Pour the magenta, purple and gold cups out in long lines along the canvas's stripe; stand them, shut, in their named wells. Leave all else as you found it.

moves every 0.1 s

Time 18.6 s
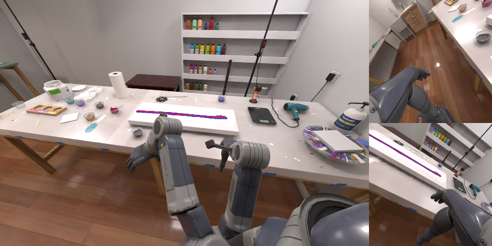C539 R541616336489599510525493597096t515488623i521606624m504606625r487607622l472604602e532633268 L463615328507599508600493504096t515512623i521394624m504394625r487393622l472396602e509591255 E487540

R499499499 L499500499
hold
R497497501501500501500
R494493504503501504500e500499505
R491488508504502506500e501498509
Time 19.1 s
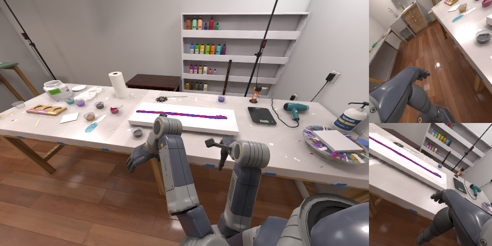C539 R540615337488599511525492597096t515488623i521606624m504606625r487607622l472604602e532633269 L462615328507599508600493504096t515512623i521394624m504394625r487393622l472396602e509591255 E487540

R488484511506502508500e501497513
R484479513507502510500e502497515 L500499499
R483475515508503512500e503495519
R482470516509503514500e505494522
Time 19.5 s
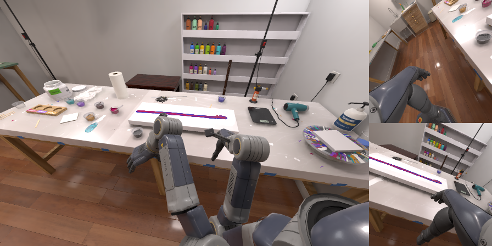C539 R534608343476595520530487595096t515488623i521606624m504606625r487607622l472604602e532631275 L463614328507599508600493504096t515512623i521394624m504394625r487393622l472396602e509591255 E487540

R482466516509503515500e509493524
R482463516509503514500e513491526
R483463515509502514500e517491526
R484464512508502514500e521490526
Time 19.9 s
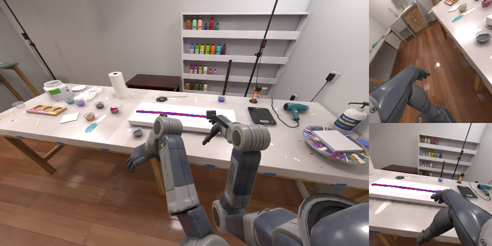C539 R525591352456582535538482591096t515488623i521606624m504606625r487607622l472604602e538628287 L463615328507599508600493504096t515512623i521394624m504394625r487393622l472396602e509591255 E487540

R485465510507502513500e525488526
R487469508506501511500e529487524
R489475506504501510500e532486521
R491482505501502508500e535485518
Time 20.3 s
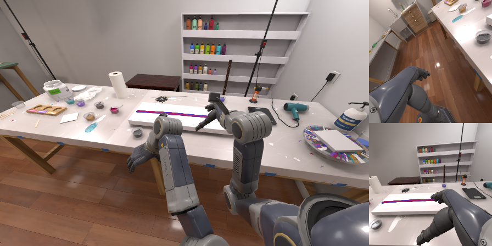C539 R519577357444571543543481588096t515488623i521606624m504606625r487607622l472604602e550622298 L463614328507599508600493504096t515512623i521394624m504394625r487393622l472396602e509591255 E487540

R493489504499503507500e537484515
R496495503498503506500e537484510
R500501502496504504500e536484507
R502506502495505503500e535484503
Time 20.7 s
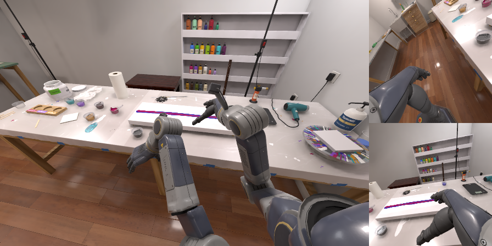C539 R517575359440567544550488586096t515488623i521606624m504606625r487607622l472604602e566614303 L463614328507599508600493504096t515512623i521394624m504394625r487393622l472396602e509591255 E487540

R504510502495505502500e532486500
R506511502494505502500e528488499
R507511501494505501500e524488499
R506511500495504501500e520490497
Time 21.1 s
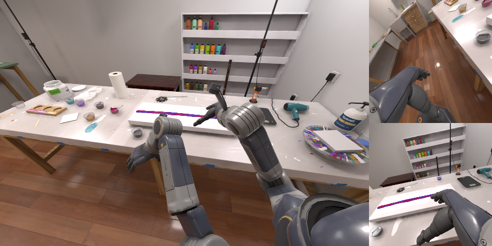C539 R520580360442569543557497582096t515488623i521606624m504606625r487607622l472604602e579608302 L463615328507599508600493504096t515512623i521394624m504394625r487393622l472396602e509591255 E487540

R505509500497503500500e515493496
R504505499498502500500e509496497
Re504498499
R500500499
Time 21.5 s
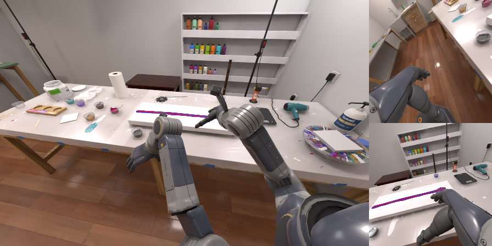C539 R522583360443571542559500580096t515488623i521606624m504606625r487607622l472604602e583606301 L463614328507599508600493504096t515512623i521394624m504394625r487393622l472396602e509591255 E487540

hold
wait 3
R499499498
R498498497
hold
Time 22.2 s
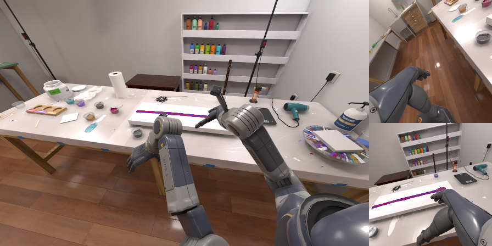C539 R522583360443571542559500581096t515488623i521606624m504606625r487607622l472604602e583607301 L463614328507599508600493504096t515512623i521394624m504394625r487393622l472396602e509591255 E487540

hold
hold
Le496506502
Le490516505
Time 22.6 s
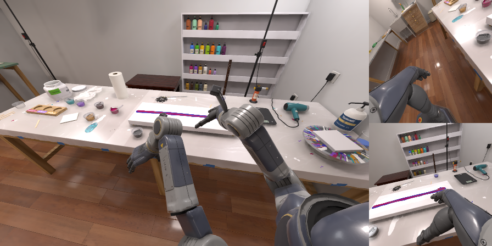C539 R522583360443571542559500581096t515488623i521606624m504606625r487607622l472604602e583606301 L463615328507599508600493504096t515512623i521394624m504394625r487393622l472396602e508592255 E487540

Le485522508
Le482523509
Le481521509
Le485515507
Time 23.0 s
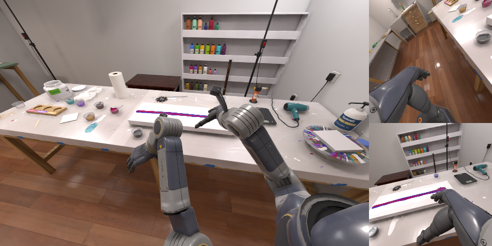C539 R522583360443571542559500581096t515488623i521606624m504606625r487607622l472604602e583606301 L463615328507599508600493504096t515512623i521394624m504394625r487393622l472396602e501601259 E487540

hold
hold
hold
hold
L497498501501500499500
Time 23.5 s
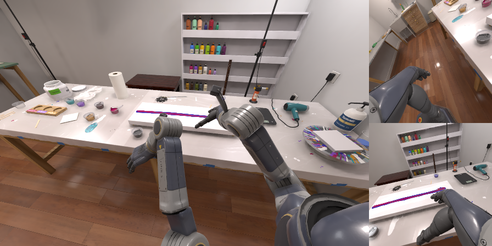C539 R522583360443571542559500581096t515488623i521606624m504606625r487607622l472604602e583607301 L463615328507599508600493504096t515512623i521394624m504394625r487393622l472396602e500603259 E487540

L495495504503499499500e496501506
L492492507505498498500e493502509
L489490510507498498500e492502512
L486486512509498497500e490501514
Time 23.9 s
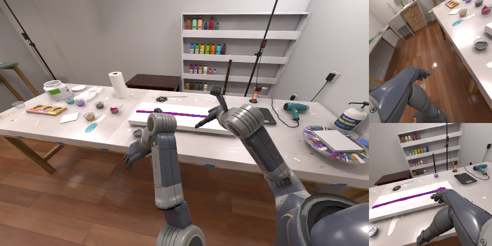C539 R522583360443571542559500581096t515488623i521606624m504606625r487607622l472604602e583606301 L459611332509598516599489506096t515512623i521394624m504394625r487393622l472396602e497603263 E487540

L483483515511497497500e487501517
L480479517512497497500e484501520
L477476518514497497500e480502521
L475472518516497497500e477502522
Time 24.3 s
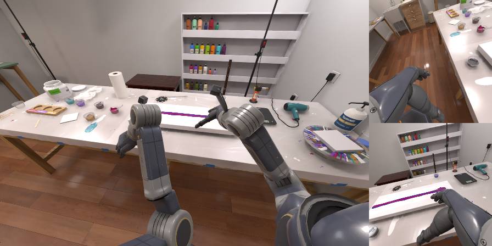C539 R522583360443571542559500581096t515488623i521606624m504606625r487607622l472604602e583606301 L450601341513593535598484508096t515512623i521394624m504394625r487393622l472396602e490604271 E487540

L473469518517498498500e473502523
L471466517517499499500e469502523
L470464515518499500500e466502522
L470462513519500501500e463502520
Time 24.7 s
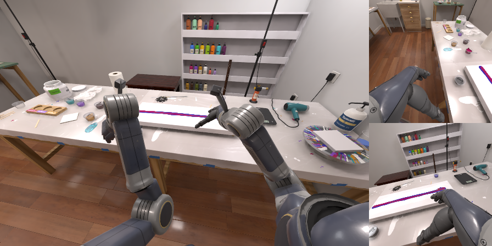C539 R522583360443571542559500581096t515488623i521606624m504606625r487607622l472604602e583606301 L438585350513580558598481505096t515512623i521394624m504394625r487393622l472396602e478605281 E487540

L471461510518501502500e459502519
L472461507517502503500e456502516
L474462504517503505500e454502512
L478464501516504506500e452502508
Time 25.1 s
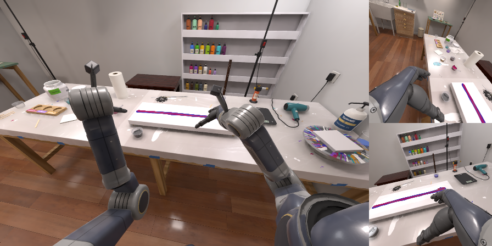C539 R522583360443571542559500581096t515488623i521606624m504606625r487607622l472604602e583606301 L426568354511564576599487497096t515512623i521394624m504394625r487393622l472396602e459605288 E487540

L482469498513505507500e450502504
L485474496511506508500e450502500
L488480495509507508500e450503495
L491486494506507507500e451501492
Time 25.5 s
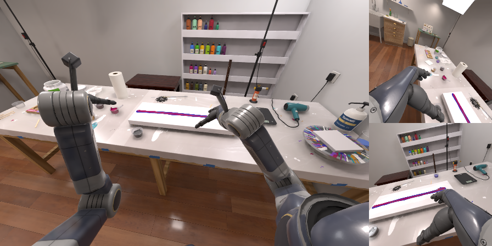C539 R522583360443571542559500581096t515488623i521606624m504606625r487607622l472604602e583607301 L421557353512553584599500486096t515512623i521394624m504394625r487393622l472396602e437606289 E487540

L492493493504507507500e453501487
L494500492502508506500e455502483
L496506491500508505500e458501480
L497510490498508504500e461501478
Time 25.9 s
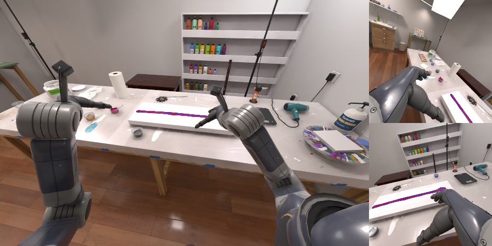C539 R522583360443571542559500581096t515488623i521606624m504606625r487607622l472604602e583607301 L419558350516552584597508477096t515512623i521394624m504394625r487393622l472396602e417606282 E487540

L498515489496508504500e465500476
L499519488495507503500e468500475
L500521487494506501500e472500475
L500522487493506500500e476500476
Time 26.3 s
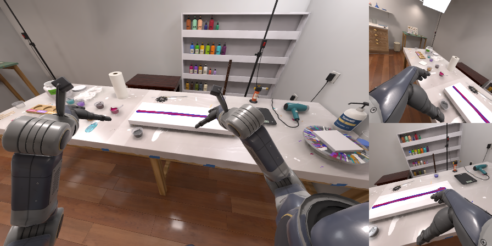C539 R522583360443571542559500581096t515488623i521606624m504606625r487607622l472604602e584606301 L419566346522559578594510466096t515512623i521394624m504394625r487393622l472396602e403606271 E487540

L500523487493506500500e479500476
L500522487493505499500e482500478
L501520487493504499500e486499480
L501518488494503499500e489499482
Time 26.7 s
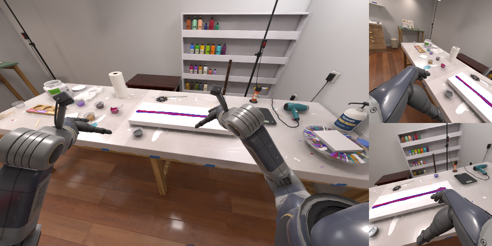C539 R522583360443571542559500581096t515488623i521606624m504606625r487607622l472604602e584607301 L419577339528567568591505458096t515512623i521394624m504394625r487393622l472396602e395607261 E487540

L501515489495502499500e491499485
L501512491496502499500e493499489
L501509493497502499500e495499492
L501505495498501499500e497499495
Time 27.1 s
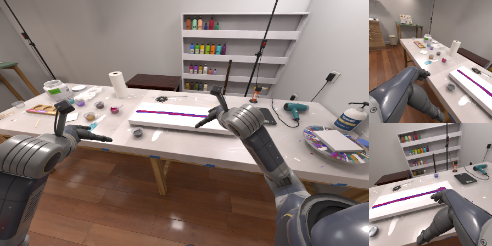C539 R522582360443571542559500581096t515488623i521606624m504606625r487607622l472604602e584606301 L420582336531570564590501455096t515512623i521394624m504394625r487393622l472396602e392606256 E487540

L500501497
hold
hold
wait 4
L500499498
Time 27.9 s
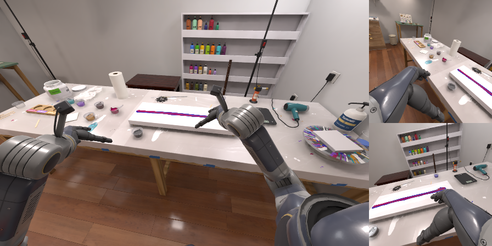C539 R522583360443571542559500581096t515488623i521606624m504606625r487607622l472604602e584607301 L420583336531570564590500455096t515512623i521394624m504394625r487393622l472396602e392607255 E487540

hold
hold
hold
E509504
E529512
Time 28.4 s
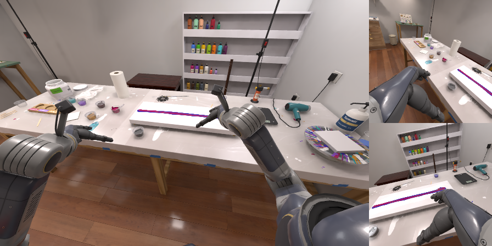C540 R523583360443571542560500580096t515488623i521606624m504606625r487607622l472604602e584606301 L420583336532570563589500455096t515512623i521394624m504394625r487393622l472396602e392606256 E487540

E549520
E554522
E540516
hold
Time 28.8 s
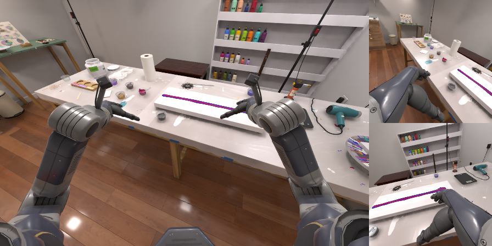C545 R550581353454571553575500566096t515488623i521606624m504606625r487607622l472604602e597605282 L445581351545570555578500437096t515512623i521394624m504394625r487393622l472396602e400605279 E499545

hold
hold
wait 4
Lr500502500
Li501500500m501500500r500520501l501508504
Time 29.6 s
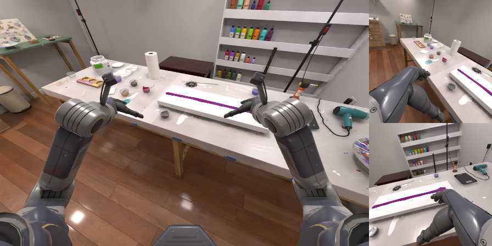C545 R552581352455571554576500564096t515488623i521606624m504606625r487607622l472604602e598605281 L447581352545570554577500436096t515512623i521394624m504394625r487395622l472396602e401605281 E500545

Li502500500m502500500r501552487l503537506
Lr502563458l507561486
Li502500500r502544447l507556457
Lr502516459l505528452
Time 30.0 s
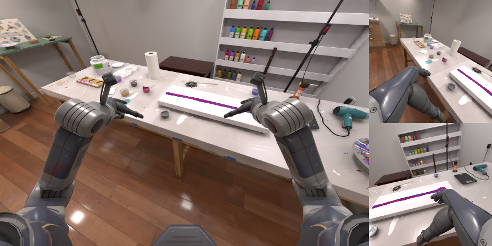C545 R552581352455571554576500564096t515488623i521606624m504606625r487607622l472604602e598605281 L447581352545570554577500436096t515512623i523395624m506394625r489460577l480461579e401605281 E500545

Lr501502485l501504470
Lr500500498l500499493
Lr500500498l500500498
Rt517509502i501507497m500503500r500501500 Lr500500498
Rt548539497i502520490m500516497r499508497l499502499 Lr500500498
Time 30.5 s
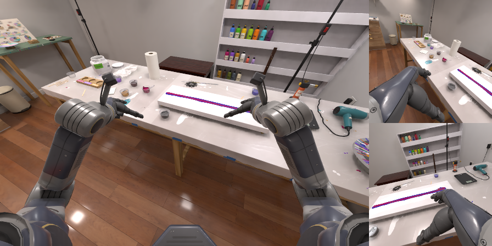C545 R552581352455571554576500564096t515488623i521606624m504606625r487607622l472604602e598605281 L447581352545570554577500436096t515512623i524395624m506394625r490460569l479461561e401605281 E500545

Rt560569479i504529482m500529491r498521491l496506496 Lr500500498l500500499
Rt539589459i505532475m500538481r496526486l492512490
Rt501581455i504520482m500530481r496527481l490514487
Rt482552468i502510489m501516488r497517486l492513487
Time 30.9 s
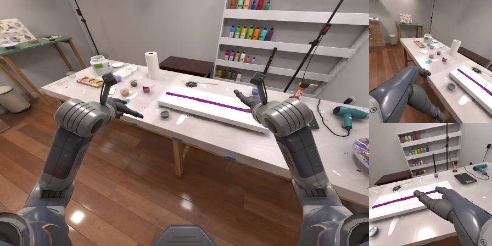C545 R552581352455571554577500564049t578578589i526638603m504646609r484634608l465613596e598605281 L447581352545570554577500436096t515512623i524395624m506394625r490460566l479461560e401605281 E500545

Rt480526484i500503497m501505495r499506495l496506493
Rt490505499i497493507m500493506r500498502l498503496
Rt495488509i491463523m499455520r501475516l499495504
Rt490472514i491429527m500409504r504426512l504461514
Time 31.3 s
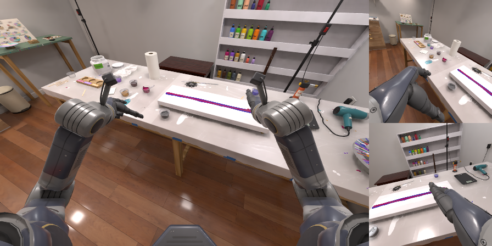C545 R552581352455571554577500564020t558600579i523630610m504639614r483635607l462616593e598605281 L447581352545570554577500436096t515512623i524395624m506394625r490460566l479461560e401605281 E500545

Rt479460509i495420515m502405467r506405477l513428495
Rt467455496i498446503m502439452r506427451l515430468
Rt474467493i500476497m502480466r503470452l506459455
Rt485481495i500491498m501497489l504490471
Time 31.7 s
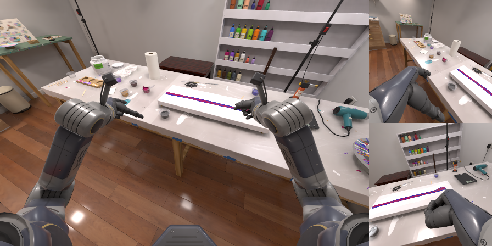C545 R552581352455571554576500564000t529552584i516553626m506544580r490540573l474539572e598605281 L447581352545570554577500436096t515512623i524395624m506394625r490460566l479461560e401605281 E500545

Rm500499495r500500493l504500491
Rt498498499m500500496l502501496
Rt498498499i500498499 B502503498
B507509495
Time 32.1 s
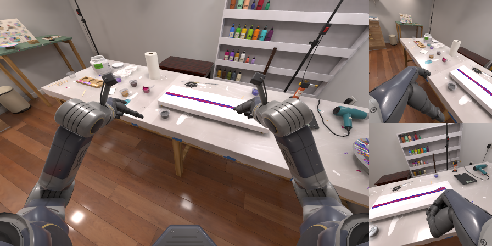C545 R552581352454571554576500564000t523545581i517549625m506544575r490540567l478539561e598605281 L447581352545570554577500436096t515512623i524395624m506394625r490460566l479461560e400605281 E500545

Ri500499500l500500499 B512516492
B516522489
L497501501 B521527486
B525533483
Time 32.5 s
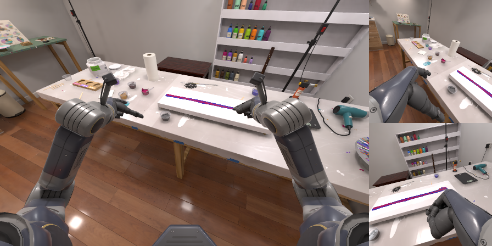C545 R552581353454571554576500564000t521544581i517548625m506544574r490540567l478539560e596605282 L446581353545571554577500436096t515512623i524395624m506394625r490460566l479461560e399605283 E500545

B529538480
B532542478
B535546476
B538549474
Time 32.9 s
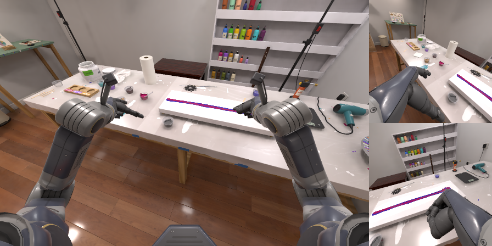C545 R552581353454571554576500564000t521544581i517548625m506544574r490540567l478539560e595605282 L447581353545571555577500436096t515512623i524395624m506394625r490460566l479461560e398605284 E500545

B540552473
B542553472
B543555471
B544556471
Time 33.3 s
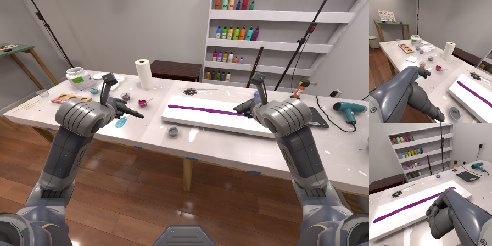C545 R552581352454571554576500564000t521544581i517548625m506544574r490540567l478539560e598605281 L447581353545570554577500436096t515512623i524395624m506394625r490460566l479461560e401605281 E500545

B543556471
B542554471
B541553472
B540551473
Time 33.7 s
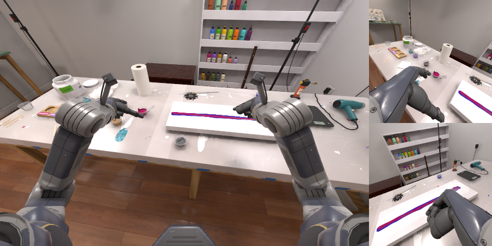C545 R552581352455571554576500564000t521544581i517548625m506544574r490540567l478539560e598605281 L447581353546570554577500436096t515512623i524395624m506394625r490460566l479461560e401605281 E500545

B538548474
B535544476
B531540479
B527536482
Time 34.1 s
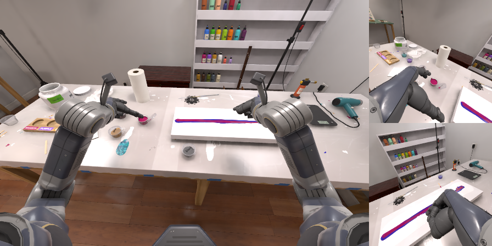C545 R552581352455571554577500564000t521544581i517548625m506544574r490540567l478539560e599605280 L447581352546571554577500436096t515512623i524395624m506394625r490460566l479461560e401605280 E500545

B523531484
B519525487
B514519490
B510513493
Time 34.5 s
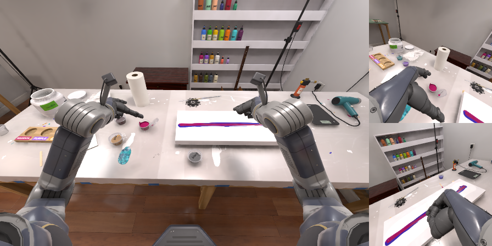C545 R552581352455571554577500564000t521544581i517548625m506544574r490540567l478539560e598605281 L447581352546570554577500436096t515512623i524395624m506394625r490460566l479461560e401605281 E500545

B505507496
hold
hold
hold
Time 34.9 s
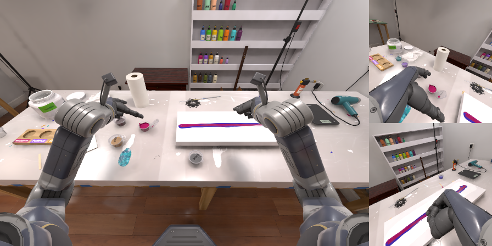C545 R552581352455571554577500564000t521544581i517548625m506544574r490540567l478539560e598605281 L447581352546570554577500436096t515512623i524395624m506394625r490460566l479461560e401605281 E500545

hold
hold
hold
hold
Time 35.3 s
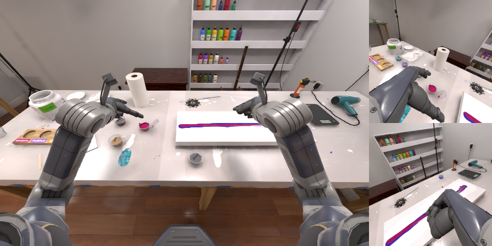C545 R552581352455571554576500564000t521544581i517548625m506544574r490540567l478539560e598605281 L447581353545570554577500436096t515512623i524395624m506394625r490460566l479461560e401605281 E500545

hold
L495506504t500495501i500508501m500505500
L489514511501499499500
L483522517m500505500
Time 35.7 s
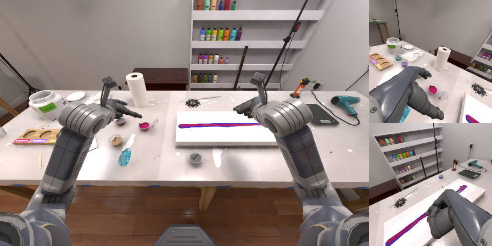C545 R552581352454571554576500564000t521544581i517548625m506544574r490540567l478539560e598605281 L444585356546570555577500436093t515508624i524402625m506398625r490460566l479461560e401607278 E500545

L478527522502498499500t500495500m500505500
L475531526502498499500t500492501i500503500m500503500r500499499l500500499e506518476
L474534527502498499500t500497500i499500500m500503500l501500500e506515479
L476537526502498499500i500499500e508515482
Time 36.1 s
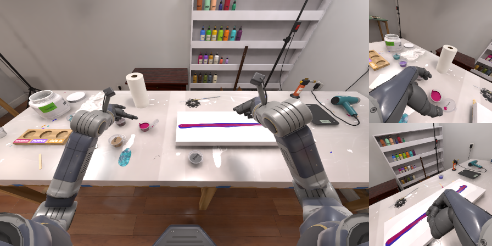C545 R552581352455571554576500564000t521544581i517548625m506544574r490540567l478539560e598605281 L433600368545568558579500438085t515502624i523404625m506402625r490459566l479461559e404615268 E500545

L479539524502498499500t500502500e510514486
L485537520502498499500r500500501e511512489
L490535516e510510492
L495535513e510509493
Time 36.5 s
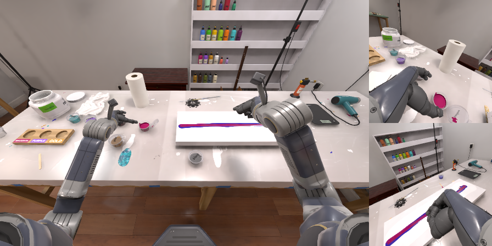C545 R552581352455571554577500564000t521544581i517548625m506544574r490540567l478539560e598604281 L427616377545566560580500440087t515504625i524402625m506402625r490460566l479461560e408620263 E500545

L497535510501499499500e511508494
L500534508e511508495
L502533507e511507496
L504527505e509505498
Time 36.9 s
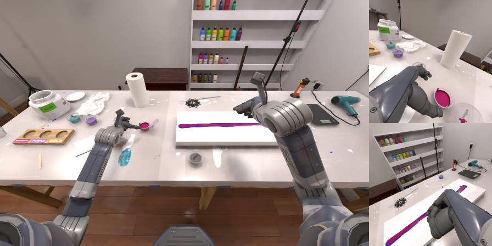C545 R552581352455571554577500564000t521544581i517548625m506544574r490540567l478539560e598604281 L427629380545565560580500440087t515504625i524402625m506402625r490460566l479461560e412624260 E500545

L503520503
L501510501
hold
hold
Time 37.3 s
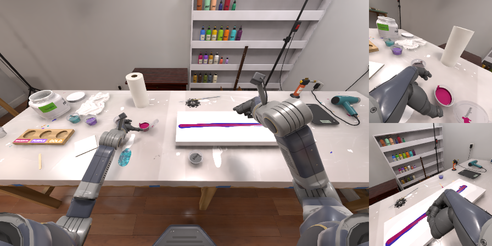C545 R552581352455571554576500564000t521544581i517548625m506544574r490540567l478539560e598605281 L428635382545565561580500440087t515504625i524402625m506402625r490460566l479461560e414625260 E500545

L505505503
L510511508
L512515511
L512514511
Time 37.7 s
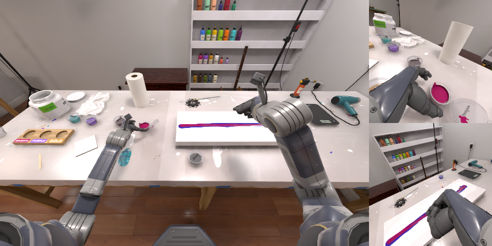C545 R552581352455571554577500564000t521544581i517548625m506544574r490540567l478539560e598605281 L431639385545565561580500440087t515504625i524402625m506402625r490460566l479461560e416625262 E500545

L510512510
L508510509
L507509508
L506507507
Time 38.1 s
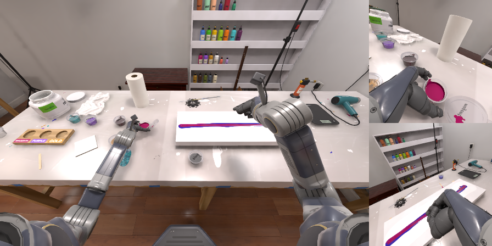C545 R552581352455571554577500564000t521544581i517548625m506544574r490540567l478539560e598605281 L435645390545565561580500440087t515504625i524402625m506403625r490460566l479461560e417624266 E500545

L503506504
L501506501
L500506499
L500506499
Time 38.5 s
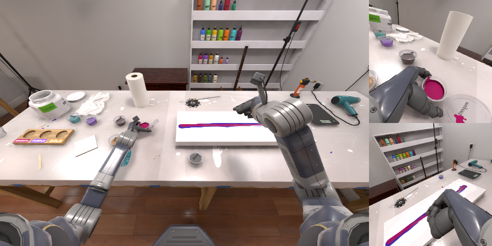C545 R552581352455571554576500564000t521544581i517548625m506544574r490540567l478539560e598605281 L436648391545565561580500440087t515504625i524402625m506403625r490460566l479461560e418624267 E500545

hold
L500500499
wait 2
L500501499
L500503499m501500500
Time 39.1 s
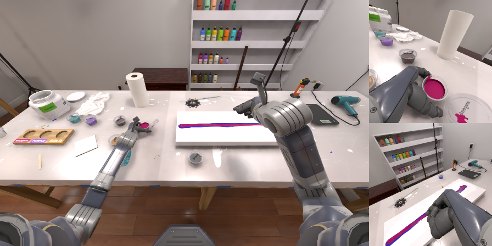C545 R552581352454571554576500564000t521544581i517548625m506544574r490540567l478539560e598605281 L436648391545565561580500440087t515504625i524402625m506403625r490460566l479461560e419625267 E500545

Le497498502
hold
hold
L500498499m498500501
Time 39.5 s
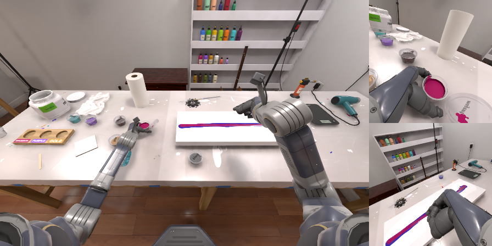C545 R552581352454571554576500564000t521544581i517548625m506544574r490540567l478539560e598605281 L436649391545565561580500440087t515504625i524402625m508402625r490460566l479461560e418624267 E500545

L500495499
L500493499
L500493499
hold
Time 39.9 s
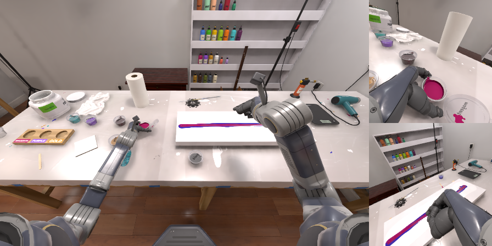C545 R552581352454571554576500564000t521544581i517548625m506544574r490540567l478539560e598605281 L436647390545565561580500440087t515504625i524402625m506402626r490460566l479461560e418624267 E500545

Lm500500499
hold
Lt500496500i500505500m500504500
L500499499m500505500
Lt500496500i500505500m501505500
Lt500496500i500505500m501505500
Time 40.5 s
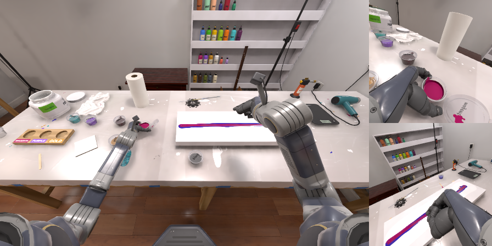C545 R552581352455571554576500564000t521544581i517548625m506544574r490540567l478539560e598605281 L436647390545565561580500440079t515500625i524407625m506406625r490460566l479461560e417624267 E500545

Lt500496500i500505500m500505500
Lt500496500i500505500m500505500
Lt500496500i500505500m500505500
Lt500496500i500505500m500505500
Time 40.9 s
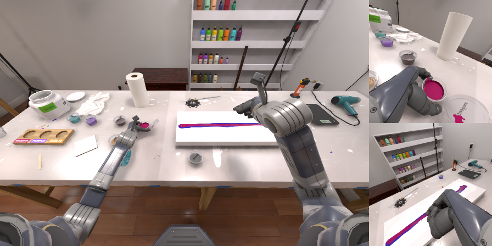C545 R552581352455571554576500564000t521544581i517548625m506544574r490540567l478539560e598605281 L436647390545565561580500440068t515496625i524413625m506413625r490460566l479461560e417624267 E500545

Lt500496500i500505500m500505500
Lt500496500i500505500m500505500
Lt500496500i500505500m500505500
Lt500496500i500501500m500505500
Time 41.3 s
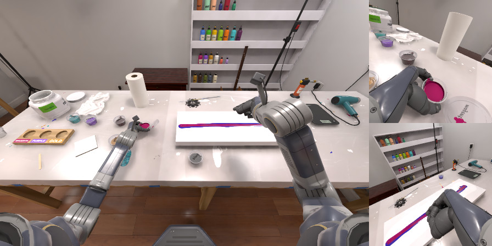C545 R552581352455571554576500564000t521544581i517548625m506544574r490540567l478539560e598605281 L436647390545565561580500440060t515492625i524418625m506418625r490460566l479461560e418624267 E500545

Lt500501500m500505500
Li500499500m500505500
Lt500497500i500502500m500501500
Lt500490500i500504500m500502499r500500498l500499498
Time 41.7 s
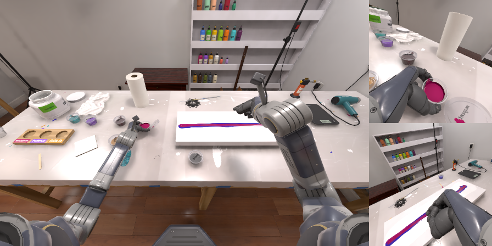C545 R552581352455571554576500564000t521544581i517548625m506544574r490540567l478539560e598605281 L436647390545565561580500440057t515492625i524418625m506422626r490460566l479461560e417624267 E500545

Lt501483499i499507500m500504499r500500497l500500497
Li499507499m500506498
Lt501485498i499509499m500508498r500500497l501500497
Li500510499m500509498r500500497
Li500509499l501499498
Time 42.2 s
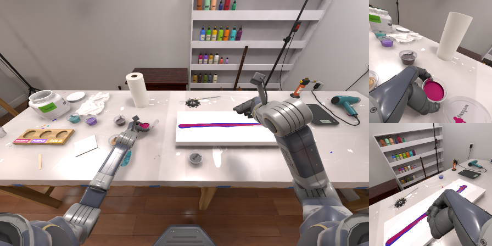C545 R552581352455571554576500564000t521544581i517548625m506544574r490540567l478539560e598605281 L436647390545565561580500440053t515489624i523419625m506423625r490460563l479461556e418624267 E500545

Lt501485499r500500497l500500498
hold
Lm499507499r500500497l500500498
hold
L500494499
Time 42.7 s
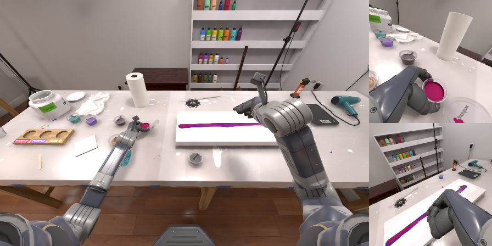C545 R552581352455571554576500564000t521544581i517548625m506544574r490540567l478539560e598605281 L436647390545565561580500440053t515489624i524420625m506424625r490460559l479460553e418624267 E500545

L500485499r500499498l500499499
L499476499
L500470499
L501467498r499499499l500499499e491492509
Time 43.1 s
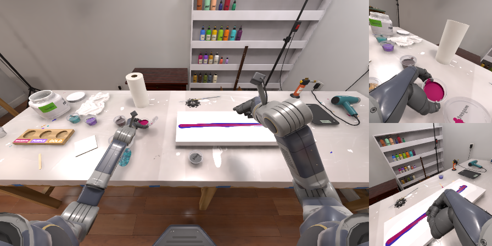C545 R552581352455571554576500564000t521544581i517548625m506544574r490540567l478539560e598605281 L436638390545565561580500440053t515489624i524420625m506424625r491459557l479459552e416623268 E500545

L501467497e490491508
L502467493500501500500e491492506
L504466489r500498499e493494505
L506463484500502500500e493495503
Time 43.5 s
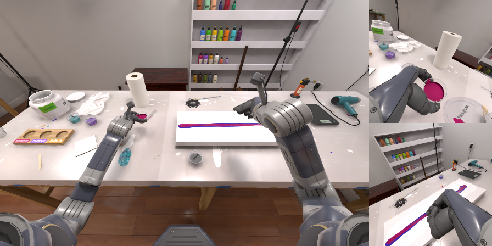C545 R552581352454571554576500564000t521544581i517548625m506544574r490540567l478539560e598605281 L437625388546566560580500440053t515489624i524420625m506424625r490458556l478459551e412620271 E500545

L509461477500503500500e493495501
L511459471500503500500e492495500
L512459469500504500500
L512459469500504500500
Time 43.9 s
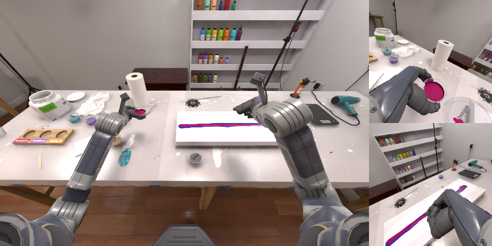C545 R552581352454571554576500564000t521544581i517548625m506544574r490540567l478539560e598605281 L442606376548566558577500436053t515489624i524420625m506424625r490457556l478459551e409618271 E500545

L512459469500504500500
L513460468500504500500e489486511
L513459468500504500500e487482514
L512461470500504500500e489480517
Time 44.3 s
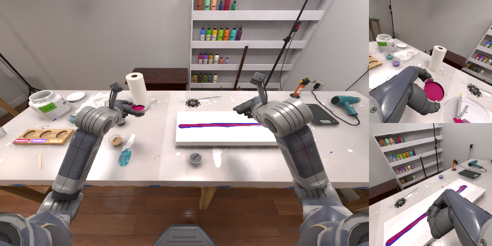C545 R552581352454571554576500564000t521544581i517548625m506544574r490540567l478539560e598605281 L447588363551566556573500432053t515489624i524420625m506424625r490457556l478459551e405613275 E500545

L511464473500503500500e491480519
L509470477500503500500e493481517
L507478483e495485513
L504487490
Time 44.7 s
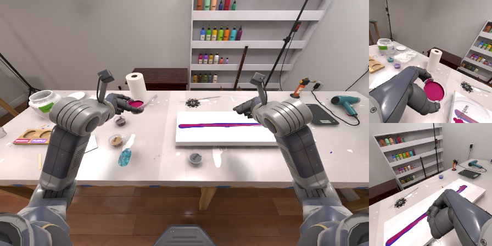C545 R552581352454571554576500564000t521544581i517548625m506544574r490540567l478539560e598605281 L450577353553566554571501429053t515489624i524420625m506424625r490457556l478459551e402605282 E500545

L501494496500501499500
hold
L500500499
hold
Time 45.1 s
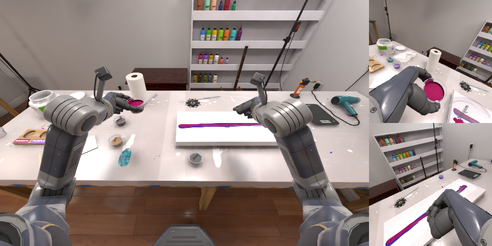C545 R552581352455571554576500564000t521544581i517548625m506544574r490540567l478539560e598605281 L451575352554565553570500429053t515489624i524420625m506424625r490457556l478459551e401604282 E500545

hold
L500499499
B500495500
B500488501
Lt503485498i499507499m500507498 B501479501
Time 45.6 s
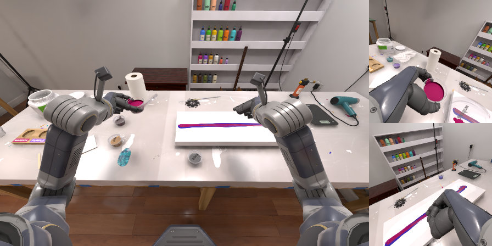C545 R552581352455571554577500564000t521544581i517548625m506544574r490540567l478539560e599605281 L451575352554565553570500429053t515489624i524420625m506424625r490457556l478459551e403604282 E500545

B501470501
B501462501
B501455502
Lt500485499 B502449503
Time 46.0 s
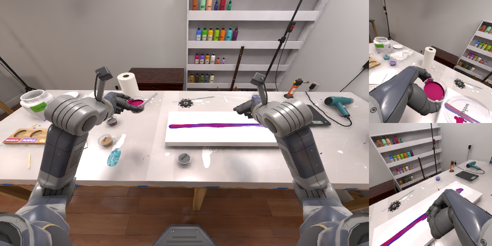C545 R552581352455571554577500564000t521544581i517548625m506544574r490540567l478539560e598605280 L452575352554565553570500429052t516489624i523420625m506424625r490457556l478459551e402604283 E500545

B502444503
B502439503
B502435503
B502433503
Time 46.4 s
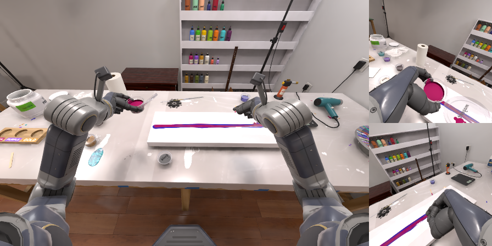C545 R552581352455571554577500564000t521544581i517548625m506544574r490540567l478539560e602605281 L451575352554565553570500429053t515489624i523420625m506424625r490457556l478459551e406604282 E500545

B502431503
B502430503
B502431503
B502433503
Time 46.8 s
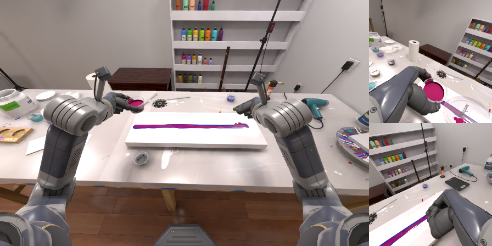C545 R552581352454571554576500564000t521544581i517548625m506544574r490540567l478539560e598605281 L451575352554565553570500429053t515489624i523420625m506424625r490457556l478459551e401604282 E500545

B502436503
B502440503
B502445502
B502450502
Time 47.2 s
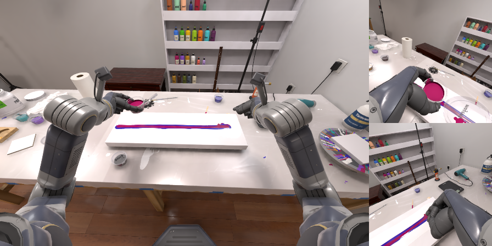C545 R552581352454571554576500564000t521544581i517548625m506544574r490540567l478539560e597605281 L451575352554565553570500429053t515489624i523420625m506424625r490457556l478459551e401604282 E500545

B501456502
B501464502
L498499498500500500500 B501472501
B500480501
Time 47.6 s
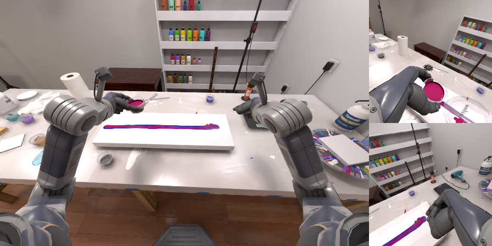C545 R552581352454570554576500564000t521544581i517548625m506544574r490540567l478539560e597605281 L451574352554566553570500429053t515489624i523420625m506424625r490457556l478459551e400604283 E500545

Lt500485499 B500489500
hold
hold
hold
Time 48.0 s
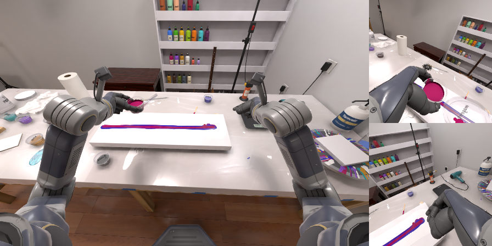C545 R552581352454571554576500564000t521544581i517548625m506544574r490540567l478539560e598605281 L451575352554566553570500429053t515489624i523420625m506424625r490457556l478459551e401604282 E500545

hold
hold
L509504502500502500500
L517510506500505501500
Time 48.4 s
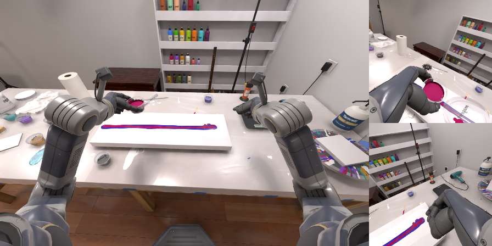C545 R552581352455571554577500564000t521544581i517548625m506544574r490540567l478539560e598605281 L452575352554565553570500429053t515489624i523420625m506424625r490457556l478459551e402604283 E500545

L525516510499508501500
L531519513499510501500
L536521514499510501500e511507504
L536522514499510501500e510505504
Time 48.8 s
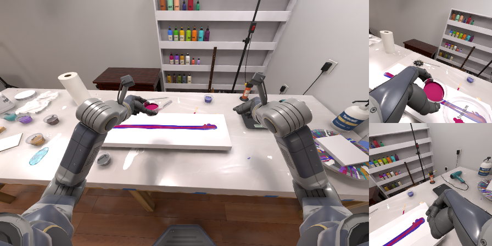C545 R552581352455571554577500564000t521544581i517548625m506544574r490540567l478539560e598605281 L466584358560567543559500419053t515489624i523420625m506424625r490457556l478459551e407608284 E500545

L536522514499511501500e511505505
L536522514500511501500e512504506
L536522514500511501500e512503507
L536522514499511501500e512501509
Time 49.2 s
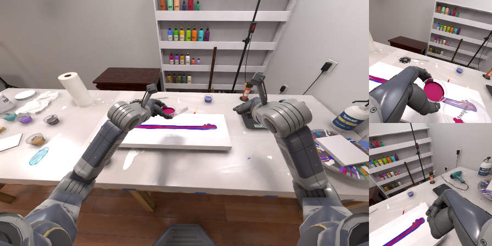C545 R552581352455571554577500564000t521544581i517548625m506544574r490540567l478539560e598605281 L482594364565569532545500410053t515489624i523420625m506424625r490457556l478459551e412609287 E500545

L536522514499511501500e513499511
L536522514499511501500e513498512
L536522514499511501500e514496513
L536521515500510501500e515495514
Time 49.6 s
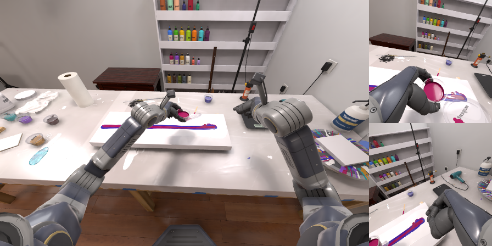C545 R552581352455571554577500564000t521544581i517548625m506544574r490540567l478539560e598605281 L498604370568571519529498404053t515489624i523420625m506424625r490457556l478459551e418608292 E500545

L536521515500510501500e517493515
L536521514499511502500e518492516
L533520514499510503500e519489518
L530518512498508505500e521486519
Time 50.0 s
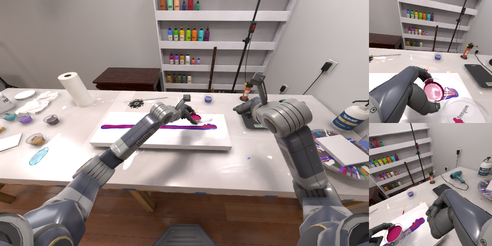C545 R552581352455571554577500564000t521544581i517548625m506544574r490540567l478539560e598605281 L512613375568573508515498401053t515489624i523420625m506424625r490457556l478459551e425604299 E500545

L523513508497505508500e520483519
L515508504496503511500
L509505501496501512500
L507504500496500512500
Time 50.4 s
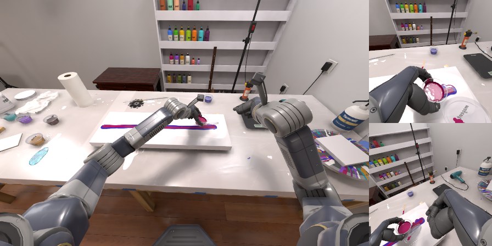C545 R552581352454571554577500564000t521544581i517548625m506544574r490540567l478539560e598605280 L521619378558582499508494401053t515489624i523420625m506424625r490457556l478459551e433597306 E500545

L506503500496500512500t501484498i500508499m500508498
L505503500496500513500
L505503499496500513500
L506503499497500512500
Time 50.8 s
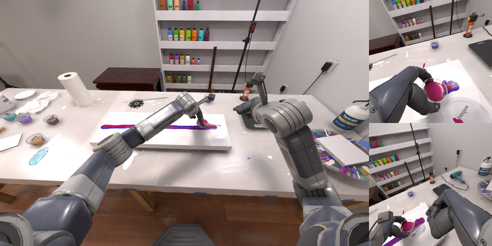C545 R552581352454571554577500564000t521544581i517548625m506544574r490540567l478539560e598605281 L524622378539592493510489401052t515489624i524420625m506424625r490457556l478459551e442589311 E500545

L505503499497500510500
L503502499498500507500
L500500499499500503500
hold
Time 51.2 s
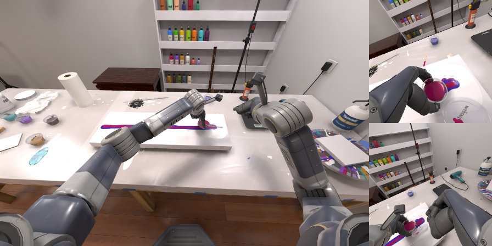C545 R552581352454571554577500564000t521544581i517548625m506544574r490540567l478539560e597605281 L525624378529595490511487401052t515489624i524420625m506424625r490457556l478459551e448585313 E500545

hold
hold
hold
hold
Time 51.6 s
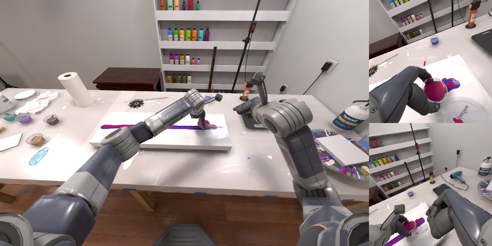C545 R552581352454571554576500564000t521544581i517548625m506544574r490540567l478539560e598605280 L525623378529595490511487402052t515489624i524420625m506424625r490457556l478459551e448585313 E500545

hold
L498499499
hold
hold
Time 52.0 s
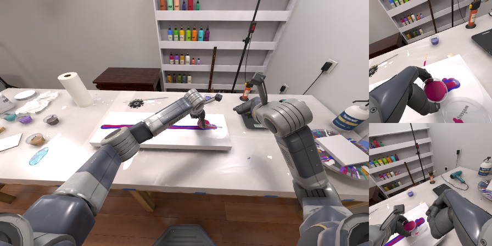C545 R552581352454571554576500564000t521544581i517548625m506544574r490540567l478539560e598605280 L525624378529595490511487402052t515489624i524420625m506424625r490457556l478459551e448586313 E500545

hold
hold
L498498499499500503500
L497497500498500506500
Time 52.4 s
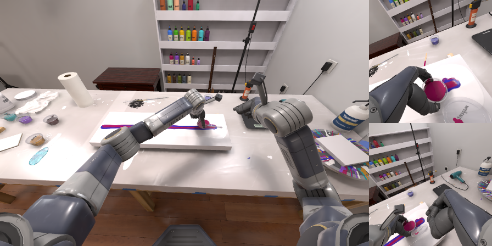C545 R552581352454571554576500564000t521544581i517548625m506544574r490540567l478539560e598605280 L524624378528595490511486402052t515489624i524420625m506424625r490457556l478459551e448585313 E500545

L497496500498500507500
L496496499498500507500
L490496499498500506500
L485498499499500504500
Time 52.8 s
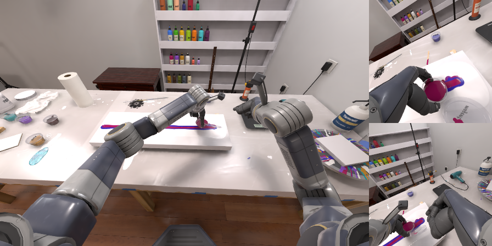C545 R552581352454571554577500564000t521544581i517548625m506544574r490540567l478539560e597605280 L523622378518597487513484402052t515489624i524420625m506424625r490457556l478459551e451581314 E500545

L481498500500500502500e489497502
L481498499499500502500
L480498499499500502500
L481498499499500502500
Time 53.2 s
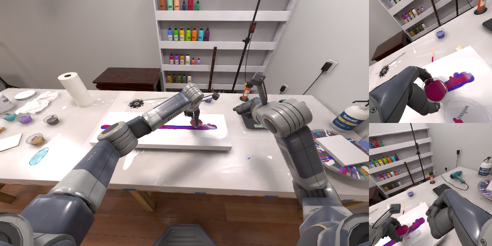C545 R552581352454571554576500564000t521544581i517548625m506544574r490540567l478539560e598605280 L515622378514598485513484402052t515489624i524420625m506424625r490457556l478459551e446581315 E500545

L481499500
L481499500499500502500
L480499499
L480498499500500502500
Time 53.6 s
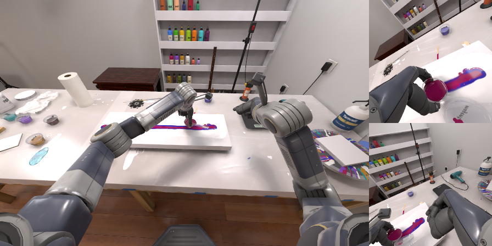C545 R552581352454571554576500564000t521544581i517548625m506544574r490540567l478539560e598605280 L507622379511598484514483402052t515489624i524420625m506424625r490457556l478459551e441582314 E500545

L480498499500500502500
L481498499499500502500
L481499500499500502500e489498499
L481499499499500502500e489498499
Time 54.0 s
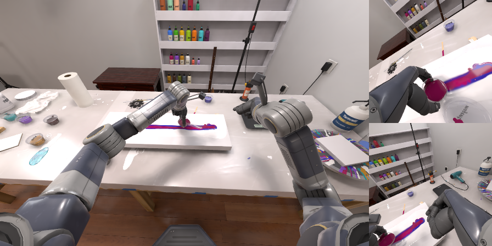C545 R552581352454571554576500564000t521544581i517548625m506544574r490540567l478539560e598605280 L497622379508598483514482403052t515489624i524420625m506424625r490457556l478459551e435582313 E500545

L481498499499500502500e489497499
L481498499499500502500
L481498500500500502500
L481499500500500502500
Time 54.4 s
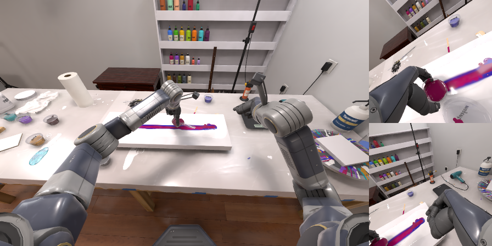C545 R552581352454571554576500564000t521544581i517548625m506544574r490540567l478539560e598605280 L490621379505598482515482403052t515489624i524420625m506424625r490457556l478459551e430582313 E500545

L481499499499500502500
L481499499499500502500
L481498499499500502500
L481498499499500502500
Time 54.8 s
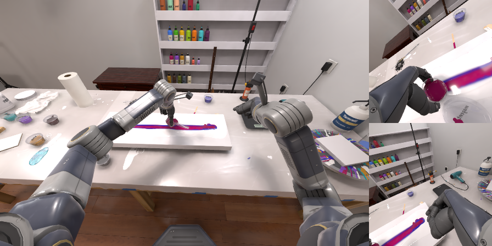C545 R552581352454571554576500564000t521544581i517548625m506544574r490540567l478539560e598605280 L481621379502598481516481403052t515489624i524420625m506424625r490457556l478459551e426582311 E500545

L481498500500500502500
L481499500500500502500
L481499499499500502500
L481499499499500502500
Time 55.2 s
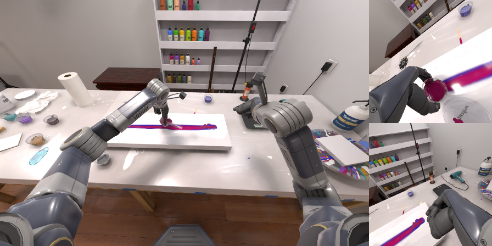C545 R552581352454571554576500564000t521544581i517548625m506544574r490540567l478539560e598605280 L472621379499598480516481403052t515489624i524420625m506424625r490457556l478459551e422582310 E500545

L481498499499500502500e491496498
L481498499499500502500e491495498
L482498500500500503500
L482499500500500503500
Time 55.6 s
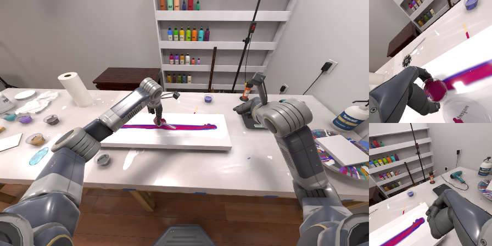C545 R552581352454571554576500564000t521544581i517548625m506544574r490540567l478539560e598605280 L464620380496598479517480403052t515489624i524420625m506424625r490457556l478459551e417581308 E500545

L481499500499500503500
L481498499499500503500
L482498499499500503500
L482498500499500503500
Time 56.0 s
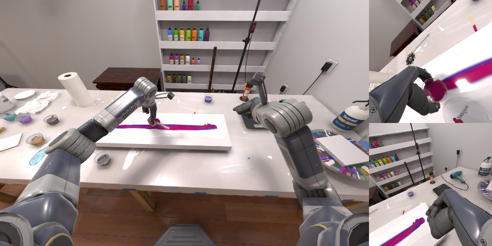C545 R552581352454571554576500564000t521544581i517548625m506544574r490540567l478539560e598605280 L456620380491597478518480404052t515489624i524420625m506424625r490457556l478459551e414581307 E500545

L481498500499500503500
L482498500499500503500
L482499499499500503500
L481499499499500503500e492495497
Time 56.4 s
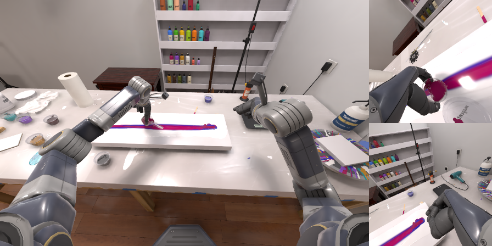C545 R552581352454571554576500564000t521544581i517548625m506544574r490540567l478539560e598605280 L448619380487596476519479404052t515489624i524420625m506424625r490457556l478459551e412580306 E500545

L481498499499500503500
L482498500500500503500
L483499500500500503500
L482499500499500503500
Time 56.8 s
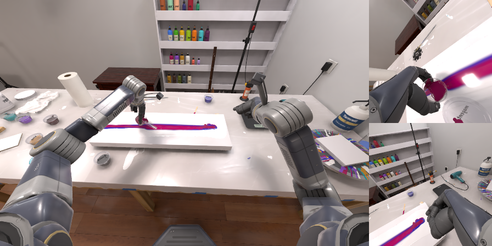C545 R552581352454571554576500564000t521544581i517548625m506544574r490540567l478539560e598605281 L440619380483595475519479404052t515489624i524420625m506424625r490457556l478459551e408578304 E500545

L481498499499500503500
L482498499499500503500
L482498500499500503500
L482498500499500503500
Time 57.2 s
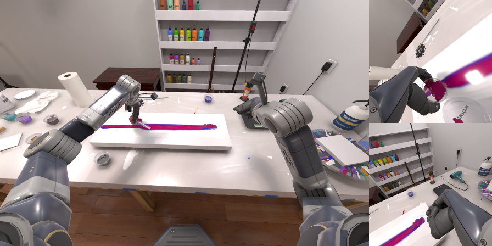C545 R552581352455571554576500564000t521544581i517548625m506544574r490540567l478539560e598605281 L432618381478594474520478405052t515489624i524420625m506424625r490457556l478459551e406578303 E500545

L483498500499500504500
L484498500499500505500
L484498500498500506500e499492501
L483498500498500507500
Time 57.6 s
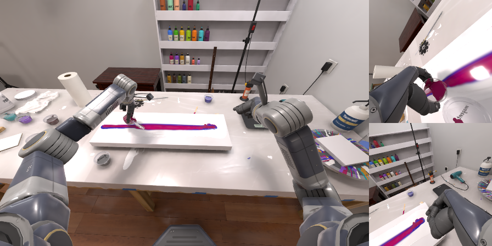C545 R552581352455571554576500564000t521544581i517548625m506544574r490540567l478539560e598605281 L424618381472592472522477405052t515489624i524420625m506424625r490457556l478459551e405576303 E500545

L483498500498500507500
L484498500498500507500
L484498500498500507500
L484498500498500507500
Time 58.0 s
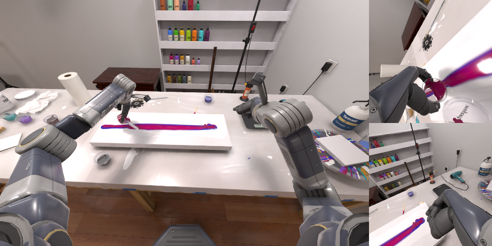C545 R552581352455571554576500564000t521544581i517548625m506544574r490540567l478539560e598605280 L416617382462587469524477406052t515489624i524420625m506424625r490457556l478459551e405574303 E500545

L484499500498500507500
L485499500498500507500
L484498500498500507500
L484498500497500507500
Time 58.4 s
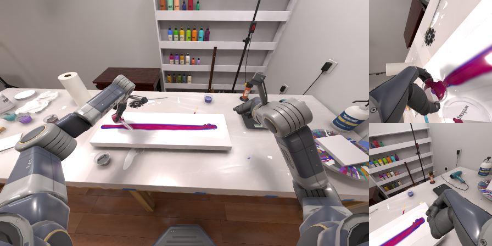C545 R552581352455571554577500564000t521544581i517548625m506544574r490540567l478539560e598605280 L409617382453582466527476407052t515489624i524420625m506424625r490457556l478459551e406572304 E500545

L485499501497500509500
L486499501497500510500
L487499501497500511500
L486499501496500511500
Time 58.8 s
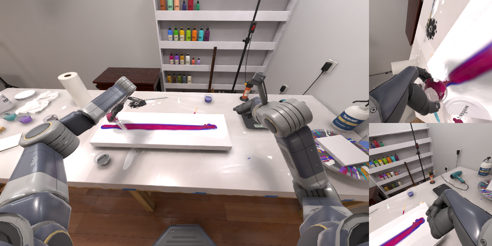C545 R552581352455571554577500564000t521544581i517548625m506544574r490540567l478539560e598605280 L402616383442572462531476408052t515489624i524420625m506424625r490457556l478459551e408571306 E500545

L486499500496500511500e509495506
L486499500497500512500
L486499501497500512500
L487500501496500511500
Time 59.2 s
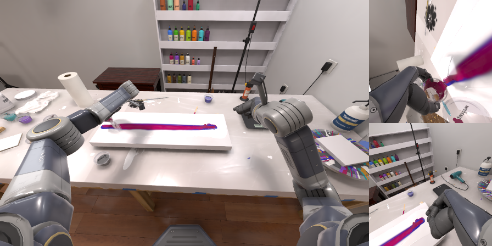C545 R552581352455571554577500564000t521544581i517548625m506544574r490540567l478539560e598605280 L396616383432560458535476409052t515489624i524420625m506424625r490457556l478459551e412570308 E500545

L487500501496501511500
L488501501497501511500
L495501500497500510500
L504501499497500509500
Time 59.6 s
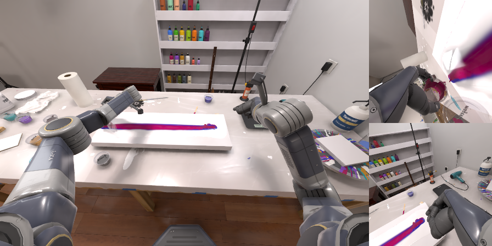C545 R552581352455571554577500564000t521544581i517548625m506544574r490540567l478539560e598605280 L390616384422544455539477411052t515489624i524420625m506424625r490457556l478459551e416571310 E500545

L511500499498500507500
L514500499499500505500
L514500499
L515500499
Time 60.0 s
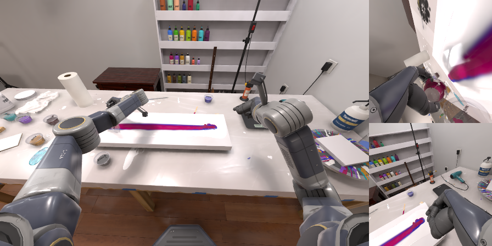C545 R552581352455571554577500564000t521544581i517548625m506544574r490540567l478539560e598605280 L395616384419537455540479411052t515489624i524420625m506424625r490457556l478459551e422572312 E500545

L517499498500500499500
L516499498500500498500
L510499498
hold
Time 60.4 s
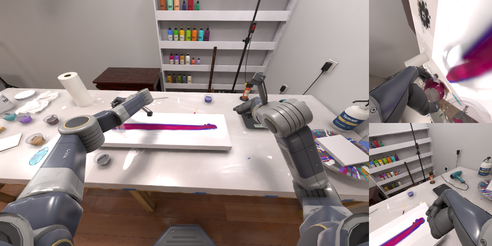C545 R552581352454571554576500564000t521544581i517548625m506544574r490540567l478539560e598605280 L401616384420538455540478411052t515489624i524420625m506424625r490457556l478459551e424572313 E500545

hold
hold
hold
L507498498502500495500
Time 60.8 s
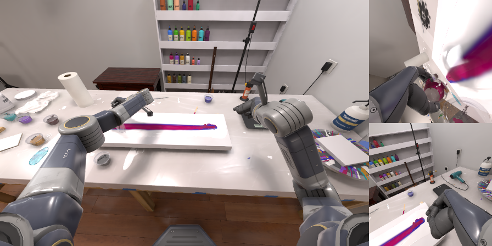C545 R552581352454571554576500564000t521544581i517548625m506544574r490540567l478539560e598605280 L402616384420538454540478411052t515489624i524420625m506424625r490457556l478459551e424572313 E500545

L512498497503500491500
L510498497503500491500
L506499497503500491500e492495498
L504499497504500488500
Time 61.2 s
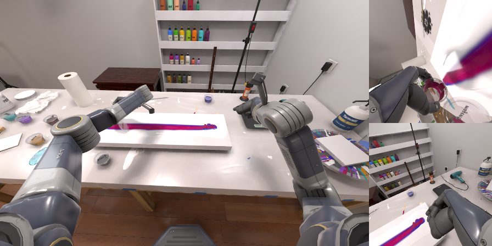C545 R552581352454571554576500564000t521544581i517548625m506544574r490540567l478539560e598605280 L406616383425549456537477410052t515489624i524420625m506424625r490457556l478459551e420571312 E500545

L505499497505500485500
L505499496506499484500
L506500496506499483500
L506500496506500482500
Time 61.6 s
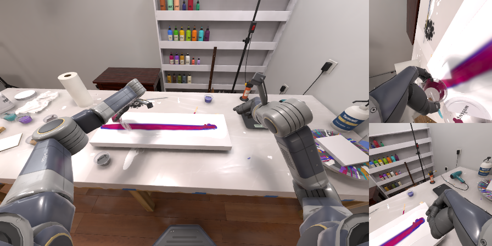C545 R552581352454571554576500564000t521544581i517548625m506544574r490540567l478539560e598605280 L409617383440570461532476408052t515489624i524420625m506424625r490457556l478459551e412571308 E500545

L506500496506500482500
L505500496505500483500
L506501496505500483500e485506488
L506501496506500482500e484507487
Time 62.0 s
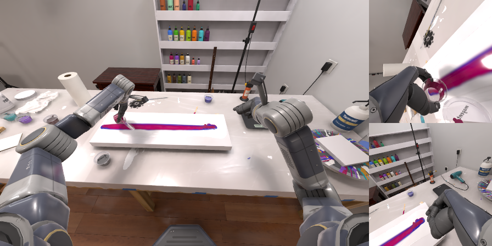C545 R552581352454571554576500564000t521544581i517548625m506544574r490540567l478539560e598605280 L412618382461586468525476406052t515489624i524420625m506424625r490457556l478459551e404574303 E500545

L506500496506500482500
L507500496506500482500
L509499497506500482500
L510499497506500483500
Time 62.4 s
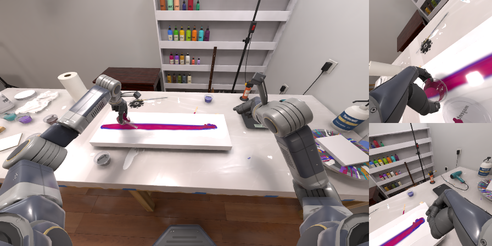C545 R552581352454571554576500564000t521544581i517548625m506544574r490540567l478539560e598605281 L416618381483595475519479404052t515489624i524420625m506424625r490457556l478459551e398579297 E500545

L511498497506500483500
L511499497506500482500
L510499497506500482500
L510499497506500483500e497515488
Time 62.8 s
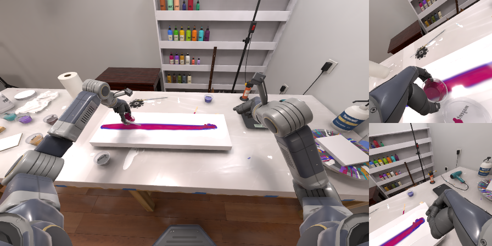C545 R552581352455571554576500564000t521544581i517548625m506544574r490540567l478539560e598605281 L422618380513598485514483402052t515489624i524420625m506424625r490457556l478459551e396586291 E500545

L512499497506500483500e498515487
L516497496506499482500
L522495495506498483500
L533491493506497485500
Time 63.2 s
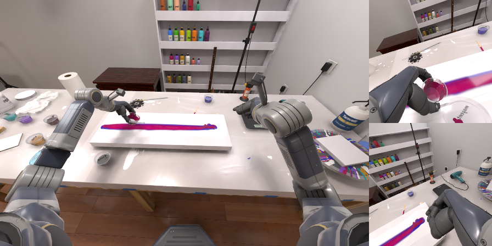C545 R552581352455571554576500564000t521544581i517548625m506544574r490540567l478539560e598605280 L429617380535593493511488401052t515489624i524420625m506424625r490457556l478459551e396595285 E500545

L544487491506496487500
R500501498501497502500 L549485490505495489500e509514498
R499504496502493504500 L550484491504495491500
R499506495504490506500 L550484491504495492500
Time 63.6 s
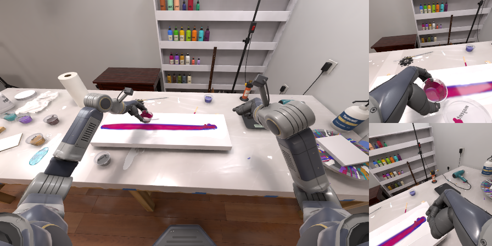C545 R552582352450569553573501568000t521544581i517548625m506544574r490540567l478539560e598608277 L451611376553585504517494402052t515489624i524420625m506424625r490457556l478459551e400601283 E500545

R498507494505487507500 L550483490504495492500
R498508493506485509500 L550483490504495491500e514507508
R498509493506485509500 L549484491504495491500e515505510
R497509493506485509500 L549484490504495492500e519505512
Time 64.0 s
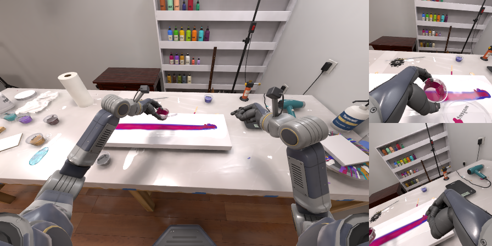C545 R550585349432557545557503582000t521544581i517548625m506544574r490540567l478539560e593619263 L473603373562577514524498403052t515489624i524420625m506424625r490457556l478459551e406605287 E500545

R496509494506484509500 L549484490504495492500e521504513
R496509494506484510500 L546485491503495492500
R492509495506485509500 L541487492503496493500
R482507499505488507500 L531490494503497494500
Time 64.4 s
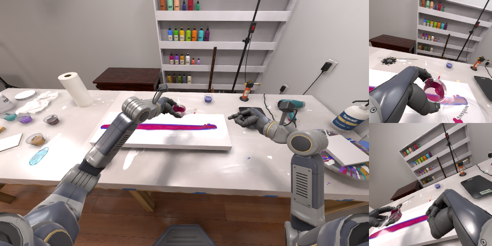C545 R547588347417544533538502592000t521544581i517548625m506544574r490540567l478539560e585626253 L491597370569570521530499405052t515489624i524420625m506424625r490457556l478459551e415607292 E500545

R472505503503491505500 L521493496502497496500
R471503504502494503500 L510496497
R477501504
R488500502
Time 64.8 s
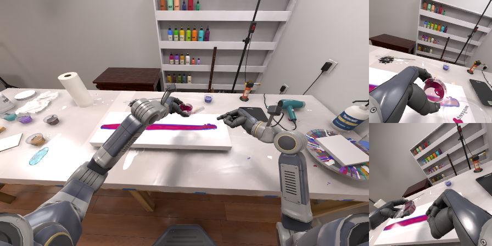C545 R536590348411537525527500596000t521544581i517548625m506544574r490540567l478539560e581627254 L499595369571566525534500406052t515489624i524420625m506424625r490457556l478459551e419607294 E500545

hold
R500499499
hold
hold
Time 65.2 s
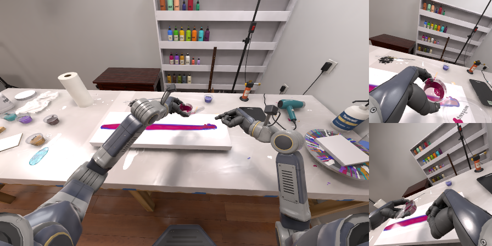C545 R535590348411537525527500596000t521544581i517548625m506544574r490540567l478539560e581627255 L499595369571566525533500406052t515489624i524420625m506424625r490457556l478459551e419607294 E500545

hold
hold
R500500499
Re504498499
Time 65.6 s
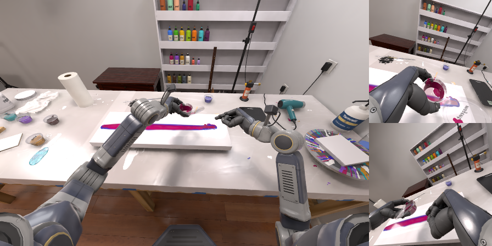C545 R535590348411537525527500596000t521544581i517548625m506544574r490540567l478539560e581627255 L499595369571566525533500406052t515489624i524420625m506424625r490457556l478459551e419607294 E500545

hold
hold
hold
R490499501
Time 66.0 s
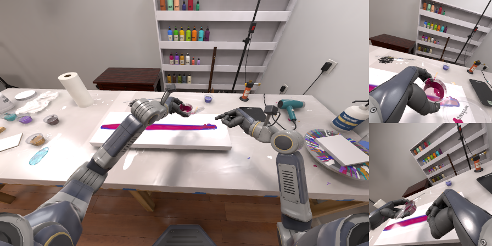C545 R535590349411537525527500596000t521544581i517548625m506544574r490540567l478539560e582627254 L499595369571566525533500406052t515489624i524420625m506424625r490457556l478459551e419607294 E500545

R480499504
R474499506
R474497507
R480488506
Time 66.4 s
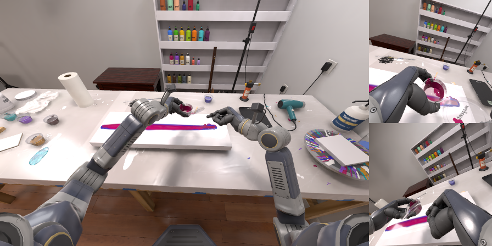C545 R525590351411538525527500596000t521544581i517548625m506544574r490540567l478539560e581626259 L499595369571566525533500406052t515489624i524420625m506424625r490457556l478459551e419607294 E500545

R486479506
R488476508
R487477511
R485479515499500498500
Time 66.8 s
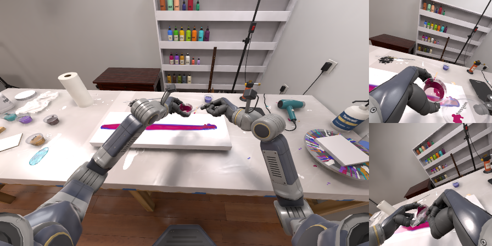C545 R519581356411538525527500596000t521544581i517548625m506544574r490540567l478539560e586620271 L499595369571566525533500406052t515489624i524420625m506424625r490457556l478459551e419607294 E500545

R482484517499500495500
R481489518499500493500e504473535
R479495518498500492500e501473533
R479502518497500491500
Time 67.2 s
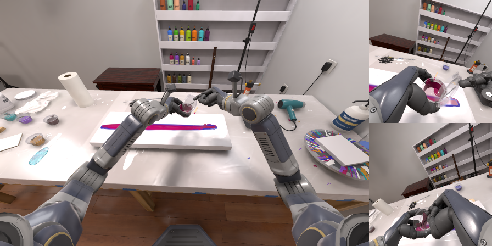C545 R511576364415547523526500596000t521544581i517548625m506544574r490540567l478539560e588608287 L499595369571566525533500406052t515489624i524420625m506424625r490457556l478459551e419607293 E500545

R480508517497500491500
R484511513498501491500
R487513509499501492500
R491512506499500494500
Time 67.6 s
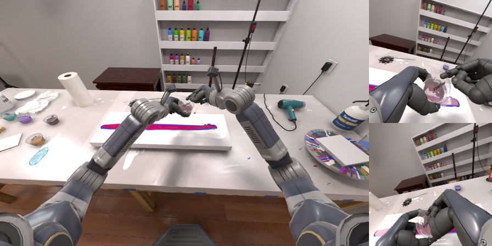C545 R504581370422559522527500596000t521544581i517548625m506544574r490540567l478539560e584602295 L499595368571566525533500406052t515489624i524420625m506424625r490457556l478459551e419607293 E500545

R494510504499500495500
R500498501499500497500
R509485497
R522481493
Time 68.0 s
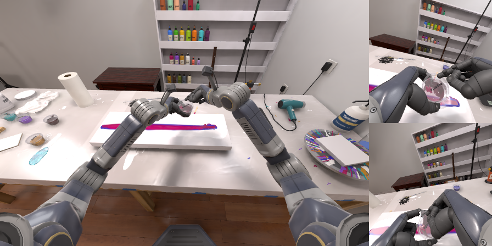C545 R504581371425563521527500596000t521544581i517548625m506544574r490540567l478539560e584599297 L499595368571566525533500406052t515489624i524420625m506424625r490457556l478459551e419607293 E500545

R533484489e520495491 L499499498
R543488486500502499500 L492496495500498500500
R548492484500505499500 L482491492500495500500e491499495
R545497482499510499500 L470486487500492500500e487499492
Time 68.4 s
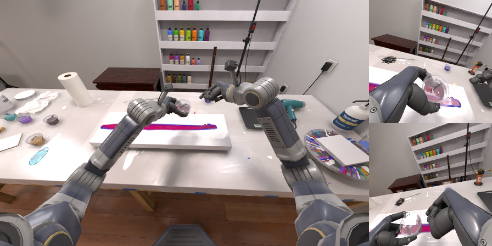C545 R522576366426563524531500595000t521544581i517548625m506544574r490540567l478539560e593600290 L495593367570566528537500407052t515489624i524420625m506424625r490457556l478459551e417607292 E500545

R540501481498514498500 L461483483500490500500e485501490
R534505481498517497500 L455481481500488500500e485501489
R530506482498518497500 L453480480500487500500e484498490
R529506483498518497500 L453479480500487500500e484496490
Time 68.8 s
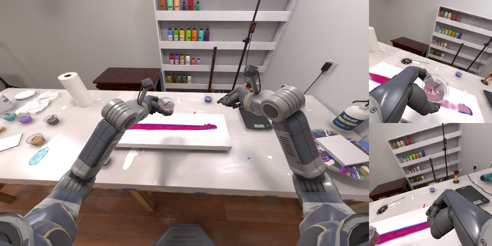C545 R538578359436566539552501585000t521544581i517548625m506544574r490540567l478539560e598602283 L477585360565565539552500415052t515489624i524420625m506424625r490457556l478459551e410608287 E500545

R529506483498518497500 L454480481500488500500e484495491
R527505484498517497500 L456481482500489501500e485494493
R524505486498515497500 L460483483500490501500e486493494
R518503489499512498500 L470486487500492500500e489493495
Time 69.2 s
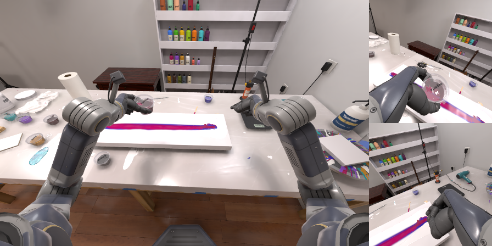C545 R550580353448569551570501571000t521544581i517548625m506544574r490540567l478539560e600603279 L460578354557566549565500424052t515489624i524420625m506424625r490457556l478459551e404605284 E500545

R512502492499508499500 L480490491499494500500
R506501496 L490495495
L497498498500499500500
R500500499
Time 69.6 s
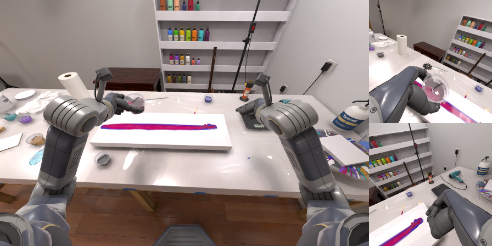C545 R554581351455570555577500564000t521544581i517548625m506544574r490540567l478539560e601604278 L452575351554566553570500429052t515489624i524420625m506424625r490457556l478459551e402604283 E500545

hold
hold
hold
L501500499
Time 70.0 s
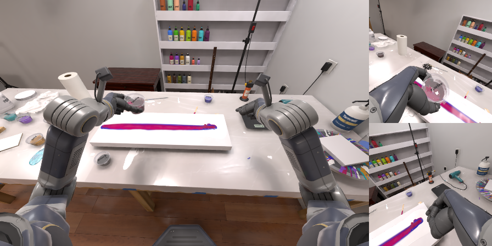C545 R554581351455571554577500564000t521544581i517548625m506544574r490540567l478539560e601604278 L452575351554566553570500429052t515489624i524420625m506424625r490457556l478459551e402604283 E500545

hold
hold
hold
B500501500
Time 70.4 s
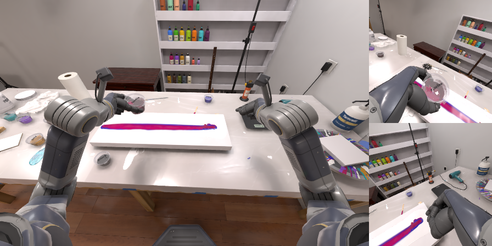C545 R554581351455571554577500564000t521544581i517548625m506544574r490540567l478539560e601604278 L452575351554566553570500429052t515489624i524420625m506424625r490457556l478459551e402604283 E500545

B501504500
B501508501
B502513502
L498500499 B502517502
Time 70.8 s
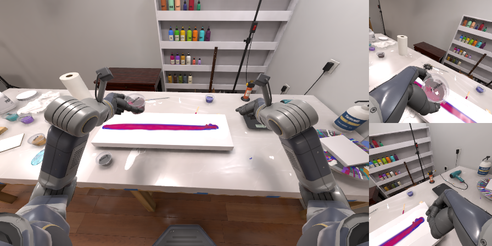C545 R554581351454570554577501564000t521544581i517548625m506544574r490540567l478539560e600604278 L452575351554566553570500429052t515489624i524420625m506424625r490457556l478459551e401604283 E500545

B503522502
B504525503
B504529504
B505533504
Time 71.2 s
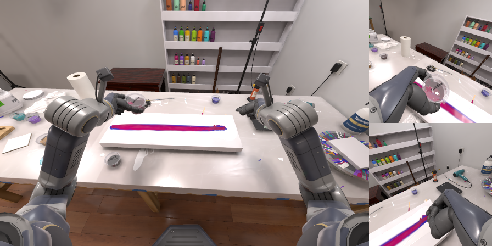C545 R554581351454570554577501564000t521544581i517548625m506544574r490540567l478539560e600604278 L452575351554566553570500429052t515489624i524420625m506424625r490457556l478459551e402604283 E500545

B505537504
B506541505
B506544506
B507547506
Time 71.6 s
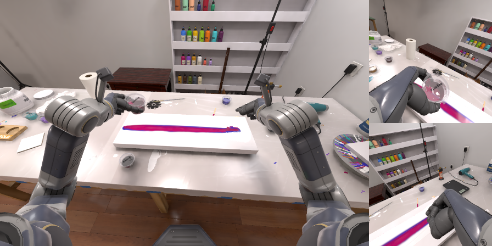C545 R554581351454570554577501564000t521544581i517548625m506544574r490540567l478539560e600604278 L452575351554566553570500429052t515489624i524420625m506424625r490457556l478459551e402604283 E500545

B507551506
B508554506
B508557507
B508559508
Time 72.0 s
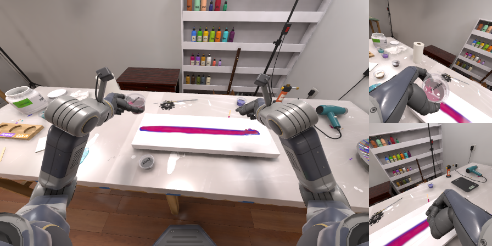C545 R554581351454570554577501564000t521544581i517548625m506544574r490540567l478539560e600604278 L452575351554566553570500429052t515489624i524420625m506424625r490457556l478459551e402604283 E500545

B509562508
B509564508
B509566508
B509568508
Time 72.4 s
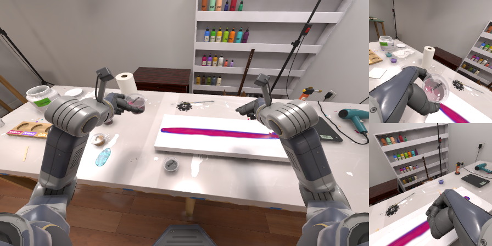C545 R554581351454571554577501564000t521544581i517548625m506544574r490540567l478539560e601604278 L452575351554566553570500429052t515489624i524420625m506424625r490457556l478459551e402604283 E500545

B510570508
B510571509
B510572509
B510573509
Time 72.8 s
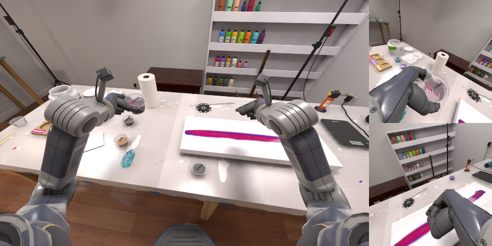C545 R554581351455571554577500564000t521544581i517548625m506544574r490540567l478539560e601604278 L452575351554566553570500429052t515489624i524420625m506424625r490457556l478459551e402604283 E500545

B511574509
B511574509
B510574509
B510574509
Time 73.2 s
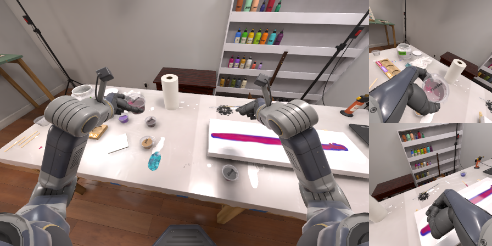C545 R554581351455571554577500564000t521544581i517548625m506544574r490540567l478539560e597604279 L452575351554566553570500429052t515489624i524420625m506424625r490457556l478459551e398604283 E500545

B510574509
B510573509
B510572508
B510571508
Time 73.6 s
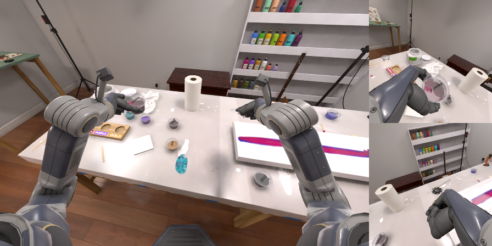C545 R554581351455571554577500564000t521544581i517548625m506544574r490540567l478539560e601604278 L452575351554566553570500429052t515489624i524420625m506424625r490457556l478459551e402604283 E500545

B510570509
B510568509
B510566508
B509564507
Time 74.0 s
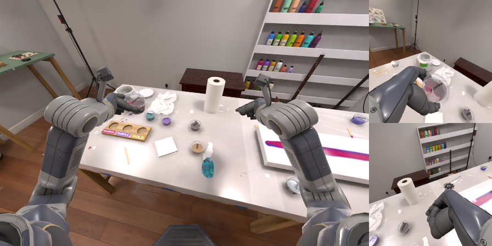C545 R554581351455571554577500564000t521544581i517548625m506544574r490540567l478539560e601604278 L452575351554566553570500429052t515489624i524420625m506424625r490457556l478459551e402604283 E500545

B508562507
B508560507
B508557507
B508554507
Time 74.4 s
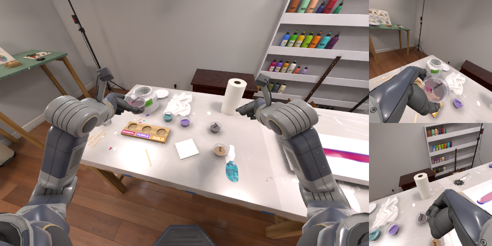C545 R554581351455571554577500564000t521544581i517548625m506544574r490540567l478539560e601604278 L452575351554566553570500429052t515489624i524420625m506424625r490457556l478459551e402604283 E500545

B507551507
B507548506
B507544505
B506541505
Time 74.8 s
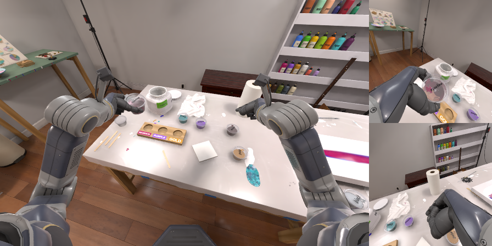C545 R554581351455571554577500564000t521544581i517548625m506544574r490540567l478539560e599604279 L452575351554566553570500429052t515489624i524420625m506424625r490457556l478459551e400604283 E500545

B505537505
B505533504
B504529503
B503526503
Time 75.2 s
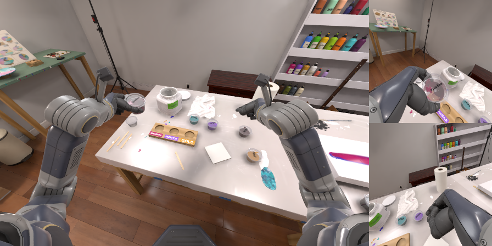C545 R554581351455571554577500564000t521544581i517548625m506544574r490540567l478539560e601604278 L452575351554566553570500429052t515489624i524420625m506424625r490457556l478459551e402604283 E500545

B503521503
B503517502
B502513501
B501509501
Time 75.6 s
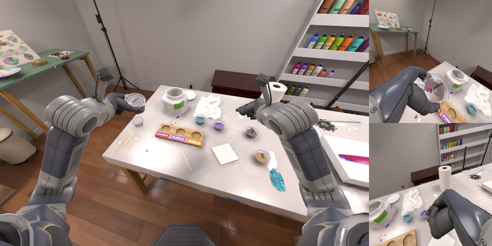C545 R554581351455571554577500564000t521544581i517548625m506544574r490540567l478539560e601604278 L452575351554566553570500429052t515489624i524420625m506424625r490457556l478459551e402604283 E500545

hold
hold
hold
hold
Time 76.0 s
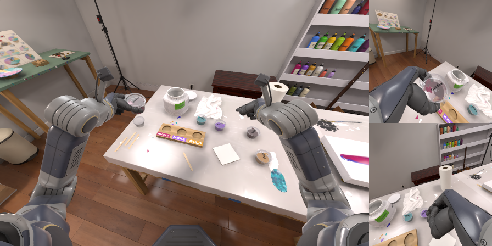C545 R554581351455571554577500564000t521544581i517548625m506544574r490540567l478539560e601604278 L452575351554566553570500429052t515489624i524420625m506424625r490457556l478459551e402604283 E500545

hold
hold
R493504504500497500500 L503506506499501501500
R486509510500492499500 L508514514499501502500
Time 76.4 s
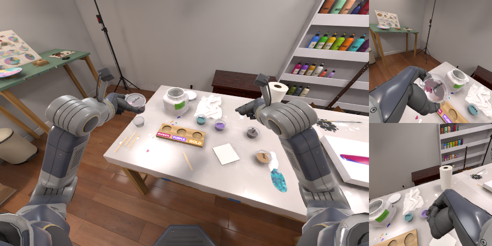C545 R554581351454571554577500564000t521544581i517548625m506544574r490540567l478539560e600604278 L452575351554566553570500429052t515489624i524420625m506424625r490457556l478459551e402604283 E500545

R479515517499488498500 L512523523498501502500
R472519522499485498500 L514529529497502503500
R468522525500483498500e492504504 L516533533497503504500e509504505
R466523526500482499500e493502506 L517534535497503504500e509501508
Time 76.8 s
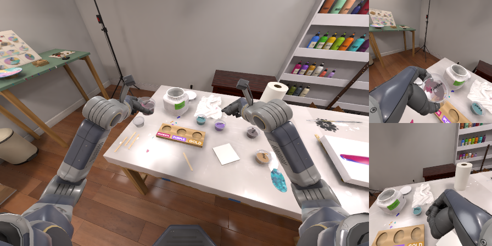C545 R542590361445573541560499580000t521544581i517548625m506544574r490540567l478539560e597606280 L459588364552571547567500426052t515489624i524420625m506424625r490457556l478459551e406607284 E500545

R466523527500481499500e492499510 L518535535497503504500e512500510
R465523527500481498500 L519536535497503504500e513499512
R465523527500481498500 L517537534497502504500e514499512
R465523527499482498500 L515538530497502503500e514500510
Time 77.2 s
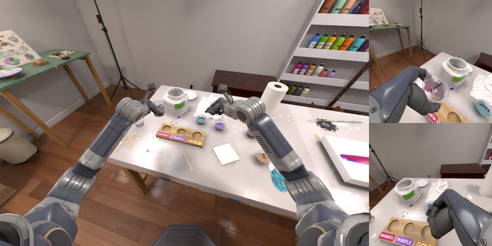C545 R526601372438575524535499594000t521544581i517548625m506544574r490540567l478539560e593605285 L467605380549577541564500423052t515489624i524420625m506424625r490457556l478459551e412607289 E500545

R468521525500483498500 L511539521498501502500e511504504
R471518522500484499500 L506537513499501502500
R477514517500488499500 L503530506
R484508511500492499500 L501521501
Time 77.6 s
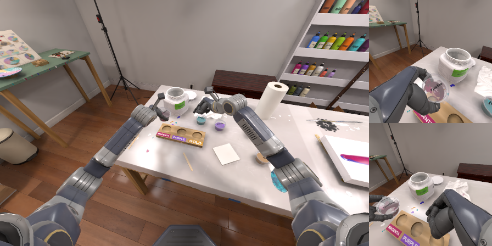C545 R514609382436576508512500599000t521544581i517548625m506544574r490540567l478539560e588601293 L470621386548579538562500422052t515489624i524420625m506424625r490457556l478459551e416610289 E500545

R492503505 L500510499
hold
hold
L500499499
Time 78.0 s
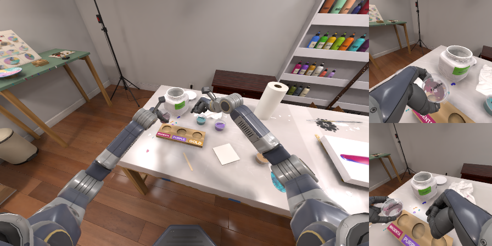C545 R512610383436577506509500600000t521544581i517548625m506544574r490540567l478539560e587600295 L470623386548579538563500422052t515489624i524420625m506424625r490457556l478459551e416611288 E500545

R500500499
hold
hold
hold
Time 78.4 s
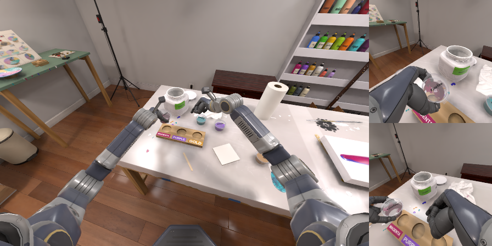C545 R512611383436577506509500600000t521544581i517548625m506544574r490540567l478539560e587600295 L470623387548579538563500422052t515489624i524420625m506424625r490457556l478459551e416611288 E500545

hold
hold
L500509499
L501520500
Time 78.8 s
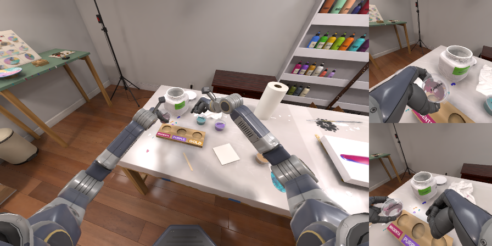C545 R512610383436577506509500600000t521544581i517548625m506544574r490540567l478539560e586600295 L470625387548579538563500422052t515489624i524420625m506424625r490457556l478459551e416612287 E500545

L502526500e503507493
L502528500e503506494
L500524500
L500519500
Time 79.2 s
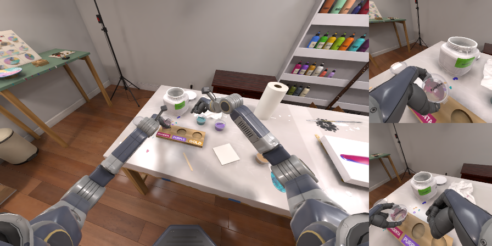C545 R512611383436577506509500600000t521544581i517548625m506544574r490540567l478539560e586600295 L471636387548579538563500422052t515489624i524420625m506424625r490457556l478459551e418615284 E500545

L500514499
L501511499
L501508500
L501506500
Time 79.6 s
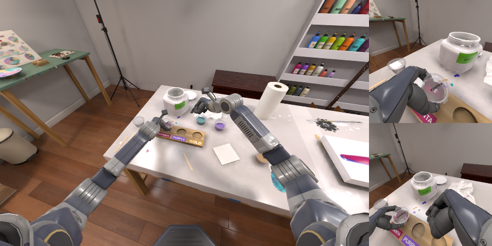C545 R512611383436577506509500600000t521544581i517548625m506544574r490540567l478539560e586600295 L471642387548579538563500422052t515489624i524420625m506424625r490457556l478459551e419617282 E500545

L502504501
L503502501
L502500501
hold
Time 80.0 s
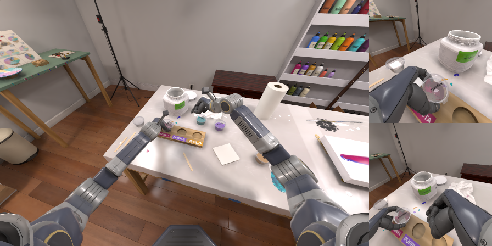C545 R512611383436577506509500600000t521544581i517548625m506544574r490540567l478539560e587600295 L472643388548579538563500422052t514489624i524421625m506424625r490457556l478459551e420617283 E500545

hold
hold
hold
Lt501491500i499505500m500505499
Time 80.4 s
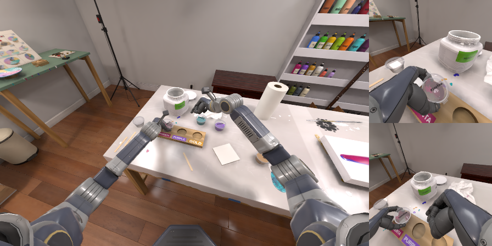C545 R512611383436577506509500600000t521544581i517548625m506544574r490540567l478539560e586600295 L472644388548579538563500422052t514489624i524421625m506424625r490457556l478459551e420617283 E500545

Lt500499500i500501500m500501500
Lt500501500i500499500m500499500
Lt500502500i500497500m500497500
Lt500503500i500496500m500496500
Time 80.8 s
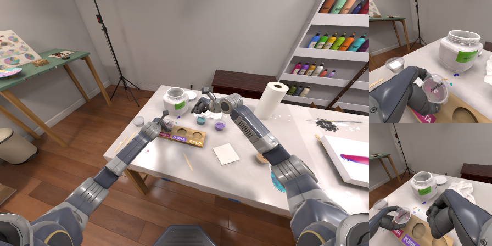C545 R512611383436577506509500600000t521544581i517548625m506544574r490540567l478539560e586600295 L472643388548579538563500422057t514492624i524419625m506422625r490457556l478459551e420617283 E500545

Lt500506500i500493500m500489500r500501502l500501501
Lt500509500i500491500m500487500r500502504l500501503
Lt501505500m500490500r500504505
Lr500502506l501501505
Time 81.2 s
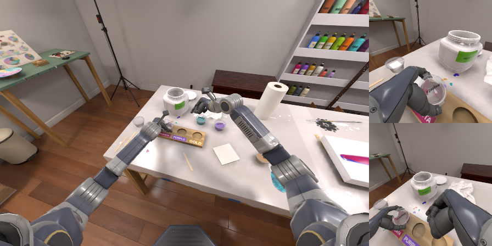C545 R512611383436577506509500600000t521544581i517548625m506544574r490540567l478539560e586600295 L472643388548579538563500422075t514499624i524410625m507409625r490459559l478460553e420617283 E500545

Lr500500504
Lr500499503l500500503
Lr500500502l500500502
Lr500500502l500500502
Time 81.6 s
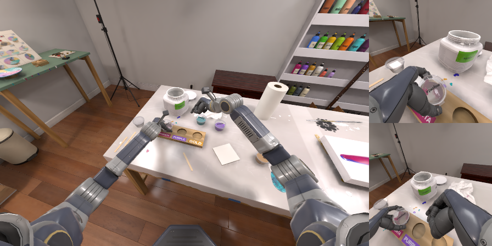C545 R512611383436577506509500600000t521544581i517548625m506544574r490540567l478539560e586600295 L472643388548579538563500422076t515499624i524409625m507408625r490459564l478460557e420617283 E500545

L500499499r500500502l501501502
hold
hold
hold
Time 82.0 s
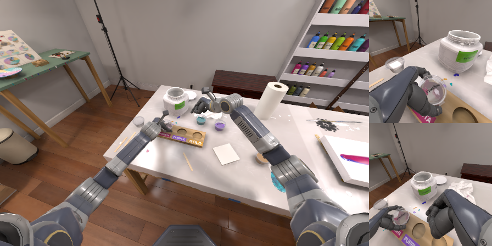C545 R512611383436577506509500600000t521544581i517548625m506544574r490540567l478539560e586600295 L472643388548579538563500422076t515499624i524409625m507408625r490459566l479461559e420617283 E500545

hold
L500499499
hold
L498499497
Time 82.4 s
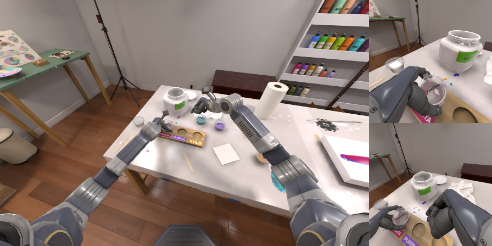C545 R512611383436577506509500600000t521544581i517548625m506544574r490540567l478539560e586600295 L472643388548579538563500422076t515499624i524409625m507408625r490459566l479461559e420617283 E500545

L494498494
L490498491
L489497490
L489496490e493502492
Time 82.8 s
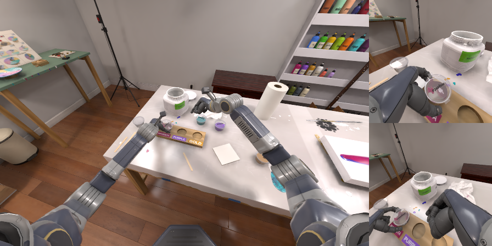C545 R512611383436577506509500600000t521544581i517548625m506544574r490540567l478539560e586600295 L468643385548579539563500422076t515499624i524409625m507408625r490459566l479461559e418618279 E500545

L489495490e492501492
L490493491
L492491493
L494491495
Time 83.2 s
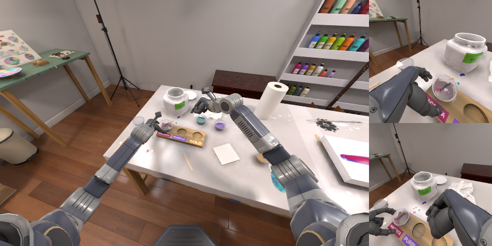C545 R512610383436577506509500600000t521544581i517548625m506544574r490540567l478539560e587600295 L465640382548579539563500422076t515499624i524409625m507408625r490459566l479461559e415619276 E500545

L497495497
hold
hold
L497491497
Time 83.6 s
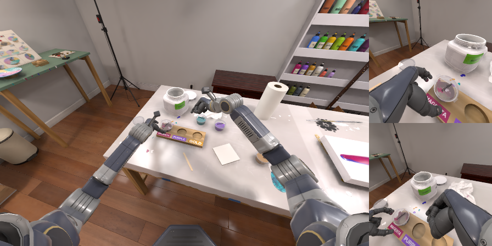C545 R512611383436577506509500600000t521544581i517548625m506544574r490540567l478539560e586600295 L463639381548579538563500422076t515499624i524409625m507408625r490459566l479461559e415619275 E500545

R499499499 L494482494t500503500i500496500m500496500
R491499499500501499500 L492472493t500505500i500494500m500494500
R480498500500503499500 L493464493e489489508
R468498502500505498500 L495456494e488483515
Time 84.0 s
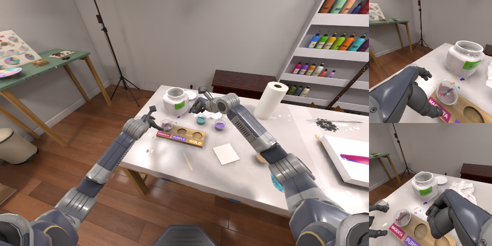C545 R508610384437577507511500599000t521544581i517548625m506544574r490540567l478539560e584600297 L461627379548579539563500422085t515503624i524403625m507403625r490459566l479461559e412617277 E500545

R458499503500507497500 L496452495e490481519
R452498503500508497500 L496451492501499499500e491482517
R450498503499508497500 L493453486501497499500e491484512
R454502503499507497500 L490456478502496498500e491489505
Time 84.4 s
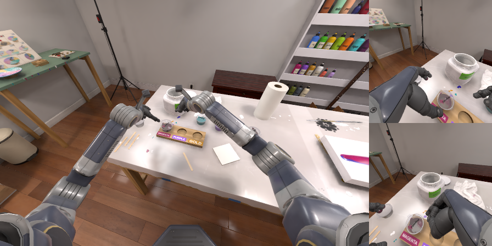C545 R488610386442580513522501598000t521544581i517548625m506544574r490540567l478539560e570595306 L458607375548578540564500424086t515504624i524403625m507403625r490459566l479461559e408609283 E500545

R462507502500506497500 L487460472503495497500e491494498
R473513502500504498500 L485464468503493497500e492496496
R482518501500502499500 L485466466503493497500e492496496
R490524501 L487470468503494497500e493496497
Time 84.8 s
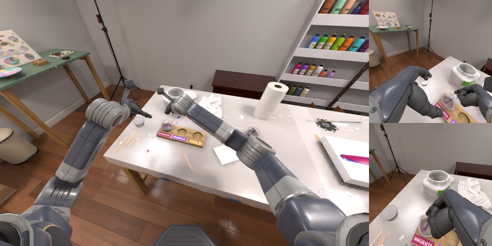C545 R475616388445582516528500596000t521544581i517548625m506544574r490540567l478539560e559593309 L452590363547574548571500430086t515504624i524403625m507403625r490459566l479461559e404607281 E500545

R494526500 L488474472502494497500e493495499
R496525500 L491480479502495498500
R497523501 L494486486501497499500
R497521501 L497493492
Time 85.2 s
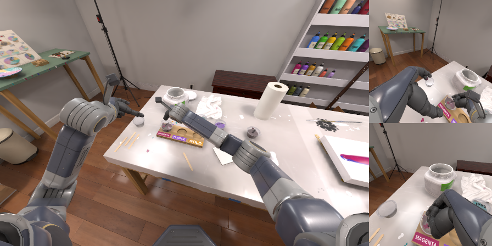C545 R473627388445582516528500596000t521544581i517548625m506544574r490540567l478539560e556597307 L447581354546571554576500435086t515504624i524403625m507403625r490459566l479461559e402605281 E500545

R496517501
R496515501
R498514501
R499510500
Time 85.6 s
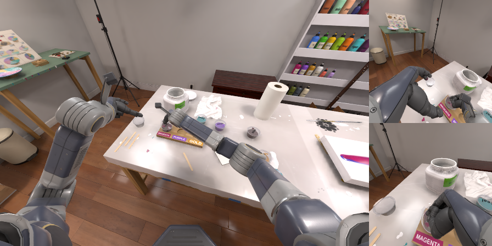C545 R471634389445582516528500596000t521544581i517548625m506544574r490540567l478539560e553599306 L447581353546571554576500435086t515504624i524403625m507403625r490459566l479461559e402605281 E500545

R499507499
R499505500
R500505500e498498501
R500503499e499498501
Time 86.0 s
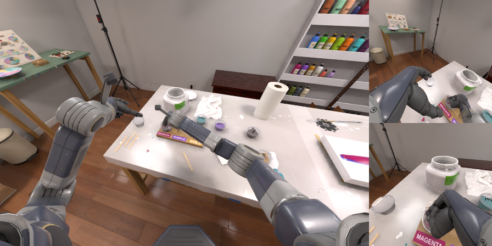C545 R470637390445582516528500596000t521544581i517547624m506544574r490540567l478539560e552599306 L447581353546571554576500435086t515504624i524403625m507403625r490459566l479461559e402605281 E500545

Re499499501
hold
hold
Ri500502501
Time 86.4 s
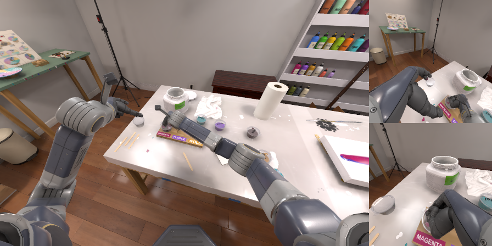C545 R470637390445582516528500596000t521544581i517547624m506544574r490540567l478539560e552599306 L447581353546571554576500435086t515504624i524403625m507403625r490459566l479461559e401605281 E500545

hold
L501499499
L502499500
Ri499503501
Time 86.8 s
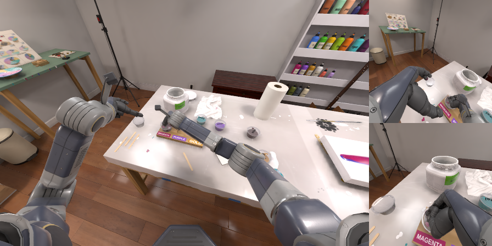C545 R470637390445582516528500596000t521544581i518547624m506544574r490540567l478539560e552599306 L447581353546571554576500435086t515504624i524403625m507403625r490459566l479461559e402605282 E500545

L501499499
hold
Ri499503501
hold
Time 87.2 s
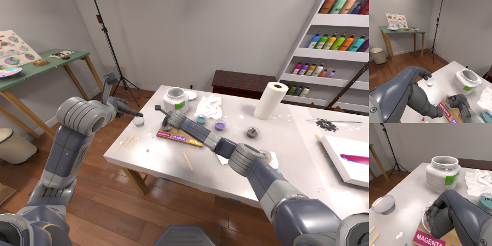C545 R470637390445582516528500596000t521544581i517547624m506544574r490540567l478539560e552599306 L447581353546571554576500435086t515504624i524403625m507403625r490459566l479461559e402605282 E500545

R501504499
R501506499i499503501
R501508499
R501510498
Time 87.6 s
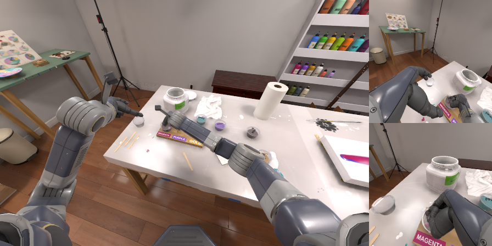C545 R470637390445582517528499596000t521544581i517547624m506544574r490540567l478539560e552599307 L447581353546571554576500435086t515504624i524403625m507403625r490459566l479461559e401605282 E500545

R501512498
R501513498
R501515498i499505502
R501517497
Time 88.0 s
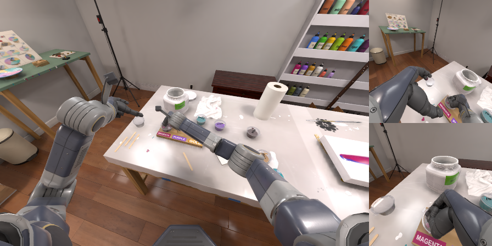C545 R470638391444581517528499596000t521544581i518545623m506544574r490540567l478539560e552599307 L447581353546571554576500435086t515504624i524403625m507403625r490459566l479461559e401605282 E500545

R501518496i498508502
Ri498507502
hold
hold
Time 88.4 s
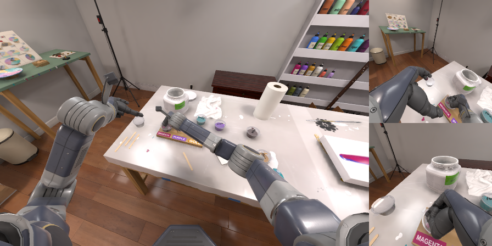C545 R470638391444581518528498596000t521543581i518544623m506544574r490540567l478539560e552600307 L447581354546571554576500435086t515504624i524403625m507403625r490459566l479461559e401605283 E500545

hold
R501508497i498508503
R501497496498501498500i498509503
R503483496i498510503
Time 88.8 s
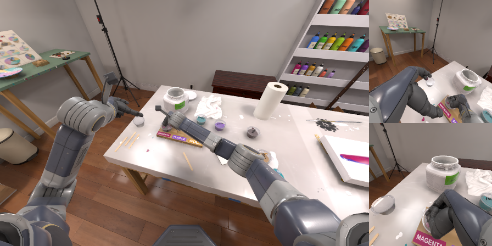C545 R470637390445582517528500596000t521544581i517548624m506544574r490540567l478539560e552599306 L447581353546571554576500435086t515504624i524403625m507403625r490459566l479461559e402605282 E500545

R506469496500501500500i498508502e508491505
R514462493501503501500i500498500e515491504
R522464489501504501500i501494498e520496501
R532470485501506502500e526504495
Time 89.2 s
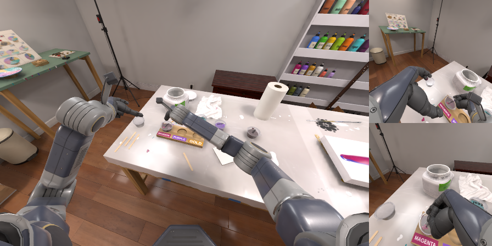C545 R475623387445581520532499595000t521544581i517551625m506544574r490540567l478539560e559597307 L447581353546571554576500435086t515504624i524403625m507403625r490459566l479461559e402605282 E500545

R540474481501508502500e530508490
R544476480501508502500i500498499e531510487
R544477479501508502500i500498500e529509486
R544477479501509502500i500498500e527509485
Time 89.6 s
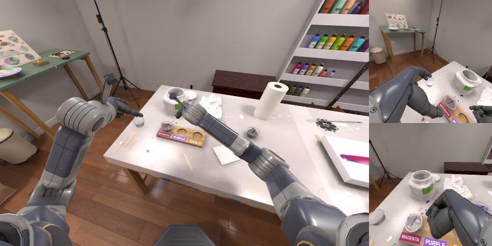C545 R493613379445579528544498590000t521544581i517547624m506544574r490540567l478539560e572601301 L447581353546571554576500435086t515504624i524403625m507403625r490459566l479461559e401605281 E500545

R543477479501509502500i500498500e525507485
R543478480501508502500i500501500e523506485
R544477480501508502500e522506484
R544477480501509502500e521505484
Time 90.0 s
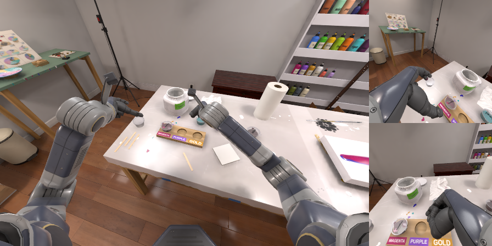C545 R509604372447577535554498584000t521544581i517546624m506544574r490540567l478539560e582604294 L447581353546571554576500435086t515504624i524403625m507403625r490459566l479461559e401605282 E500545

R543477479501509502500i500499500e520503485
R543477479501509502500e519502486
R543477480501509502500i500499500e518502486
R543477480501508502500i500501500e517500486
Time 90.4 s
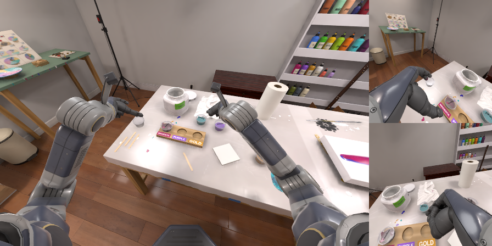C545 R530592362450574545566499575000t521544581i517547624m506544574r490540567l478539560e590605288 L447581353546571554576500435086t515504624i524403625m507403625r490459566l479461559e401605282 E500545

R543478480501508502500e517499486
R540479481501508502500e516498487
R535481483501507502500i500502501e513497489
R526486487501506501500i500502501e510497492
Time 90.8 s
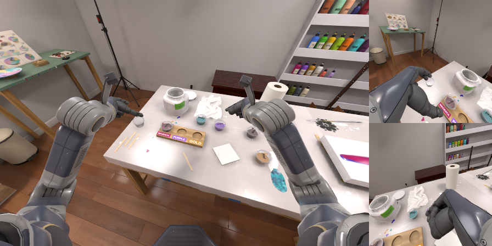C545 R548583355453571552574500567000t521544581i518546624m506544574r490540567l478539560e597605282 L447581353546571554576500435086t515504624i524403625m507403625r490459566l479461559e401605282 E500545

R517490491501504501500
R509494496
hold
R500500499
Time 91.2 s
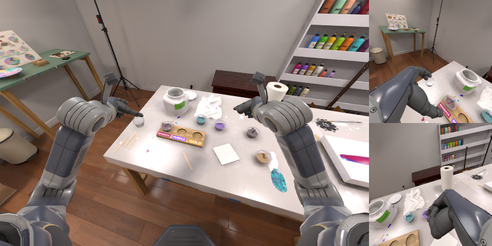C545 R553581353455571554577500564000t521544581i518547624m506544574r490540567l478539560e599604281 L447581353546571554576500435086t515504624i524403625m507403625r490459566l479461559e401605282 E500545

hold
hold
hold
Rt500501502i499503501m500500501
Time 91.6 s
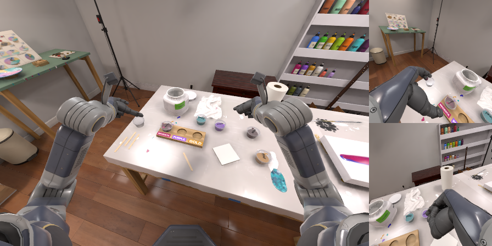C545 R553581353455571554577500564000t521544581i518547624m506544574r490540567l478539560e599604281 L447581353546571554576500435086t515504624i524403625m507403625r490459566l479461559e401605282 E500545

Rt499499517i499518504m499501511
Rt496481538i501538504m499514535
Rt495458541i504547501m499537547
Rt495447526i506539498m501557538l501500500
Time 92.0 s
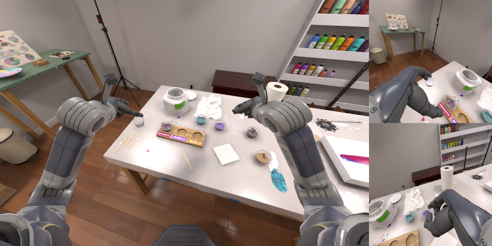C545 R553581353455571554577500564007t519537608i517571629m505548598r490540567l478539560e599604281 L447581353546571554576500435086t515504624i524403625m507403625r490459566l479461559e401605282 E500545

Rt497462508i505525496m501544518
Rt499480498i504513496m501527502
Rt500493498m501513499
Ri501503499
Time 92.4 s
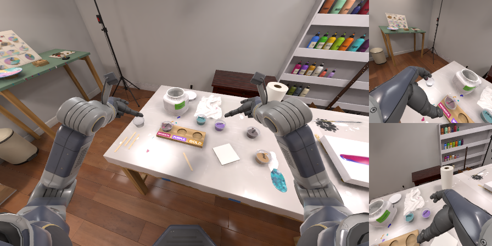C545 R553581353455571554577500564096t515491624i523604625m506600625r490540567l478539560e598604281 L447581353546571554576500435086t515504624i524403625m507403625r490459566l479461559e401605282 E500545

Rm500504500
Lt506496501i500496499m500499500
Lt533478500i501485495m500488500r500503507l500500502
Lt555450487i502471488m499470495r498491535l499499517
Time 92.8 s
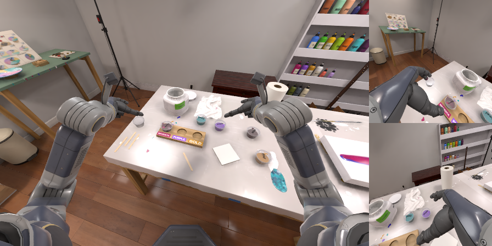C545 R553581353455571554577500564096t515488623i524606624m506606625r490540567l479539560e598604281 L447581353546571554576500435085t524499626i524398624m507400626r490460567l479461560e401605282 E500545

Lt552426467i502464479m498459487r493448554l491476541
Lt517417453i502469477m498459479r492403530l483433535
Lt490437461m499478486r494404497l479420510
Lt481465477i500494494m499489491r499450485l486445491
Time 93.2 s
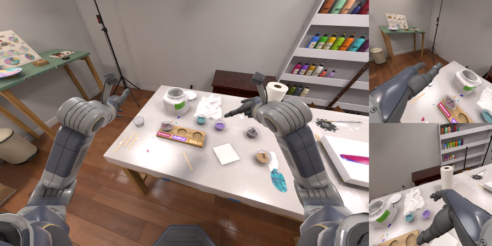C545 R553581353455571554577500564096t515488623i524606624m506606625r490540567l479539560e598604281 L447581353546571554576500435040t571411583i527359600m505353608r482375614l463404603e401605282 E500545

Lt487488494i498505505r501488491l495480488
Lt494506506i492528522m499518511r501510507l499497497
Lt492521512i490559529m499572516r502549515l502521511
Lt483536511i493580520m501600484r505588492l513562505
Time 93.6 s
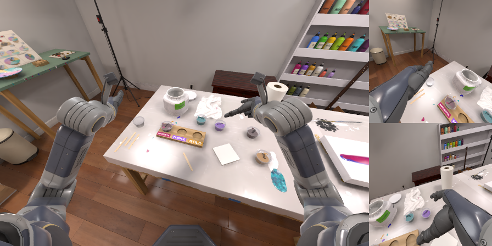C545 R553581353455571554577500564096t515488623i524606624m506606625r490540567l479539560e599604281 L447581353546571554576500435012t556406583i519383619m504375620r484377613l459387594e401605282 E500545

Lt471545501i497564507m503582456r506582461l518574479
Lt473537494m502538453r507548448l514554460
Lt480524496r504512466l508519465
Lt490512498i500504499r500502488l504503485
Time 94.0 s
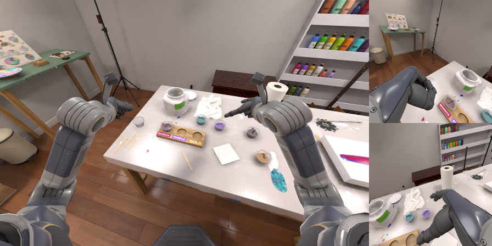C545 R553581353455571554577500564096t515488623i524606624m506606625r490540567l479539560e598604281 L447581353546571554576500435000t527452584i516446626m506456576r490460570l476461566e401605282 E500545

Lt495502497i501504499r500500496l501500494
Lt498502498i501504499l501500496
Lt499501497i501503499 B502497497
Li500502499r500500499l500500499 B507488491
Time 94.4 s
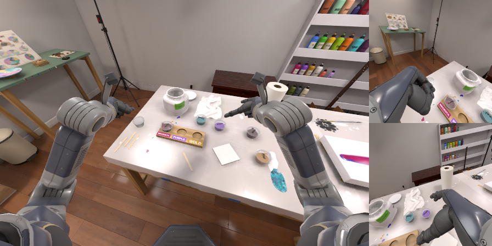C545 R553581353455571554577500564096t515488623i524606624m506606625r490540567l479539560e599604281 L447581353546571554576500435000t522456581i517451625m506457575r490460567l478461560e402605282 E500545

B513476482
L505500501500500500500 B519465473
B523456466
L504499500 B527450462
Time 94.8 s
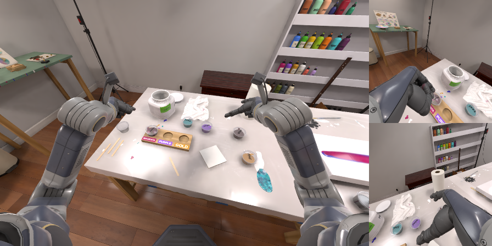C545 R553581353455571554577500564096t515488623i524606624m506606625r490540567l479539560e599604280 L448581354546571554576500435000t521456580i517452624m506457575r490460566l478462560e403605282 E500545

B528446459
B528446458
B527448460
B525453464
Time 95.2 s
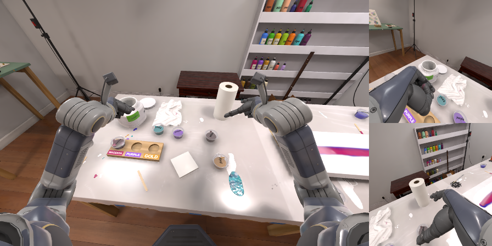C545 R552581352455571554577500564096t515488623i524606624m506606625r490540567l479539560e602604280 L447581353546571554576500435000t521456580i517452624m506457575r490460566l478462560e405605284 E500545

B521460469
B516470476
B510481485
hold
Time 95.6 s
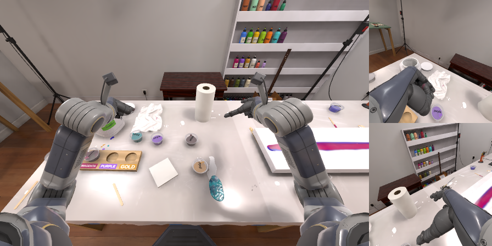C545 R552581352454570554577500564096t515488623i524606624m506606625r490540567l479539560e597604280 L446581353545571554576500435000t521456580i517452624m506457575r490460566l478462560e400605280 E500545

hold
hold
hold
hold
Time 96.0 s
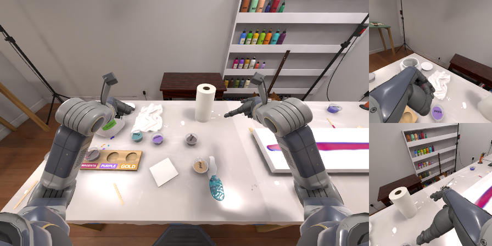C545 R553581353455571554577500564096t515488623i524606624m506606625r490540567l479539560e599604281 L447581353546570554576500435000t521456580i517452624m506457575r490460566l478462560e402605282 E500545

hold
hold
hold
hold
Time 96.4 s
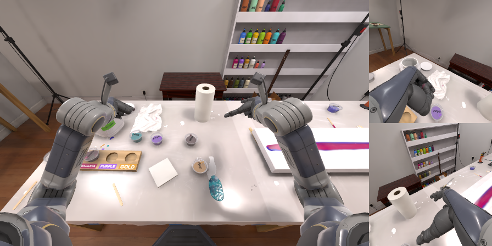C545 R552581353455571554577500564096t515488623i524606624m506606625r490540567l479539560e598604280 L447581353546571554576500435000t521456580i517452624m506457575r490460566l478462560e401605281 E500545

hold
hold
hold
hold
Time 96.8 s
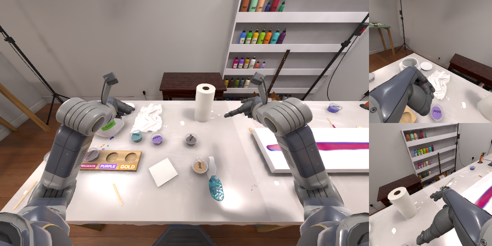C545 R553581353455571554577500564096t515488623i524606624m506606625r490540567l479539560e598604280 L447581353546571554576500435000t521456580i517452624m506457575r490460566l478462560e401605281 E500545

hold
hold
hold
hold
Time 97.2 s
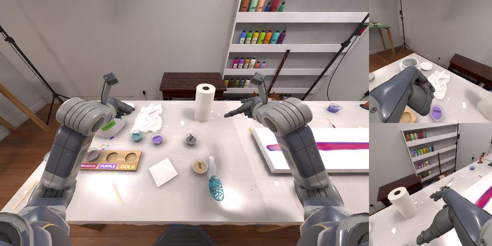C545 R553581353455571554577500564096t515488623i524606624m506606625r490540567l479539560e599604281 L447581353546571554576500435000t521456580i517452624m506457575r490460566l478462560e401605281 E500545

R494502501501497500500t500507501i500492501m500495500
R486506503501493500500
R478510505501489501500i500494501m500495500
R471512507502486501500t500504500m500499500
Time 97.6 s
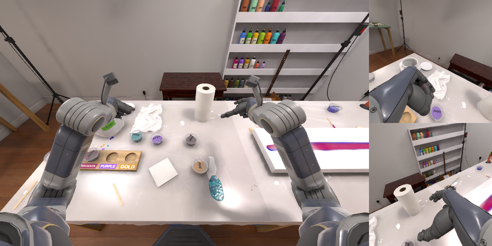C545 R547584354449570550570500571090t515495624i524598625m506601625r490540567l479539560e597607280 L447581353546571554576500435000t521456580i517452624m506457575r490460566l478462560e401605281 E500545

R468514508502484501500t499500500m500497500e493511494
R466515508502482501500e494509495
R465515509503482501500t500499500e493509496
R464515509503482502500e492507499
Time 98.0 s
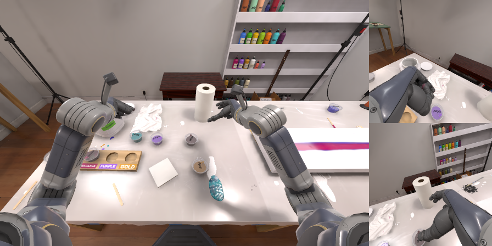C545 R531590358437568538549498587089t515495624i524598626m506599625r490540567l479539560e593611278 L447581353546571554576500435000t521456580i517452624m506457575r490460566l478462560e401605281 E500545

R465515509502482502500
R465515509502482501500
R464515509503483501500
R464515509503483501500
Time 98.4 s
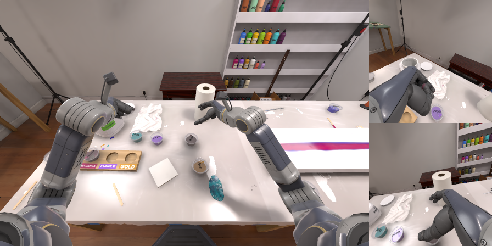C545 R515597362428566521524496597088t515495624i524598626m506599625r490540567l479539560e590612280 L447581353546571554576500435000t521456580i517452624m506457575r490460566l478462560e401605281 E500545

R465515510503482501500e495495512
R465515510503482502500e495492515
R464515510502483502500
R464516510502483501500
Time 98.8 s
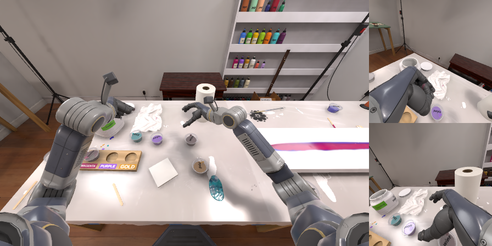C545 R499604366423564503498493600088t515495624i524598626m506599625r490540567l479539560e587610286 L447581353546571554576500435000t521456580i517452624m506457575r490460566l478462560e401605281 E500545

R463519509503482501500
R463523508503483501500
R468526507502486501500
R473528505501489501500
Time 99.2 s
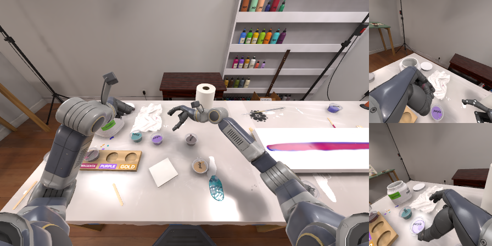C545 R484614369424563486473489596088t515495624i524598626m506599625r490540567l479539560e579607293 L447581353546571554576500435000t521456580i517452624m506457575r490460566l478462560e402605281 E500545

R478531502501492501500
R483532500501495500500
R487533499501498500500e486506499
R490533498501499500500e488507497
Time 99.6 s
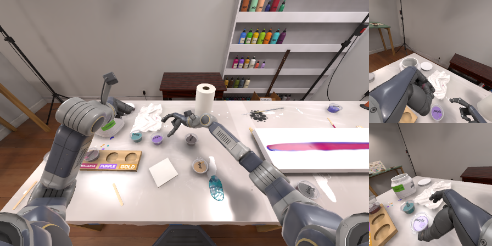C545 R476628370425562479465488593088t515495624i524598626m506599625r490540567l479539560e571610294 L447581353546571554576500435000t521456580i517452624m506457575r490460566l478462560e402605281 E500545

R494527498e490507496
R496519497500500500500
R498509498
hold
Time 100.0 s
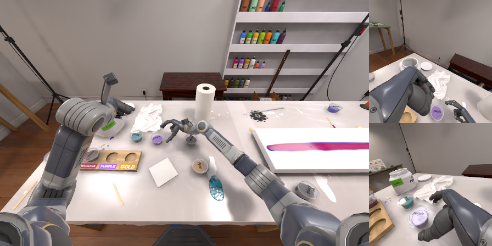C545 R474637369425563479464488593088t515495624i524598626m506599625r490540567l479539560e568613293 L447581353546571554576500435000t521456580i517452624m506457575r490460566l478462560e402605281 E500545

hold
hold
hold
hold
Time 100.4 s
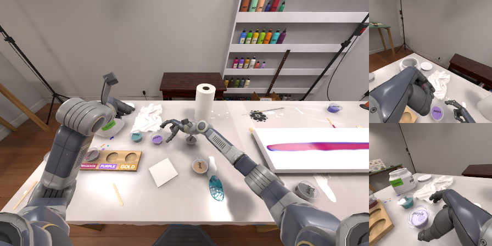C545 R473637369425563479464488593088t515495624i524598626m506599625r490540567l479539560e568613293 L447581353546571554576500435000t521456580i517452624m506457575r490460566l478462560e402605281 E500545

R502498499
hold
hold
hold
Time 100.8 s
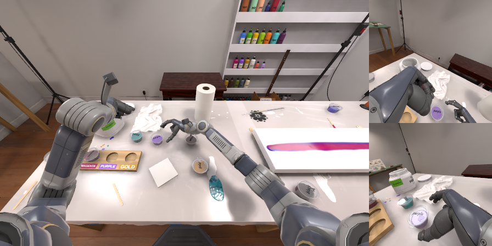C545 R474637370425563479464488593088t515495624i524598626m506599625r490540567l479539560e568612293 L447581353546571554576500435000t521456580i517452624m506457575r490460566l478462560e402605281 E500545

R496505498
R491511496500501500500
R488514495
R488514496500501500500
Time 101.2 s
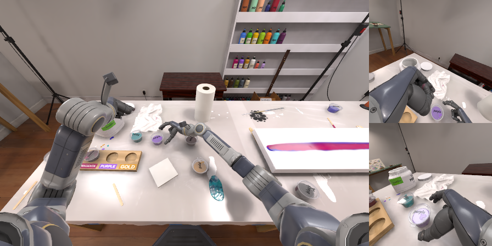C545 R470641369425563480465488593088t515495624i524598626m506599625r490540567l479539560e565614292 L447581353546571554576500435000t521456580i517452624m506457575r490460566l478462560e402605281 E500545

R489512497
R491510496
R492508496
R492507496
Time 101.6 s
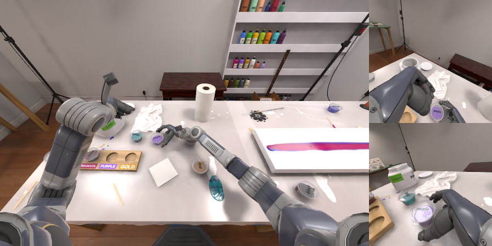C545 R466646368425563480465488593088t515495624i524598626m506599625r490540567l479539560e562615292 L447581353546571554576500435000t521456580i517452624m506457575r490460566l478462560e402605281 E500545

R492505497
R493505497
hold
hold
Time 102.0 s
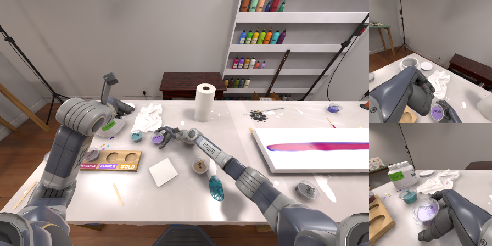C545 R463649367425563480466488593088t515495624i524598626m506599625r490540567l479539560e560615292 L447581353546571554576500435000t521456580i517452624m506457575r490460566l478462560e402605281 E500545

hold
Rt500506500i500496500m500495500
hold
Rt500506500i500496500m500495500
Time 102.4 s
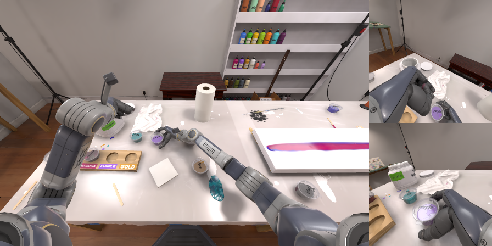C545 R463649367425563480466488593080t515500624i524595626m506595625r490540567l479539560e560615292 L447581353546571554576500435000t521456580i517452624m506457575r490460566l478462560e402605281 E500545

Rt500506500i500496500m500495500
Rt500506500i500496500m500495500
Rt500506500i500496500m500495500
Rt500506500i500496500m500495500
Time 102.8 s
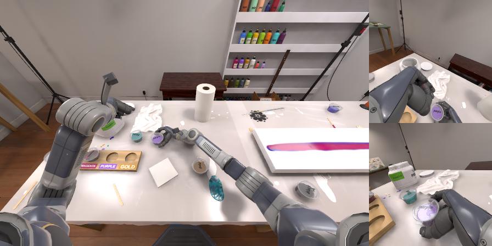C545 R463649367425563480466488593070t515506624i524591626m506590625r490540567l479539560e560615292 L447581353546571554576500435000t521456580i517452624m506457575r490460566l478462560e402605281 E500545

Rt500505500i500496500m500495500
Rt500505500i500496500m500495500
Rt500505500i500496500m500495500
Rt500499500i500501500m500495500
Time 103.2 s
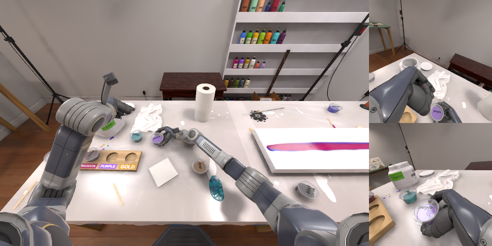C545 R463649367425563480466488593059t515511624i524587626m506583625r490540567l479539560e560615292 L447581353546571554576500435000t521456580i517452624m506457575r490460566l478462560e402605281 E500545

Ri500501500m500495500
Rm500495500
Rm500495500
Rm500495500
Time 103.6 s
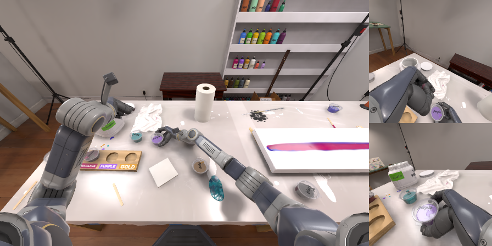C545 R463649367425563480466488593058t515510624i524588626m506578625r490540567l479539560e560615292 L447581353546571554576500435000t521456580i517452624m506457575r490460566l478462560e402605281 E500545

Rt500503500i500499500m500499500
Rt500510500i500496500m500498499r500501498l500500499
Rt501516499i499494500m500496499r500500497l501500497
Rt501515499i499494500m500494498
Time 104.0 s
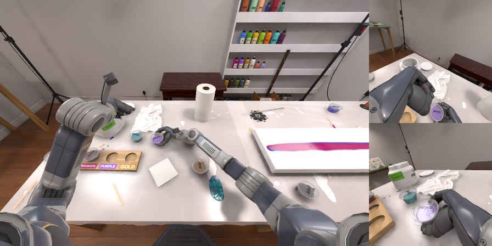C545 R463649367425563480466488593054t515512624i524585625m506578625r490540565l478539558e560615292 L447581353546571554576500435000t521456580i517452624m506457575r490460566l478462560e402605281 E500545

Rt501515498i500493500m500491498r500500497
Ri500493500m500490498r500500497l501501497
Rt500514498
Rr500500497
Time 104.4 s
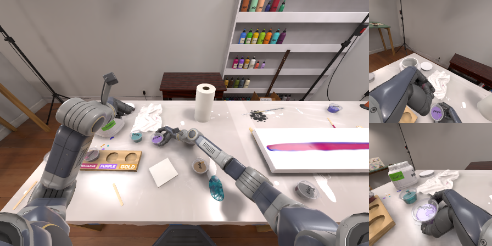C545 R463649367425563480466488593052t515513624i523584625m506577625r490540562l479540555e560615292 L447581353546571554576500435000t521456580i517452624m506457575r490460566l478462560e402605281 E500545

Rt500515498r500501497l500500498
hold
R500494499r500501497l500500498
R500485499
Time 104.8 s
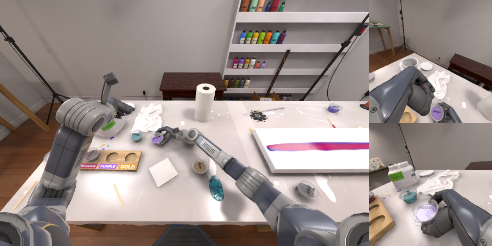C545 R463648367425563480466488593052t515513624i523583626m506576625r490541559l479540553e560615292 L447581353546571554576500435000t521456580i517452624m506457575r490460566l478462560e402605281 E500545

R501475499e509492507
R502469499t501515498r500501499l500501499e511490509
R503468499500501500500t501515498i500494499m500491498e511491507
R505468498500502501500e512492505
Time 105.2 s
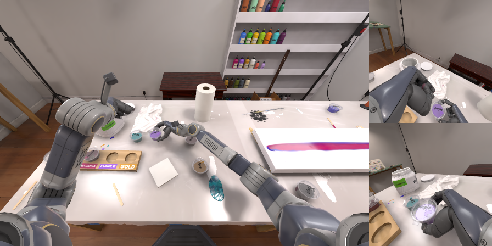C545 R463636367424563481466488593049t515515624i523582625m506575625r490541557l478541552e564611295 L447581353546571554576500435000t521456580i517452624m506457575r490460566l478462560e402605281 E500545

R511467496500504501500r500501499l500501499
R518467495500506500500
R527468493500509500500
R537470491500513500500
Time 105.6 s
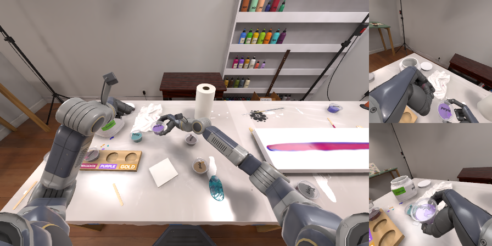C545 R471622365423563488476488596049t515515624i524582625m506575625r490542556l478542551e573611293 L447581353546571554576500435000t521456580i517452624m506457575r490460566l478462560e402605281 E500545

R543472490500516500500
R545473490500517501500
R545474489499517501500
R545474489499517500500e509511478
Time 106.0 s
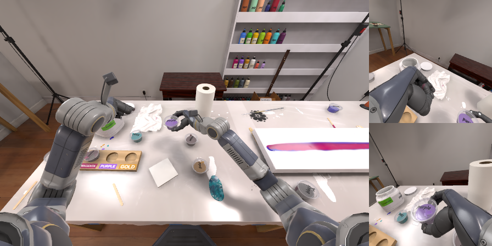C545 R490610362422562508501488599049t515515624i524582625m506575625r490542556l478542551e579618281 L447581353546571554576500435000t521456580i517452624m506457575r490460566l478462560e401605281 E500545

R545474490500516500500e508507481
R545475490500516500500t502515498i500495500r499501500e506506484
R545475489499517500500e505504488
R544475489499517500500e506501492
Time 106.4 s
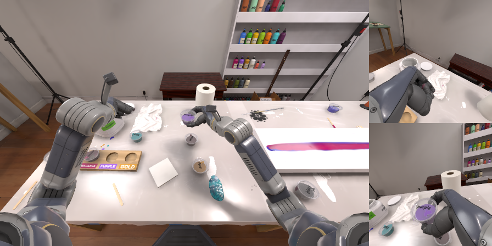C545 R510599358427562528526488596049t515515624i524582625m506575625r490543556l478542551e582621273 L447581353546571554576500435000t521456580i517452624m506457575r490460566l478462560e401605281 E500545

R544474490500517500500e507498496
R544475490500516500500
R544475490499516500500
R543475490499517499500
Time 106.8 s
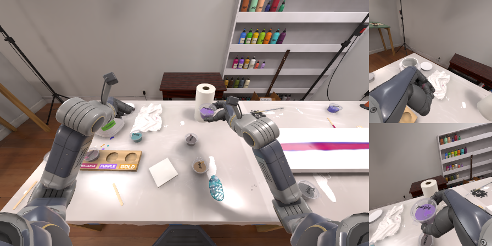C545 R529588355436562546550488586049t515515624i524582625m506575625r490543556l478542551e586620272 L447581353546571554576500435000t521456580i517452624m506457575r490460566l478462560e401605282 E500545

R541475491499516499500
R538477491499514500500e514486509
R531482493500512500500e513487507
R522487495500509500500
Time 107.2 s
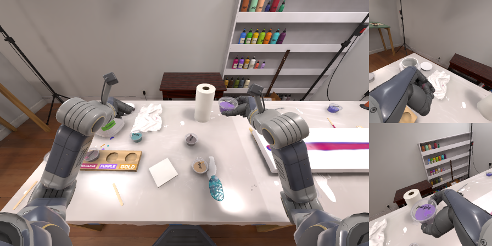C545 R546578352448562559568488573049t515515624i524582625m506575625r490543556l478542551e591615275 L447581353546571554576500435000t521456580i517452624m506457575r490460566l478462560e401605281 E500545

R513492496500505500500
R505496498
hold
hold
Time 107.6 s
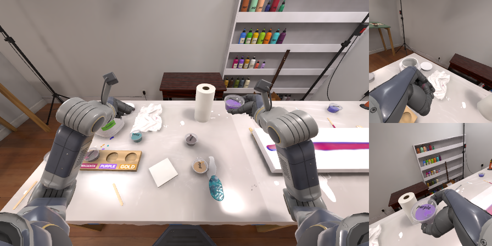C545 R550576351451562561571488570049t515515624i524582625m506575625r490543556l478542551e592613276 L447581353546571554576500435000t521456580i517452624m506457575r490460566l478462560e401605281 E500545

hold
hold
hold
R499500499
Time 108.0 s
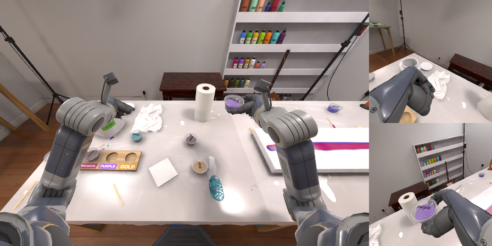C545 R550576351451562561571488570049t515514624i524582625m506575625r490543556l478542551e592613276 L447581353546571554576500435000t521456580i517452624m506457575r490460566l478462560e401605281 E500545

hold
hold
hold
B500498500
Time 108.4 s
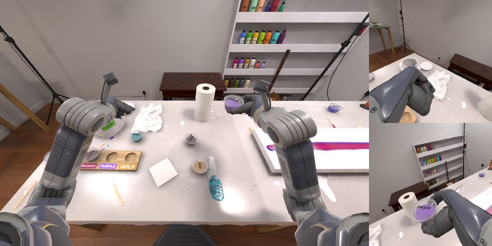C545 R549577351451562561571488570049t515514624i524582625m506575625r490543556l478542551e592613276 L447581353546571554576500435000t521456580i517452624m506457575r490460566l478462560e401605281 E500545

B498493500
B496486501
B494479501
B492471501
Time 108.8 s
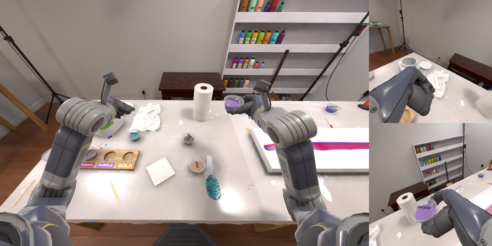C545 R550576351451562561571488570049t515514624i524582625m506575625r490543556l478542551e594613275 L447581353546571554576499435000t521456580i517452624m506457575r490460566l478462560e404605281 E500545

R503500498 B490464501
B488458502
B487453502
B486448502
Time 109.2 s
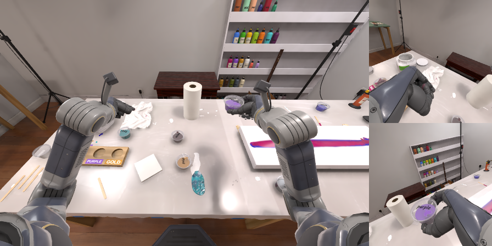C545 R550577351451562561571488570049t515514624i524582625m506575625r490543556l478542551e592614276 L447581353546571554576500435000t521456580i517452624m506457575r490460566l478462560e402605281 E500545

B485443502
B483439502
B482436502
B482434502
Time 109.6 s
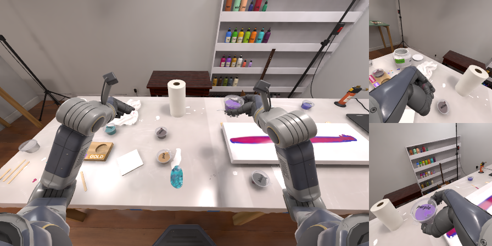C545 R550577351451562561571488570049t515514624i524582625m506575625r490543556l478542551e596613275 L447581353546571554576500435000t521456580i517452624m506457575r490460566l478462560e405605280 E500545

B481432502
B481432503
B481432503
B482433503
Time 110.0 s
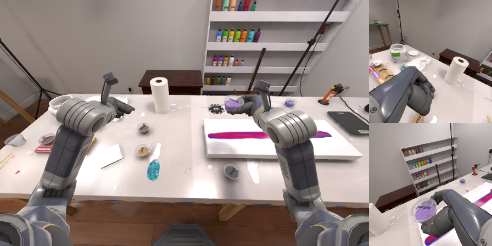C545 R549577351451562561571488570049t515514624i524582625m506575625r490543556l478542551e591614276 L447581353546571554576500435000t521456580i517452624m506457575r490460566l478462560e401605282 E500545

B482434502
B483437502
B484441502
B485445502
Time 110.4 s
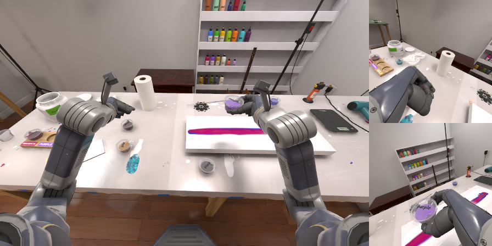C545 R549577351451562561571488570049t515515624i524582625m506575625r490543556l478542551e591614276 L447581353546571554576500435000t521456580i517452624m506457575r490460566l478462560e401605282 E500545

B486449502
B487454502
B489461502
B491467501
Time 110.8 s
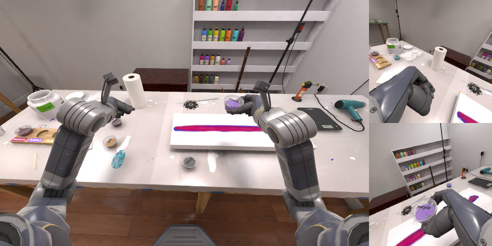C545 R549577351450562561571488570049t515515624i524582625m506575625r490543556l478542551e591614276 L447581353546571554576500435000t521456580i517452624m506457575r490460566l478462560e401605282 E500545

B493474501
B495481501
B497488500
hold
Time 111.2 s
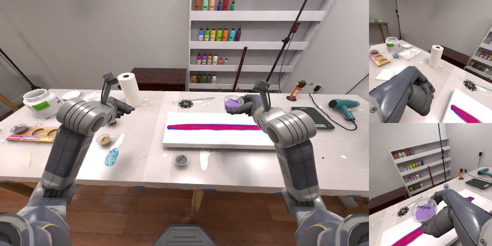C545 R549577351451562561571488570049t515515624i524582625m506575625r490543556l478542551e591613276 L447581353546571554576500435000t521456580i517452624m506457575r490460566l478462560e401605282 E500545

hold
hold
hold
hold
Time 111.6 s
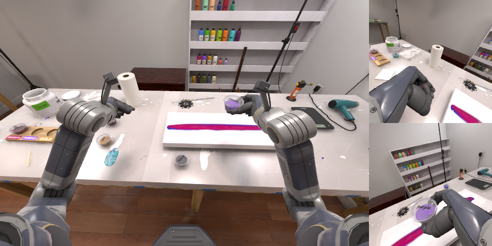C545 R550577351451562561571488570049t515514624i524582625m506575625r490543556l478542551e592613276 L447581353546571554576500435000t521456580i517452624m506457575r490460566l478462560e402605281 E500545

hold
R492503502500497500500 L504502499501501497500
R481507507500493500500 L508505499503502494500
R470512512500489500500 L512508498505502490500
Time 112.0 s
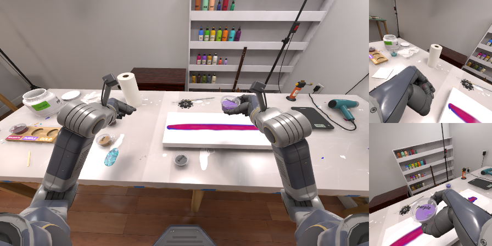C545 R545578353448562558567488573049t515514624i524582625m506575625r490543556l478542551e590614276 L449582353550568554575498434000t521456580i517452624m506457575r490460566l478462560e403608280 E500545

R462516515500485500500 L516510498506503488500
R457518517500483500500e492504502 L519512498507504486500
R456519518501483500500e493501505 L520513498507504485500
R454519518501483500500e493500508 L521513498507504484500
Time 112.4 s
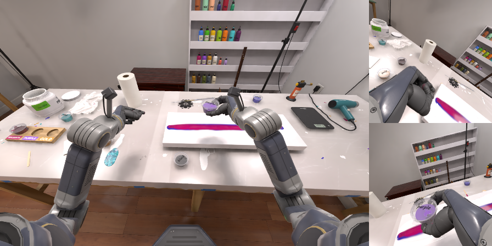C545 R527586360436563544548488587049t515514624i524582625m506575625r490543556l478542551e586616278 L457587353565550557570489430000t521456580i517452624m506457575r490460566l478462560e412620268 E500545

R454519518500482500500 L522512498507504485500
R457517517500483500500 L523512499508504485500
R461515515500485501500 L526512500507504486500
R471512512501489501500 L528510502505503489500
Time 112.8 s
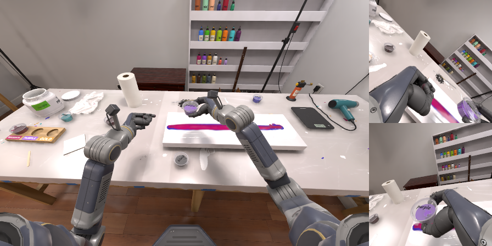C545 R510593367427563528527488596049t515514624i524582625m506575625r490543556l478542551e583614283 L467591353576531557564482425000t521456580i517452624m506457575r490460566l478462560e426631254 E500545

R481508508501493500500 L530508503504502492500e516505490
R490503503 L530506504503501494500
R497500500500499500500 L529503505502501497500
Rt503516498 L525501505
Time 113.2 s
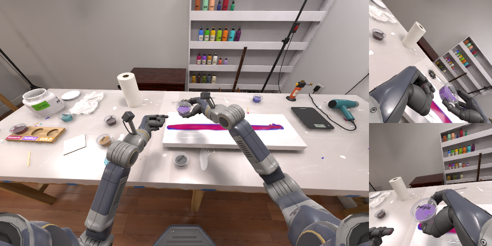C545 R502597370425562522518488598049t515514624i524582625m506575625r490543556l478542551e581613286 L480594355581519556559479422000t521456580i517452624m506457575r490460566l478462560e431632252 E500545

L518501504
L509500502
hold
Rt500515498
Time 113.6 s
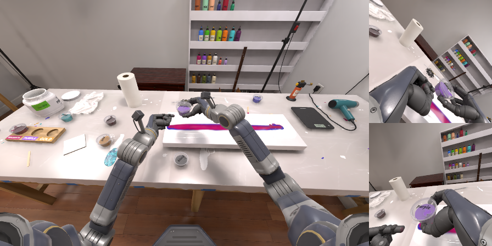C545 R502597370425562521518488598049t517515624i524582625m506575625r490543556l478542551e581613286 L486594357581519556559480422000t521456580i517452624m506457575r490460566l478462560e431631256 E500545

hold
hold
R500499499
hold
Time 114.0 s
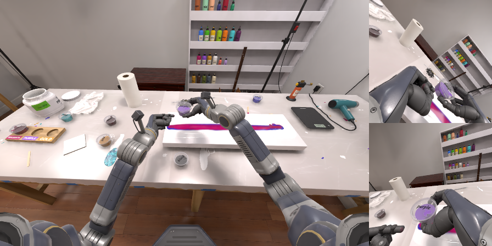C545 R502597370425562521518488598049t516515624i524582625m506575625r490543556l478542551e581613286 L486594357581519556559480422000t521456580i517452624m506457575r490460566l478462560e431631256 E500545

L499500498
hold
hold
hold
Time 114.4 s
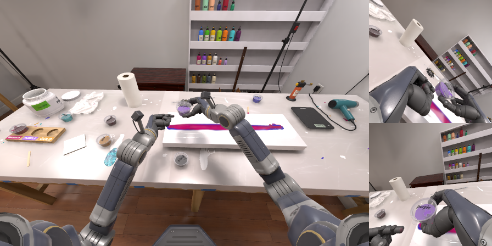C545 R502597370425562521518488598049t516515624i524582625m506575625r490543556l478542551e581613286 L486594356581519556559480422000t521456580i517452624m506457575r490460566l478462560e431632255 E500545

Rt501525495i499490499m499488497l501500501 L507500501
Rt502537489i499483498m499482494 L513500503
Rt502537489m499481494 L516500504
Rt503538489i499482498m500480494 L515500503
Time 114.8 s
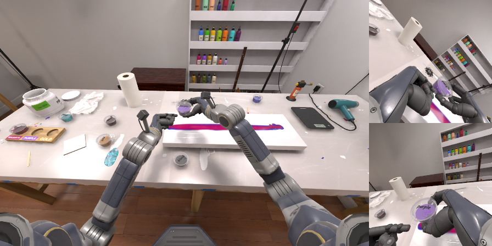C545 R502597370425562521518488598047t515516624i524582625m505574625r489543556l478542551e581613286 L490594357581519556559480422000t521456580i517452624m506457575r490460566l478462560e431631259 E500545

L513500502
L510499501
L508499501
L507498501
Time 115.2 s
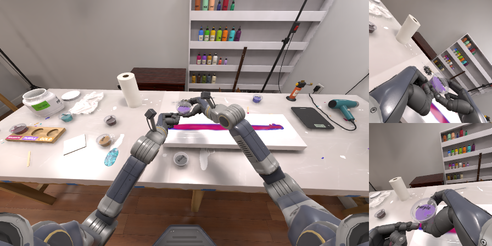C545 R502597370425562521518488598046t515516624i524580625m506573625r489543556l478542551e581613286 L495594359581519556559480422000t521456580i517452624m506457575r490460566l478462560e431630263 E500545

L505496500e496496510
L502494499
L500493498
L500493498i499497501
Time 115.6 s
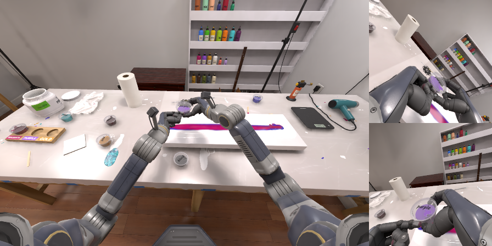C545 R502597370425562521518488598046t516516624i524580625m506573625r489543556l478542551e581613286 L497593359581519556559480422000t521456580i517452624m506457575r490460566l478462560e430628266 E500545

L500492498
L499491498i500498501
L499491499i500499501
L500491499
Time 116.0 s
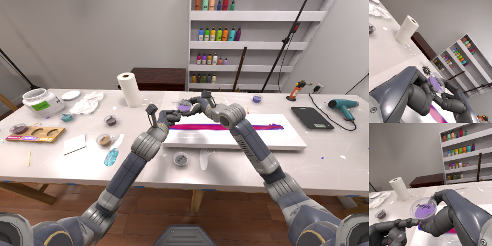C545 R503596370424562521518488598046t519516625i524581625m506573625r489543556l478542551e581613286 L497590359581519556559479422000t521456580i517448626m506457575r490460566l478462560e429627269 E500545

Rt497538488i499482497r500500499l500500499 Li501504499
Li501506498
Li501507498
Rt494537488
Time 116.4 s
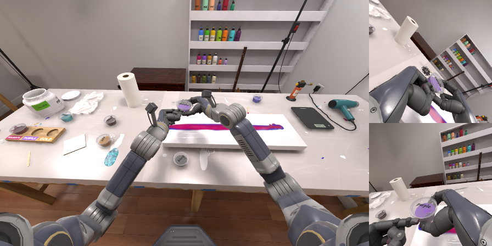C545 R503596370424562521518489598045t521517624i523581625m506572625r490543556l478542550e582613286 L497589359581519556559479422000t521456580i517449625m506457575r490460566l478462560e429627270 E500545

Rt493538487i500481497 L500497498
Rt493539486 L500496498i501508497
Rm499481493 L500494498
Rt493539486 Li502508497
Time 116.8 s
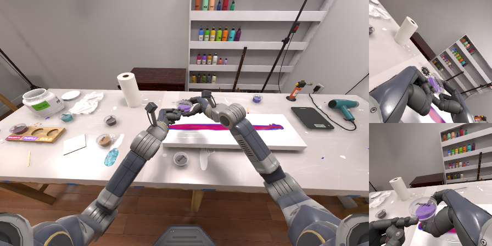C545 R503596370425562521518489598045t514517624i525580625m506574626r490543556l478542550e581613286 L497587358581518556559480422000t521456580i518455623m506457575r490460566l478462560e429627271 E500545

Rt501539487m500479492 L500500499499500500500i500499500
Li499497501
Rt508538488i498484498m500478492 Li499497501
Li500499501
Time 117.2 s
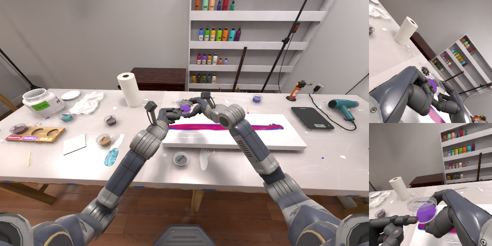C545 R502597370425562521518488598044t509518624i525579625m507575626r490543556l478542550e581613286 L497587358581518556559479422000t521456580i518455623m506457575r490460566l478462560e429626271 E500545

hold
Rt507533491i498488498m499483494 L500497501i500499500
Rt507528493i498490498m499485495 L500492505i500499500
Rt507524495i498492499m499487496 L501487509
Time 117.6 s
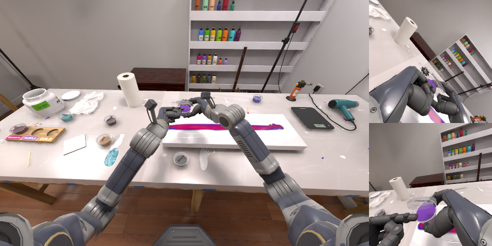C545 R502597370425562521518488598045t512517624i525580625m507574626r490543556l478542550e581613286 L497586360581518556559479422000t521456580i518454624m506457575r490460566l478462560e429625273 E500545

Rt505522496i498492499m499488497 L502483512
Rt503520496i499492499m499489497 L502482513
Rt502519497i499493500 L502483513e496484524
Rt501518497 L502486512
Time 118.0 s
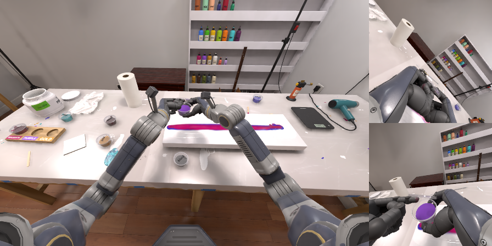C545 R502597370425562521518488598047t515516624i524581625m505574626r490543556l478542550e581613285 L498579365581519556559479422000t521456580i518453624m506457575r490460566l478462560e427619284 E500545

Rt501517497m500490497 L501489511
Ri500493499 L499494505
Rt501517497 L496501495
Ri500494499 L492505487
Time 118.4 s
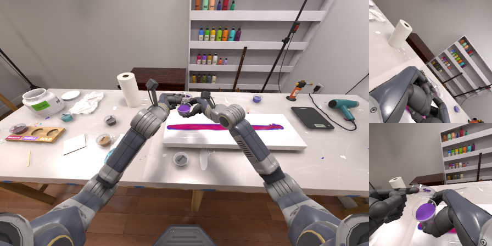C545 R502597369425562521518488598047t515516624i524581625m505574625r490543556l478542550e581613285 L498577368581519556559479422000t521456580i518453624m506457575r490460566l478462560e427617286 E500545

Rm500491498 L488505485
Rt501516498 L480503484
L472502482e488510476
L463501482499499501500e486509474
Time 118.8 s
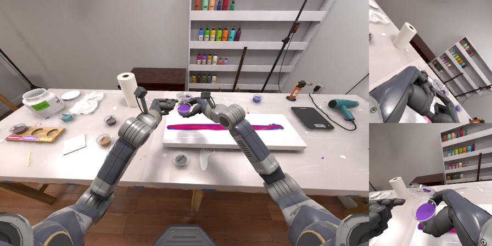C545 R502597369425562521518488598048t515515624i524581625m505574626r490543556l478542550e581613285 L489578361581518556559479422000t521456580i518453624m506457575r490460566l478462560e424622277 E500545

L455500482498498503500e486507475
L450500482496497507500e484502481
L449499483494495510500e480495490
L449499485493493512500e478491496
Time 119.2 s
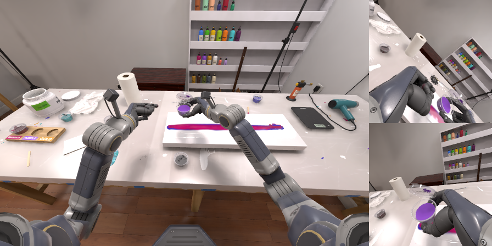C545 R503597370425562521518488598048t515515625i524581625m505574626r490543556l478542550e581613286 L471579355577526558563480425000t521456580i518453624m506457575r490460566l478462560e417623269 E500545

L449500485493492513500e477489498
L449499485493492514500e476488497
L449499485492492513500e476487497
L449499485492492513500e476486495
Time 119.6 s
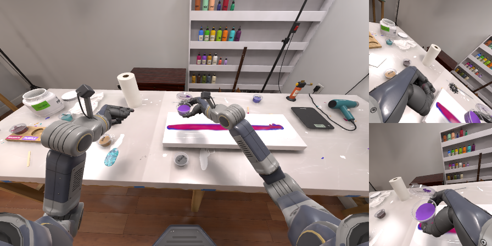C545 R503597370425562521518488598048t515515625i524581625m505574626r490543556l478542550e582613286 L445580348561549563576487436000t521456580i518453624m506457575r490460566l478462560e407618267 E500545

L449500485493493513500e478486491
L451500485493493513500
L455500486493493512500
L463499489494494510500
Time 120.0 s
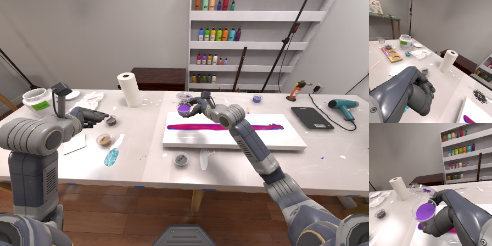C545 R503597370425562521518488598048t515515625i524581625m505574626r490543556l478542550e582613286 L423581342543565562584496446000t521456580i518453624m506457575r490460566l478462560e399613263 E500545

L473499492496496507500
L485500495498497504500e493495494
L494500497e496497497
hold
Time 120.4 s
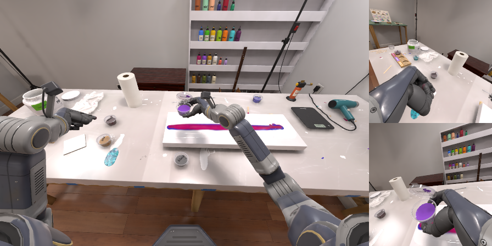C545 R503597370425562521518488598048t515515625i524581625m505574626r490543556l478542550e582613286 L414581340535571561586500450000t521456580i518453624m506457575r490460566l478462560e396611260 E500545

hold
hold
hold
hold
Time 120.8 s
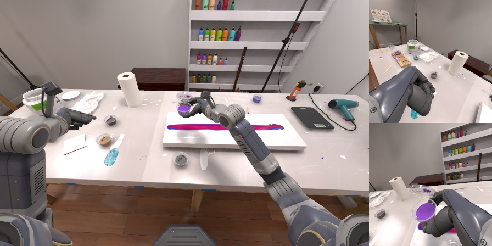C545 R503596370425562521518488598048t515515625i524581625m505574626r490543556l478542550e582613286 L414581340535571561587500450000t521456580i518453624m506457575r490460566l478462560e396611260 E500545

L502499499
hold
hold
hold
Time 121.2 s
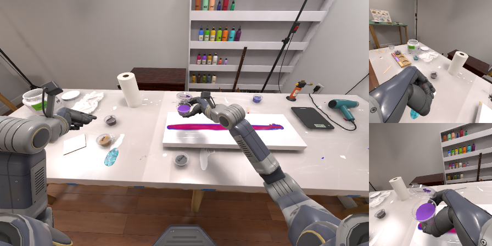C545 R503596370425562521518488598048t515515625i524581625m505574626r490543556l478542550e582613286 L414581340535571561587500450000t521456580i518453624m506457575r490460566l478462560e396611260 E500545

R501508504500499499500
R501518509500498498500e502499500
R501528515500497496500e502498500
R502534519500497495500e500498502
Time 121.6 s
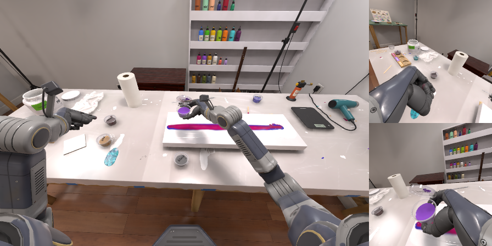C545 R503604374427565519515488598048t515515625i524581625m506574626r490543556l478542550e582613286 L414581340535571561587500450000t521456580i518453624m506457575r490460566l478462560e396611260 E500545

R501537518499496493500
R500534517499497491500
R498524512499498489500
R497514506499499487500
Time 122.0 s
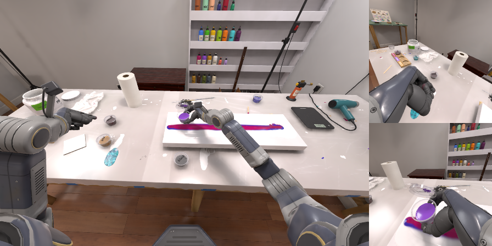C545 R503619381435575514508488599048t515515625i524581625m506574626r490543556l478542550e581611289 L414581340535571561587500450000t521456580i518453624m506457575r490460566l478462560e396611260 E500545

R495508501499500487500
R494504499499500487500
R495503499499500487500
R495503499499500487500
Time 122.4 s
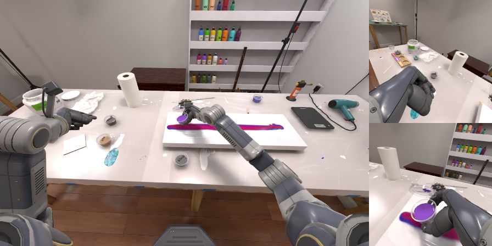C545 R501622382451586512505489599048t515515625i524581625m506574626r490543556l478542550e578606295 L414581340535571561587500450000t521456580i518453624m506457575r490460566l478462560e396611260 E500545

R494503499499500487500e492484516
R495503499499500487500
R496502499499500489500
R497502498499500492500
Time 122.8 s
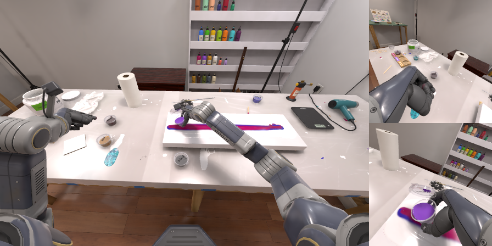C545 R499625381468594511503490599048t515515625i524581625m506574626r490543556l478542550e574600301 L414581340535571561587500450000t521456580i518453624m506457575r490460566l478462560e396611260 E500545

R499500499
hold
hold
hold
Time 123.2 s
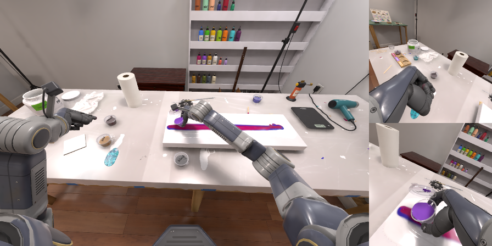C545 R499625382471595510503490599048t515515625i524581625m506574626r490543556l478542550e573599302 L414581340535571561587500450000t521456580i518453624m506457575r490460566l478462560e396611260 E500545

hold
hold
R502498499500500497500
R503496499500500494500
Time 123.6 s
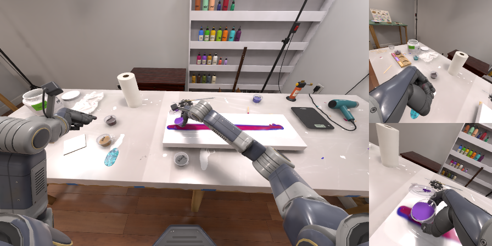C545 R499625381473596510503490599048t515515625i524581625m506574626r490543556l478542550e573599303 L414581340535571561587500450000t521456580i518453624m506457575r490460566l478462560e396611260 E500545

R504495499500500492500
R505496499499500493500
R509497499499500495500
R514498499500500496500
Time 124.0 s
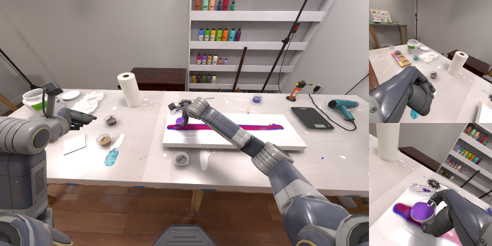C545 R501624381482598509502491600048t515515625i524581625m506574626r490543556l478542550e573596305 L414581340535571561587500450000t521456580i518453624m506457575r490460566l478462560e396611260 E500545

R518498499500500497500
R520498499500500498500e512498497
R520498499500500498500
R519498499500500498500
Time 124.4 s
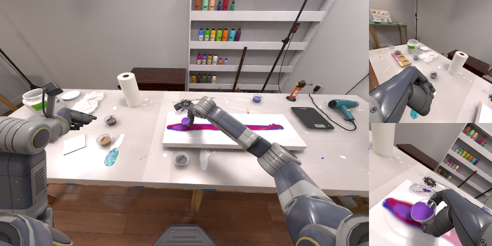C545 R509623381486599509502491600048t515515625i524581625m506574626r490543556l478542550e577595303 L414581340535571561587500450000t521456580i518453624m506457575r490460566l478462560e396611260 E500545

R519498499500500498500
R519498499500500498500
R519498499499500498500
R520499499499500498500
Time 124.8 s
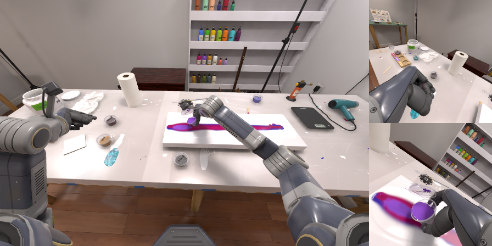C545 R517623381489599509501491600048t515515625i524581625m506574626r490543556l478542550e582596301 L414581340535571561587500450000t521456580i518453624m506457575r490460566l478462560e396611260 E500545

R519498499500500498500
R519498499500500498500e511497496
R519498499500500498500e511497496
R520498499500500498500e510498495
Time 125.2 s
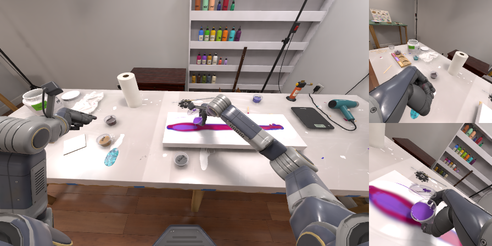C545 R527622381493599508501492600048t515515625i524581625m506574626r490543556l478542550e586595299 L414581340535571561587500450000t521456580i518453624m506457575r490460566l478462560e396611260 E500545

R519499499500500498500
R518499499500500498500
R519499499500500498500
R519498499500500498500
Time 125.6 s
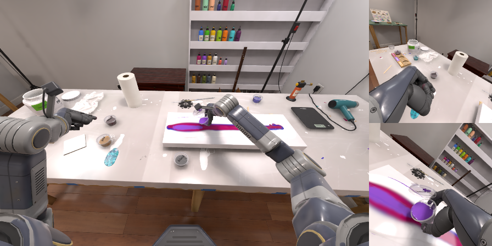C545 R535622381496600508501492600048t515515625i524581625m506574626r490543556l478542550e590595296 L414581340535571561587500450000t521456580i518453624m506457575r490460566l478462560e396611260 E500545

R519498499500500498500
R519498499500500498500
R519498499500500498500
R519499499500500498500e509496496
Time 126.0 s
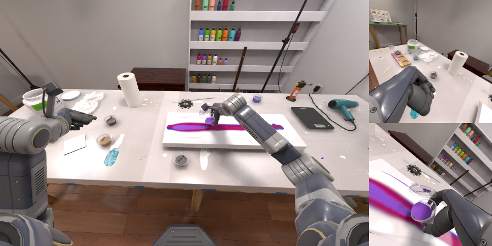C545 R543621381499600508501492600048t515515625i524581625m506574626r490543556l478542550e594595293 L414581340535571561587500450000t521456580i518453624m506457575r490460566l478462560e396611260 E500545

R519499499500500497500
R519498499
R519498499499500498500
R519498499499500498500
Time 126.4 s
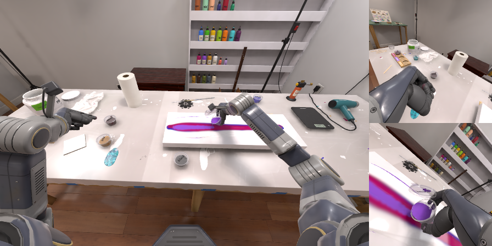C545 R552621381502600507500493600048t515515625i524581625m506574626r490543556l478542550e597594291 L414581340535571561587500450000t521456580i518453624m506457575r490460566l478462560e396611260 E500545

R518498499500500498500
R519498499500500498500
R519499499500500497500
R519499499500500497500
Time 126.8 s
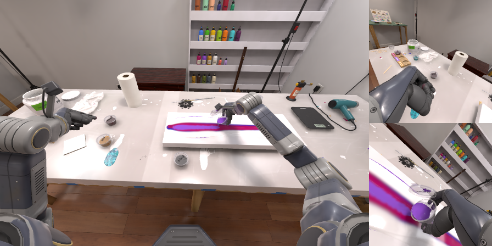C545 R559621381505600507500493600048t515515625i524581625m506574626r490543556l478542550e600594289 L414581340535571561587500450000t521456580i518453624m506457575r490460566l478462560e396611260 E500545

R518498499500500497500e507495496
R518497499500500497500e507494497
R518498499500500497500e506496496
R518499499500500497500e505497496
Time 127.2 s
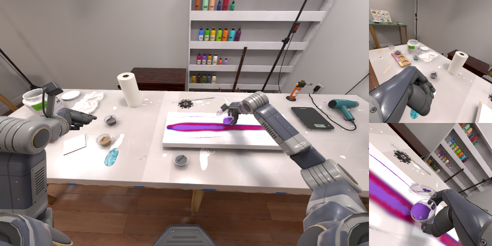C545 R568620381510599507499494600048t515515625i524581625m506574626r490543556l478542550e603592287 L414581340535571561587500450000t521456580i518453624m506457575r490460566l478462560e396611260 E500545

R518498499500500497500
R518498499500500497500
R519498499500500497500
R518498499500500497500
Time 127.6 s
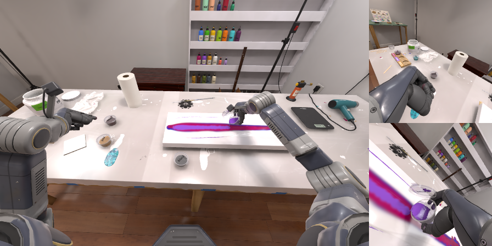C545 R576620381515599506499494600048t515515625i524581625m506574626r490543556l478542550e605592284 L414581340535571561587500450000t521456580i518453624m506457575r490460566l478462560e396611260 E500545

R518498499500500497500
R518498499500500497500
R518498499500500497500
R518499499500500497500
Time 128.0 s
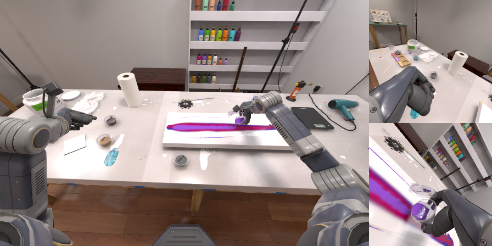C545 R584619381519598506499494600048t515515625i524581625m506574626r490543556l478542550e607591283 L414581340535571561587500450000t521456580i518453624m506457575r490460566l478462560e396611260 E500545

R518499499500501497500e505494498
R518498499500500497500
R518498499500500497500
R518498499499500496500
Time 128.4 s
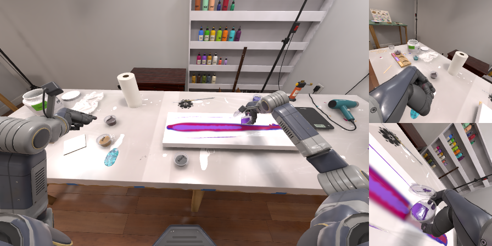C545 R591619381523597506499494600048t515515625i524581625m506574626r490543556l478542550e609589281 L414581340535571561587500450000t521456580i518453624m506457575r490460566l478462560e396611260 E500545

R517498499499500495500
R516498499500500494500
R516498499500500494500
R516497499499500493500
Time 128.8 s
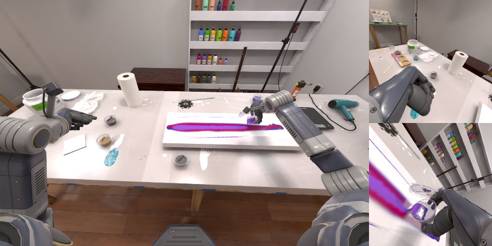C545 R600618380532595505498496600048t515515625i524581625m506574626r490543556l478542550e610588280 L414581340535571561587500450000t521456580i518453624m506457575r490460566l478462560e396611260 E500545

R516497500499500493500
R516497500500500493500
R516498499500500493500
R516498499500500493500e504492500
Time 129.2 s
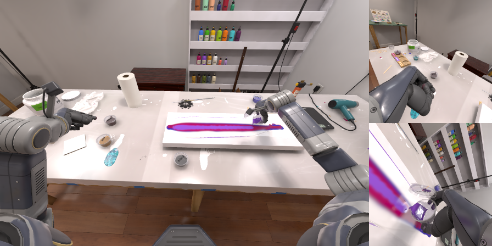C545 R608617381542591504498497600048t515515625i524581625m506574626r490543556l478542550e611586280 L414581340535571561587500450000t521456580i518453624m506457575r490460566l478462560e396611260 E500545

R516498499499500492500e503493500
R516498499499500492500e502495500
R514498499500500493500
R515498499500500493500
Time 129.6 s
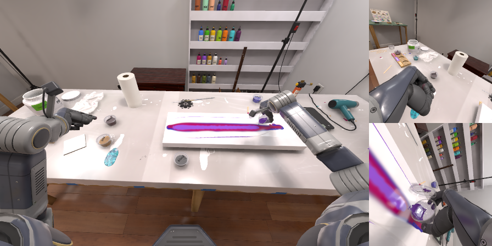C545 R614617380550586503498498600048t515515625i524581625m506574626r490543556l478542550e613583279 L414581340535571561587500450000t521456580i518453624m506457575r490460566l478462560e396611260 E500545

R514498499499500491500
R514498500499500489500
R513498500499500488500
R513498499499500488500
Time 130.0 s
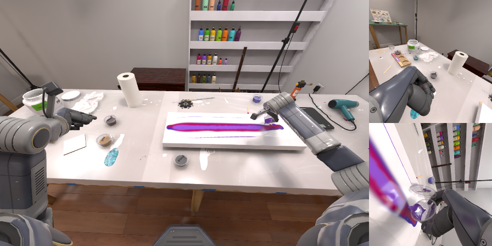C545 R622616381564577501498500600048t515515625i524581625m506574626r490543556l478542550e613582280 L414581340535571561587500450000t521456580i518453624m506457575r490460566l478462560e395611260 E500545

R512498499499500488500
R513499500499500488500
R513499500499500488500
R513499499499500488500
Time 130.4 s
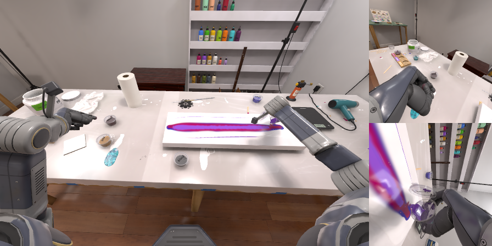C545 R628615381576566500498502600048t515515625i524581625m506574626r490543556l478542550e613582280 L414581340535571561587500450000t521456580i518453624m506457575r490460566l478462560e395611260 E500545

R512500499499500488500
R511500499500500489500e500497502
R504501499500500490500
R496500499499500491500
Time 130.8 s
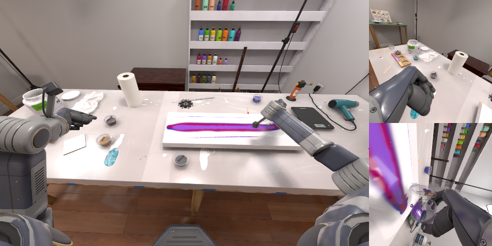C545 R633614381587550499499504600048t515515625i524581625m506574626r490543556l478542550e613581281 L414581340535571561587500450000t521456580i518453624m506457575r490460566l478462560e395611260 E500545

R488500500499500493500
R486499500500500494500
R485500499500500497500
R484500499
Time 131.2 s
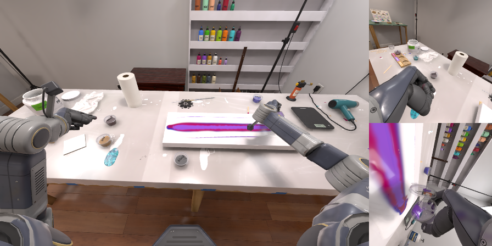C545 R628614381590543499499505600048t515515625i524581625m506574626r490543556l478542550e611582283 L414581340535571561587500450000t521456580i518453624m506457575r490460566l478462560e395611260 E500545

R483499499500500501500
R484499499500500502500
R490499499
hold
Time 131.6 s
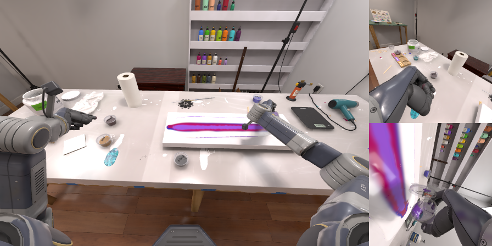C545 R621614381590544499499505600048t515515625i524581625m506574626r490543556l478542550e609582285 L414581340535571561587500450000t521456580i518453624m506457575r490460566l478462560e396611260 E500545

hold
hold
hold
R494499498500500505500
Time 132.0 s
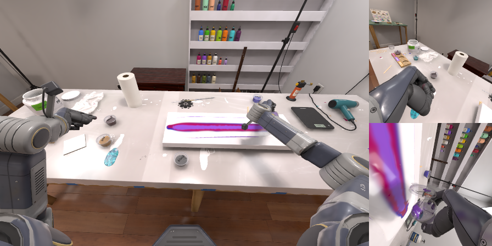C545 R621614381590544499499505600048t515515625i524581625m506574626r490543556l478542550e609582285 L414581340535571561587500450000t521456580i518453624m506457575r490460566l478462560e395611260 E500545

R488498498501500510500
R490498499501500510500e501498500
R495500499501500510500
R496500499501500512500
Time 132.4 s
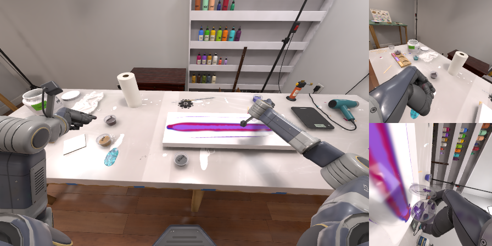C545 R617615381582557500498504600048t515515625i524581625m506574626r490543556l478542550e610582285 L414581340535571561587500450000t521456580i518453624m506457575r490460566l478462560e395611260 E500545

R496500498502500516500
R495500498502500518500
R495501498502500519500
R495501498502500519500
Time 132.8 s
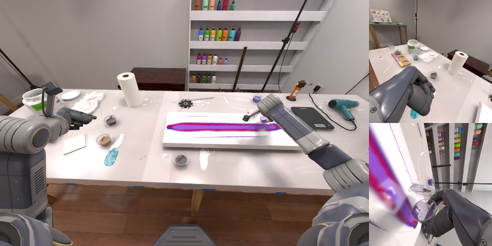C545 R614616381565576501498500600048t515515625i524581625m506574626r490543556l478542550e611584282 L414581340535571561587500450000t521456580i518453624m506457575r490460566l478462560e395611260 E500545

R495501498502500519500e502504494
R495501498502500519500e503502493
R496502498502500519500
R495502498502500519500
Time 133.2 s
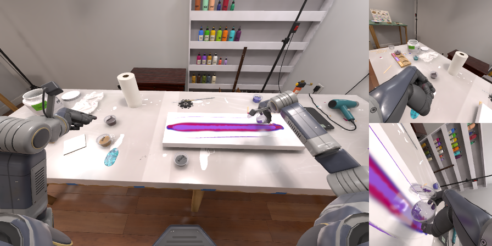C545 R611618380541591504498497600048t515515625i524581625m506574626r490543556l478542550e612586279 L414581340535571561587500450000t521456580i518453624m506457575r490460566l478462560e395611260 E500545

R494501499502500519500
R493501499501500519500
R491500498501500519500
R489500498502500519500
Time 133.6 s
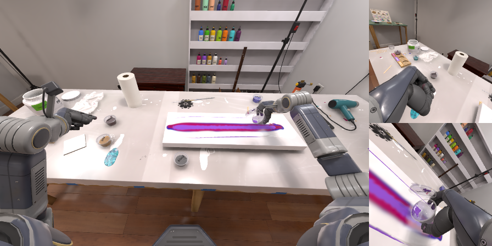C545 R607619380513599506500494600048t515515625i524581625m506574626r490543556l478542550e611590277 L414581340535571561587500450000t521456580i518453624m506457575r490460566l478462560e395611260 E500545

R489499498502500519500
R489500499502500519500
R488500499502500519500
R488500498502500519500e497508497
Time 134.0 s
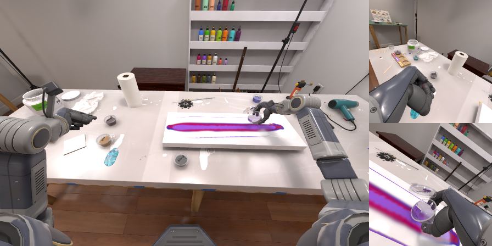C545 R602619380487599509502491600048t515515625i524581625m506574626r490543556l478542550e609595276 L414581340535571561587500450000t521456580i518453624m506457575r490460566l478462560e395611260 E500545

R487498497502501519500
R483493493503504518500
R478487488504506517500
R472477482504510515500
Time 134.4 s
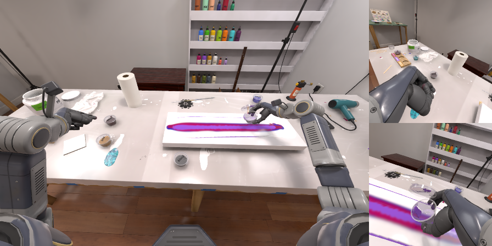C545 R592616378458590515510488599048t515515625i524581625m506574626r490543556l478542550e607601271 L414581340535571561587500450000t521456580i518453624m506457575r490460566l478462560e395611260 E500545

R467471477504513513500
R464467474504515511500
R463466473504515510500 L501499499
R463466473504515509500e492512490 L507499502500502500500
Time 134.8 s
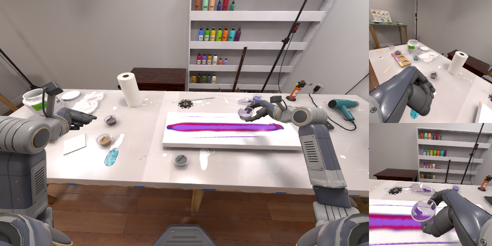C545 R579604370450581529530485594048t515515625i524581625m506574626r490543556l478542550e604609263 L414581340535571561587500450000t521456580i518453624m506457575r490460566l478462560e395611261 E500545

R463466473504515509500e492509496 L516500506500503500500
R463466474504515510500e491507504 L526500510500504500500
R463467474504515510500e491504513 L534499512500505500500
R465468475504515510500e492499520 L539499515500506500500
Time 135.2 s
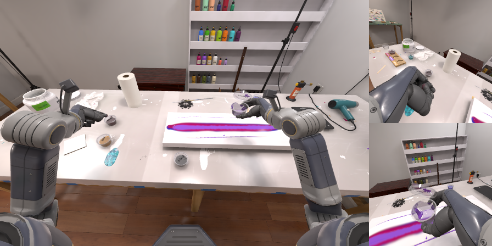C545 R561587358448570549556485581048t515515625i524581625m506574626r490543556l478542550e600613264 L425581344539571559583500445000t521456580i518453624m506457575r490460566l478462560e396609267 E500545

R469471477504513509500e493494525 L542500516500507500500
R476478483503510506500e495491525 L539499515500506500500
R483485489502507504500 L534499512500505500500
R491492494 L526499509501504500500
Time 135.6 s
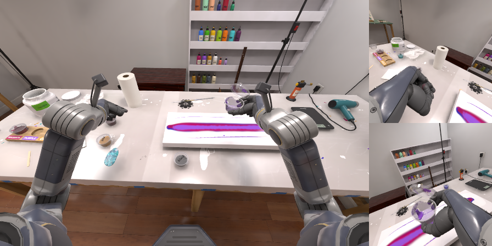C545 R550577351451563561570487570048t515515625i524581625m506574626r490543556l478542550e598610274 L442581351544571555578500438000t521456580i518453624m506457575r490460566l478462560e400605279 E500545

R497497497500500501500 L517500505501503500500
L509499502
hold
hold
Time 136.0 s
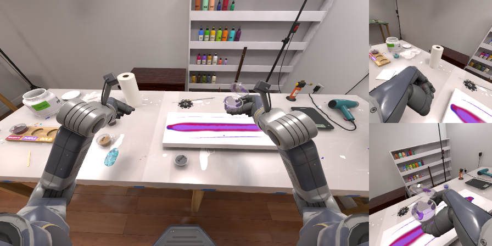C545 R549577351451562561571488570048t515515625i524581625m506574626r490543556l478542550e597610275 L447581353545571554576500436000t521456580i518453624m506457575r490460566l478462560e401605281 E500545

hold
hold
hold
L499500499
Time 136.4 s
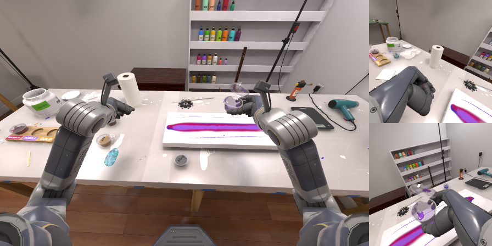C545 R549577351450562561570488570048t515515625i524581625m506574626r490543556l478542550e597610275 L447581353545571554577500436000t521456580i518453624m506457575r490460566l478462560e401605281 E500545

hold
L499499498
hold
L500499499
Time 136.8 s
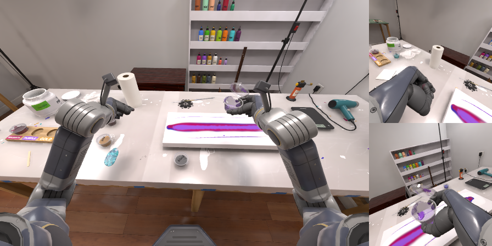C545 R549577351450562561570488570048t515515625i524581625m506574626r490543556l478542550e597610275 L447581352545571554577500436000t521456580i518453624m506457575r490460566l478462560e401605281 E500545

hold
B500503500
B501508501
B502515503
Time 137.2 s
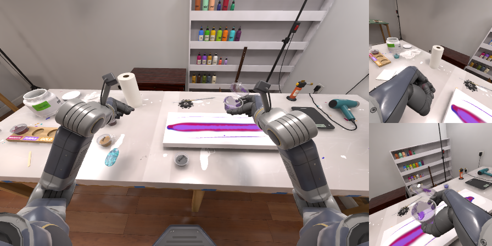C545 R549577351450562561570488570048t515515625i524581625m506574626r490543556l478542550e596610275 L446581353545571554577500436000t521456580i518453624m506457575r490460566l478462560e400605281 E500545

B502521504
B502526504
B503531505
B504536506
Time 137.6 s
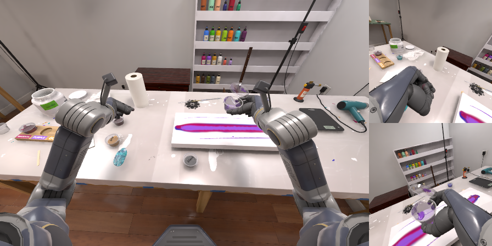C545 R549577351450562561570488570048t515515625i524581625m506574626r490543556l478542550e595610275 L446581353545571554577500436000t521456580i518453624m506457575r490460566l478462560e399605281 E500545

B504541507
B504546508
B505551509
B506555509
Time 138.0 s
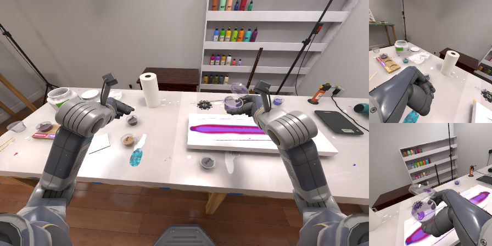C545 R549577351450562561570488570048t515515625i524581625m506574626r490543556l478542550e594610275 L447581353545571554577500436000t521456580i518453624m506457575r490460566l478462560e397605281 E500545

L498500499 B506558510
B506561510
B506564511
B506567511
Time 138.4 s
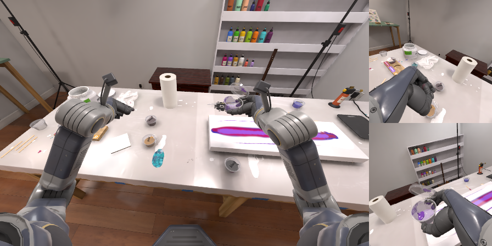C545 R549577351450562561570488570048t515515625i524581625m506574626r490543556l478542550e597610275 L447581352545571554577500436000t521456580i518453624m506457575r490460566l478462560e401605281 E500545

B506569512
B506571512
B507572512
B507573512
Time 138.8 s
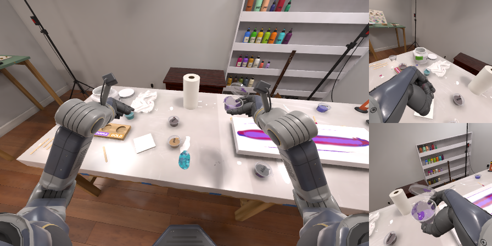C545 R549577351450562561570488570048t515515625i524581625m506574626r490543556l478542550e597610275 L447581352545571554577500436000t521456580i518453624m506457575r490460566l478462560e401605281 E500545

B507573513
B507573513
B507572512
B506570512
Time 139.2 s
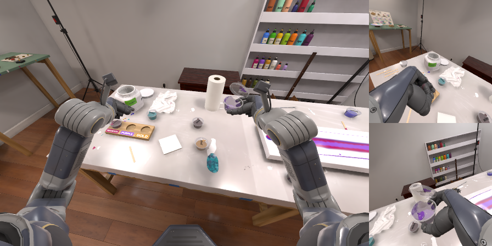C545 R549577351451562561570488570048t515515625i524581625m506574626r490543556l478542550e598610275 L447581352545571554577500436000t521456580i518453624m506457575r490460566l478462560e401605281 E500545

B506568512
B506567511
B506564510
B506561510
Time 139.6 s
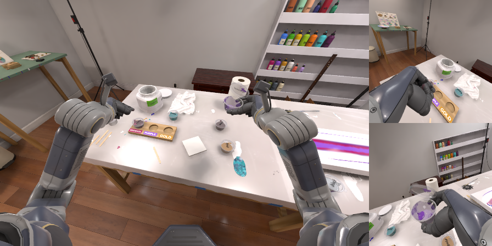C545 R549577351451562561570488570048t515515625i524581625m506574626r490543556l478542550e598610275 L447581352545571554577500436000t521456580i518453624m506457575r490460566l478462560e401605281 E500545

B506558510
B505554509
B505550509
B504545508
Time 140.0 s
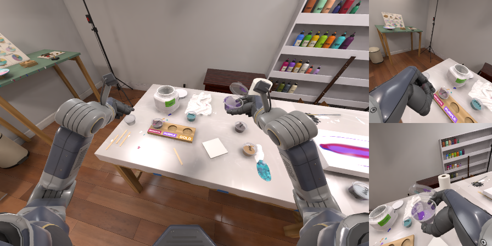C545 R549577351451562561570488570048t515515625i524581625m506574626r490543556l478542550e598610275 L447581352546571554577500436000t521456580i518453624m506457575r490460566l478462560e402605281 E500545

B504541507
B503535506
B503530505
B503525504
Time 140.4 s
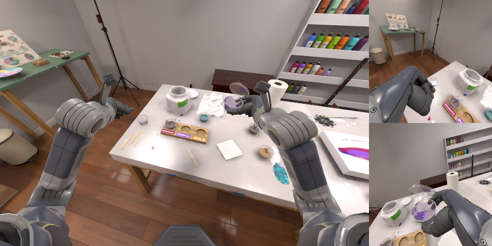C545 R549577351451562561570488570048t515515625i524581625m506574626r490543556l478542550e597610275 L447581352546571554577500436000t521456580i518453624m506457575r490460566l478462560e400605281 E500545

B502519503
R502500499 B501513502
B501508501
hold
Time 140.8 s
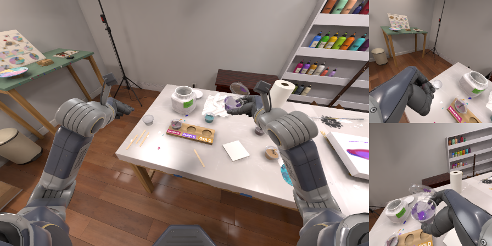C545 R550577351451562561570488570048t515515625i524581625m506574626r490543556l478542550e598610275 L447581352546571554577500436000t521456580i518453624m506457575r490460566l478462560e402605281 E500545

hold
hold
hold
hold
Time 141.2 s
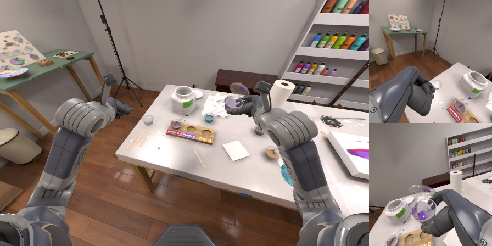C545 R549577351450562561570488570048t515515625i524581625m506574626r490543556l478542550e597610275 L447581353545571554577500436000t521456580i518453624m506457575r490460566l478462560e401605281 E500545

R493505504500500499500 L503504504500503500500
R487511510499499499500 L507509510500508501500
R481518517498499498500 L511516516499512501500
R475523523497499497500 L514520520499515501500
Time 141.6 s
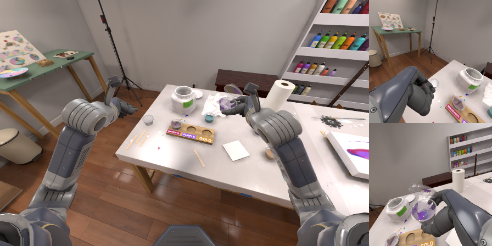C545 R546580354451563560570488571048t515515625i524581625m506574626r490543556l478542550e595611277 L449584356549571550571501430000t521456580i518453624m506457575r490460566l478462560e402607279 E500545

R470526526497498497500e487499515 L517522523499517502500
R469528527497498497500e487498515 L517523525500518502500
R469529527497498496500e485498517 L518523525500519502500
R468529527497498496500e484497519 L519523524499519501500
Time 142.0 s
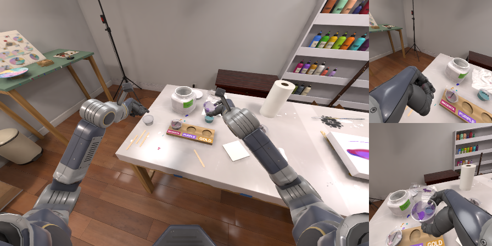C545 R531594367453570554567488573048t515515625i524581625m506574626r490543556l478542550e589610284 L458596367559574533547501412000t521456580i518453624m506457575r490460566l478462560e404609278 E500545

R469528527497498497500e483496519 L519523525499519501500
R470528527497498497500e482495518 L518523525500519502500
R471530525498498497500e481496516 L517522524500518502500
R474533522498498497500e482498512 L516519521500515502500
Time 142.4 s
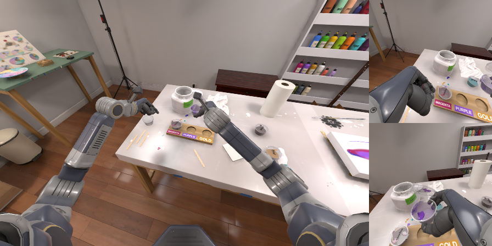C545 R518608379455574549564488576048t515515625i524581625m506574626r490543556l478542550e581608291 L466606377564576514521500402000t521456580i518453624m506457575r490460566l478462560e405606284 E500545

R482534516e486503505 L513514516500512501500
R490533509499500499500e491507498 L509509510500508501500
R496528503e495508495 L505504504500504500500
R499519500e498506495
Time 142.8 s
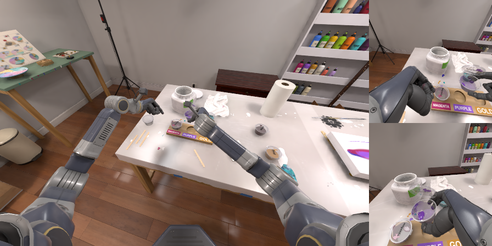C545 R512621384456576547563488577048t515515625i524581625m506574626r490543556l478542550e576610292 L470611382564577505508500400000t521456580i518453624m506457575r490460566l478462560e407604288 E500545

R500510499
hold
hold
hold
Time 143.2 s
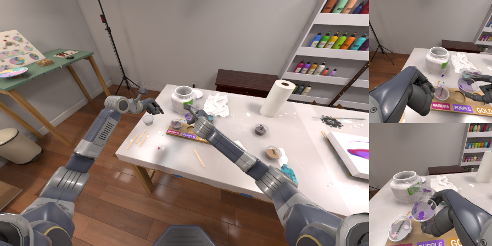C545 R512625384456576548563488577048t515515625i524581625m506574626r490543556l478542550e576611291 L470611382564576505508500400000t521456580i518453624m506457575r490460566l478462560e407604288 E500545

hold
R501498499
R502498499 L501499499
hold
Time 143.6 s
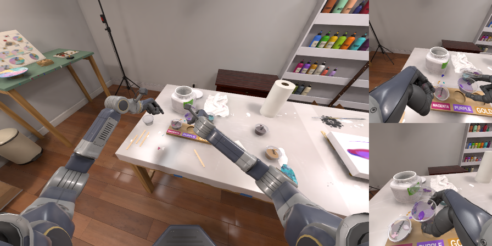C545 R512624384456576548563488577048t515515625i524581625m506574626r490543556l478542550e576611291 L470611382564576505508500400000t521456580i518453624m506457575r490460566l478462560e407604288 E500545

L501499499
R500499499
hold
hold
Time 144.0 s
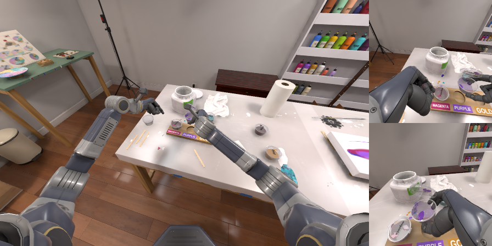C545 R512624384456576548563488577048t515515625i524581625m506574626r490543556l478542550e576611291 L470611382564576505508500400000t521456580i518453624m506457575r490460566l478462560e407604288 E500545

hold
hold
hold
R500501499
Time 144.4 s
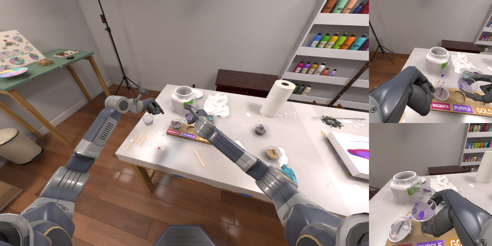C545 R512624384456576548563488577048t515515625i524581625m506574626r490543556l478542550e576611291 L470611382564576505508500400000t521456580i518453624m506457575r490460566l478462560e407604288 E500545

R500509499
R501519499
R501526499
R501527500
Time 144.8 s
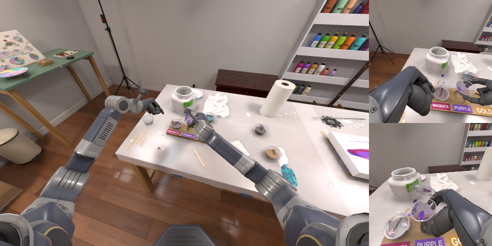C545 R513632384456576548563488577048t515515625i524581625m506574626r490543556l478542550e575614288 L470611382564576505508500400000t521456580i518453624m506457575r490460566l478462560e407604288 E500545

R500524499e499505494
R500519499
R501514499
R500511499
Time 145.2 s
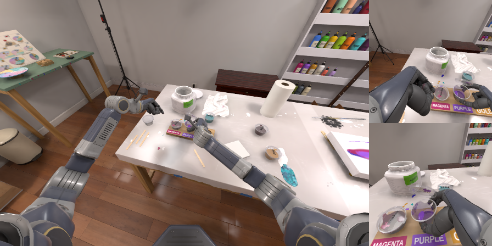C545 R513641385456576548563488577048t515515625i524581625m506574626r490543556l478542550e575616285 L470611382564576505508500400000t521456580i518453624m506457575r490460566l478462560e407604288 E500545

R500508499
R499506500
R498504501
R497502502
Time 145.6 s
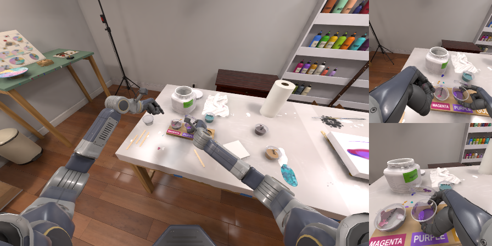C545 R512644385456576548563488577048t515515624i524581625m506574626r490543556l478542550e574617285 L470611382564576505508500400000t521456580i518453624m506457575r490460566l478462560e407604288 E500545

hold
hold
hold
hold
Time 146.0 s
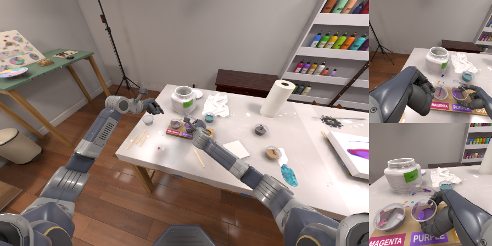C545 R512644386456576548563488577048t515515625i524581625m506574626r490543556l478542550e573617286 L470611382564576505508500400000t521456580i518453624m506457575r490460566l478462560e407604288 E500545

R500500499
Rt500513498m500493498
Rt500505500i500498500m500497500
Rt500499500i500501500m500501500
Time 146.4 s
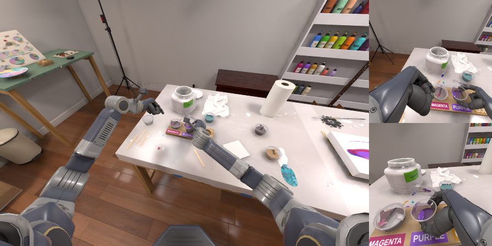C545 R511644386456576548563488577048t516515625i524582625m506574626r490543556l478542550e573617286 L470611382564576505508500400000t521456580i518453624m506457575r490460566l478462560e407604288 E500545

Rt500498500i500502500m500502500
R500499499t499497500i500503500m500503500
Rt499496500i500504500m500504500
Rt499488500i500511500m500515500r500499502l500499501
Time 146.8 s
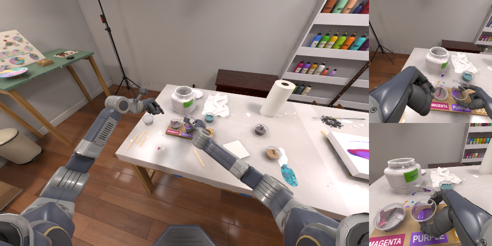C545 R511644385456576548563488577054t516512625i524585625m506578626r490543556l478542550e573617286 L470611382564576505508500400000t521456580i518453624m506457575r490460566l478462560e407604288 E500545

Rt499486499r500498506l501498505
Rt498486499i500505500r500499505l500498504
Rt498491499i500499500r500499503l501499506
Rm501501499r500498504
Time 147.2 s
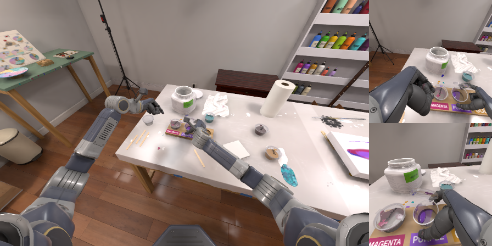C545 R511644385456576548563488577078t516500624i524594625m506591626r490541561l478540554e573617286 L470611382564576505508500400000t521456580i518453624m506457575r490460566l478462560e407604288 E500545

Rt498497499l501499504
Rt498499500
R500499499t497500500r500500502
Rt497501500l500500501
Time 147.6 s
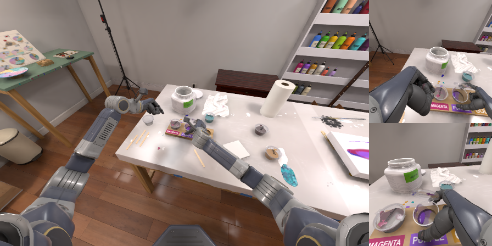C545 R511644385456576548563488577080t516497624i524592625m507592625r490539564l479539559e573617286 L470611382564576505508500400000t521456580i518453624m506457575r490460566l478462560e407604288 E500545

R501498499t497502500
Rt498503500r500501501
Rt499503500
Rt499504500
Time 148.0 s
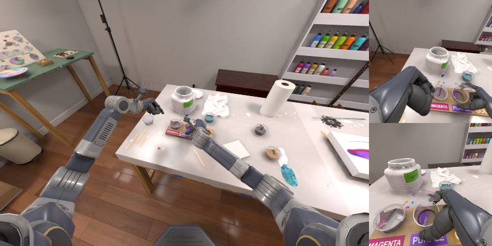C545 R512644385456576548563488577077t514500624i524592625m507592625r490540566l478539560e573617286 L470611382564576505508500400000t521456580i518453624m506457575r490460566l478462560e407604288 E500545

Rt500503500
Rt500503500
R504498496
R508497493t501500500
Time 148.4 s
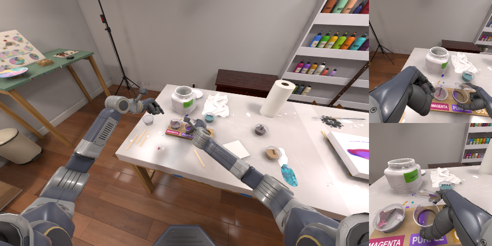C545 R512644385456576548563488577074t514503624i524592625m507592625r490540566l478539560e574617285 L470611382564576505508500400000t521456580i518453624m506457575r490460566l478462560e407604288 E500545

R511497491
R511497490e509503490
R511496490e509502491
R511494490e508502491
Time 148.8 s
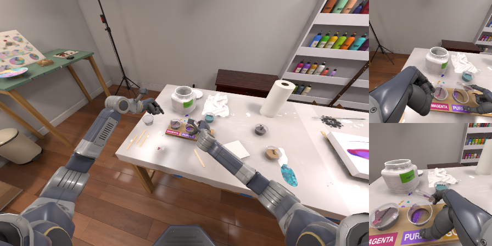C545 R516643381456576548563488577074t515503624i524592625m507592625r490540566l478539560e577619281 L470611382564576505508500400000t521456580i518453624m506457575r490460566l478462560e407604288 E500545

R510492492
R508491493
R504493495
hold
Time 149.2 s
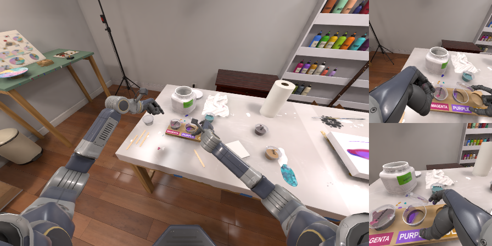C545 R520639378456576548563488577074t515503624i524592625m507592625r490540566l478539560e579620278 L470611382564576505508500400000t521456580i518453624m506457575r490460566l478462560e407604288 E500545

hold
hold
hold
R504490496
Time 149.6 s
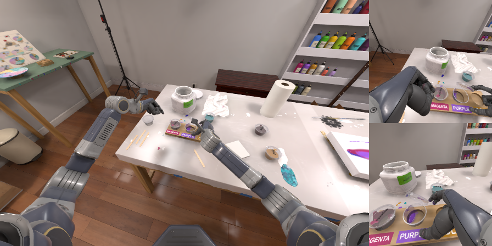C545 R520639378456576548563488577074t515503624i524592625m507592625r490540566l478539560e579620278 L470611382564576505508500400000t521456580i518453624m506457575r490460566l478462560e407604288 E500545

R507479494t500496500i500503500m500503500 L502499499
R509468493t500494500i500505500m500506500e509493505 L510497501500496501500
R508459493e510488511 L521495503500492502500
R506451494e509484517 L534493505500488502500
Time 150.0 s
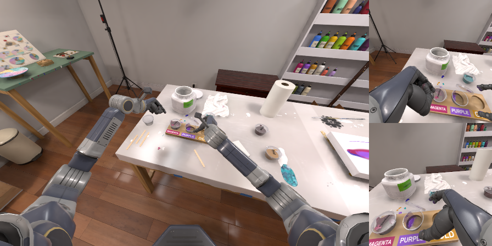C545 R523626376456576548563488577084t514497624i524596626m507597625r490540566l478539560e583617279 L474610383563577508514500401000t521456580i518453624m506457575r490460566l478462560e409603290 E500545

R506448495500500501500e508481520 L543492507499485502500
R512449490500502502500e509483515 L549491508499483503500
R519452483500503503500e510487508 L551490509499482503500
R527459477499504504500e513492500 L551490509499481503500
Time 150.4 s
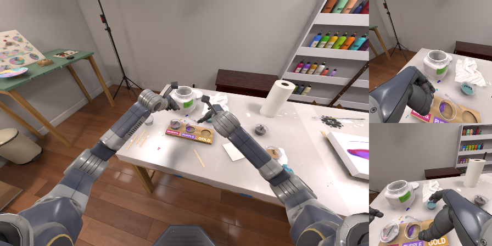C545 R527607372456575549565489575086t514497624i524597625m507598625r490540566l478539560e587610285 L492607387557580520534499406000t521456580i518453624m506457575r490460566l478462560e423598302 E500545

R532465473499506504500e514495494 L549492508500482502500
R535468470499507504500e514496491 L541499507500486502500
R535470470499506505500e514496491 L530509506500489501500
R532472472499506505500e514496492 L519519505500493501500
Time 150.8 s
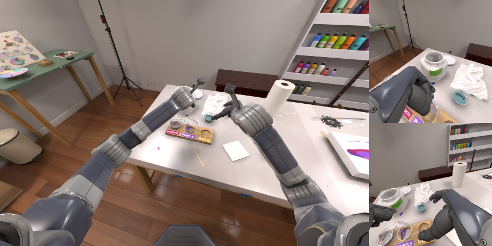C545 R542590359455573552572496569086t514497624i524597625m507598625r490540566l478539560e592608282 L512607392548582533557500418000t521456580i518453624m506457575r490460566l478462560e441591311 E500545

R528475475499506504500e512494495 L511525503
R522481481500505503500e510494496 L505527503
R515487487500503502500e507496498 L502526501
R507492493 L499520497
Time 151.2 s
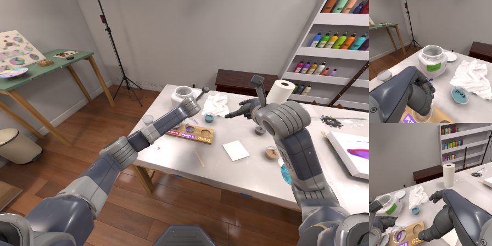C545 R552581351455571555577499564086t514497624i524597625m507598625r490540566l478539560e597606280 L515618393546582533559500419000t521456580i518453624m506457575r490460566l478462560e445594309 E500545

L495513492
L490507488
L489504486
L489506486
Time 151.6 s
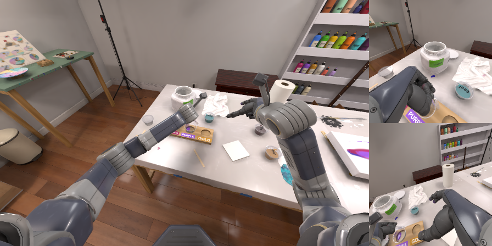C545 R553580350455571555577500564086t514497624i524597625m507598625r490540566l478539560e597605280 L512623389546582534559500419000t521456580i518453624m506457575r490460566l478462560e441599306 E500545

L490508487
L491510488
L491512489e491508493
L493514491e492507493
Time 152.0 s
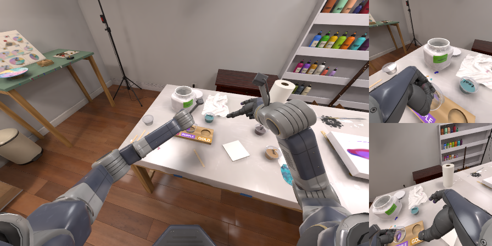C545 R553581351455571555577500564086t514497624i524597625m507598625r490540566l478539560e597605280 L509627384546582534559500419000t521456580i518453624m506457575r490460566l478462560e436604303 E500545

L494515493
L495515494
L497515495
L498512496
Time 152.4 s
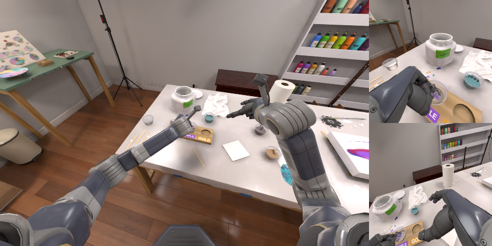C545 R553581351455571555577500564086t514497624i524597625m507598625r490540566l478539560e597606280 L507634382546582534558500419000t521456580i518453624m506457575r490460566l478462560e435607299 E500545

L498509497
L498506498
L498505498
L498503499i499497501
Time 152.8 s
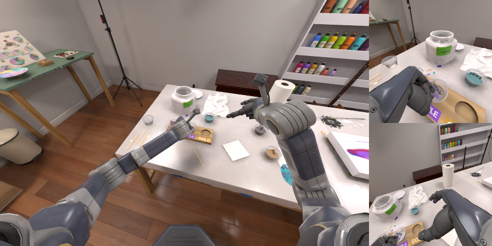C545 R553581351455571555577500564086t514497624i524597625m507598625r490540566l478539560e597606280 L506637381547582534558500419000t521456580i518453624m506457575r490460566l478462560e434609298 E500545

L499503499
hold
hold
Li499496502
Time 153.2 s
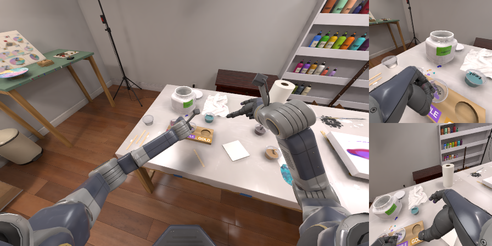C545 R553581351455571555577500564086t514497624i524597625m507598625r490540566l478539560e597606280 L506637382547582534558500419000t521456580i518453624m506457575r490460566l478462560e434609298 E500545

hold
R498500499
Li499497501
L499503499499499500500
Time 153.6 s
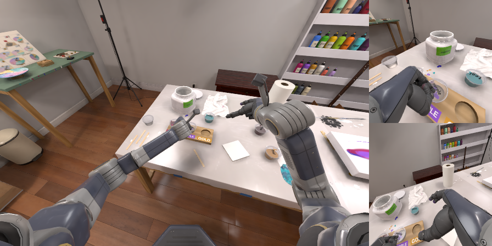C545 R553581351455571555577500564086t514497624i524597625m507598625r490540566l478539560e597606280 L506637382547582534558500419000t521456580i517453624m506457575r490460566l478462560e434609298 E500545

hold
hold
L499505498
L499508498
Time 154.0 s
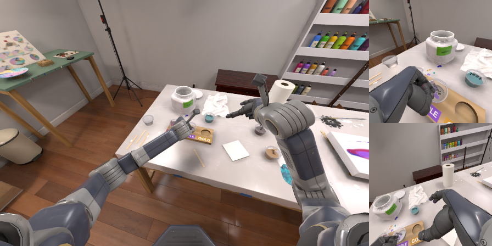C545 R553581351455571555577500564086t514497624i524597625m507598625r490540566l478539560e597606280 L506637382547582534559500419000t521456580i517454624m506457575r490460566l478462560e434609298 E500545

L499510499
L499512499i499497501
L500513498
L500514498i499498500
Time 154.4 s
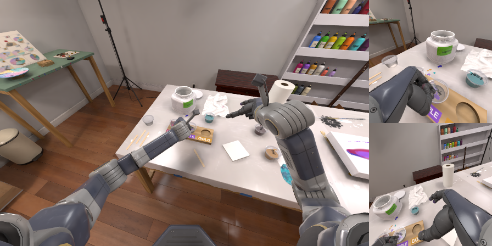C545 R553581351455571555577500564086t514497624i524597625m507598625r490540566l478539560e597606281 L506638382547581535559501419000t521456580i518456623m506457575r490460566l478462560e435610298 E500545

L501516497
L501518497e500501499
Li499495502
hold
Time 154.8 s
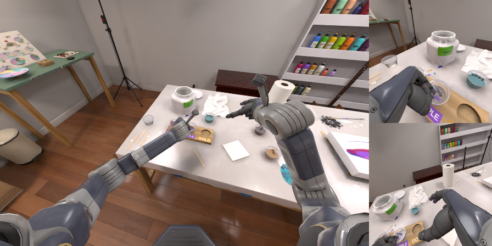C545 R553581351455571555577500564086t514497624i524597625m507598625r490540566l478539560e597606281 L506639383547581536559501420000t521456580i519459621m506457575r490460566l478462560e434609298 E500545

Li499495503
hold
Li499496502
L504518494i499496502
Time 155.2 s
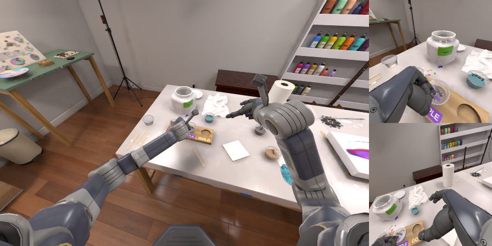C545 R553581351455571555577500564086t514497624i524597625m507598625r490540566l478539560e597606281 L505639383547581536559501420000t521456580i519460621m506457575r490460566l478462560e434609298 E500545

L504520494
hold
hold
L504510494
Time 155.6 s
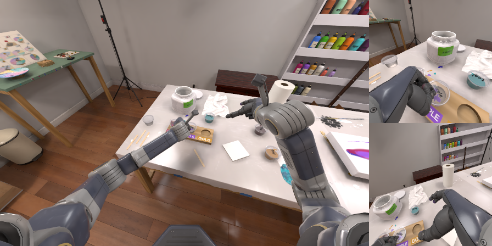C545 R553581351455571555577500564086t514497624i524597625m507598625r490540566l478539560e597606281 L505639384547580536560501420000t521456580i519462620m506457575r490460566l478462560e434610298 E500545

L504500494
L503489496i499494503
L500480498i499496502
L492477503i499497501
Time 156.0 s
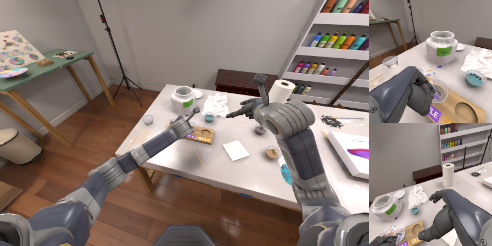C545 R553581351455571555577500564086t514497624i524597625m507598625r490540566l478539560e597606280 L506634381546582534559499419000t521456580i518455623m506457575r490460566l478462560e434608298 E500545

L484483506i499497501e490492504
L478491510e486494501
R499500500 L476498512i500498501e487497498
L475500512e488499497
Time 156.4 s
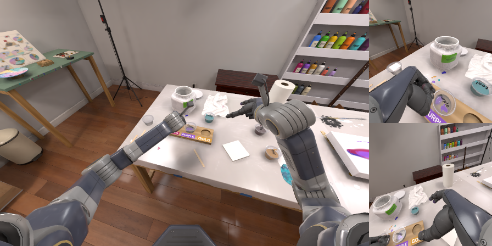C545 R553581351455571555577500564086t514497624i524597625m507598625r490540566l478539560e597606280 L499630385546582534559500419000t521456580i517454624m506457575r490460566l478462560e429606299 E500545

L475500512e488499497
L475500512i500499500e489499497
L476500511e490498497
L478502510e491498497
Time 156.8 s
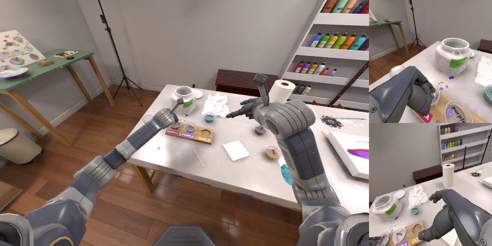C545 R553581351455571555577500564086t514497624i524597625m507598625r490540566l478539560e597606280 L487630391546582533559500419000t521456580i518453624m506457575r490460566l478462560e424605298 E500545

L481505509i500501500
L489509505i499500500
L496512501
L499512499
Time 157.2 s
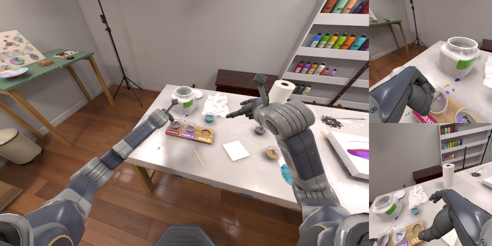C545 R553581351455571555577500564086t514497624i524597625m507598625r490540566l478539560e597606280 L482634394546582533559499419000t521456580i517454624m506457575r490460566l478462560e423606296 E500545

L500509499i500498501
L500508499i500498501
L500506499
L500503499
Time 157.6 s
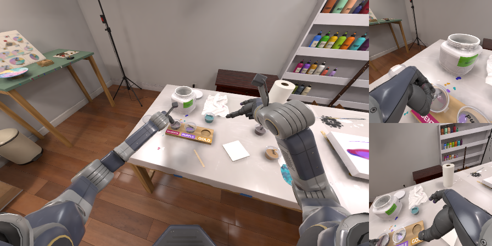C545 R553581351455571555577500564086t514497624i524597625m507598625r490540566l478539560e597606280 L482638394546582534559500419000t521456580i518453624m506457575r490460566l478462560e423608295 E500545

hold
hold
L500505499i499498501
L500507499
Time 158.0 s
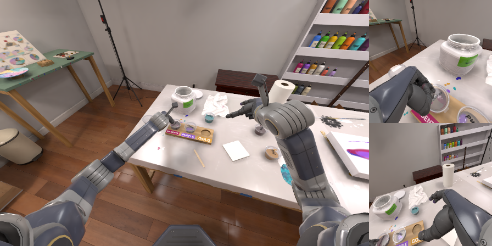C545 R553581351455571555577500564086t514497624i524597625m507598625r490540566l478539560e597606280 L482638395547582534559500419000t521456580i518454624m506457575r490460566l478462560e423608295 E500545

L500509498
L500512498
L500514498
L501516497
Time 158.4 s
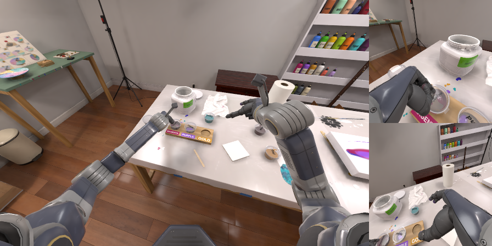C545 R553581351455571555577500564086t514497624i524597625m507598625r490540566l478539560e597606281 L482638396547581535559501419000t521456580i518456623m506457575r490460566l478462560e423608296 E500545

L501519497
L501520497
L501521496i498492502
hold
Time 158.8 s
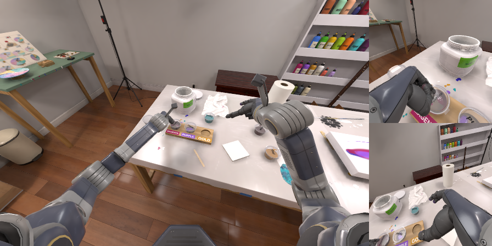C545 R553581351455571555577500564086t514497624i524597625m507598625r490540566l478539560e597606281 L481638396547580536559502419000t521457580i518457623m506457575r490460566l478462560e424609296 E500545

Li498490503
Lt500499500i497489503
L501519496
L501510496i497488504e500498502
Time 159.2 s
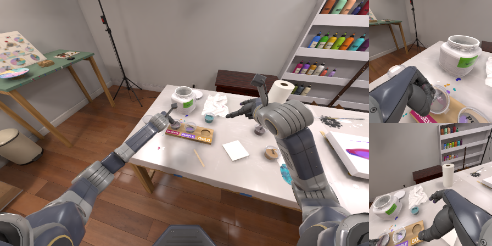C545 R553581351455571555577500564086t514497624i524597625m507598625r490540566l478539560e597606281 L481638396547580536559502419000t521457581i518456623m506457575r490460566l478462560e424609296 E500545

L501499496i497488504e498495504
L499484496i498491503e497494505
L496469494500499500500i498492502e494492504
L491459488501498499500i500502500e489492501
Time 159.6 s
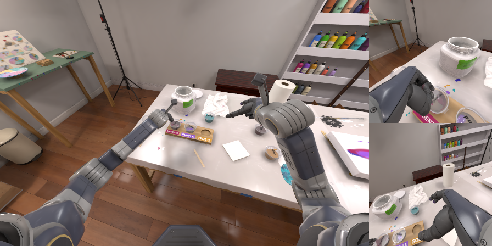C545 R553581351455571554577500564086t514497624i524597625m507598625r490540566l478539560e597605280 L481631393546582534560500420000t521456580i516446626m506457575r490460566l478462560e422606296 E500545

L486458481502498499500i501505499e486495496
L481461474502497498500i501507498e483501490
L476464468502495497500e482504485
L473466466502495497500e482505482
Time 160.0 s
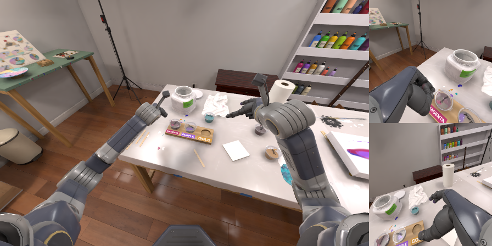C545 R553581351455571555577500564086t514497624i524597625m507598625r490540566l478539560e597606280 L473614383547579539564500423000t521456580i517451625m506457575r490460566l478462560e414606292 E500545

L473466465502495497500e483504483
L473466465502495497500e484503485
L473466465503495497500e485501486
L473466465503495497500
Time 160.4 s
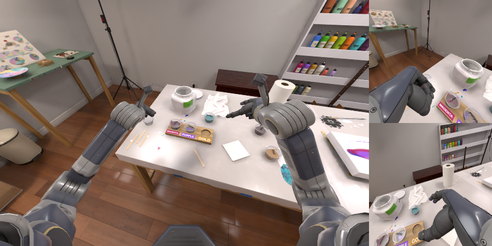C545 R553581351455571555577500564086t514497624i524597625m507598625r490540566l478539560e597606280 L463601371547576545569501428000t521456580i517452625m506457575r490460566l478462560e407607285 E500545

L474466465502495497500
L475468467502495498500
L477471471502495498500
L483478478501497498500e490492497
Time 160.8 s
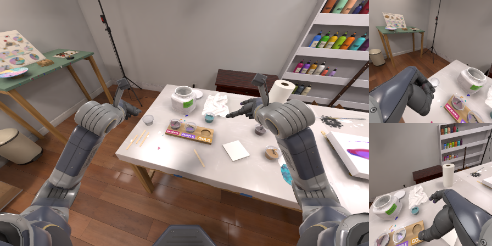C545 R553581351455571555577500564086t514497624i524597625m507598625r490540566l478539560e597606280 L450585355546572553575501434000t521456580i517452625m506457575r490460566l478462560e403606281 E500545

L489484485501498499500
L494492492
hold
hold
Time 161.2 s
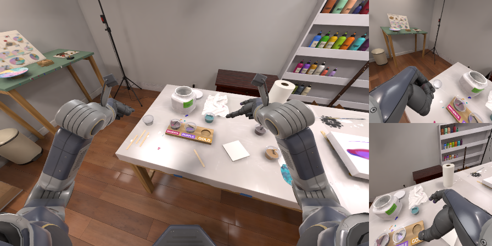C545 R553581351455571555577500564086t514497624i524597625m507598625r490540566l478539560e597606280 L447581352545571554576500435000t521456580i517452625m506457575r490460566l478462560e400605281 E500545

hold
Lt499500508i499491503m500500504
Lt498508529i500473505m499495522
Lt495532542i502458503m499472543l501500500
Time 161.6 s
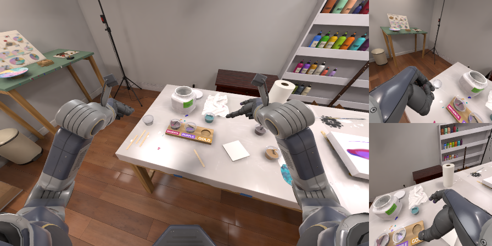C545 R553581351455571555577500564086t514497624i524597625m507598625r490540566l478539560e597606280 L447581352546571554576500435000t520456590i516443627m505457581r490460566l478462560e400605281 E500545

Lt495551534i504455498m500448544
Lt496546516i504472497m502448528
Lt498530502i503482496m501466510
Lt499513498i504492498m501481501
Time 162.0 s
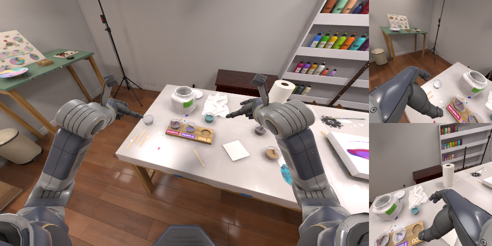C545 R553581351455571555577500564086t514497624i524597625m507598625r490540566l478539560e597606280 L447581352546571554576500435091t515507624i521399626m506403626r490460566l478462560e400605281 E500545

Ll501499500
Lt500502500
Rt501500501i500501500
Rt520511502i500510497m500505500r500500502
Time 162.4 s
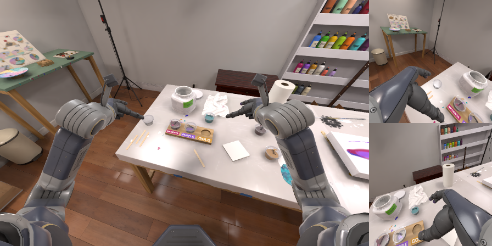C545 R553581351455571555577500564086t515496624i524597625m507598625r490540566l478539560e597606280 L447581352546571554576500435096t515512623i524395624m507394626r490460566l479461560e400605281 E500545

Rt548538494i501521492m499520499r500501521l500499507
Rt558566476i502537479m499536492r496531550l496510532
Rt536582458i502535476m498543483r493584543l486548543
Rt496576454i501524481m498532482r492602510l480579521
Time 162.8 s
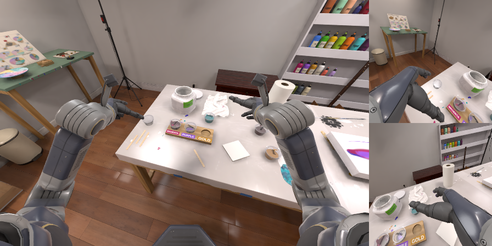C545 R553581351455571555577500564062t577555605i526632608m506632618r486567616l476548592e597606280 L447581352546571554576500435096t515512623i524395624m507394626r490460566l479461560e400605281 E500545

Rt479548470i501511490m499520485r496577482l483573496
Rt482521487i500504496m499507493l490538485
Rt496500501i496489511m500493506r500505495l497509493
Rt497486509i490459527m499451522r502472518l500491506
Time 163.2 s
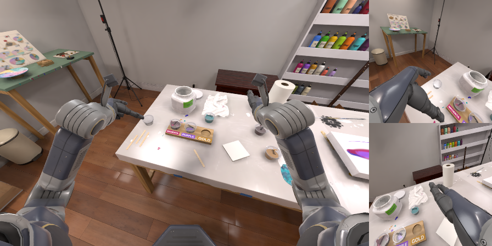C545 R553581351455571555577500564029t558602576i526641600m504649606r482644599l457618590e597606280 L447581352546571554576500435096t515512623i524395624m507394626r490460566l479461560e400605281 E500545

Rt490472513i490426529m500408503r505422515l509458514
Rt477460508i495419515m502406465r507402477l518427493
Rt469457496i499446502m503441452r506428450l518434467
Rt476468494i501477497m502482467r503471456l519465457
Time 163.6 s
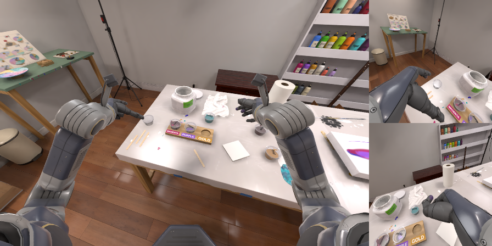C545 R553581351455571555577500564000t537563587i516556627m506546588r489544588l470545588e597606280 L447581352546571554576500435096t515512623i524395624m507394626r490460566l479461560e400605281 E500545

Rt485482493i500496499l508494475
Rt494494497i501497499m500500494r500499494l501499491
Rt498498499i501497499r500500495l501500497
Rt498498499i501497499l500500497 B499496499
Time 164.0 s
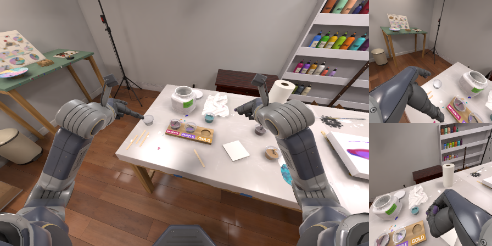C545 R553581351455571555577500564000t523546581i517549625m506544575r490540568l478539561e597606280 L447581352546571554576500435096t515512623i524395624m507394626r490460566l479461560e400605281 E500545

Ri500499500 B497489497
Ri500498500 B495482496
Ri500499500 L504498497500500500500 B494475494
L504498498 B492469493
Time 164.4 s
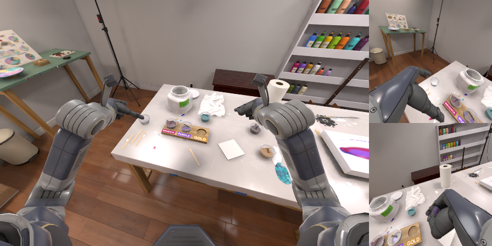C545 R553581351455571555577499564000t521544580i518547624m506544574r490540566l478539559e598606280 L448581351546571554576500435096t515512623i524395624m507394626r490460566l479461560e401605281 E500545

B490463491
L501499499 B488457490
B487452488
B486447487
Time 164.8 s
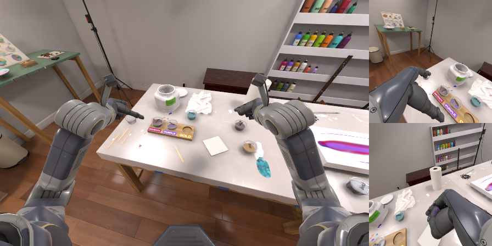C545 R553581351455571555577500564000t521544580i518548625m506544574r490540566l478539559e598606280 L448581351546571554576500435096t515512623i524395624m507394626r490460566l479461560e401605281 E500545

B485443486
B484439486
B483436485
B482434484
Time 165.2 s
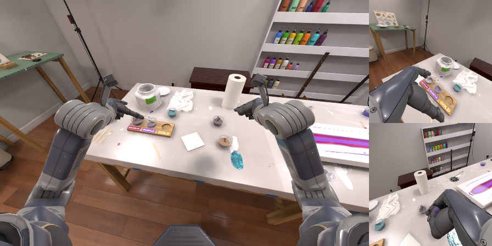C545 R553581351455571555577500564000t521544580i518548625m506544574r490540566l478539559e598606280 L447581351546571554576500435096t515512623i524395624m507394626r490460566l479461560e401605281 E500545

B481432483
B481431483
B481431483
B482432484
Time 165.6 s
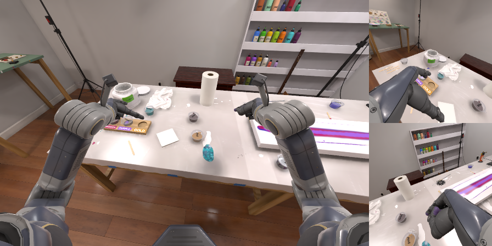C545 R553581351455571555577500564000t521544580i518548625m506544574r490540566l478539559e597606280 L447581351546571554576500435096t515512623i524395624m507394626r490460566l479461560e400605281 E500545

B482433484
B482435484
B483437485
B484440486
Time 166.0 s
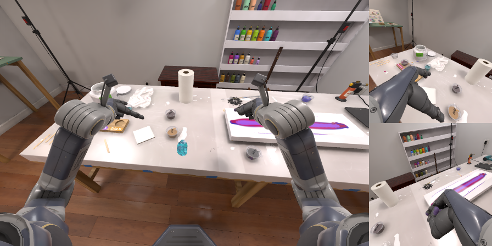C545 R553581351455571555577500564000t521544580i518548625m506544574r490540566l478539559e597606280 L447581351546571554576500435096t515512623i524395624m507394626r490460566l479461560e400605281 E500545

B485444486
B486449487
B488454489
B489459491
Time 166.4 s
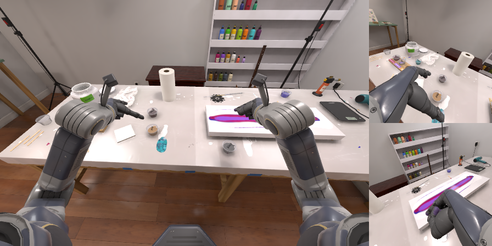C545 R553581351455571555577500564000t521544580i518548625m506544574r490540566l478539559e599606279 L447581352546571554576500435096t515512623i524395624m507394626r490460566l479461560e402605281 E500545

B491465492
B492471493
B494478494
B496485496
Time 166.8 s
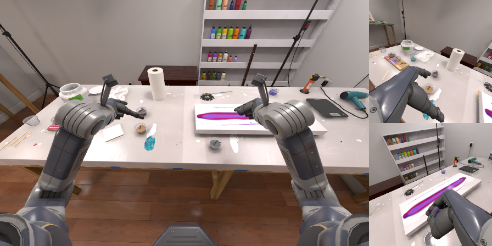C545 R552581351455571555577500564000t521544580i518548625m506544574r490540566l478539559e596606281 L447581352546571554576500435096t515512623i524395624m507394626r490460566l479461560e400605281 E500545

B498492498
hold
hold
hold
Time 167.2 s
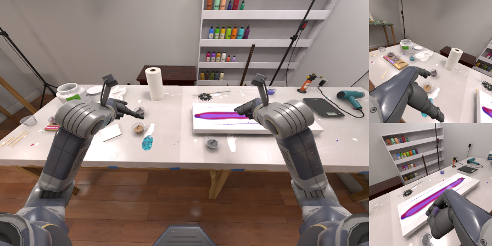C545 R553581351455571555577500564000t521544580i518548625m506544574r490540566l478539559e597606280 L447581352546571554576500435096t515512623i524395624m507394626r490460566l479461560e400605281 E500545

hold
hold
hold
hold
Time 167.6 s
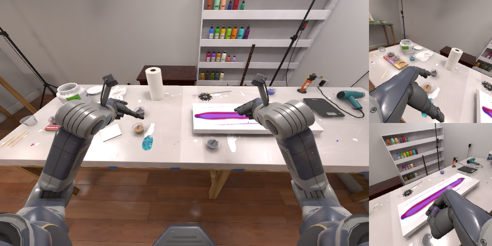C545 R553581351455571555577500564000t521544580i518548625m506544574r490540566l478539559e597606280 L447581351546571554576500435096t515512623i524395624m507394626r490460566l479461560e400605281 E500545

hold
L496506502501497500500t500495501i500505501m500505500
L492513505502492501500
L487522508503488502500t500494501i500506500
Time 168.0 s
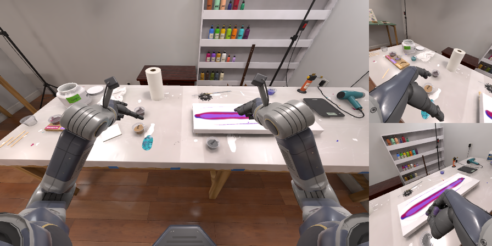C545 R553581351455571555577500564000t521544580i518548625m506544574r490540566l478539559e597606280 L446584353542570557580501439096t515509624i524399625m506397626r490460566l479461560e401607279 E500545

L484528511504485502500t500496501m500504500
L482532513504483502500t500497501i500501500m500501500e510519483
L481533514505482502500t500499500m500502499e510516485
L481537515505481502500t500499501i500502501m500501500e513516486
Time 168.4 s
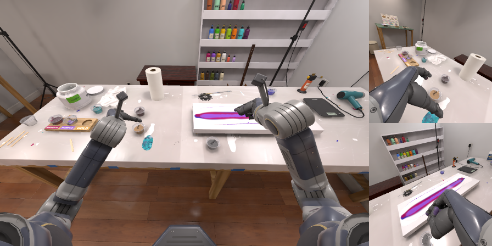C545 R553581351455571555577500564000t521544580i518548625m506544574r490540566l478539559e597606280 L439596359527568568590506458090t515505625i524401625m506400626r490460566l479461560e406615272 E500545

L482540516504482502500t500493502i500505501m500504500r500500498l500500498e515515488
L485540515504485502500t500501500i500500499m500501500r500500501l500501500e514513490
L488539513503488502500t500501500i500501500m500502500r500501500l500501500e512511492
L492538511502492501500t500497500i500502500m500504500r500500498l500500499e510509494
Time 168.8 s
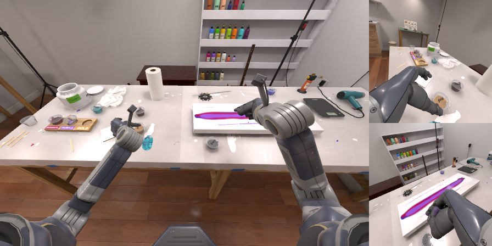C545 R553581351455571555577500564000t521544580i518548625m506544574r490540566l478539559e597606280 L430613366508564576598511481084t515502626i524404625m506403625r490460566l479461559e412621267 E500545

L494537510502494501500t500503499i500499500m500499500r500499500l500499500e508507495
L496537509t500502499i500497500r500500501e507505495
L498535508501498500500r500500502e506504496
L499529506
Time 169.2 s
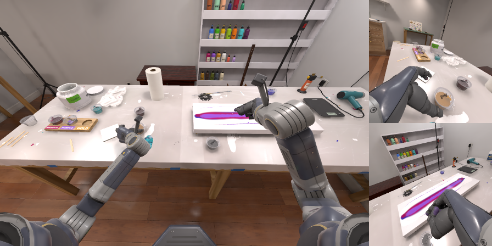C545 R553581351455571555577500564000t521544580i518548625m506544574r490540566l478539559e597606280 L428632371501562578599512490088t515505625i524401626m506402625r490460566l478461559e415624264 E500545

L499521504
L500510501
L500503499
hold
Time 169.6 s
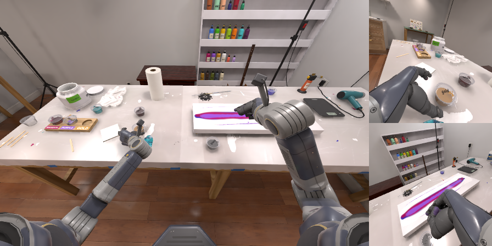C545 R553581351455571555577500564000t521544580i518548625m506544574r490540566l478539559e597606280 L428637372500562578599512490089t515505625i524401626m506402625r490460566l478461559e416625263 E500545

hold
hold
hold
L499498500
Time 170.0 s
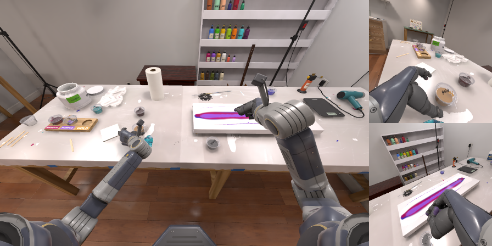C545 R553581351455571555577500564000t521544580i518548625m506544574r490540566l478539559e597606280 L428638372500562578599512490089t515505625i524401626m506402625r490460566l478461559e416625263 E500545

hold
hold
hold
L500505505500499500500
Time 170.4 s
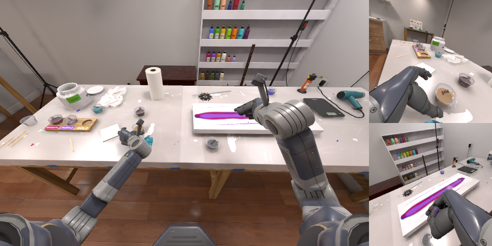C545 R553581351455571555577500564000t521544580i518548625m506544574r490540566l478539559e597606280 L428637373500562578599512490089t515505625i524401626m506402625r490460566l478461559e416624264 E500545

L501510512
L501513516500498500500
L500513516500498500500
L500512514500498500500
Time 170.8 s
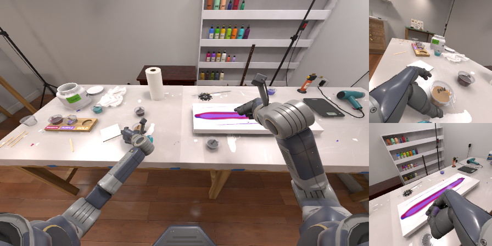C545 R553581351455571555577500564000t521544580i518548625m506544574r490540566l478539559e597606280 L428642378499562578599512492089t515505625i524401626m506402625r490460566l478461559e417623270 E500545

L500510512
L500508510
L500507509e500494511
L500506508e499494511
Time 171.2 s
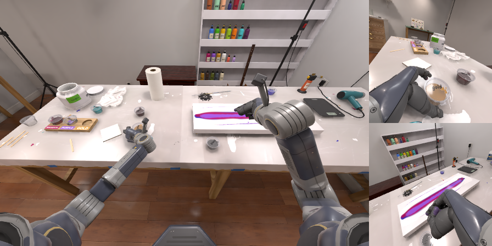C545 R553581351455571555577500564000t521544580i518548625m506544574r490540566l478539559e597606280 L428647384497562578599512493089t515505625i524401626m506402625r490460566l478461559e418621275 E500545

L500506507
hold
L499500500
hold
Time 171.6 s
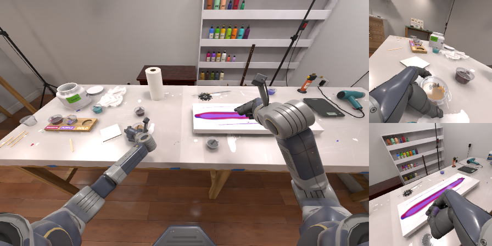C545 R553581351455571555577500564000t521544580i518548625m506544574r490540566l478539559e597606280 L428649386498562578599512493089t515505625i524401626m506402625r490460566l478461559e418620277 E500545

L500500499t500496500i500504500m500505500
hold
Lt500496500i500504500m500505500
Lt500496500i500504500m500505500
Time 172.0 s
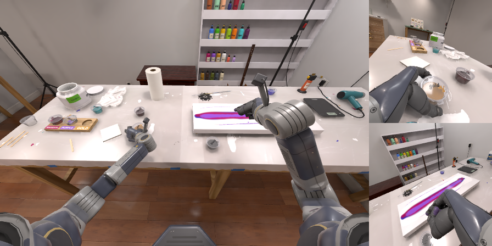C545 R553581351455571555577500564000t521544580i518548625m506544574r490540566l478539559e597606280 L428649387498562578599512493081t515501625i524405626m506406625r490460566l478461559e418620277 E500545

Lt500496500i500504500m500505500
Lt500496500i500504500m500505500
Lt500496500i500504500m500505500
Lt500496500i500504500m500505500
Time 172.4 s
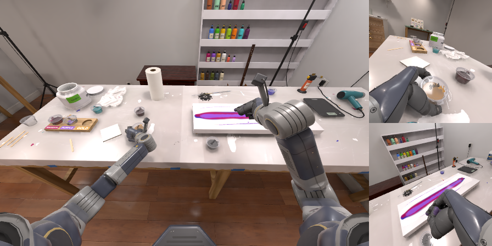C545 R553581351455571555577500564000t521544580i518548625m506544574r490540566l478539559e597606280 L428649387498562578599512493071t515497625i524410626m506412625r490460566l478461559e418620277 E500545

Lt500496500i500504500m500505500
Lt500497500i500504500m500505500
Lt500496500i500504500m500505500
Li500504500m500505500
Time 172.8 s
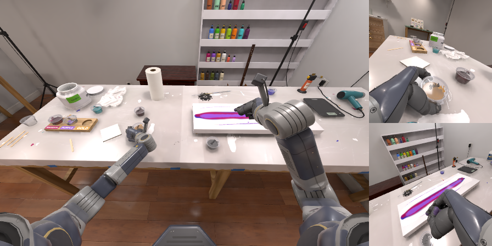C545 R553581351455571555577500564000t521544580i518548625m506544574r490540566l478539559e597606280 L428649387498562578599512493061t515493625i524415626m506418625r490460566l478461559e418620277 E500545

Lt500496500i500504500m500505500
Lt500496500i500504500m500505500
Lt500501500i500499500m500505500
Lm500505500
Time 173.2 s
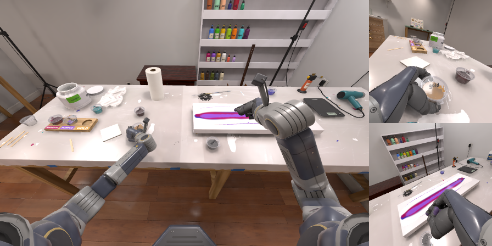C545 R553581351455571555577500564000t521544580i518548625m506544574r490540566l478539559e597606280 L428649387498562578599512493056t515491625i524418626m506424625r490460566l478461559e418620277 E500545

Lt500498500i500501500m500501500
Lt500490500i500505500m500502499r500500498l501500499
Lt501484499i500507500m500504499r500500497l501500497
Lt501484498i499507499m500506498
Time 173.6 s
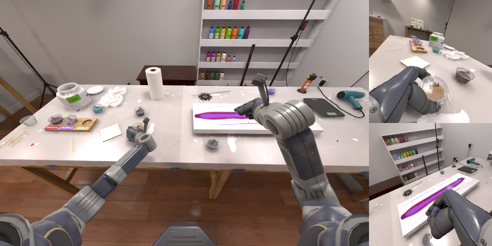C545 R553581351455571555577500564000t521544580i518548625m506544574r490540566l478539559e597606280 L428649387498562578599512493054t515490625i524418626m506425625r490460565l479461559e418620277 E500545

Lt501484498i499508499m500508498r500500497
Lm500509498r500500497l500500498
Ll500500498
Li500505500r500500497l500499498
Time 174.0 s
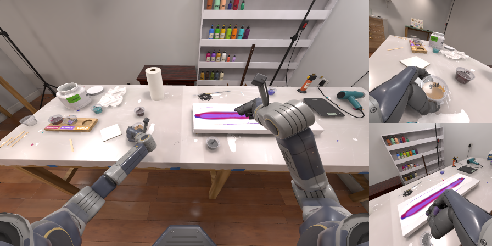C545 R553581351455571555577500564000t521544580i518548625m506544574r490540566l478539559e597606280 L428649387498562578599512493051t515489624i523421625m507425625r490460562l479460556e418620277 E500545

hold
Lr500499497l500499498
hold
L500494499
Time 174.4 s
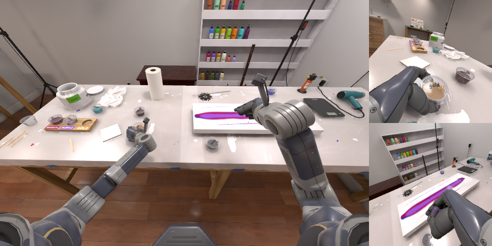C545 R553581351455571555577500564000t521544580i518548625m506544574r490540566l478539559e597606280 L428649387498562578599512493051t515489624i523421625m507426625r490460559l479459553e418620277 E500545

L500485499r500499498l500499498
L499476499
L500470499
L501467498m499508498r499499499
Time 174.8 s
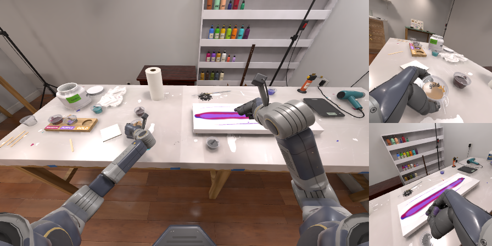C545 R553581351455571555577500564000t521544580i518548625m506544574r490540566l478539559e597606280 L428640386498562578599512493051t515489624i523421625m507426625r490459557l478458551e417619278 E500545

L501467497500502500500e493493505
L503467494500504500500e490493502
L505466490500505500500e491496498
L508463484500508500500e490498493
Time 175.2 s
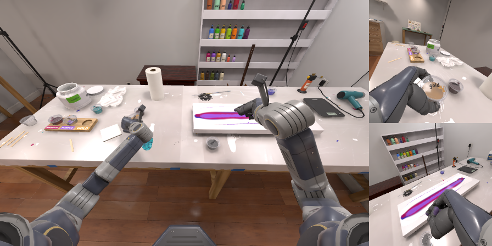C545 R553581351455571555577500564000t521544580i518548625m506544574r490540566l478539559e597606280 L429627385501563578599512489051t515489624i523421625m506426625r490458556l478458551e414617278 E500545

L512460478500512500500e488500488
L514459474500515500500e487500486
L516460472500516500500e486498487
L516460471501517500500e486495490
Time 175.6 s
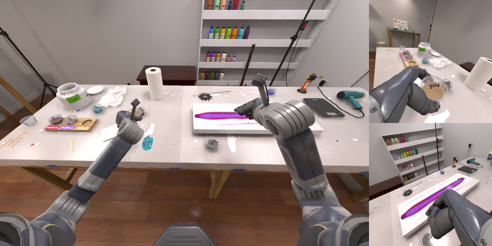C545 R553581351455571555577500564000t521544580i518548625m506544574r490540566l478539559e597606280 L436608374518563576594512468051t515489624i523421625m506426625r490458556l478458551e408616273 E500545

L516460471500517500500e485493493
L516459472500517500500e485490498
L516459472500517500500e485486502
L516461473500516500500e485484505
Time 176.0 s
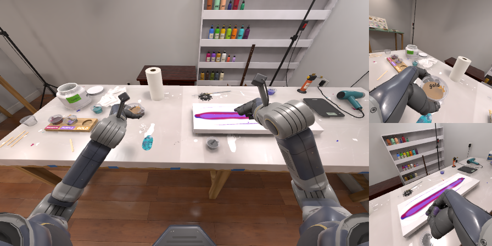C545 R553581351455571555577500564000t521544580i518548625m506544574r490540566l478539559e597606280 L444591361536563569583512445051t515489624i523421625m506426625r490458556l478458551e402612271 E500545

L515464475500515500500e486483507
L512471480500512499500e489485507
L509479486500509499500e492489506
L505487491500505500500
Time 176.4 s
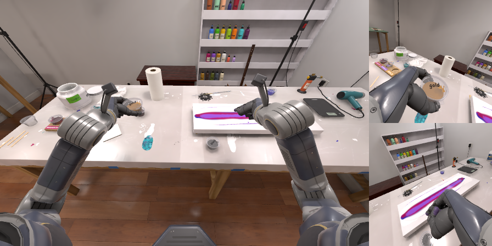C545 R553581351455571555577500564000t521544580i518548625m506544574r490540566l478539559e597606280 L449579353548562562572512432051t515489624i523421625m506426625r490458556l478458551e397606274 E500545

hold
hold
hold
hold
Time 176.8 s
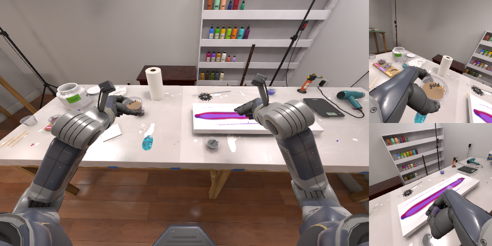C545 R553581351455571555577500564000t521544580i518548625m506544574r490540566l478539559e597606280 L450577351549563560570512430051t515489624i523421625m506426625r490458556l478458551e396605275 E500545

hold
B500496500
B501490500
B502482500
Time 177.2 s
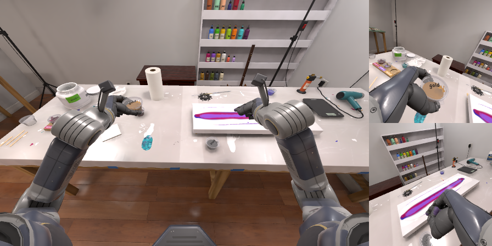C545 R553581351455571555577499564000t521544580i518548625m506544574r490540566l478539559e598606280 L450577351550562560570512430051t515489624i523421625m506426625r490458556l478458551e397605275 E500545

B502474500
B503467500
B504461500
B504455500
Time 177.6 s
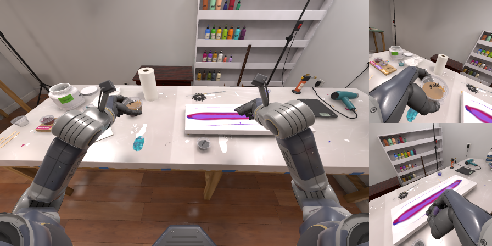C545 R553581351455571555577500564000t521544580i518548625m506544574r490540566l478539559e598606280 L450577351549563560570512430051t515489624i523421625m506426625r490458556l478458551e397605275 E500545

L501499499 B504449500
B505444500
B505440500
B505436500
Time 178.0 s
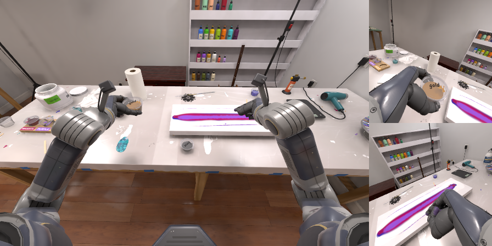C545 R553581351455571555577500564000t521544580i518548625m506544574r490540566l478539559e601606281 L450577351549562560570512430051t515489624i523421625m506426625r490458556l478458551e400605275 E500545

B506433500
B506431500
B506430500
B506430500
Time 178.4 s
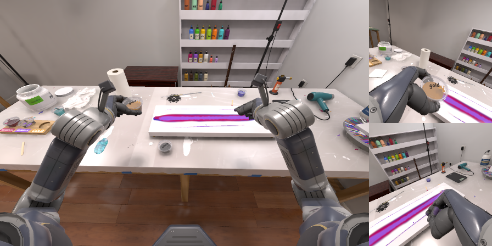C545 R553581351455571555577500564000t521544580i518548625m506544574r490540566l478539559e597606280 L450577351549563560570512430051t515489624i523421625m506426625r490458556l478458551e396605275 E500545

B506430500
B506430500
B506432500
B506435500
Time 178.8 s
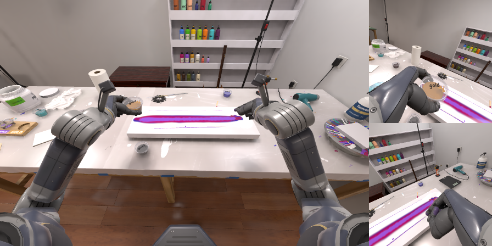C545 R553581351455571555577500564000t521544580i518548625m506544574r490540566l478539559e601606281 L450577351549563560570512430051t515489624i523421625m506426625r490458556l478458551e400605275 E500545

B505438499
B505442500
B505447500
B504453500
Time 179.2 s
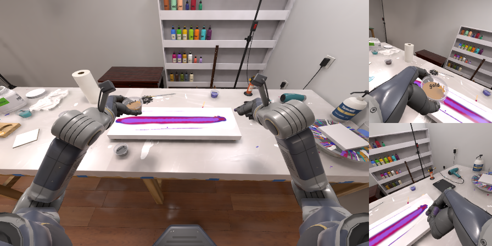C545 R553581351455571555577500564000t521544580i518548625m506544574r490540566l478539559e597606280 L450577351549563561570512430051t515489624i523421625m506426625r490458556l478458551e396605275 E500545

B503459500
B503465500
B503471500
B502478500
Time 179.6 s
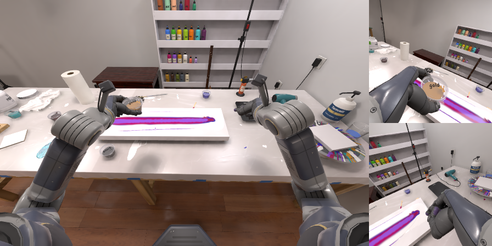C545 R553581351455571555577500564000t521544580i518548625m506544574r490540566l478539559e598606281 L450577351549563561570512430051t515489624i523421625m506426625r490458556l478458551e397605275 E500545

B501486500
B501493500
hold
hold
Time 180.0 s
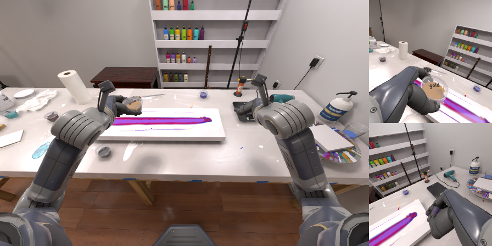C545 R552581351455571555577500564000t521544580i518548625m506544574r490540566l478539559e597606280 L450577351549563561570512430051t515489624i523421625m506426625r490458556l478458551e396605275 E500545

hold
hold
hold
R497502499502500503500 L510503503500503500500
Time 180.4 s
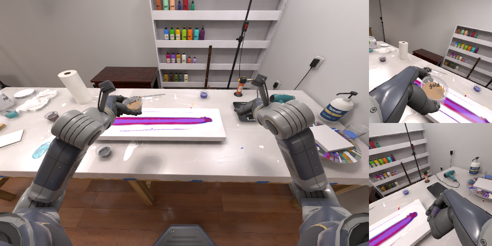C545 R553581351455571555577500564000t521544580i518548625m506544574r490540566l478539559e597606280 L450577351549563560570512430051t515489624i523421625m506426625r490458556l478458551e396605275 E500545

R491505498503499506500 L519508507500507500500
R486508498504498509500 L530512512500512500500
R483510498506498512500 L539515516500515500500e509505507
R481512498508498515500 L545518518501517500500e510503509
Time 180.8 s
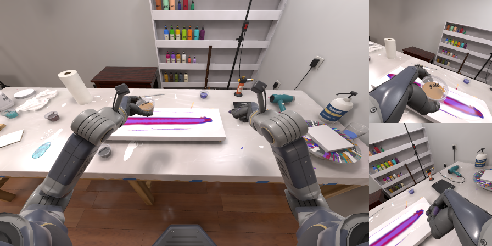C545 R547584351445561558575506565000t521544580i518548625m506544574r490540566l478539559e592614274 L463582356558563551558512420051t515489624i523421625m506426625r490458556l478458551e400607277 E500545

R479513497508497515500 L547519519501517500500e511502512
R479513497508497515500 L548519519500518500500e512500515
R478513497508498516500 L548518519500518499500e512497517
R476513498508498516500 L545517518500517499500e512495518
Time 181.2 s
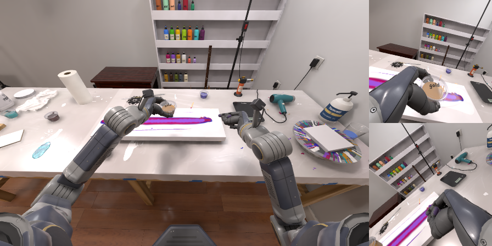C545 R537589350431539561570515570000t521544580i518548625m506544574r490540566l478539559e579628258 L484591364570563534535512407051t515489624i523421625m506426625r490458556l478458551e405607283 E500545

R474512500507498514500 L540516516501515500500e511494517
R472510502506498511500 L531512512501511500500
R470508504504498508500 L521507508500508500500
R470506506502499505500 L510503504
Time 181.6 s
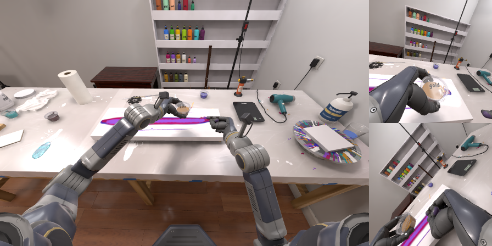C545 R524593352424521562565520573000t521544580i518548625m506544574r490540566l478539559e565633248 L498596370575563521517512402051t515489624i523421625m506426625r490458556l478458551e409604290 E500545

R471504507501500503500 L503500501
R476502506501500501500
R483500504e508496517
R491500502
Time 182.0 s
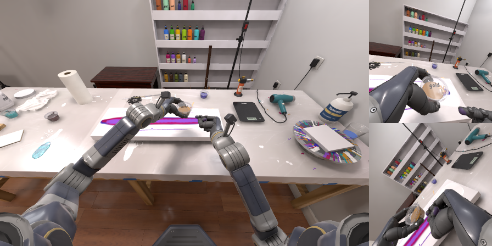C545 R514594355424518562564521574000t521544580i518548625m506544574r490540566l478539559e567632254 L499597370575563520517512402051t515489624i523421625m506426625r490458556l478458551e410604290 E500545

hold
hold
hold
hold
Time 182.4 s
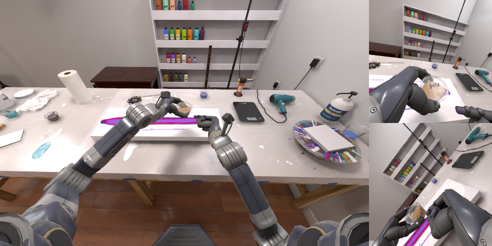C545 R513595355424518562565521574000t521544580i518548625m506544574r490540566l478539559e567632254 L499596370575563521517512402051t515489624i523421625m506426625r490458556l478458551e410604290 E500545

hold
R501499499
hold
hold
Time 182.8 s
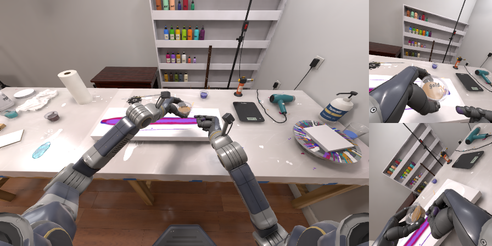C545 R513594355424518562565521574000t521544580i518548625m506544574r490540566l478539559e568632254 L499596370575563521517512402051t515489624i523421625m506426625r490458556l478458551e410604290 E500545

hold
R494500501 Lt503475496i500509499m499512496r500499500
R487500503 Lt504463491i499516498m499518494
R484500504 Lt504462491
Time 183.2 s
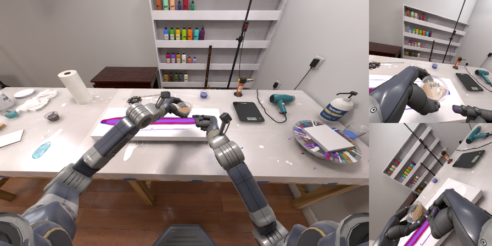C545 R510594356424518562564521574000t521544580i518548625m506544574r490540566l478539559e568631257 L499596370575563521517512402049t515488624i523422625m505426625r490457556l478458551e409604290 E500545

R485501504 Lt504461489i499517497m500520493
R488500503
R490499502 Lt504461489
R492498502
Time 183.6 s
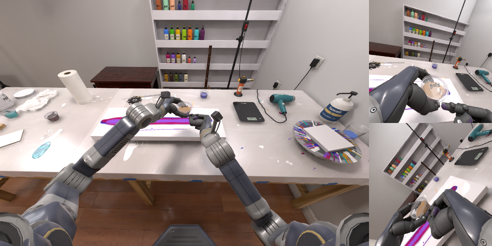C545 R505595358424518562565521574000t521544580i518548625m506544574r490540566l478539559e568630263 L499596370575563521517512402047t515487624i523424625m506427624r490457556l478458551e410604290 E500545

R493499501
R495497500
R498494499
R499493498
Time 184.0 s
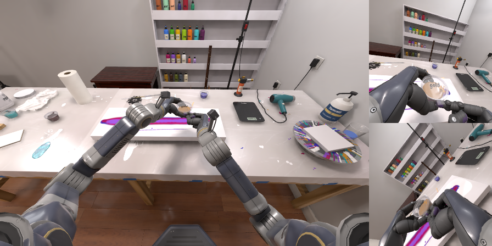C545 R503594358424518562565521573000t521544580i518548625m506544574r490540566l478539559e568629266 L499596370575563521517512402046t515486624i523424625m506427624r490457556l478458551e410604290 E500545

R500492498
R500492498
R500491499e504495510
R500491499i500498499e505495510
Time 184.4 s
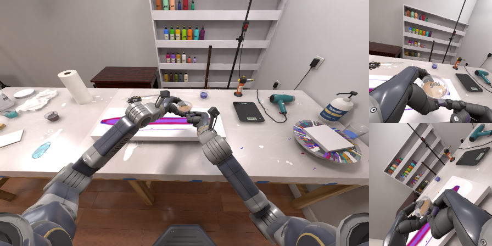C545 R502591358424519562565521573000t521544580i517550625m506544574r490540566l478539559e569628269 L499596370575562520517512402046t518486624i523423625m506427624r490457556l478458551e409604290 E500545

R500491498i500497499 Lt500462490m499519494
R500493498
Ri500498499 Lt496463489
Ri500496499 L502503498501500500500
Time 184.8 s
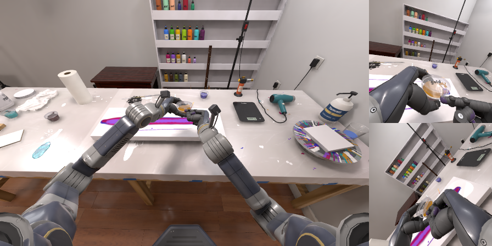C545 R502588358424518562564521574000t521544580i517548625m506544574r490540566l478539559e570627271 L499596370575563520517511402046t516486624i523424625m506427625r490457556l478458551e409604290 E500545

Ri500499500
hold
Lt504463490m500520493
Ri500501500
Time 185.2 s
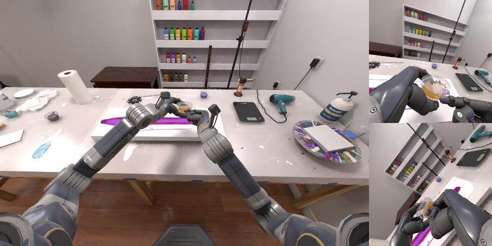C545 R502589358424518562565521574000t521544580i517547624m506544574r490540566l478539559e569627271 L499597370575562521517512402046t513486624i523424625m506427625r490457556l478458551e410604290 E500545

R500496501 Lt504469493i500511499m500516495
R500490504 L500499499t503473495i500509499m499514496
R499485508i500502501 Lt503477495i500507499m499513496
R499482511i500502501 Lt502479497i499506499m499512497
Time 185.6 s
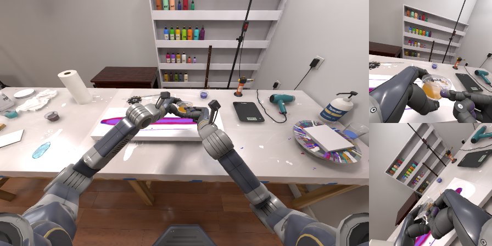C545 R502585360424518562565521573000t521544580i518546624m506544574r490540566l478539559e570624276 L499597370575562521517512402047t514487624i524424625m506427625r490457556l478458551e410604290 E500545

R499481513 Lt502480497i499505499m500511497
R500482513 Lt501481497
R499485513i499501500 Lt501482498i500505500
R499489512e502488516 Li500504500m500510498
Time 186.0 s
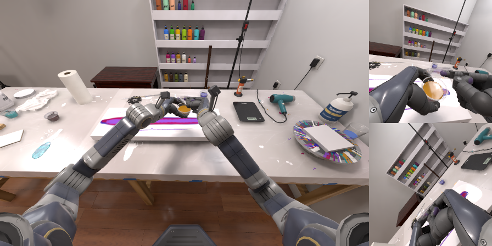C545 R502578366424518562565521574000t521544580i518547624m506544574r490540566l478539559e570618285 L499597370575562521517512402048t514488624i524423625m506427625r490457556l478458551e410604290 E500545

R501495505 Lt501483498
R504501495 Lm500509498
R508504487i500502501 Lt502483498
R512504484
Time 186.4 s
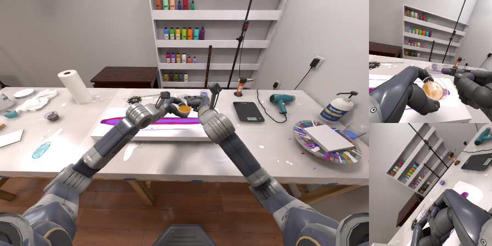C545 R503577366424518562565521573000t521544580i518546624m506544574r490540566l478539559e571618285 L499597370575562521517512402048t514488624i524423625m506426625r490457556l478458551e410604290 E500545

R519504482
R527503480e511512474
R536501480499500499500e514510472 Lt501484498
R545500480498502497500e514508473 L500499499
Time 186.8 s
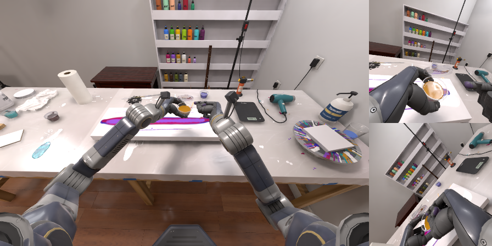C545 R515579358424519562565521573000t521544580i518547624m506544574r490540566l478539559e576623274 L499596370575562521517512402048t515488624i524423626m506426625r490457556l478458551e410604290 E500545

R550500482496503494500e516503479
R552499484494504490500e519496490
R552499486493506487500e522491497
R552500486492506487500e524489498
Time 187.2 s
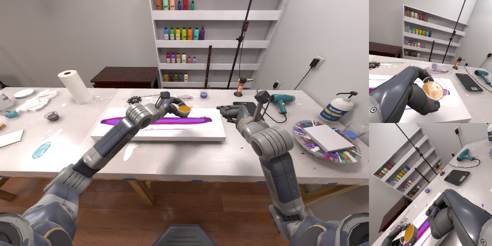C545 R537580351432534565572517567000t521544580i518547624m506544574r490540566l478539559e583623267 L499596370575562521517512402048t515488624i524423626m506426625r490457556l478458551e409604290 E500545

R552499486492506487500e525488497
R552499486492506488500e524487495
R551499486492506488500e524487493
R551500486492506487500e523487492
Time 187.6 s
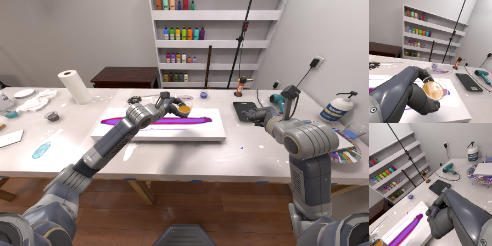C545 R558580346444551565579512560000t521544580i518547624m506544574r490540566l478539559e594618265 L499597370575562521517512402048t515488624i524423626m506426625r490457556l478458551e409604290 E500545

R550500487493506487500e520488490
R547500488493506488500e518489490
R538500490494505491500e515490491
R527499492496504493500
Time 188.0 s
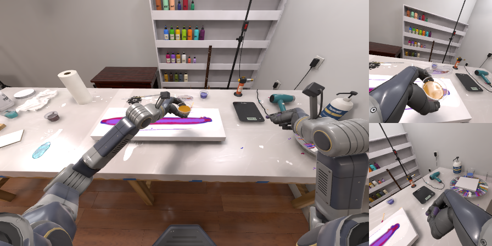C545 R582581340461568562586502551000t521544580i518547624m506544574r490540566l478539559e601613260 L499596370575562521517512402048t515488624i524423626m506426625r490457556l478458551e409604290 E500545

R516499495497502496500
R506499498499501498500
hold
hold
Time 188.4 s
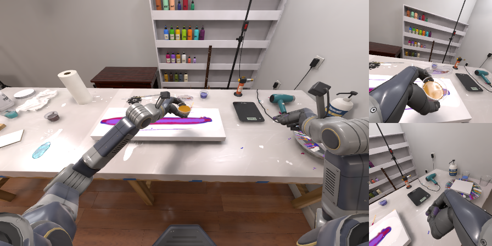C545 R586581339465571562587500549000t521544580i518547624m506544574r490540566l478539559e603612259 L499596370575562521517512402048t515488624i524423626m506426625r490457556l478458551e409604290 E500545

hold
hold
hold
R498499499
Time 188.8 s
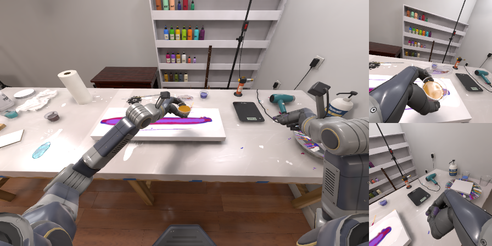C545 R586581339465571562587500549000t521544580i518547624m506544574r490540566l478539559e603612259 L499596370575562521517512402048t515488624i524423626m506426625r490457556l478458551e409604290 E500545

hold
hold
hold
L504506506500501501500
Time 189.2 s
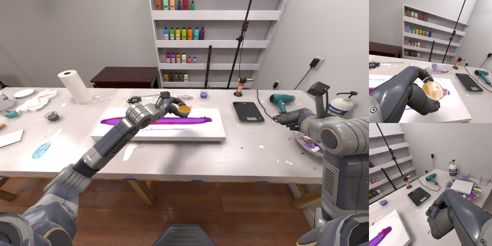C545 R586581339465571562587500549000t521544580i518547624m506544574r490540566l478539559e603612259 L499596370575562521517512402048t515488624i524423626m506426625r490457556l478458551e409604290 E500545

L509513514500501502500
L514519522500502503500
L517524528500503503500t502484498e515491518
L519527531500503503500e517489519
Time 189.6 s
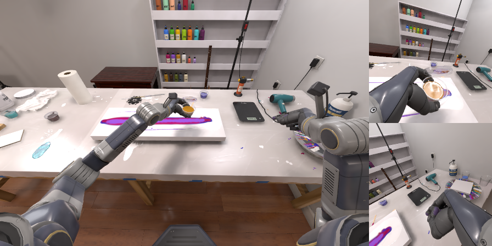C545 R586581339465571562587500549000t521544580i518547624m506544574r490540566l478539559e603612259 L505605379574565518513512402048t515488624i524423626m506426625r490457556l478458551e414602296 E500545

L519527531500502504500e521489520
L518526529500502506500e524487520
L517525526499502507500e526486520
L515519519499501510500e524485518
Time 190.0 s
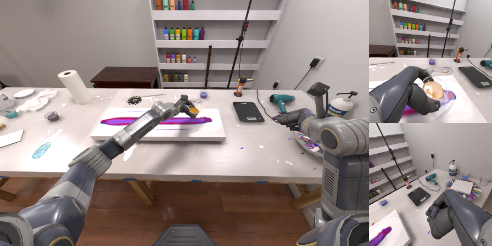C545 R586581339465571562587500549000t521544580i518547624m506544574r490540566l478539559e603612259 L512616391569571515509512401048t516488624i524423626m506427625r490457556l478458551e424597304 E500545

L511513511499500512500e521485515
L508507504499500513500t500483498i499507499
L505504500499500514500
L505503499499500514500
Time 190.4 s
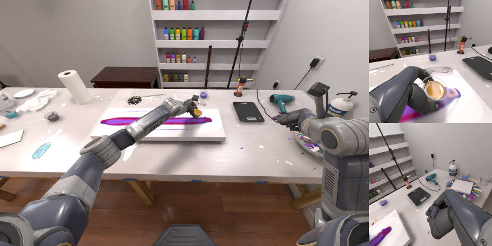C545 R586581339465571562587500549000t521544580i518547624m506544574r490540566l478539559e602612259 L517622395553584512505511401048t515488624i524423625m506427625r490457556l478458551e432590310 E500545

L505503499499500513500
L505504499499500513500
L505504499499500513500
L504503499499500511500
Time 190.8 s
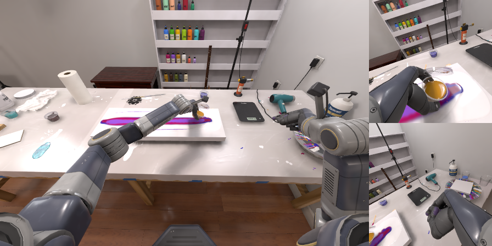C545 R586581339465571562587500549000t521544580i518547624m506544574r490540566l478539559e602612259 L518625395536593511503511401048t515488624i524423625m506426625r490457556l478458551e439585313 E500545

L502502498500500508500
L500500499500500504500
hold
hold
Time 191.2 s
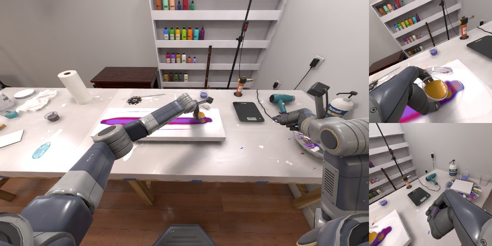C545 R586581339465571562587500549000t521544580i518547624m506544574r490540566l478539559e602612259 L519626395528595510502510401048t515488624i524423625m506426625r490457556l478458551e443583314 E500545

hold
hold
hold
L499499498
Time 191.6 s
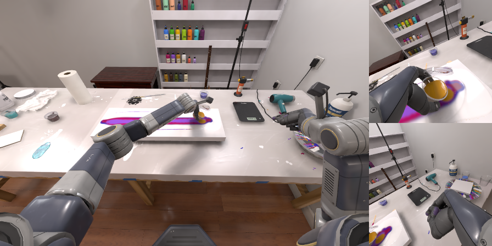C545 R586581339465571562587500549000t521544580i518547624m506544574r490540566l478539559e602612259 L519626395528595510502510401048t515488624i524423625m506426625r490457556l478458551e443583314 E500545

L498499498
hold
hold
hold
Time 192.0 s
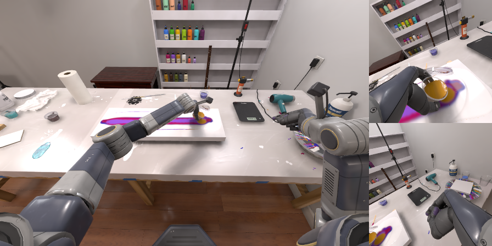C545 R586581339465571562587500549000t521544580i518547624m506544574r490540566l478539559e602612259 L519626395528595510502510401048t515488624i524423625m506426625r490457556l478458551e442583314 E500545

hold
L498497499500500503500
L497496499500500506500
L496496499499500507500
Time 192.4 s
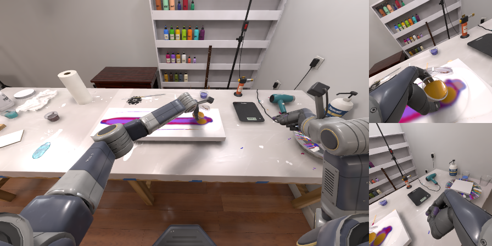C545 R586581339465571562587500549000t521544580i518547624m506544574r490540566l478539559e602612259 L518625395524596510501510401048t515488624i524423625m506426625r490457556l478458551e443582314 E500545

L495496499499500507500
L491497499500500506500e501492503
L485497499500500504500e493496501
L481497499500500502500e488498500
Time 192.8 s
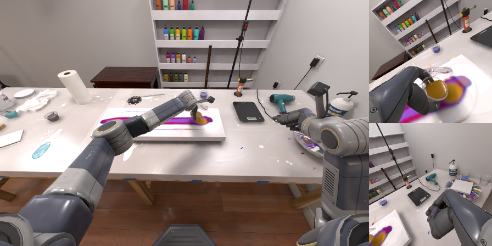C545 R585581339465571562587500549000t521544580i518547624m506544574r490540566l478539559e602612259 L515624395516598510501510400048t515488624i524423625m506426625r490457556l478458551e443579315 E500545

L480498498500500502500
L480499499499500502500
L481499499499500502500
L481498499500500502500
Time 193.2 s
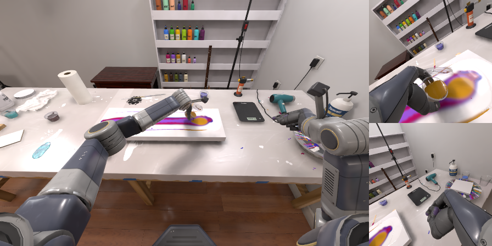C545 R586581339465571562587500549000t521544580i518547624m506544574r490540566l478539559e603612259 L506624395513599509500509400048t515488624i524423625m506427625r490457556l478458551e437579315 E500545

L480498498500500502500
L480498498500500502500
L481498499500500502500
L481498499500500502500
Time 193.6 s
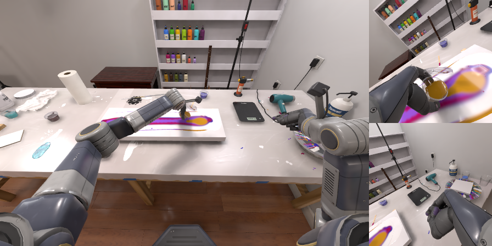C545 R586581339465571562587500549000t521544580i518547624m506544574r490540566l478539559e603612259 L497623395509599509500509400048t515488624i524423625m506427625r490457556l478458551e431580313 E500545

L480498499500500502500e488498498
L480498499500500502500e488497498
L480498499500500502500e489498498
L481499499499500502500e490499497
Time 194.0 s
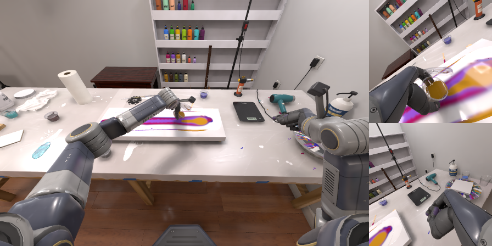C545 R586581339465571562587500549000t521544580i518547624m506544574r490540566l478539559e603612259 L489623395506599509500509400048t515488624i524423625m506427625r490457556l478458551e425579312 E500545

L481499499499500502500e490498497
L481498499500500502500
L481498498500500502500
L480499498500500502500
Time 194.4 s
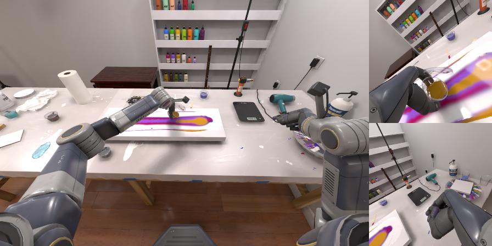C545 R586581339465571562587500549000t521544580i518547624m506544574r490540566l478539559e603612259 L481623395503600508500508400048t515488624i524423625m506427625r490457556l478458551e421579311 E500545

L481499499500500502500
L481498499500500502500
L481498499500500502500
L481498499500500502500
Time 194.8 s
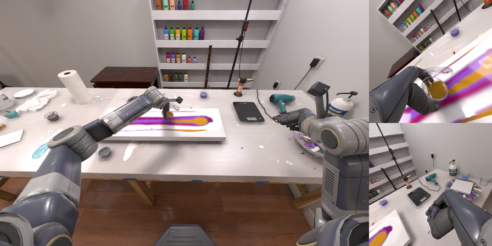C545 R586581339465571562587500549000t521544580i518547624m506544574r490540566l478539559e603612259 L473622395500600508499508400048t515488624i524423625m506427625r490457556l478458551e416579308 E500545

L481498499500500502500
L481499499499500502500e492496497
L481499499499500502500
L481498499500500502500
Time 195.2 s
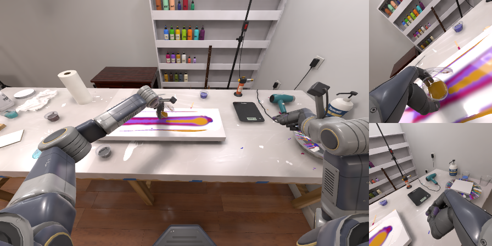C545 R586581339465571562587500549000t521544580i518547624m506544574r490540566l478539559e603612259 L464622395497600507499507400048t515488624i524423625m506427625r490457556l478458551e412578307 E500545

L481498498500500503500
L481499499500500503500
L481498499500500503500
L482498499500500503500
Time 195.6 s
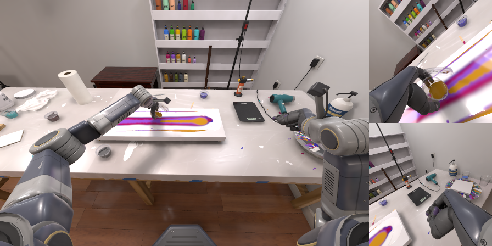C545 R586581339465571562587500549000t521544580i518547624m506544574r490540566l478539559e603612259 L456622395493599507499507400048t515488624i524423625m506427625r490457556l478458551e408578304 E500545

L482498499500500503500
L481499499500500503500e493495497
L481498499500500503500
L481498499500500503500
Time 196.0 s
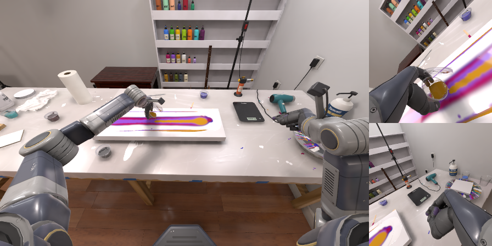C545 R586581339465571562587500549000t521544580i518547624m506544574r490540566l478539559e603612259 L448621395489599507498507400048t515488624i524423625m506427625r490457556l478458551e405577303 E500545

L482498499500500503500
L481498499500499503500
L482498499499500503500
L482498499499500503500
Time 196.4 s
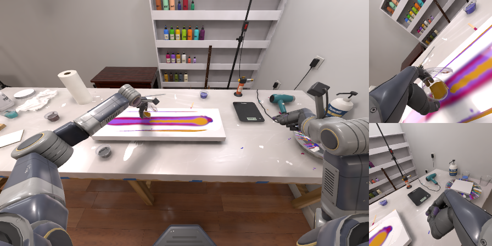C545 R586581339465571562587500549000t521544580i518547624m506544574r490540566l478539559e603612259 L439621395483598506498506400048t515488624i524423625m506427625r490457556l478458551e402576301 E500545

L482498499500500503500
L482498498500500503500
L481499498500500503500e494497496
L481499499500500503500e494496496
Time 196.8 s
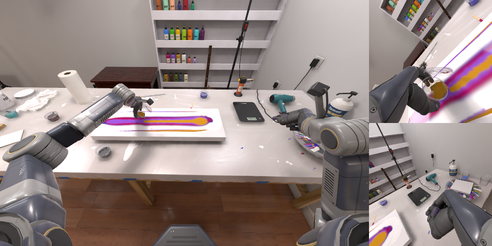C545 R586581339465571562587500549000t521544580i518547624m506544574r490540566l478539559e603612259 L431620395479598506498506400048t515488624i524423625m506427625r490457556l478458551e399576299 E500545

L482498499500500503500e495496497
L482498499500500503500
L482498499500500503500
L482498499500500504500
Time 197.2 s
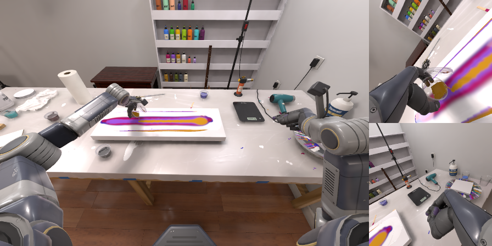C545 R586581339465571562587500549000t521544580i518547624m506544574r490540566l478539559e603612259 L423620395475597506498505400048t515488624i524423625m506427625r490457556l478458551e397574297 E500545

L483498499499500506500
L484498499499500507500
L484497499500500507500
L483497499500500507500
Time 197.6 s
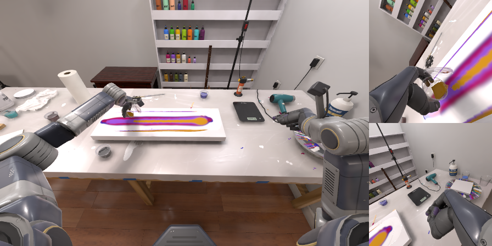C545 R586581339465571562587500549000t521544580i518547624m506544574r490540566l478539559e603612259 L416619395467594505497504400048t515488624i524423625m506427625r490457556l478458551e396573296 E500545

L484498499499500507500
L484498499499500507500e500493502
L484498499500500507500
L483498499500500507500
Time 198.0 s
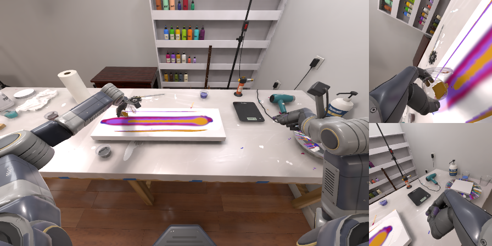C545 R586581339465571562587500549000t521544580i518547624m506544574r490540566l478539559e603612259 L409618395457590504497503400048t515488624i524423625m506427625r490457556l478458551e395571296 E500545

L484498499499500507500
L484498499499500508500
L484498499499500508500
L485497499499500509500
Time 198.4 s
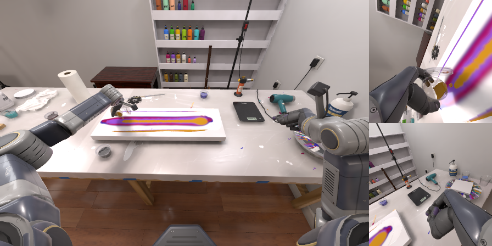C545 R586581339465571562587500549000t521544580i518547624m506544574r490540566l478539559e603612259 L401618395447585503497501400048t515488624i524423625m506427625r490457556l478458551e395570296 E500545

L486497499499500511500
L487498500500500512500
L486498500500500512500e503494504
L486499499499500512500
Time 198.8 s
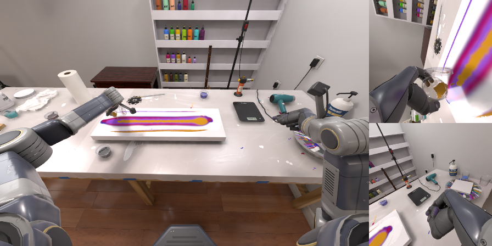C545 R586581339465571562587500549000t521544580i518547624m506544574r490540566l478539559e603612259 L393617395432573502497499400048t515488624i524423625m506427625r490457556l478458551e395568297 E500545

L486499499499500512500
L487500499499500511500
L487500499499500511500
L487500499499500512500
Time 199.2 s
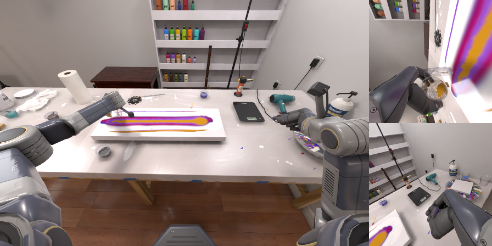C545 R586581339465571562587500549000t521544580i518547624m506544574r490540566l478539559e603612259 L388616396422562501497497400048t515488624i524423625m506427625r490457556l478458551e396568298 E500545

L488500499499500512500
L496500499499500511500
L505500500499500509500
L511499500499500507500
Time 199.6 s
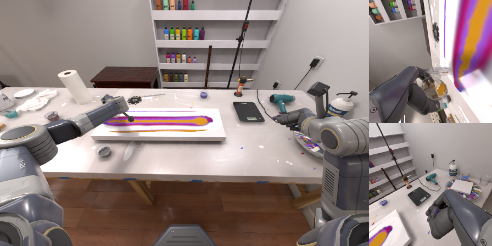C545 R586581339465571562587500549000t521544580i518547624m506544574r490540566l478539559e603612259 L385616396412547500497495400048t515488624i524423625m506427625r490457556l478458551e399568300 E500545

L513499499500500505500
L515499499500500503500
L515500499
L516500499500500499500e509498508
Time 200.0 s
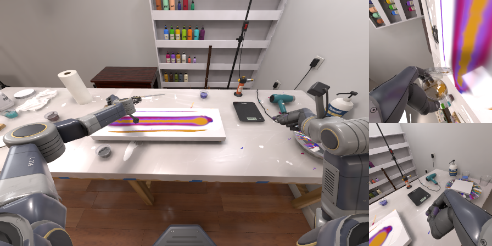C545 R586581339465571562587500549000t521544580i518547624m506544574r490540566l478539559e603612259 L391616396409542500498495400048t515488624i524423625m506427625r490457556l478458551e402569303 E500545

L516499499500500498500
L510498499
hold
hold
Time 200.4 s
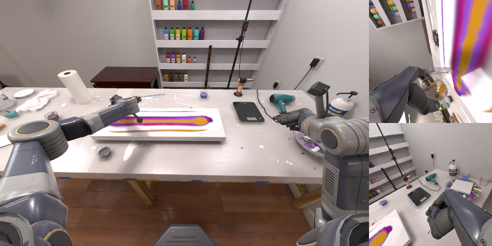C545 R586581339465571562587500549000t521544580i518547624m506544574r490540566l478539559e603612259 L395616396410544500498494400048t515488624i524423625m506427625r490457556l478458551e404568304 E500545

hold
hold
L507499499501500495500
L513499498501500490500
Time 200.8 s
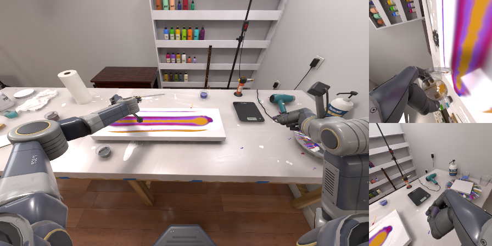C545 R586581339465571562587500549000t521544580i518547624m506544574r490540566l478539559e603612259 L395616396410544500498495400048t515488624i524423625m506427625r490457556l478458551e404568304 E500545

L510499498501500489500
L505499499501499490500
L504500499501500488500
L505501498502500485500
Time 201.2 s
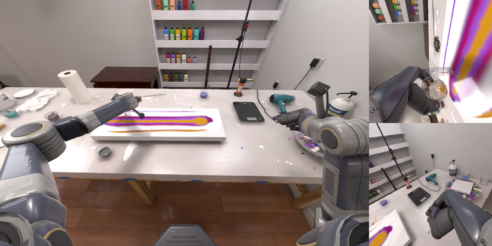C545 R586581339465571562587500549000t521544580i518547624m506544574r490540566l478539559e603612259 L400616396419558500497496400048t515488624i524423625m506427625r490457556l478458551e401568302 E500545

L505501498502500482500
L506501498502500481500e491502492
L506501498502500481500e491501492
L506500499502500481500
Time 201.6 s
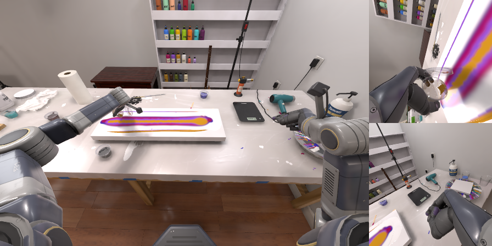C545 R586581339465571562587500549000t521544580i518547624m506544574r490540566l478539559e603612259 L403618395440580502497500400048t515488624i524423625m506427625r490457556l478458551e397570298 E500545

L506501499502500481500
L505502498502500481500
L506502498502500481500
L506501498502500481500
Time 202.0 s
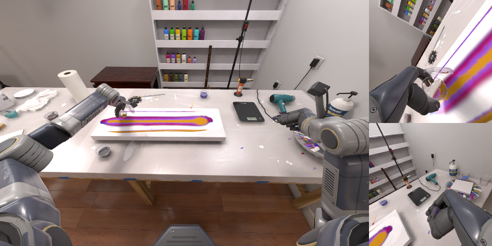C545 R586581339465571562587500549000t521544580i518547624m506544574r490540566l478539559e603612259 L407619395462592504497504400048t515488624i524423625m506427625r490457556l478458551e394574294 E500545

L508501498502500481500
L510500498502500481500
L511499499502500481500e498509494
L511499499502500481500
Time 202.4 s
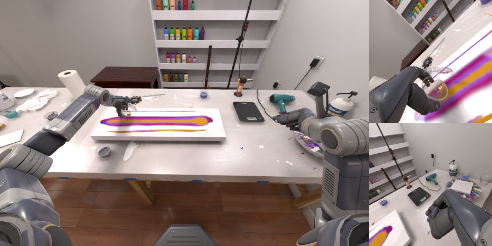C545 R586581339465571562587500549000t521544580i518547624m506544574r490540566l478539559e603612259 L412620395494600507499507400048t515488624i524423625m506427625r490457556l478458551e392579290 E500545

L512499499502500481500
L512500498502500481500
L512499498502500481500
L512498497502499481500
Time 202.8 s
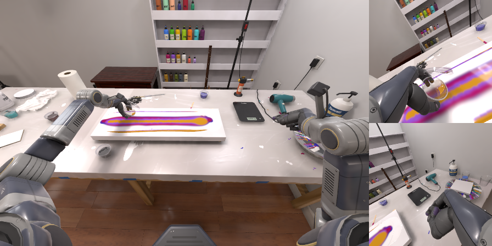C545 R586581339465571562587500549000t521544580i518547624m506544574r490540566l478539559e603612259 L419620395522597510502510401048t515488624i524423625m506427625r490457556l478458551e392585288 E500545

L515493492503497482500
L517487485504495483500e495516482
L519479476504491485500e490514474
L521472468504487487500
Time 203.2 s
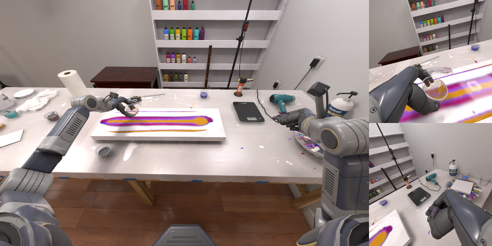C545 R586581339465571562587500549000t521544580i518547624m506544574r490540566l478539559e603612259 L427614389545587518513514402048t515488624i524423625m506427625r490457556l478458551e390592279 E500545

L523467464504485489500
R499500499 L524465462504484490500
R493500502500499500500 L524465462504484490500
R484500506500497500500 L524466463504485490500
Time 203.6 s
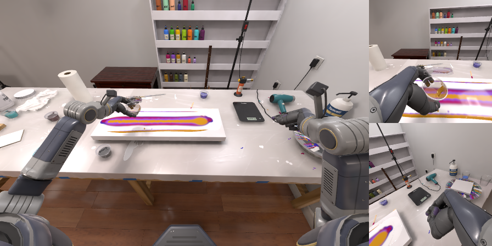C545 R584581339465571561587500550000t521544580i518547624m506544574r490540566l478539559e603612260 L437599374552578536538516409048t515488624i524424625m506427625r490457556l478458551e388599269 E500545

R474500510500496500500 L524466463504485491500
R466500513500495500500 L523466463504484491500e505505503
R461499515500494500500 L522468465504485491500
R459499515500493500500e496490526 L520470469504487492500
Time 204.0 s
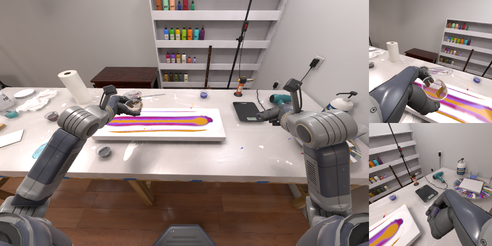C545 R573581344461571559583500555000t521544580i518547624m506544574r490540566l478539559e601609269 L446586361552569551558515420048t515488624i524424625m506427625r490457556l478458551e391602268 E500545

R461499514500493500500e495490524 L516477476502490494500
R466499513501495500500e493492522 L511485484501493496500
R474499509501496500500 L506492492
R483499505500497500500 L502497497
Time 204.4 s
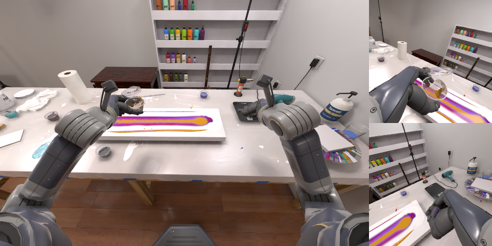C545 R556581351456571555578500563000t521544580i518547624m506544574r490540566l478539559e599606278 L451577352550562560570512430048t515488624i524424625m506427625r490457556l478458551e393600275 E500545

R491499502
L500500498500500500500
hold
hold
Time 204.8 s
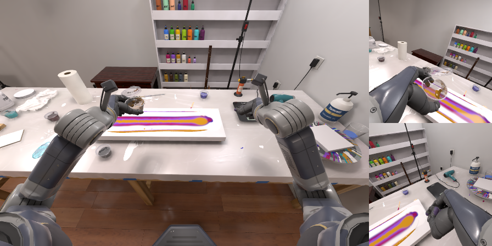C545 R553581351455571554577500564000t521544580i518547624m506544574r490540566l478539559e598605280 L452577352550562560570512429048t515488624i524424625m506427625r490457556l478458551e393600275 E500545

hold
hold
R501500499 L501499500
L501500500
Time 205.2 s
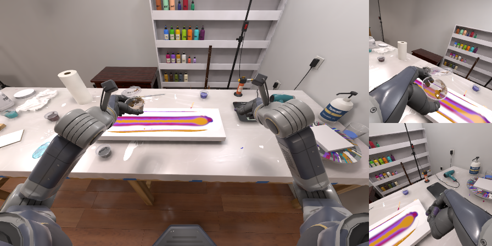C545 R553581352455571554577500564000t521544580i518547624m506544574r490540566l478539559e598605280 L452577352550562560570512429048t515488624i524424625m506427625r490457556l478458551e393600275 E500545

hold
hold
hold
hold
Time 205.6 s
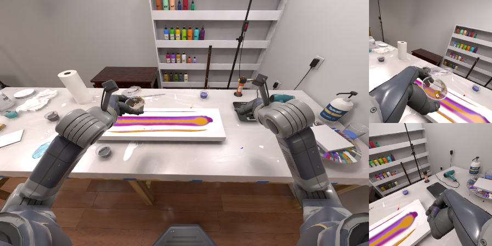C545 R554581352455571554577500564000t521544580i518547624m506544574r490540566l478539559e598605280 L452577352550562560570512429048t515488624i524424625m506427625r490457556l478458551e393600275 E500545

hold
hold
hold
hold
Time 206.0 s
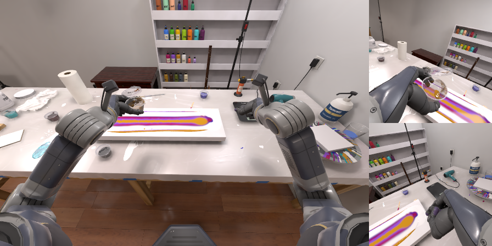C545 R554581352455571554577500564000t521544580i518547624m506544574r490540566l478539559e598605280 L452577352550562560570512429048t515488624i524424625m506427625r490457556l478458551e393600275 E500545

B501501501
B506507505
L500499499 B515518513
R497500501500500500500 B524530522
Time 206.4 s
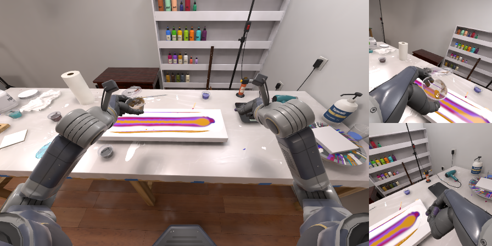C545 R553581352455570555577500564000t521544580i518547624m506544574r490540566l478539559e596606281 L451576353549563560570513429048t515488624i524424625m506427625r490457556l478458551e391600277 E500545

B530539529
B534544532
B535545533
B533542531
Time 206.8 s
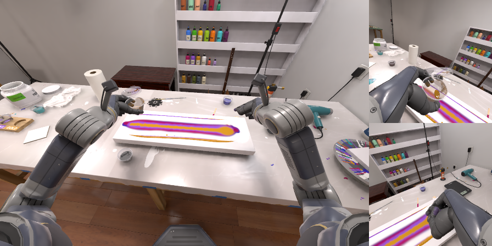C545 R553581352455571554577500564000t521544580i518547624m506544574r490540566l478539559e598605279 L452577352550563560570512429048t515488624i524424625m506427625r490457556l478458551e393600275 E500545

B529536527
B522527520
B513516512
hold
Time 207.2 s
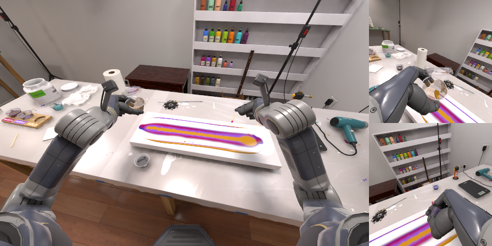C545 R554581351455571554577500564000t521544580i518547624m506544574r490540566l478539559e600605278 L452577351550562560570512429048t515488624i524424625m506427625r490457556l478458551e395600274 E500545

B500500501
B499500501
B501502501
B503503502
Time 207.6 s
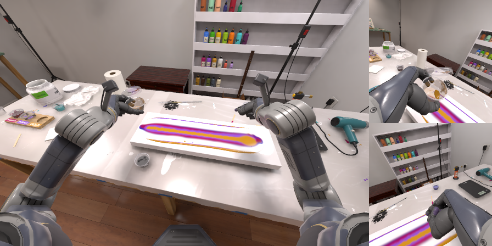C545 R553581352455570555577500564000t521544580i518547624m506544574r490540566l478539559e597606280 L452576352550562560570513429048t515488624i524424625m506427625r490457556l478458551e392600276 E500545

B504504503
B504504503
B504505503
B504505504
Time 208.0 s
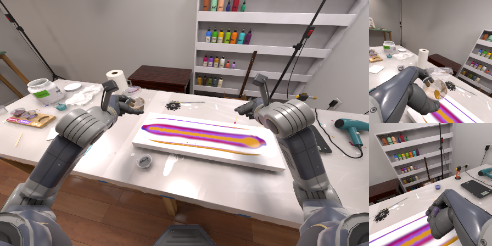C545 R553581351455571554577500564000t521544580i518547624m506544574r490540566l478539559e598606280 L452577352550563560570512429048t515488624i524424625m506427625r490457556l478458551e393600275 E500545

B504506504
B505506505
B506507505
B506507505
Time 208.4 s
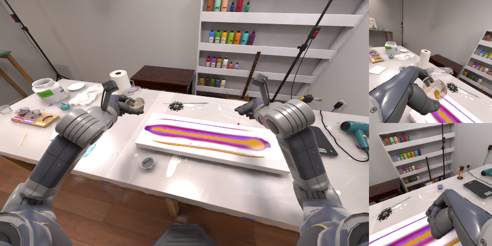C545 R554581352455571555577500564000t521544580i518547624m506544574r490540566l478539559e598606280 L452577352550562560570512429048t515488624i524424625m506427625r490457556l478458551e393600275 E500545

B506508505
B506508506
B507508507
B507508506
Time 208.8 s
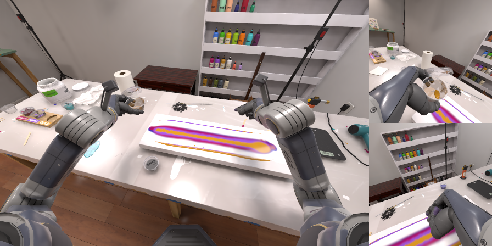C545 R554581351455571555577500564000t521544580i518547624m506544574r490540566l478539559e598606280 L452577352550562560570512429048t515488624i524424625m506427625r490457556l478458551e393600275 E500545

B507508506
B506508506
B506508507
B507508506
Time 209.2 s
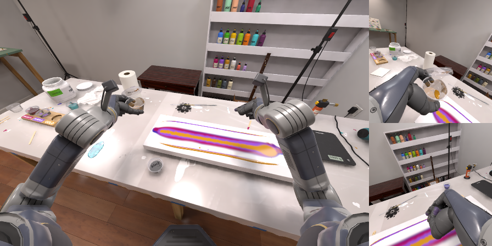C545 R554581351455571554577500564000t521544580i518547624m506544574r490540566l478539559e598606279 L452577352550563560570512429048t515488624i524424625m506427625r490457556l478458551e393600275 E500545

B507508506
B507508506
B506508506
B506507505
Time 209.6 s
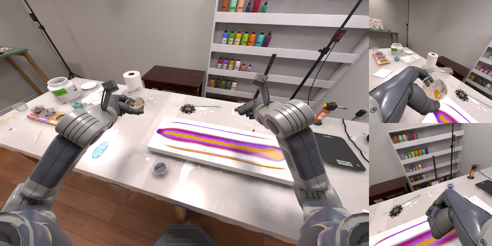C545 R554581351455571554577500564000t521544580i518547624m506544574r490540566l478539559e598606279 L452577352550563560570512429048t515488624i524424625m506427625r490457556l478458551e393600275 E500545

B505506505
B505506505
B505506504
B505506504
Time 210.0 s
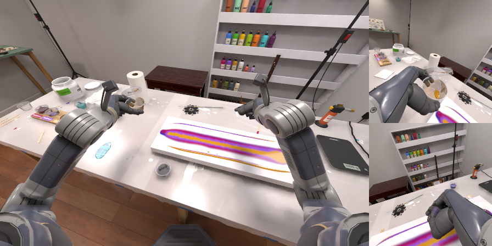C545 R554581351455571555577500564000t521544580i518547624m506544574r490540566l478539559e597606280 L452577352550562560570512429048t515488624i524424625m506427625r490457556l478458551e392600276 E500545

B504505504
B503504503
B503503502
B502503502
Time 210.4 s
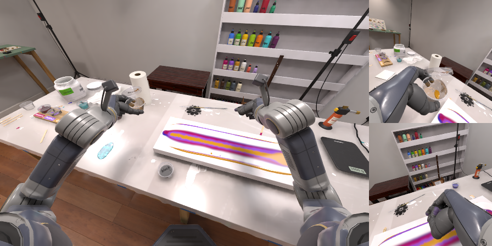C545 R554581351455571554577500564000t521544580i518547624m506544574r490540566l478539559e598606280 L452577352550562560570512429048t515488624i524424625m506427625r490457556l478458551e393600275 E500545

hold
B501501501
hold
hold
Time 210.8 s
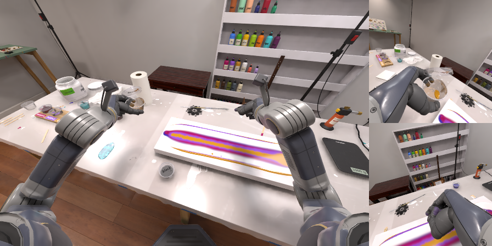C545 R554581351455571555577500564000t521544580i518547624m506544574r490540566l478539559e598606280 L452577352550562560570512429048t515488624i524424625m506427625r490457556l478458551e393600275 E500545

hold
hold
hold
hold
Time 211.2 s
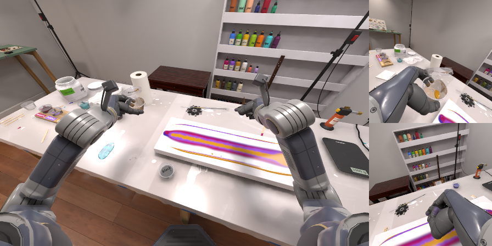C545 R554581351455571555577500564000t521544580i518547624m506544574r490540566l478539559e598606280 L452577352550562560570512429048t515488624i524424625m506427625r490457556l478458551e393600275 E500545

hold
hold
hold
hold
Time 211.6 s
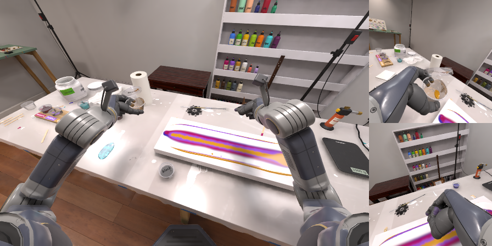C545 R554581351455571555577500564000t521544580i518547624m506544574r490540566l478539559e598606280 L452577352550562560570512429048t515488624i524424625m506427625r490457556l478458551e393600275 E500545

hold
hold
hold
hold
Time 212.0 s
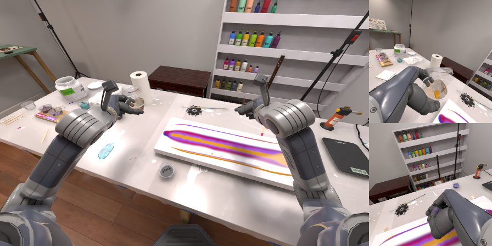C545 R554581351455571555577500564000t521544580i518547624m506544574r490540566l478539559e598606280 L452577352550562560570512429048t515488624i524424625m506427625r490457556l478458551e393600275 E500545

hold
hold
hold
hold
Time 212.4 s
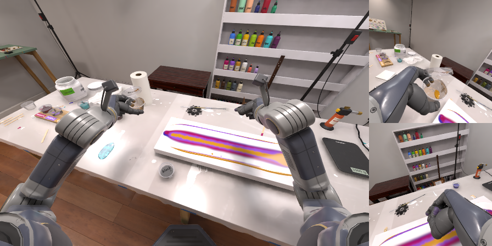C545 R554581351455571555577500564000t521544580i518547624m506544574r490540566l478539559e598606280 L452577352550562560570512429048t515488624i524424625m506427625r490457556l478458551e393600275 E500545

hold
hold
B500505502
B499515507
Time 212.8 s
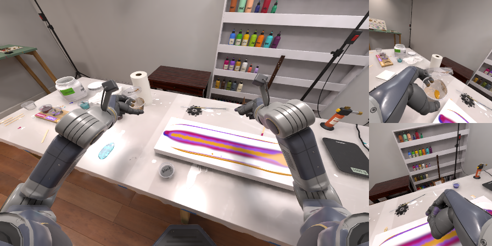C545 R553581351455571555577500564000t521544580i518547624m506544574r490540566l478539559e597606280 L452577352550563560570512429048t515488624i524424625m506427625r490457556l478458551e392600275 E500545

B498529513
B497542518
B497552523
B496558526
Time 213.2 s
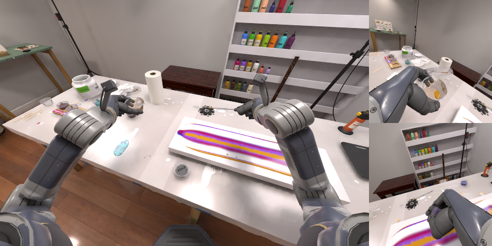C545 R553581351455571554577500564000t521544580i518547624m506544574r490540566l478539559e597605280 L451577352550563560570512430048t515488624i524424625m506427625r490457556l478458551e392600275 E500545

B496561527
B496560526
B496555525
B497548522
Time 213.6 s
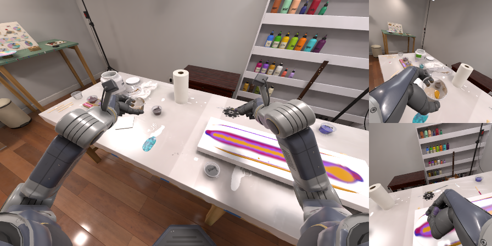C545 R554581351455571555577500564000t521544580i518547624m506544574r490540566l478539559e599606279 L452577352550562560570512429048t515488624i524424625m506427625r490457556l478458551e394600275 E500545

B498538517
B498526512
B499513506
B503504503
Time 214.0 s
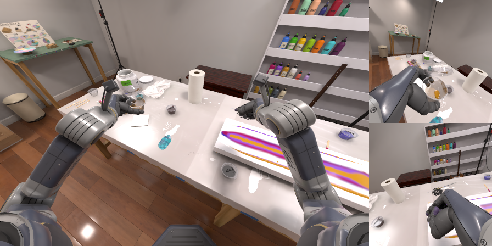C545 R554581351455571555577500564000t521544580i518547624m506544574r490540566l478539559e600606279 L453577352550562560570512429048t515488624i524424625m506427625r490457556l478458551e395600276 E500545

B510504505
B520509511
B529514517
B537519522
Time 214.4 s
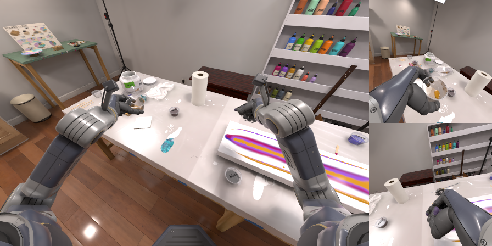C545 R553581352455570555577500564000t521544580i518547624m506544574r490540566l478539559e597606281 L452576353550563560570513430048t515488624i524424625m506427625r490457556l478458551e392600277 E500545

B543523526
B549526529
B553527531
B556528533
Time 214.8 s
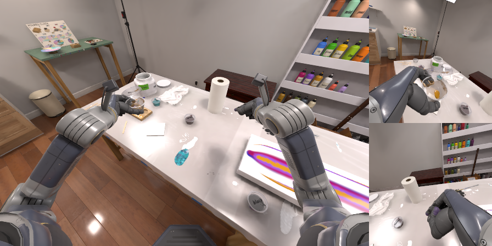C545 R553581352455571555577500564000t521544580i518547624m506544574r490540566l478539559e598606280 L452577352550563560570512429048t515488624i524424625m506427625r490457556l478458551e393600276 E500545

B557529534
B557530534
B555529533
B552527531
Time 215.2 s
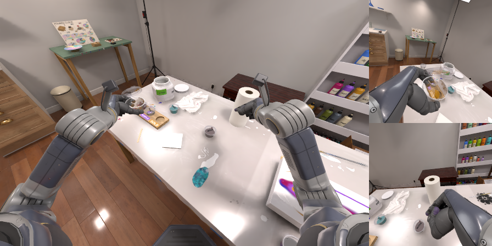C545 R554581351455571554577500564000t521544580i518547624m506544574r490540566l478539559e598606279 L452577352550563560570512429048t515488624i524424625m506427625r490457556l478458551e393600275 E500545

B548525528
B542522525
B535518521
B527513516
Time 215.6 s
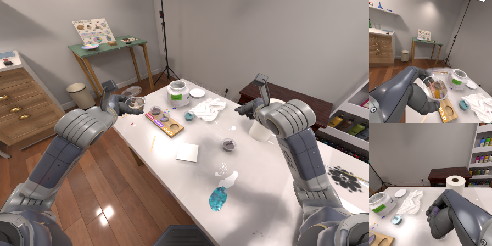C545 R554581351455571554577500564000t521544580i518547624m506544574r490540566l478539559e597605281 L452577352550563560570512429048t515488624i524424625m506427625r490457556l478458551e392600275 E500545

B518509511
B509504505
hold
hold
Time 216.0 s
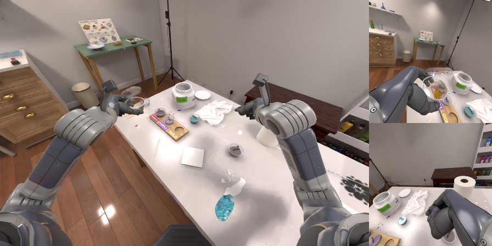C545 R554581351455571554577500564000t521544580i518547624m506544574r490540566l478539559e599606279 L452577351550562560570512429048t515488624i524424625m506427625r490457556l478458551e393600275 E500545

hold
hold
hold
hold
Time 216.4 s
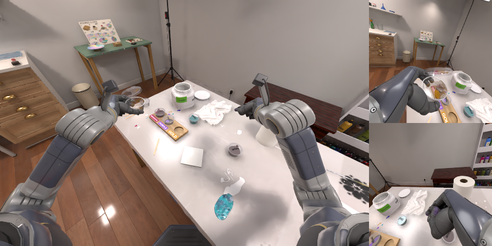C545 R554581352455571554577500564000t521544580i518547624m506544574r490540566l478539559e598606280 L452577352550563560570512429048t515488624i524424625m506427625r490457556l478458551e393600275 E500545

hold
hold
hold
R500500500 L501500500
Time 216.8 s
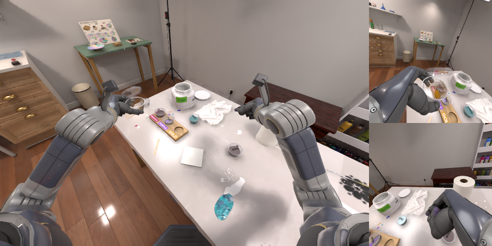C545 R554581351455571555577500564000t521544580i518547624m506544574r490540566l478539559e598606280 L452577352550562560570512429048t515488624i524424625m506427625r490457556l478458551e393600275 E500545

R497504504500496500500 L506505504499498501500
R493509509500492499500 L513511509499497501500
R491515516500488499500 L522518517498495502500
R488519521499485498500 L528523522497493502500
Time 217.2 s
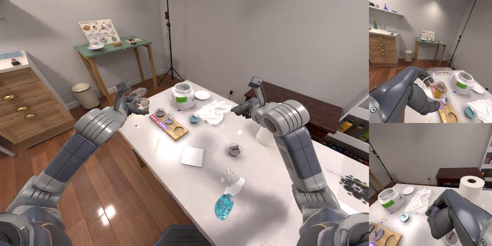C545 R551584355451571550572500570000t521544580i518547624m506544574r490540566l478539559e597608278 L456580355547564561572512432048t515488624i524424625m506427625r490457556l478458551e397600282 E500545

R486522524499483498500 L532526525497492502500e526496533
R484523525500482498500 L533528526496492502500e529495532
R484523525500482499500 L533528526496492503500e533496531
R483523525499481499500 L533528526497492503500e537496528
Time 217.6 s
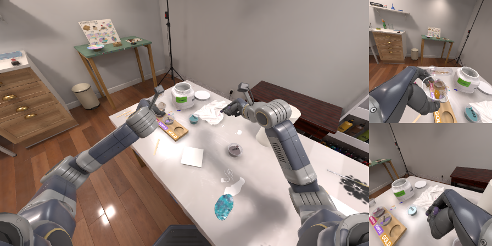C545 R544596366441574533548499588000t521544580i518547624m506544574r490540566l478539559e595610277 L471594368536570562580511441048t515488624i524423625m506427625r490457556l478458551e410599295 E500545

R483523525499481498500 L533528526497492503500e539496525
R483523525500481498500 L533529526496492503500e541495523
R484521524500483498500 L531531524496492502500e540496518
R485519522500485498500 L527532522497493502500e537498513
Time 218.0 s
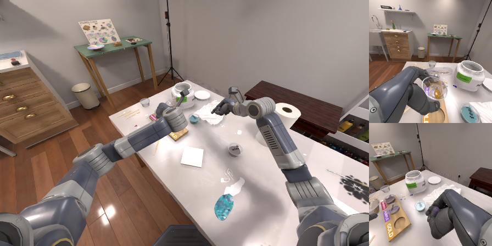C545 R536606377436576514522500598000t521544580i518547624m506544574r490540566l478539559e594607282 L485608380525575562586512451048t515488624i524423625m506427625r490457556l478458551e428597305 E500545

R488514516500488499500 L519534515498495501500e528503505
R491509510500492500500 L511534509499497501500e518507499
R495503504501496500500 L505528503e509508497
L501520500e503507497
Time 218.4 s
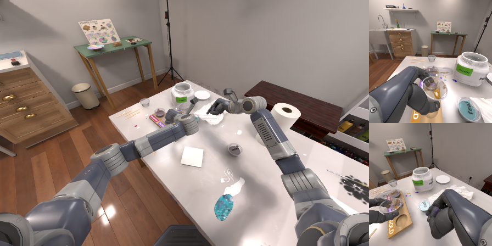C545 R533611382435576506509500600000t521544580i518547624m506544574r490540566l478539559e592605286 L491622385520576561588512455048t515488624i524423625m506427625r490457556l478458551e436599306 E500545

L499510499
hold
hold
hold
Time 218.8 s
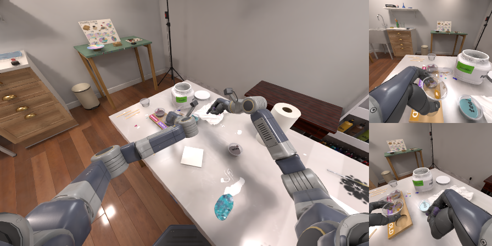C545 R533611382435576506509500600000t521544580i518547624m506544574r490540566l478539559e592605286 L491625385521576561588512455048t515488624i524423625m506427625r490457556l478458551e436600305 E500545

hold
hold
R499500499
hold
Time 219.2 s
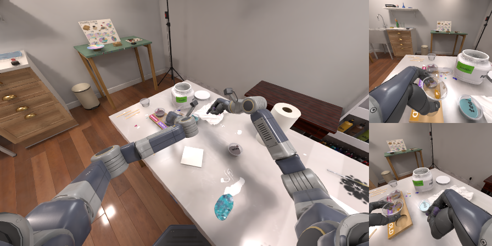C545 R533611382435576506509500600000t521544580i518547624m506544574r490540566l478539559e592605286 L491625385521576561588512455048t515488624i524423625m506427625r490457556l478458551e436600305 E500545

L499499499
hold
hold
R499499498 L499509498
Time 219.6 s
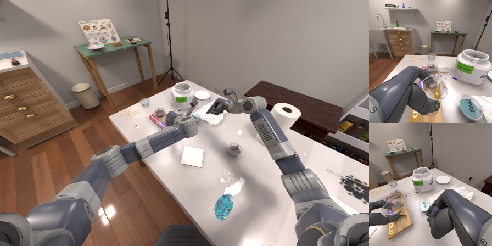C545 R533611382435576506509500600000t521544580i518547624m506544574r490540566l478539559e592605286 L491624385521576561588512455048t515488624i524423625m506427625r490457556l478458551e436600305 E500545

L500520498
R499499499 L500526499
L499527499
L499525498e502506496
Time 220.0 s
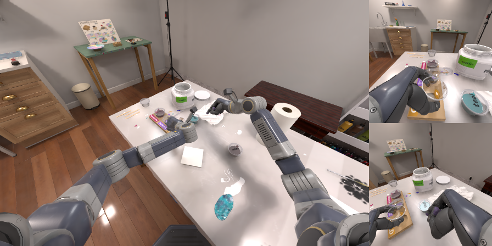C545 R532611382435576506509500600000t521544580i518547624m506544574r490540566l478539559e592605286 L491635385521576561588512455048t515488624i524423625m506427625r490457556l478458551e437604302 E500545

L499519499e502503498
L499514499e502502498
L500511499
L500508500
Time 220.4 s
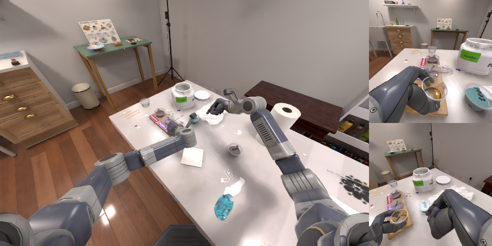C545 R532611382435576506509500600000t521544580i518547624m506544574r490540566l478539559e592605286 L491642385521576561588512455048t515488624i524423625m506427625r490457556l478458551e438605301 E500545

L500506500
L501504501
L501502503
hold
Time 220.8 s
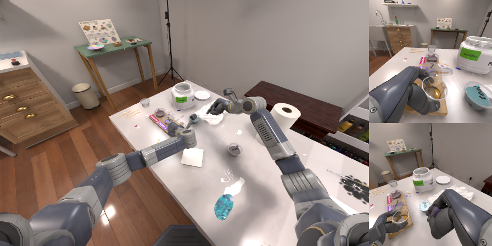C545 R533611382436576506509500600000t521544580i518547624m506544574r490540566l478539559e592605286 L492644386521576561588512455048t515488624i524423625m506427625r490457556l478458551e439606302 E500545

hold
hold
L500501500t500491500i500503500m500505499
Lt500499500i500500501m500501500
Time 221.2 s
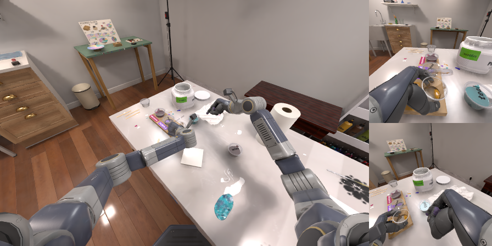C545 R532611382435576506509500600000t521544580i518547624m506544574r490540566l478539559e592605287 L492644386521576561588512455048t515488624i524423626m506426625r490457556l478458551e439606302 E500545

L500500500t500502500i500498500m500499500
Lt500503500i500498500m500498500
Lt500504500i500497499m500497500
L500499499t500507500i500492500m500488500r500501502l500501501
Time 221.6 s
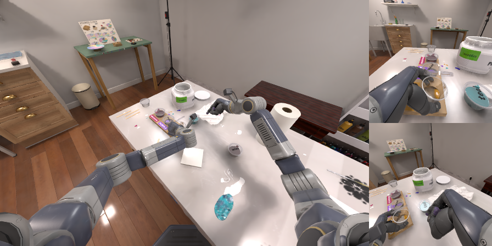C545 R532611382435576506509500600000t521544580i518547624m506544574r490540566l478539559e592605286 L492644386521576561588512455054t516490624i524420626m506423626r490457556l478458551e439606301 E500545

L500498499t499514499i500486499m500483499r500502504l500500503
Lt499514499i500489499m500487499r500501503l500501504
L500498499t499511499i500495500r500501506
Lt500502500m500499500l501502505
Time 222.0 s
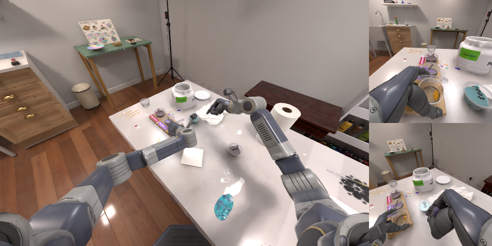C545 R532611382435576506509500600000t521544580i518547624m506544574r490540566l478539559e592605286 L492644386521576561588512455082t515504624i524408625m506408625r490459560l478459555e439605301 E500545

L501499499t500495500r500501505l501502503
L500499498t500493501r500500502l501501503
L497498494r500500502
L495498489l500500502
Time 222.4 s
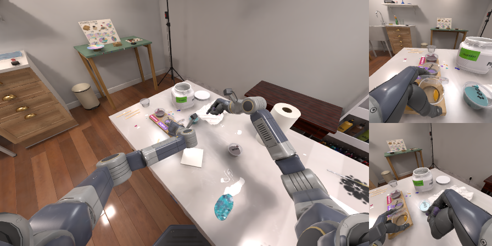C545 R532611382435576506509500600000t521544580i518547624m506544574r490540566l478539559e592605286 L492643385521576561588512455076t515499624i524408626m506408625r490460565l479461559e439606301 E500545

L493498486
L493497486
L493495487
L494494487
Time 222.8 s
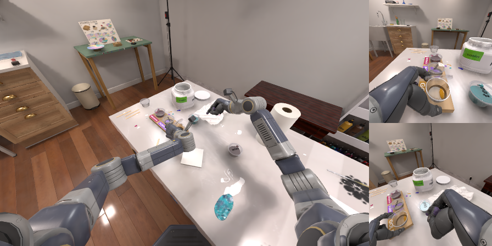C545 R532611382435576506509500600000t521544580i518547624m506544574r490540566l478539559e592605286 L489642379521576561588512455075t515498625i524408626m506408625r490460566l478461560e435608298 E500545

L495491489e492500499
L495490491e493498500
hold
L499498498
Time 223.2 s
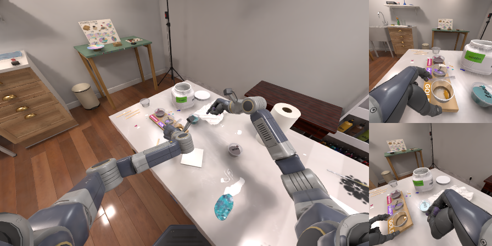C545 R532611382435576506509500600000t521544580i518547624m506544574r490540566l478539559e592605286 L487639376521576561588512455075t515498625i524408626m506408625r490460566l478461560e432608297 E500545

hold
hold
hold
hold
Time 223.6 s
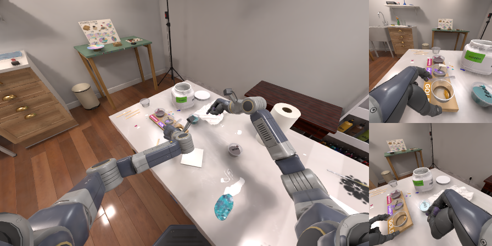C545 R532611382435576506509500600000t521544580i518547624m506544574r490540566l478539559e592605286 L488639376521576561588512455075t515498625i524408626m506408625r490460566l478461560e432608297 E500545

hold
hold
L498491495
L496482492t500505500i500495500m500495500
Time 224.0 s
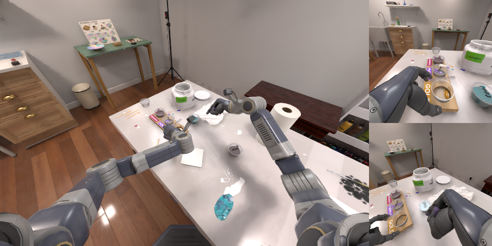C545 R532611382435576506509500600000t521544580i518547624m506544574r490540566l478539559e592605286 L487639376521576561588512455075t515498625i524408626m506408625r490460566l478461560e431608297 E500545

L495472490t500506500i500494500
R498499499500500499500 L495464491m500495500e494490507
R489497500500503499500 L496456493e496485512
R477496501499507499500 L496452495e498483513
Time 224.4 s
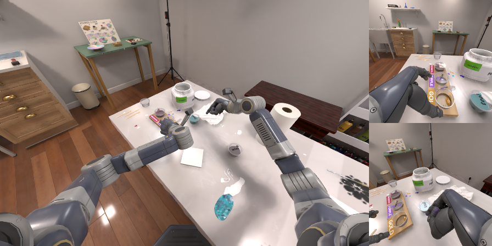C545 R531610382436577507511500599000t521544580i518547624m506544574r490540566l478539559e592604287 L485623372521576561588512455087t515504625i524402626m506403625r490460566l478461560e429605300 E500545

R464494503499511498500 L491452493500501499500e493484509
R454492504499515497500 L484454490500502498500e486487504
R447491504499517497500 L473460487500504497500e475492496
R444490505499518498500 L466467483500506496500e467498488
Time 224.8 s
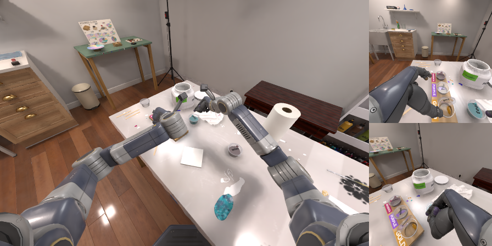C545 R513608384442579518531501595000t521544580i518548624m506544574r490540566l478539559e582601296 L479603368525576560587510452087t515504625i524402626m506402625r490460566l478461560e422599302 E500545

R444490505499518498500 L462471481501506496500e464501481
R446491505499517497500 L460473481501507496500e464502476
R454498505500515498500 L460475481500507496500e466503473
R464507504500512499500 L461475480500506496500e470503473
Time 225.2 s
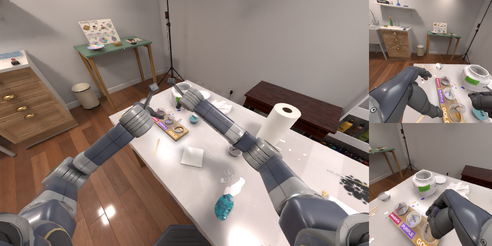C545 R493605388450581529551501586000t521544580i518548624m506544574r490540566l478539559e562593308 L464592361534574558583506444087t515504625i524402626m506402625r490460566l478461560e407600292 E500545

R477517503500507499500 L465476481500506496500e474502474
R486523503500503499500 L469479484500506496500e479502476
R493527503500501500500 L477484488500504497500e486501482
R497527502 L485489492500502499500
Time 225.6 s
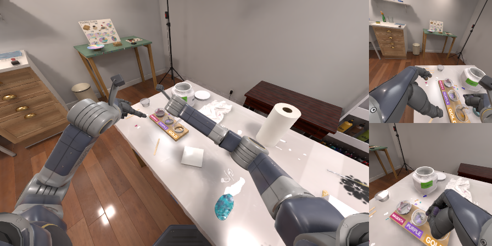C545 R483615390454582534559500581000t521544580i518548624m506544574r490540566l478539559e554594309 L449582353544571555577500437087t515504625i524402626m506402625r490460566l478461560e398601282 E500545

R502522499 L494494496
R507516495 L499498498500501500500
R512509492
R515504491
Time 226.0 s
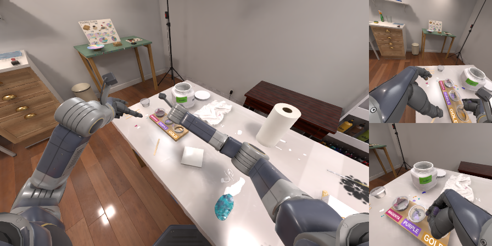C545 R485622389454582534559500581000t521544580i518548624m506544574r490540566l478539559e556599306 L447581352545571554576500435087t515504625i524402626m506402625r490460566l478461560e397601280 E500545

R515504491
R514508491e514507494
R513510491
R512512492
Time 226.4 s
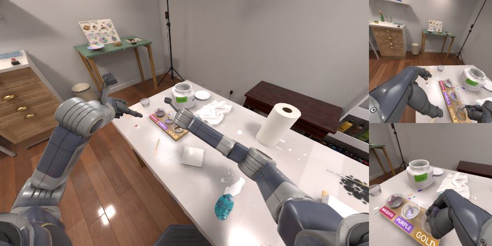C545 R490625386454582534559500581000t521544580i518548624m506544574r490540566l478539559e562602303 L447581352545571554576500436087t515504625i524402626m506402625r490460566l478461560e397601280 E500545

R510514494
R508515494
R507515496
R505516497
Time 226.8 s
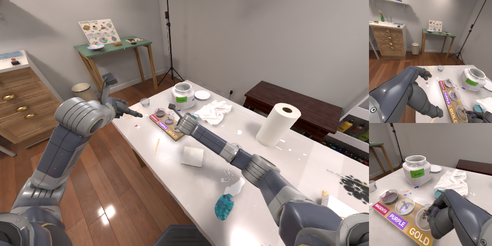C545 R494632383454582534559500581000t521544580i518548624m506544574r490540566l478539559e565607299 L447581352545571554576500436087t515504625i524402626m506402625r490460566l478461560e397601280 E500545

R503513497
R503509497
R502506498
R502505498
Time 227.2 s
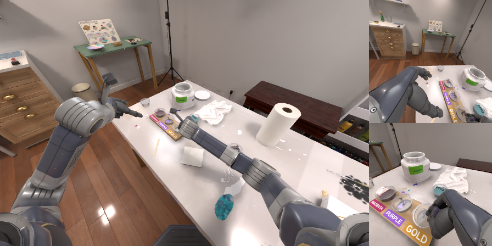C545 R495637382454582534559500581000t521544580i518547624m506544574r490540566l478539559e565609297 L447581352545571554576500436087t515504625i524402626m506402625r490460566l478461560e397601280 E500545

R502503499
Ri499501500
hold
hold
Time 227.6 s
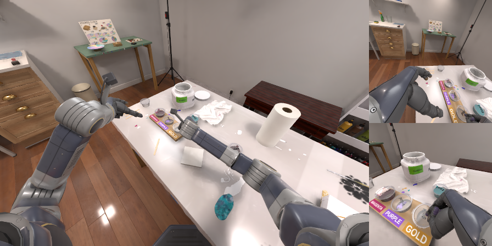C545 R495637383454582534559500581000t521544580i518546624m506544574r490540566l478539559e566609297 L447581353545571554576500436087t515504625i524402626m506402625r490460566l478461560e397601280 E500545

hold
R500502498
Ri499503501 L502500499
hold
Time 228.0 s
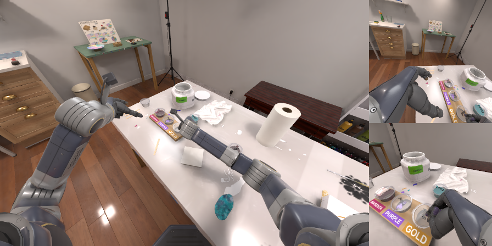C545 R495637383454582534559500581000t521544580i518546624m506544574r490540566l478539559e566609297 L447581353545571554577500436087t515504625i524402626m506402625r490460566l478461560e397601280 E500545

Ri499504501
Ri499504501
L501499500
Ri499505502
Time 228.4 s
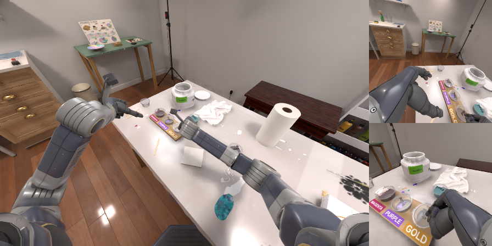C545 R495637383454582534559500581000t521544580i518546624m506544574r490540566l478539559e566609297 L447581353545571554576500436087t515504625i524402626m506402625r490460566l478461560e397601281 E500545

R501504499 L501499499
R501507499
R501510498i499505501
R500511498e500500500
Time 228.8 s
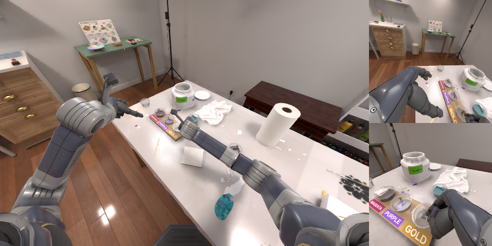C545 R496638383454581535559499581000t521544580i517547624m506544574r490540566l478539559e566610297 L447581353545571554576500436087t515504625i524402626m506402625r490460566l478461560e397601281 E500545

R499513498
R499515498i498509503
R499517497
R499519497i498506503
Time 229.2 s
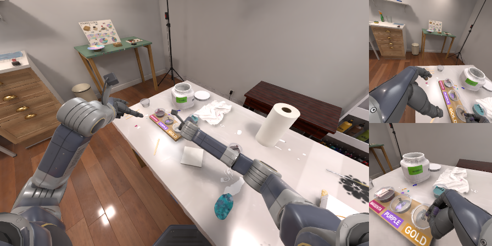C545 R496638384453581536559499581000t521544580i518545623m506544574r490540566l478539559e566610297 L447581353545571554576500436087t515504625i524402626m506402625r490460566l478461560e397601281 E500545

Ri498508503
Ri498508503
R498519496
Ri498510503
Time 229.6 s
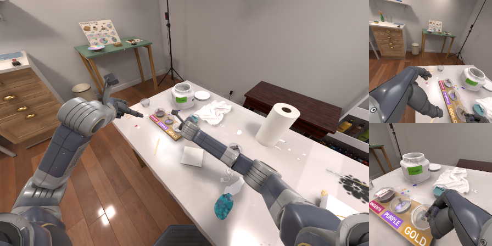C545 R496639384453580536559498581000t521544580i518543623m506544574r490540566l478539559e566610297 L447581353545571554576500436087t515504625i524402626m506402625r490460566l478461560e397601281 E500545

R497517495
R497509495
R498498495i498510504
R500484496498501499500i498510503
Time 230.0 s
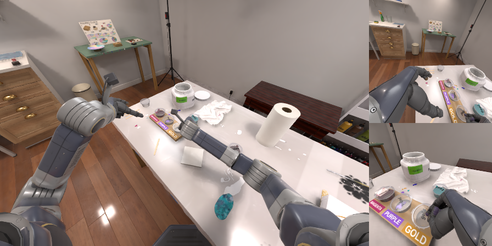C545 R496638383453582534559500581000t521544580i517548624m506544574r490540566l478539559e566609297 L447581353545571554577500436087t515504625i524402626m506402625r490460566l478461560e397601281 E500545

R504470496i498509502e504490508
R511461493501501501500i500499500e510490506
R519462489501502501500i500497499e514494500
R528465484502503502500i501496499e519499494
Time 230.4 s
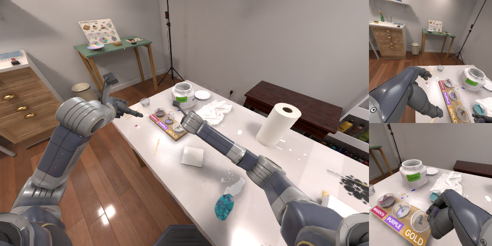C545 R500623380454581536561500579000t521544580i517551625m506544574r490540566l478539559e570606298 L447581352545571554576500436087t515504625i524402626m506402625r490460566l478461560e397601281 E500545

R535467481502504502500
R539470480502504502500
R539470480502505503500
R539470479502505503500e522502486
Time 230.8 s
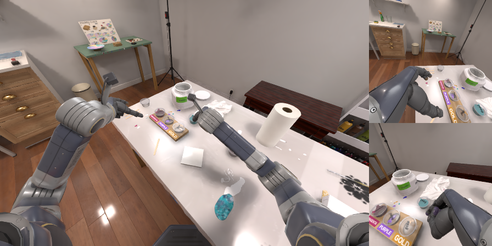C545 R514611373454579541565499576000t521544580i517548625m506544574r490540566l478539559e579608292 L447581353545571554576500436087t515504625i524402626m506402625r490460566l478461560e397601280 E500545

R539470479502504503500e522500486
R539471479502504502500e520500486
R539471478502505502500e518499487
R539470479502505502500e518498489
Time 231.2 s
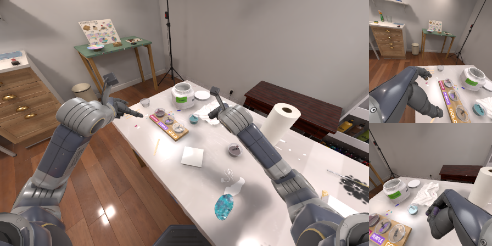C545 R533597363454575547571500570000t521544580i518548625m506544574r490540566l478539559e588609286 L447581353545571554576500436087t515504625i524402626m506402625r490460566l478461560e397601280 E500545

R538471480502504502500e517497489
R536473481502504502500e516496490
R532475482502504502500e514495492
R524481486501503502500e511496495
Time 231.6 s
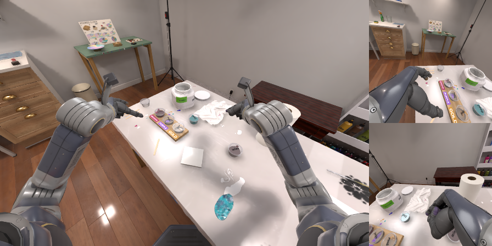C545 R548585355454572553575500566000t521544580i518548625m506544574r490540566l478539559e595607282 L447581353545571554576500436087t515504625i524402626m506402625r490460566l478461560e397601281 E500545

R516487491501502501500e507496497
R508493496
R502498498
hold
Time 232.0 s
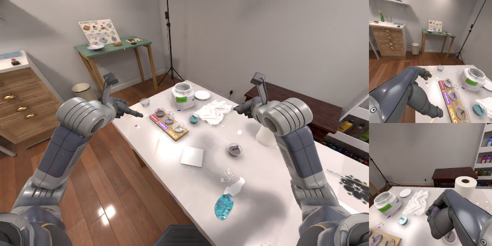C545 R552581353454571554576500564000t521544580i518548625m506544574r490540566l478539559e597606281 L447581353545571554576500436087t515504625i524402626m506402625r490460566l478461560e397601281 E500545

hold
hold
hold
hold
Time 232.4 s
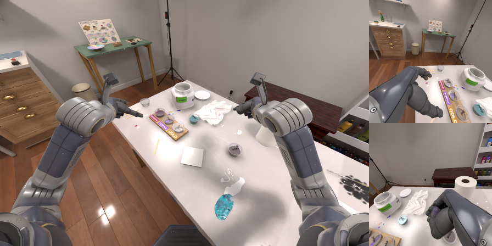C545 R552581353455571554577500564000t521544580i518548625m506544574r490540566l478539559e597606281 L447581353545571554576500436087t515504625i524402626m506402625r490460566l478461560e397601281 E500545

hold
hold
hold
hold
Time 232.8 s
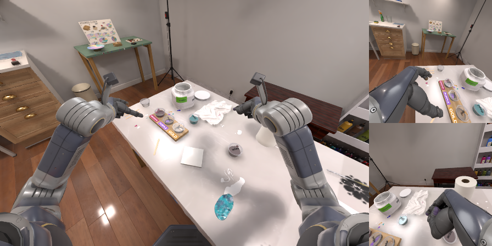C545 R552581353455571554577500564000t521544580i518548625m506544574r490540566l478539559e597606281 L447581353545571554576500436087t515504625i524402626m506402625r490460566l478461560e397601281 E500545

hold
hold
hold
hold
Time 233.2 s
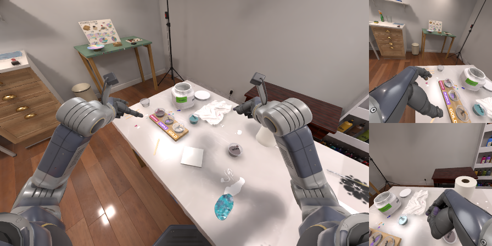C545 R552581353455571554577500564000t521544580i518548625m506544574r490540566l478539559e597606281 L447581353545571554576500436087t515504625i524402626m506402625r490460566l478461560e397601281 E500545

done
